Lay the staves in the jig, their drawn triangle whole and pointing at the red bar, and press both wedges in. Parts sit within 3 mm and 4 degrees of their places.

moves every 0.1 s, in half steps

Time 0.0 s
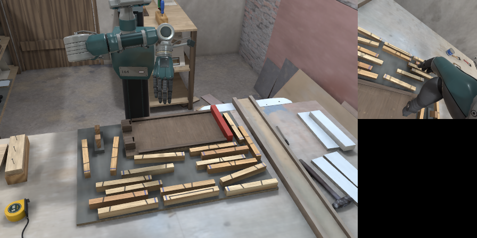C536 R496667524501600500499500400096t515488623i521606624m504606625r487607622l472604602e415626535

R500500503
R500498503
R501490501e500492500
R501480501e500482500
R501472501e499472499
R500466503e499466499
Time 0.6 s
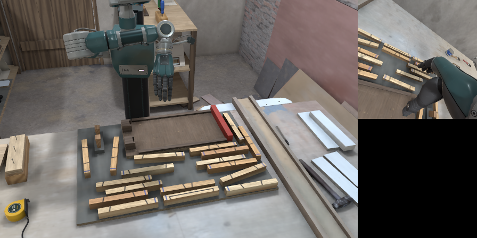C536 R496664524501600500499501400096t515488623i521606624m504606625r487607622l472604602e415623535

R500456503e500460500
R500448503e499456501
R501448501e500454500
R501452501e500454500
R501452501e500454500
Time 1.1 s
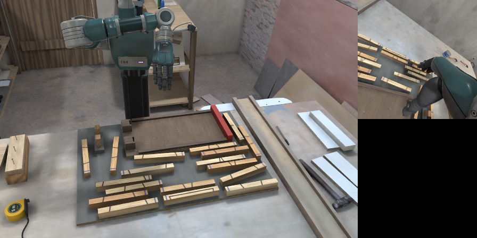C536 R496651524501600500499500400096t515488623i521606624m504606625r487607622l472604602e414611535

R500454503e500456500
R501454504e500456500
R501458504e500458500
R501458501e500460500
R501460501e499462499
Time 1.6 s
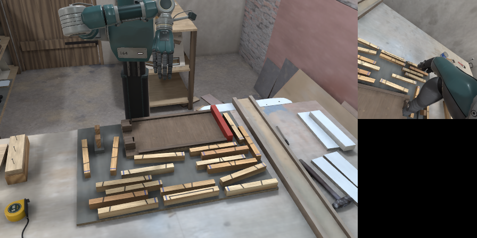C536 R496641524501600500499501400096t515488623i521606624m504606625r487607622l472604602e415600536

R500460503e499460499
R500456503e499458499
R500456503e499458499
R501454501e500456500
R501458501e500458500
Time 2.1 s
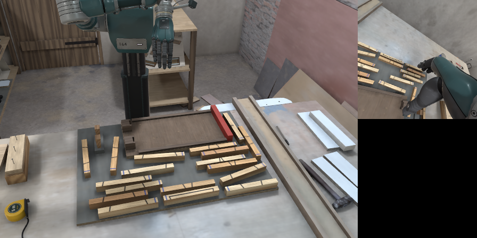C536 R496629524501600501499501400096t515488623i521606624m504606625r487607622l472604602e414589535

R503458503e500460500
R501460504e499462499
R500456503e499460499
R500456503e499458499
R500456503e500456500
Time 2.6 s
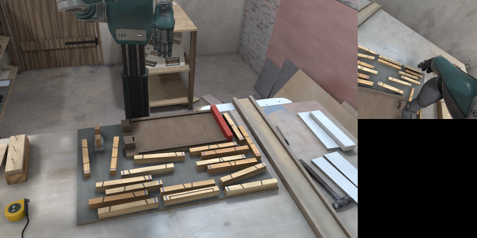C536 R496620524501600500499500400096t515488623i521606624m504606625r487607622l472604602e414578535

R501458504e500458500
R501458501e500460500
R501460501e499462499
R501458501e499460499
R500458503e499458499
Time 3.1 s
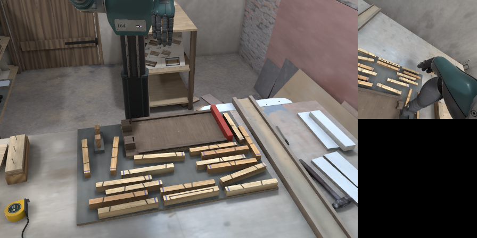C536 R496608524501600501499501400096t515488623i521606624m504606625r487607622l472604602e414568535

R501456504e499458499
R501460504e500460497
R501466504e500462497
R500476503e500470497
R501484501
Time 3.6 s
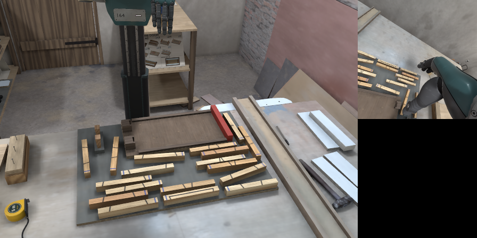C536 R496599524501600500499500400096t515488623i521606624m504606625r487607622l472604602e415557535

hold
hold
hold
hold
B501501502
B504507510
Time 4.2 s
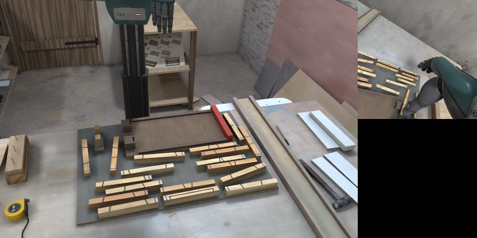C536 R496598524501600501499501400096t515488623i521606624m504606625r487607622l472604602e415557535

B509517524
B515528541
B519538555
B523546566
B525551573
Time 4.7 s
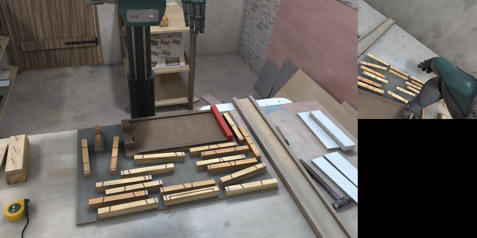C536 R526598524501600501514501401096t515488623i521606624m504606625r487607622l472604602e444557524

R498498507 B526553577
B525553576
B524550572
B522545564
B518537554
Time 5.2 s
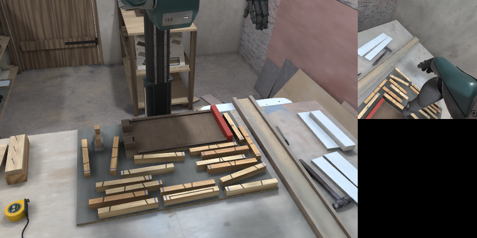C536 R572598535500600501537501407096t515488623i521606624m504606625r487607622l472604602e497557514

B514528540
B509516525
hold
hold
hold
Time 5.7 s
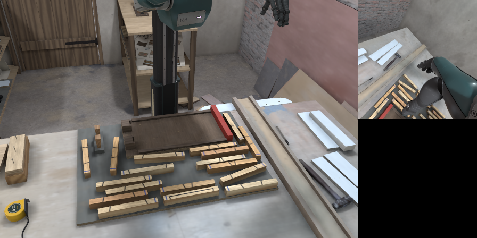C536 R591598543500600501546500411096t515488623i521606624m504606625r487607622l472604602e513557514

hold
hold
hold
hold
hold
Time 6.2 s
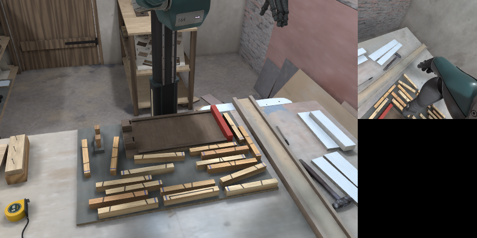C536 R591598542500600501546501411096t515488623i521606624m504606625r487607622l472604602e513557514

hold
hold
R500500503r500497501
Ri501500500m501500500r500476499l501488505
Ri502500500m502500500r501442481l505457504
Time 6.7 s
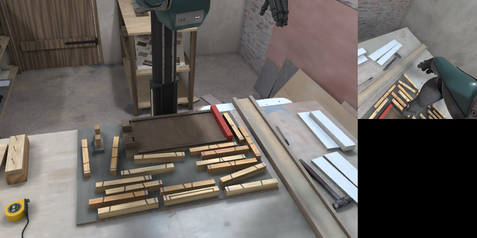C536 R591598542500600501546500411096t515488623i521606624m504606625r487599623l472601604e513557514

Ri502500500r502441455l507438480
Rr503464451l505451456
Rl503480459
hold
Rl500501492
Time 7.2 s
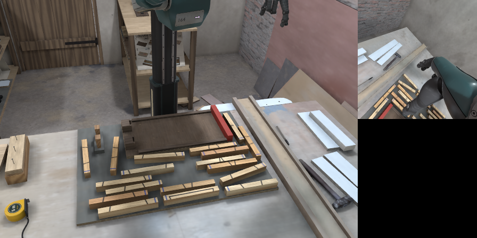C536 R591598543500600501546501411096t515488623i523606624m506606625r490540571l479538564e513557514

Rr500500498
R500504506503500500500r500501496l500500497
R503512511508498500500
R502522520518498499500r500500498e499518490
R505532528527498499500e495522486
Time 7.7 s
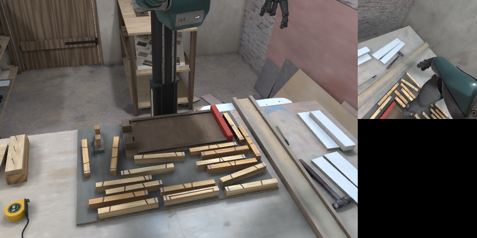C536 R591600545500600507547506412096t515488623i523606624m506606625r490540567l479539560e514559513

R505542540535498497500e495532483
R504548551545498498500e495546477
R504550562555498497500e494552476
R505546572564500497500e492562474
R502542581572504498500e488570473
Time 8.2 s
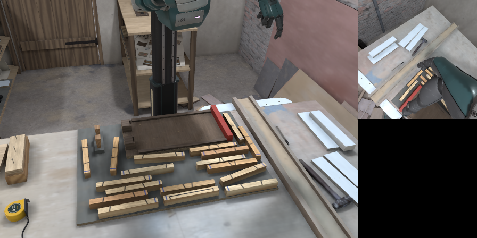C536 R593612559502588547549540422096t515488623i523606624m506606625r490540567l479539560e512570508

R501532588582510499500e485580473
R501518591589514501500e481588474
R502502589596520505500e479596478
R506484582603526510500e475604482
R513470563609532513500e473606489
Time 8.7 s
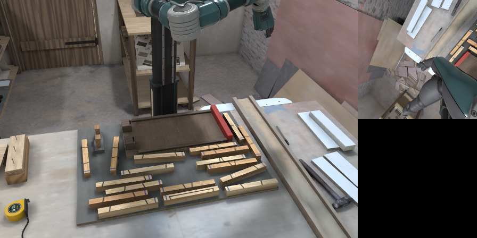C536 R594613583513529595539587468096t515488623i523606624m506606625r490540567l479539560e508592503

R519458540614538518500e463614493
R527456511618544526500e459618500
R534460481619548533500e456618509
R541480447621552540500e450618517
R544506419621556545500e446618527
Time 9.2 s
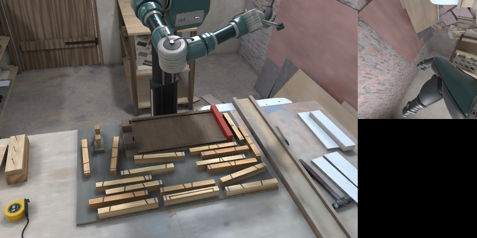C536 R603600581552446566522584551096t515488623i523606624m506606625r490540567l479539560e499619504

R542542399619558552500e440616535
R535580389619556558500e438610542
R524620389616556564500
R511648398612554568500
R496656415606552568500
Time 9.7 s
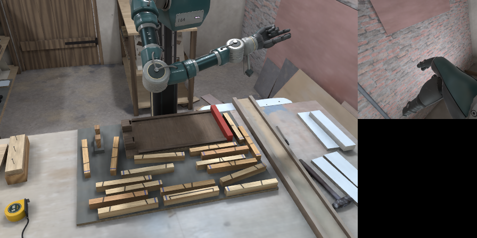C536 R611624551590466473534517593096t515488623i523606624m506606625r490540567l479539560e484644514

R486650436602548566500e465554542
R480640456595544565500
R474626475589540562500
R465614492581538559500
R456604509575534556500
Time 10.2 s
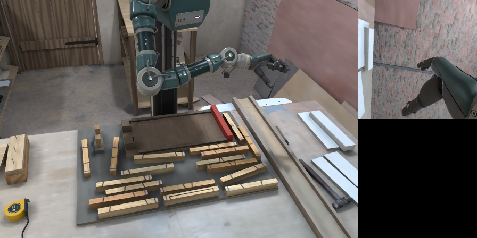C536 R604661539569549446570476568096t515488623i523606624m506606625r490540567l479539560e479654521

R447594523568530554500
R444582531561528552500
R442570538552526552500e504506507
R442558541547522549500
R444546542540518545500
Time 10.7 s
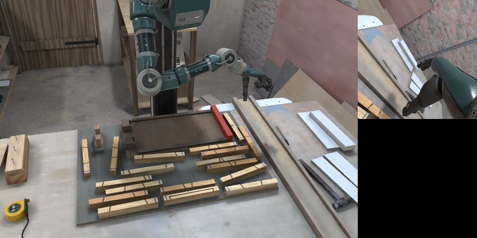C536 R588683547525593473592486536096t515488623i523606624m506606625r490540567l479539560e479656525

R447538540534514539500
R452528537529512533500
R461520532522510529500
R470514526516508523500
R478508521510504516500
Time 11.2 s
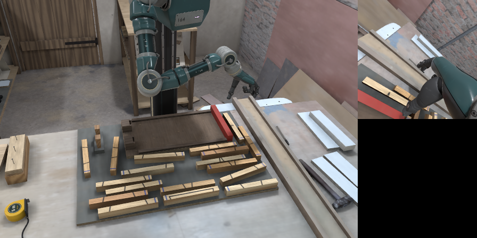C536 R575690556496600495597505525096t515488623i523606624m506606625r490540567l479539560e479658527

R487504512505502509500
R494502506
R499500501501500501500
R500500503
hold
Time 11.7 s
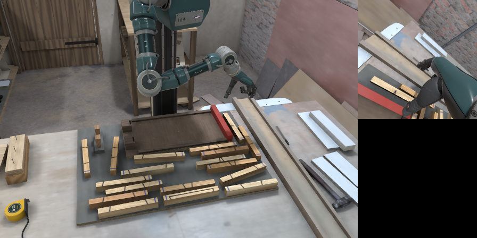C536 R573691558492600498597509524096t515488623i523606624m506606625r490540567l479539560e478658527

hold
hold
R501500504
R503500506
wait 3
R500502503t500505501i500492501m500495500
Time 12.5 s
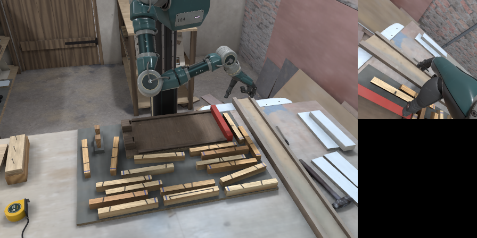C536 R573691558492600498597508525096t515488623i523605624m506606625r490540567l479539560e479659527

R500504503t500510501i500486501m500489500
R500508503t500511501i501486501m500488500
R500512503t500513500i501489500m500488500
R500518503500500497500t500512500i500489500m500488500
R500522503t500512500i500489500m500488500
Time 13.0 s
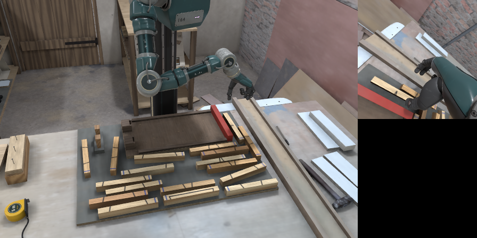C536 R573694558493600498597507525063t515507624i524584626m506587625r490540567l479539560e478659528

R500526503502500496500t500513500i500489500m500488500
R500528503502500496500t500511500i500488500m500488500
R500532503502500496500t500510500i500492500m500488500
R500534503502500496500t500509500i500494500m500495500
R500536503500500494500t500502500i500496500m501495500
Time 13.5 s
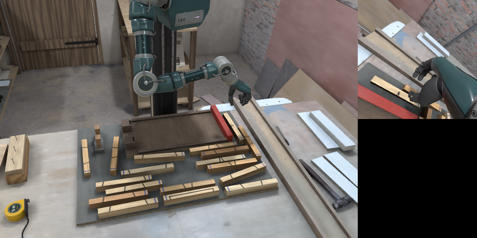C536 R573702558496600500597504525033t515523624i524570626m506571625r490540567l479539560e474661530

R500536503t500503500
R500536503502500496500t500503499i500497499m500497499r500500499
R500536503502500496500t501514497i499493498m499494498r500500498l500501498
R500536503502500496500t500501500i500499500m500499500r500500499l500501500
R498534504500500494500t500507498i499497499m500496499r500500499l500500499
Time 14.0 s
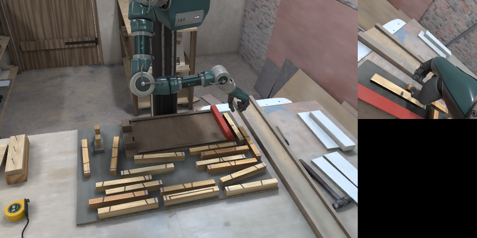C536 R573711559500600501597500525020t515530623i523564625m506566625r490540565l479539559e471663533

R498534504t499495501i500504501m500502501r500500501l500500501
R499530501502500496500
R501526501502500496500m500503501
R500524503t500498501
R500520503500502497500
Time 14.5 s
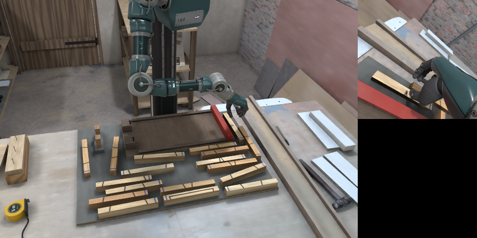C536 R572718559503600502597497525027t515526624i523567625m506568625r490540566l478539559e469664535

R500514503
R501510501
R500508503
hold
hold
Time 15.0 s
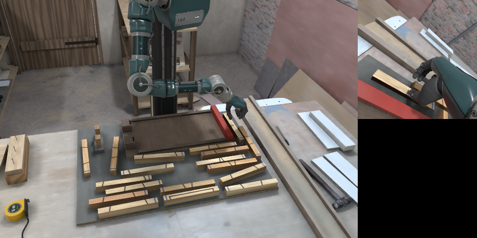C536 R572721559504600502597496524027t515526624i523567625m506568625r490540566l478539559e468665536

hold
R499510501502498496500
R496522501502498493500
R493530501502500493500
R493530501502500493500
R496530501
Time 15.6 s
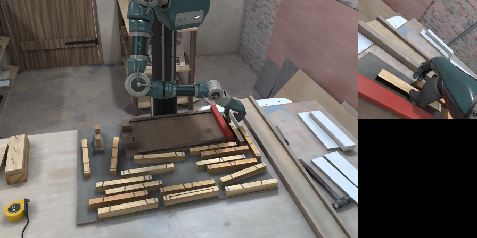C536 R571726559509600503596491525027t515526624i523567625m506568625r490540566l478539559e465665537

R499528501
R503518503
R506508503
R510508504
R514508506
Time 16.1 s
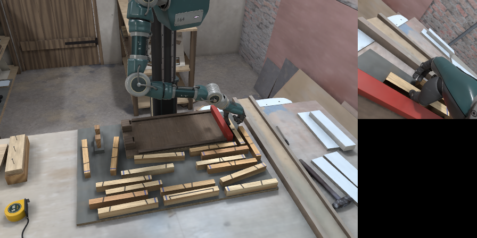C536 R572728559509600503596490525028t515524624i523567625m506568625r490540566l478539559e466666538

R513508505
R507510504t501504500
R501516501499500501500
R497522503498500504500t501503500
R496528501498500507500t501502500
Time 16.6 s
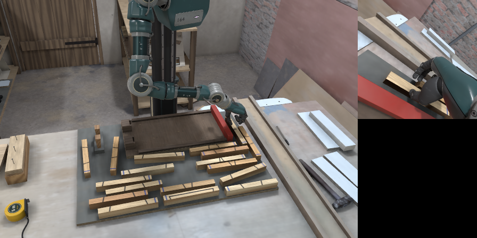C536 R573729559508600503596492525026t515527624i523567625m506568625r490540566l478539559e468666538

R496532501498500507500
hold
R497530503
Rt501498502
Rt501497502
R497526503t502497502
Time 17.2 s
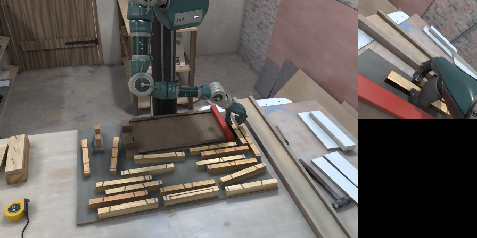C536 R573729559505600501597495525024t514528624i523567625m506568625r490540566l478539559e470666539

R496508501t502496502
R496482501501498501500
R496450501500500503500t502495502
R496430504498500504500t501498500e496484476
R491454505498500507500t499501499e502488482
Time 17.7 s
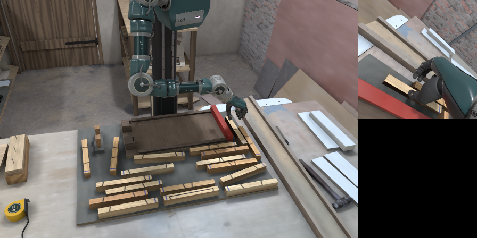C536 R572720559502600501597498525028t516524625i523567625m506568625r490540566l478539559e469665536

R493492504498500510500
R497508503498500507500
hold
hold
hold
R500518503
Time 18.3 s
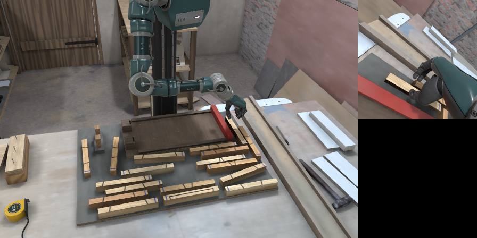C536 R571720559498600500597502525027t515526624i523567625m506568625r490540566l478539559e470664535

R498534504
R498546504
R501544501
R501540501
R500530503
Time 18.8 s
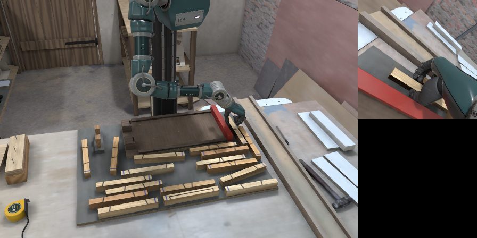C536 R571730559498600500597502525027t515526624i523567625m506568625r490540566l478539559e470666538

R500516503
hold
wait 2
R499506501t500504500i500495500m500495500
R500508503
R500506503t500504500i500495500m500495500
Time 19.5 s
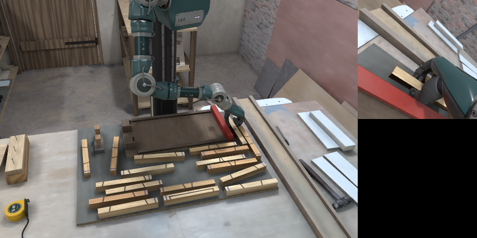C536 R571732559498600500597502525021t515529624i523565626m506565625r490540566l478539559e471666538

Rt500504499i500497499m500498499
Rt502516495i499492497m500494497r500501498l501500498
R500496503t503527489i498487495m500489494r500500497
R500476503t503529488i498486495m499487494r500500497l501500497
R501452501t503529488i498485495m499486494r500500497
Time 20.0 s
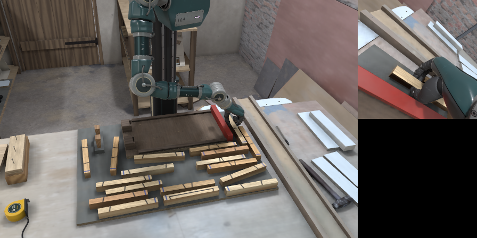C536 R570731559498600500597502525016t515532624i523563625m507563625r490540563l479539557e470666538

R501424501r500500497l500500498
R496408504r500500497l500500498
R469412511501502501500r500500497l500500498
R436436520506502503500
R409466526508502503500r500501497l500501498
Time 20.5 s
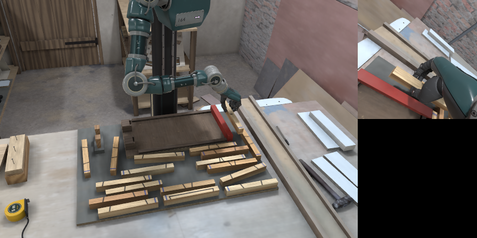C536 R562711561497600503597502524016t515532624i524563625m506563625r491540559l479540554e463663534

R399488527511502503500
R402508527511502503500
R414520526508500503500t503528488r499501499l500501498
R442530520506500503500
R469532511
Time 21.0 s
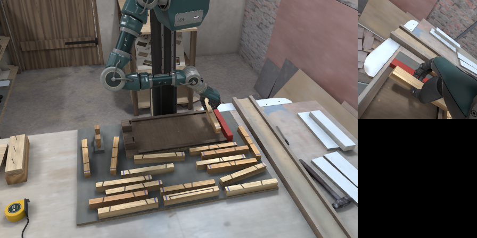C536 R542714567496599510597502523016t515532624i524563625m506563625r490542557l478541551e442659536

R490524504r500501499
hold
hold
hold
R504520507494502497500
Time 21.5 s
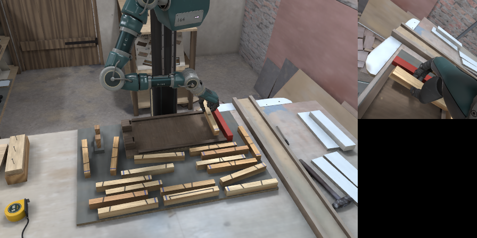C536 R540717567495599510597502523016t515532624i524563625m506563625r490542556l478541551e441659537

R510540510492504494500
R508544509
R506532500
R502524496497500500500t504527489r500501500
R501518499
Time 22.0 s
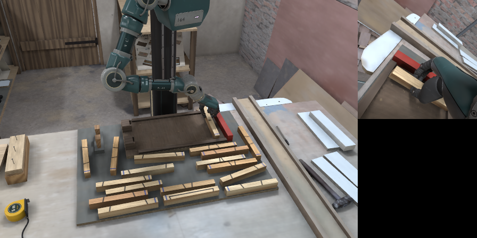C536 R542726567498600506598501522016t515532624i524563625m506563625r490543556l478541551e442661541

R501516501
R501514501
R501512501
R500508503
Rm499487495
R501504501
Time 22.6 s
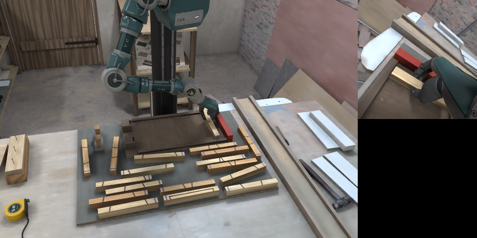C536 R542728568498600506598501522016t516532624i524563625m506563625r490543556l478541551e442662542

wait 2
R500504503t502520492i498489496m500491496
Rt501507498i499496499m500497499
Rt500499500i500501500m500501500
R500502503t500499500
R500498503t500499500i500502500m500502500
R500490503t500499500i500502500m500503500
R500472503t500498500i500503500m500504500
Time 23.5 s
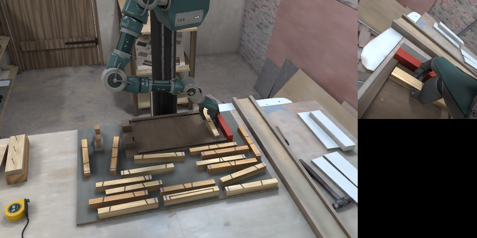C536 R542728568498600506598501522022t515529624i524566625m506565625r490543556l478541551e442662542

R500454500500502500500t500498500
R502444479500516500500t500498500i500501500m499500500r500500501l500500501
R505444453500532500500m500499500r500498503l500499503e482490498
R509460431499546499500t500499500r500497504l501497504
R510478418499554499500m500501501r500497504l501498505
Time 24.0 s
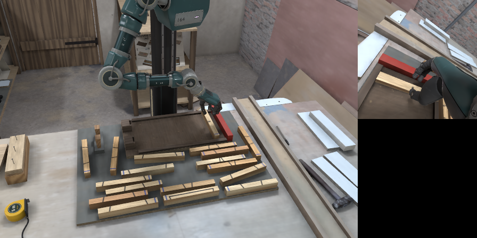C536 R542716561499600506600500507026t515527624i524568625m506567625r490542558l478541553e439660541

R511492413499556499500r500499506
R511496413497558500500
R512500414497558500500l500500502
R512500414497558500500r500500502
R512500414494558500500l500500502
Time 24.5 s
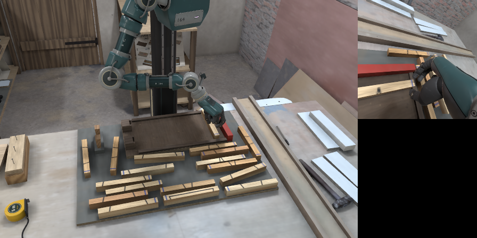C536 R545714536503600504589499454026t515526624i524568625m506568626r490540565l479539558e440665549

R511502413496558501500e538524525
R512502414496558501500e546524520
R512502411496558501500
R513504413496558501500
R513510415496556501500
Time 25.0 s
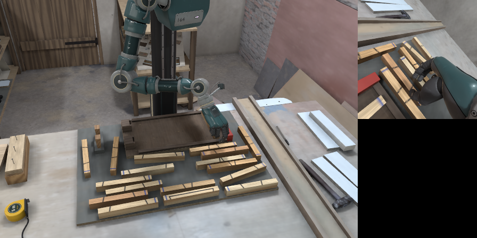C536 R548715513503600499555498416026t515526624i524568625m506568626r490540566l478539559e453671555

R513524421497552503500
R512536431497548503500
R508540454497532503500
R505538479497516503500
R502524493
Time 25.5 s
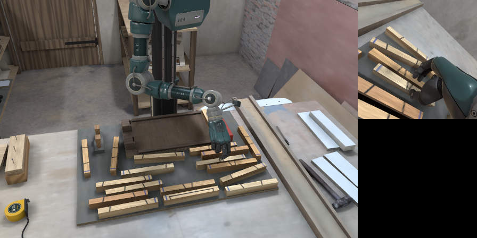C536 R550722499501600497525497403026t515526624i524568625m506568626r490540566l478539559e467674556

R501508501499502499500e502498496
Re497498494
hold
R503500500497500500500
R506502489490500498500
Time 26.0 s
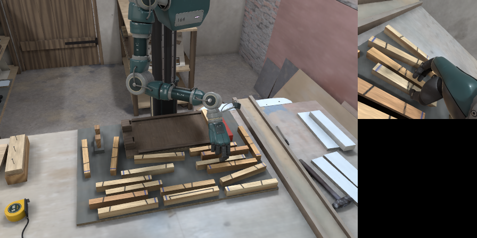C536 R550724498501600496523496403026t515526624i524568625m506568626r490540566l478539559e467673556

R509504478483500497500
R509506469477500497500
R511508468476500495500
R506514480485500495500
R503520494
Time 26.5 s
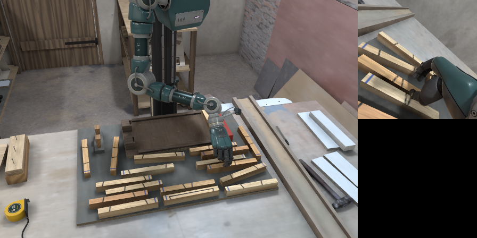C536 R552726490504598481523480405026t515526624i524568625m506568626r490540566l478539559e468674556

R500516500
R501508499
R502502496t500498501
R503502492
R503500489
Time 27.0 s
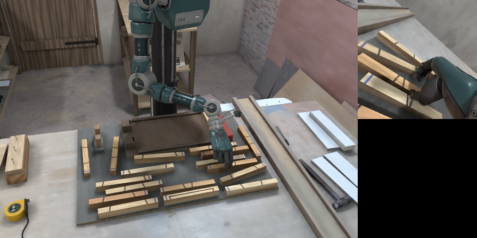C536 R553728489505598480523479405027t515525624i524568625m506568626r490540566l478539559e469673556

R503502489499500501500
R503502489
R503502489
R503502492
R503500497t500501500
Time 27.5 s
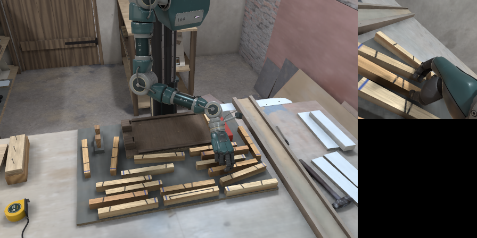C536 R553728486504598479523479405028t515525625i524568625m506568626r490540566l478539559e471673554

R501492501
R498484507500500500500
R492486530508500500500
R487494553517500503500e481502509
R486500563521500505500
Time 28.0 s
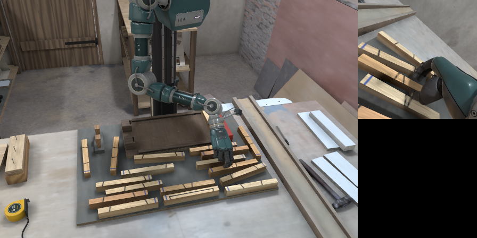C536 R552726491504599485523485404027t515526625i524568625m506568626r490540566l478539559e468673555

R489500555520500506500
R494502534
R500500514
hold
hold
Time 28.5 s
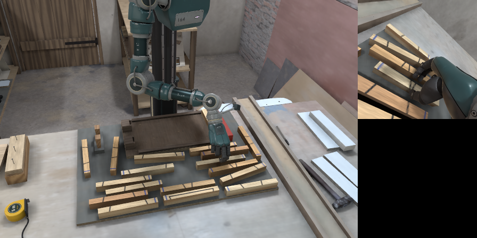C536 R550727499501600494523494403027t515526625i524568625m506568626r490540566l478539559e467674557

R501510501501500501500
R500520503
R500522503
R500518503
R501510501
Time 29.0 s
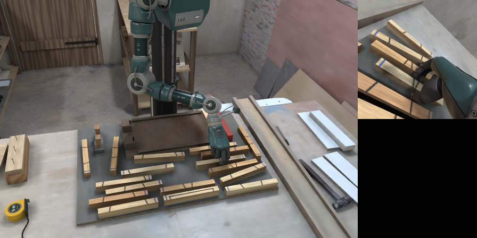C536 R550730499501600495523495403027t515526625i524568625m506568626r490540566l478539559e468674558

hold
hold
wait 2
R500506503t500503500i500497500m500497500
R500512503t500506500i500495500m500495500
R500512503i500495500m500495500
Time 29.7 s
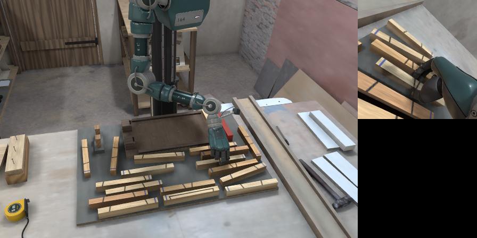C536 R550732499501600494523494403020t515529625i524564626m506564625r490540566l478539559e468674558

Rt500501500i500499500m501500500
Rt501505498i499498499m500498499r500501499
R500494503t501511496i499495498m500496497r500500497l501501498
R500474503t501514496i499494498m500494498
R500450503i499494498r500500497l501500497
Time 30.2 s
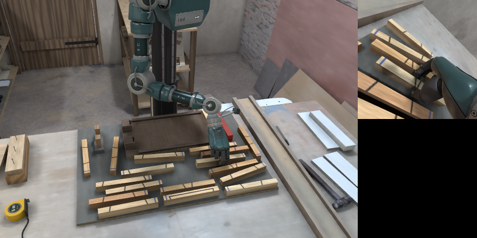C536 R550730499501600495523495403018t515531624i523564625m507564625r490540563l479540557e468674558

R488428508501506499500i499493498m500494498r500500497l500500498e486500497
R473418518501518499500r500500497l500500498e480502508
R448432536500534497500r500500497l500500498e477506533
R427454551500548497500r500500497l500501498
R412480562500558497500e470510573
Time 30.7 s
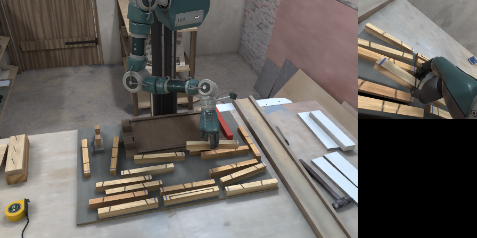C536 R538714506502600495497495400017t515531624i523563625m507563625r491540559l479540554e462675564

R408492563500560497500r500501498l500501498e465504561
R408500563500560497500e462500553
R408500560500562497500e467498559
R408502560499562499500r499501499l500501498
R408502563499562499500
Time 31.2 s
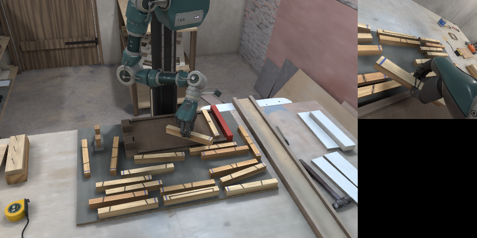C536 R515714521502600493447495415017t515531624i523563625m507563625r490541557l478542551e454675580

R408502563499560499500
R408500563499562499500r500502499e478486576
R408502563496562498500e480482574
R409504561496562498500e481478576
R412508559497558500500e485476575
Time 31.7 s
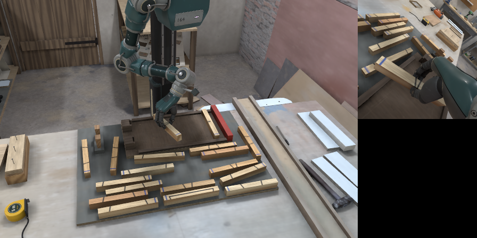C536 R494714535501599490414495449017t515531624i523563625m507563625r490543556l478542551e448671600

R421510553497552500500e490476565
R442516541499540501500e495482549
R464518526499526501500
R484514512
R496506504500504500500
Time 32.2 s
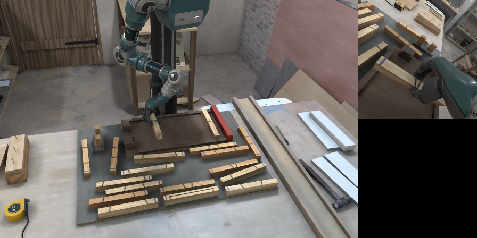C536 R481717544498599488403495477017t515531624i523563625m507563625r490543556l478542550e447667611

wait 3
R501500501
hold
R501500499
hold
hold
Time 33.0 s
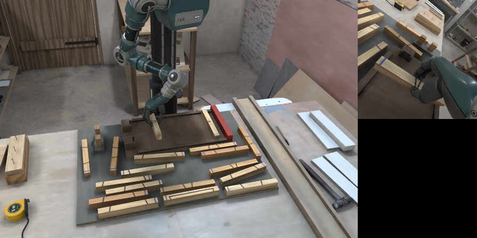C536 R481718543498599488403495477017t515531624i523563625m507563625r490543556l478542550e447667611

hold
R507518504501502501500
R510536507
R510540507
R504530507
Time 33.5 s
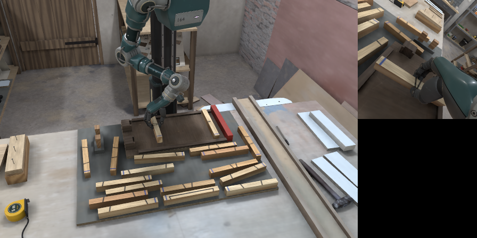C536 R482723544497599489403495478017t515531624i523563625m507563625r490543556l478542550e449668612

R500520506t502512496i500494498m499493497
R498514504
R500510503
R501510501
R503508500
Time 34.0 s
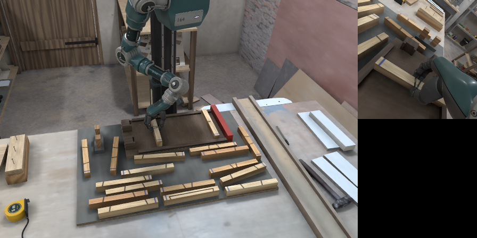C536 R482727545497599489403495478017t516531624i524563625m506563624r490543556l478542550e449667612

R503506500
R503504500
hold
hold
Rt501510498i499496499m500496499
R501498499t500503500i500499500m500499500
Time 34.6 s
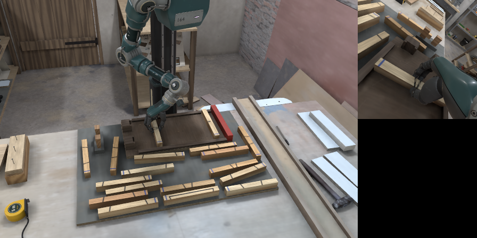C536 R482728545497599489403495478018t515530624i524563625m506563624r490543556l478542550e449668612

Rt500499500i500501500m500501500e496502493
Ri500501500m500501500
R503494500t500499500i500502500m500502500
R503486500t500499500i500502500
R501470501
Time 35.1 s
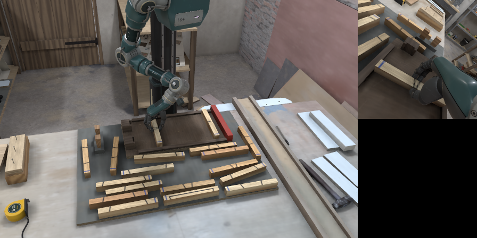C536 R482726544497599489403495478023t515528624i524566625m506566625r490543556l478542550e449668611

R506456497501498501500t500498500m500501500r500498502l500499502
R530448482501484501500i500501500m500502500r500499504l500499503
R556450463501468501500r500497504l501498506e505518453
R578464448501456501500t500499500r500499505l500499503e512524434
R588482441503450503500r500500504e517526425
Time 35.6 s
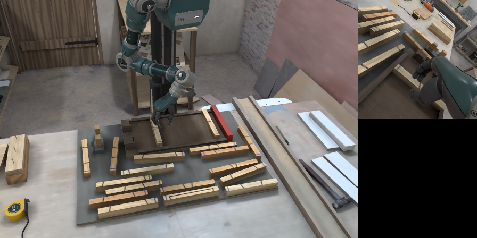C536 R493715537499599490410494456026t515526624i524567625m506567625r490540562l478540556e450671604

R592494440504446502500r500500504l500500502
R592498440504446502500i500501500r500500502
R592500440501446501500r500500502
R592500440501446501500r500500502l501500502
R592500440501446501500e525508421
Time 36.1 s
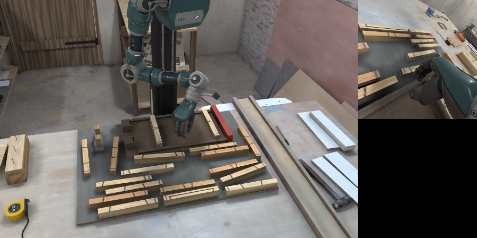C536 R514715523500600493437494423027t515526624i524568625m506568625r490541565l478540558e457676585

R592500440501446501500e526504420
R593500441501446501500l500499501e526500423
R593498441501446501500e527496421
R593498441500446500500e521488403
R592498443500446500500e522482402
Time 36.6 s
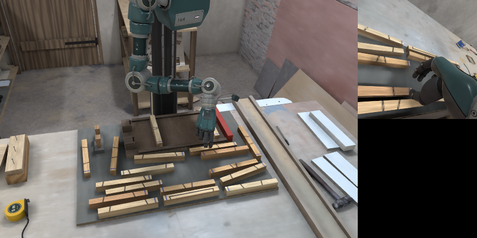C536 R540715505500600495484495401027t515526624i524568625m506568625r490540566l479539560e465675564

R592502443500446500500e528480413
R590506444500446500500
R586516448499450501500
R576526455499456501500
R552534473500470500500
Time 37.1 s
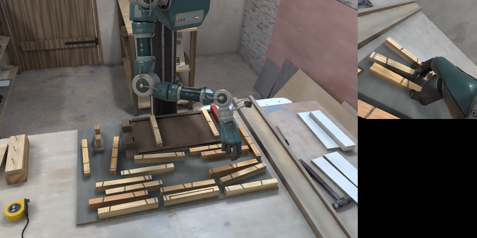C536 R560720491500600495526495404027t515526624i524568625m506568625r490540566l479539560e474670546

R526534486500484497500
R510524499500494497500
hold
hold
hold
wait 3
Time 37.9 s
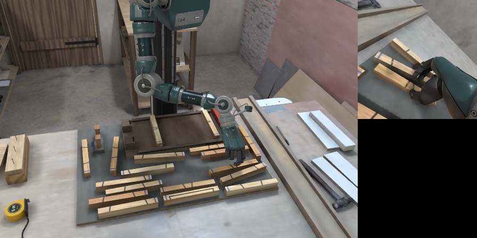C536 R562723490501600495530495405027t515526624i524568625m506568625r490540566l479539560e476669544

R500498503
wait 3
R494510500500498500500
R489520497
R487528495500498500500
R494528497
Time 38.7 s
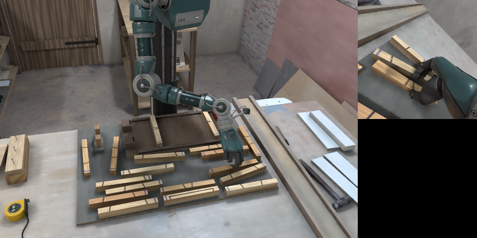C536 R561726490501600495531495405027t515526624i524568625m506568625r490540566l479539560e475669545

R497526500
R500522503
hold
R501504504
hold
hold
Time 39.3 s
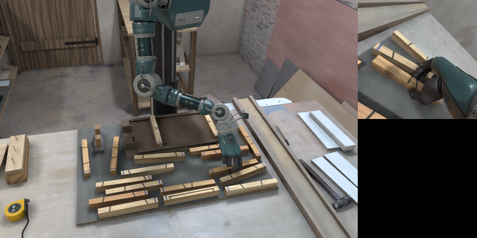C536 R560731489501600495531495405027t515526624i524568625m506568625r490540566l479539560e475670545

R501506501t500504500i500496500m500496500
R501512501
Rt500504500i499496500m500496500
Rt500501500i499496500m500503500
Rt501504499i499499500m500499500r500500499
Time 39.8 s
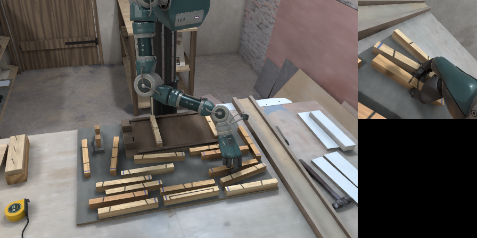C536 R560733489501600495531495405020t515529624i524564626m506565625r490540566l479539560e476670546

R500496503t501509498i500497499m500496499r500500497l501501498
R500478503t501514496i499494498m500493498
R498456504r500500497l501500497e488494487
R493430507500496500500t501513496i499493498m500493498r500500497l500500497
R478418512499490501500r500500497
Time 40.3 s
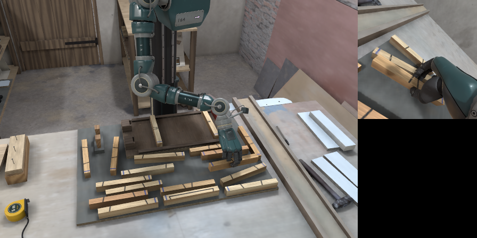C536 R559723490501600495533495406017t515531624i523564625m507563625r490540562l479539556e473669544

R453428526499478501500r500500497l500500498
R430452539497466503500r500500497l501501498
R413474547498460504500
R410488550500458503500r500501497l500501498e373462488
R408496552500458503500e374450490
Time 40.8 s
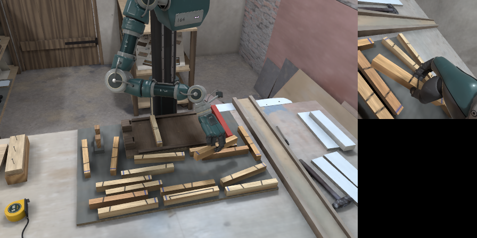C536 R540714500501600494560495420017t515531624i524564625m507563625r490541558l479541553e447664542

R411500552497458503500e379438491
R415500550497458503500r499501499l500501499e390432494
R421500548499462501500e404430492
R438500537501470501500e428440494
R456500526501480501500m499493497r500502499e451454495
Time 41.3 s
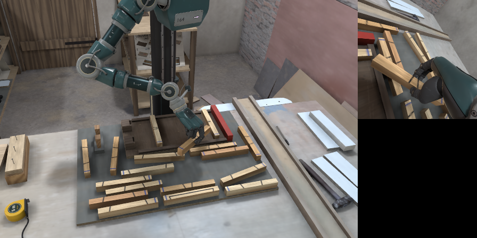C536 R521714511501600493582495443017t515531624i524564625m507563625r490542556l478542551e422649541

R478500512500490500500
R493500507
R501498504500498500500
hold
hold
hold
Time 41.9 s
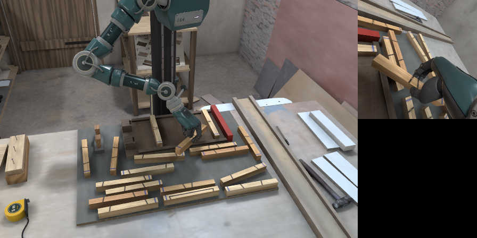C536 R519714512501600493584495446017t515531624i524564625m506563625r490543556l478542551e419646540

R501500501e499516523
Re502534548
R500500503e506542564
Re510542568
R499498501499502501500e515544571
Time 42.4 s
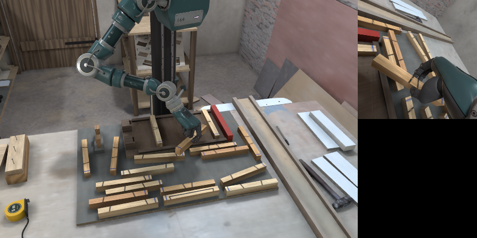C536 R519714512502600494584495446017t515531624i524564625m506563625r490543556l478542551e420653552

Re521544574
Re528544576
R501500501e536542579
R500500503e543542580
R499500501e552538580
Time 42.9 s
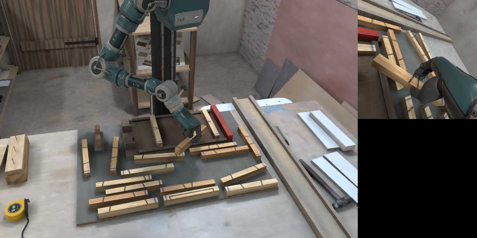C536 R519714511501600493584495445017t515531624i524564625m506563625r490543556l478542551e429665571

Re559536579
Re567532577
Re576528574
R500500503e585524571
Rt500512496e578516558
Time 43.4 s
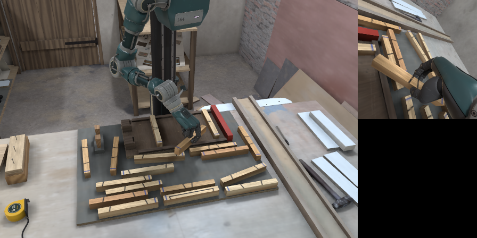C536 R519714512502600493584495446017t515531624i524564625m506563625r490543556l478542551e447673590

hold
hold
hold
hold
hold
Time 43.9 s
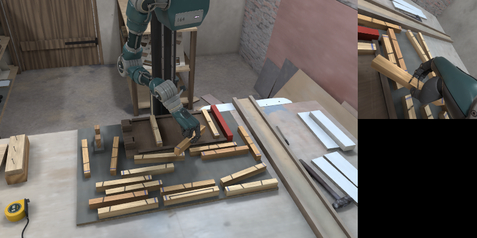C536 R519714512501600493584495446017t515531624i524563625m506563625r490543556l478542551e452673594

R484498512499492501500e465492495
R464498523499484501500e431482494
R438500534499474501500e401468495
R424502542499466501500e388454496
R414500546497460500500e380438496
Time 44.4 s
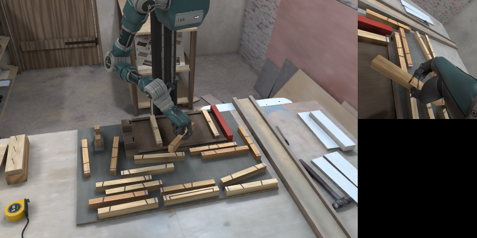C536 R508714517502600492592495460017t514531624i524563625m506563625r490543556l478542551e435668593

R413500547497460500500
R413500547499460501500
R412502550497458503500
R411504549499458501500e412412492
R413504547499460501500e428416497
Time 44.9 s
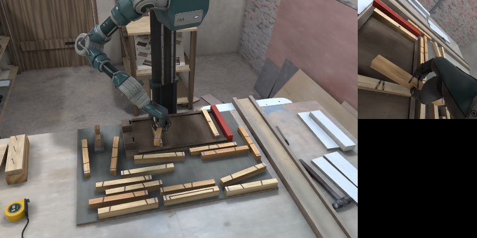C536 R485714530504600491600495496017t514531624i524563625m506563625r490543556l478542551e408647592

R418508545497462500500e445428500
R427512539497466500500
R446516530500474500500
R468518519501484501500
R487514510501492501500
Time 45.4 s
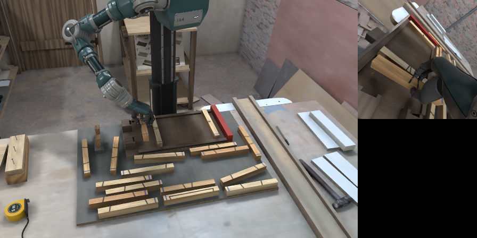C536 R469717538507599491598495521017t514531624i523563625m506563625r490543556l478542551e399635592

hold
hold
hold
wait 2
R503500497
hold
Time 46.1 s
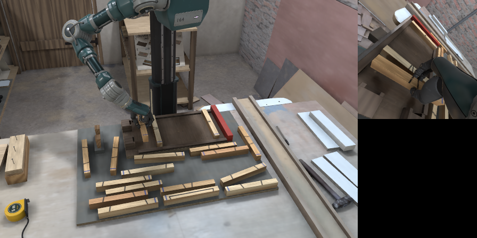C536 R468718538507599492597495523017t514531624i523563625m506563625r490543556l478542551e399635591

hold
hold
R510514507503498500500
R518530513504494499500
R515536513
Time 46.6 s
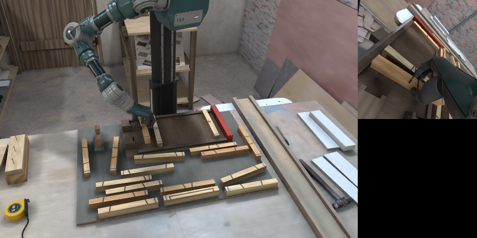C536 R470722540508600494597494525017t514531624i523563625m506563625r490543556l478542551e400637590

R507530507
R501520504
R501514504
R500512503
R501510501
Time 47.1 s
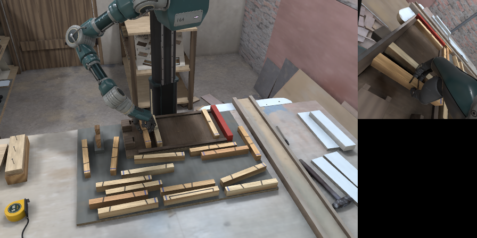C536 R470727541508600494597494525017t514531624i523563625m506563625r490543556l478542551e402640590

R503508500
R503506500
hold
R501502501
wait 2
R503500500t501509498i500496499m500495498
Rt500503499i500499499m500498499
R501498499t500499500i500501500m500501500
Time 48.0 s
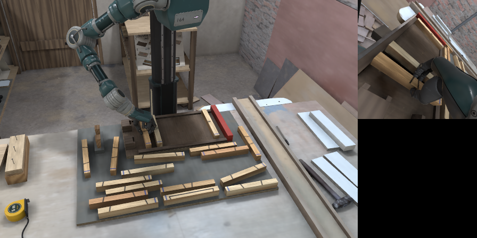C536 R470728541508600494597494525018t514530624i524563625m506563625r490543556l478542551e403641590

Rt500499500i500501500
R503494500t500499500i500502500m500502500
R503488500t500498500i500503500m500503500
R503476500t500494500i500506500m500507500r500499501l500499501
R501470501501500499500t500489500i500511500m500511500r500500503l500498504
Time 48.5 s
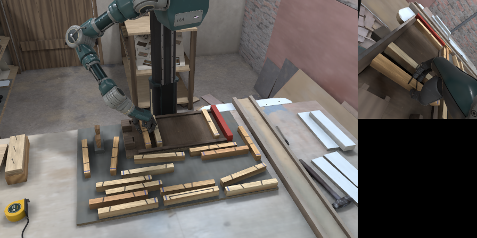C536 R470725540508600494597494525026t514526624i524568625m506568625r490543556l478541551e402639590

R499474501507500487500t501485500i500515500m500515500r500499504l500499503
R494484503515498472500t501485500i500515500m500515500r500498507l501498503
R491498503518498464500l501499504
R493508501518498461500r500500503l501499504
R494518503518500464500r500500502
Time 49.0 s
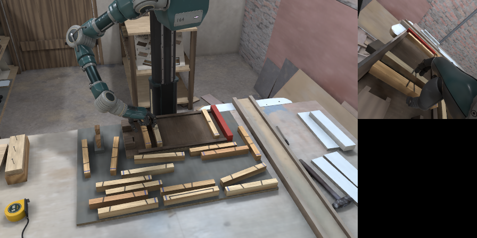C536 R469722541530595505592469524062t515508624i524586625m506586625r490541564l479539558e403641591

R494520503516500465500
R498516504512500478500l500500501
R504508502r500499501
R525502506
R546500511
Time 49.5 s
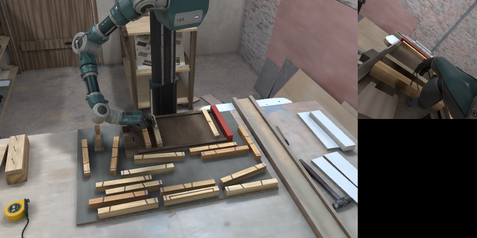C536 R471725542546588513586453521063t515508624i524586625m506586625r490540566l479539559e408648589

R565498516
R570500516
R575500517
R575500517
R575498517
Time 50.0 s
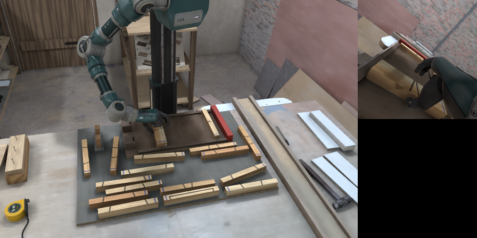C536 R488725546545588513586453521064t515507624i524586625m506586625r490540566l479539559e412652591

R575498517
R575498517
R576498516t499501501
R575500517
R575500517
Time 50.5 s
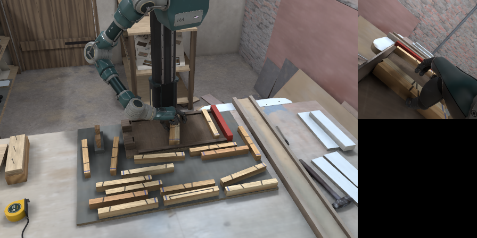C536 R506725551545588513586453521065t515506625i524586625m506586625r490540566l479539559e419658591

R575500517t499503500
R576498519
R576498519
R575498517
R575498517
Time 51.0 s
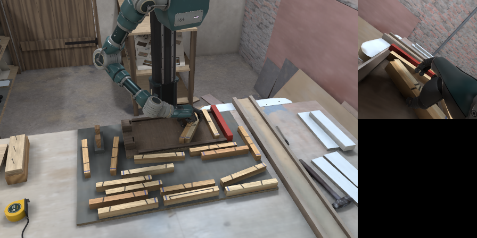C536 R525725555545588513586453521064t515507625i524586625m506586625r490540566l479539559e428664591

R573500519
R573500519
R573498516
R568498516
R555500511t499505499
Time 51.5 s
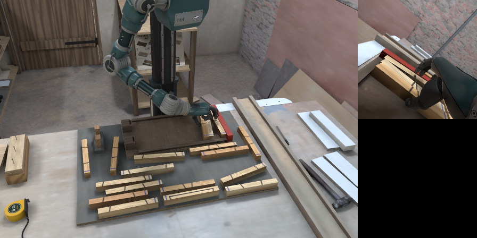C536 R542725559545589513586454521066t515505625i524586625m506586625r490540566l479539559e439670590

R522500506
R496500501
R490500501500500497500t500506500
Rt500504501
Rt500500501
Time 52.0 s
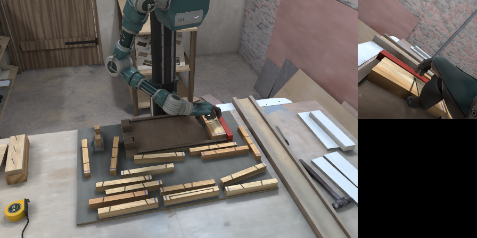C536 R544725560546588513586453521062t515510624i524586625m506586625r490540566l479539559e440671590

hold
Rt501499500
Rt501499500
hold
R499502501t500499500
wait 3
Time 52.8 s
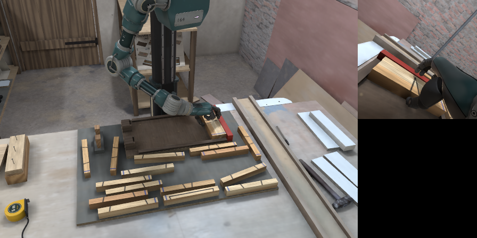C536 R544725560546588513586453521064t515507624i524586625m506586625r490540566l479539559e440670590

R494492500t500506500i500493500m500494500
R487482498t500511500i500488500m500489500
R489466497t500512500i500487500m500488500
R496452496499502501500t500511500i500488500m500488500
R495442480498510504500t500509500i500496500m500495500
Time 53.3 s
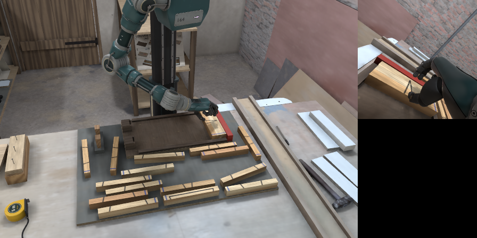C536 R542719559545588512586453521037t515520625i524572625m506573625r490540566l479539559e437669590

R488440456500522506500t500503500i500496500m500495500
R480454430500536508500t500503500e494494517
R477474412500544511500t500506498i499496499m500496499e506498524
R474490403500548514500t500502500i500499500m500499500e521504525
R474496400500548514500t500508498i500497499m500496499r500500499l500500499e533510521
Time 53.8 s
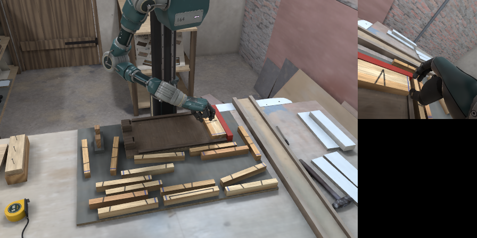C536 R536709538538592497592462490025t515527624i523567625m506567625r490540566l479539559e436668594

R474498400501550516500t500498501i500501501m500501501r500500501l500501500e541516517
R474500400502550514500e537516498
R474500398504550513500i500502501r500500501l500500501e532514481
R474500398504548513500e525514465
R476498399505550514500e522514454
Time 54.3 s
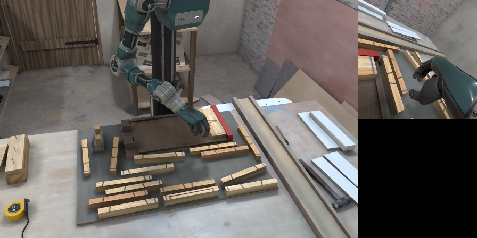C536 R528709511523596487583473450027t515526625i523568626m506568626r490540567l478539560e445672592

R476500399507550513500e531516451
R477498398507550510500e535514444
R477500398508548512500e536512436
R477500398510548510500e534508426
R476502399511548509500e539504425
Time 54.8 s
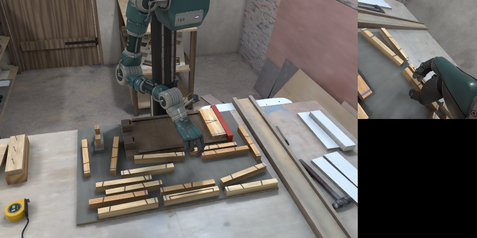C536 R521710484509599488555486418027t515526625i524568626m506568626r490540567l478539560e453675576

R476508399510548507500e536498422
R477520403510548507500e541496425
R479540420508540506500e530494433
R484556440507530504500e527494450
R490556466504518502500e518496472
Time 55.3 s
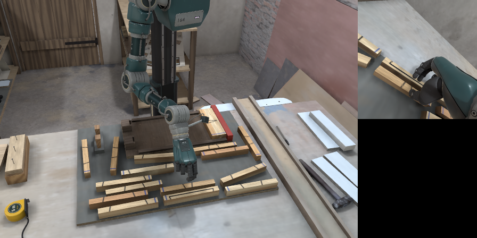C536 R515719463501600495524495403027t515526625i524568626m506568626r490540567l478539560e461674559

R498544486
R500526500
R501510504499500501500
hold
hold
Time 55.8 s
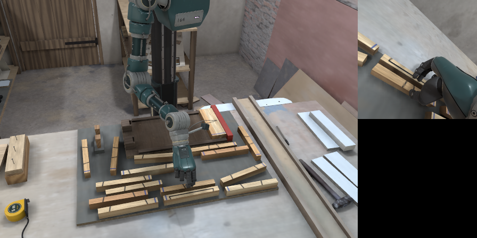C536 R515724462500600495523495403027t515526625i524568626m506568626r490540567l478539560e463674558

hold
hold
hold
R501496504
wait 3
R505502487492500497500
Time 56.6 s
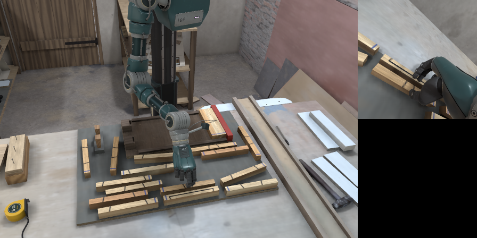C536 R515723462501600495523495403027t515526625i524568626m506568626r490540567l478539560e463674558

R509506472485500495500
R512510461479500495500e503494483
R511512462479500495500e496492479
R506516475485500495500e496494484
R503520492
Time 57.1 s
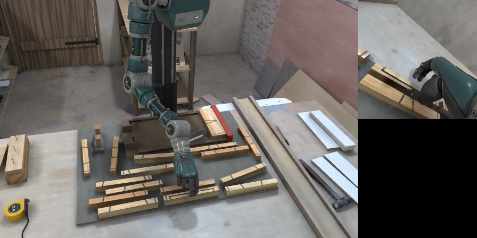C536 R517727453505598480522480405027t515526625i524568626m506568626r490540567l478539560e464673555

R501514501
R503506500
R502502496
R503500492
R504498490
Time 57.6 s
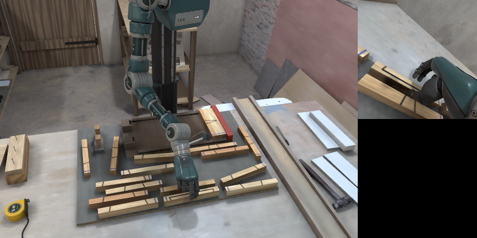C536 R517729452505598480522479405027t515526625i524568626m506568626r490540567l478539560e465673554

R504498490
hold
R500496500
R500488503
R500480508501500501500
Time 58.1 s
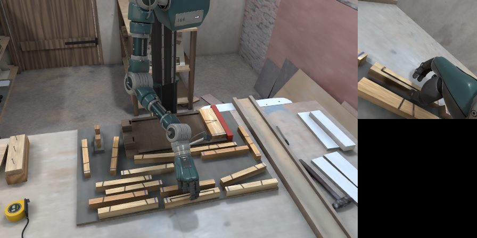C536 R518727451505598480522479405027t515526625i524568626m506568626r490540567l478539560e465672552

R495484530508500503500
R487494551518500505500
R486500560521500505500
R489500552518500505500
R495500532513500505500
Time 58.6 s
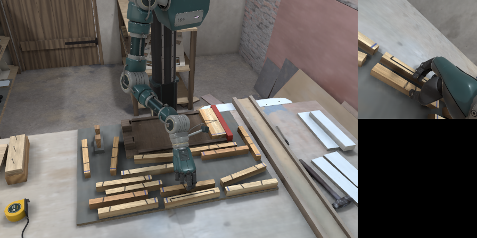C536 R515726462501600494522493403027t515526625i524568626m506568626r490540567l478539560e461673556

hold
hold
hold
R501510504
R500520506
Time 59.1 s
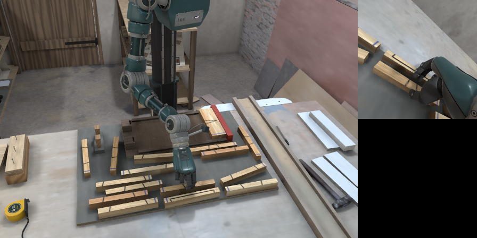C536 R515728463501600495523495403027t515526625i524568626m506568626r490540567l478539560e461673556

R501524504501500499500
R501518501
R501510501
hold
R500500503
hold
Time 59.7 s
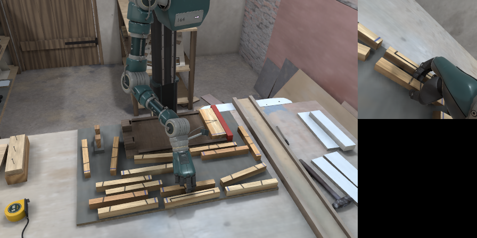C536 R515731463501600496523496403027t515526625i524568626m506568626r490540567l478539560e461673556

Rt500504500i500497500m500497500
R500504503t500506500i500494500m500494500
R500510503t500506500
R500510503t500502499i500499499m500499499
Rt500506498i500498499m500498498r500500498l501500499
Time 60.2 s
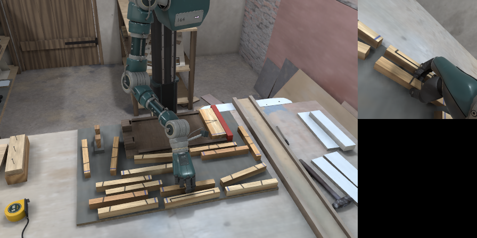C536 R515733463501600496522496403020t515529625i524564625m506564625r490540566l478539560e462673556

Rt501512496i499495498m500496497r500500497l501500497
R501494501t501514496i499493498m500494498r500500497
R501476501r500500497l501500497
R501452504497498500500r500500497
R495432521499490501500r500500497l501501498
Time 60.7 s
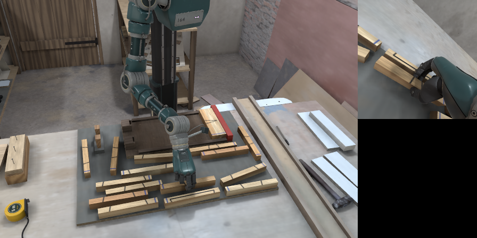C536 R515727463501600495524495403017t515531624i524564625m507564625r490540562l479539556e461673557

R489428544499478501500r500500497l500500498
R481444570499462501500
R475468593500450503500r500501497l500500498
R473486605498444504500
R473494608498442504500
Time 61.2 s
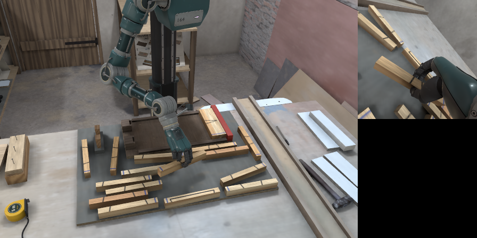C536 R509717484500600494558495419017t515531624i524564625m507564625r491540558l479540553e439669563

R475498610499442501500r499501498l500501499
R473500608499442501500
R472500610499442501500
R472500610499442501500r500502499l500501499
R472500610497442500500
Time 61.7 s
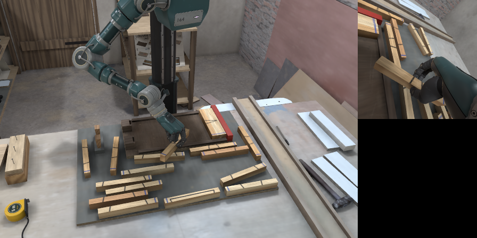C536 R503717508501600493588495453017t515531624i524564625m507564625r490542556l478541552e413652564

R472500610497442500500
R472500610497442500500
R473502608497442500500
R475502604497444500500
R476500597497448500500
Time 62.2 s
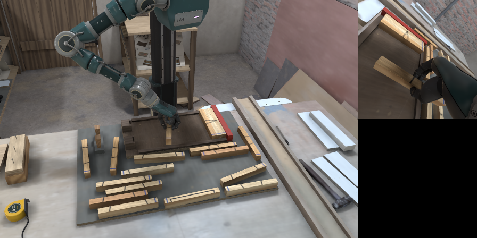C536 R496717538506600492600495506017t515531624i524564625m507564625r490543556l478541551e401632555

R480500580497456500500
R486500560499468499500
R494500534500482500500
R498500513
hold
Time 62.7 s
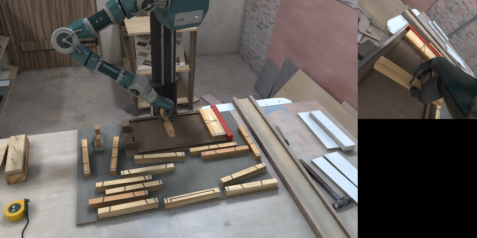C536 R493717548507599492597495525017t515531624i524564625m507564625r490543556l478541551e399626550

hold
hold
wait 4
R506522500499502501500
R507542499498504504500
R506544503
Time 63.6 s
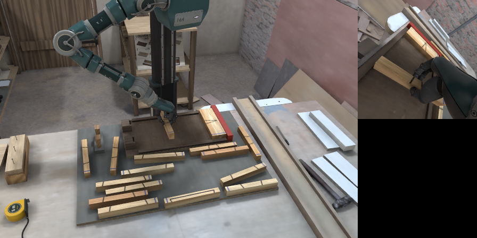C536 R493721547506599492597496524017t515531624i524564625m507564625r490543556l478541551e401629551

R501532504
R500522506
R501514504
R501510504
R503508503
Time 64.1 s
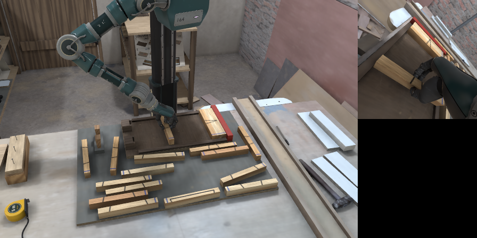C536 R493727548505600492597497523017t515531624i524564625m507564625r490543556l478541551e402633552

R501508501
R501506501
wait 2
R503500500t502509497i499495499m499495498
Rt501503499i500498499m500498499
Rt500499500i500501500m500501500
Rt500499500i500502500m500502500
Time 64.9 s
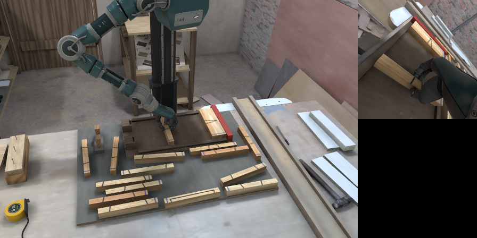C536 R493728548505600492597497523019t515530624i524564625m507564625r490543556l478541551e403634552

R500494500t500499500i500502500m500502500
R501486501t500498500i500502500m500502500
R503466500
R508452500500504500500m500501500r500499501l500499501
R529446489501522501500t500499500m500501500r500499502l501498503
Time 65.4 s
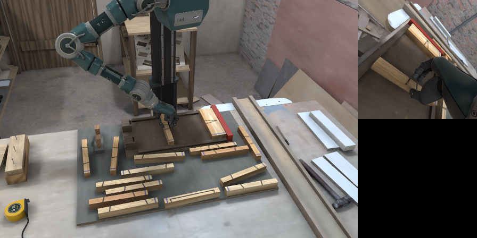C536 R493724547505600492597497523024t515528624i524567625m506567625r490543556l478541551e401631552

R553454477503544500500t500499500i500501500r500498506l501498505
R566468468503558500500t500499500r500499504
R569482462503562500500t500499500
R569492459503564500500r500498503l500500502
R570496461503564500500
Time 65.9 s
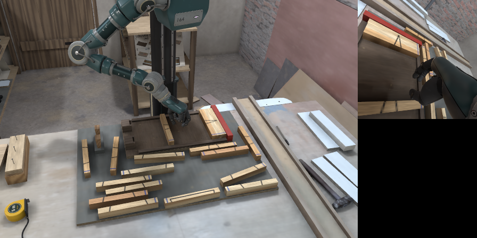C536 R509715539502600493597497476026t515526624i524568625m506568625r490540562l479539556e410650574

R572500462503562500500r500499503l500500502
R573500461503562497500l500500502
R573502461502562496500
R573502464501562499500r500501501e644556567
R573502464501562499500r500501501e629542531
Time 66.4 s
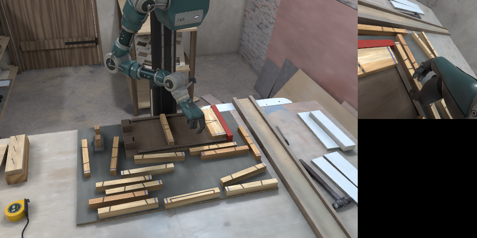C536 R526715529500600495570496429026t515526624i524568625m506568625r490539565l478539559e442670596

R574504462500562497500r500501501e610532497
R572512462500558497500e598524478
R567518466500554497500e588518471
R553524477499540496500e562512469
R533526488497526497500e530508471
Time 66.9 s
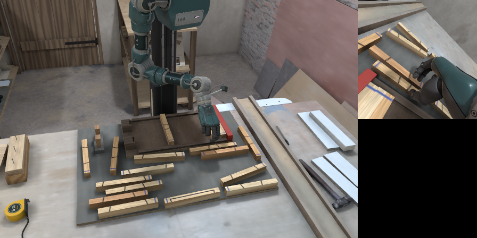C536 R543719520501600495529495404026t515526624i524568625m506568625r490540566l478539559e466676591

R513520496499512499500e510504482
R506506500500504500500
R501500501
hold
hold
hold
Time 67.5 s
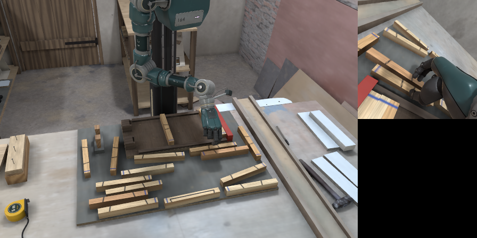C536 R544721519501600495523495403026t515526624i524568625m506568625r490540566l478539559e467677589

R506508489492500497500e489500480
R511514473483500494500e481502460
R512520464478500494500e480502450
R514522465479500495500e486500453
R509524478486500497500e490498463
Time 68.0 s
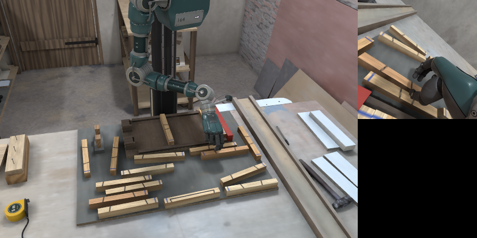C536 R546725512504598482523481404026t515526624i524568625m506568625r490540566l478539559e464677580

R506522492e491498473
R503516500e492498480
R501506499e493498479
R502504496e494498476
R503502489e496498473
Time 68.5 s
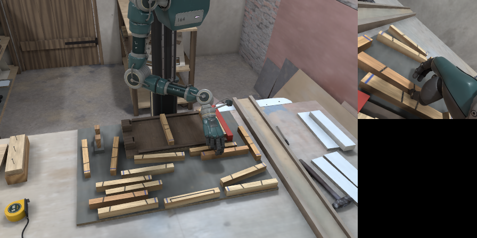C536 R547728509505598479523479405026t515527624i524568625m506568625r490540566l478539559e462676574

R506500486t500499501e498498472
R505500487t500499501e496498473
R503500492
R501498499
R500490503
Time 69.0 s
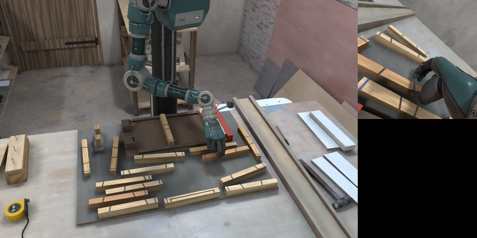C536 R548729506505598480523479405028t515525625i524568625m506568625r490540566l478539559e462676569

R500482508
R494484528510500502500
R489494552518498505500
R486500560521500505500
R490500554518500505500
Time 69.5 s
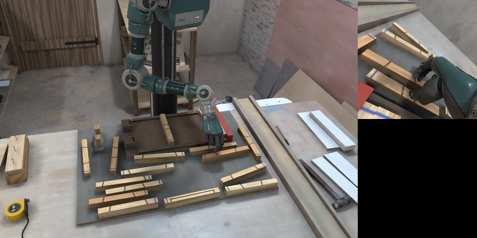C536 R546726515503599489523489403027t515525625i524568625m506568625r490540566l478539559e460676572

R495500532511500503500
hold
R500500503
hold
hold
hold
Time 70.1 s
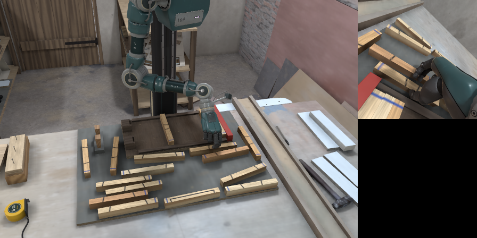C536 R545726519501600494524494403027t515525625i524568625m506568625r490540566l478539559e460676574

R500510503e496498487
R500522503501500501500e495496480
R499524501e495496477
R501520501e496498482
Re497498489
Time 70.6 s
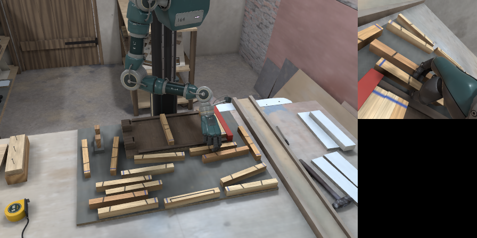C536 R544731519501600495523495403027t515526625i524568625m506568625r490540566l478539559e459676570

hold
R500500503
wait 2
Rt500500499
Rt500507499i500496500m500495500
R500504503t500506500
Rt500504500m500495500
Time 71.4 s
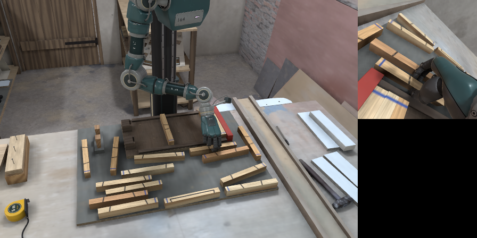C536 R544731519501600495524495403020t515530624i524565625m507565625r490540566l478539559e459675570

R500504503t500499500i500501500m500499500
Rt500505499i500499500m500497499
R501500504t501511497i499496499m499495498r500500497l501501498
R503486503t501514496i499493498m499493497
R501462501r500500497l501501497
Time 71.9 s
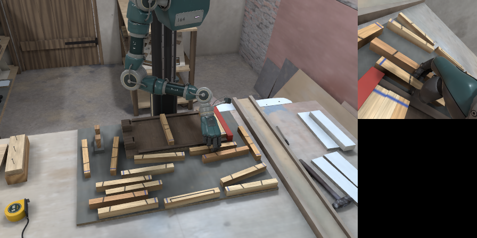C536 R544731519501600495524495403018t515531624i523564625m506564625r490540564l479540558e459675570

R499432501499502499500t501513496i499493498m500492497r500500497
R494410503500504500500r500500497l500500498e494500494
R477410511500516500500r500500497l500500498e494500508
R449432521500538500500r500500497l500500498e491502537
R427462534500554497500e486502563
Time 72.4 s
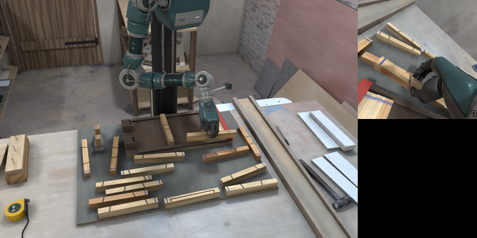C536 R540713521501600495511495401017t515531624i523564625m506563625r490540559l479540554e457675572

R418482539500562497500r500501498l500501498e486500572
R416492539500564497500
R416498536499564499500
R416500536499562499500r499501498l500501498
R417500538497562497500
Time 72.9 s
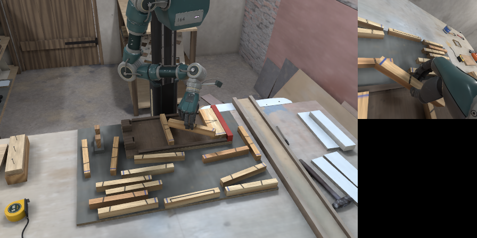C536 R519710530502600494459495409017t515531624i523564625m506563625r490541557l478542552e453674591

R417500538497564497500e491488563
R417502538497564500500
R416502536497564500500
R417504538496562498500
R418508536494562500500
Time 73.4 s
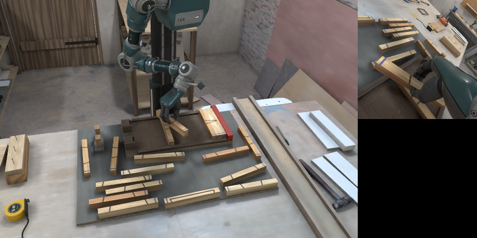C536 R497710539500600490417494444017t515531624i523564625m506563625r490542556l478542551e452670607

R423516535496560501500e503480550
R438524528497548500500e503484535
R458532520499532501500
R478528512499518501500t500513496r500502500
R493514504
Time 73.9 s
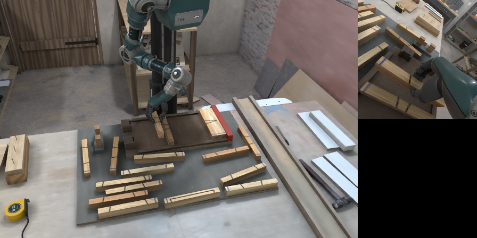C536 R483716545496599488403493477017t515531624i523564625m506563625r490542556l478542551e453667616

hold
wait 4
R503500500
hold
hold
R503520500501498499500
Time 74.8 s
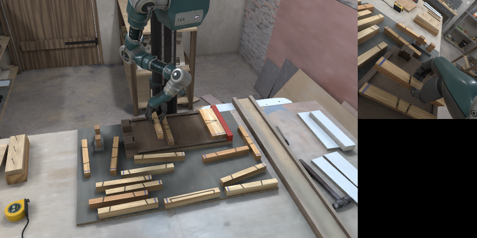C536 R483716545496599488403493478017t515531624i523564625m506563625r490543556l478542551e453667616

R504540499502498496500
R503542500
R501530504
R501520507
R501516507
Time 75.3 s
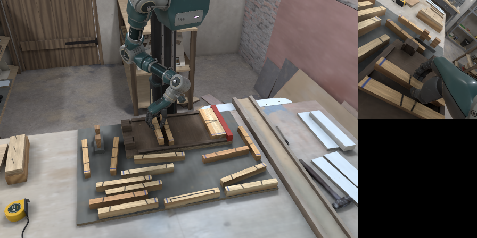C536 R483725545498599488403495477017t515531624i523564625m506563625r490544556l478542551e453667616

R503512503
R503510500
R503508500
R501506499
hold
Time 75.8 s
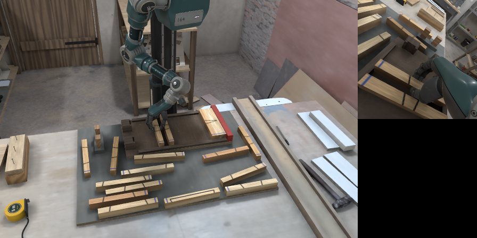C536 R483727545498599489403495477017t515531624i523564625m506563625r490544556l478542551e454667616

hold
Rt501510497i500496499m500495498
R501500499t500504499i500499499m500498499
Rt500499500i500501500m500501500
Rt500499500i500501500m500501500
R501498499t500498500i500502500m500502500
R503492500t500498500i500503500m500502500e493500496
R503474500i500502500m500502500
R506456500500496500500t500498500i500500501r500499501l500499501
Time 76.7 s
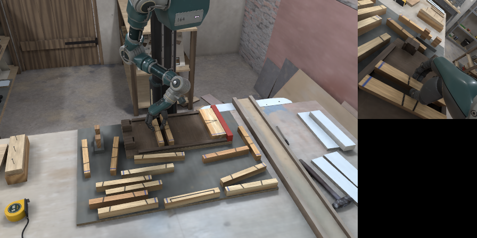C536 R483726545498599488403495477024t514528624i524567625m506566625r490544556l478542551e453667615

R526450498501478499500m500501500r500500503
R547454494503460500500i500500501m500501500r500499504l501498505
R562468490501446501500t501499500i500501500r500496505l501499503e475508468
R567482489501442501500r500498506l501499506e474510461
R568494490501440501500r500500504l500499504e477510458
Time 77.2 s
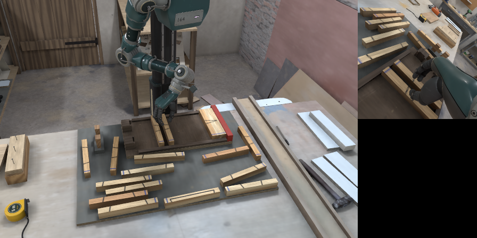C536 R495715543501599490417495445027t515526624i524567626m507568625r490540562l479540555e448668611

R568498490501442501500r500501503l500499504e483510459
R568498490501442501500r500500502e483510456
R568500490501440501500e486508453
R570500492501440501500e486508450
R570500492501440501500
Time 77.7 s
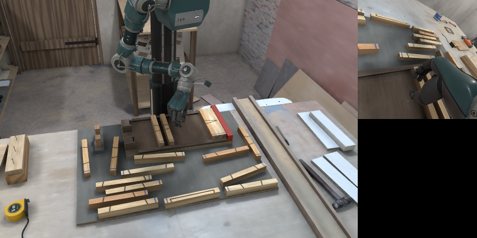C536 R512715541503600493455495411027t515526624i524568626m507568625r490541566l478539559e445670599

R568498490501442501500
R568500490500442500500
R568500490500440500500
R568500490500440500500e496506432
R568500490500442500500e500504428
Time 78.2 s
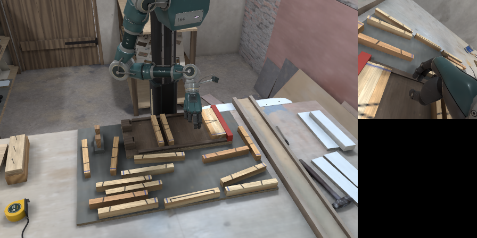C536 R529715538504600496506496400027t515526624i524568626m507568625r490541566l478539559e444672585

R568500490500442500500
R570498492500440500500
R570498492500440500500
R570498492500440500500
R568500490500442500500
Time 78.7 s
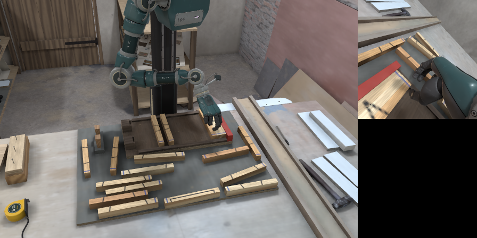C536 R546715536504600498555496416027t515526624i524568626m507568625r490541566l478539559e447673567

R568500490500442500500
R570498492500442500500e530482410
R568498493499440499500
R568498493499440499500
R569500495499440499500
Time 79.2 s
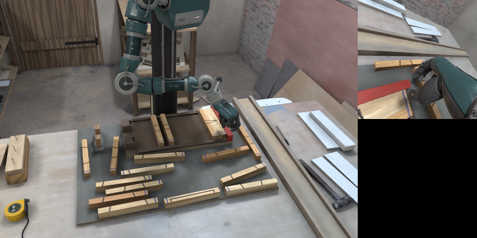C536 R562716533504600500589496455027t515526624i524568626m507568625r490541566l478539559e456668545

R571500493499442499500
R569502495499442499500
R568506493500442497500
R565516493500444497500
R561524494499448499500
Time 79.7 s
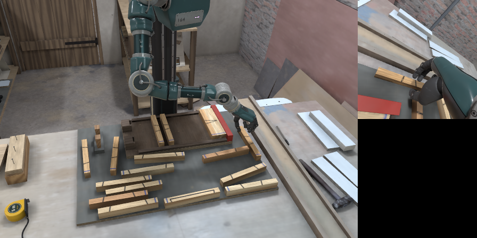C536 R579718530504600501600496504027t515526624i524568626m507568625r490541566l478539559e473658527

R544530497499464499500
R527530499501478499500
R510522502
hold
hold
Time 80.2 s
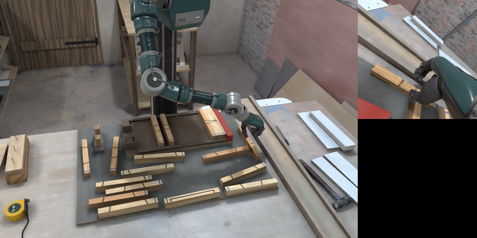C536 R585724529505600502597495523027t515526624i524568626m507568625r490541566l478539559e482655523

hold
hold
hold
R501500504
R500500506
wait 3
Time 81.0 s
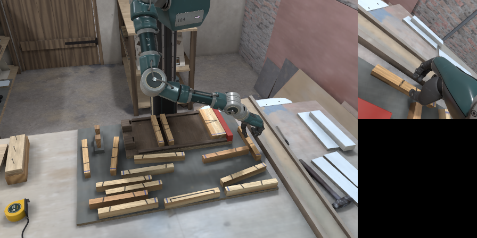C536 R585724530505600502597495523027t515526624i524568626m507568625r490541566l478539559e482655524

Re500510511
Re496526531
Re496538548
Re500542555
Re504540560
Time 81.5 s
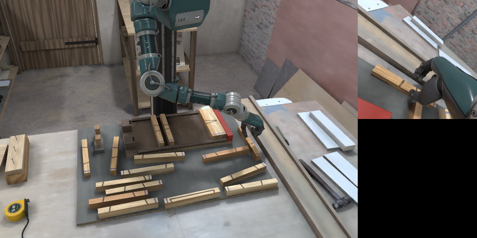C536 R585724530505600503597495523027t515526624i524568626m507568625r490541566l478539559e481662532

R501500501497500500500e508536561
R500500500e511532561
Re515530563
Re521526566
R500500503e524520560
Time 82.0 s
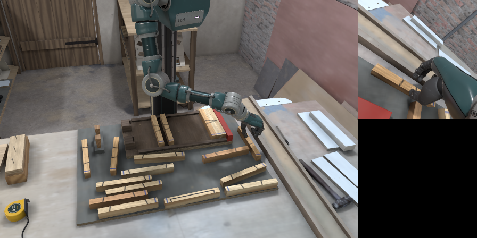C536 R585724530505600502597494523027t515526624i524568626m507568625r490541566l478539559e484670548

Re516510537
hold
R500500500
hold
hold
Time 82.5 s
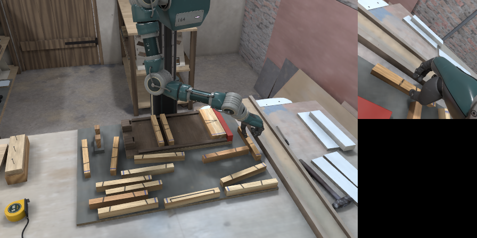C536 R585724530505600502597495523027t515526624i524568626m507568625r490541566l478539559e486671553

R498512504
R498524504501502501500
R498534504
R501532504500500500500
R500530503
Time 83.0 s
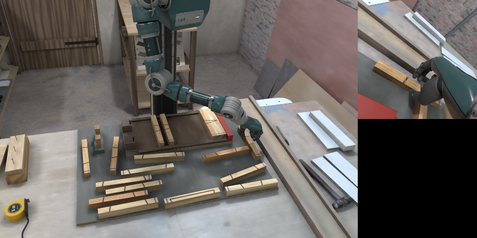C536 R585730530504600502597495523027t515526624i524568626m507568625r490541566l478539559e487671553

R500524503
hold
R501504501
hold
hold
R500500503t500502500i500496500m500498500
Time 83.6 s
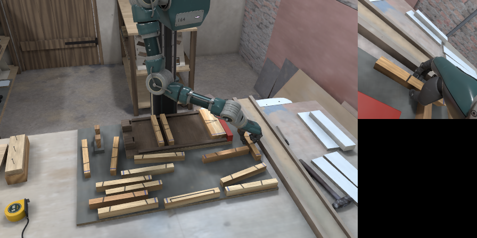C536 R585733530505600502597495523027t515526624i524568626m507568625r490541566l478539559e488671553

Rt500504500i500494500m500495500
Rt500504500i500494500
Rt500504500i500499500m500495500
Rt500502499i500498499m500499499
R500496503t500507498i499495498m500498499r500500499l501500499
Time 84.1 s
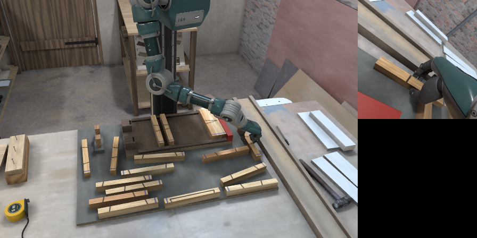C536 R585733530505600502597495523020t515529624i524563626m507563625r490541566l478539559e487671554

R500476503t501512497i499492498m499495498r500500497l501500497
R499450501t501514496
R497420500i499493498m500494498r500500497l501500497e484496480
R489406503t502514496i499492498m500494498r500500497l501501497e470492462
R456418506e436490450
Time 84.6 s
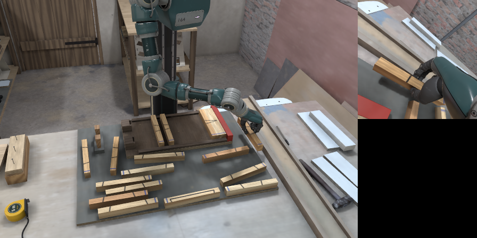C536 R584719530505600502597495523017t515530624i524562626m506563625r490540562l479539555e483671550

R419444511497500500500r500500497l500500498e407494467
R395472514l500500498
R389488517r500501497
R386498514499500499500
R388500513497498500500l500501499
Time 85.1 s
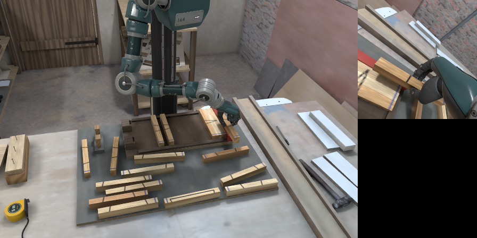C536 R557711533506600499597494523017t515530624i524562626m506563625r490541558l479540552e457669548

R388500513497498500500r499501498
R389500514
R389500514497500500500
R389500514r500501499l500501499
R389500514497500500500
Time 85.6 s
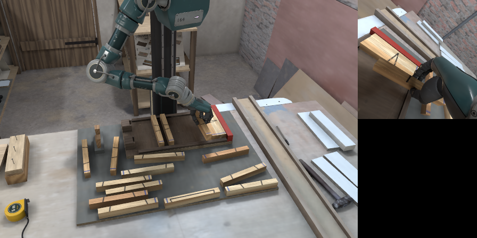C536 R528711536506600497597494524017t515530624i524562626m506563625r490542556l478541551e428660552

R388500513497500500500e396428522
R388500513497500500500e403420526
R389500514497500500500e409406518
R389500514497500500500
R388502513496498501500
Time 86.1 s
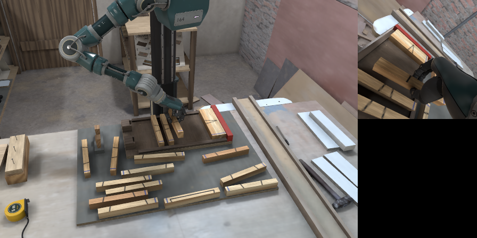C536 R499711539507600495597494524017t515530624i524562626m506563625r490543556l478542551e404637557

R388502513
R392504514497500500500
R406508512e480386456
R421516509499500501500e491424473
R435522507497500503500
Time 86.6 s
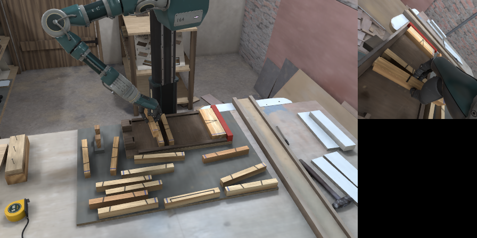C536 R475713542508599493597494525017t515530624i524562626m506563625r490543556l478542551e394608548

R455528507
R474528505e491514528
R493516504e497518520
R500504503e500506506
Re500502503
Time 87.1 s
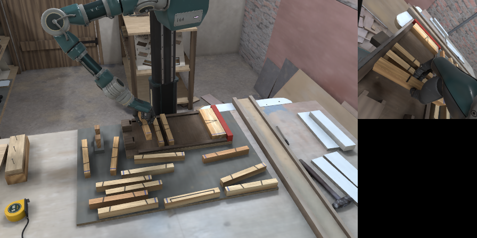C536 R470717543507599492597495525017t515530624i524562626m506563625r490543556l478542551e393608551

hold
R504500502
R507508502500502500500
R513528502500506500500
R517540500500506500500
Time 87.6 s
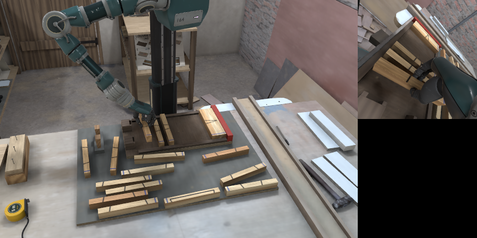C536 R471721542507599492597495522017t515530624i524562626m506563625r490543556l478542551e393611552

R514538503
R507528504
R501518507
R503512506
R503510503
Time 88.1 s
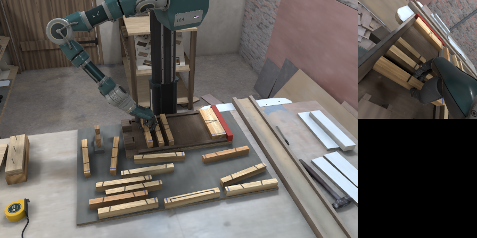C536 R471727543507599492597495522017t515530624i524562626m506563625r490543556l478542551e394619557

R504508502
R503506500
R503506500
hold
hold
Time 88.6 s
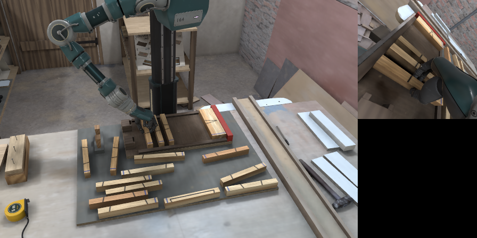C536 R471728543507599492597495522017t515530624i524562626m506562625r490543556l478542551e395621559

Rt502512497
R504500499t501505499i499497499m500498499
Rt500499500i500501500m500501500
R503500500t500499500
R503494500t500499500i500502500m500502500
R504488502t500498500i500502500m500503500e497486491
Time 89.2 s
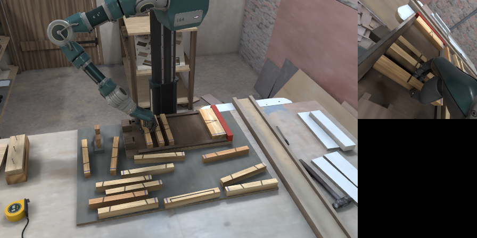C536 R471728543507599492597495522020t515528624i524563626m506564625r490543556l478542551e394621558

R504476502t500496500i500505500m500505500e496474482
R503470500501500499500t500490500i500511500m500511500r500497503l500499501e495468483
R500474500506498492500t500486500i500515500m500514500r500498506l500498505e493486510
R499484499512496483500t500483500i500517500m500516500r500499505l500499504e492514544
R497498500516496476500t500489500m500511500r500500503l501499506e496538562
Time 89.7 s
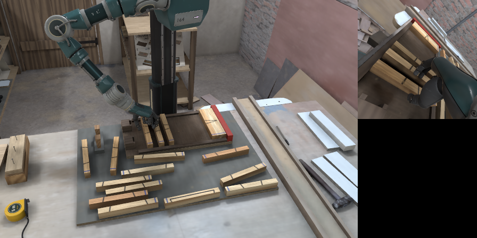C536 R472722543513599497597488523052t515513624i524580626m506580625r490540561l478540555e393617559

R496506498516496474500r500500502
R497516500516496474500r500500502l501499504
R499520499516498476500m500501500r500500502
R501520499510498485500r500500502
R506516500r500500502
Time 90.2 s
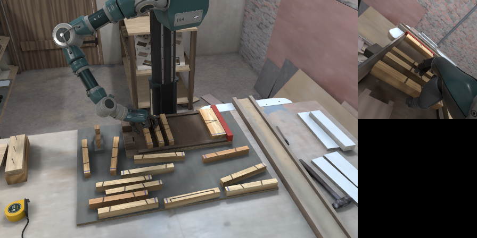C536 R471725542533594510591465522064t515507624i524586626m506586625r490540564l479539559e396630570

R522510506r500500502
R544502511
R560498514e510514488
R568498516
R572500514
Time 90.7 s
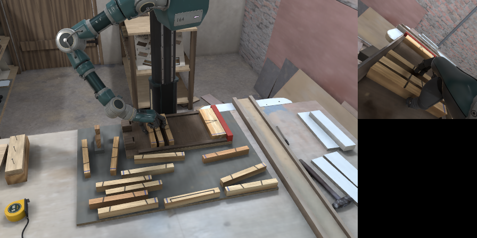C536 R482726545533594510591465522064t515507624i524586626m506586625r490540566l479539560e399634568

R573500516
R575498517
R573498519t500502500
R573498516t500503500
R575498517e526530484
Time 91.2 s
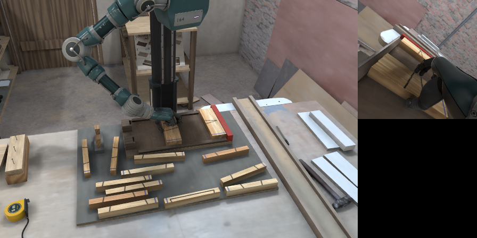C536 R500727549533594510591466522065t515506624i524586626m506586625r490540566l479539560e405642565

R575498517t500503500e529530481
R573498519t500503500e532532484
R572498517t500504500e534532487
R572498517e536534488
R572498517e538536491
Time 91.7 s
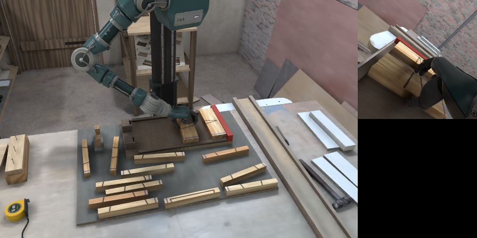C536 R518727553532594510591466522064t515507624i524586626m506586625r490540566l479539560e413651560

R570498519e540536495
R563498517
R548498512
R520498506
R494498500t500504501
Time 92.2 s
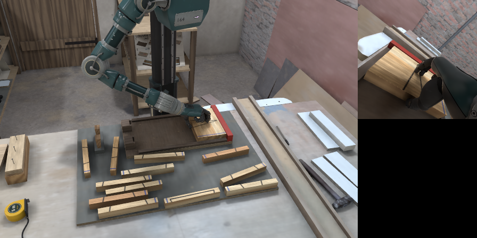C536 R530727556532594510592466522066t515505624i524586626m506586625r490540566l479539560e421658560

hold
R496500501499500499500
hold
hold
R492492500t500499500i500499500m500497500
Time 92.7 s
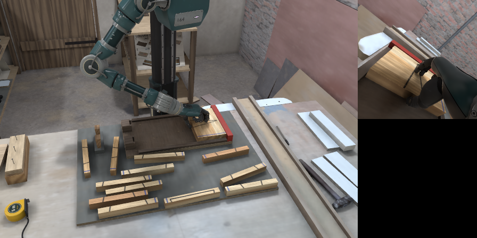C536 R529726555533594509591466522062t515509625i524586626m506586625r490540566l479539560e420657560

R487482498t500497500i500493500m500492500
R489466500i500490500m500488500
R490452498t500497500i500489500m500488500
R472444485500502503500t500497500i500488500m500489500
R446446472500502506500t501507500i499496499m500498499r500500499l500500499
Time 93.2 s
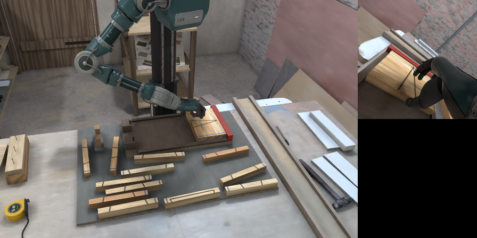C536 R525717554532594509592466522052t515505625i524573626m506571625r490540566l479539560e414651558

R423462460498504507500t500499500i500497500m500498500r500500501l500501500
R412480454497504508500t500504499i500498500m500498500r500500501l500501500
R406494451498504510500t500507499l500500501
R406498448498506510500t500510499
R405502450498506510500t500513500
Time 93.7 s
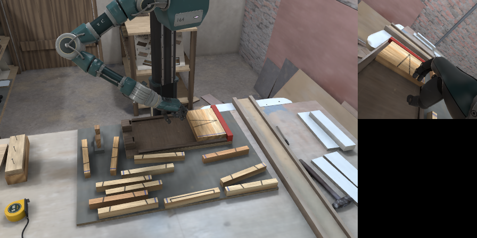C536 R502712542526596507595473519039t515514624i524568626m506568625r490540567l478539560e401631551

R405502450498504510500t500506499i500497499m500497499r500500499l500500499
R405500450498504510500t501518497i499491497m499491497r500500497l501500498
R405500450497506511500t500503500i500501500m500501500r500500499l501500500
R405500450498506513500t500502501i500503501r500500501
R405500450500504511500l500500501e487446493
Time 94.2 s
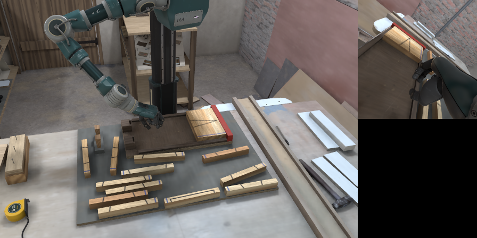C536 R477712529518598504597482515025t515526624i524566625m506566625r490540566l479539559e395614551

R405500450498504510500e490450493
R405500450498504510500i500501500
R406502451498504510500e491480511
R406504451500506511500e491510531
R411516455500506511500e494526534
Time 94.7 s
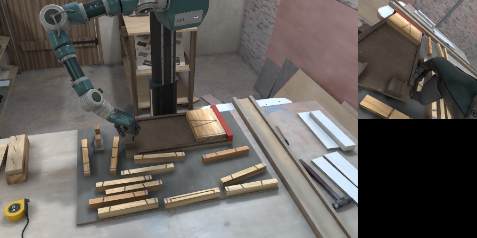C536 R455712516511599503599488512027t515526624i524568625m506568625r490540566l479539560e393607552

R420526463498504510500e501536521
R448534475498502507500e507536504
R475536485
R493524496
hold
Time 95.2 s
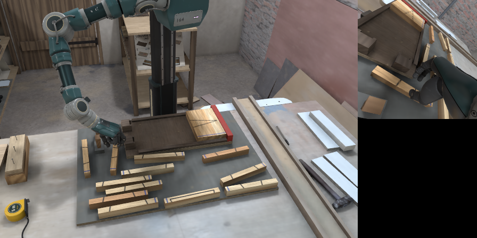C536 R440720509506600502599494509027t515526624i524568625m506568625r490540566l479539560e394615555

hold
hold
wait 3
R501498499
hold
R501498501
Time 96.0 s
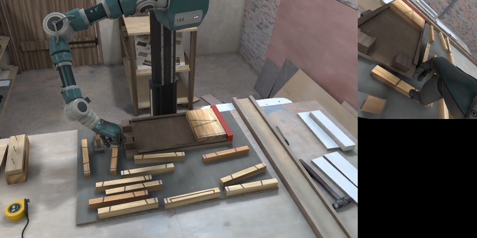C536 R440720508505600502599494509027t515526624i524568625m506568625r490540566l479539560e394615555

hold
hold
Re501512507
Re502532526
Re505550545
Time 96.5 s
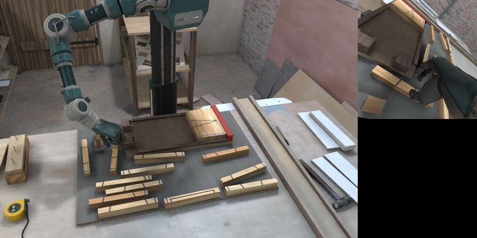C536 R441720508505600502599494509027t515526624i524568625m506568625r490540566l479539560e394617557

Re509558550
Re514560550
Re520562547
Re523560542
Re516540526
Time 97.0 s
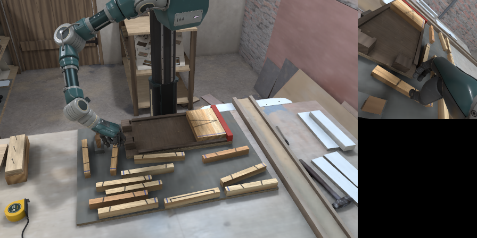C536 R440720509506600502599494509027t515526624i524568625m506568625r490540566l479539560e397632569

hold
hold
R501516501
R501534501
R503546503501502501500
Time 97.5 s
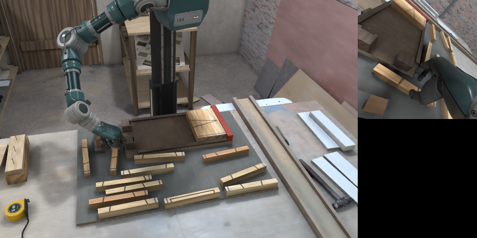C536 R440724509505600502599494509027t515526624i524568625m506568625r490540566l479539560e399636570

R503546500
R503540503500500500500
R503530503
R501516501
R501506501
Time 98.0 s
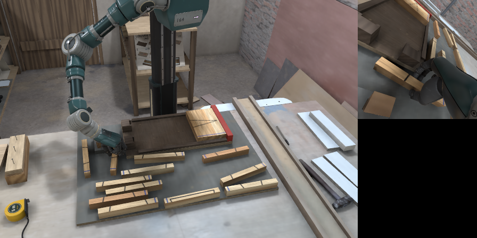C536 R440732509505600503599495509027t515526624i524568625m506568625r490540566l479539560e403642569

hold
hold
R501500501t500503500i500497500m500498500
Rt500505500i500495500m500496500
Rt500505500i500495500m500496500
Rt500504500i500495500m500496500
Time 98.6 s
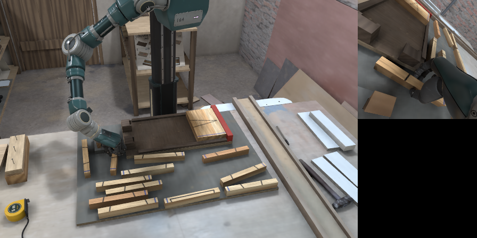C536 R440732509505600502599495509020t515529625i524564626m506565625r490540566l479539560e403642569

Rt500501500i500499500m500501500
R501494501t500506498i500497499m500498499r500500499l500500499
R501478501t501512496i499495498m500496498r500500497l500500497
R500454500t501514496i499493498m500494498l501500497
R500428500i499493498r500500497
R503412503i499492498m499493498r500500497l501501497
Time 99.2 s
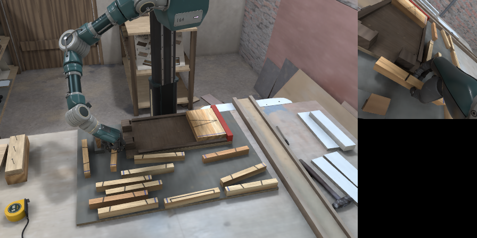C536 R440724508505600502599495509017t515531624i524563625m507564625r490540563l479539557e400637570

R514406512r500500497
R529414522499498499500r500500497l500500498e473450521
R553440541497496500500t502514496r500500497l500500498e481464526
R572466556496494501500e489480527
R582486563494494500500m500495498r500501497l500501498e497494525
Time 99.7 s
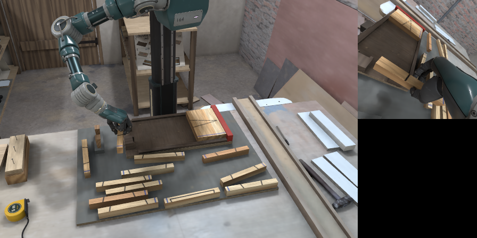C536 R448707514505600501599495511017t515531624i524563625m506563625r490540559l479540553e394626577

R585494563496492498500
R585500563496492498500
R585500563496494498500r499501499l500501499
R586500564494494497500
R586500564494492497500
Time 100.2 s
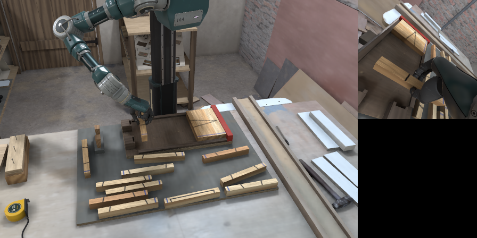C536 R471706532505600496598495518017t515531624i524563626m506563625r490541556l478541551e394628580

R586504562496492498500r500502499
R583512561496494498500
R574528554496494498500
R560542545
R539546529499496499500
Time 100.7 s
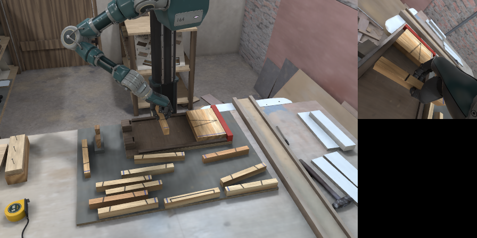C536 R490712545506600493597495523017t515531624i524563626m506563625r490543556l478542551e400639583

R519540515
R507524504
hold
hold
hold
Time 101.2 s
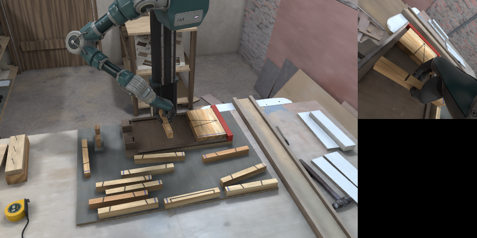C536 R492717547507599493597495524017t515531624i524563626m506563625r490543556l478542551e403642584

R508520503497502500500e512514516
R515538505494504500500
R514542506
R506530506
R500522503
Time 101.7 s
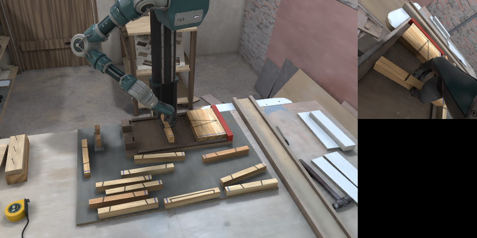C536 R494725548507599490597495523017t515531624i524563626m506563625r490543556l478542551e407647587

R501514504
R501512504
R501510501
R503508500
R503506500
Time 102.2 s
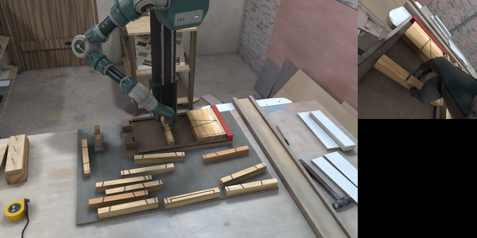C536 R494728548507599490597495523017t515531624i524563625m506563625r490543556l478542551e408648587

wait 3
R501500499t501507498i499496499m500497499
Rt500499500i500499500m500499500
Ri500501500m500501500
Rt500499500i500502500m500502500
R501494499t500499500i500503500m500503500
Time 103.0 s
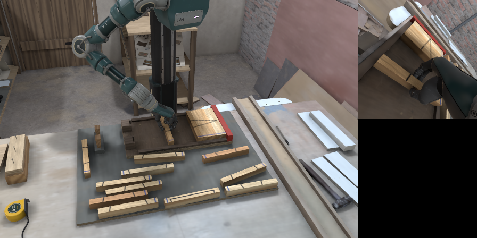C536 R494728548507599490597495523021t515529624i524565626m506565625r490543556l478542551e408648587

R503486500t500498500i500503500m500503500
R503468500t500498500
R500452494500504500500t500498500i500502500r500499502l500499501
R488444464501520501500r500498506l501498505e486482505
R478450430503536500500r500499504l500499504e491490508
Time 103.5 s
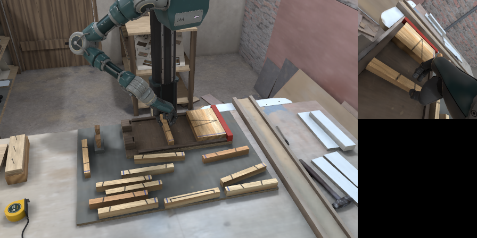C536 R492718543506599490599496514026t515526624i524568626m506568625r490541560l479540554e405645587

R471468406506548500500r500497504l500499503e503504506
R469484395506552500500r500498504l500500502e514516503
R466496389503554500500
R464500390503554500500l501500502
R466500392503556500500r500500502
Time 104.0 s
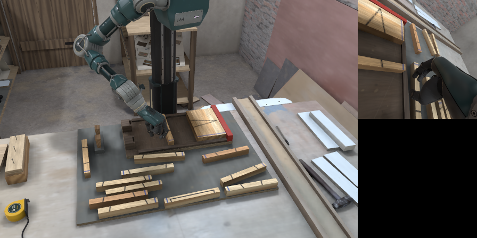C536 R484715519503600492596495473027t515526624i524568626m506568625r490539564l478540557e409649587

R467500390503556500500r500501502l500500502
R467500390501556499500
R467500390501554499500
R466500392503554497500l501499501e557548467
R466500392503556497500
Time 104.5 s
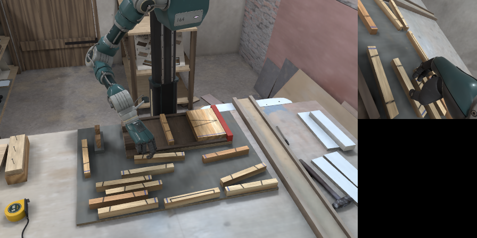C536 R474715488501600495569495427027t515526624i524568626m506568625r490540566l479539559e421660582

R466502392503556497500
R467504393501554499500
R467516399500550497500
R472528410499546499500
R482536440500532500500
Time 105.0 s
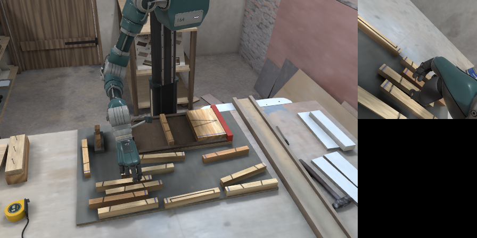C536 R466718464502600496534496406027t515526624i524568626m506568625r490540566l479539560e437669568

R492536469499518501500
R497524491499506501500
hold
hold
hold
hold
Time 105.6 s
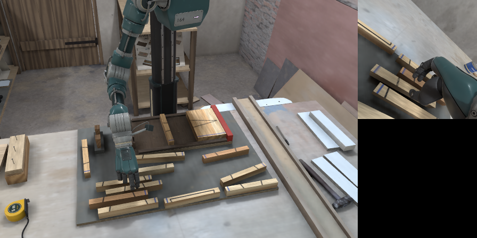C536 R465723460501600496526495404027t515526624i524568626m506568625r490540566l479539560e441670565

Re469486491
R501498501e438468482
Re421456473
R500498503e426450468
R503498503e433448464
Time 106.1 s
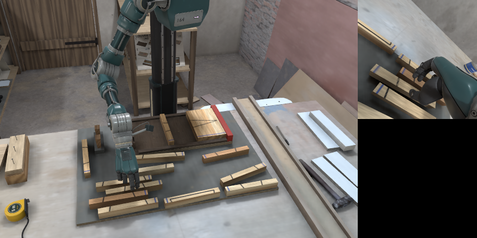C536 R465723459501600496526495404027t515526624i524568626m506568625r490540566l479539560e428663561

Re439444462
R503498503e444444459
Re453442456
R503498503e460442455
Re470448460
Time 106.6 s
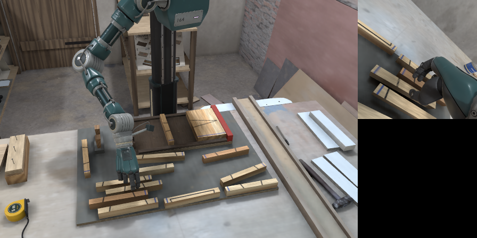C536 R465723459501600495526495404027t515526624i524568626m506568625r490540566l479539560e416649551

hold
hold
hold
hold
R503502492492500497500
R508506479483500494500
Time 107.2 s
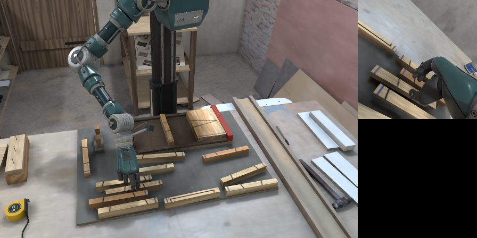C536 R465724459501600494526493404027t515526624i524568626m506568625r490540566l479539560e414646548

R511508471479500492500
R511508471479500495500
R506514483486500497500
R504520496
R500516500
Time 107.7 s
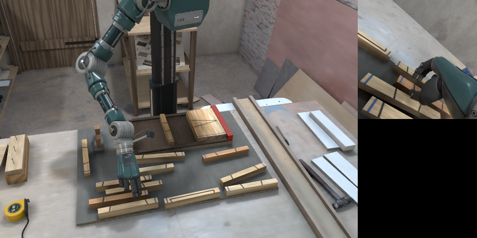C536 R467727452506598481525480405027t515526624i524568626m506568625r490540566l479539560e420653551

R501508499
R503500494
R506500489
R506498486t500499500
R506498486
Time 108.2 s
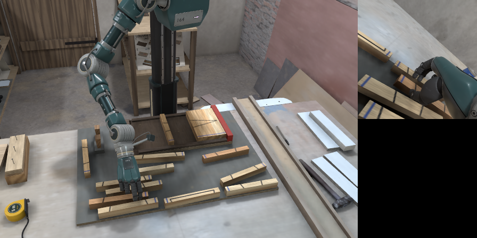C536 R468728450506598481525480405027t515526624i524568626m506568625r490540566l479539560e422654549

hold
R501496499
R500488503
R500480508
R494484528508500503500
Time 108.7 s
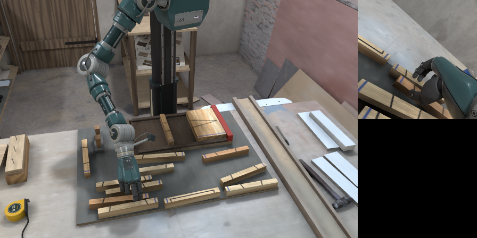C536 R468726449506598481525480405028t515525624i524568626m506568625r490540566l479539560e421653548

R489494552518500505500
R486498558521500505500
R487500553518498505500
R492500532511498503500
hold
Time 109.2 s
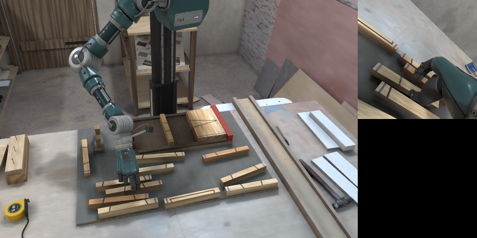C536 R465726460502600495526494404028t515525624i524568626m506568625r490540566l479539560e414647549

R501500504
hold
hold
R500496503493502498500
R500494506484502498500
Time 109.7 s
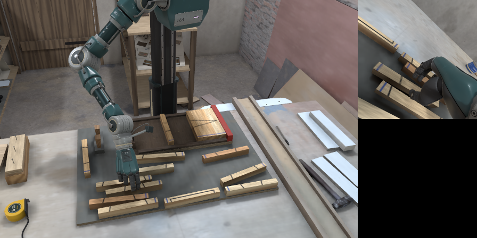C536 R465726460502600494526493404028t515525624i524568626m506568625r490540566l479539560e414647550

R500496508480502497500
R500496508479500495500
R500508506486500497500
R500518503
R500516503
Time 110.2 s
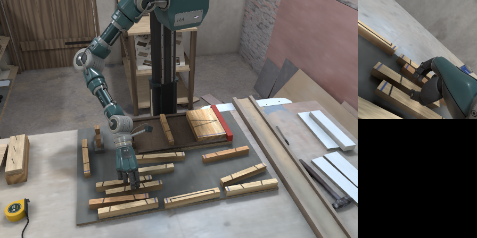C536 R465727461505598481525480405028t515525624i524568626m506568625r490540566l479539560e416653558

R500506506
hold
R500502508
R501506504507500502500e494486476
R504510499515500505500e493474455
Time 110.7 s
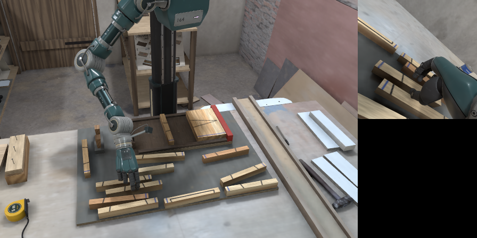C536 R465728462505598482525482405025t515528624i524568626m506568625r490540566l479539560e416652558

R502512493522500506500t500497501e497472445
R504508493521500505500e503478451
R503504497513500505500e501484469
hold
Rt500501500
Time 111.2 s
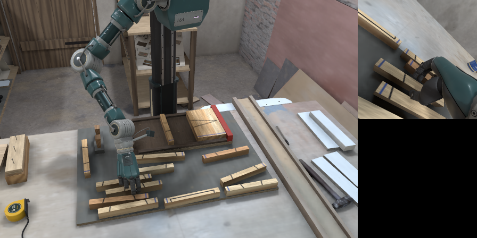C536 R465731461500600496526496403028t515525625i524568626m506568625r490540566l479539560e416648548

hold
Rt500504500i500496500m500497500
R501504501t500506500i500494500m500495500
R501510501t500506500i500494500m500495500
R501510504t500501500i500498500m500499500
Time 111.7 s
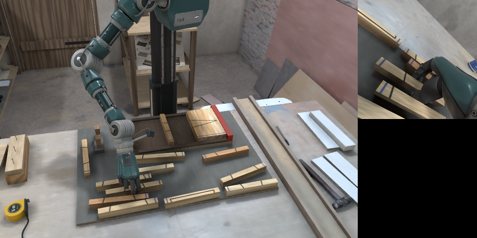C536 R465732461501600495526495403019t515529625i524564626m506563625r490540566l479539560e417649548

Rt501506498i499497499m500499499r500500499l500500499
Rt501512496i499495498m500497498r500500497l500500497
Rt501515495i499493497m500494497l501500497
R501498501t501513496r500500497
R501492501t501513496i499492498m499494498r500500497l501501497
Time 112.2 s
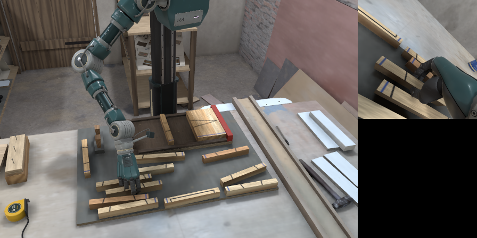C536 R465733461500600496526496403017t515531624i524563625m507563624r490540563l479539557e417649548

R501472501
R501448504500502500500r500500497l500500498
R502426517500508500500r500500497l500500498
R508418537501518499500
R514430567500534497500
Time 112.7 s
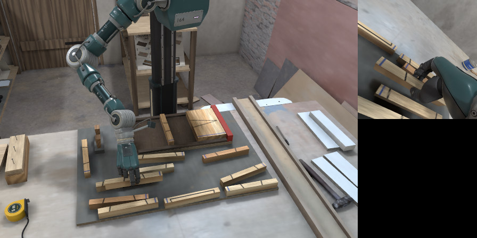C536 R465720464501600496520496402017t515531624i524563626m506563625r490540559l479540553e411644551

R520456594500548497500r500501498l500501499
R523480611500558497500e522556592
R524492612500560497500
R524498612500562497500r499501499l500501499
R524500612500562497500
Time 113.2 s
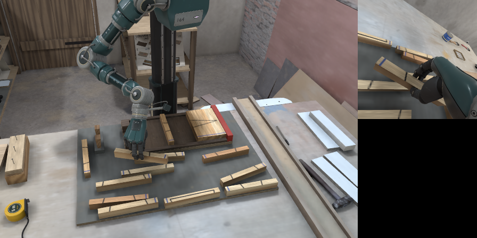C536 R471713489501600494473495404017t515531624i524563626m506563625r490541557l479541552e417657574

R526500614500562497500e570552594
R527502612497562497500m500494498r500502499e573542591
R527504612497562497500
R528504614499560499500
R528502614499560499500
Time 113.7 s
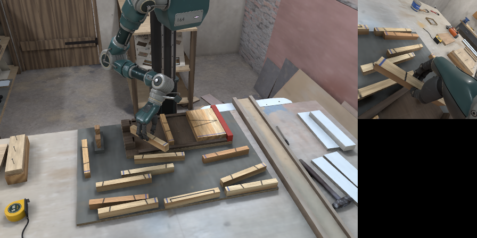C536 R476713514501600491431494428017t515531624i524563626m506563625r490543556l478541551e436667598

R528504614499560499500e580506584
R527508610499558499500e574498578
R526512600497554500500e568492571
R521518574497540500500
R514520547499526499500
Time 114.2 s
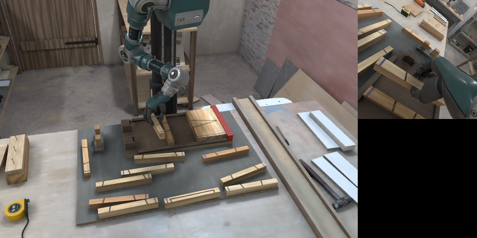C536 R482714540497599488405494470017t515531624i524563626m506563625r490543556l478541551e453666617

R507516521500512500500
R503506509
hold
hold
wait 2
R504500499
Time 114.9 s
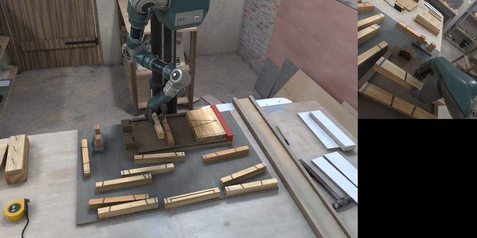C536 R483717545496599488403494477017t515531624i524563626m506563625r490543556l478541551e455666619

hold
hold
hold
R503520500501504499500e492506486
R503540500503506500500e485510473
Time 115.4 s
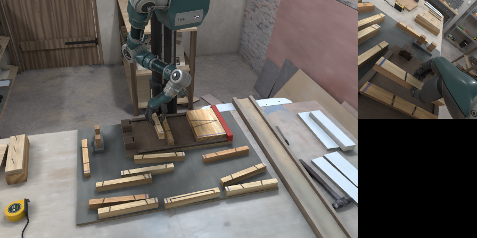C536 R483718544497599488403494478017t515531624i524563626m506563625r490543556l478541551e455666618

R501542501e488508478
R501532504e493502493
R501522507
R500514506
R501510504
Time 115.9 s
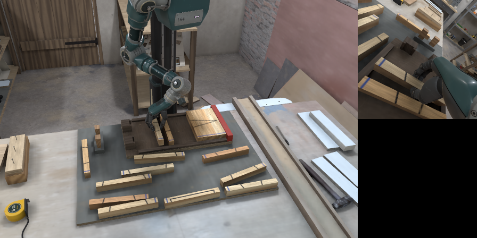C536 R483726545496599489402494479017t515531624i524563626m506563625r490543556l478541551e454667615

R501510501
R503508500
R503506500
Rt502513496i498491497
R501502501
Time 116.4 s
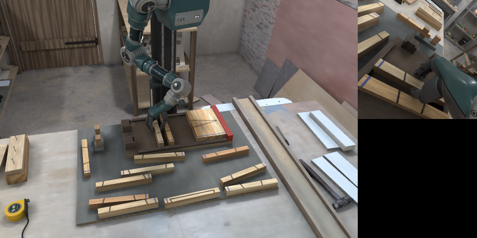C536 R483728545496599489402494479017t515531624i523563625m506563625r490543556l478541551e454668614

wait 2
R501500499t501507498i500496499m500497499
Rt500501500i501500500m500500501
Rt500499500i500501500m500501500
Rt500499500i499502500m500502500
R501494499t500498500i499502500m500502500
R503486500t500498500i500502500m500503500
R501468501i500502500m500501500
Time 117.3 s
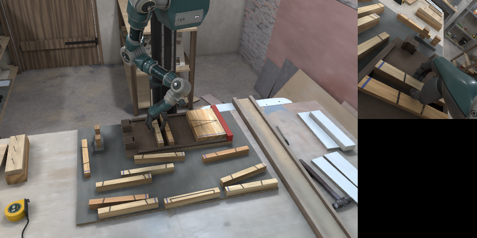C536 R483727545496599489402494479023t514528624i523566626m506566625r490543556l478541551e454668614

R506454497500498500500i500502500m500501500r500499501l500499501
R527446477500486500500r500499502l500499504
R553450455501474501500t501499500m500501500r500498506l500499503e512524452
R575468437501466501500r500499504l501499506e522532430
R584484428503460500500r500497504l501499504
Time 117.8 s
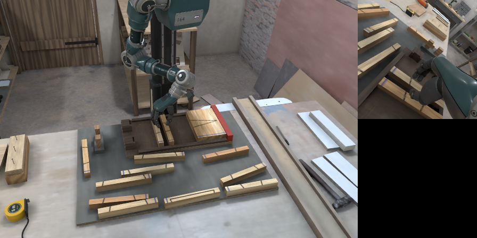C536 R492715537497599490407494465026t515526624i523568626m506568625r490541561l478540555e456671607

R587494426503458500500r500498503l501499504
R587498429501458501500r500499503l500500502
R587500429501458501500e533518422
R587500429501458501500e532514420
R585500427501458501500r500501501e533508422
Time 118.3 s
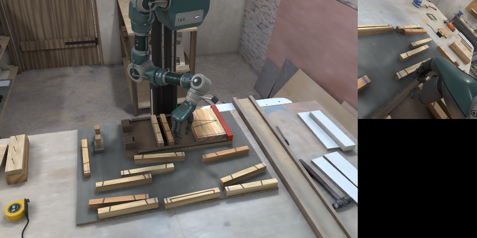C536 R512715520499600492423494436026t515526624i523568626m506568625r490539564l478539559e466677587

R585500430503458500500r500501501e534504426
R585498430503458500500r500501501e536500427
R585498430500458500500e536496427
R587498429500458500500e529490414
R588498430500458500500e522482399
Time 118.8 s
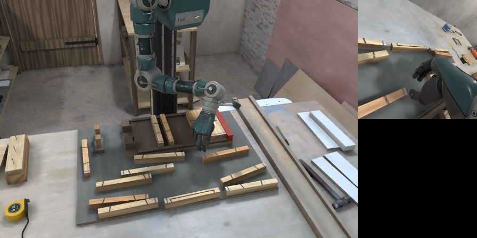C536 R535715499500600494455494411026t515526624i523568626m506568625r490540566l478539559e475676567

R587498429500458500500e520474390
R584498431500458500500e526470403
R584498431500458500500e539468422
R585498433500458500500e548466435
R588500433500458500500e552462439
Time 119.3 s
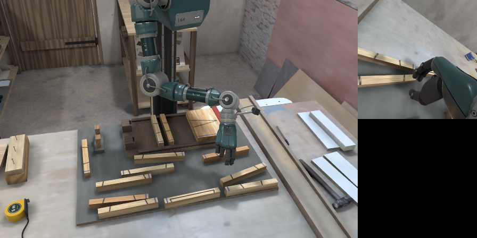C536 R554715482500600495486495401026t515526624i523568626m506568625r490540566l478539559e484669545

R585506433499458501500
R581516437499460501500
R572526445500466500500
R550534466499476499500
R526536484499486499500
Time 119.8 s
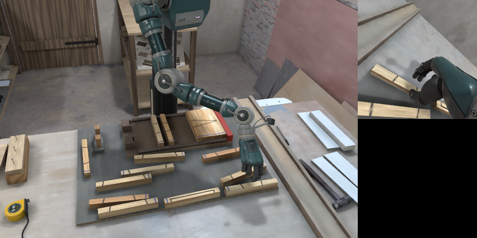C536 R575720465500600495521495402026t515526624i523568626m506568625r490540566l478539559e499658533

R507526499
hold
hold
hold
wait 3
R500498506
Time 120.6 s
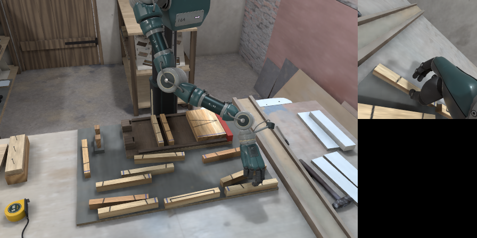C536 R576724464501600495523495403026t515526624i523568626m506568625r490540566l478539559e500657533

hold
hold
hold
R499512499
R497524497
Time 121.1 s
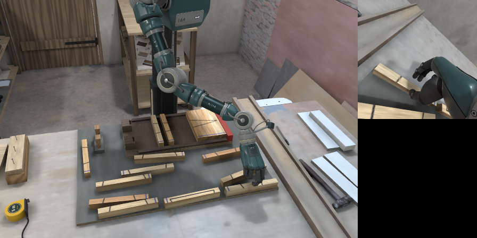C536 R575724464501600495523495403026t515526624i523568626m506568625r490540566l478539559e500657534

R499532499
R500532503e517488495
R501530504e516486490
R500522503e513488490
R500510503
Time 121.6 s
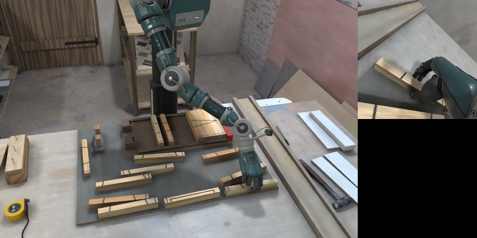C536 R575732464501600495523495403026t515526624i523568626m506568625r490540566l478539559e503655532

hold
hold
hold
R500500503t500502500i500496500m500498500
R500502503t500504500i500494500m500495500
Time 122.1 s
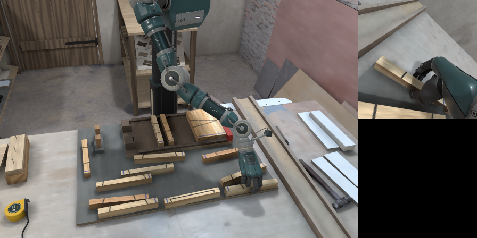C536 R575733464501600495523495403024t515527624i523566626m506567625r490540566l478539559e503655532

Rt500504500i500494500
Rt500504500i500499499m500495500
Rt500502500i500497499m500499500e504490490
R500494503t501508498i500495499m500498499r500500499l500500499
R500476500t501513496i499492498m500495497r500500497l501500497
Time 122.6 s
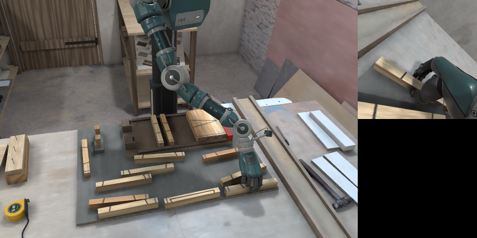C536 R575733464500600495523495403018t515530624i524563626m506563625r490540565l478539559e503654531

R500452503t501514496
R490428510500496500500t501514496i499491497m499493497r500500497l501501497
R477416519500492500500r500500497e428514480
R452430534499482501500l500500498
R432452551500470503500t502514496i498492498m500494498r500500497l500500498
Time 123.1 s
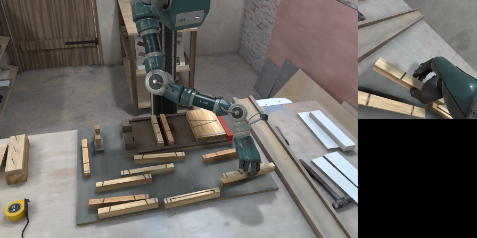C536 R569716468501600494531494405017t515530624i524562625m506563625r490540560l479540555e488658528

R416476563500464503500e374524510
R414486566499462501500r500501497l500501498e375514514
R414498566497462503500e377500513
R416500566498462504500e380486507
R419500563500464503500r499501499l500501498e387476506
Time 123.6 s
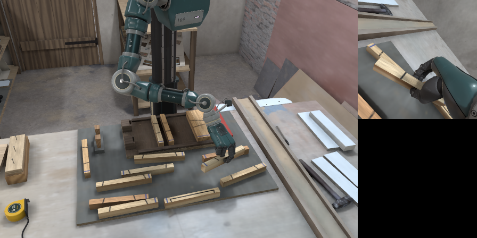C536 R547714484500600493560494420017t515530624i523562626m506563625r490541557l479541552e456660531

R425500558499468501500e398470506
R441500548499474501500
R460500536499480501500r500501499
R480500519
hold
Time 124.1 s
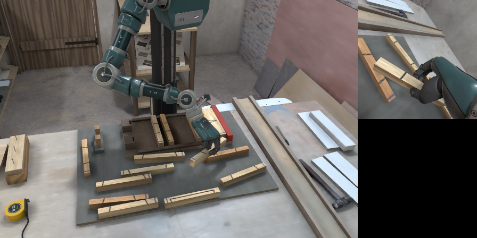C536 R536714493501600492573494432017t515530624i523562626m506563625r490542556l478542551e438654533

R500500503
R500498503501500501500
R500498503
hold
hold
Re502518523
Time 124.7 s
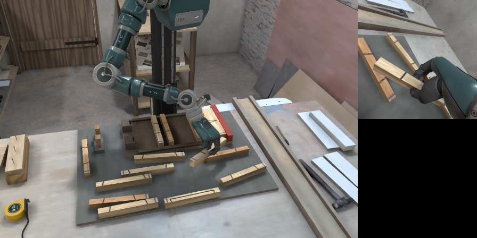C536 R536714493500600493573495432017t515530624i523562626m506563625r490542556l478542551e438654532

R501498501e507538548
R500500503e514548564
Re520548567
R499500501e525546570
Re532544572
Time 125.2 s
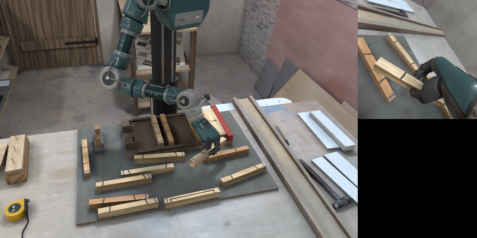C536 R536714493501600493573495432017t515530624i523562626m506563625r490542556l478542551e443665547

Re539540573
R500500503e546538572
Re552534572
R499500501e558528569
Re541516546
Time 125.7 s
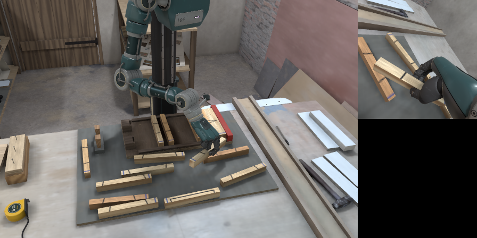C536 R536714493501600493573495432017t515530624i523562626m506563625r490542556l478542551e455674565

hold
hold
R496498504
R483498517499494501500
R465498530499484501500
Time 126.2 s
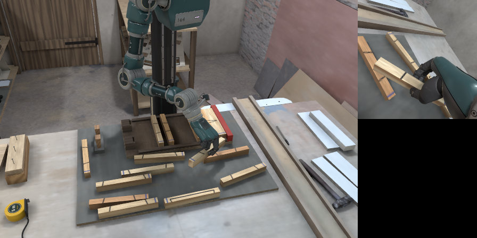C536 R535714494501600493574495433017t515530624i523562626m506563625r490542556l478542551e456675568

R444498545499474501500
R426498556499468501500
R418500562499466501500
R416498563499464501500
R418500564499464501500
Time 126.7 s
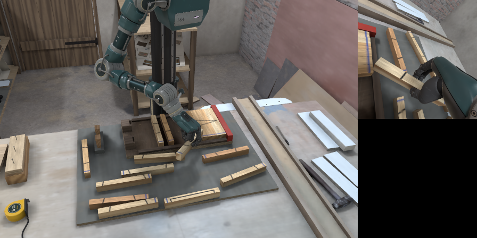C536 R516714507501600492590495456017t515530624i523562626m506563625r490542556l478542551e429665570

R418500564500464500500
R416500566500462500500e391404490
R415498564499462501500
R415500564499464501500
R416500563500464500500t503515495i499491497r500501500
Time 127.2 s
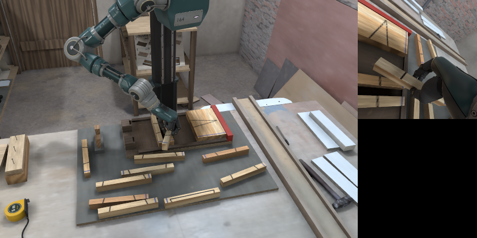C536 R495713524504600491599495487017t515530624i523562626m506563625r490542556l478542551e403641568

R416502563500462500500
R419502563499462499500e458364427
R422506560499466501500
R429512553499470501500
R447516540499478501500
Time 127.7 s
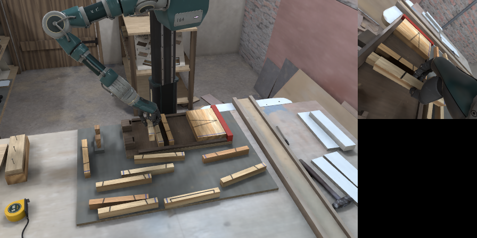C536 R474715539507599492598495518017t516530624i524562626m506562625r490543556l478542551e393610553

R470518526500486500500
R488512514500492500500
hold
R501500501
hold
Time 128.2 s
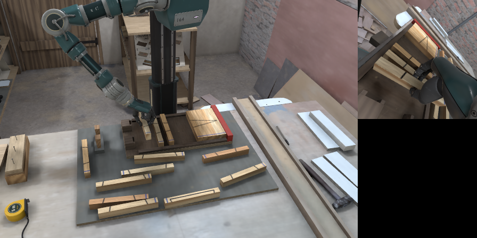C536 R470717542508599493597494525017t516530624i524562626m506562625r490543556l478542551e392611556

hold
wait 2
R504500502
R506500500
hold
R504500502
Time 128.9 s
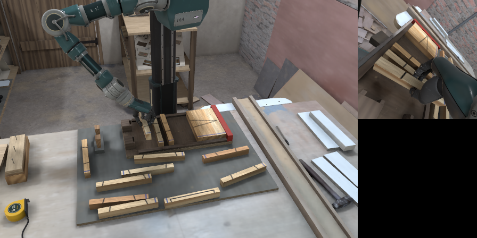C536 R470717542508599493597494525017t516530624i524562626m506562625r490543556l478542551e392611556

hold
hold
R510520502501502501500
R514540503504502504500
R514544506
R507532507
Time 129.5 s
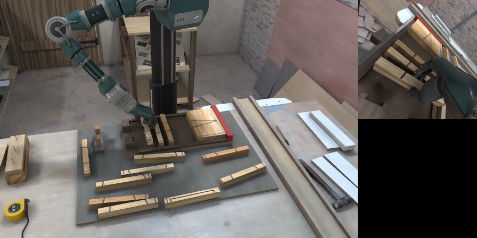C536 R471724542506600495597496524017t516530624i524562626m506562625r490543556l478542551e394618558

R504522507
R503514506
R503510503
R501508501
R501508501
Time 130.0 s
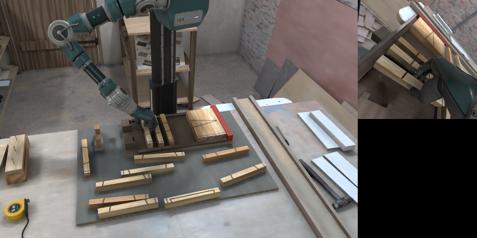C536 R471728543506600495597496524017t516530624i524562625m506562625r490543556l478542551e395623561

R503508500t502515496m500496499
hold
hold
Rt501511497i499494498m500497499
Rt500504499i500498499m500499499
R503500500t500499500i500501500m500501500
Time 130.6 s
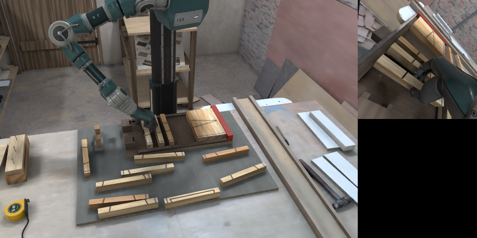C536 R471728543506600495597495523018t516529624i524562625m506562625r490543556l478542551e395624561

Rt500499500i500501500m500501500
R503496500t500498500i500502500m500502500
R503488500t500498500i500502500m500503500
R503474500t500495500i500507500m500507500r500499501l500499501
R501468501t500490500i500512500m500512500r500500503
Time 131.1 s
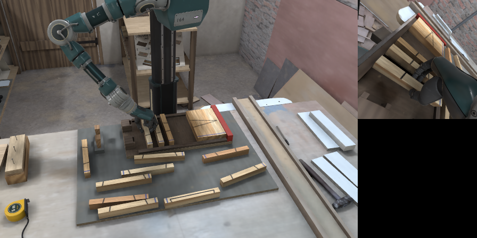C536 R471727543506600495597496524024t515526624i524565625m506565625r490543556l478542551e394621560

R500472500506500492500t500485500i500516500m500515500r500499504l501498505
R497484500512498480500t500484500i500516500m500516500r500499503l500499504
R496496498513498473500t500490500r500497504l501499506e499532554
R496506501513498473500r500498504
R499516499515498475500r500498503l501499503
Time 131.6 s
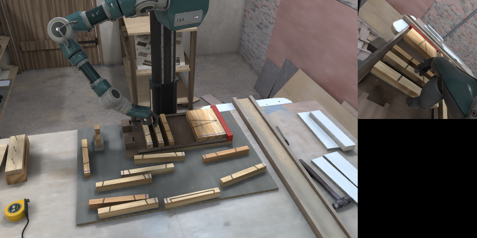C536 R471722543521598503595478524063t515508624i524586625m507586625r490540563l479539558e393623567

R500520497515500475500r500500502
R501520499509500483500r500500502l500500501
R504516502
R520510506
R539504509
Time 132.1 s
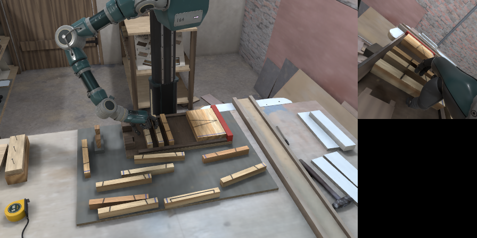C536 R472726543533594510591465522064t515507624i524586625m507586625r490540565l479539559e397633572

R559500513
R568498516
R572498517e516522488
R570498516e517522483
R570500516t500501500
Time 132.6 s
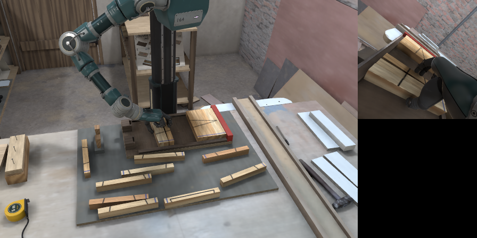C536 R487727546533594510591466522065t515506624i524586625m507586625r490540565l479539560e401638569

R572500517
R572498517t500502500
R572498517t500503500
R570498516
R568500516
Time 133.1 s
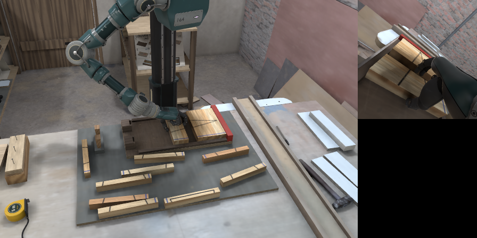C536 R506727550532594510592466522065t515506624i524586625m507586625r490540565l479539560e407646566

R560498514t499503500
R545498512t499503500
R517498506t499504500
R493500498t500504501
R489500500
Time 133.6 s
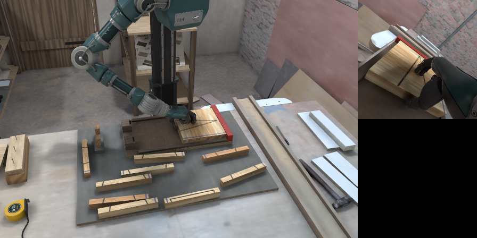C536 R513727552532594510592466522064t515507624i524586625m507586625r490540565l479539560e411650565

R494500500
Rt500499500
hold
Rt500498499
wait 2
R499500501
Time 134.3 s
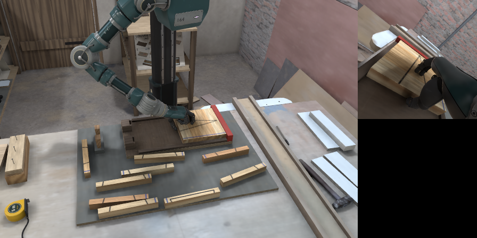C536 R513727552532594510592466522063t515508624i524586625m507586625r490540565l479539560e411650565

hold
hold
hold
R494492500t500507500i500494500m500494500
R487482498t500512500i500489500m500489500
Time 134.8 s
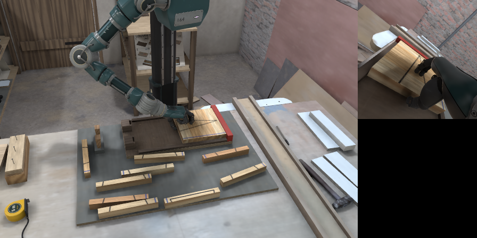C536 R511726551532594510592466522057t515511624i524583625m507583625r490540565l479539560e410649565

R490466498t500512500i500488500m500488500
R501454499500502500500t500511500i500488500m500488500e479468478
R520448486498516504500t500508500i500495500m500495500e485472473
R537448473498530507500t500502500i500495500m500495500e494492494
R550458466498542507500t500502500e512528538
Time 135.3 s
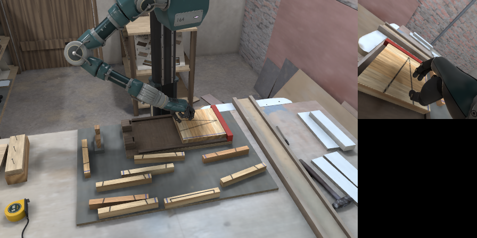C536 R513716548530595506594469513031t515524624i524570626m507570625r490540565l479539560e407644561

R555474462498548507500t501504499i499496499m500497499e536562584
R558488459500552508500t501500500i500499500m500499500e566584616
R559494452501556510500t500504499i500498499m500498499e601594633
R562498449503558511500t501513497i499493498m500493498r500501498l500500498e628588629
R559502449503556511500t500501500i500499500m500499500r500501501l501500500
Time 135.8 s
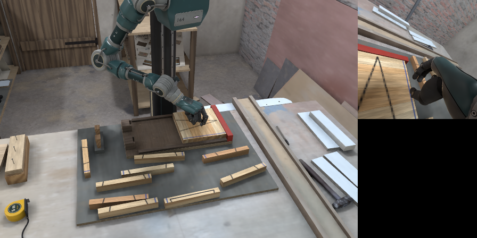C536 R529712535522597493591477465015t516533622i523563624m507564624r490540565l479539559e426663588

R552502456503548511500t500496501i500503501m500503501r500500501l500500501
R540502467503538509500l500500501e597532543
R526500481501524504500m500502501e553516515
R514500492500510503500e521506502
Re507502502
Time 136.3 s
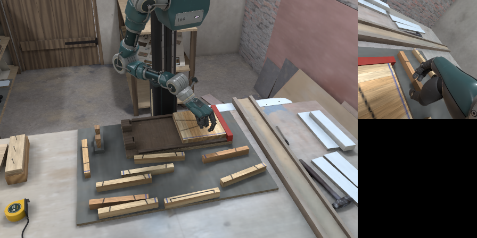C536 R536712528515598490581482444026t515526624i524567625m507568625r490540566l479539560e447671598

hold
hold
hold
hold
Re475498474
Re453496445
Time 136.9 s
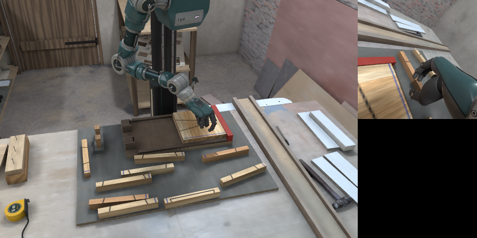C536 R536712528514598490581482445026t515526624i524567625m507568625r490540566l479539560e446671597

Re444492426
R503500500e448488422
R504498502e454484420
Re458482418
Re462478420
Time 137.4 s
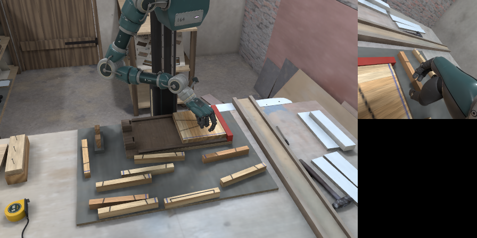C536 R536712528514598489581482444026t515526624i524567625m507568625r490540566l479539560e434668578

Re476484443
hold
hold
hold
R513500493501510501500
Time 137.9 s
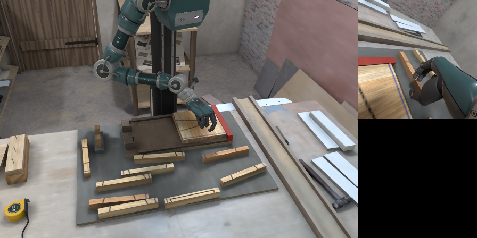C536 R536712528514598490581483444026t515526624i524567625m507568625r490540566l479539560e431666571

R527500479503522503500
R545500466504536504500
R553502457506546506500
R561508453508552509500e627536520
R562516452510554507500e622524489
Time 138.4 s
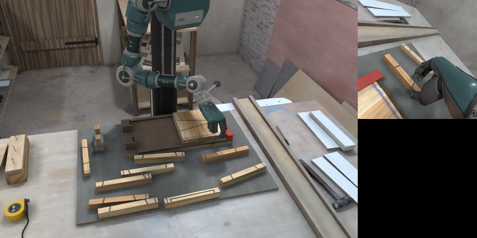C536 R548713518506599491556490418026t515526624i524567625m507568625r490540566l479539560e454675577

R558528453508552506500e603512463
R549542459507544504500e580504454
R532544475504528502500e546498456
R516538490501514501500e516496462
R503522500e501496477
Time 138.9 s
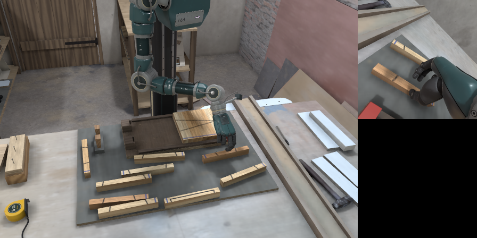C536 R556723510501600495532495405026t515526624i524567625m507568625r490540566l479539560e470676567

hold
hold
hold
hold
R504512502e498498486
R507526502500502500500e498496474
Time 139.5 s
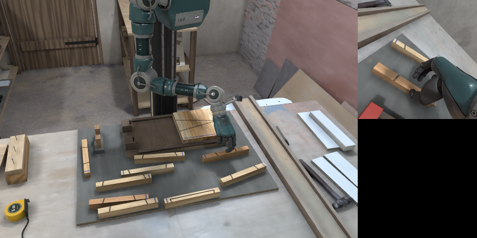C536 R557724510501600495532495405026t515526624i524567625m507568625r490540566l479539560e470676566

R504534502e499496479
R501534501
R501530504
R501524504
hold
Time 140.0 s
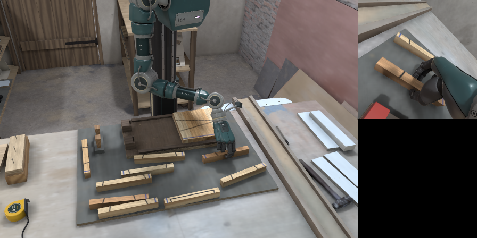C536 R557732510501600495531495405026t515526624i524567625m507568625r490540566l479539560e471675563

R500504503
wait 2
R501500501
Rt500502500i500498500m500497500
Rt500504500i500496500m500495500
R501500501i500496500m500495500
Rt500503500i500496500m500495499
R500500503t500501500i500499500m500499499
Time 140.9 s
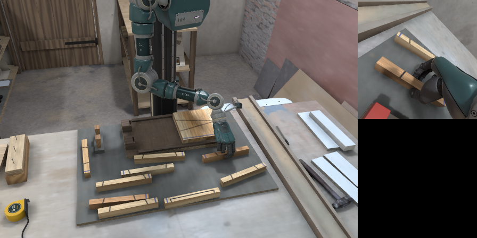C536 R557733510501600495531495405020t515529624i524564625m507563626r490540566l479539560e471675563

Rt500506498i500498499m500497498r500500499l500500499
R500496503t501512497i499496499m499495498r500500497l501500497
R500476503t501513496i499494498m499493498
R500450503r500500497l501501497
R499424501499498499500t501512497i499493498m500493498r500500497l501500497e488496487
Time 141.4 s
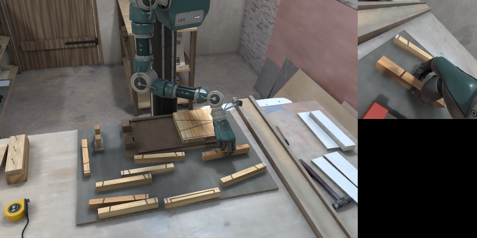C536 R557728510501600495531495405017t516531624i523563625m506563625r490540563l479539557e470676563

R493410507500494500500r500500497l500500498e478492471
R468418522499476501500r500500497l500500498e440488469
R440442538500458503500e399482472
R418470550498444504500t500513496r500501497l500501498e372470473
R414484554498440504500e365454468
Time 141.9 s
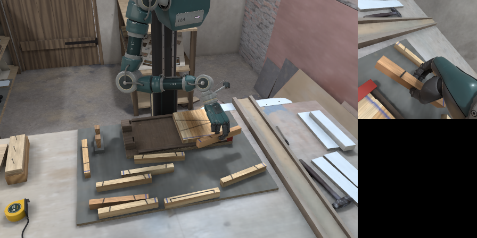C536 R549712515501600494549495413017t516530624i523563625m506562625r491540559l479540554e452672557

R415496556498440504500e368438466
R418498556497440503500r499501499l500501499
R417502555497438503500
R415502556497438503500
R414500554499440501500r500501499l500501499
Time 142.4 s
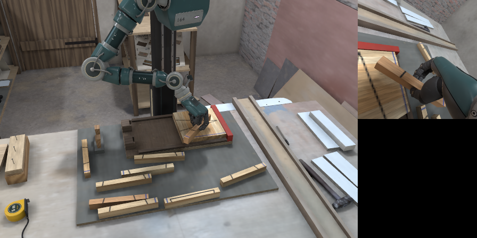C536 R525711530502600492589495455017t515530624i523563625m506562626r490541557l478541552e421653549

R415500556499440501500
R415502556497440500500
R417506555497440500500
R420514552497442500500
R425522546497448500500
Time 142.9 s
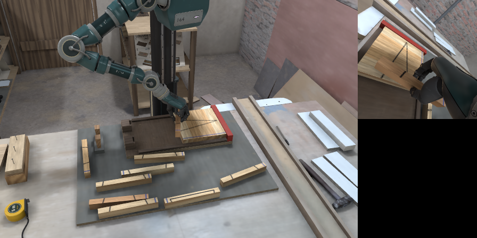C536 R504712543505600492600495505017t515530624i523563625m506562626r490542556l478542551e406628540

R445528533499462499500
R468530519500478500500
R488522508500490500500
hold
hold
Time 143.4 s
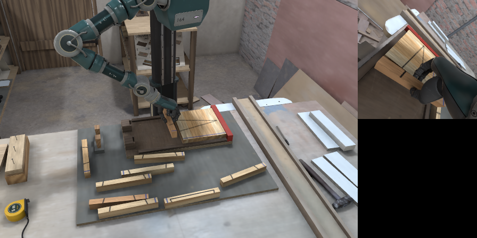C536 R496717548507599492597495524017t515530624i523563625m506562626r490542556l478542551e405622536

hold
hold
hold
R501500504
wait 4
Re493504513
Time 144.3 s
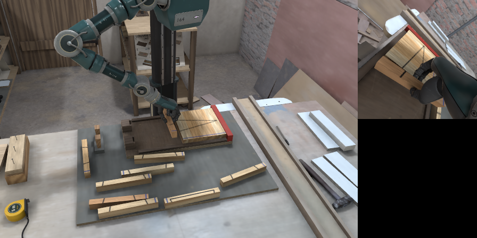C536 R496718548507599492597495524017t515530624i523563625m506562626r490542556l478542551e405623536

Re488508525
Re487510529
Re488510531
Re488512531
R501498501e488512534
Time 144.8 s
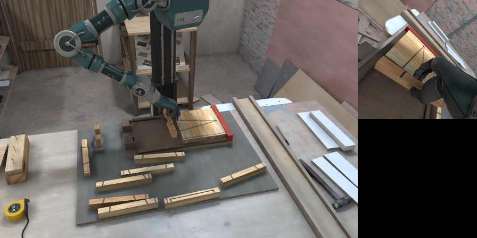C536 R496718548507599493597495525017t515530624i523563625m506562626r490542556l478542551e403626544

R500498500e488514536
Re489516541
R500500503499502501500e492518544
Re493520548
Re495520549
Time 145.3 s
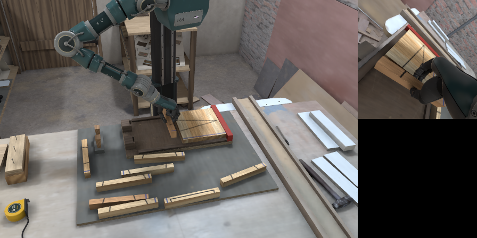C536 R496717548507599493597495524017t515530624i523563625m506562626r490542556l478542551e400631555

R500500500e496514534
Re497504514
hold
hold
hold
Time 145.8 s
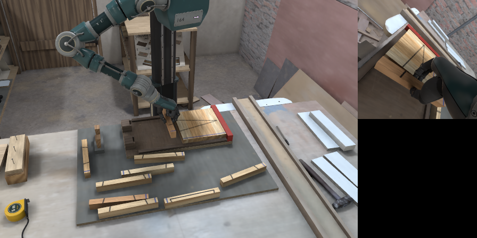C536 R496718548507599492597495524017t515530624i523563625m506562626r490542556l478542551e400633559

R507518504497498500500
R511536506
R508542506497498500500
R504532507497500500500
R500520506
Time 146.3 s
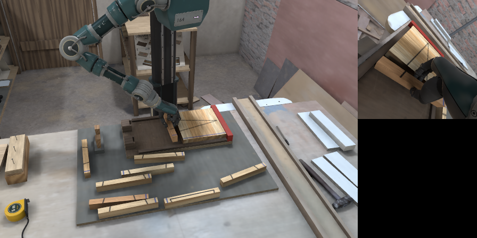C536 R497725549507599491597495525017t515530624i523563625m506562626r490542556l478542551e403638561

R500514506
R500510503
R501510501
R503508500
R503506500
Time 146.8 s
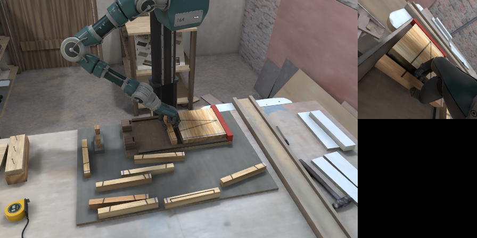C536 R497728549507599490597495525017t515530624i523563625m506563626r490542556l478542551e403640562

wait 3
Rt501506498i500497499m500496498
R503500500t500499500i500499500m500499500
Ri500501500m500501500
R501498501t500499500i500502500m500502500
R501494501t500499500i500503500m500503500
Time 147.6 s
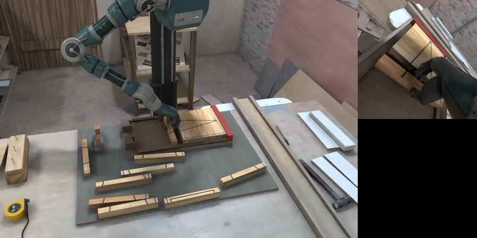C536 R497728549507599490597496525020t515528624i523564625m506563626r490542556l478542551e403640562

R503486500t500498500i500503500m500504500
R501472501
R497456500t500499500m500504500r500499502l500499501
R483442494m500502500r500497503l501498505
R466436485503498500500i500501500r500499506l500499503
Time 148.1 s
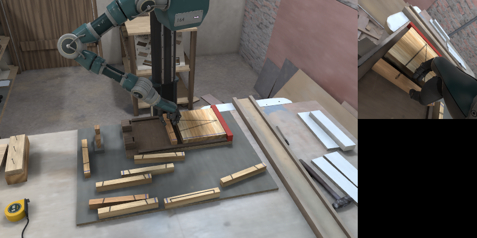C536 R496721548507599490597495525026t515526624i523567625m507568626r490541557l478542552e400634560

R448448475r500500504l501498505
R440468469503500500500m500499499r500500503l500499504e479394437
R446486472503500500500r500500502e490414449
R459494481r500500502l500500502
R479498490r500500502
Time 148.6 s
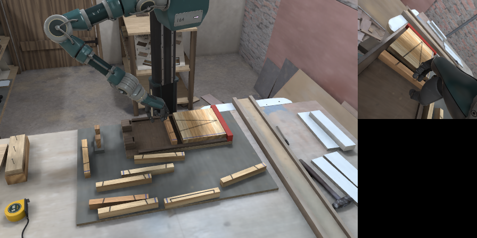C536 R483712542508599493596495526026t515526624i523568625m507568625r490540563l478539558e396612547

Rr500500502l501500501
Rr500500502
hold
R503500503
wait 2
Re495510518
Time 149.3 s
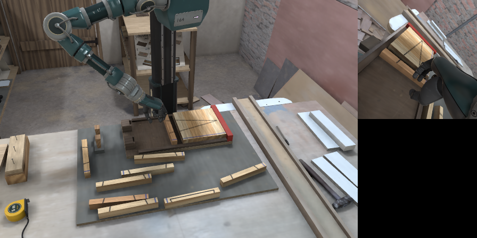C536 R481712541508599493596495526026t515526624i523568625m507568625r490540566l479539559e396611546

Re491518534
Re489524544
Re490526548
Re492532558
R501500501e493536565
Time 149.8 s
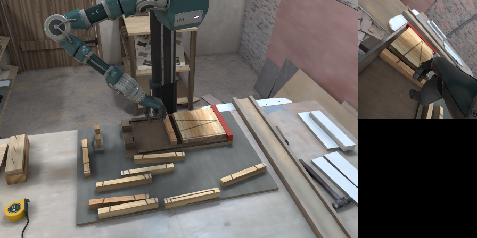C536 R482712541508599493596494526026t515526624i523568625m507568625r490540566l479539559e394617557

R500500503500500503500e498542571
Re502546575
R501500501e506538561
Re503520533
hold
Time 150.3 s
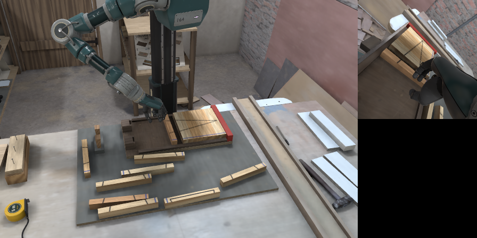C536 R481712541507599493596495526026t515526624i523568625m507568625r490540566l479539559e394627572

hold
R482500490
R461500479
R439500467503500500500
R425500461504500502500
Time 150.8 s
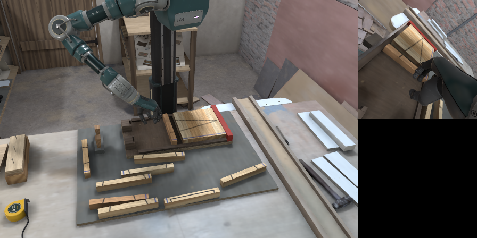C536 R474712538507600494596495526026t515526624i523568625m507568625r490540566l479539559e392622571

R413500455
R411500453503500503500
R411500453504498502500e501508524
R411500453504498502500e505520523
R411500453504500502500e505518509
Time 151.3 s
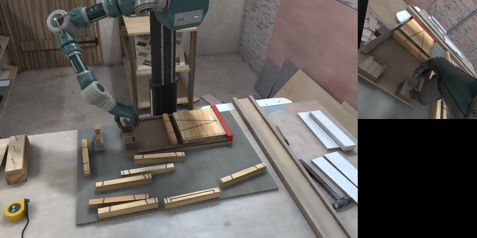C536 R451712526507600497596494527026t515526624i523568625m507568625r490540566l479539559e391620575

R411500453504500504500e503506489
R411500453504498504500e502502476
R411500453504498502500e504502466
R411500453504498502500e505502462
R412502454e508504456
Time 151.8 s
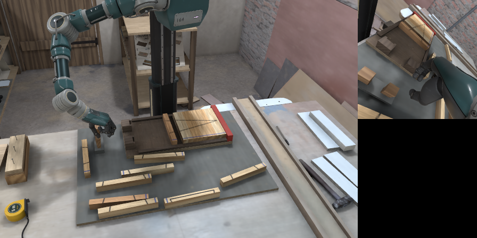C536 R428712513506600501596494527026t515526624i523568625m507568625r490540566l479539559e392621570

R418506457503500503500
R427510461503500503500
R446514472503498503500
R468516484
R486510494501500501500
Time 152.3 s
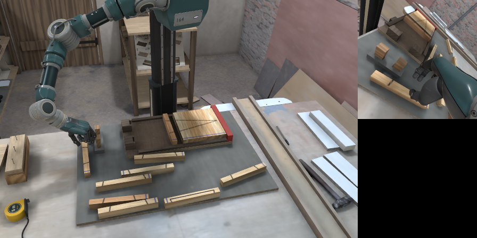C536 R411714504505600503596494528026t515526624i523568625m507568625r490540566l479539559e395625560

hold
hold
hold
hold
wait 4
R504514502
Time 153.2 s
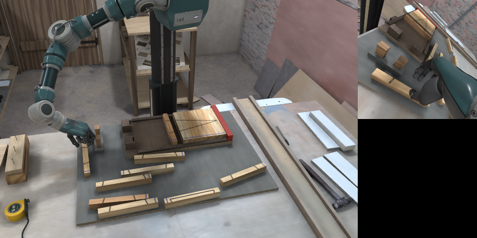C536 R411715504505600503596494528026t515526624i523568625m507568625r490540566l479539559e396625560

R507530502
R507544502
R504546502
R503548503
R503546503
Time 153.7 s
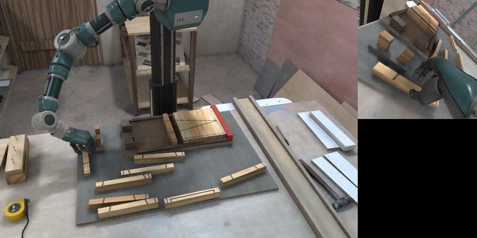C536 R411726504505600504596494528026t515526624i523568625m507568625r490540566l479539559e401633557

R503538503
R501528501
R501516501500498500500
hold
hold
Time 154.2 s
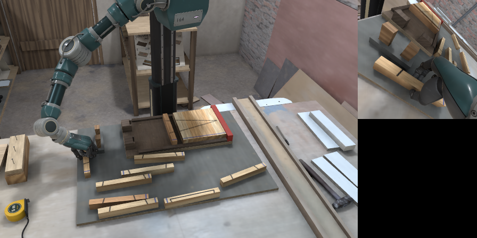C536 R411732504506600504596494528026t515526624i523568625m507568625r490540566l479539559e405639554

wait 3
R503498503t500504500i500496500m500496500
R503500503
Ri500496500m500496500
Rt500498500i500496500m500496500
Rt500503499i500499499m500499499
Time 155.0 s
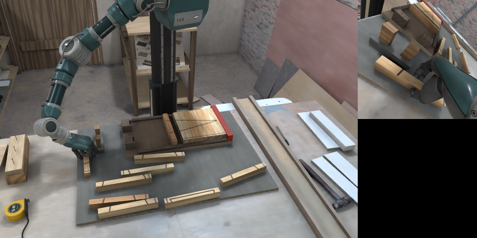C536 R411732504505600504596494528020t515528624i524564625m507564625r490540566l479539559e405639554

R500494503t501510498i500497499m500497499r500500498l500500498
R500474503t501515496i499496498m499496498r500500497
R500448503r500500497l501500497e469458511
R500418503i499493498m499493497r500500497
R504402504500502500500r500500497l501501498
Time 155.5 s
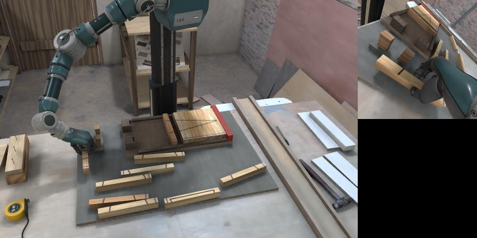C536 R411723504505600503596494528017t515531624i523564625m506563625r490540562l479539556e399631557

R522402515r500500497l500500498
R545416527497502500500m500494498r500500497l500500498
R571444543e479474559
R588470554497502497500r500501497l500501498e497520575
R596490558497502497500e509546579
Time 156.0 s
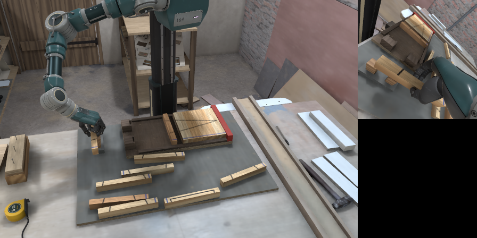C536 R424706511505600502596495527017t515531624i524563625m506563625r491540558l479540553e392620571

R598498556496502498500e518554574
R599500555496502498500r499501499l500501498e516540560
R599500555496502498500e512524547
R598500556
R598498556496502498500r500502499
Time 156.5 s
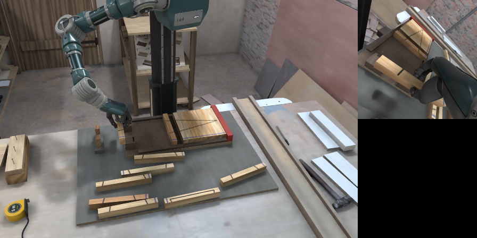C536 R449706525506600498596495526017t515531624i524563625m506563625r490541556l478542551e395628585

R599498555
R600500556496502498500
R600504556496502498500
R598510553
R588526549497500497500
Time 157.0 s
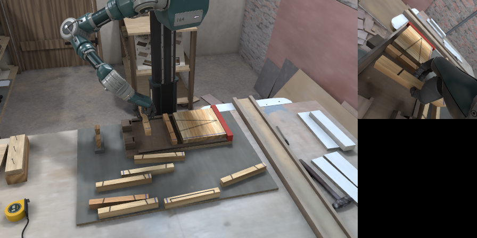C536 R473707539506600495597496525017t515531624i524563625m506563625r490543556l478542551e398634590

R575542541497500497500
R549548528
R524542513
R507526504
hold
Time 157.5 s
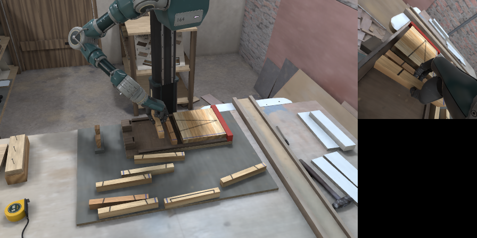C536 R484717545507600493597495525017t515531624i524563625m506563625r490543556l478542551e404642592

R501502501
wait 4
R501500499
hold
hold
hold
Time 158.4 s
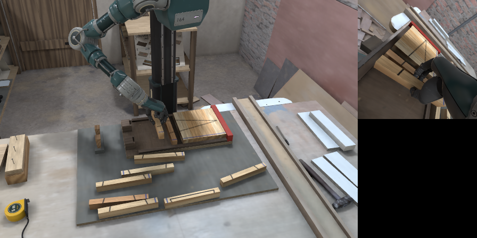C536 R484717545507600493597495525017t515531624i524563625m506563625r490543556l478542551e404642592

R510520502497500500500
R516538502497498500500
R513542505
R506530503
R501520504
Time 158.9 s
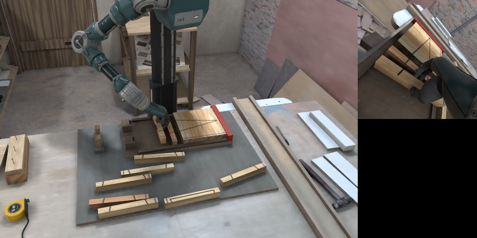C536 R486725545507599492597495526017t515531624i524563625m506563625r490543556l478542551e407646592

R500514506
R501512504
R501510501
R501508499
R501506499
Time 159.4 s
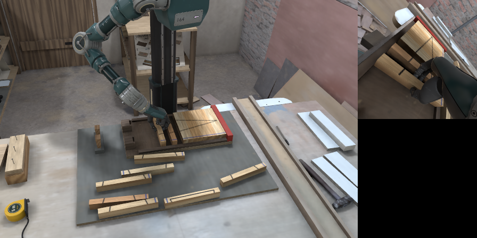C536 R485728546507599492597495526017t515531624i524563625m506563625r490543556l478542551e408647592

hold
hold
R503500500
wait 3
Rt500506499i499497500m500497499
R503500497t499500500i500499500m500499500
Rt500499500i500501500m500501500
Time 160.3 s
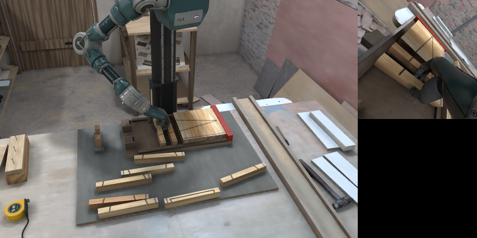C536 R485728546507599492597495526019t515530624i523564625m506563625r490543556l478542551e408647592

Rt500499500i500502500m500502500
R503494500t500499500i500503500m500503500e501500504
R503486500t500498500i500503500m500504500
R501476501t500491500i500509500m500510500r500499504l500499503
R501470501501498499500t500486500i500514500m500514500
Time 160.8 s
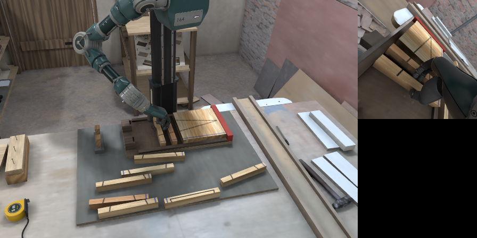C536 R486726545507599492597495526028t515526624i523569625m506569625r490543557l478541551e408647592

R500474500506498492500t500482500i500517500m500517500r500498507l501498506
R499484499513500482500l500499504
R496496498516500476500r500501503l500500503
R499506499518500475500r500500502l500500502
R499516499518500475500r500500502
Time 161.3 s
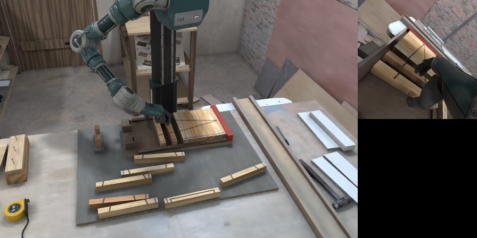C536 R485722545522597502594478525063t515508624i524586625m506586625r490542564l478540558e406645590

R499522499516502476500
R500520500509502486500r500499501l501500501
R504516502503500494500r500499501
R518508505
R534504506
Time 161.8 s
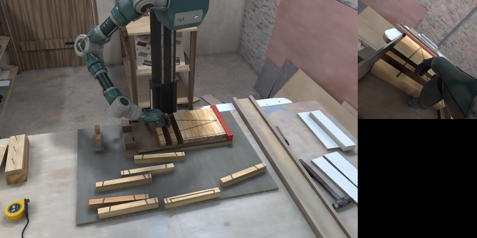C536 R486726546533594509591465522063t515507624i524586625m506586625r490540566l479539559e410650590

R548500510
R558500511
R560498514
R559500513
R549500511
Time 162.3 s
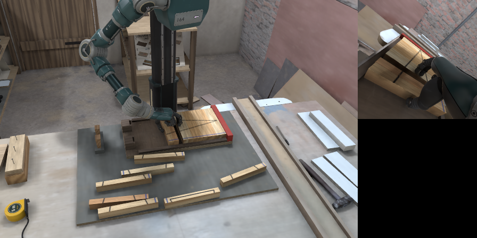C536 R498726548533594509591466522064t515506624i524586625m506586625r490540566l479539559e415654589

R534500506
R510500502
R493500498
R490500498t500503500
Rt500501500
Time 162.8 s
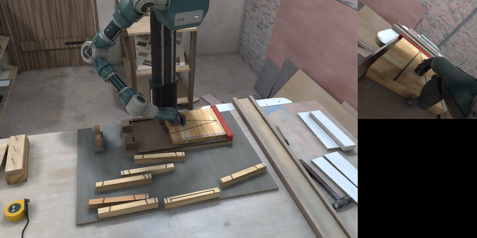C536 R502726549533594509591466522063t515507624i524586625m506586625r490540566l479539559e416655589

hold
hold
R494492500t500506500i500494500m500495500
R487482498t500512500i500488500m500489500
R487466498t500512500i500488500m500488500
R492450494500502500500t500511500i500488500m500488500
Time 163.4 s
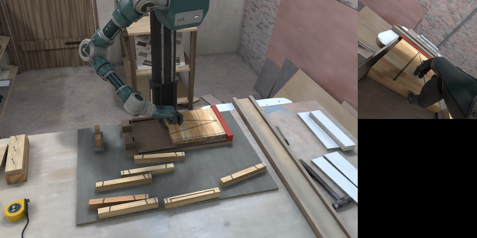C536 R500723548533594509591466522043t515518624i524575625m506576625r490540566l479539559e413653589

R482442473499512501500t500508500i500495500m500495500
R467446445498526504500t500502500i500496500m500495500
R452464424498536507500t500502500i500498500
R444482412500542508500t500503499
R441494407500544508500t501514497i499493499m500493498r500500498l500500499
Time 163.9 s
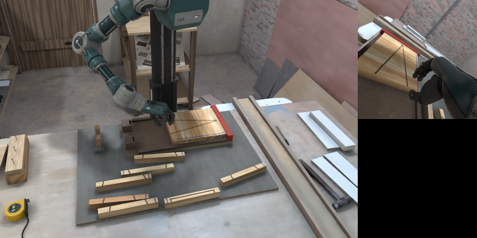C536 R492712536531595502595469505029t515524624i524568625m506568625r490540566l479539559e407646590

R441498407500546508500t500502500i500499500m500499500r499500500l500500501
R443498405500546508500t500509498i500495499m500495499r500500499l500500499
R443498405503546509500t499494502i501503501m500503501r500500501l500500501
R443498405503544509500
R443500405503544509500m500504501
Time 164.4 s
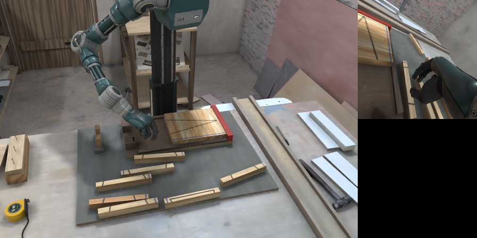C536 R475712509522597493590477463023t515529624i524566626m506566625r490540566l479539559e407646588

R443500405503544509500
R443498405503546509500t500499500e509514472
R444498407504546507500e515518469
R444498407504546507500
R444500407504544507500
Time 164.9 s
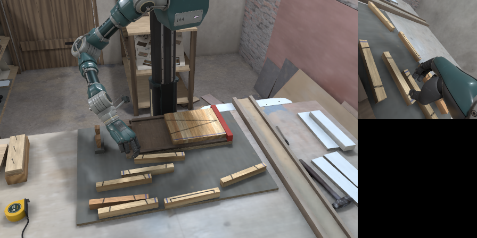C536 R460712485512599490570485430026t515526625i524567626m506568625r490540566l479539560e409650580

R443500405506544506500
R443500405506544506500
R443498405506544506500
R444502407507544504500
R446510408507544504500
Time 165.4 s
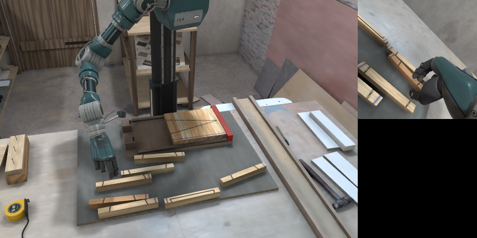C536 R444712460504600492538491408026t515526625i524567626m506568625r490540566l479539560e416655565

R451528417507540504500
R459544431506534503500
R476550457503522503500
R491544481500510503500
R499526499
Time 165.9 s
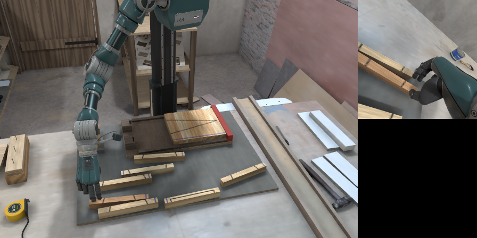C536 R435722444501600496514496401026t515526625i524567626m506568625r490540566l479539560e426658551

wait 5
R501498504
hold
hold
R501498504
hold
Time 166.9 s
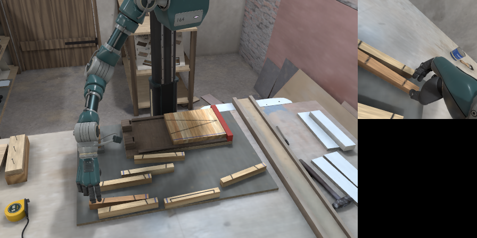C536 R435723445500600496514496401026t515526625i524567626m506568625r490540566l479539560e427658551

hold
Re493494496
R501496501e473478489
R501496501e458462485
Re454454480
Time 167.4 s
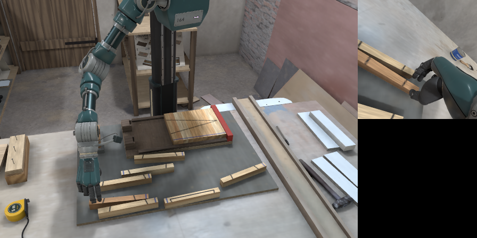C536 R435723445500600496514496401026t515526625i524567626m506568625r490540566l479539560e422655550

R501498504e460454478
Re464452476
R503496503e470452474
Re474452472
Re481462477
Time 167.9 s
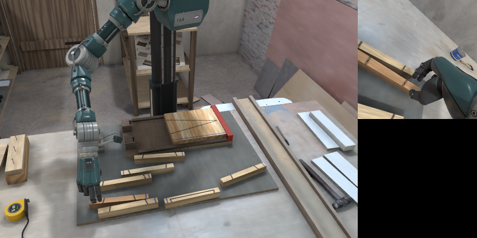C536 R435723445500600496514496401026t515526625i524567626m506568625r490540566l479539560e413643545

hold
hold
hold
R504498502499500499500
R513502488492500497500
R523506472483500497500
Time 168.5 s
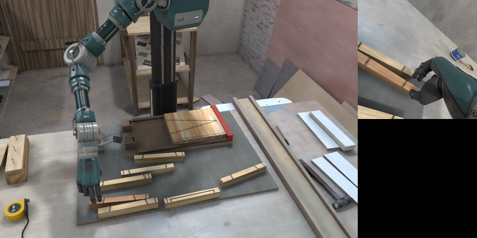C536 R435723443501600494514493401026t515526625i524567626m506568625r490540566l479539560e413641543

R529510461480500497500
R529510461479498498500
R520514475484498498500
R509518492
R500514500
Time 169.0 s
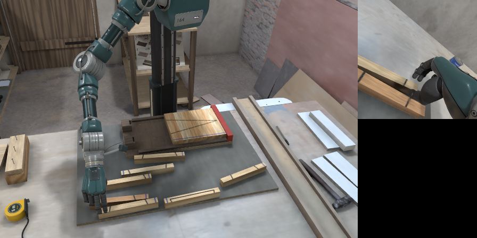C536 R441727435503598481515480403026t515526625i524567626m506568625r490540566l479539560e421648540

R500506500
R504500499
R504496496
R504496496
R503496494
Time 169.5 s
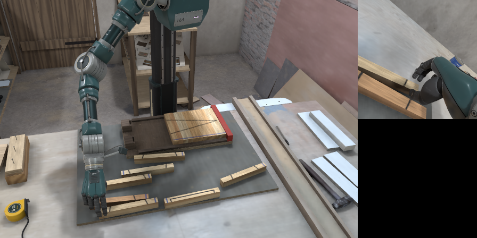C536 R440728433503598480515480403026t515526625i524567626m506568625r490540566l479539560e422648538

hold
R503496500
R504488504
R503480511501500501500
R498482532510500502500
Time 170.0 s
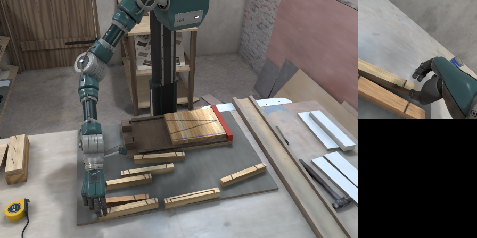C536 R441727432503598480515480403027t515526625i524567626m506568625r490540566l479539560e422647538

R494490555518500502500
R493496562521500502500
R496500556520500503500
R498500535
hold
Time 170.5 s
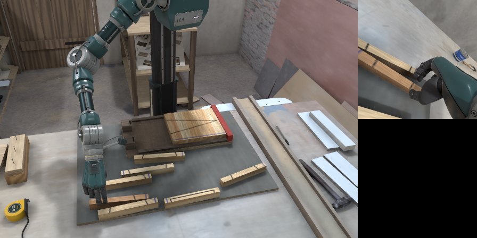C536 R439726445501600495515495401027t515526625i524567626m506568625r490540566l479539560e414644543

hold
hold
R508506503501500501500
R514516503
R514522503
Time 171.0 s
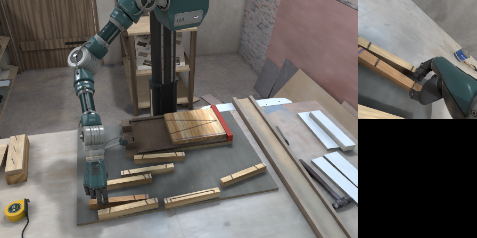C536 R440728445500600496515496401027t515526625i524567626m506568625r490540566l479539560e416645543

R507518502500500500500
R501512504
hold
hold
hold
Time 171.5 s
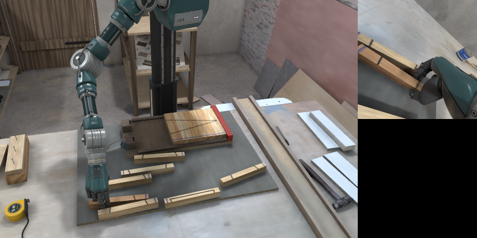C536 R441731445500600496515496401027t515526625i524567626m506568625r490540566l479539560e418646542

R503504503t500504500i500496500m500497500
R501510501t500506500i500493500m500495500
Rt500506500m500495500
R501502504t500501499i499498499m500500499
Rt501513496i499494497m500496498r500500499l500500499
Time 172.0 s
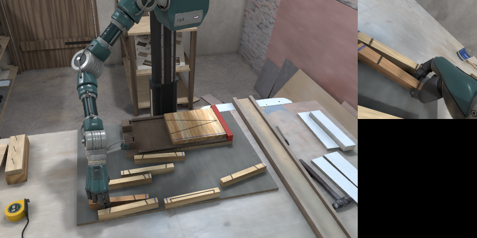C536 R441732445500600496515496401020t515529625i524563626m506564625r490540566l479539560e419647542

R501494504t503523492i498489496m500491496r500500497l500500497
R503476503t504529488i498484494m499487494l501500497
R501450504t503529488r500500497
R501424507500502500500i497483494m499487495r500500497l501501498
R502408514500504500500l500500498
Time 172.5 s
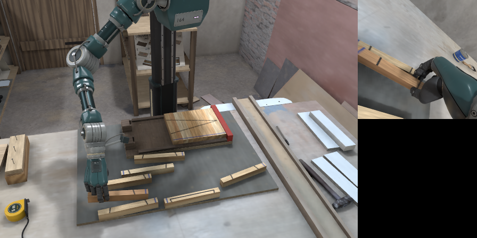C536 R441722446500600496514496401016t514532624i524563625m506563624r490540561l479540556e414643544

R513410537500512500500r500500497l500500498
R524422563501522501500l500500498
R530448587501532501500r500501497l500501498
R534470597500536503500t504527489i498484495m500488495l500501498
R536490604500538503500
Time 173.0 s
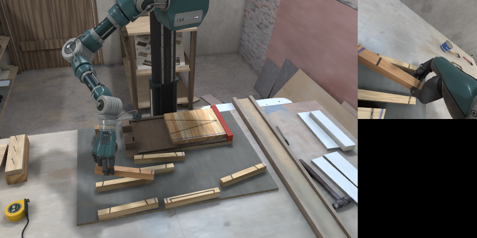C536 R447707463497600496491495401016t514532624i524563626m506563625r490541558l478541552e406642557

R536496604501540504500t504526490i498485495r500501498l500501498e520548570
R537500606503540503500t503524491i497486495m499489496e527546566
R538502604503540503500t503523491i497487495m499490496r500501499e532546563
R538504604503540503500t503522492m499491496r499502499e539548565
R537504606501540504500t503521493i498488496e545546562
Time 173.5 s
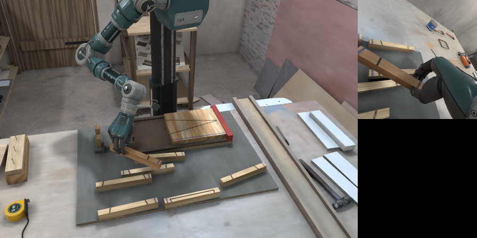C536 R456707489494600497457495410016t514531624i523563626m506563624r490543556l478542551e413654575

R540502606503540503500t503521492e548542562
R540502606503540503500t503523491i499487495e551540559
R538504604503540503500e555536558
R538504604503540503500t504526490i498485495m500489496e557532559
R541504604504538502500t504527489m500488495
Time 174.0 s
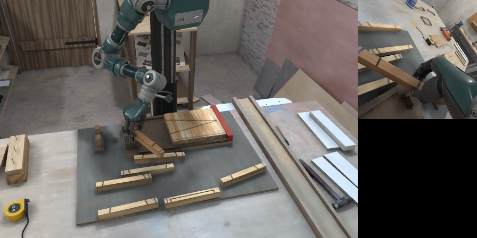C536 R464707515491600500429494430016t515531624i524562626m506563624r490543556l478542551e426663590

R541504604504538502500t504528488i497484494e575526575
R540502606503538503500t504527489e586522587
R540502606503540503500i498485494e581512583
R538504604504540502500e568500571
R537510600504538502500t504526490i498486495m499489496e559492565
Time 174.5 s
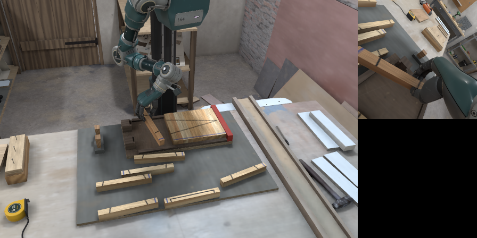C536 R474707542491599506409494458016t515531624i525562625m507563624r490543556l478542551e445667610

R533522593504536502500e552488564
R531532579501532501500t504525491e545486553
R521536554500520500500t504524491e527490535
R513536529501510499500m500490496e504498510
R504524510t503523491i497487495e494502494
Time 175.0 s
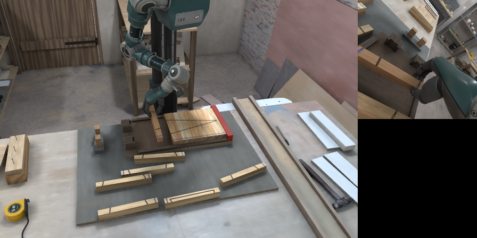C536 R479715557492599508403494476016t515531624i525562625m507563625r490543556l478542551e453664621

hold
R501500499500500500500
hold
Rt504525490i498486495
hold
hold
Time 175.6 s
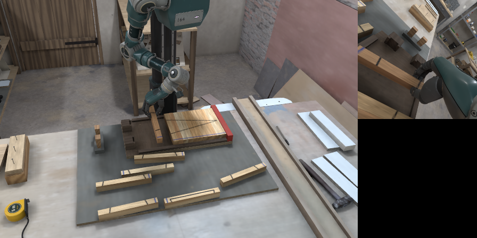C536 R479716556492599509403494476016t515531624i524562625m507563625r490543556l478542551e453665620

R503500497
hold
hold
hold
R501520504493502498500
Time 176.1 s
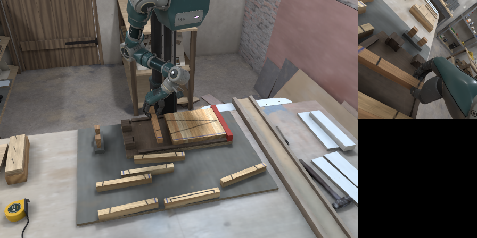C536 R479716556492599508403494477016t515531624i524562625m507563625r490543556l478542551e453665620

R503538506489504497500
R503542503492502497500
R503532497496500498500
R503524494
R504518496
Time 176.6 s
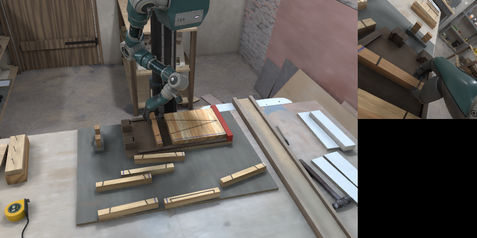C536 R479725556493600503403494478016t515531624i524562625m507563625r490543556l478542551e453664621

R504516499
R503514500
R501512501t504525491m499489495
R501508501
R503506500
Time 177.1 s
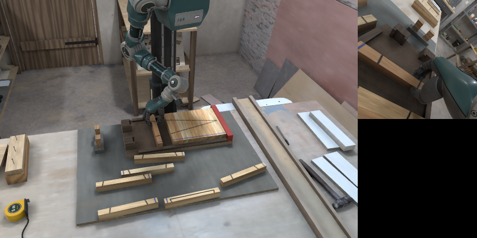C536 R479728556494600503403494478016t515531624i524562625m507563625r490543556l478542551e454664621

R503502500
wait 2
R501502501t503519494i498490497m499492497
R501500501t501506498i499497499m500497499
Rt500499500i500501500m500501500
Rt500499500i500501500m500501500
R501496501t500499500i500502500m500502500
R501488501t500498500i500502500m500502500e494500497
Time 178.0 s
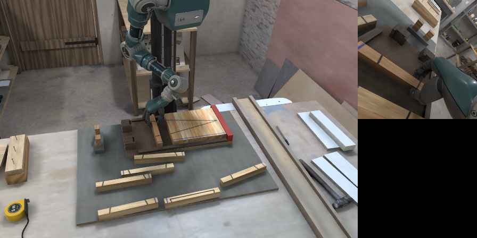C536 R479727556494600503403494478021t515529624i524565626m507565625r490543556l478542551e454664621

R501470501t500497500i500503500m500503500e492498500
R507454496500498500500t500497500m500502500r500499501l500500501e493498498
R527446479500486500500r500498504l500499504
R553450457500472500500l500499503
R574466441499460501500r500499506l501498505
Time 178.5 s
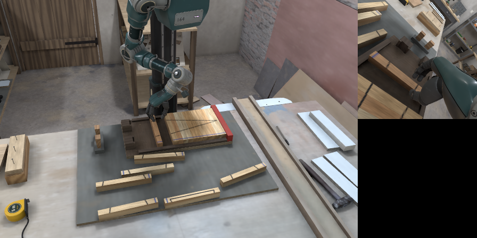C536 R486716551494600502406495466027t515526624i524567626m507567625r490541559l478541554e454666618

R582484433499454501500r500499505l500500503e519536430
R585496430500452500500r500499504l500500503e519534424
R585498430499452499500r500500502e522530424
R585500433499452499500r500500502l501500501e523524428
R586500434499452499500l501500501e523520428
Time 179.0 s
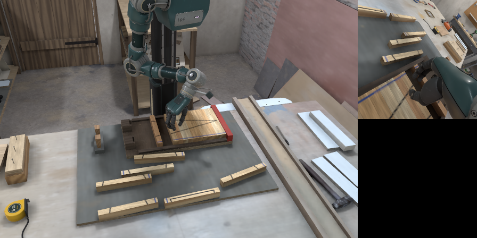C536 R507715533493600499428494430027t515526624i524567626m507567625r490540565l478540558e459674599

R586500434500452497500e524516427
R585500433500452497500r500500501l500499501e524512427
R585500433499452499500e523508428
R585498433499452499500
R585498433500452497500l501500501e522500424
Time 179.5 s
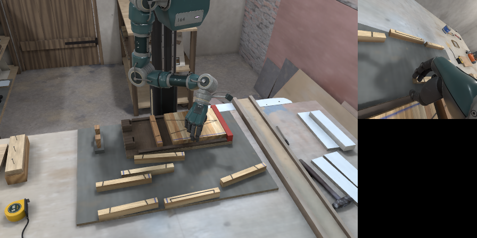C536 R528715515494600496463495407027t515526624i524567626m507567625r490540566l478539559e466677581

R586498434499452496500e510494400
R586500434499452496500e502484377
R582500433500452497500e508480387
R582498433500452497500e522478413
R585498436500452497500e530478430
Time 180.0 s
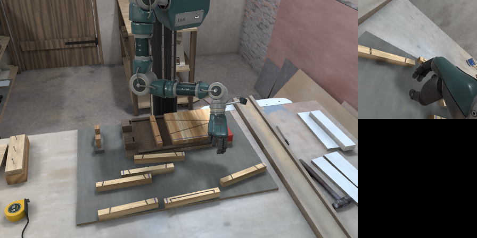C536 R550715497497600495504495400027t515526624i524567626m507567625r490540566l479539560e471673555

R586500437499452496500e534474434
R585504436500452494500e537472434
R578516440502454496500
R568528446500460497500
R546534467500474497500
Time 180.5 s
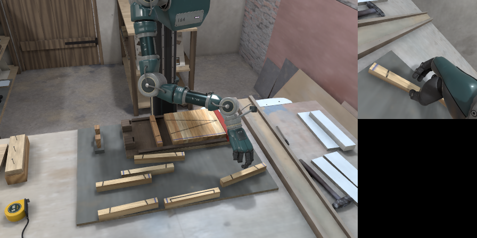C536 R567719482500600495539496408027t515526624i524567626m507567625r490540566l479539560e481666539

R526534486500486497500
R508524500
R503508503
hold
hold
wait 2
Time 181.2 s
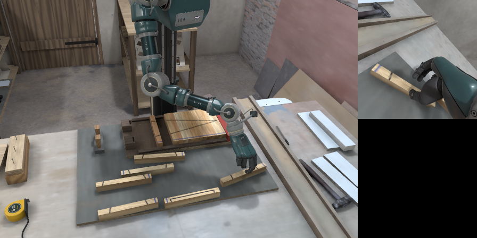C536 R571724480502600495545495411027t515526624i524567626m507567625r490540566l479539560e483665538

R500500506
hold
hold
hold
R503512503
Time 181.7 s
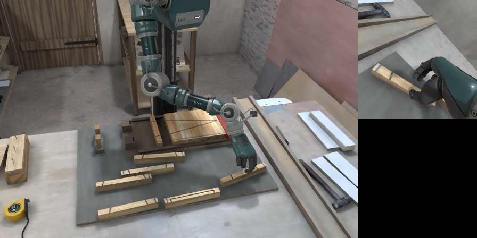C536 R570724480502600495545495411027t515526624i524567626m507567625r490540566l479539560e483665538

R503526503
R503532506
R501532504
R501528504
R500524503
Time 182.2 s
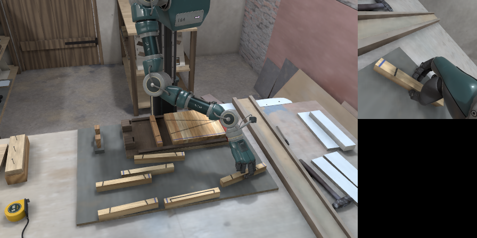C536 R571732480502600495545495411027t515526624i524567626m507567625r490540566l479539560e486666540

hold
R500504503
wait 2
R500500503t500505500i500494500m500495500
R501502501
Ri500494500m500495500
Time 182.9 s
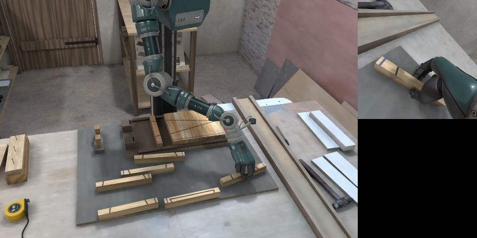C536 R571733480502600495545495411020t515529624i524564626m507564625r490540566l479539560e486666540

Rt501500500i500498500m499500500
Rt501506498i499497499m500498499r500500499l500500499
R500494503t501512497i499495498m500496498r500500497l500500497
R500476503t501515496i499493498m500494498
R497452503i499493498r500500497l501500497
R488426508500506500500i499492497m499493497r500500497e472500491
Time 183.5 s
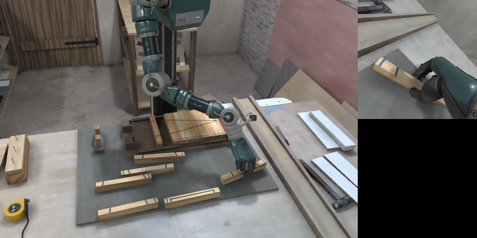C536 R570727480502600495544495410017t515530624i524562626m506563625r490540563l479540556e485666540

R473416518500514500500r500500497l501501498e463504496
R447430534501526499500r500500497l500500498
R425454549501538499500
R409478559501546499500t502514496i499493498m500494498r500501497l500500498
R407490559500550497500
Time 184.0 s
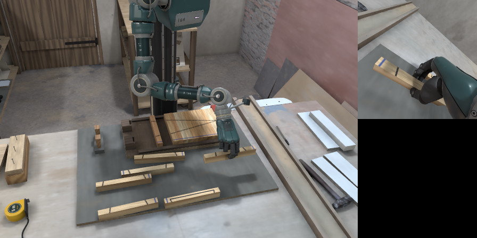C536 R554714491502600495517495402017t515530624i524562625m506563625r490540559l479540553e472670547

R405498560499550499500
R405500560500550500500r500501498l500501498e455516563
R405502560500550500500e456512561
R407502559499550499500e457510565
R405502560499550499500r500502499l500501500e460508571
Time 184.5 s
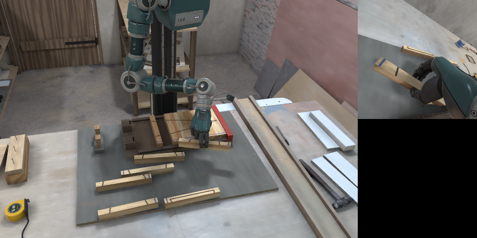C536 R533714504502600494478494403017t515530624i524562625m506563625r490541556l478541551e460675564

R405500560499550499500e462504570
R405500560500550500500e462500570
R407500561499550499500e463496571
R407500561499552499500e464492573
R405502563499552499500e464488573
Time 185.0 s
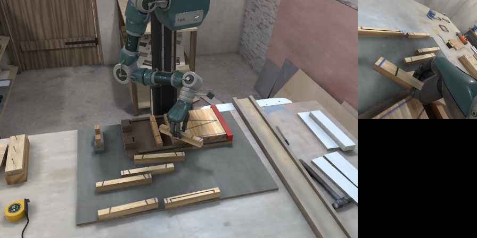C536 R509713519502600492439494421017t515530624i524562625m506563625r490543556l478542551e450674582

R405500560497550500500
R405500560497550500500
R405500560497550500500
R407502561497550500500e470472570
R411506557497548500500e470472564
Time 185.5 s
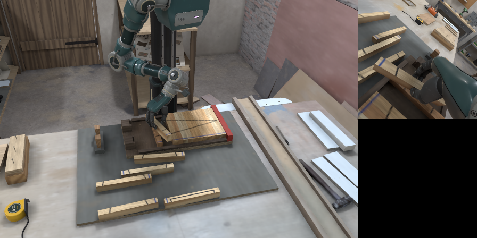C536 R482713535499599489410494458017t515530624i524562625m506563625r490543556l478542551e442669601

R420510552499542501500e479472559
R441516540499532501500e488478545
R464520526499520501500
R486514511499510501500
R497506503
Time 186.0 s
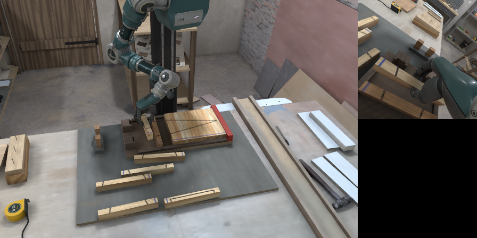C536 R471717542496599487403493477017t515530624i524562625m506563625r490543556l478542551e438664611

hold
hold
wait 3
R503500497
hold
hold
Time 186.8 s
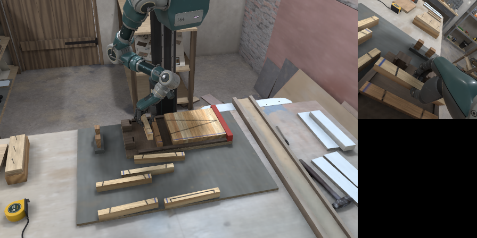C536 R471717542496599488403493477017t515530624i524562625m506563625r490543556l478542551e439664610

R501498501
hold
R501510501501502499500t503514496r499500500
R500530500506506497500
R500542500507506496500
R500536503
R501526504
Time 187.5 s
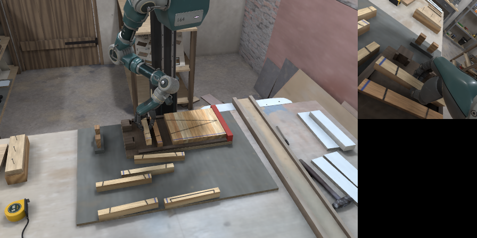C536 R471724542498600491402496480017t515530624i524562625m506562625r490543556l478542551e441665611

R500516506
R501512504
R501510501
R503510500
R503508500
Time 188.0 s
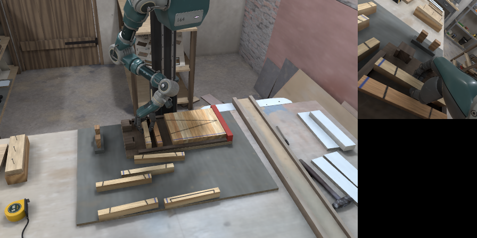C536 R471727542498600491402496480017t516530624i524562625m506562625r490543556l478542551e441665611

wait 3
R501500499t500507498i499496499m500497499
Rt499500500i500499500m500499500
Rt500499500i500501500m500501500
Rt501499500i500502500m500502500
R503494500t501498500i500503500m500503500
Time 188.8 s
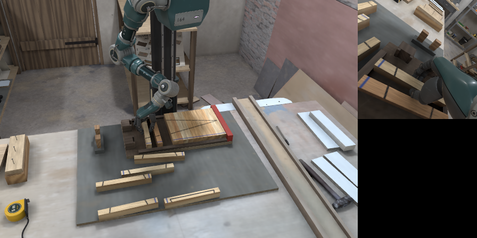C536 R471728542498600491402496480021t516528624i524564626m506564625r490543556l478542551e441665611

R503486500t500498500i500503500m500503500e492498497
R501474501t500498500e490496498
R500462500t500499500i500502500m500502500r500498503l501498502e492496500
R500448500t499500500r500498506l500499503e493496501
R501440499i499501500r500498506l501498505e492498500
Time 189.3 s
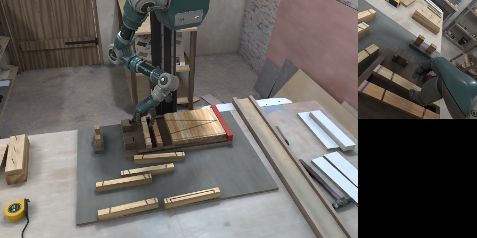C536 R471719542498600491402496480027t515526624i524567626m506567625r490541560l478541554e440665611

R503448500r500500502l500499503e494498500
R503462500r500500502e496498498
R501480501r500500502l500500502e497500500
hold
Rr500500502
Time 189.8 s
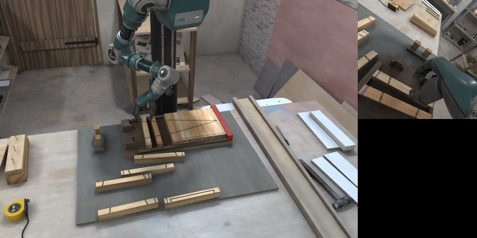C536 R471712542498600491402496480027t515526624i523568626m506567625r490541564l478539558e439664610

R503500500r500500502l501500502
B500500499
B498497490
B494492472
B489487453
B486484440
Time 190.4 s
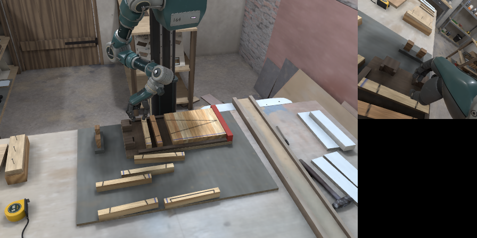C536 R461712545497600492401496489027t515526624i523568626m506567625r490541566l479539559e436665615

B485483437
B486484441
B489487454
B494492472
hold
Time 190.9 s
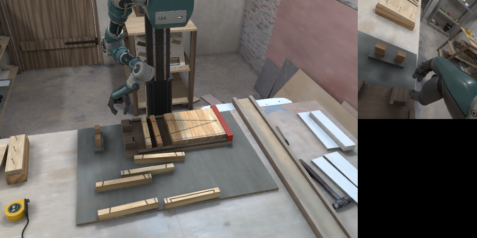C536 R441712556496600492400496505027t515526624i523568626m506567625r490541566l479539559e428665629

hold
hold
hold
hold
R505500476500488500500
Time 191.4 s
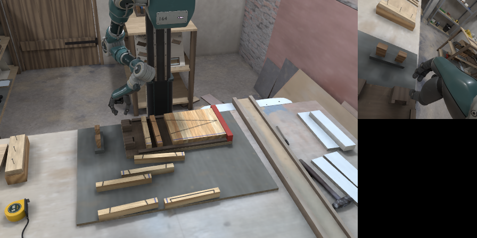C536 R442712555496600492400496504027t515526624i523568626m506567625r490541566l479539559e428665629

R511500448501476501500
R518500417501462501500e501522449
R519500401501454501500e497522439
R521500394501450501500e485520426
R520500390501448501500e470516416
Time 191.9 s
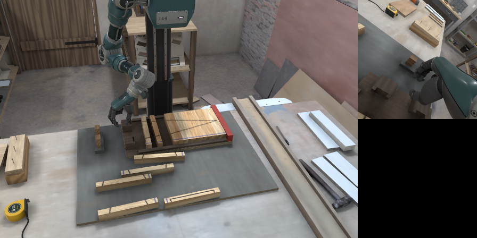C536 R446712533497600493405495468027t515526624i523568626m506567625r490541566l479539559e426670615

R520500390501448501500e467508413
R521500392501448501500e468502414
R522500393501448501500e470498416
R524500392501448501500e471494414
R522500390500448503500
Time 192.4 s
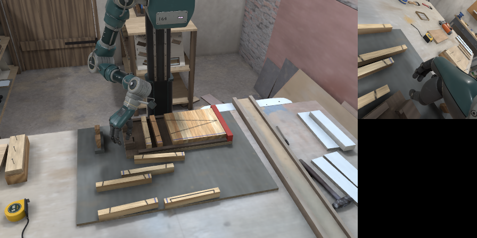C536 R451713505498600495429495430027t515526624i523568626m506567625r490541566l479539559e419671593

R521500392499448501500
R521500392500446500500
R521498394500446500500
R522498393499448501500e482472415
R522498393499448501500
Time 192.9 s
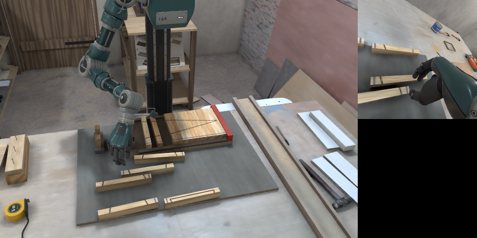C536 R456713477499600495467495406027t515526624i523568626m506567625r490541566l479539559e415666572

R522498393499448501500
R522500393499448501500
R524504394499448501500
R522508396499448501500
R519520404499452501500
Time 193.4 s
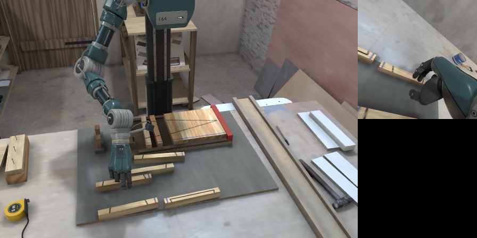C536 R461715449499600496512496401027t515526624i523568626m506567625r490541566l479539559e417657549

R516534418497460500500
R511540448497474500500
R508538476497486500500
R504524496
hold
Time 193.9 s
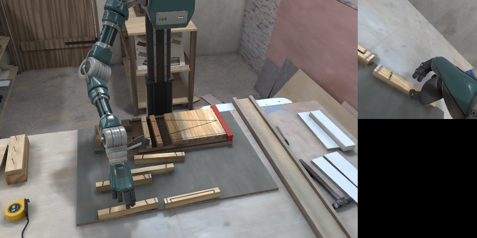C536 R462723439500600495529495404027t515526624i523568626m506567625r490541566l479539559e425652538

hold
hold
R503500503
hold
R501506504
R500518503
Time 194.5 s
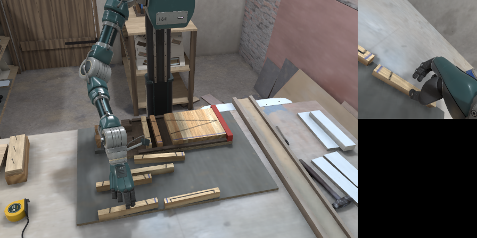C536 R462724439500600495529495404027t515526624i523568626m506567625r490541566l479539559e426652538

R497532503501500499500
R500534503
R500532503
R503526503
R503518503
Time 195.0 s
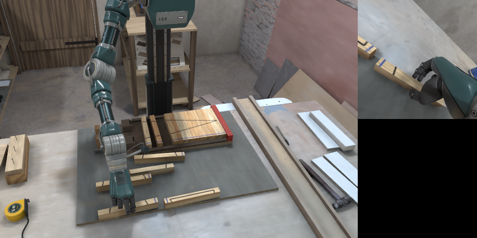C536 R462732439501600495529495404027t515526624i523568626m506567625r490541566l479539559e430653536

R501508504
hold
hold
hold
hold
R503496506
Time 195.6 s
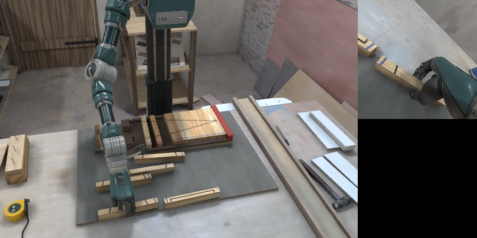C536 R462733439501600495529495404027t515526624i523568626m506567625r490541566l479539559e431653536

hold
hold
hold
Rt500503500i500497500m500498500
R501498501t500505500i500494500m500496500
Rm500496500
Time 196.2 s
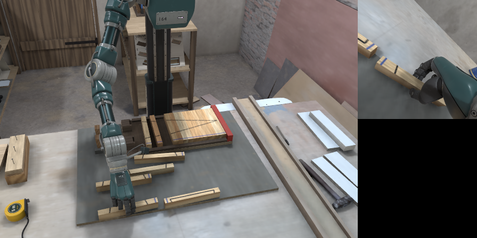C536 R462733439501600495529495404020t515529624i524564626m506565625r490541566l479539559e431653536

Rt500504500i500495500m500496500
Rt500503499i500498499m500499500
R501494504t501508498i499495498m500498499r500500499l500500499
R501474504t501513496i499493498m500495498r500500497l500500497
R501448507500502500500t501514496i499493498l501500497
R500422520499508499500t502514496i499492498m499494498r500500497
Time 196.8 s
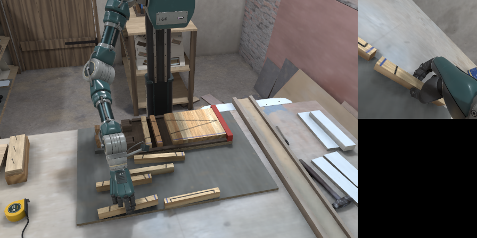C536 R462728439501600495528495404018t515531624i524563626m507564625r490541563l479539557e428653538

R499414540500516497500r500500497l501501498
R498430571501530499500l500500498
R499458598501544499500t502514496r500500497l500500498e459532575
R499482615502552496500l500500498
R497492616502554496500r500501497l500501498
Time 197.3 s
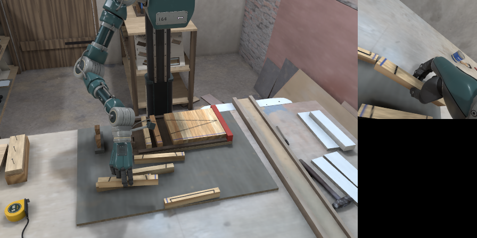C536 R461714457501600494500494400017t515530624i524563626m506563625r490540559l479540554e416659554

R496500617500554497500
R497502619500556497500
R497502619500556497500r500501498l500501498e516534587
R497502619500554497500e521530583
R497502619500554497500e528526584
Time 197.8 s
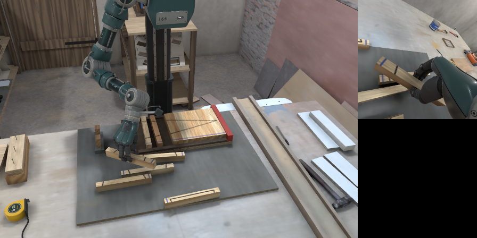C536 R460714486502600492454494411017t515530624i524563626m506563625r490542556l478541551e418669577

R497504619500554497500e535524586
R499502617499556499500e538518586
R500504619499554499500e540514586
R498504620499554499500e542510587
R498504620501554499500e543504586
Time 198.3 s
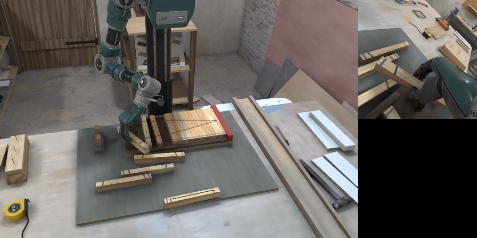C536 R459714515500599489419494442017t515530624i524563626m506563625r490542556l478542551e427673600

R499504615500552500500e543498583
R500508605499548499500e541494577
R501512582499538499500e531494562
R501514557500526500500e522494540
R502510528501514501500
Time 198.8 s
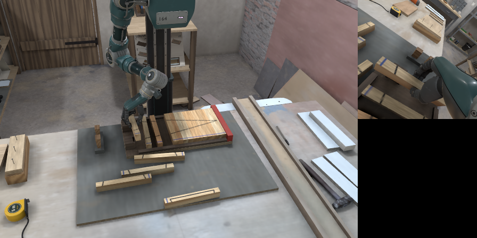C536 R458715538497599488403494476017t515530624i524563626m506563625r490542556l478542551e435672617

hold
hold
hold
hold
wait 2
R501502499
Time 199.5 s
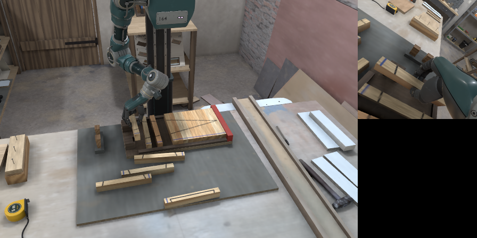C536 R459716539497599489403494478017t515530624i524563626m506563625r490542556l478542551e436672617

hold
hold
hold
R508512500501500501500
R514524500503502500500
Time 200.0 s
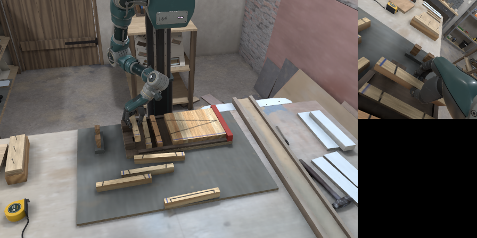C536 R459718539496599489403494478017t515530624i524563626m506563625r490542556l478542551e437672617

R514530500
R506528500
R500528503
R500526506
R501520507
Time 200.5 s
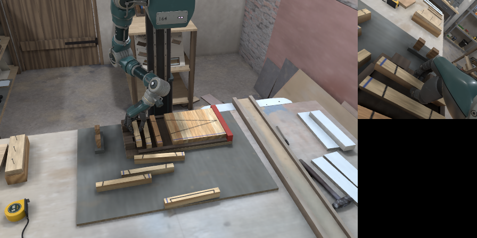C536 R460725539496599490402494479017t515530624i524563626m506563625r490542556l478542551e439672617

R501514504
R501510501
R501510501
R501510501
R503508500
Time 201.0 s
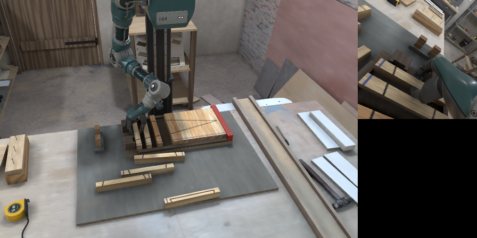C536 R460728540496599490402494479017t515530624i524563626m506563625r490542556l478542551e439672617

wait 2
R501500499t501510497i499493498m500496498r500501500
Rt500504499i500498499m500498499
Rt500499500i500501500m500501500r500499500
R503498500t500499500i500502500r500499500
R503494500t500498500i500502500m500502500
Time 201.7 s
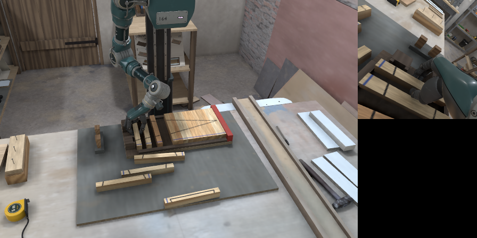C536 R460728539496599490402494479021t515529624i524565626m506564625r490542556l478542551e439672617

R503488500t500498500i500502500m500503500
R500476500t500495500i500507500m500506500r500500501l500499501e494500497
R499468501t500490500i500511500m500511500r500498503e490498498
R497472503499498487500t500485500i500515499m500515500r500499506l500499504
R497484506498496472500t500484500i500515499m500515500r500499504
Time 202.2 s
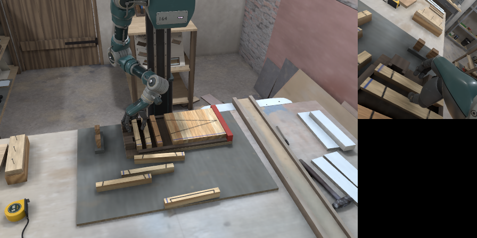C536 R460722539502599489402500478048t515516624i524579625m506579625r490540560l478540553e437672618

R494496506497494462500i500510500r500500503l501499506e436478520
R494504506495492460500r500501504e423474512
R494514506497492462500l501499504e429470515
R497520506498492463500r500500502l500500502
R500518503499496476500r500500502l500500501
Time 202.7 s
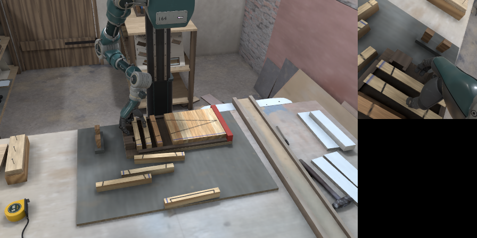C536 R460724541533594488408529472064t515507624i524586626m506586625r490541565l479539559e422665623

R504514502499498490500
R524508505r500500501
R545504510
R563500514
R575500517e530516488
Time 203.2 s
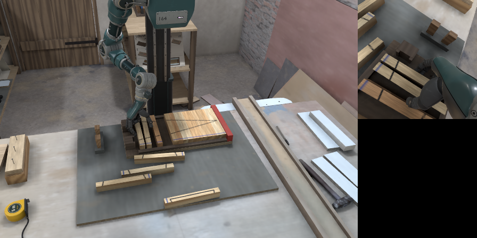C536 R469726543537592488410532471064t515507624i524587626m506586625r490541566l478539559e426666624

R579500519e520518475
R577500517e516518468
R566500514e514516468
R552500511e505512468
R528500506m501499501e499506479
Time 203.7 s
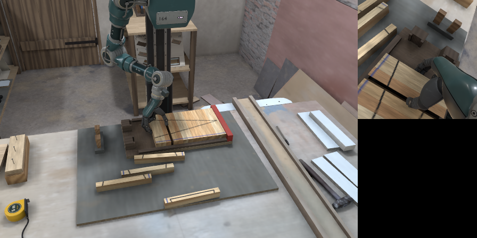C536 R485726546536592488410532471065t515507624i524587626m506587625r490541566l478539559e430670617

hold
R497500500i499498499
R493500498i499498500
R493500498
Ri500501500
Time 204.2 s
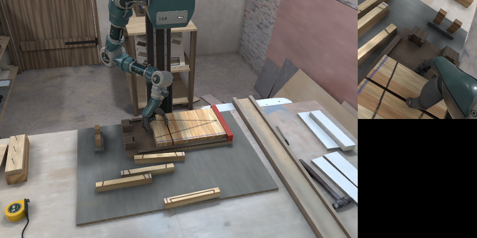C536 R484726546537592488410532471063t515507624i523585625m507586626r490541566l478539559e429670616

Rm499500499
hold
hold
R504500504
R507500507
R513500507
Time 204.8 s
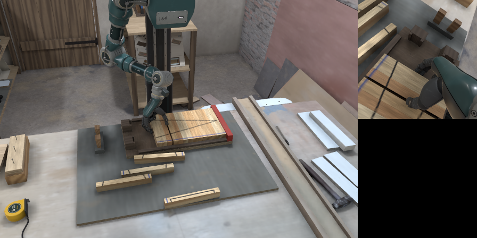C536 R485726547537592488410532471064t515507624i523586625m506586625r490541566l478539559e430670616

R515500505
R513500502
R507500502
R497500500
R493500498i501499501m501499501
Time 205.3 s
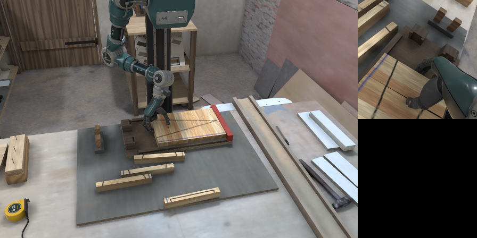C536 R486726547537592488410532471065t515507624i523587625m506587625r490541566l478539559e431671617

R493500498
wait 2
Rm499500499
R500500500t500503500i499500499m499497499
R493492498t500509500i499494499m500491499
R487482498t500512500i500489500m500488500
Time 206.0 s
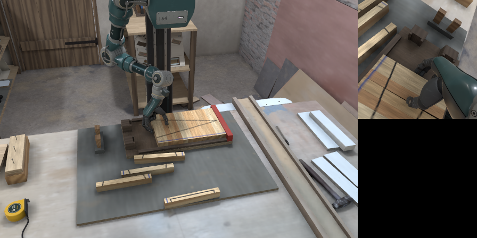C536 R484726547537592488410532471058t515510624i524584625m506582625r490541566l478539559e430670617

R490466498t500511500i500488500m500488500
R497452494501496501500t500510500i500488500m500490500e492502488
R503446477501480507500t500504500i500495500m500495500e490508460
R508452456501462513500t500503500i500495500m500497500e486514433
R508468442502450517500t500499500i500499500m500501500e484512416
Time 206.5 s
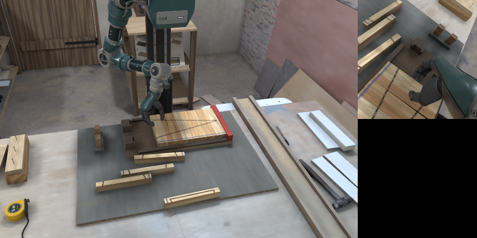C536 R483716544535593492412530463032t515523624i524570625m506569625r490541566l478539559e427671610

R510482438501444518500t501508498i500495499m500496499r500500499l500500499
R510490438498442518500t500502500i500499500m500499500r499500500l501500500
R510494441497444517500t501507499i500497500m500497500
R510496444494444517500t501514496i499493498m500494498r500500497l500500498
R510498444493444515500t500499500i500501500m500501500r501500500l500500501
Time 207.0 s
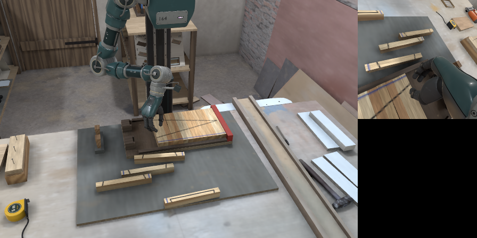C536 R484712528519598506439516422017t516532623i523564625m506565624r490540565l479539559e422672590

R510500444490442515500t499494502m500503501r500500501l500500501e465482431
R510502444488442514500e462476434
R508506445487442512500
R510510446486444511500
R510520449486444511500
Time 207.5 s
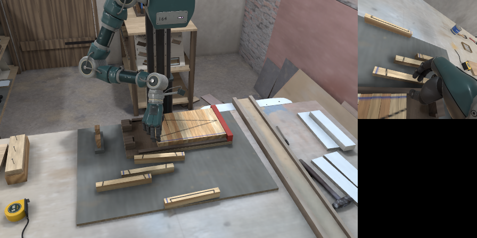C536 R486714513503600502484503401026t515526625i524568625m506567625r490540566l479539560e414666574

R508528454486448508500
R505536468490462504500
R503538483493478501500
R503524494
R503510500499498499500
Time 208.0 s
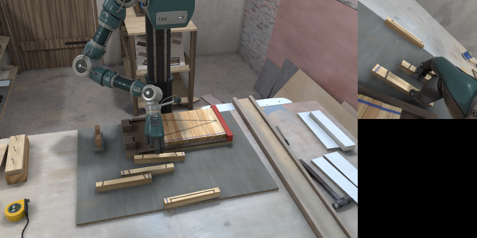C536 R486721504499600495513495401027t515526625i524568625m506567625r490540566l479539560e410663569

hold
hold
R500514503499500499500
R501528504
R501538504499500499500e506504503
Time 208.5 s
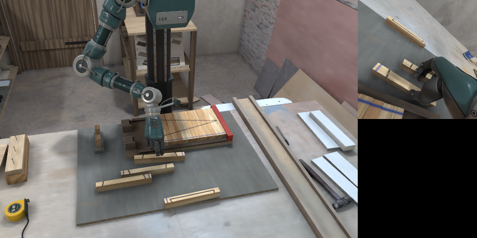C536 R486725505500600495513495401027t515526625i524568625m506567625r490540566l479539560e411663570

R503536503
R501534501
R503528503
R503516503
hold
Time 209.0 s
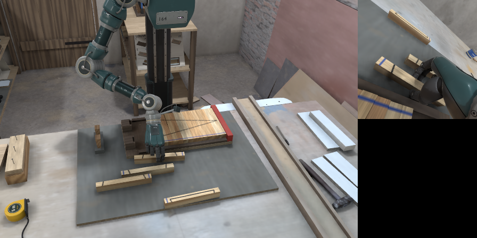C536 R487732505501600494513494401027t515526625i524568625m506567625r490540566l479539560e413665571

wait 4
R500498503
hold
hold
hold
R501500501t500507500i500496500m500495500
R501502501
Ri500496500m500495500
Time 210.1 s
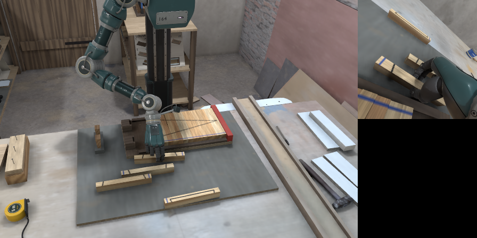C536 R486733505501600494513494401020t515530625i524565625m506565625r490540566l479539560e413665571

Rt500502499i499500500m500499500
Rt501508498i500498500m500497499r500500499l500500499
R501496501t501513496i499495498m500495497r500500497l500500497
R501476501t502516495i499493498m500493497l501500497
R501452501r500500497
R500424503m499493497r500500497l501501498
R498412507500506500500t501514496l501501498e479484487
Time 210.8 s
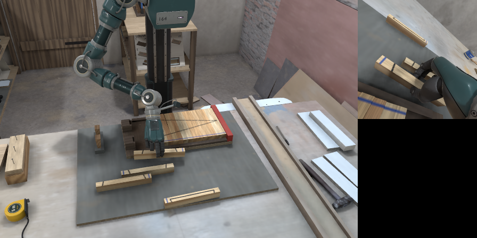C536 R486727505501600494513494401017t515532624i523565625m507564625r490540563l479539557e410663571

R492422524501524499500r500500497l500500498
R486446541500544497500l500500498
R482468553500554497500r500501497l500500498
R480482555500558497500
R482492553500560497500r500501498l500501498e536526552
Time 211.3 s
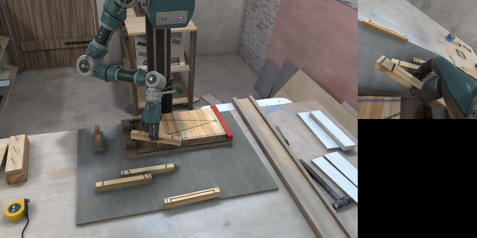C536 R483711514501600494478494403017t515532624i523565625m506564625r490541558l479540553e413666578

R482498553499560496500e538524552
R482498553497558497500e540524553
R480500555499558499500r500501499l500501499e541522555
R480502555499560499500e549520561
R480504555497560497500e563518581
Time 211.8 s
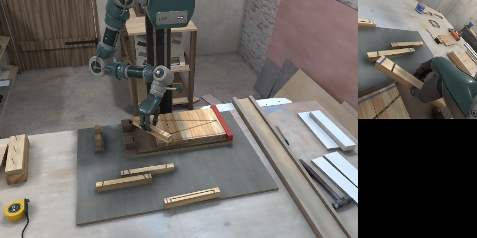C536 R477710527501600491433494426017t515532624i523565625m506564625r490542557l478542551e423672592

R480506555496558498500e577516598
R480510555497558500500e574508590
R480516552497556500500
R485520545497550500500
R488524534497538500500
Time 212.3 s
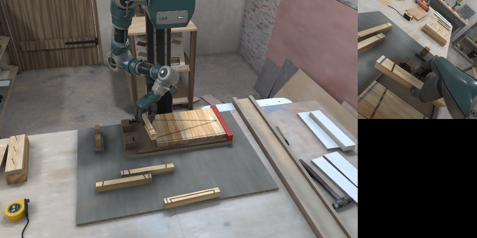C536 R472713539498599488406494466017t515532624i523565625m506564625r490542556l478542551e439674611

R494526522499524501500t500514496i500493498m500493498r499501499
R498518510499512501500
R501508504
hold
hold
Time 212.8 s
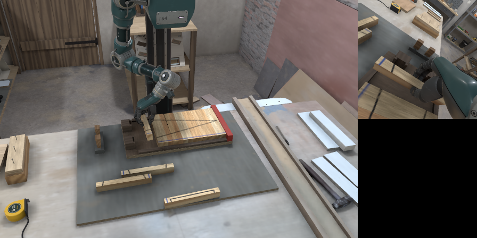C536 R471717542496599488403493478017t514532624i524564625m506564625r489543556l478542551e442673614

hold
R503520500501502499500
R504540502503504497500
R503542503
R501530504
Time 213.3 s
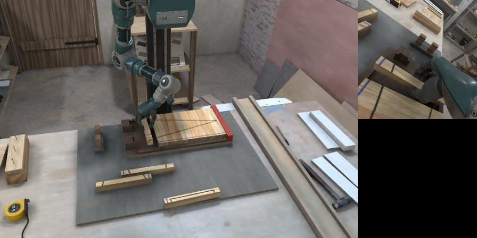C536 R472724542497599489402495479017t514532624i524564625m506564625r489543556l478542551e443674614

R500520506
R500514506e493500498
R501512504
R501510501
R503508500
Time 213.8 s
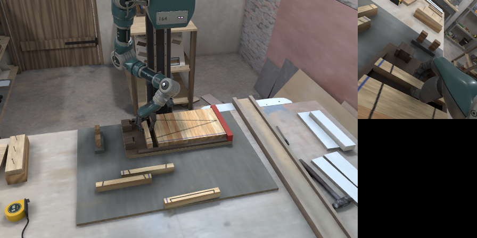C536 R471727543497599489402495479017t514532624i524564625m506564625r489543556l478542551e442674614

R503506500
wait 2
Rt501511497i499495499m500494498
R501500499t500504499i500498499m500498499
Rt500499500i500501500m500501500
Rt500499500m500501500
R501496501t500498500i500502500m500502500
R501488501t500498500i500503500m500503500
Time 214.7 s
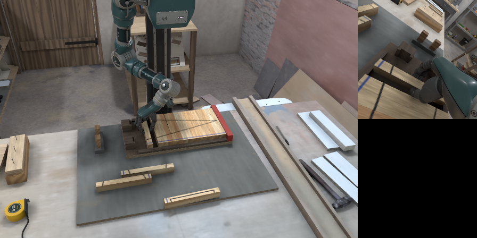C536 R471728543497599489402495479021t514529625i524566625m506566625r489543556l478542551e443674614

R501472501t500497500i500503500m500503500
R502456496500496500500t501497500i500501500m500501500r500499502l500499501
R503450475501480501500r501497503l501498505
R504452452501462501500r500498506l500499503
R506466436503450503500r500499504l501498504e450504445
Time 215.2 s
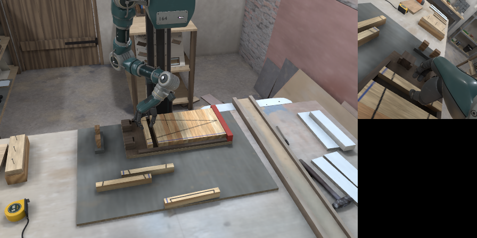C536 R472718538498599490406495467027t515526625i524568625m506568625r490540559l478540554e439674611

R506480431503446503500l501498503e445500439
R506490428503444503500r500500502l501499503e444496438
R507494429501444501500r500500502e445492442
R507496429501442501500r500500502l500500502e445488442
R507498429501442501500r500500502e443484441
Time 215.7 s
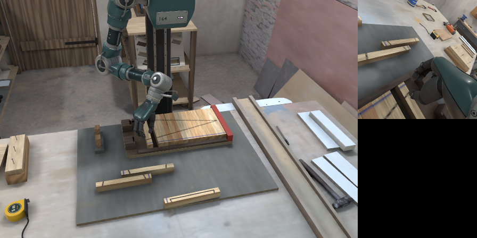C536 R473715520500600492433494426027t515526625i524568625m506568625r490540564l479539558e426673596

R507500429501444501500r500500502e445480439
R506500431500444503500r500500502e446476438
R506498431500444503500e449470438
R509500431500442503500e451466437
R509504431499442501500e455464435
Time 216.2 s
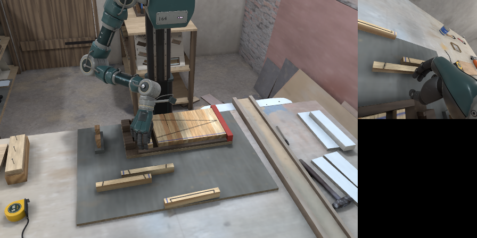C536 R474715502501600494477495403027t515526625i524568625m506568625r490540566l478538559e413667579

R507508432499444501500
R507516435499446501500
R507524441499452501500
R505532459499466501500
R502532479500482500500
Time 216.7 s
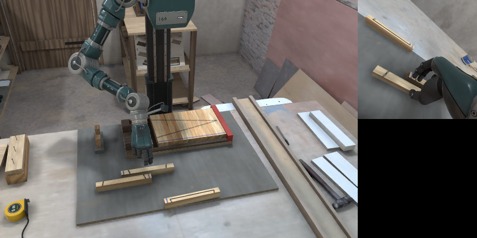C536 R475720486501600495520495402027t515526625i524568625m506568625r490540566l478538559e407659565

R502522496499492499500
R503508500
hold
R501500501500500500500
R501498501
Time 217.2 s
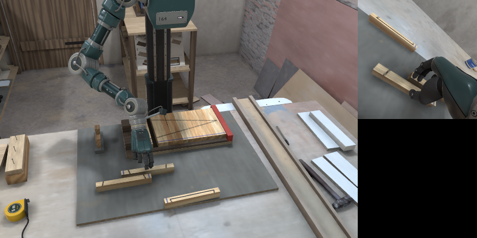C536 R475723485501600494523494403027t515526625i524568625m506568625r490540566l478538559e408659565

hold
R503498500
R506504486493500498500
R511508471483500497500
R512510461479502495500
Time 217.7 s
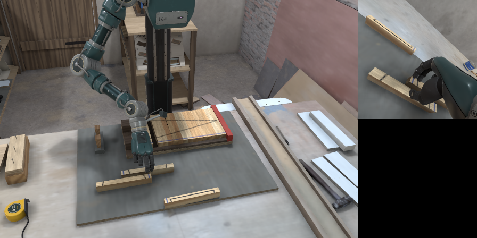C536 R477724480503599487523487404027t515526625i524568625m506568625r490540566l478538559e410661565

R511512462479502495500
R508518476486500497500
R504522493
R503516500
R501506499
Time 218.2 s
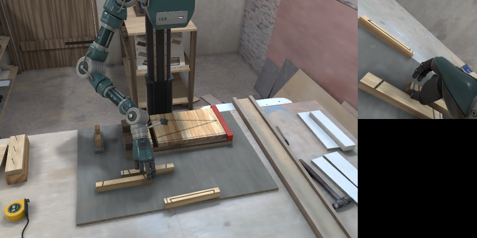C536 R478729475505598480523479405027t515526625i524568625m506568625r490540566l478538559e415664566

R503500494
R504498493
R506498492
R503498492
R503500494
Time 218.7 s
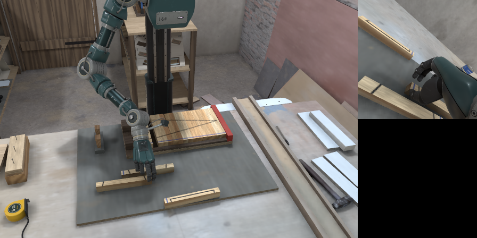C536 R479729473505598480522479405027t515526625i524568625m506568625r490540566l478538559e416664564

R501498499
R501490501
R498480507501500501500
R494484528508500503500e475484497
R490494551518500505500
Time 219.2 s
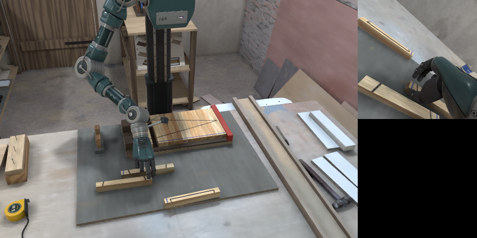C536 R478726476503599484523483404027t515526625i524568625m506568625r490540566l478538559e414663564

R487500559521500505500
R490500554520500503500
R494500534511500503500
hold
R503500503501500501500
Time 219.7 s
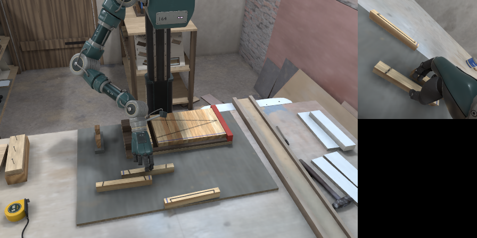C536 R476726485501600494523494403027t515526625i524568625m506568625r490540566l478538559e409660565

hold
hold
R500510503
R499520501
R501524501
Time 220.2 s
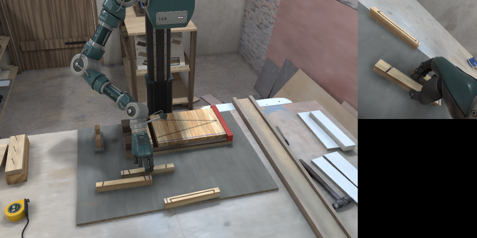C536 R475729485501600495523495403027t515526625i524568625m506568625r490540566l478538559e410661565

R501518501
R503510503
hold
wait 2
R501502501t500506500i500496500m500495500
R501504501
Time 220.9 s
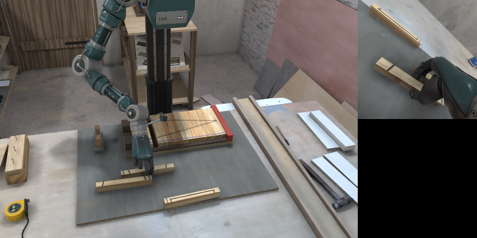C536 R476731485501600495523495403025t515527625i524567625m506567625r490540566l478538559e411662565

R501504501t500506500i500496500m500495500
Rt500501499m500499499
Rt501506498i499498500m500497499r500500499
R500496503t501512497i499496499m500495498r500500497l501501498
R500476503t502515496i499494498m499493498l501501497
R500450503500498500500m499493497r500500497
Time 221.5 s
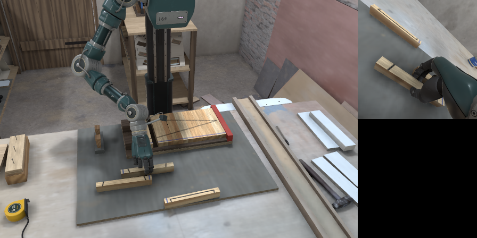C536 R475729485501600495523495403017t515531624i524564625m506564625r490540563l479539557e410661565

R500422506500496500500t501514496i499493498m499492497r500500497l501500498
R497410514500488500500m500492497r500500497l501500498
R491424537499470501500r500500497l500500498e432444490
R483452560497452503500e417426497
R477476574498442504500r500501497l500500498
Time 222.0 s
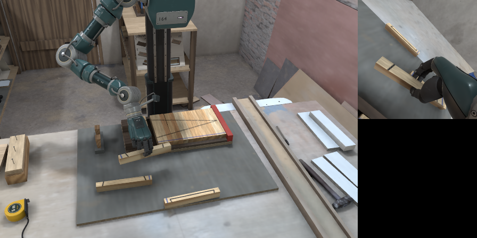C536 R473713491501600494541494409017t515531624i524564625m506563625r490540560l479539554e397650564

R477488577498440504500
R478496576497440503500
R480498574497440503500r500501498l500501499
R477500574497438503500
R477500574497438503500
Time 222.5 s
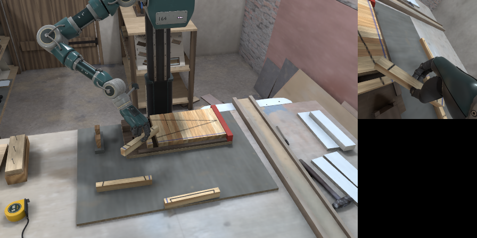C536 R467712512501600492585495447017t515531624i524564625m506563625r490542556l478540552e382630563

R477500574496440501500r499501499l500501499
R478500573496442501500
R478502570496444501500
R479502565496448501500
R479506562496448501500
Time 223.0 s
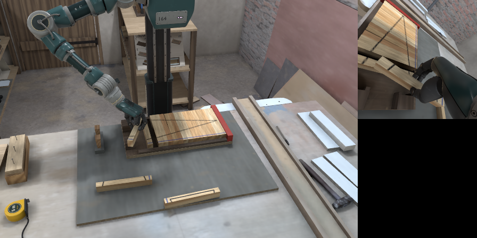C536 R461712529504599490600495493017t515531624i524564625m506563625r490542556l478541551e377615559

R480508563497448503500
R486512558499454501500
R492514544499466499500
R497514525499480499500
hold
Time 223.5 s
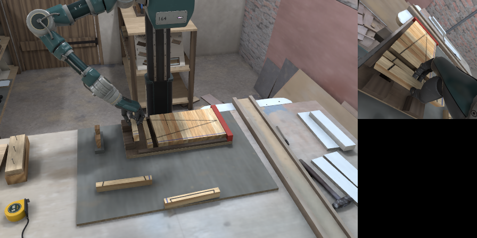C536 R457715539508599490597495523017t515531624i524564625m506563625r490542556l478541551e377613559

hold
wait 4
Rt500515495r500501500
hold
hold
R510514507500498503500
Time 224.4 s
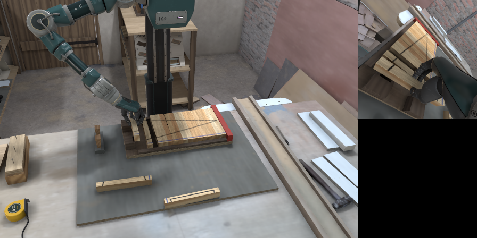C536 R458715539508599491597495523017t514531624i524564625m506563625r490543556l478541551e377613559

R515528510501498504500
R514534509
R507530504
R501526504499500501500
R503524506
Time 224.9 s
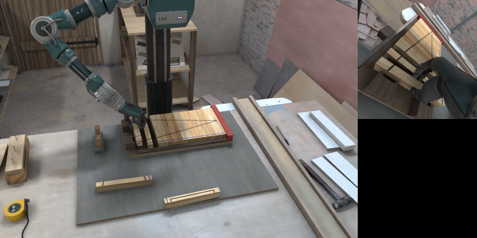C536 R459722540506599491597497524017t514531624i524564625m506563625r490543556l478541551e380619557

R501520507
R501514507
R501508504
R501508504
R503508503
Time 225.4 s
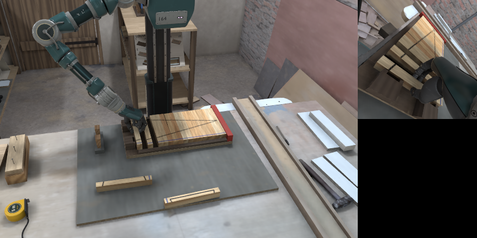C536 R459726541506599491597497524017t514531624i524564625m506563625r490543556l478541551e381622557

R503506503
hold
hold
R503500503t501511497i499495499m500494498
Rt500504499i500498499m500498499
Rt500499500i500501500m500501500
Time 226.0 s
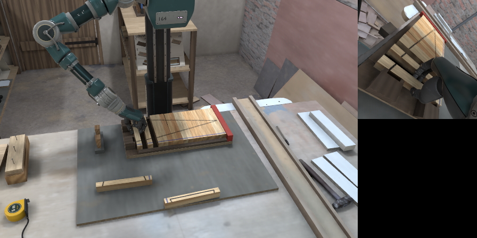C536 R459727541506599491597497524018t514531624i524564625m506564626r490543556l478541551e381622557

Rt500499500i500502500m500502500
R503498503t500499500i500502500m500502500
R503494503t500498500i500503500m500503500
R504482502t500494500i500505500m500507500r500499501l500499501
R503472500501500499500t501489500i500511500m500513500r500500503l501498503
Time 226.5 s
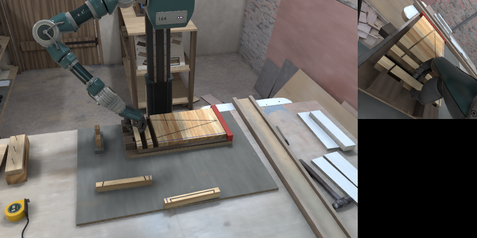C536 R459726541506599491597497524026t514527624i524568625m506568625r490543556l478541551e381622557

R500474500506498492500t501485500i500515500m500515500r500499504l501498505
R497484500513498482500t501484500i500516500m500515500r500497504
R497496500516500476500i500509500m500509500r500498505
R499506499519500474500i500504500r500499505l500500502e504522510
R499514499518500472500
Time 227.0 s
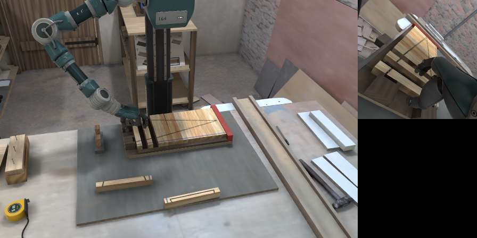C536 R459723541521598502595479524063t515508625i524586625m506586625r490540563l478539556e380622560

R500518497515500475500l501500502
R500520500510500485500r500500501l501500502
R507516502r500500501
R521508505l500500501
R541502511
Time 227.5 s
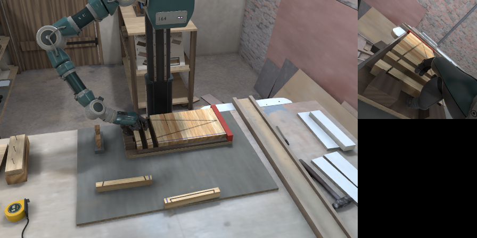C536 R461727541532594510592466521064t515507624i524586625m506586625r490540566l479539559e382629560

R556500516499500499500
R566500517
R559500516
R545498512e513510485
R528500509m500509502e509504489
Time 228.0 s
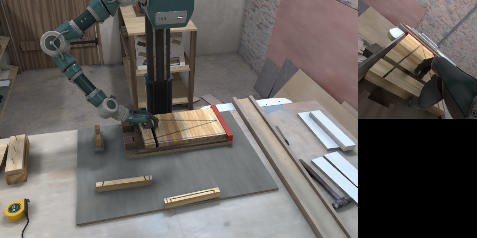C536 R472727543533594509591466522060t515506624i524586625m506576623r490540566l478539559e386633558

Rt500502500m500515503e506504494
R504502502m500508501
R493500498m500501500
R492498500t500502500m500498500
R494500503t500501500
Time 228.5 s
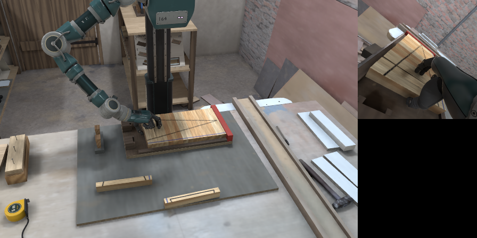C536 R474727543533594509591466522064t515508624i524586625m506588625r490540566l478539559e386633557

Rt500499500
Rt500499500
R501498501t500503500i500497500m500497500
R494490500t500509500i500491500m500492500
R487482498t500512500i500488500m500488500
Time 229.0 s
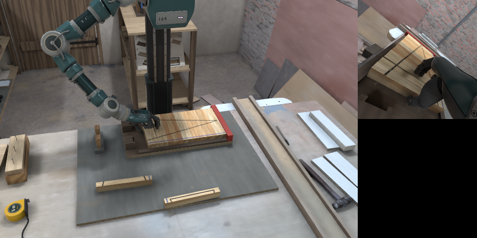C536 R473726543533594509591466522052t515513625i524580625m506581626r490540566l478539559e386633558

R489468500t500511500i500488500m500488500
R496456498499502501500t500510500i500493500m500489500
R496444479498514504500t500503500i500495500m500495500
R493442457500526506500t500503500i500496500m500496500
R487456440500538506500t500502499i500498499m500498499
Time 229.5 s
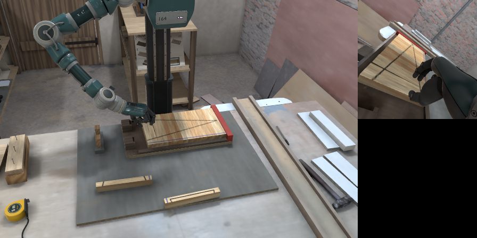C536 R470714537531595505594469511030t515523625i524569625m506569625r490540566l478539559e381624558

R486476436500542506500t501514497i499494499m500492498r500500498l500501499
R490490446500538506500t500501500i500499500m500499500r501500500l501500500
R492496460500528506500t501509498i499495499m500496499r500500499l501500499
R498498480t499495501i500502501m500504501r500500501l500500501
R500498494499506501500l500500501
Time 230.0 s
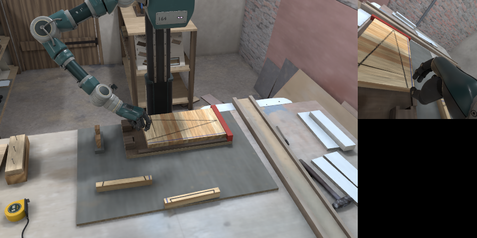C536 R468712526527596498595473487021t515530623i523566625m506566625r490540566l479539559e379620559

hold
R503500503
hold
hold
Re497510514
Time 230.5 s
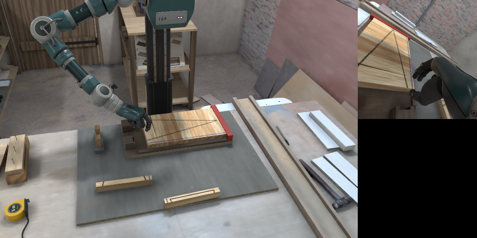C536 R468712526527596497595473487027t515526624i523567626m506568625r490540566l479539560e379620559

Re497518525
Re498522530
Re498520530
Re498522530
R501498501e501526533
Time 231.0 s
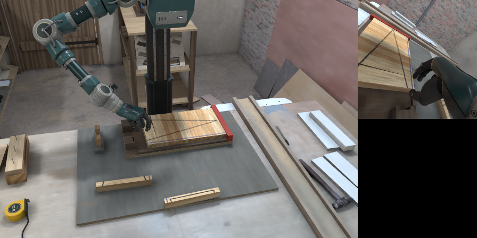C536 R468712526527596497595473487027t515526624i523567626m506568625r490540566l479539560e378625566

R501498501e501528535
Re503530538
Re506532538
Re509536544
R501500501e510534540
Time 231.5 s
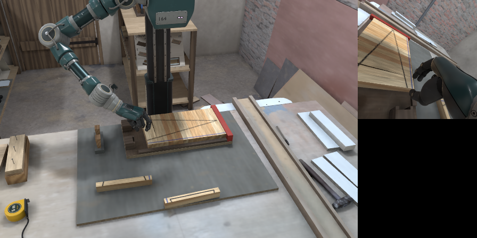C536 R468712526527596498595473487027t515526624i523567626m506568625r490540566l479539560e380633575

Re506520524
hold
hold
R498498483501512501500
R494498464501524504500
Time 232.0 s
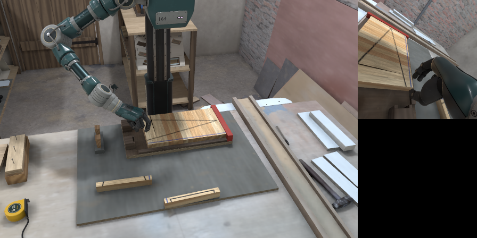C536 R467712524526596497595473482027t515526624i523567626m506568625r490540566l479539560e380636578

R487498443501538507500
R488500429503548509500
R485498418503554509500e506506486
R486496416503554509500e520532503
R485496418505556509500
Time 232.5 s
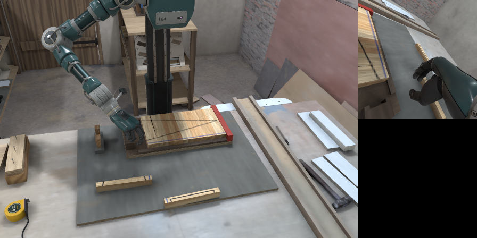C536 R463712504516598490581481444027t515526624i523567626m506568625r490540566l479539560e382637575

R482498415505558509500
R481500413507558507500
R480500412507558507500
R481506413507558507500
R482514415508556506500
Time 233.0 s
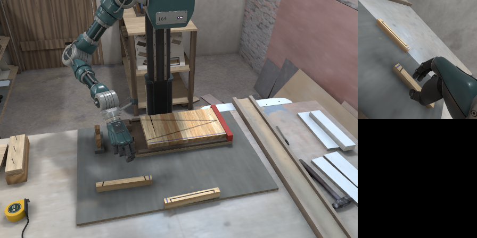C536 R458713483506599490548489413027t515526624i523567626m506568625r490540566l479539560e398656577

R484530422508552506500
R486544433507544504500
R492548460506528503500
R498542483503514503500
R500524500
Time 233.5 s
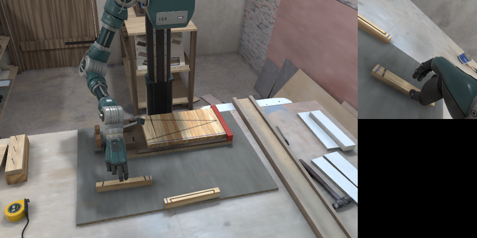C536 R454722469501600495519495402027t515526624i523567626m506568625r490540566l479539560e415666570

R501510504
hold
hold
R503512500
R506524500500498500500
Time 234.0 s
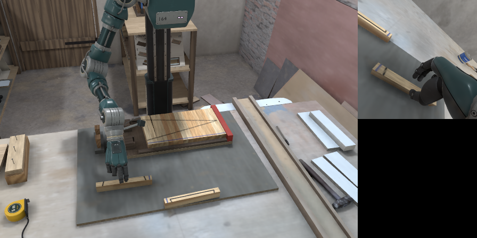C536 R454725469500600495519495402027t515526624i523567626m506568625r490540566l479539560e416666570

R504532502
R503532503
R500530503
R501524501
R501512501
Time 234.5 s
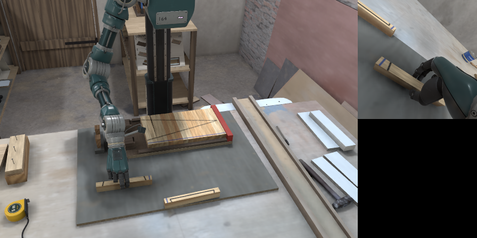C536 R455733468500600495520495402027t515526624i523567626m506568625r490540566l479539560e419667569

hold
hold
Rt500502500i500496500m500497500
R501500501t500504500i500494500m500495500
Ri500494500m500495500
R503500503t500504501i500499500m500495500
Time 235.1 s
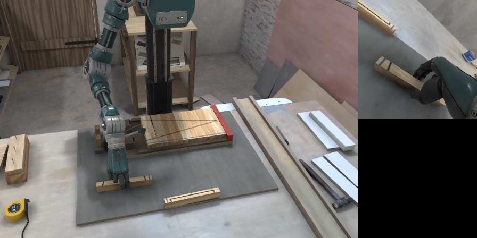C536 R455733468500600495520495402020t515528624i523563626m506564625r490540566l479539560e419667569

Rt500502499i500497499m500499499
R501496504t501508498i500495498m500498498r500500498l500500498
R500476503t502513496i499492498m500495498r500500497l501500497
R500452503i499493498m500495498r500500497
R501428513499506499500t502514496i499492498m500494498r500500497l501501497
R504418530500516497500m499494498r500500497
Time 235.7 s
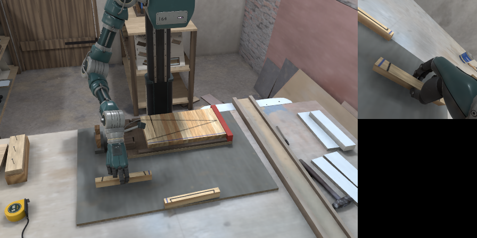C536 R455725469501600495518495402017t515530624i524562626m507563625r490540563l479539556e417667571

R507430557500532497500r500500497l500500498
R509454579500548497500r500500497l500500498
R509478594500556497500e553534590
R508488598500560497500m500494498r500501497l500501498e563530592
R506496596500560497500e566522589
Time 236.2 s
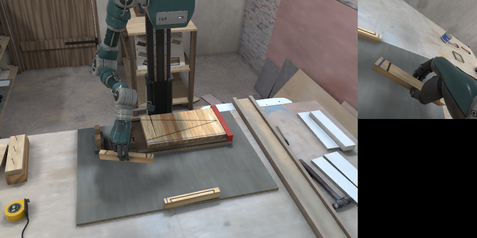C536 R456714485501600493484494401017t515530624i524562626m506562625r490540559l479540553e426673591

R508500595500560497500e546510575
R510500595500558497500i498492497r499501499l500501499e516498557
R509500596500558497500e502494545
R509500596500558497500e505494543
R510502595497558497500i499492498r500501499e505496534
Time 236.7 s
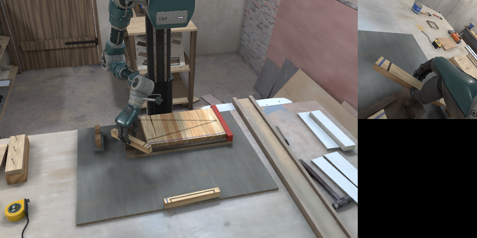C536 R458713511501600491434494425017t515530624i523562625m506562625r490542557l478542552e431673606

R513502595497558497500e498496524
R512502594499558499500e506496527
R511504589499556499500e530496540
R511508584497550500500e545496551
R511510567499538501500
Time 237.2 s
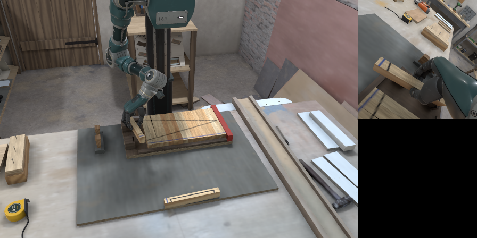C536 R460714534498599488406494465017t515530624i524562626m506562625r490542556l478542551e436672616

R507510545500526500500
R504508521500514500500
hold
hold
hold
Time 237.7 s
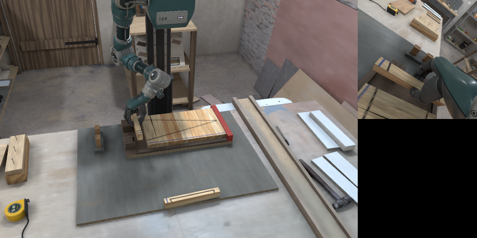C536 R461715540496599488403493477017t515530624i524562626m506562625r490542556l478542551e440672620

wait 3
R501500499
hold
hold
R501500501
hold
R501508501500502500500
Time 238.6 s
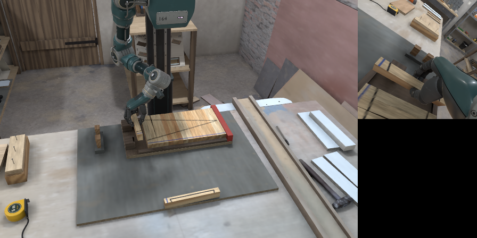C536 R461715540496599488403493477017t515530624i524562626m506562625r490542556l478542551e440672620

R500524503499506499500
R500534503
R501536501
R501530501
R501526501
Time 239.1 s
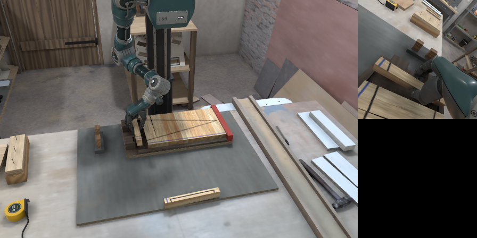C536 R460723540496599487402494480017t515530624i524562626m506562625r490542556l478542551e441672620

R501522504
R501518507
R501514504
R501510501
R501508501501502499500e494502494
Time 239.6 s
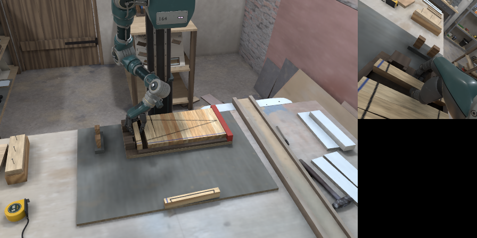C536 R460727540496599487402494480017t515530624i524562626m506562625r490542556l478542551e442672620

R501508501
R501506501500500500500
R501502501
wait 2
Rt501507498i499496498m500498499
R501500499t500501500i500500501m500499500
Rt500499500i500501500m500501500
Rt500498500i500501500m500502500
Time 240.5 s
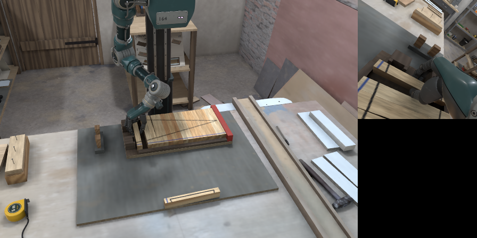C536 R460728540497599488402494480020t515528624i524563626m506563625r490542556l478542551e441672619

R503494500t500498500i500502500m500502500
R503488500t500498500i500503500m500503500
R503476500t500492500i500510499m500508500r500500503l500499502
R501470501500500497500t500487500i500514499m500513500r500499504l501497503
R499472501500498486500t500483500i500517499m500517500r500497505l501498505
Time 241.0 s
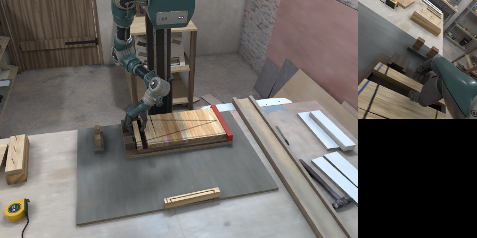C536 R460725540497599488402494480032t515522624i524570626m506570625r490542558l478541552e441672620

R494482503499494473500t500487500i500514500m500514500r500499505l500499503e450486512
R494496503498492463500r500500504l500500502e418480504
R496506504498492460500r500501503l500500502e415476504
R496514504500490462500r500500502
R498518504499490465500r500500502l501500502
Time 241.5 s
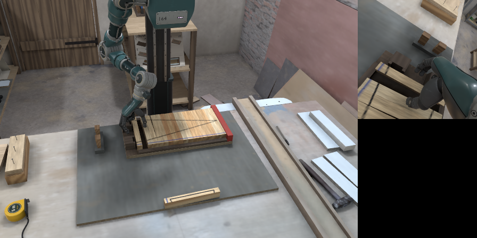C536 R460723541527596488406523474064t515507624i524586625m506586625r490541565l478539558e426667622

R500518503499494476500
R504514502l500500501
R514508503l500500501
R527504505
R538502508
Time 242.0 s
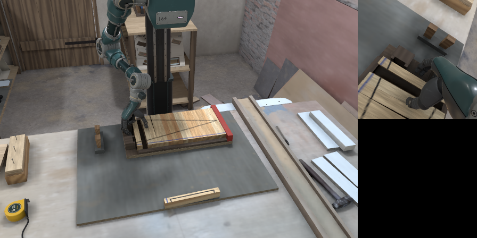C536 R463726542537592488410533471064t515507624i524586625m506586625r490541566l479539559e424665625

R542502510e521510496
R538500508e512508492
R528500506e500504489
R515500505e497502491
hold
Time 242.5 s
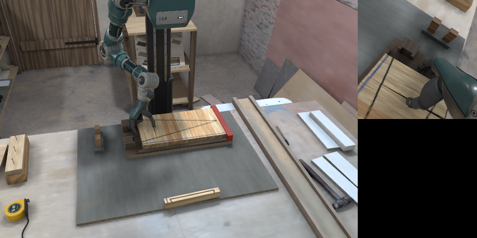C536 R470727543537592488410533471065t515507624i524587625m506587625r490541566l479539560e427667623

R499500499
R496500498
R496500498
hold
R500500500
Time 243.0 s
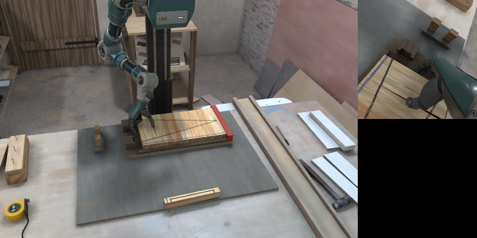C536 R469727543537592488410533471065t515507624i524587625m506586625r490541566l479539560e426667623

hold
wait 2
R494492500t500506500i500494500m500494500
R489482497t500512500i500489500m500489500
R489466497t500512500i500488500m500488500
R499452496t500511500i500488500m500488500
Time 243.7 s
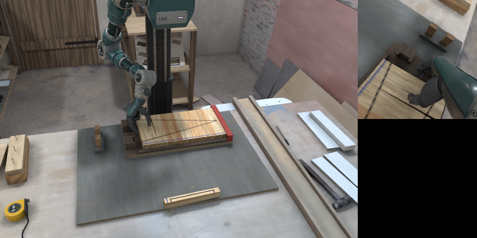C536 R467723542537592488410533471045t515517624i524577625m506576625r490541566l479539560e425666623

R513438479501490504500t500509500i500495500m500495500e499512470
R529436455501478507500t500502500i500495500m500495500e506524436
R544452428501466510500t500503500e512534403
R555474409501458513500t500503499e521534386
R558490401500454514500t501514497i499493499m500493498r500500498l500501498e524528378
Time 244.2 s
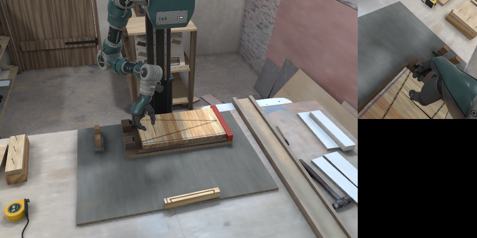C536 R476711527531595498418526450027t515526624i524568625m506568625r490541566l479539559e427672606

R559496402500452514500t500502500i500498500m500498500r500499500l501500500e526516382
R559498405498452513500t500497501i500501500m500501500r500500501l500500501e523508387
R559498405495452513500r500500501e525500393
R559498405495452513500e525494399
R560496407494452511500t500499500e525488404
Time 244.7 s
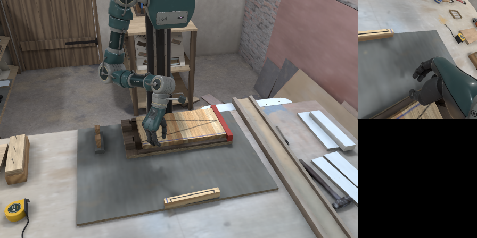C536 R490711503518598507443517420027t515526624i524568625m506567625r490540566l478539560e434674578

R560496407493452510500e525482410
R560498407490452510500e525478416
R559498408490452510500
R560498410488452508500
R560498410487450507500
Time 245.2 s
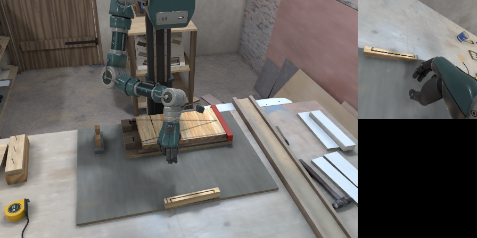C536 R504711478506600506480507402027t515526624i524568625m506568625r490540566l478539560e441668556

R560500410487450507500
R559506411486452505500
R557514415487454504500
R548534426487458501500
R540552440489466500500
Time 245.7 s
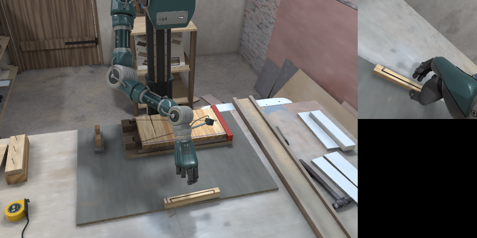C536 R516715455501600497520497402027t515526624i524568625m506568625r490540566l478539560e451660540

R525556465492478500500
R514546486
R506528503
R503512506499500499500
hold
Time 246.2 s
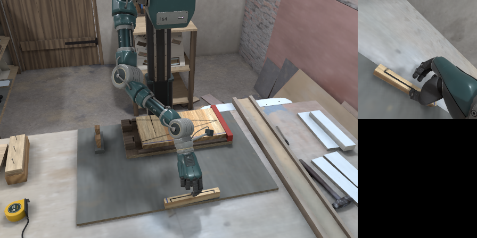C536 R519723452501600495527495404027t515526624i524568625m506568625r490540566l478539560e456658538

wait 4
R501498504
hold
hold
hold
R499510501
R497522497
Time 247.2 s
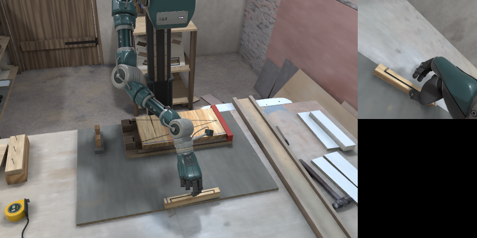C536 R518724452501600495527495404027t515526624i524568625m506568625r490540566l478539560e456658538

R497530497
R499530499
R501526501
R503520503
R501512504
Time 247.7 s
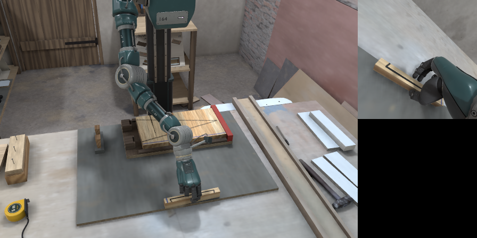C536 R518731451501600495527495404027t515526624i524568625m506568625r490540566l478539560e460657538

hold
hold
hold
Rt500503500i500497500m500498500
R501500501t500505500i500495500m500496500
Rm500496500
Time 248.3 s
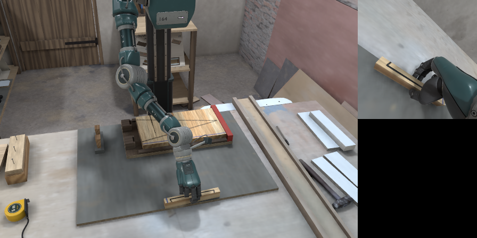C536 R518732451501600495527495404023t515528624i524565625m506566625r490540566l478539560e461657538

Rt500504500i500495500m500496500
Rt500502500i500499500m500499500
R500494503t501507498i499497499m500498499r500500498l501500498
R500474503t501513496i499495498m500496498r500500497l501500497
R500450506t501514496i499493498m500495498r500500497e470498492
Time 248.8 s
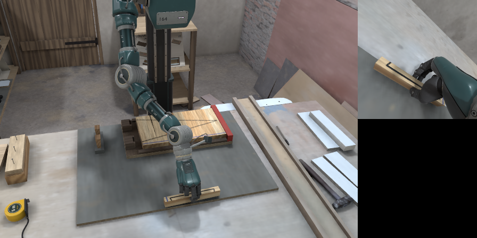C536 R518729451501600495527495404018t515531624i524564625m507564625r490540564l479539558e460658538

R493426513500494500500i499492498m499493498r500500497l501500497
R482418525500488500500r500500497
R465430550500476503500t501513496r500500497l500500498
R451454577500464503500r500500497l500500498
R441476592500456503500
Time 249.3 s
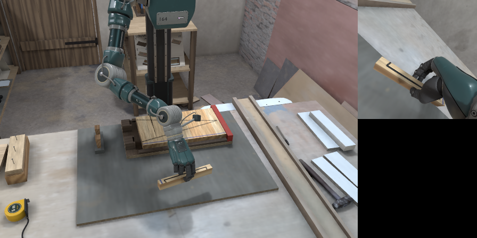C536 R510714463501600494545495411017t515531624i524563626m506563625r490540560l479539554e439659540

R438490595500454503500r500501497l500501498
R438498595500452503500
R438500595500452503500
R438500595499454501500m500494497r499501499l500501499e392452523
R438500595499454501500
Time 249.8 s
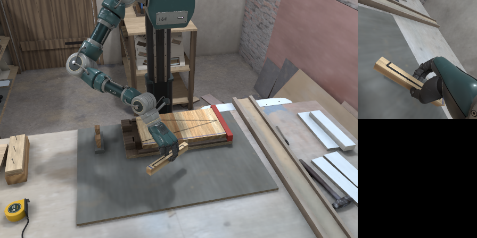C536 R494713486501600493577495436017t515531624i524563625m506563625r490541557l478541552e411653549

R438500595499454501500
R438500595499454501500r500501499l500501499
R438500595499454501500
R438500595499454501500
R440500593499454501500
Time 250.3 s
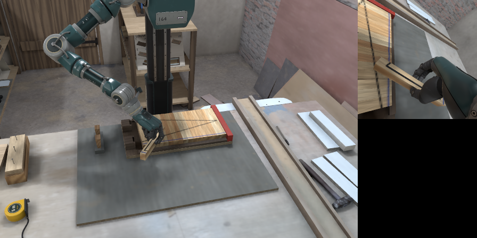C536 R479713510502600492596496471017t515531624i524563625m506563625r490542556l478542551e390636554

R438500592499454501500
R437500593497454500500
R438502592497454500500
R441504589497456500500
R447506581497460500500
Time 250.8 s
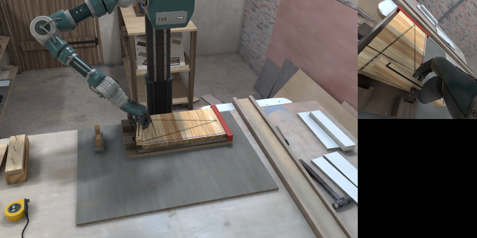C536 R463713533506600492599495511017t515531624i524563625m506563625r490542556l478542551e379620559

R457508563499468501500
R473510545500478500500
R488508522
hold
hold
hold
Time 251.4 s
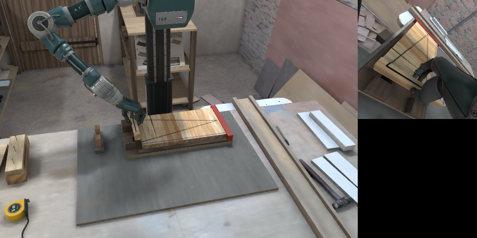C536 R458715540507599493597495523017t515531624i524563625m506563625r490542556l478542551e376616562

hold
hold
R510504502501500501500
R513512502
R511518500500500503500
R506522503
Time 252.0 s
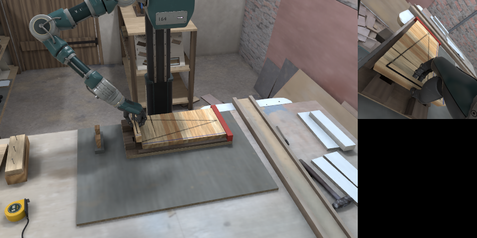C536 R459718540506600493597496523017t515531624i524563625m506563625r490542556l478542551e377619561

R503522503
R501522507
R501518507
R501514510
R500510508
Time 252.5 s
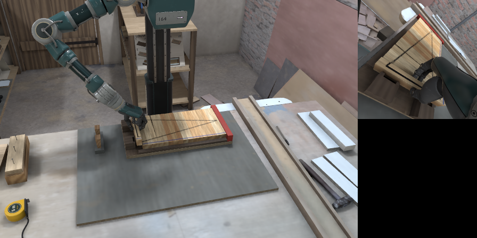C536 R459723541506600493597496523017t515531624i524563625m506563625r490542556l478542551e379622561

R500506508
R501502504
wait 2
Rt501507498i499496499m500497499
Rt500501500i500500501m500499500
Rt500499500i500501500m500501500
R501500501t500499500i500502500m500502500
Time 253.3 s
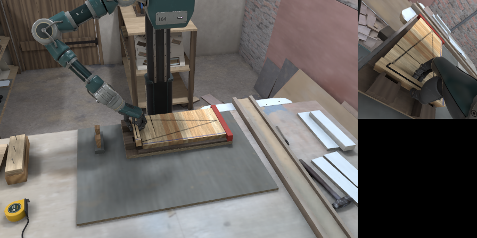C536 R459723541506600493597496523020t514528624i523563626m506564625r490542556l478542551e379623561

R503498503t500499500i500503500m500503500
R504494502t500498500i500504500m500503500
Rt500492500i500510500m500508500r500500503l501498502
R501498501501500499500t501487500i500514500m500513500r500499504l500499503
R499498501506498492500t501483500i500517500m500517500r500497504l501498506
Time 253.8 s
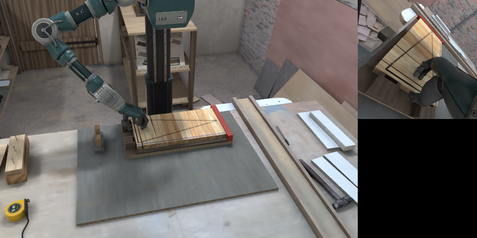C536 R459723541507600494597495523043t515518625i523576626m506576625r490541559l478541554e379622561

R497494497510498482500t500486500i500513500m500513500r500499505l500500504
R497496494515498475500t500492500r500500504l500500502
R499506496516498474500r500501503l500500502
R502516496516498474500r500500502
R502520496515500475500r500500502
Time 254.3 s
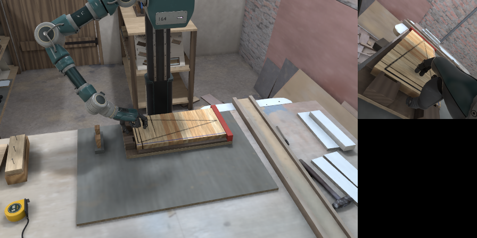C536 R459724540528596507593471523064t515507625i523586626m506586625r490541565l478540558e380627564

R500518497509500483500l500500501
R501514501r500500501
R513508505
R524504508l501499501
R528500506
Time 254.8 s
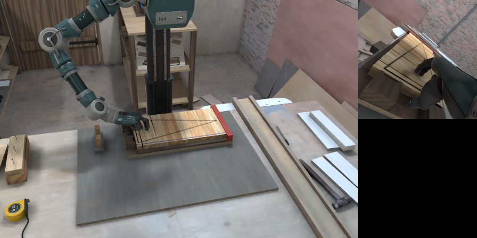C536 R462727541533594510591466522064t515507625i523586626m506586625r490540566l479539559e382633565

R524498505e506502492
hold
hold
R497500503
R496500501
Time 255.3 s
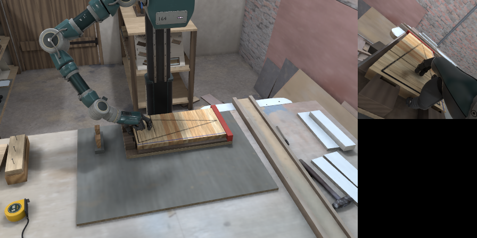C536 R464727541533594510591466522064t515507625i523586626m506586625r490540566l479539560e383633564

R496500501
hold
hold
hold
R498498521
R495498538
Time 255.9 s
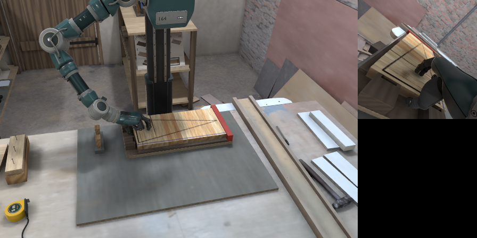C536 R463726542533594510591466522064t515507625i523586626m506586625r490540566l479539560e383633565

R499500534
R504500516499500499500
R507500504
hold
R500500500
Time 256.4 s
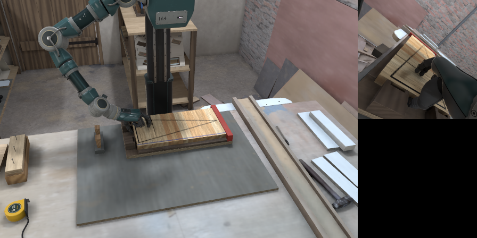C536 R463727546533594509591465522064t515507625i523586626m506586625r490540566l479539560e382632566

R496498498
hold
R499500501
hold
hold
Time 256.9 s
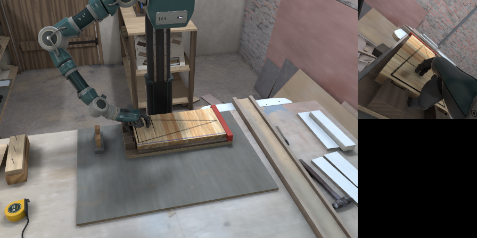C536 R462727546533594509591465522064t515507625i523586626m506586625r490540566l479539560e382632566

R503498503
R504498504
R506500506
R508500506
hold
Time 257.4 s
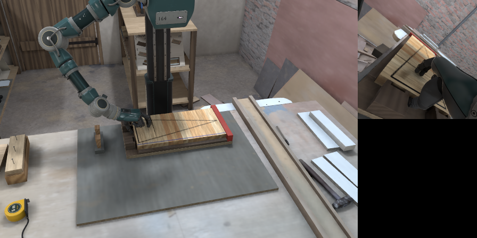C536 R463727546533594509591465522064t515507625i523586626m506586625r490540566l479539560e382632567

hold
R497500500
R494500500
hold
hold
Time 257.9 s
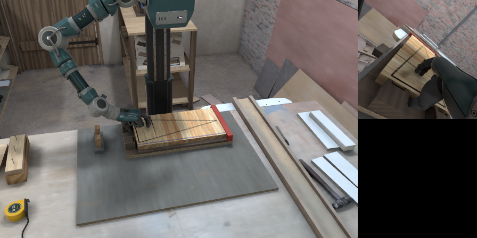C536 R462727546533594509591465522064t515507625i523586626m506586625r490540566l479539560e381632567

hold
R503498503
R506498503
R508498503
R508500503
R506500503
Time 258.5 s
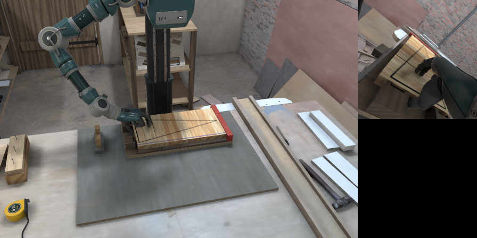C536 R463727546533594509591465522065t515506624i523586626m506586625r490540566l479539560e382632567

hold
R499500501
R494500500
hold
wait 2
R504498502
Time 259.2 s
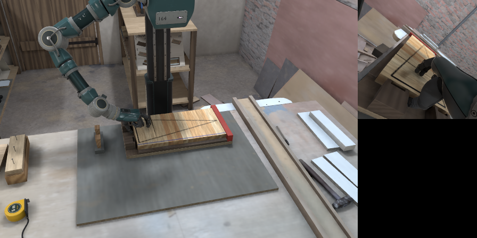C536 R463727546533594509591465522064t515507625i523586626m506586625r490540566l479539560e382632567

R506498503
R510498504
R510500504
R508500503
hold
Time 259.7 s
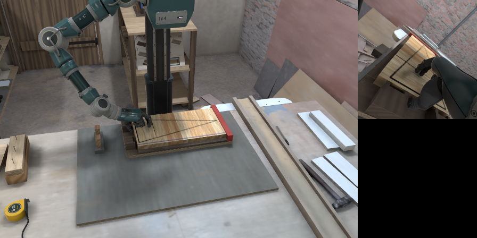C536 R464726546533594509591465522066t515505624i523586626m506586625r490540566l479539560e382632567

R499500501
R494500500t500503500
Rt500504500
hold
Rt500501500
Rt500499500
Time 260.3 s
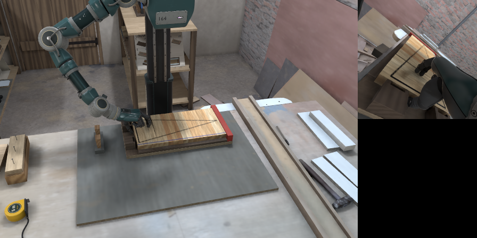C536 R463727546533594509591465522063t515508624i523586626m506586625r490540566l479539560e382632567

R500498503
R496494501503500492500
R493490501506500483500
R499494501
R506498503500500494500
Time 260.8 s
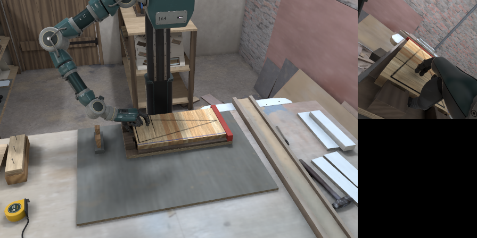C536 R462725546541591512588458521064t515507624i523586626m506586625r490540566l479539560e382633568

R511498503e502500493
R510498504500500500500
Rt500501500
Rt500503500
R497500500
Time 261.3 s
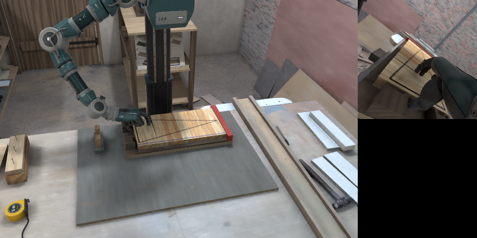C536 R463725546541591512588458521066t515505624i523586626m506586625r490540566l479539560e382633567

R492500500t500504500
R492500500
Rt500501500
hold
Rt500499500
R501496501
R499482501
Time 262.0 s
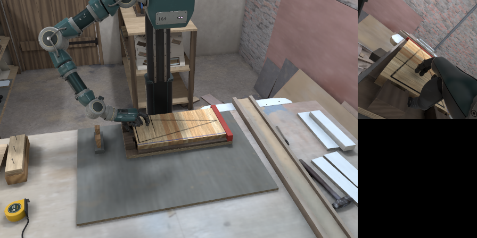C536 R462725546541590512588457521063t515508624i523586626m506586625r490540566l479539560e382633568

R496466501
R496460504499500499500
R494464511
R491476539
R486486572
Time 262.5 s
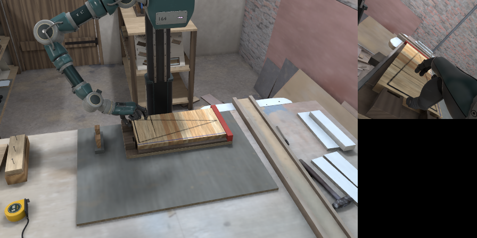C536 R460717548541590511588457521063t515508624i523586626m506586625r490540566l479539560e377625569

R481496590
R481504587
R489514558
R496524528
R501534504
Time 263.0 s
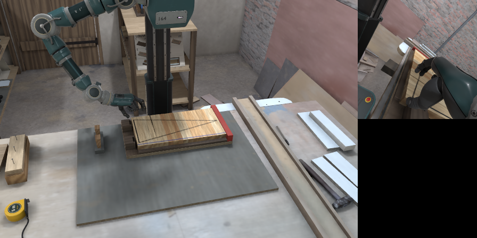C536 R457719565542590511588457521063t515508624i523586626m506586625r490540566l479539560e374622575

R504536502501500501500
R507524502
R511510503
R514502503
R514500503
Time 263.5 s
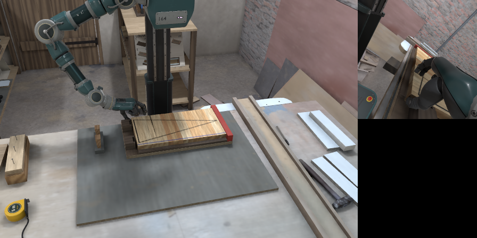C536 R458724565541590511588457521064t515507624i523586626m506586625r490540566l479539560e376627575

hold
hold
R496500498
R489498497t500502500
R487500498
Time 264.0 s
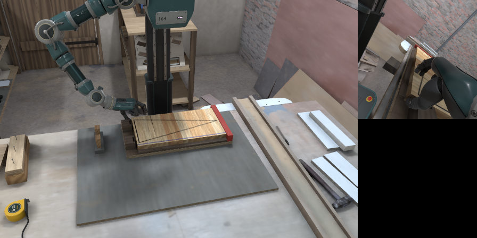C536 R458724565541590511588457521064t515507624i523586626m506586625r490540566l479539560e376627575

R496500501t500501500
hold
hold
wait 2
R501500499
hold
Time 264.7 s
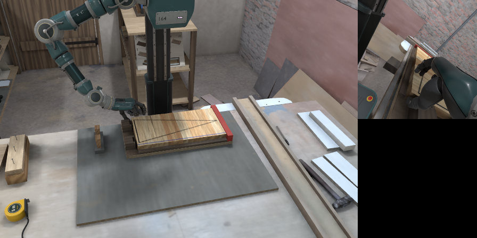C536 R457724565541590511588457521063t515508624i523586626m506586625r490540566l479539560e376626575

hold
hold
R496488501t500506500i500496499m500495500
R492476500t500512500i500490499m500489500
R492464500t500512500i500488500m500488500
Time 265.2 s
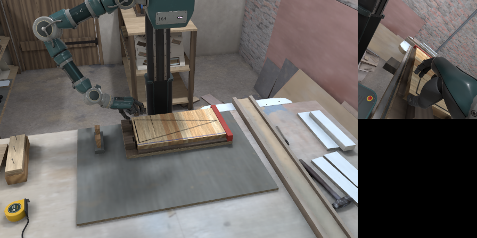C536 R456721565541590511588457521048t515516624i523579625m506578625r490540566l479539560e375624575

R496456498t500511500i500488500m500488500
R486444491498500504500t500499500i500499500m501500500
R474440481497500508500t500508499i500497500m500496499r500500499l500500499
R457452469497500514500t499500500m500498500r500500501l500501500
R448472466497500514500t500503500i500496500m500496500l500501500
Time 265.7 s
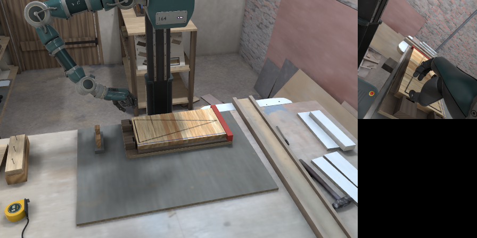C536 R449708560535593510591464522032t515523624i523571625m506570625r490540566l479539559e371609572

R453488468497500514500i500499500m500500501r500500501l500500501
R467496477497500511500t501515497i500493499m500494498r500500498l500500499
R483498488t500501500i500499500m500498500r500500499l500499500
Rt500505499i500497499m500497499
Rt500495501i500501500m500502501r500500501
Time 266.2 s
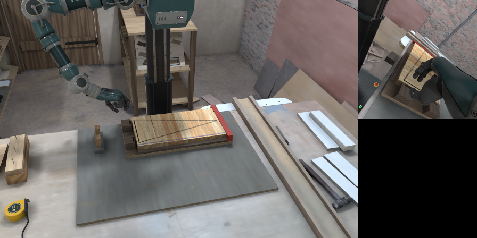C536 R442708556529595508593470522024t515528624i523567625m506567625r490540566l478539560e371603571

Rt500497501i500500501
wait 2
R501500501e498504507
Re497506514
hold
Re498510516
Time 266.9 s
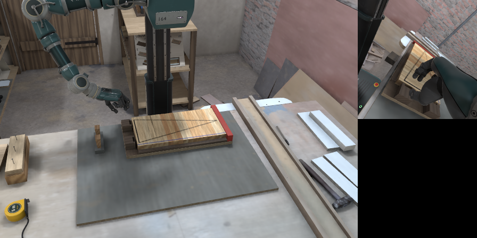C536 R442708556529595508593470522027t515526624i523568626m506568625r490540566l478539560e370604572

Re497510520
R500500503e497512525
R501498501500502500500e496512528
R501500501e496518537
R501500501e499526540
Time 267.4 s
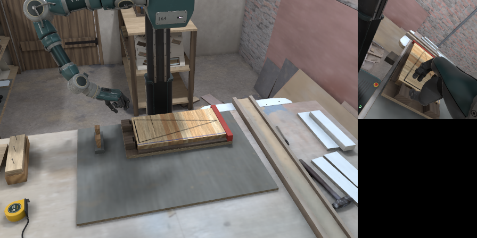C536 R442707556529595508593470522027t515526624i523568626m506568625r490540566l478539560e370607579

Re500532550
Re504540557
Re508546561
R501500501e507532545
Re504516521
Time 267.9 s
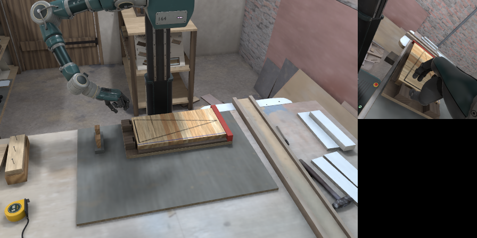C536 R442708556529595508593470522027t515526624i523568626m506568625r490540566l478539560e371616592

hold
hold
hold
R489500491498500504500
R471500481498500510500
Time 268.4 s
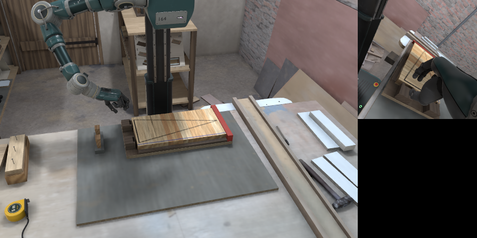C536 R441708555528596508593470522027t515526624i523568626m506568625r490540566l478539560e371616592

R453500468497500517500
R442500459497500520500
R432502454495500521500e494466470
R430506453494500522500
R436516456495500521500
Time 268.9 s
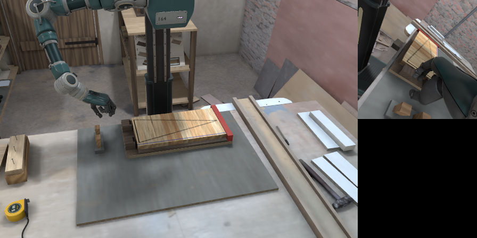C536 R425708545513599505596487523027t515526624i523568626m506568625r490540566l478539560e369608585

R449524463495500518500
R467528477498500513500
R483526488498500507500
R497518497
R501506501499500501500
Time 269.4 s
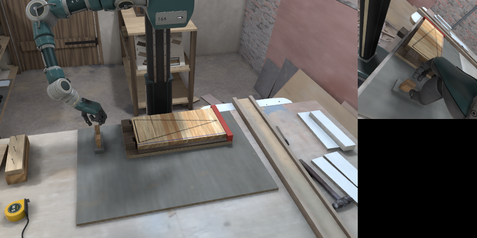C536 R416715539503600503597496523027t515526624i523568626m506568625r490540566l478539560e370612583

hold
hold
R504504504
R507510507
R506518506
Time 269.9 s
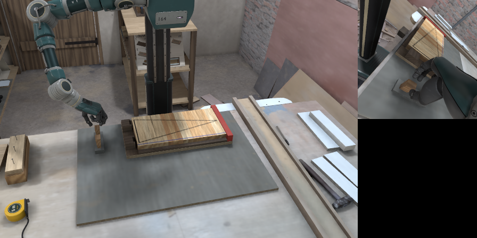C536 R417716539503600503597497523027t515526624i523568626m506568625r490540566l478539560e370613583

R503524503
R504530502
R504530502500498500500
R503524500
R501516501
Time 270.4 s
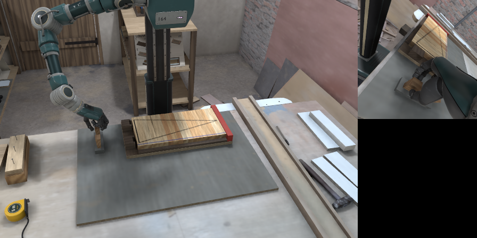C536 R417722540503600503597496523027t515526624i523568626m506568625r490540566l478539560e372621585

hold
R501502501
hold
hold
R501500501t500503500i500496500m500498500
Rt500505500i500494500m500496500
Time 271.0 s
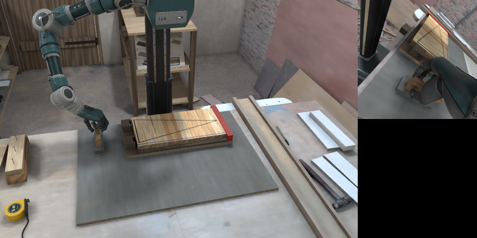C536 R417724540503600503597497523024t515527624i523565626m506567625r490540566l478539560e373622585

Rt500505500i500494499m500496500
R503500500t500504500m500495500
Rt500505499i500496499m500498500
R501494501t502518494i499491497m500493497r500500498l501501498
R500476503t503529488i498485495m499488494r500500497
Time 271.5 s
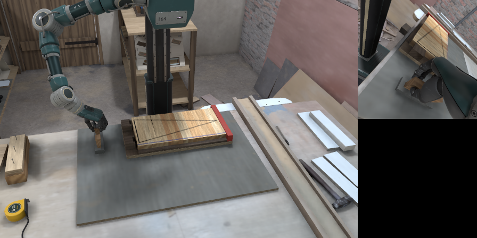C536 R417723540503600503597496523015t515532624i524562625m506562625r490540565l479539559e373622585

R501454501t503529487i497484494m499488494r500500497l501500497e483444485
R507442504499500499500t503528488i497483494m499487494r500500497l501500497e481426477
R513440507t504526489r500500497
R520444512499500499500t503524491i498484495m500488495r500500497l500500498e487438498
R540450522494500497500t503522491i498486495m500489495r500500497l500500498e493482537
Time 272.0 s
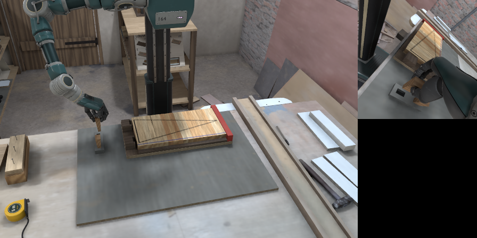C536 R420709541504600501597496524014t515533624i524561626m507562625r490540560l479539555e369606581

R567460538492500494500t503520493i498488496m500491496l500500498e499528581
R585474549489500491500t503517494i498490496m499493497r500501497l500501498e508554595
R595488550487500493500t502514496i498491497m499494498l500501498e515560582
R595500548489500491500t502513496
R591506543489500491500t502515495r499501499l500501499
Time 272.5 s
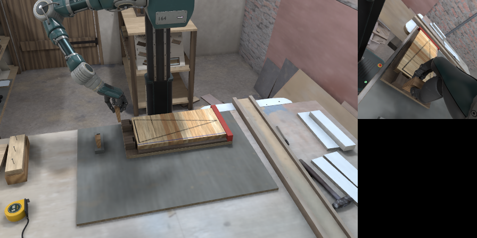C536 R442705552511599491597492524015t515532624i523561625m506562625r490541557l479541552e371615599

R571512534490498493500t502516495i499490497
R552518525494500494500t503517495m500493497r500501499l500501499
R529514513497500497500t503518494i498489496r500501499
hold
Rt502517495r500501499
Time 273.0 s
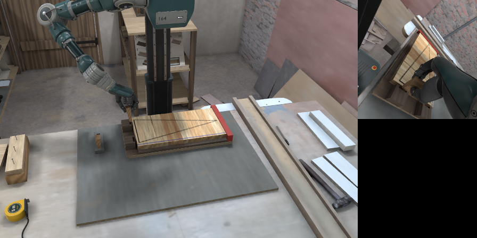C536 R451708556513598487596490525014t515532624i523561625m507562625r490542556l478542551e373621601

Rt503517494
hold
R504504502501502501500
R507510504503504503500t503519494m499492497
R507514504503504503500
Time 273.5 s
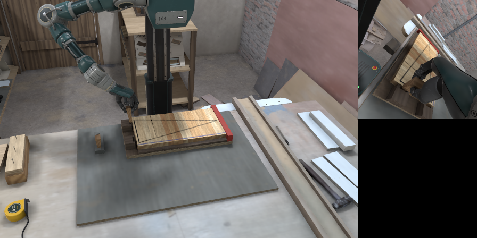C536 R451709557512599488597491523014t515532624i523561625m506562625r490543556l478542551e373622601

R506516503
R504512502
R501506501
R498500504
R496500504t502518494m500493497
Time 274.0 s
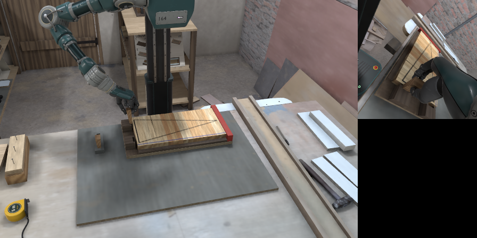C536 R451711557512599489597491523014t515532624i523561625m506562625r490543556l478542551e374623601

R499502501501500501500
R503506497506500503500
R507510490513500505500
R509514486521500505500
R509512483524500505500
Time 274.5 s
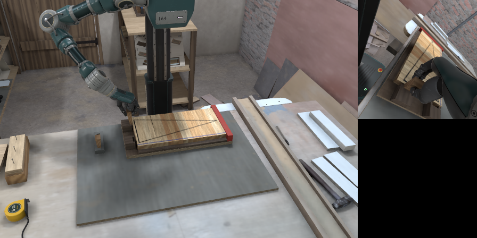C536 R452714556509600499597491522014t515532624i523561625m506562625r490543556l478542551e375626597

R509508486521500505500
R506504492513500505500
R504500499506500503500
hold
hold
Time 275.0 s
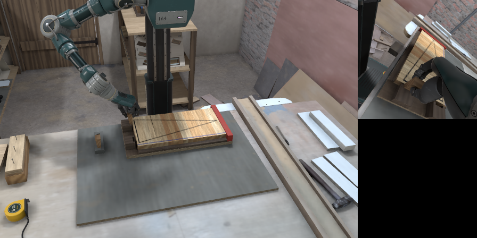C536 R452714554506600507597492521014t515532624i523561625m506562625r490543556l478542551e376630593

Rt502516495i499491497m500494498
R501498501t501507498i500496499m500497499
Rt500499500i500501500m499500500
Rt500499500m500501500
Rt500499500i499502500m500502500
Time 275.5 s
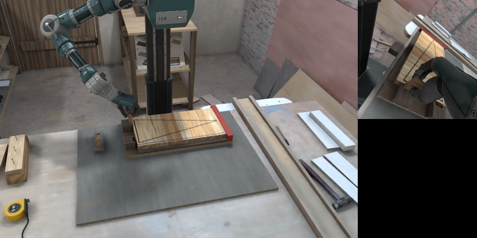C536 R452714554506600507597492521018t515530624i523563626m506563625r490543556l478542551e376630593

R503496500t500499500i500502500m500502500
R503488500t500497500i500504500m500504500
R503478500t500495500i500505500m500505500r500498504l500499504
R500470500r500499503l500499503
R497466500499498501500i501503500r500498507l501498506
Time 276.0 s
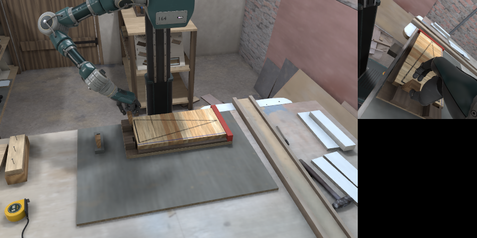C536 R452709554506600507597492521028t514525624i523568626m506569625r490541559l478541554e375627592

R489472497496498504500r500499504l500499503
R482484495494496508500l500500503
R478494494494496508500r500500502l500500502
R482500492493498507500
R489508497r500500502
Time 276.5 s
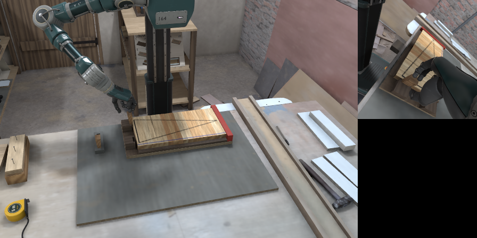C536 R447707552501600502597499524030t514525624i524569626m506569625r490540564l478540558e372620590

R497512500r500500502l501500501
R503514503
R503512503
R503512503
R503510503
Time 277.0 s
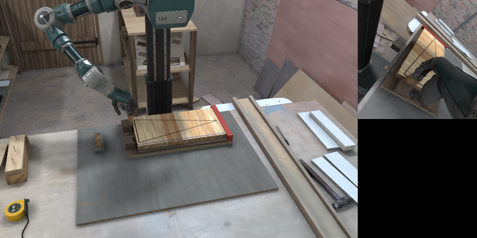C536 R447710553501600502597499524029t514525624i524569625m506569625r490540566l479540559e373622591

R503508503
R501506501
hold
hold
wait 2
R503496500t501503500i499498500m500499500
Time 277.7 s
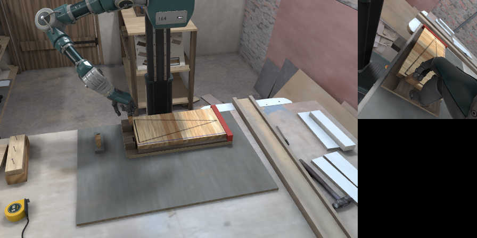C536 R447711553501600502597499524030t514525624i524569626m506569625r490540566l479540559e373623591

R501488499t501508498i499496499m500497499r500500499l500500499
R496476493t502514497i499493498m500494498r500500497l500500497
R488466484t500498500i501500500m500500501r500500501l500499501
R468464464m500502501l500500502
R452470444t499492502l500500502
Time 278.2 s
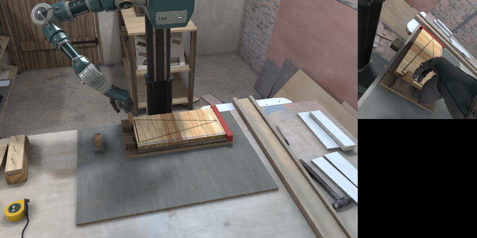C536 R445706550501600502597499524019t516531623i524566625m506566625r490540565l479539558e371617589

R440482428501500499500i500501500
R438492424
R437504422
R440514425499500499500
R448532436
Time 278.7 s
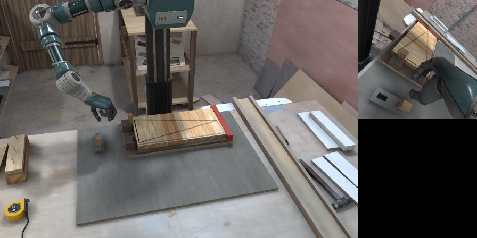C536 R429703532502600502597498524027t515526624i524567625m506568625r490540566l479539560e372618583

R460546450500502500500
R478550471
R492542488500500500500
R500524500
hold
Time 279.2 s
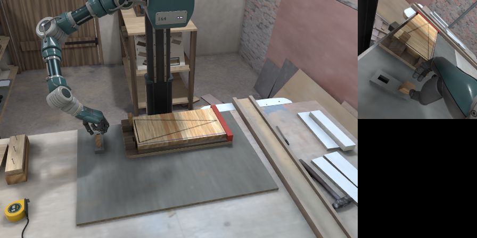C536 R421714522504600503597496523027t515526624i524567625m506568625r490540566l479539560e377630580

hold
hold
hold
R500508500
R500518500
R501526501
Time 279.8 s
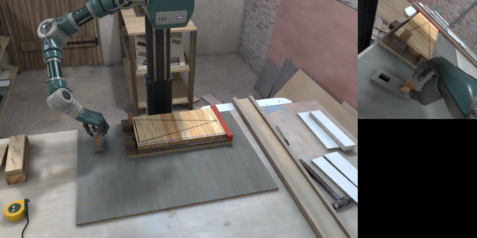C536 R421716522503600503597496523027t515526624i524567625m506568625r490540566l479539560e378631580

R503528500
R501530501
R501528501
R503522503
R503516503
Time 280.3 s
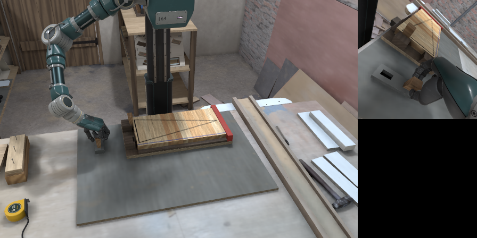C536 R421723522503600503597496523027t515526624i524567625m506568625r490540566l479539560e381636580

hold
R501502501
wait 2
R501500501t500504500i500498500m500498500
Rt500506500i500496500m500495500
hold
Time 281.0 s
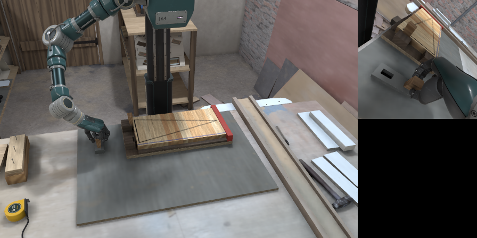C536 R421724522503600502597496523022t515529624i524566625m506566625r490540566l479539560e381637580

Rt500504500i500496500m500495500
Rt500501500i500501500m500499500
R500494503t501513496i499495499m500495498r500500498l500500499
R500476503t503526490i498489496m499489495r500500497l500500497
R503454503t503529487i498486495m499486493l501500497
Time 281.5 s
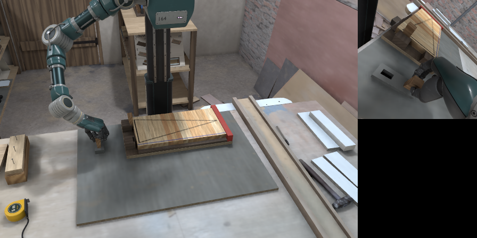C536 R421723522503600502597496523014t515534624i524563625m506563625r490540565l479539558e380636580

R514428503t503526488r500500497
R527416505497500497500t503527489i498486495m500486494r500500497l501501498e469440502
R558428508493500496500l500500498
R585452513490500493500i498486495r500500497l500500498
R603476515489500491500t503525489l500500498
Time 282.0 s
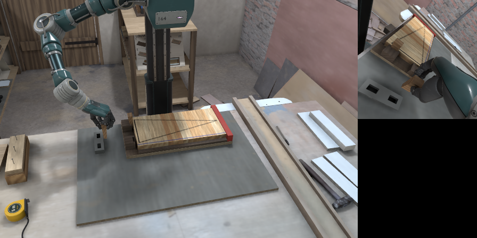C536 R429707523505600499597495523013t515534624i524563625m507562625r491540561l479540555e375626581

R607492514488500490500t502523491i498488496m499488495r500500497l500501498
R604502514488498490500t502521492i498489497l500501498
R594506512489498491500t502520493m499489496r499501498l500501498
R570512510490500493500t502519493i498490497
R546516508493500496500m499490496l500501499
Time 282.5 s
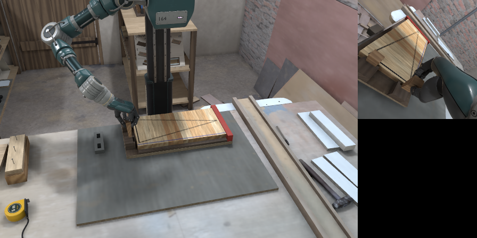C536 R455707525513599489596490525014t515533624i523563625m506562625r490541557l478541552e380636582

R524510505t501517494i499491497m499491496r500501499
R508504503
Rm500491496r500502499
Ri499492497
R501500501
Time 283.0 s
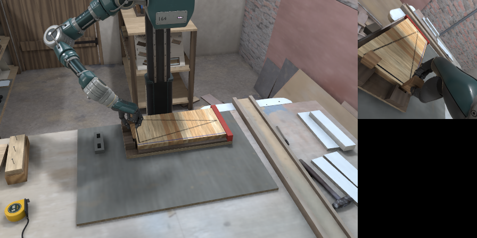C536 R458708526513598487596490525014t515533624i524563625m506562625r490543556l478542551e381638582

R503506500501498499500
R504514499504494499500t501519493i499491497m499490496
R504518499t502520492i498490497
R504516502t502521492m500489495
R503508503
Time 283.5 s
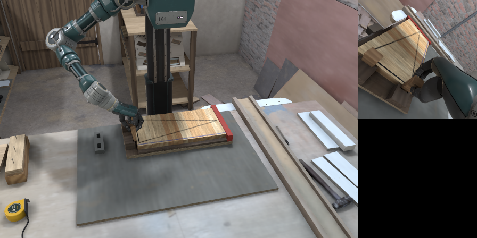C536 R459712525514598490596489527014t515534624i523563625m506562625r490543556l478542551e383641581

R498502504t502522492i499488497
R497500506m499488495
R497500506i499489496
R499504501503500500500t501520492i498490496m499489495
R503508497507500502500t501518494i498492497m499491496
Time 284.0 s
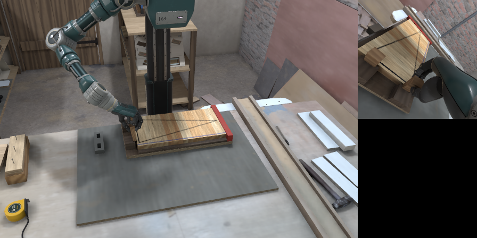C536 R458712526514598490596489527014t515533624i524562625m506562625r490543556l478542551e383641582

R507518490515500505500t501517494
R510526488522500506500t502519493
R509522486524500508500i499491497
R509514492520500506500
R504506496t502521493i499490497m500490496
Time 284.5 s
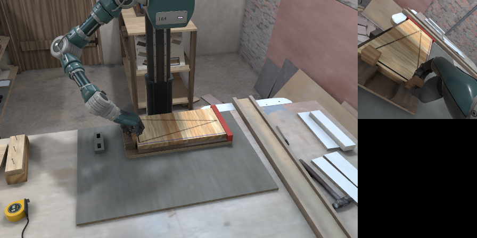C536 R459717523510599507596489525014t515533624i523562625m506562625r490543556l478542551e390647574

hold
R503498503500500500500
R503498503
Rt501515495i499493498m500492497
Rt500505499i500498499m500497499
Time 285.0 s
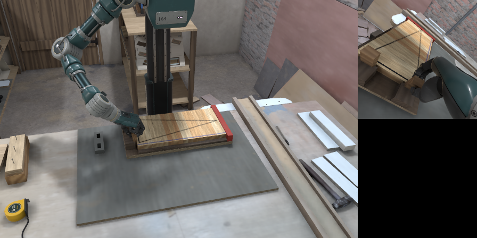C536 R459718523509599508596489525014t515533624i524562625m506562625r490543556l478542551e390647574

Rt500499500i500501500m500501500
R501496501t500499500i500501500
Rt500499500i500502500m500502500
R501498501t500498500i500502500m500502500
R501498504t500494500i500506500m500505500r500499501l500499501
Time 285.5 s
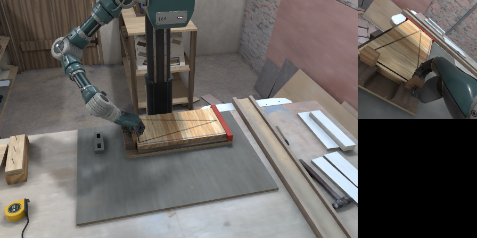C536 R459717523509599508596489525020t515530625i524565625m506565625r490543556l478542551e390647574

R501488504t500494500r500499502l500500503
R500476503i500502500r500498506l500499503
R499466501r500499504l501497504
R497462500499500501500l501498505
R489468500496500507500r500498503l500500503
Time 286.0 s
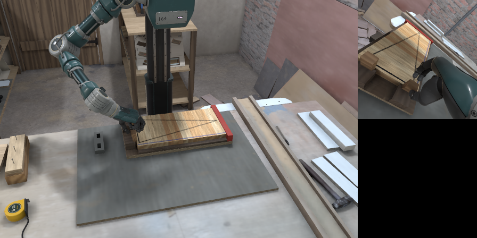C536 R459711523509599508596489525029t515525625i524569625m506569625r490541561l479539556e388644573

R482480498493502513500i500501500l500501503
R479492498493502513500r500499503l500500502
R482500498493502510500
R489508500496502507500
R496512501r500501501
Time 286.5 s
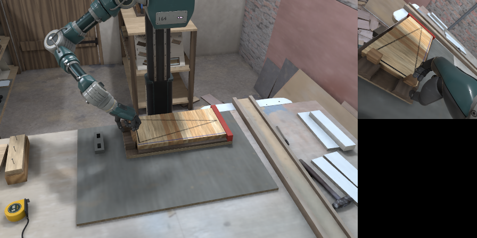C536 R454710522500600502597499524030t515524625i524570625m506569625r490539565l478539559e384640574

R501510504r500501501
R501506504r500501501
hold
hold
hold
R503494503
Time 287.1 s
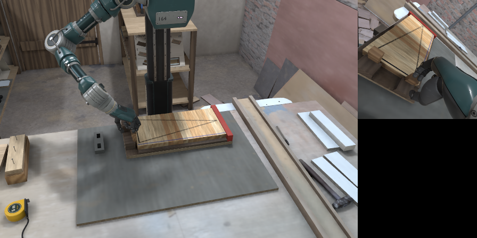C536 R453711522500600502597499524030t514524625i524570625m506569625r490540566l478539560e385641574

R503488503
R501474501
R500458503
R501438507
R500424514
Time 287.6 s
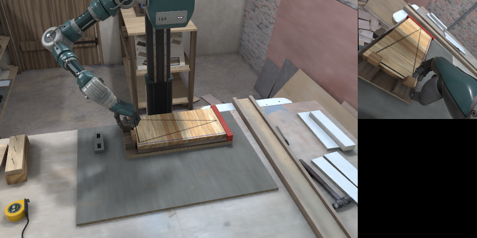C536 R453703523500600502597500524030t515524625i524570625m506569625r490540566l478539560e382636574

R495420524
R492424532
R494438534
R496454528
R500476517
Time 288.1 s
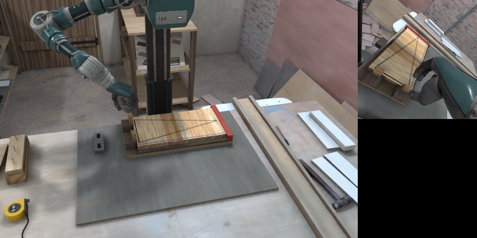C536 R452686529500600502597500524030t515524625i524570625m506569625r490540566l478539560e374620575

hold
hold
hold
hold
R503498503
hold
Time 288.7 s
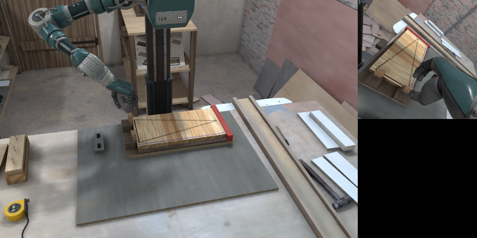C536 R452685530500600502597500524030t515524625i524570625m506569625r490540566l478539560e373619575

hold
R501500501
hold
hold
hold
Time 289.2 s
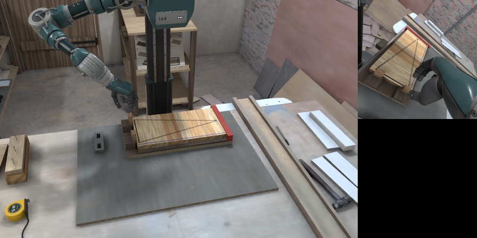C536 R452685530500600502597500524030t515524625i524570625m506569625r490540566l478539560e373618575

hold
hold
hold
hold
hold
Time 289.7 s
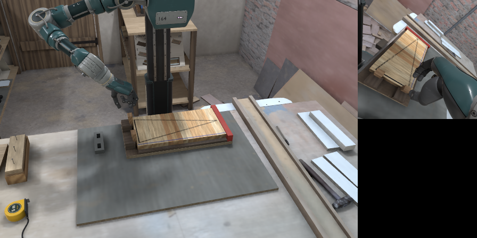C536 R452685530500600502597500524030t515524625i524570625m506569625r490540566l478539560e373618575

done
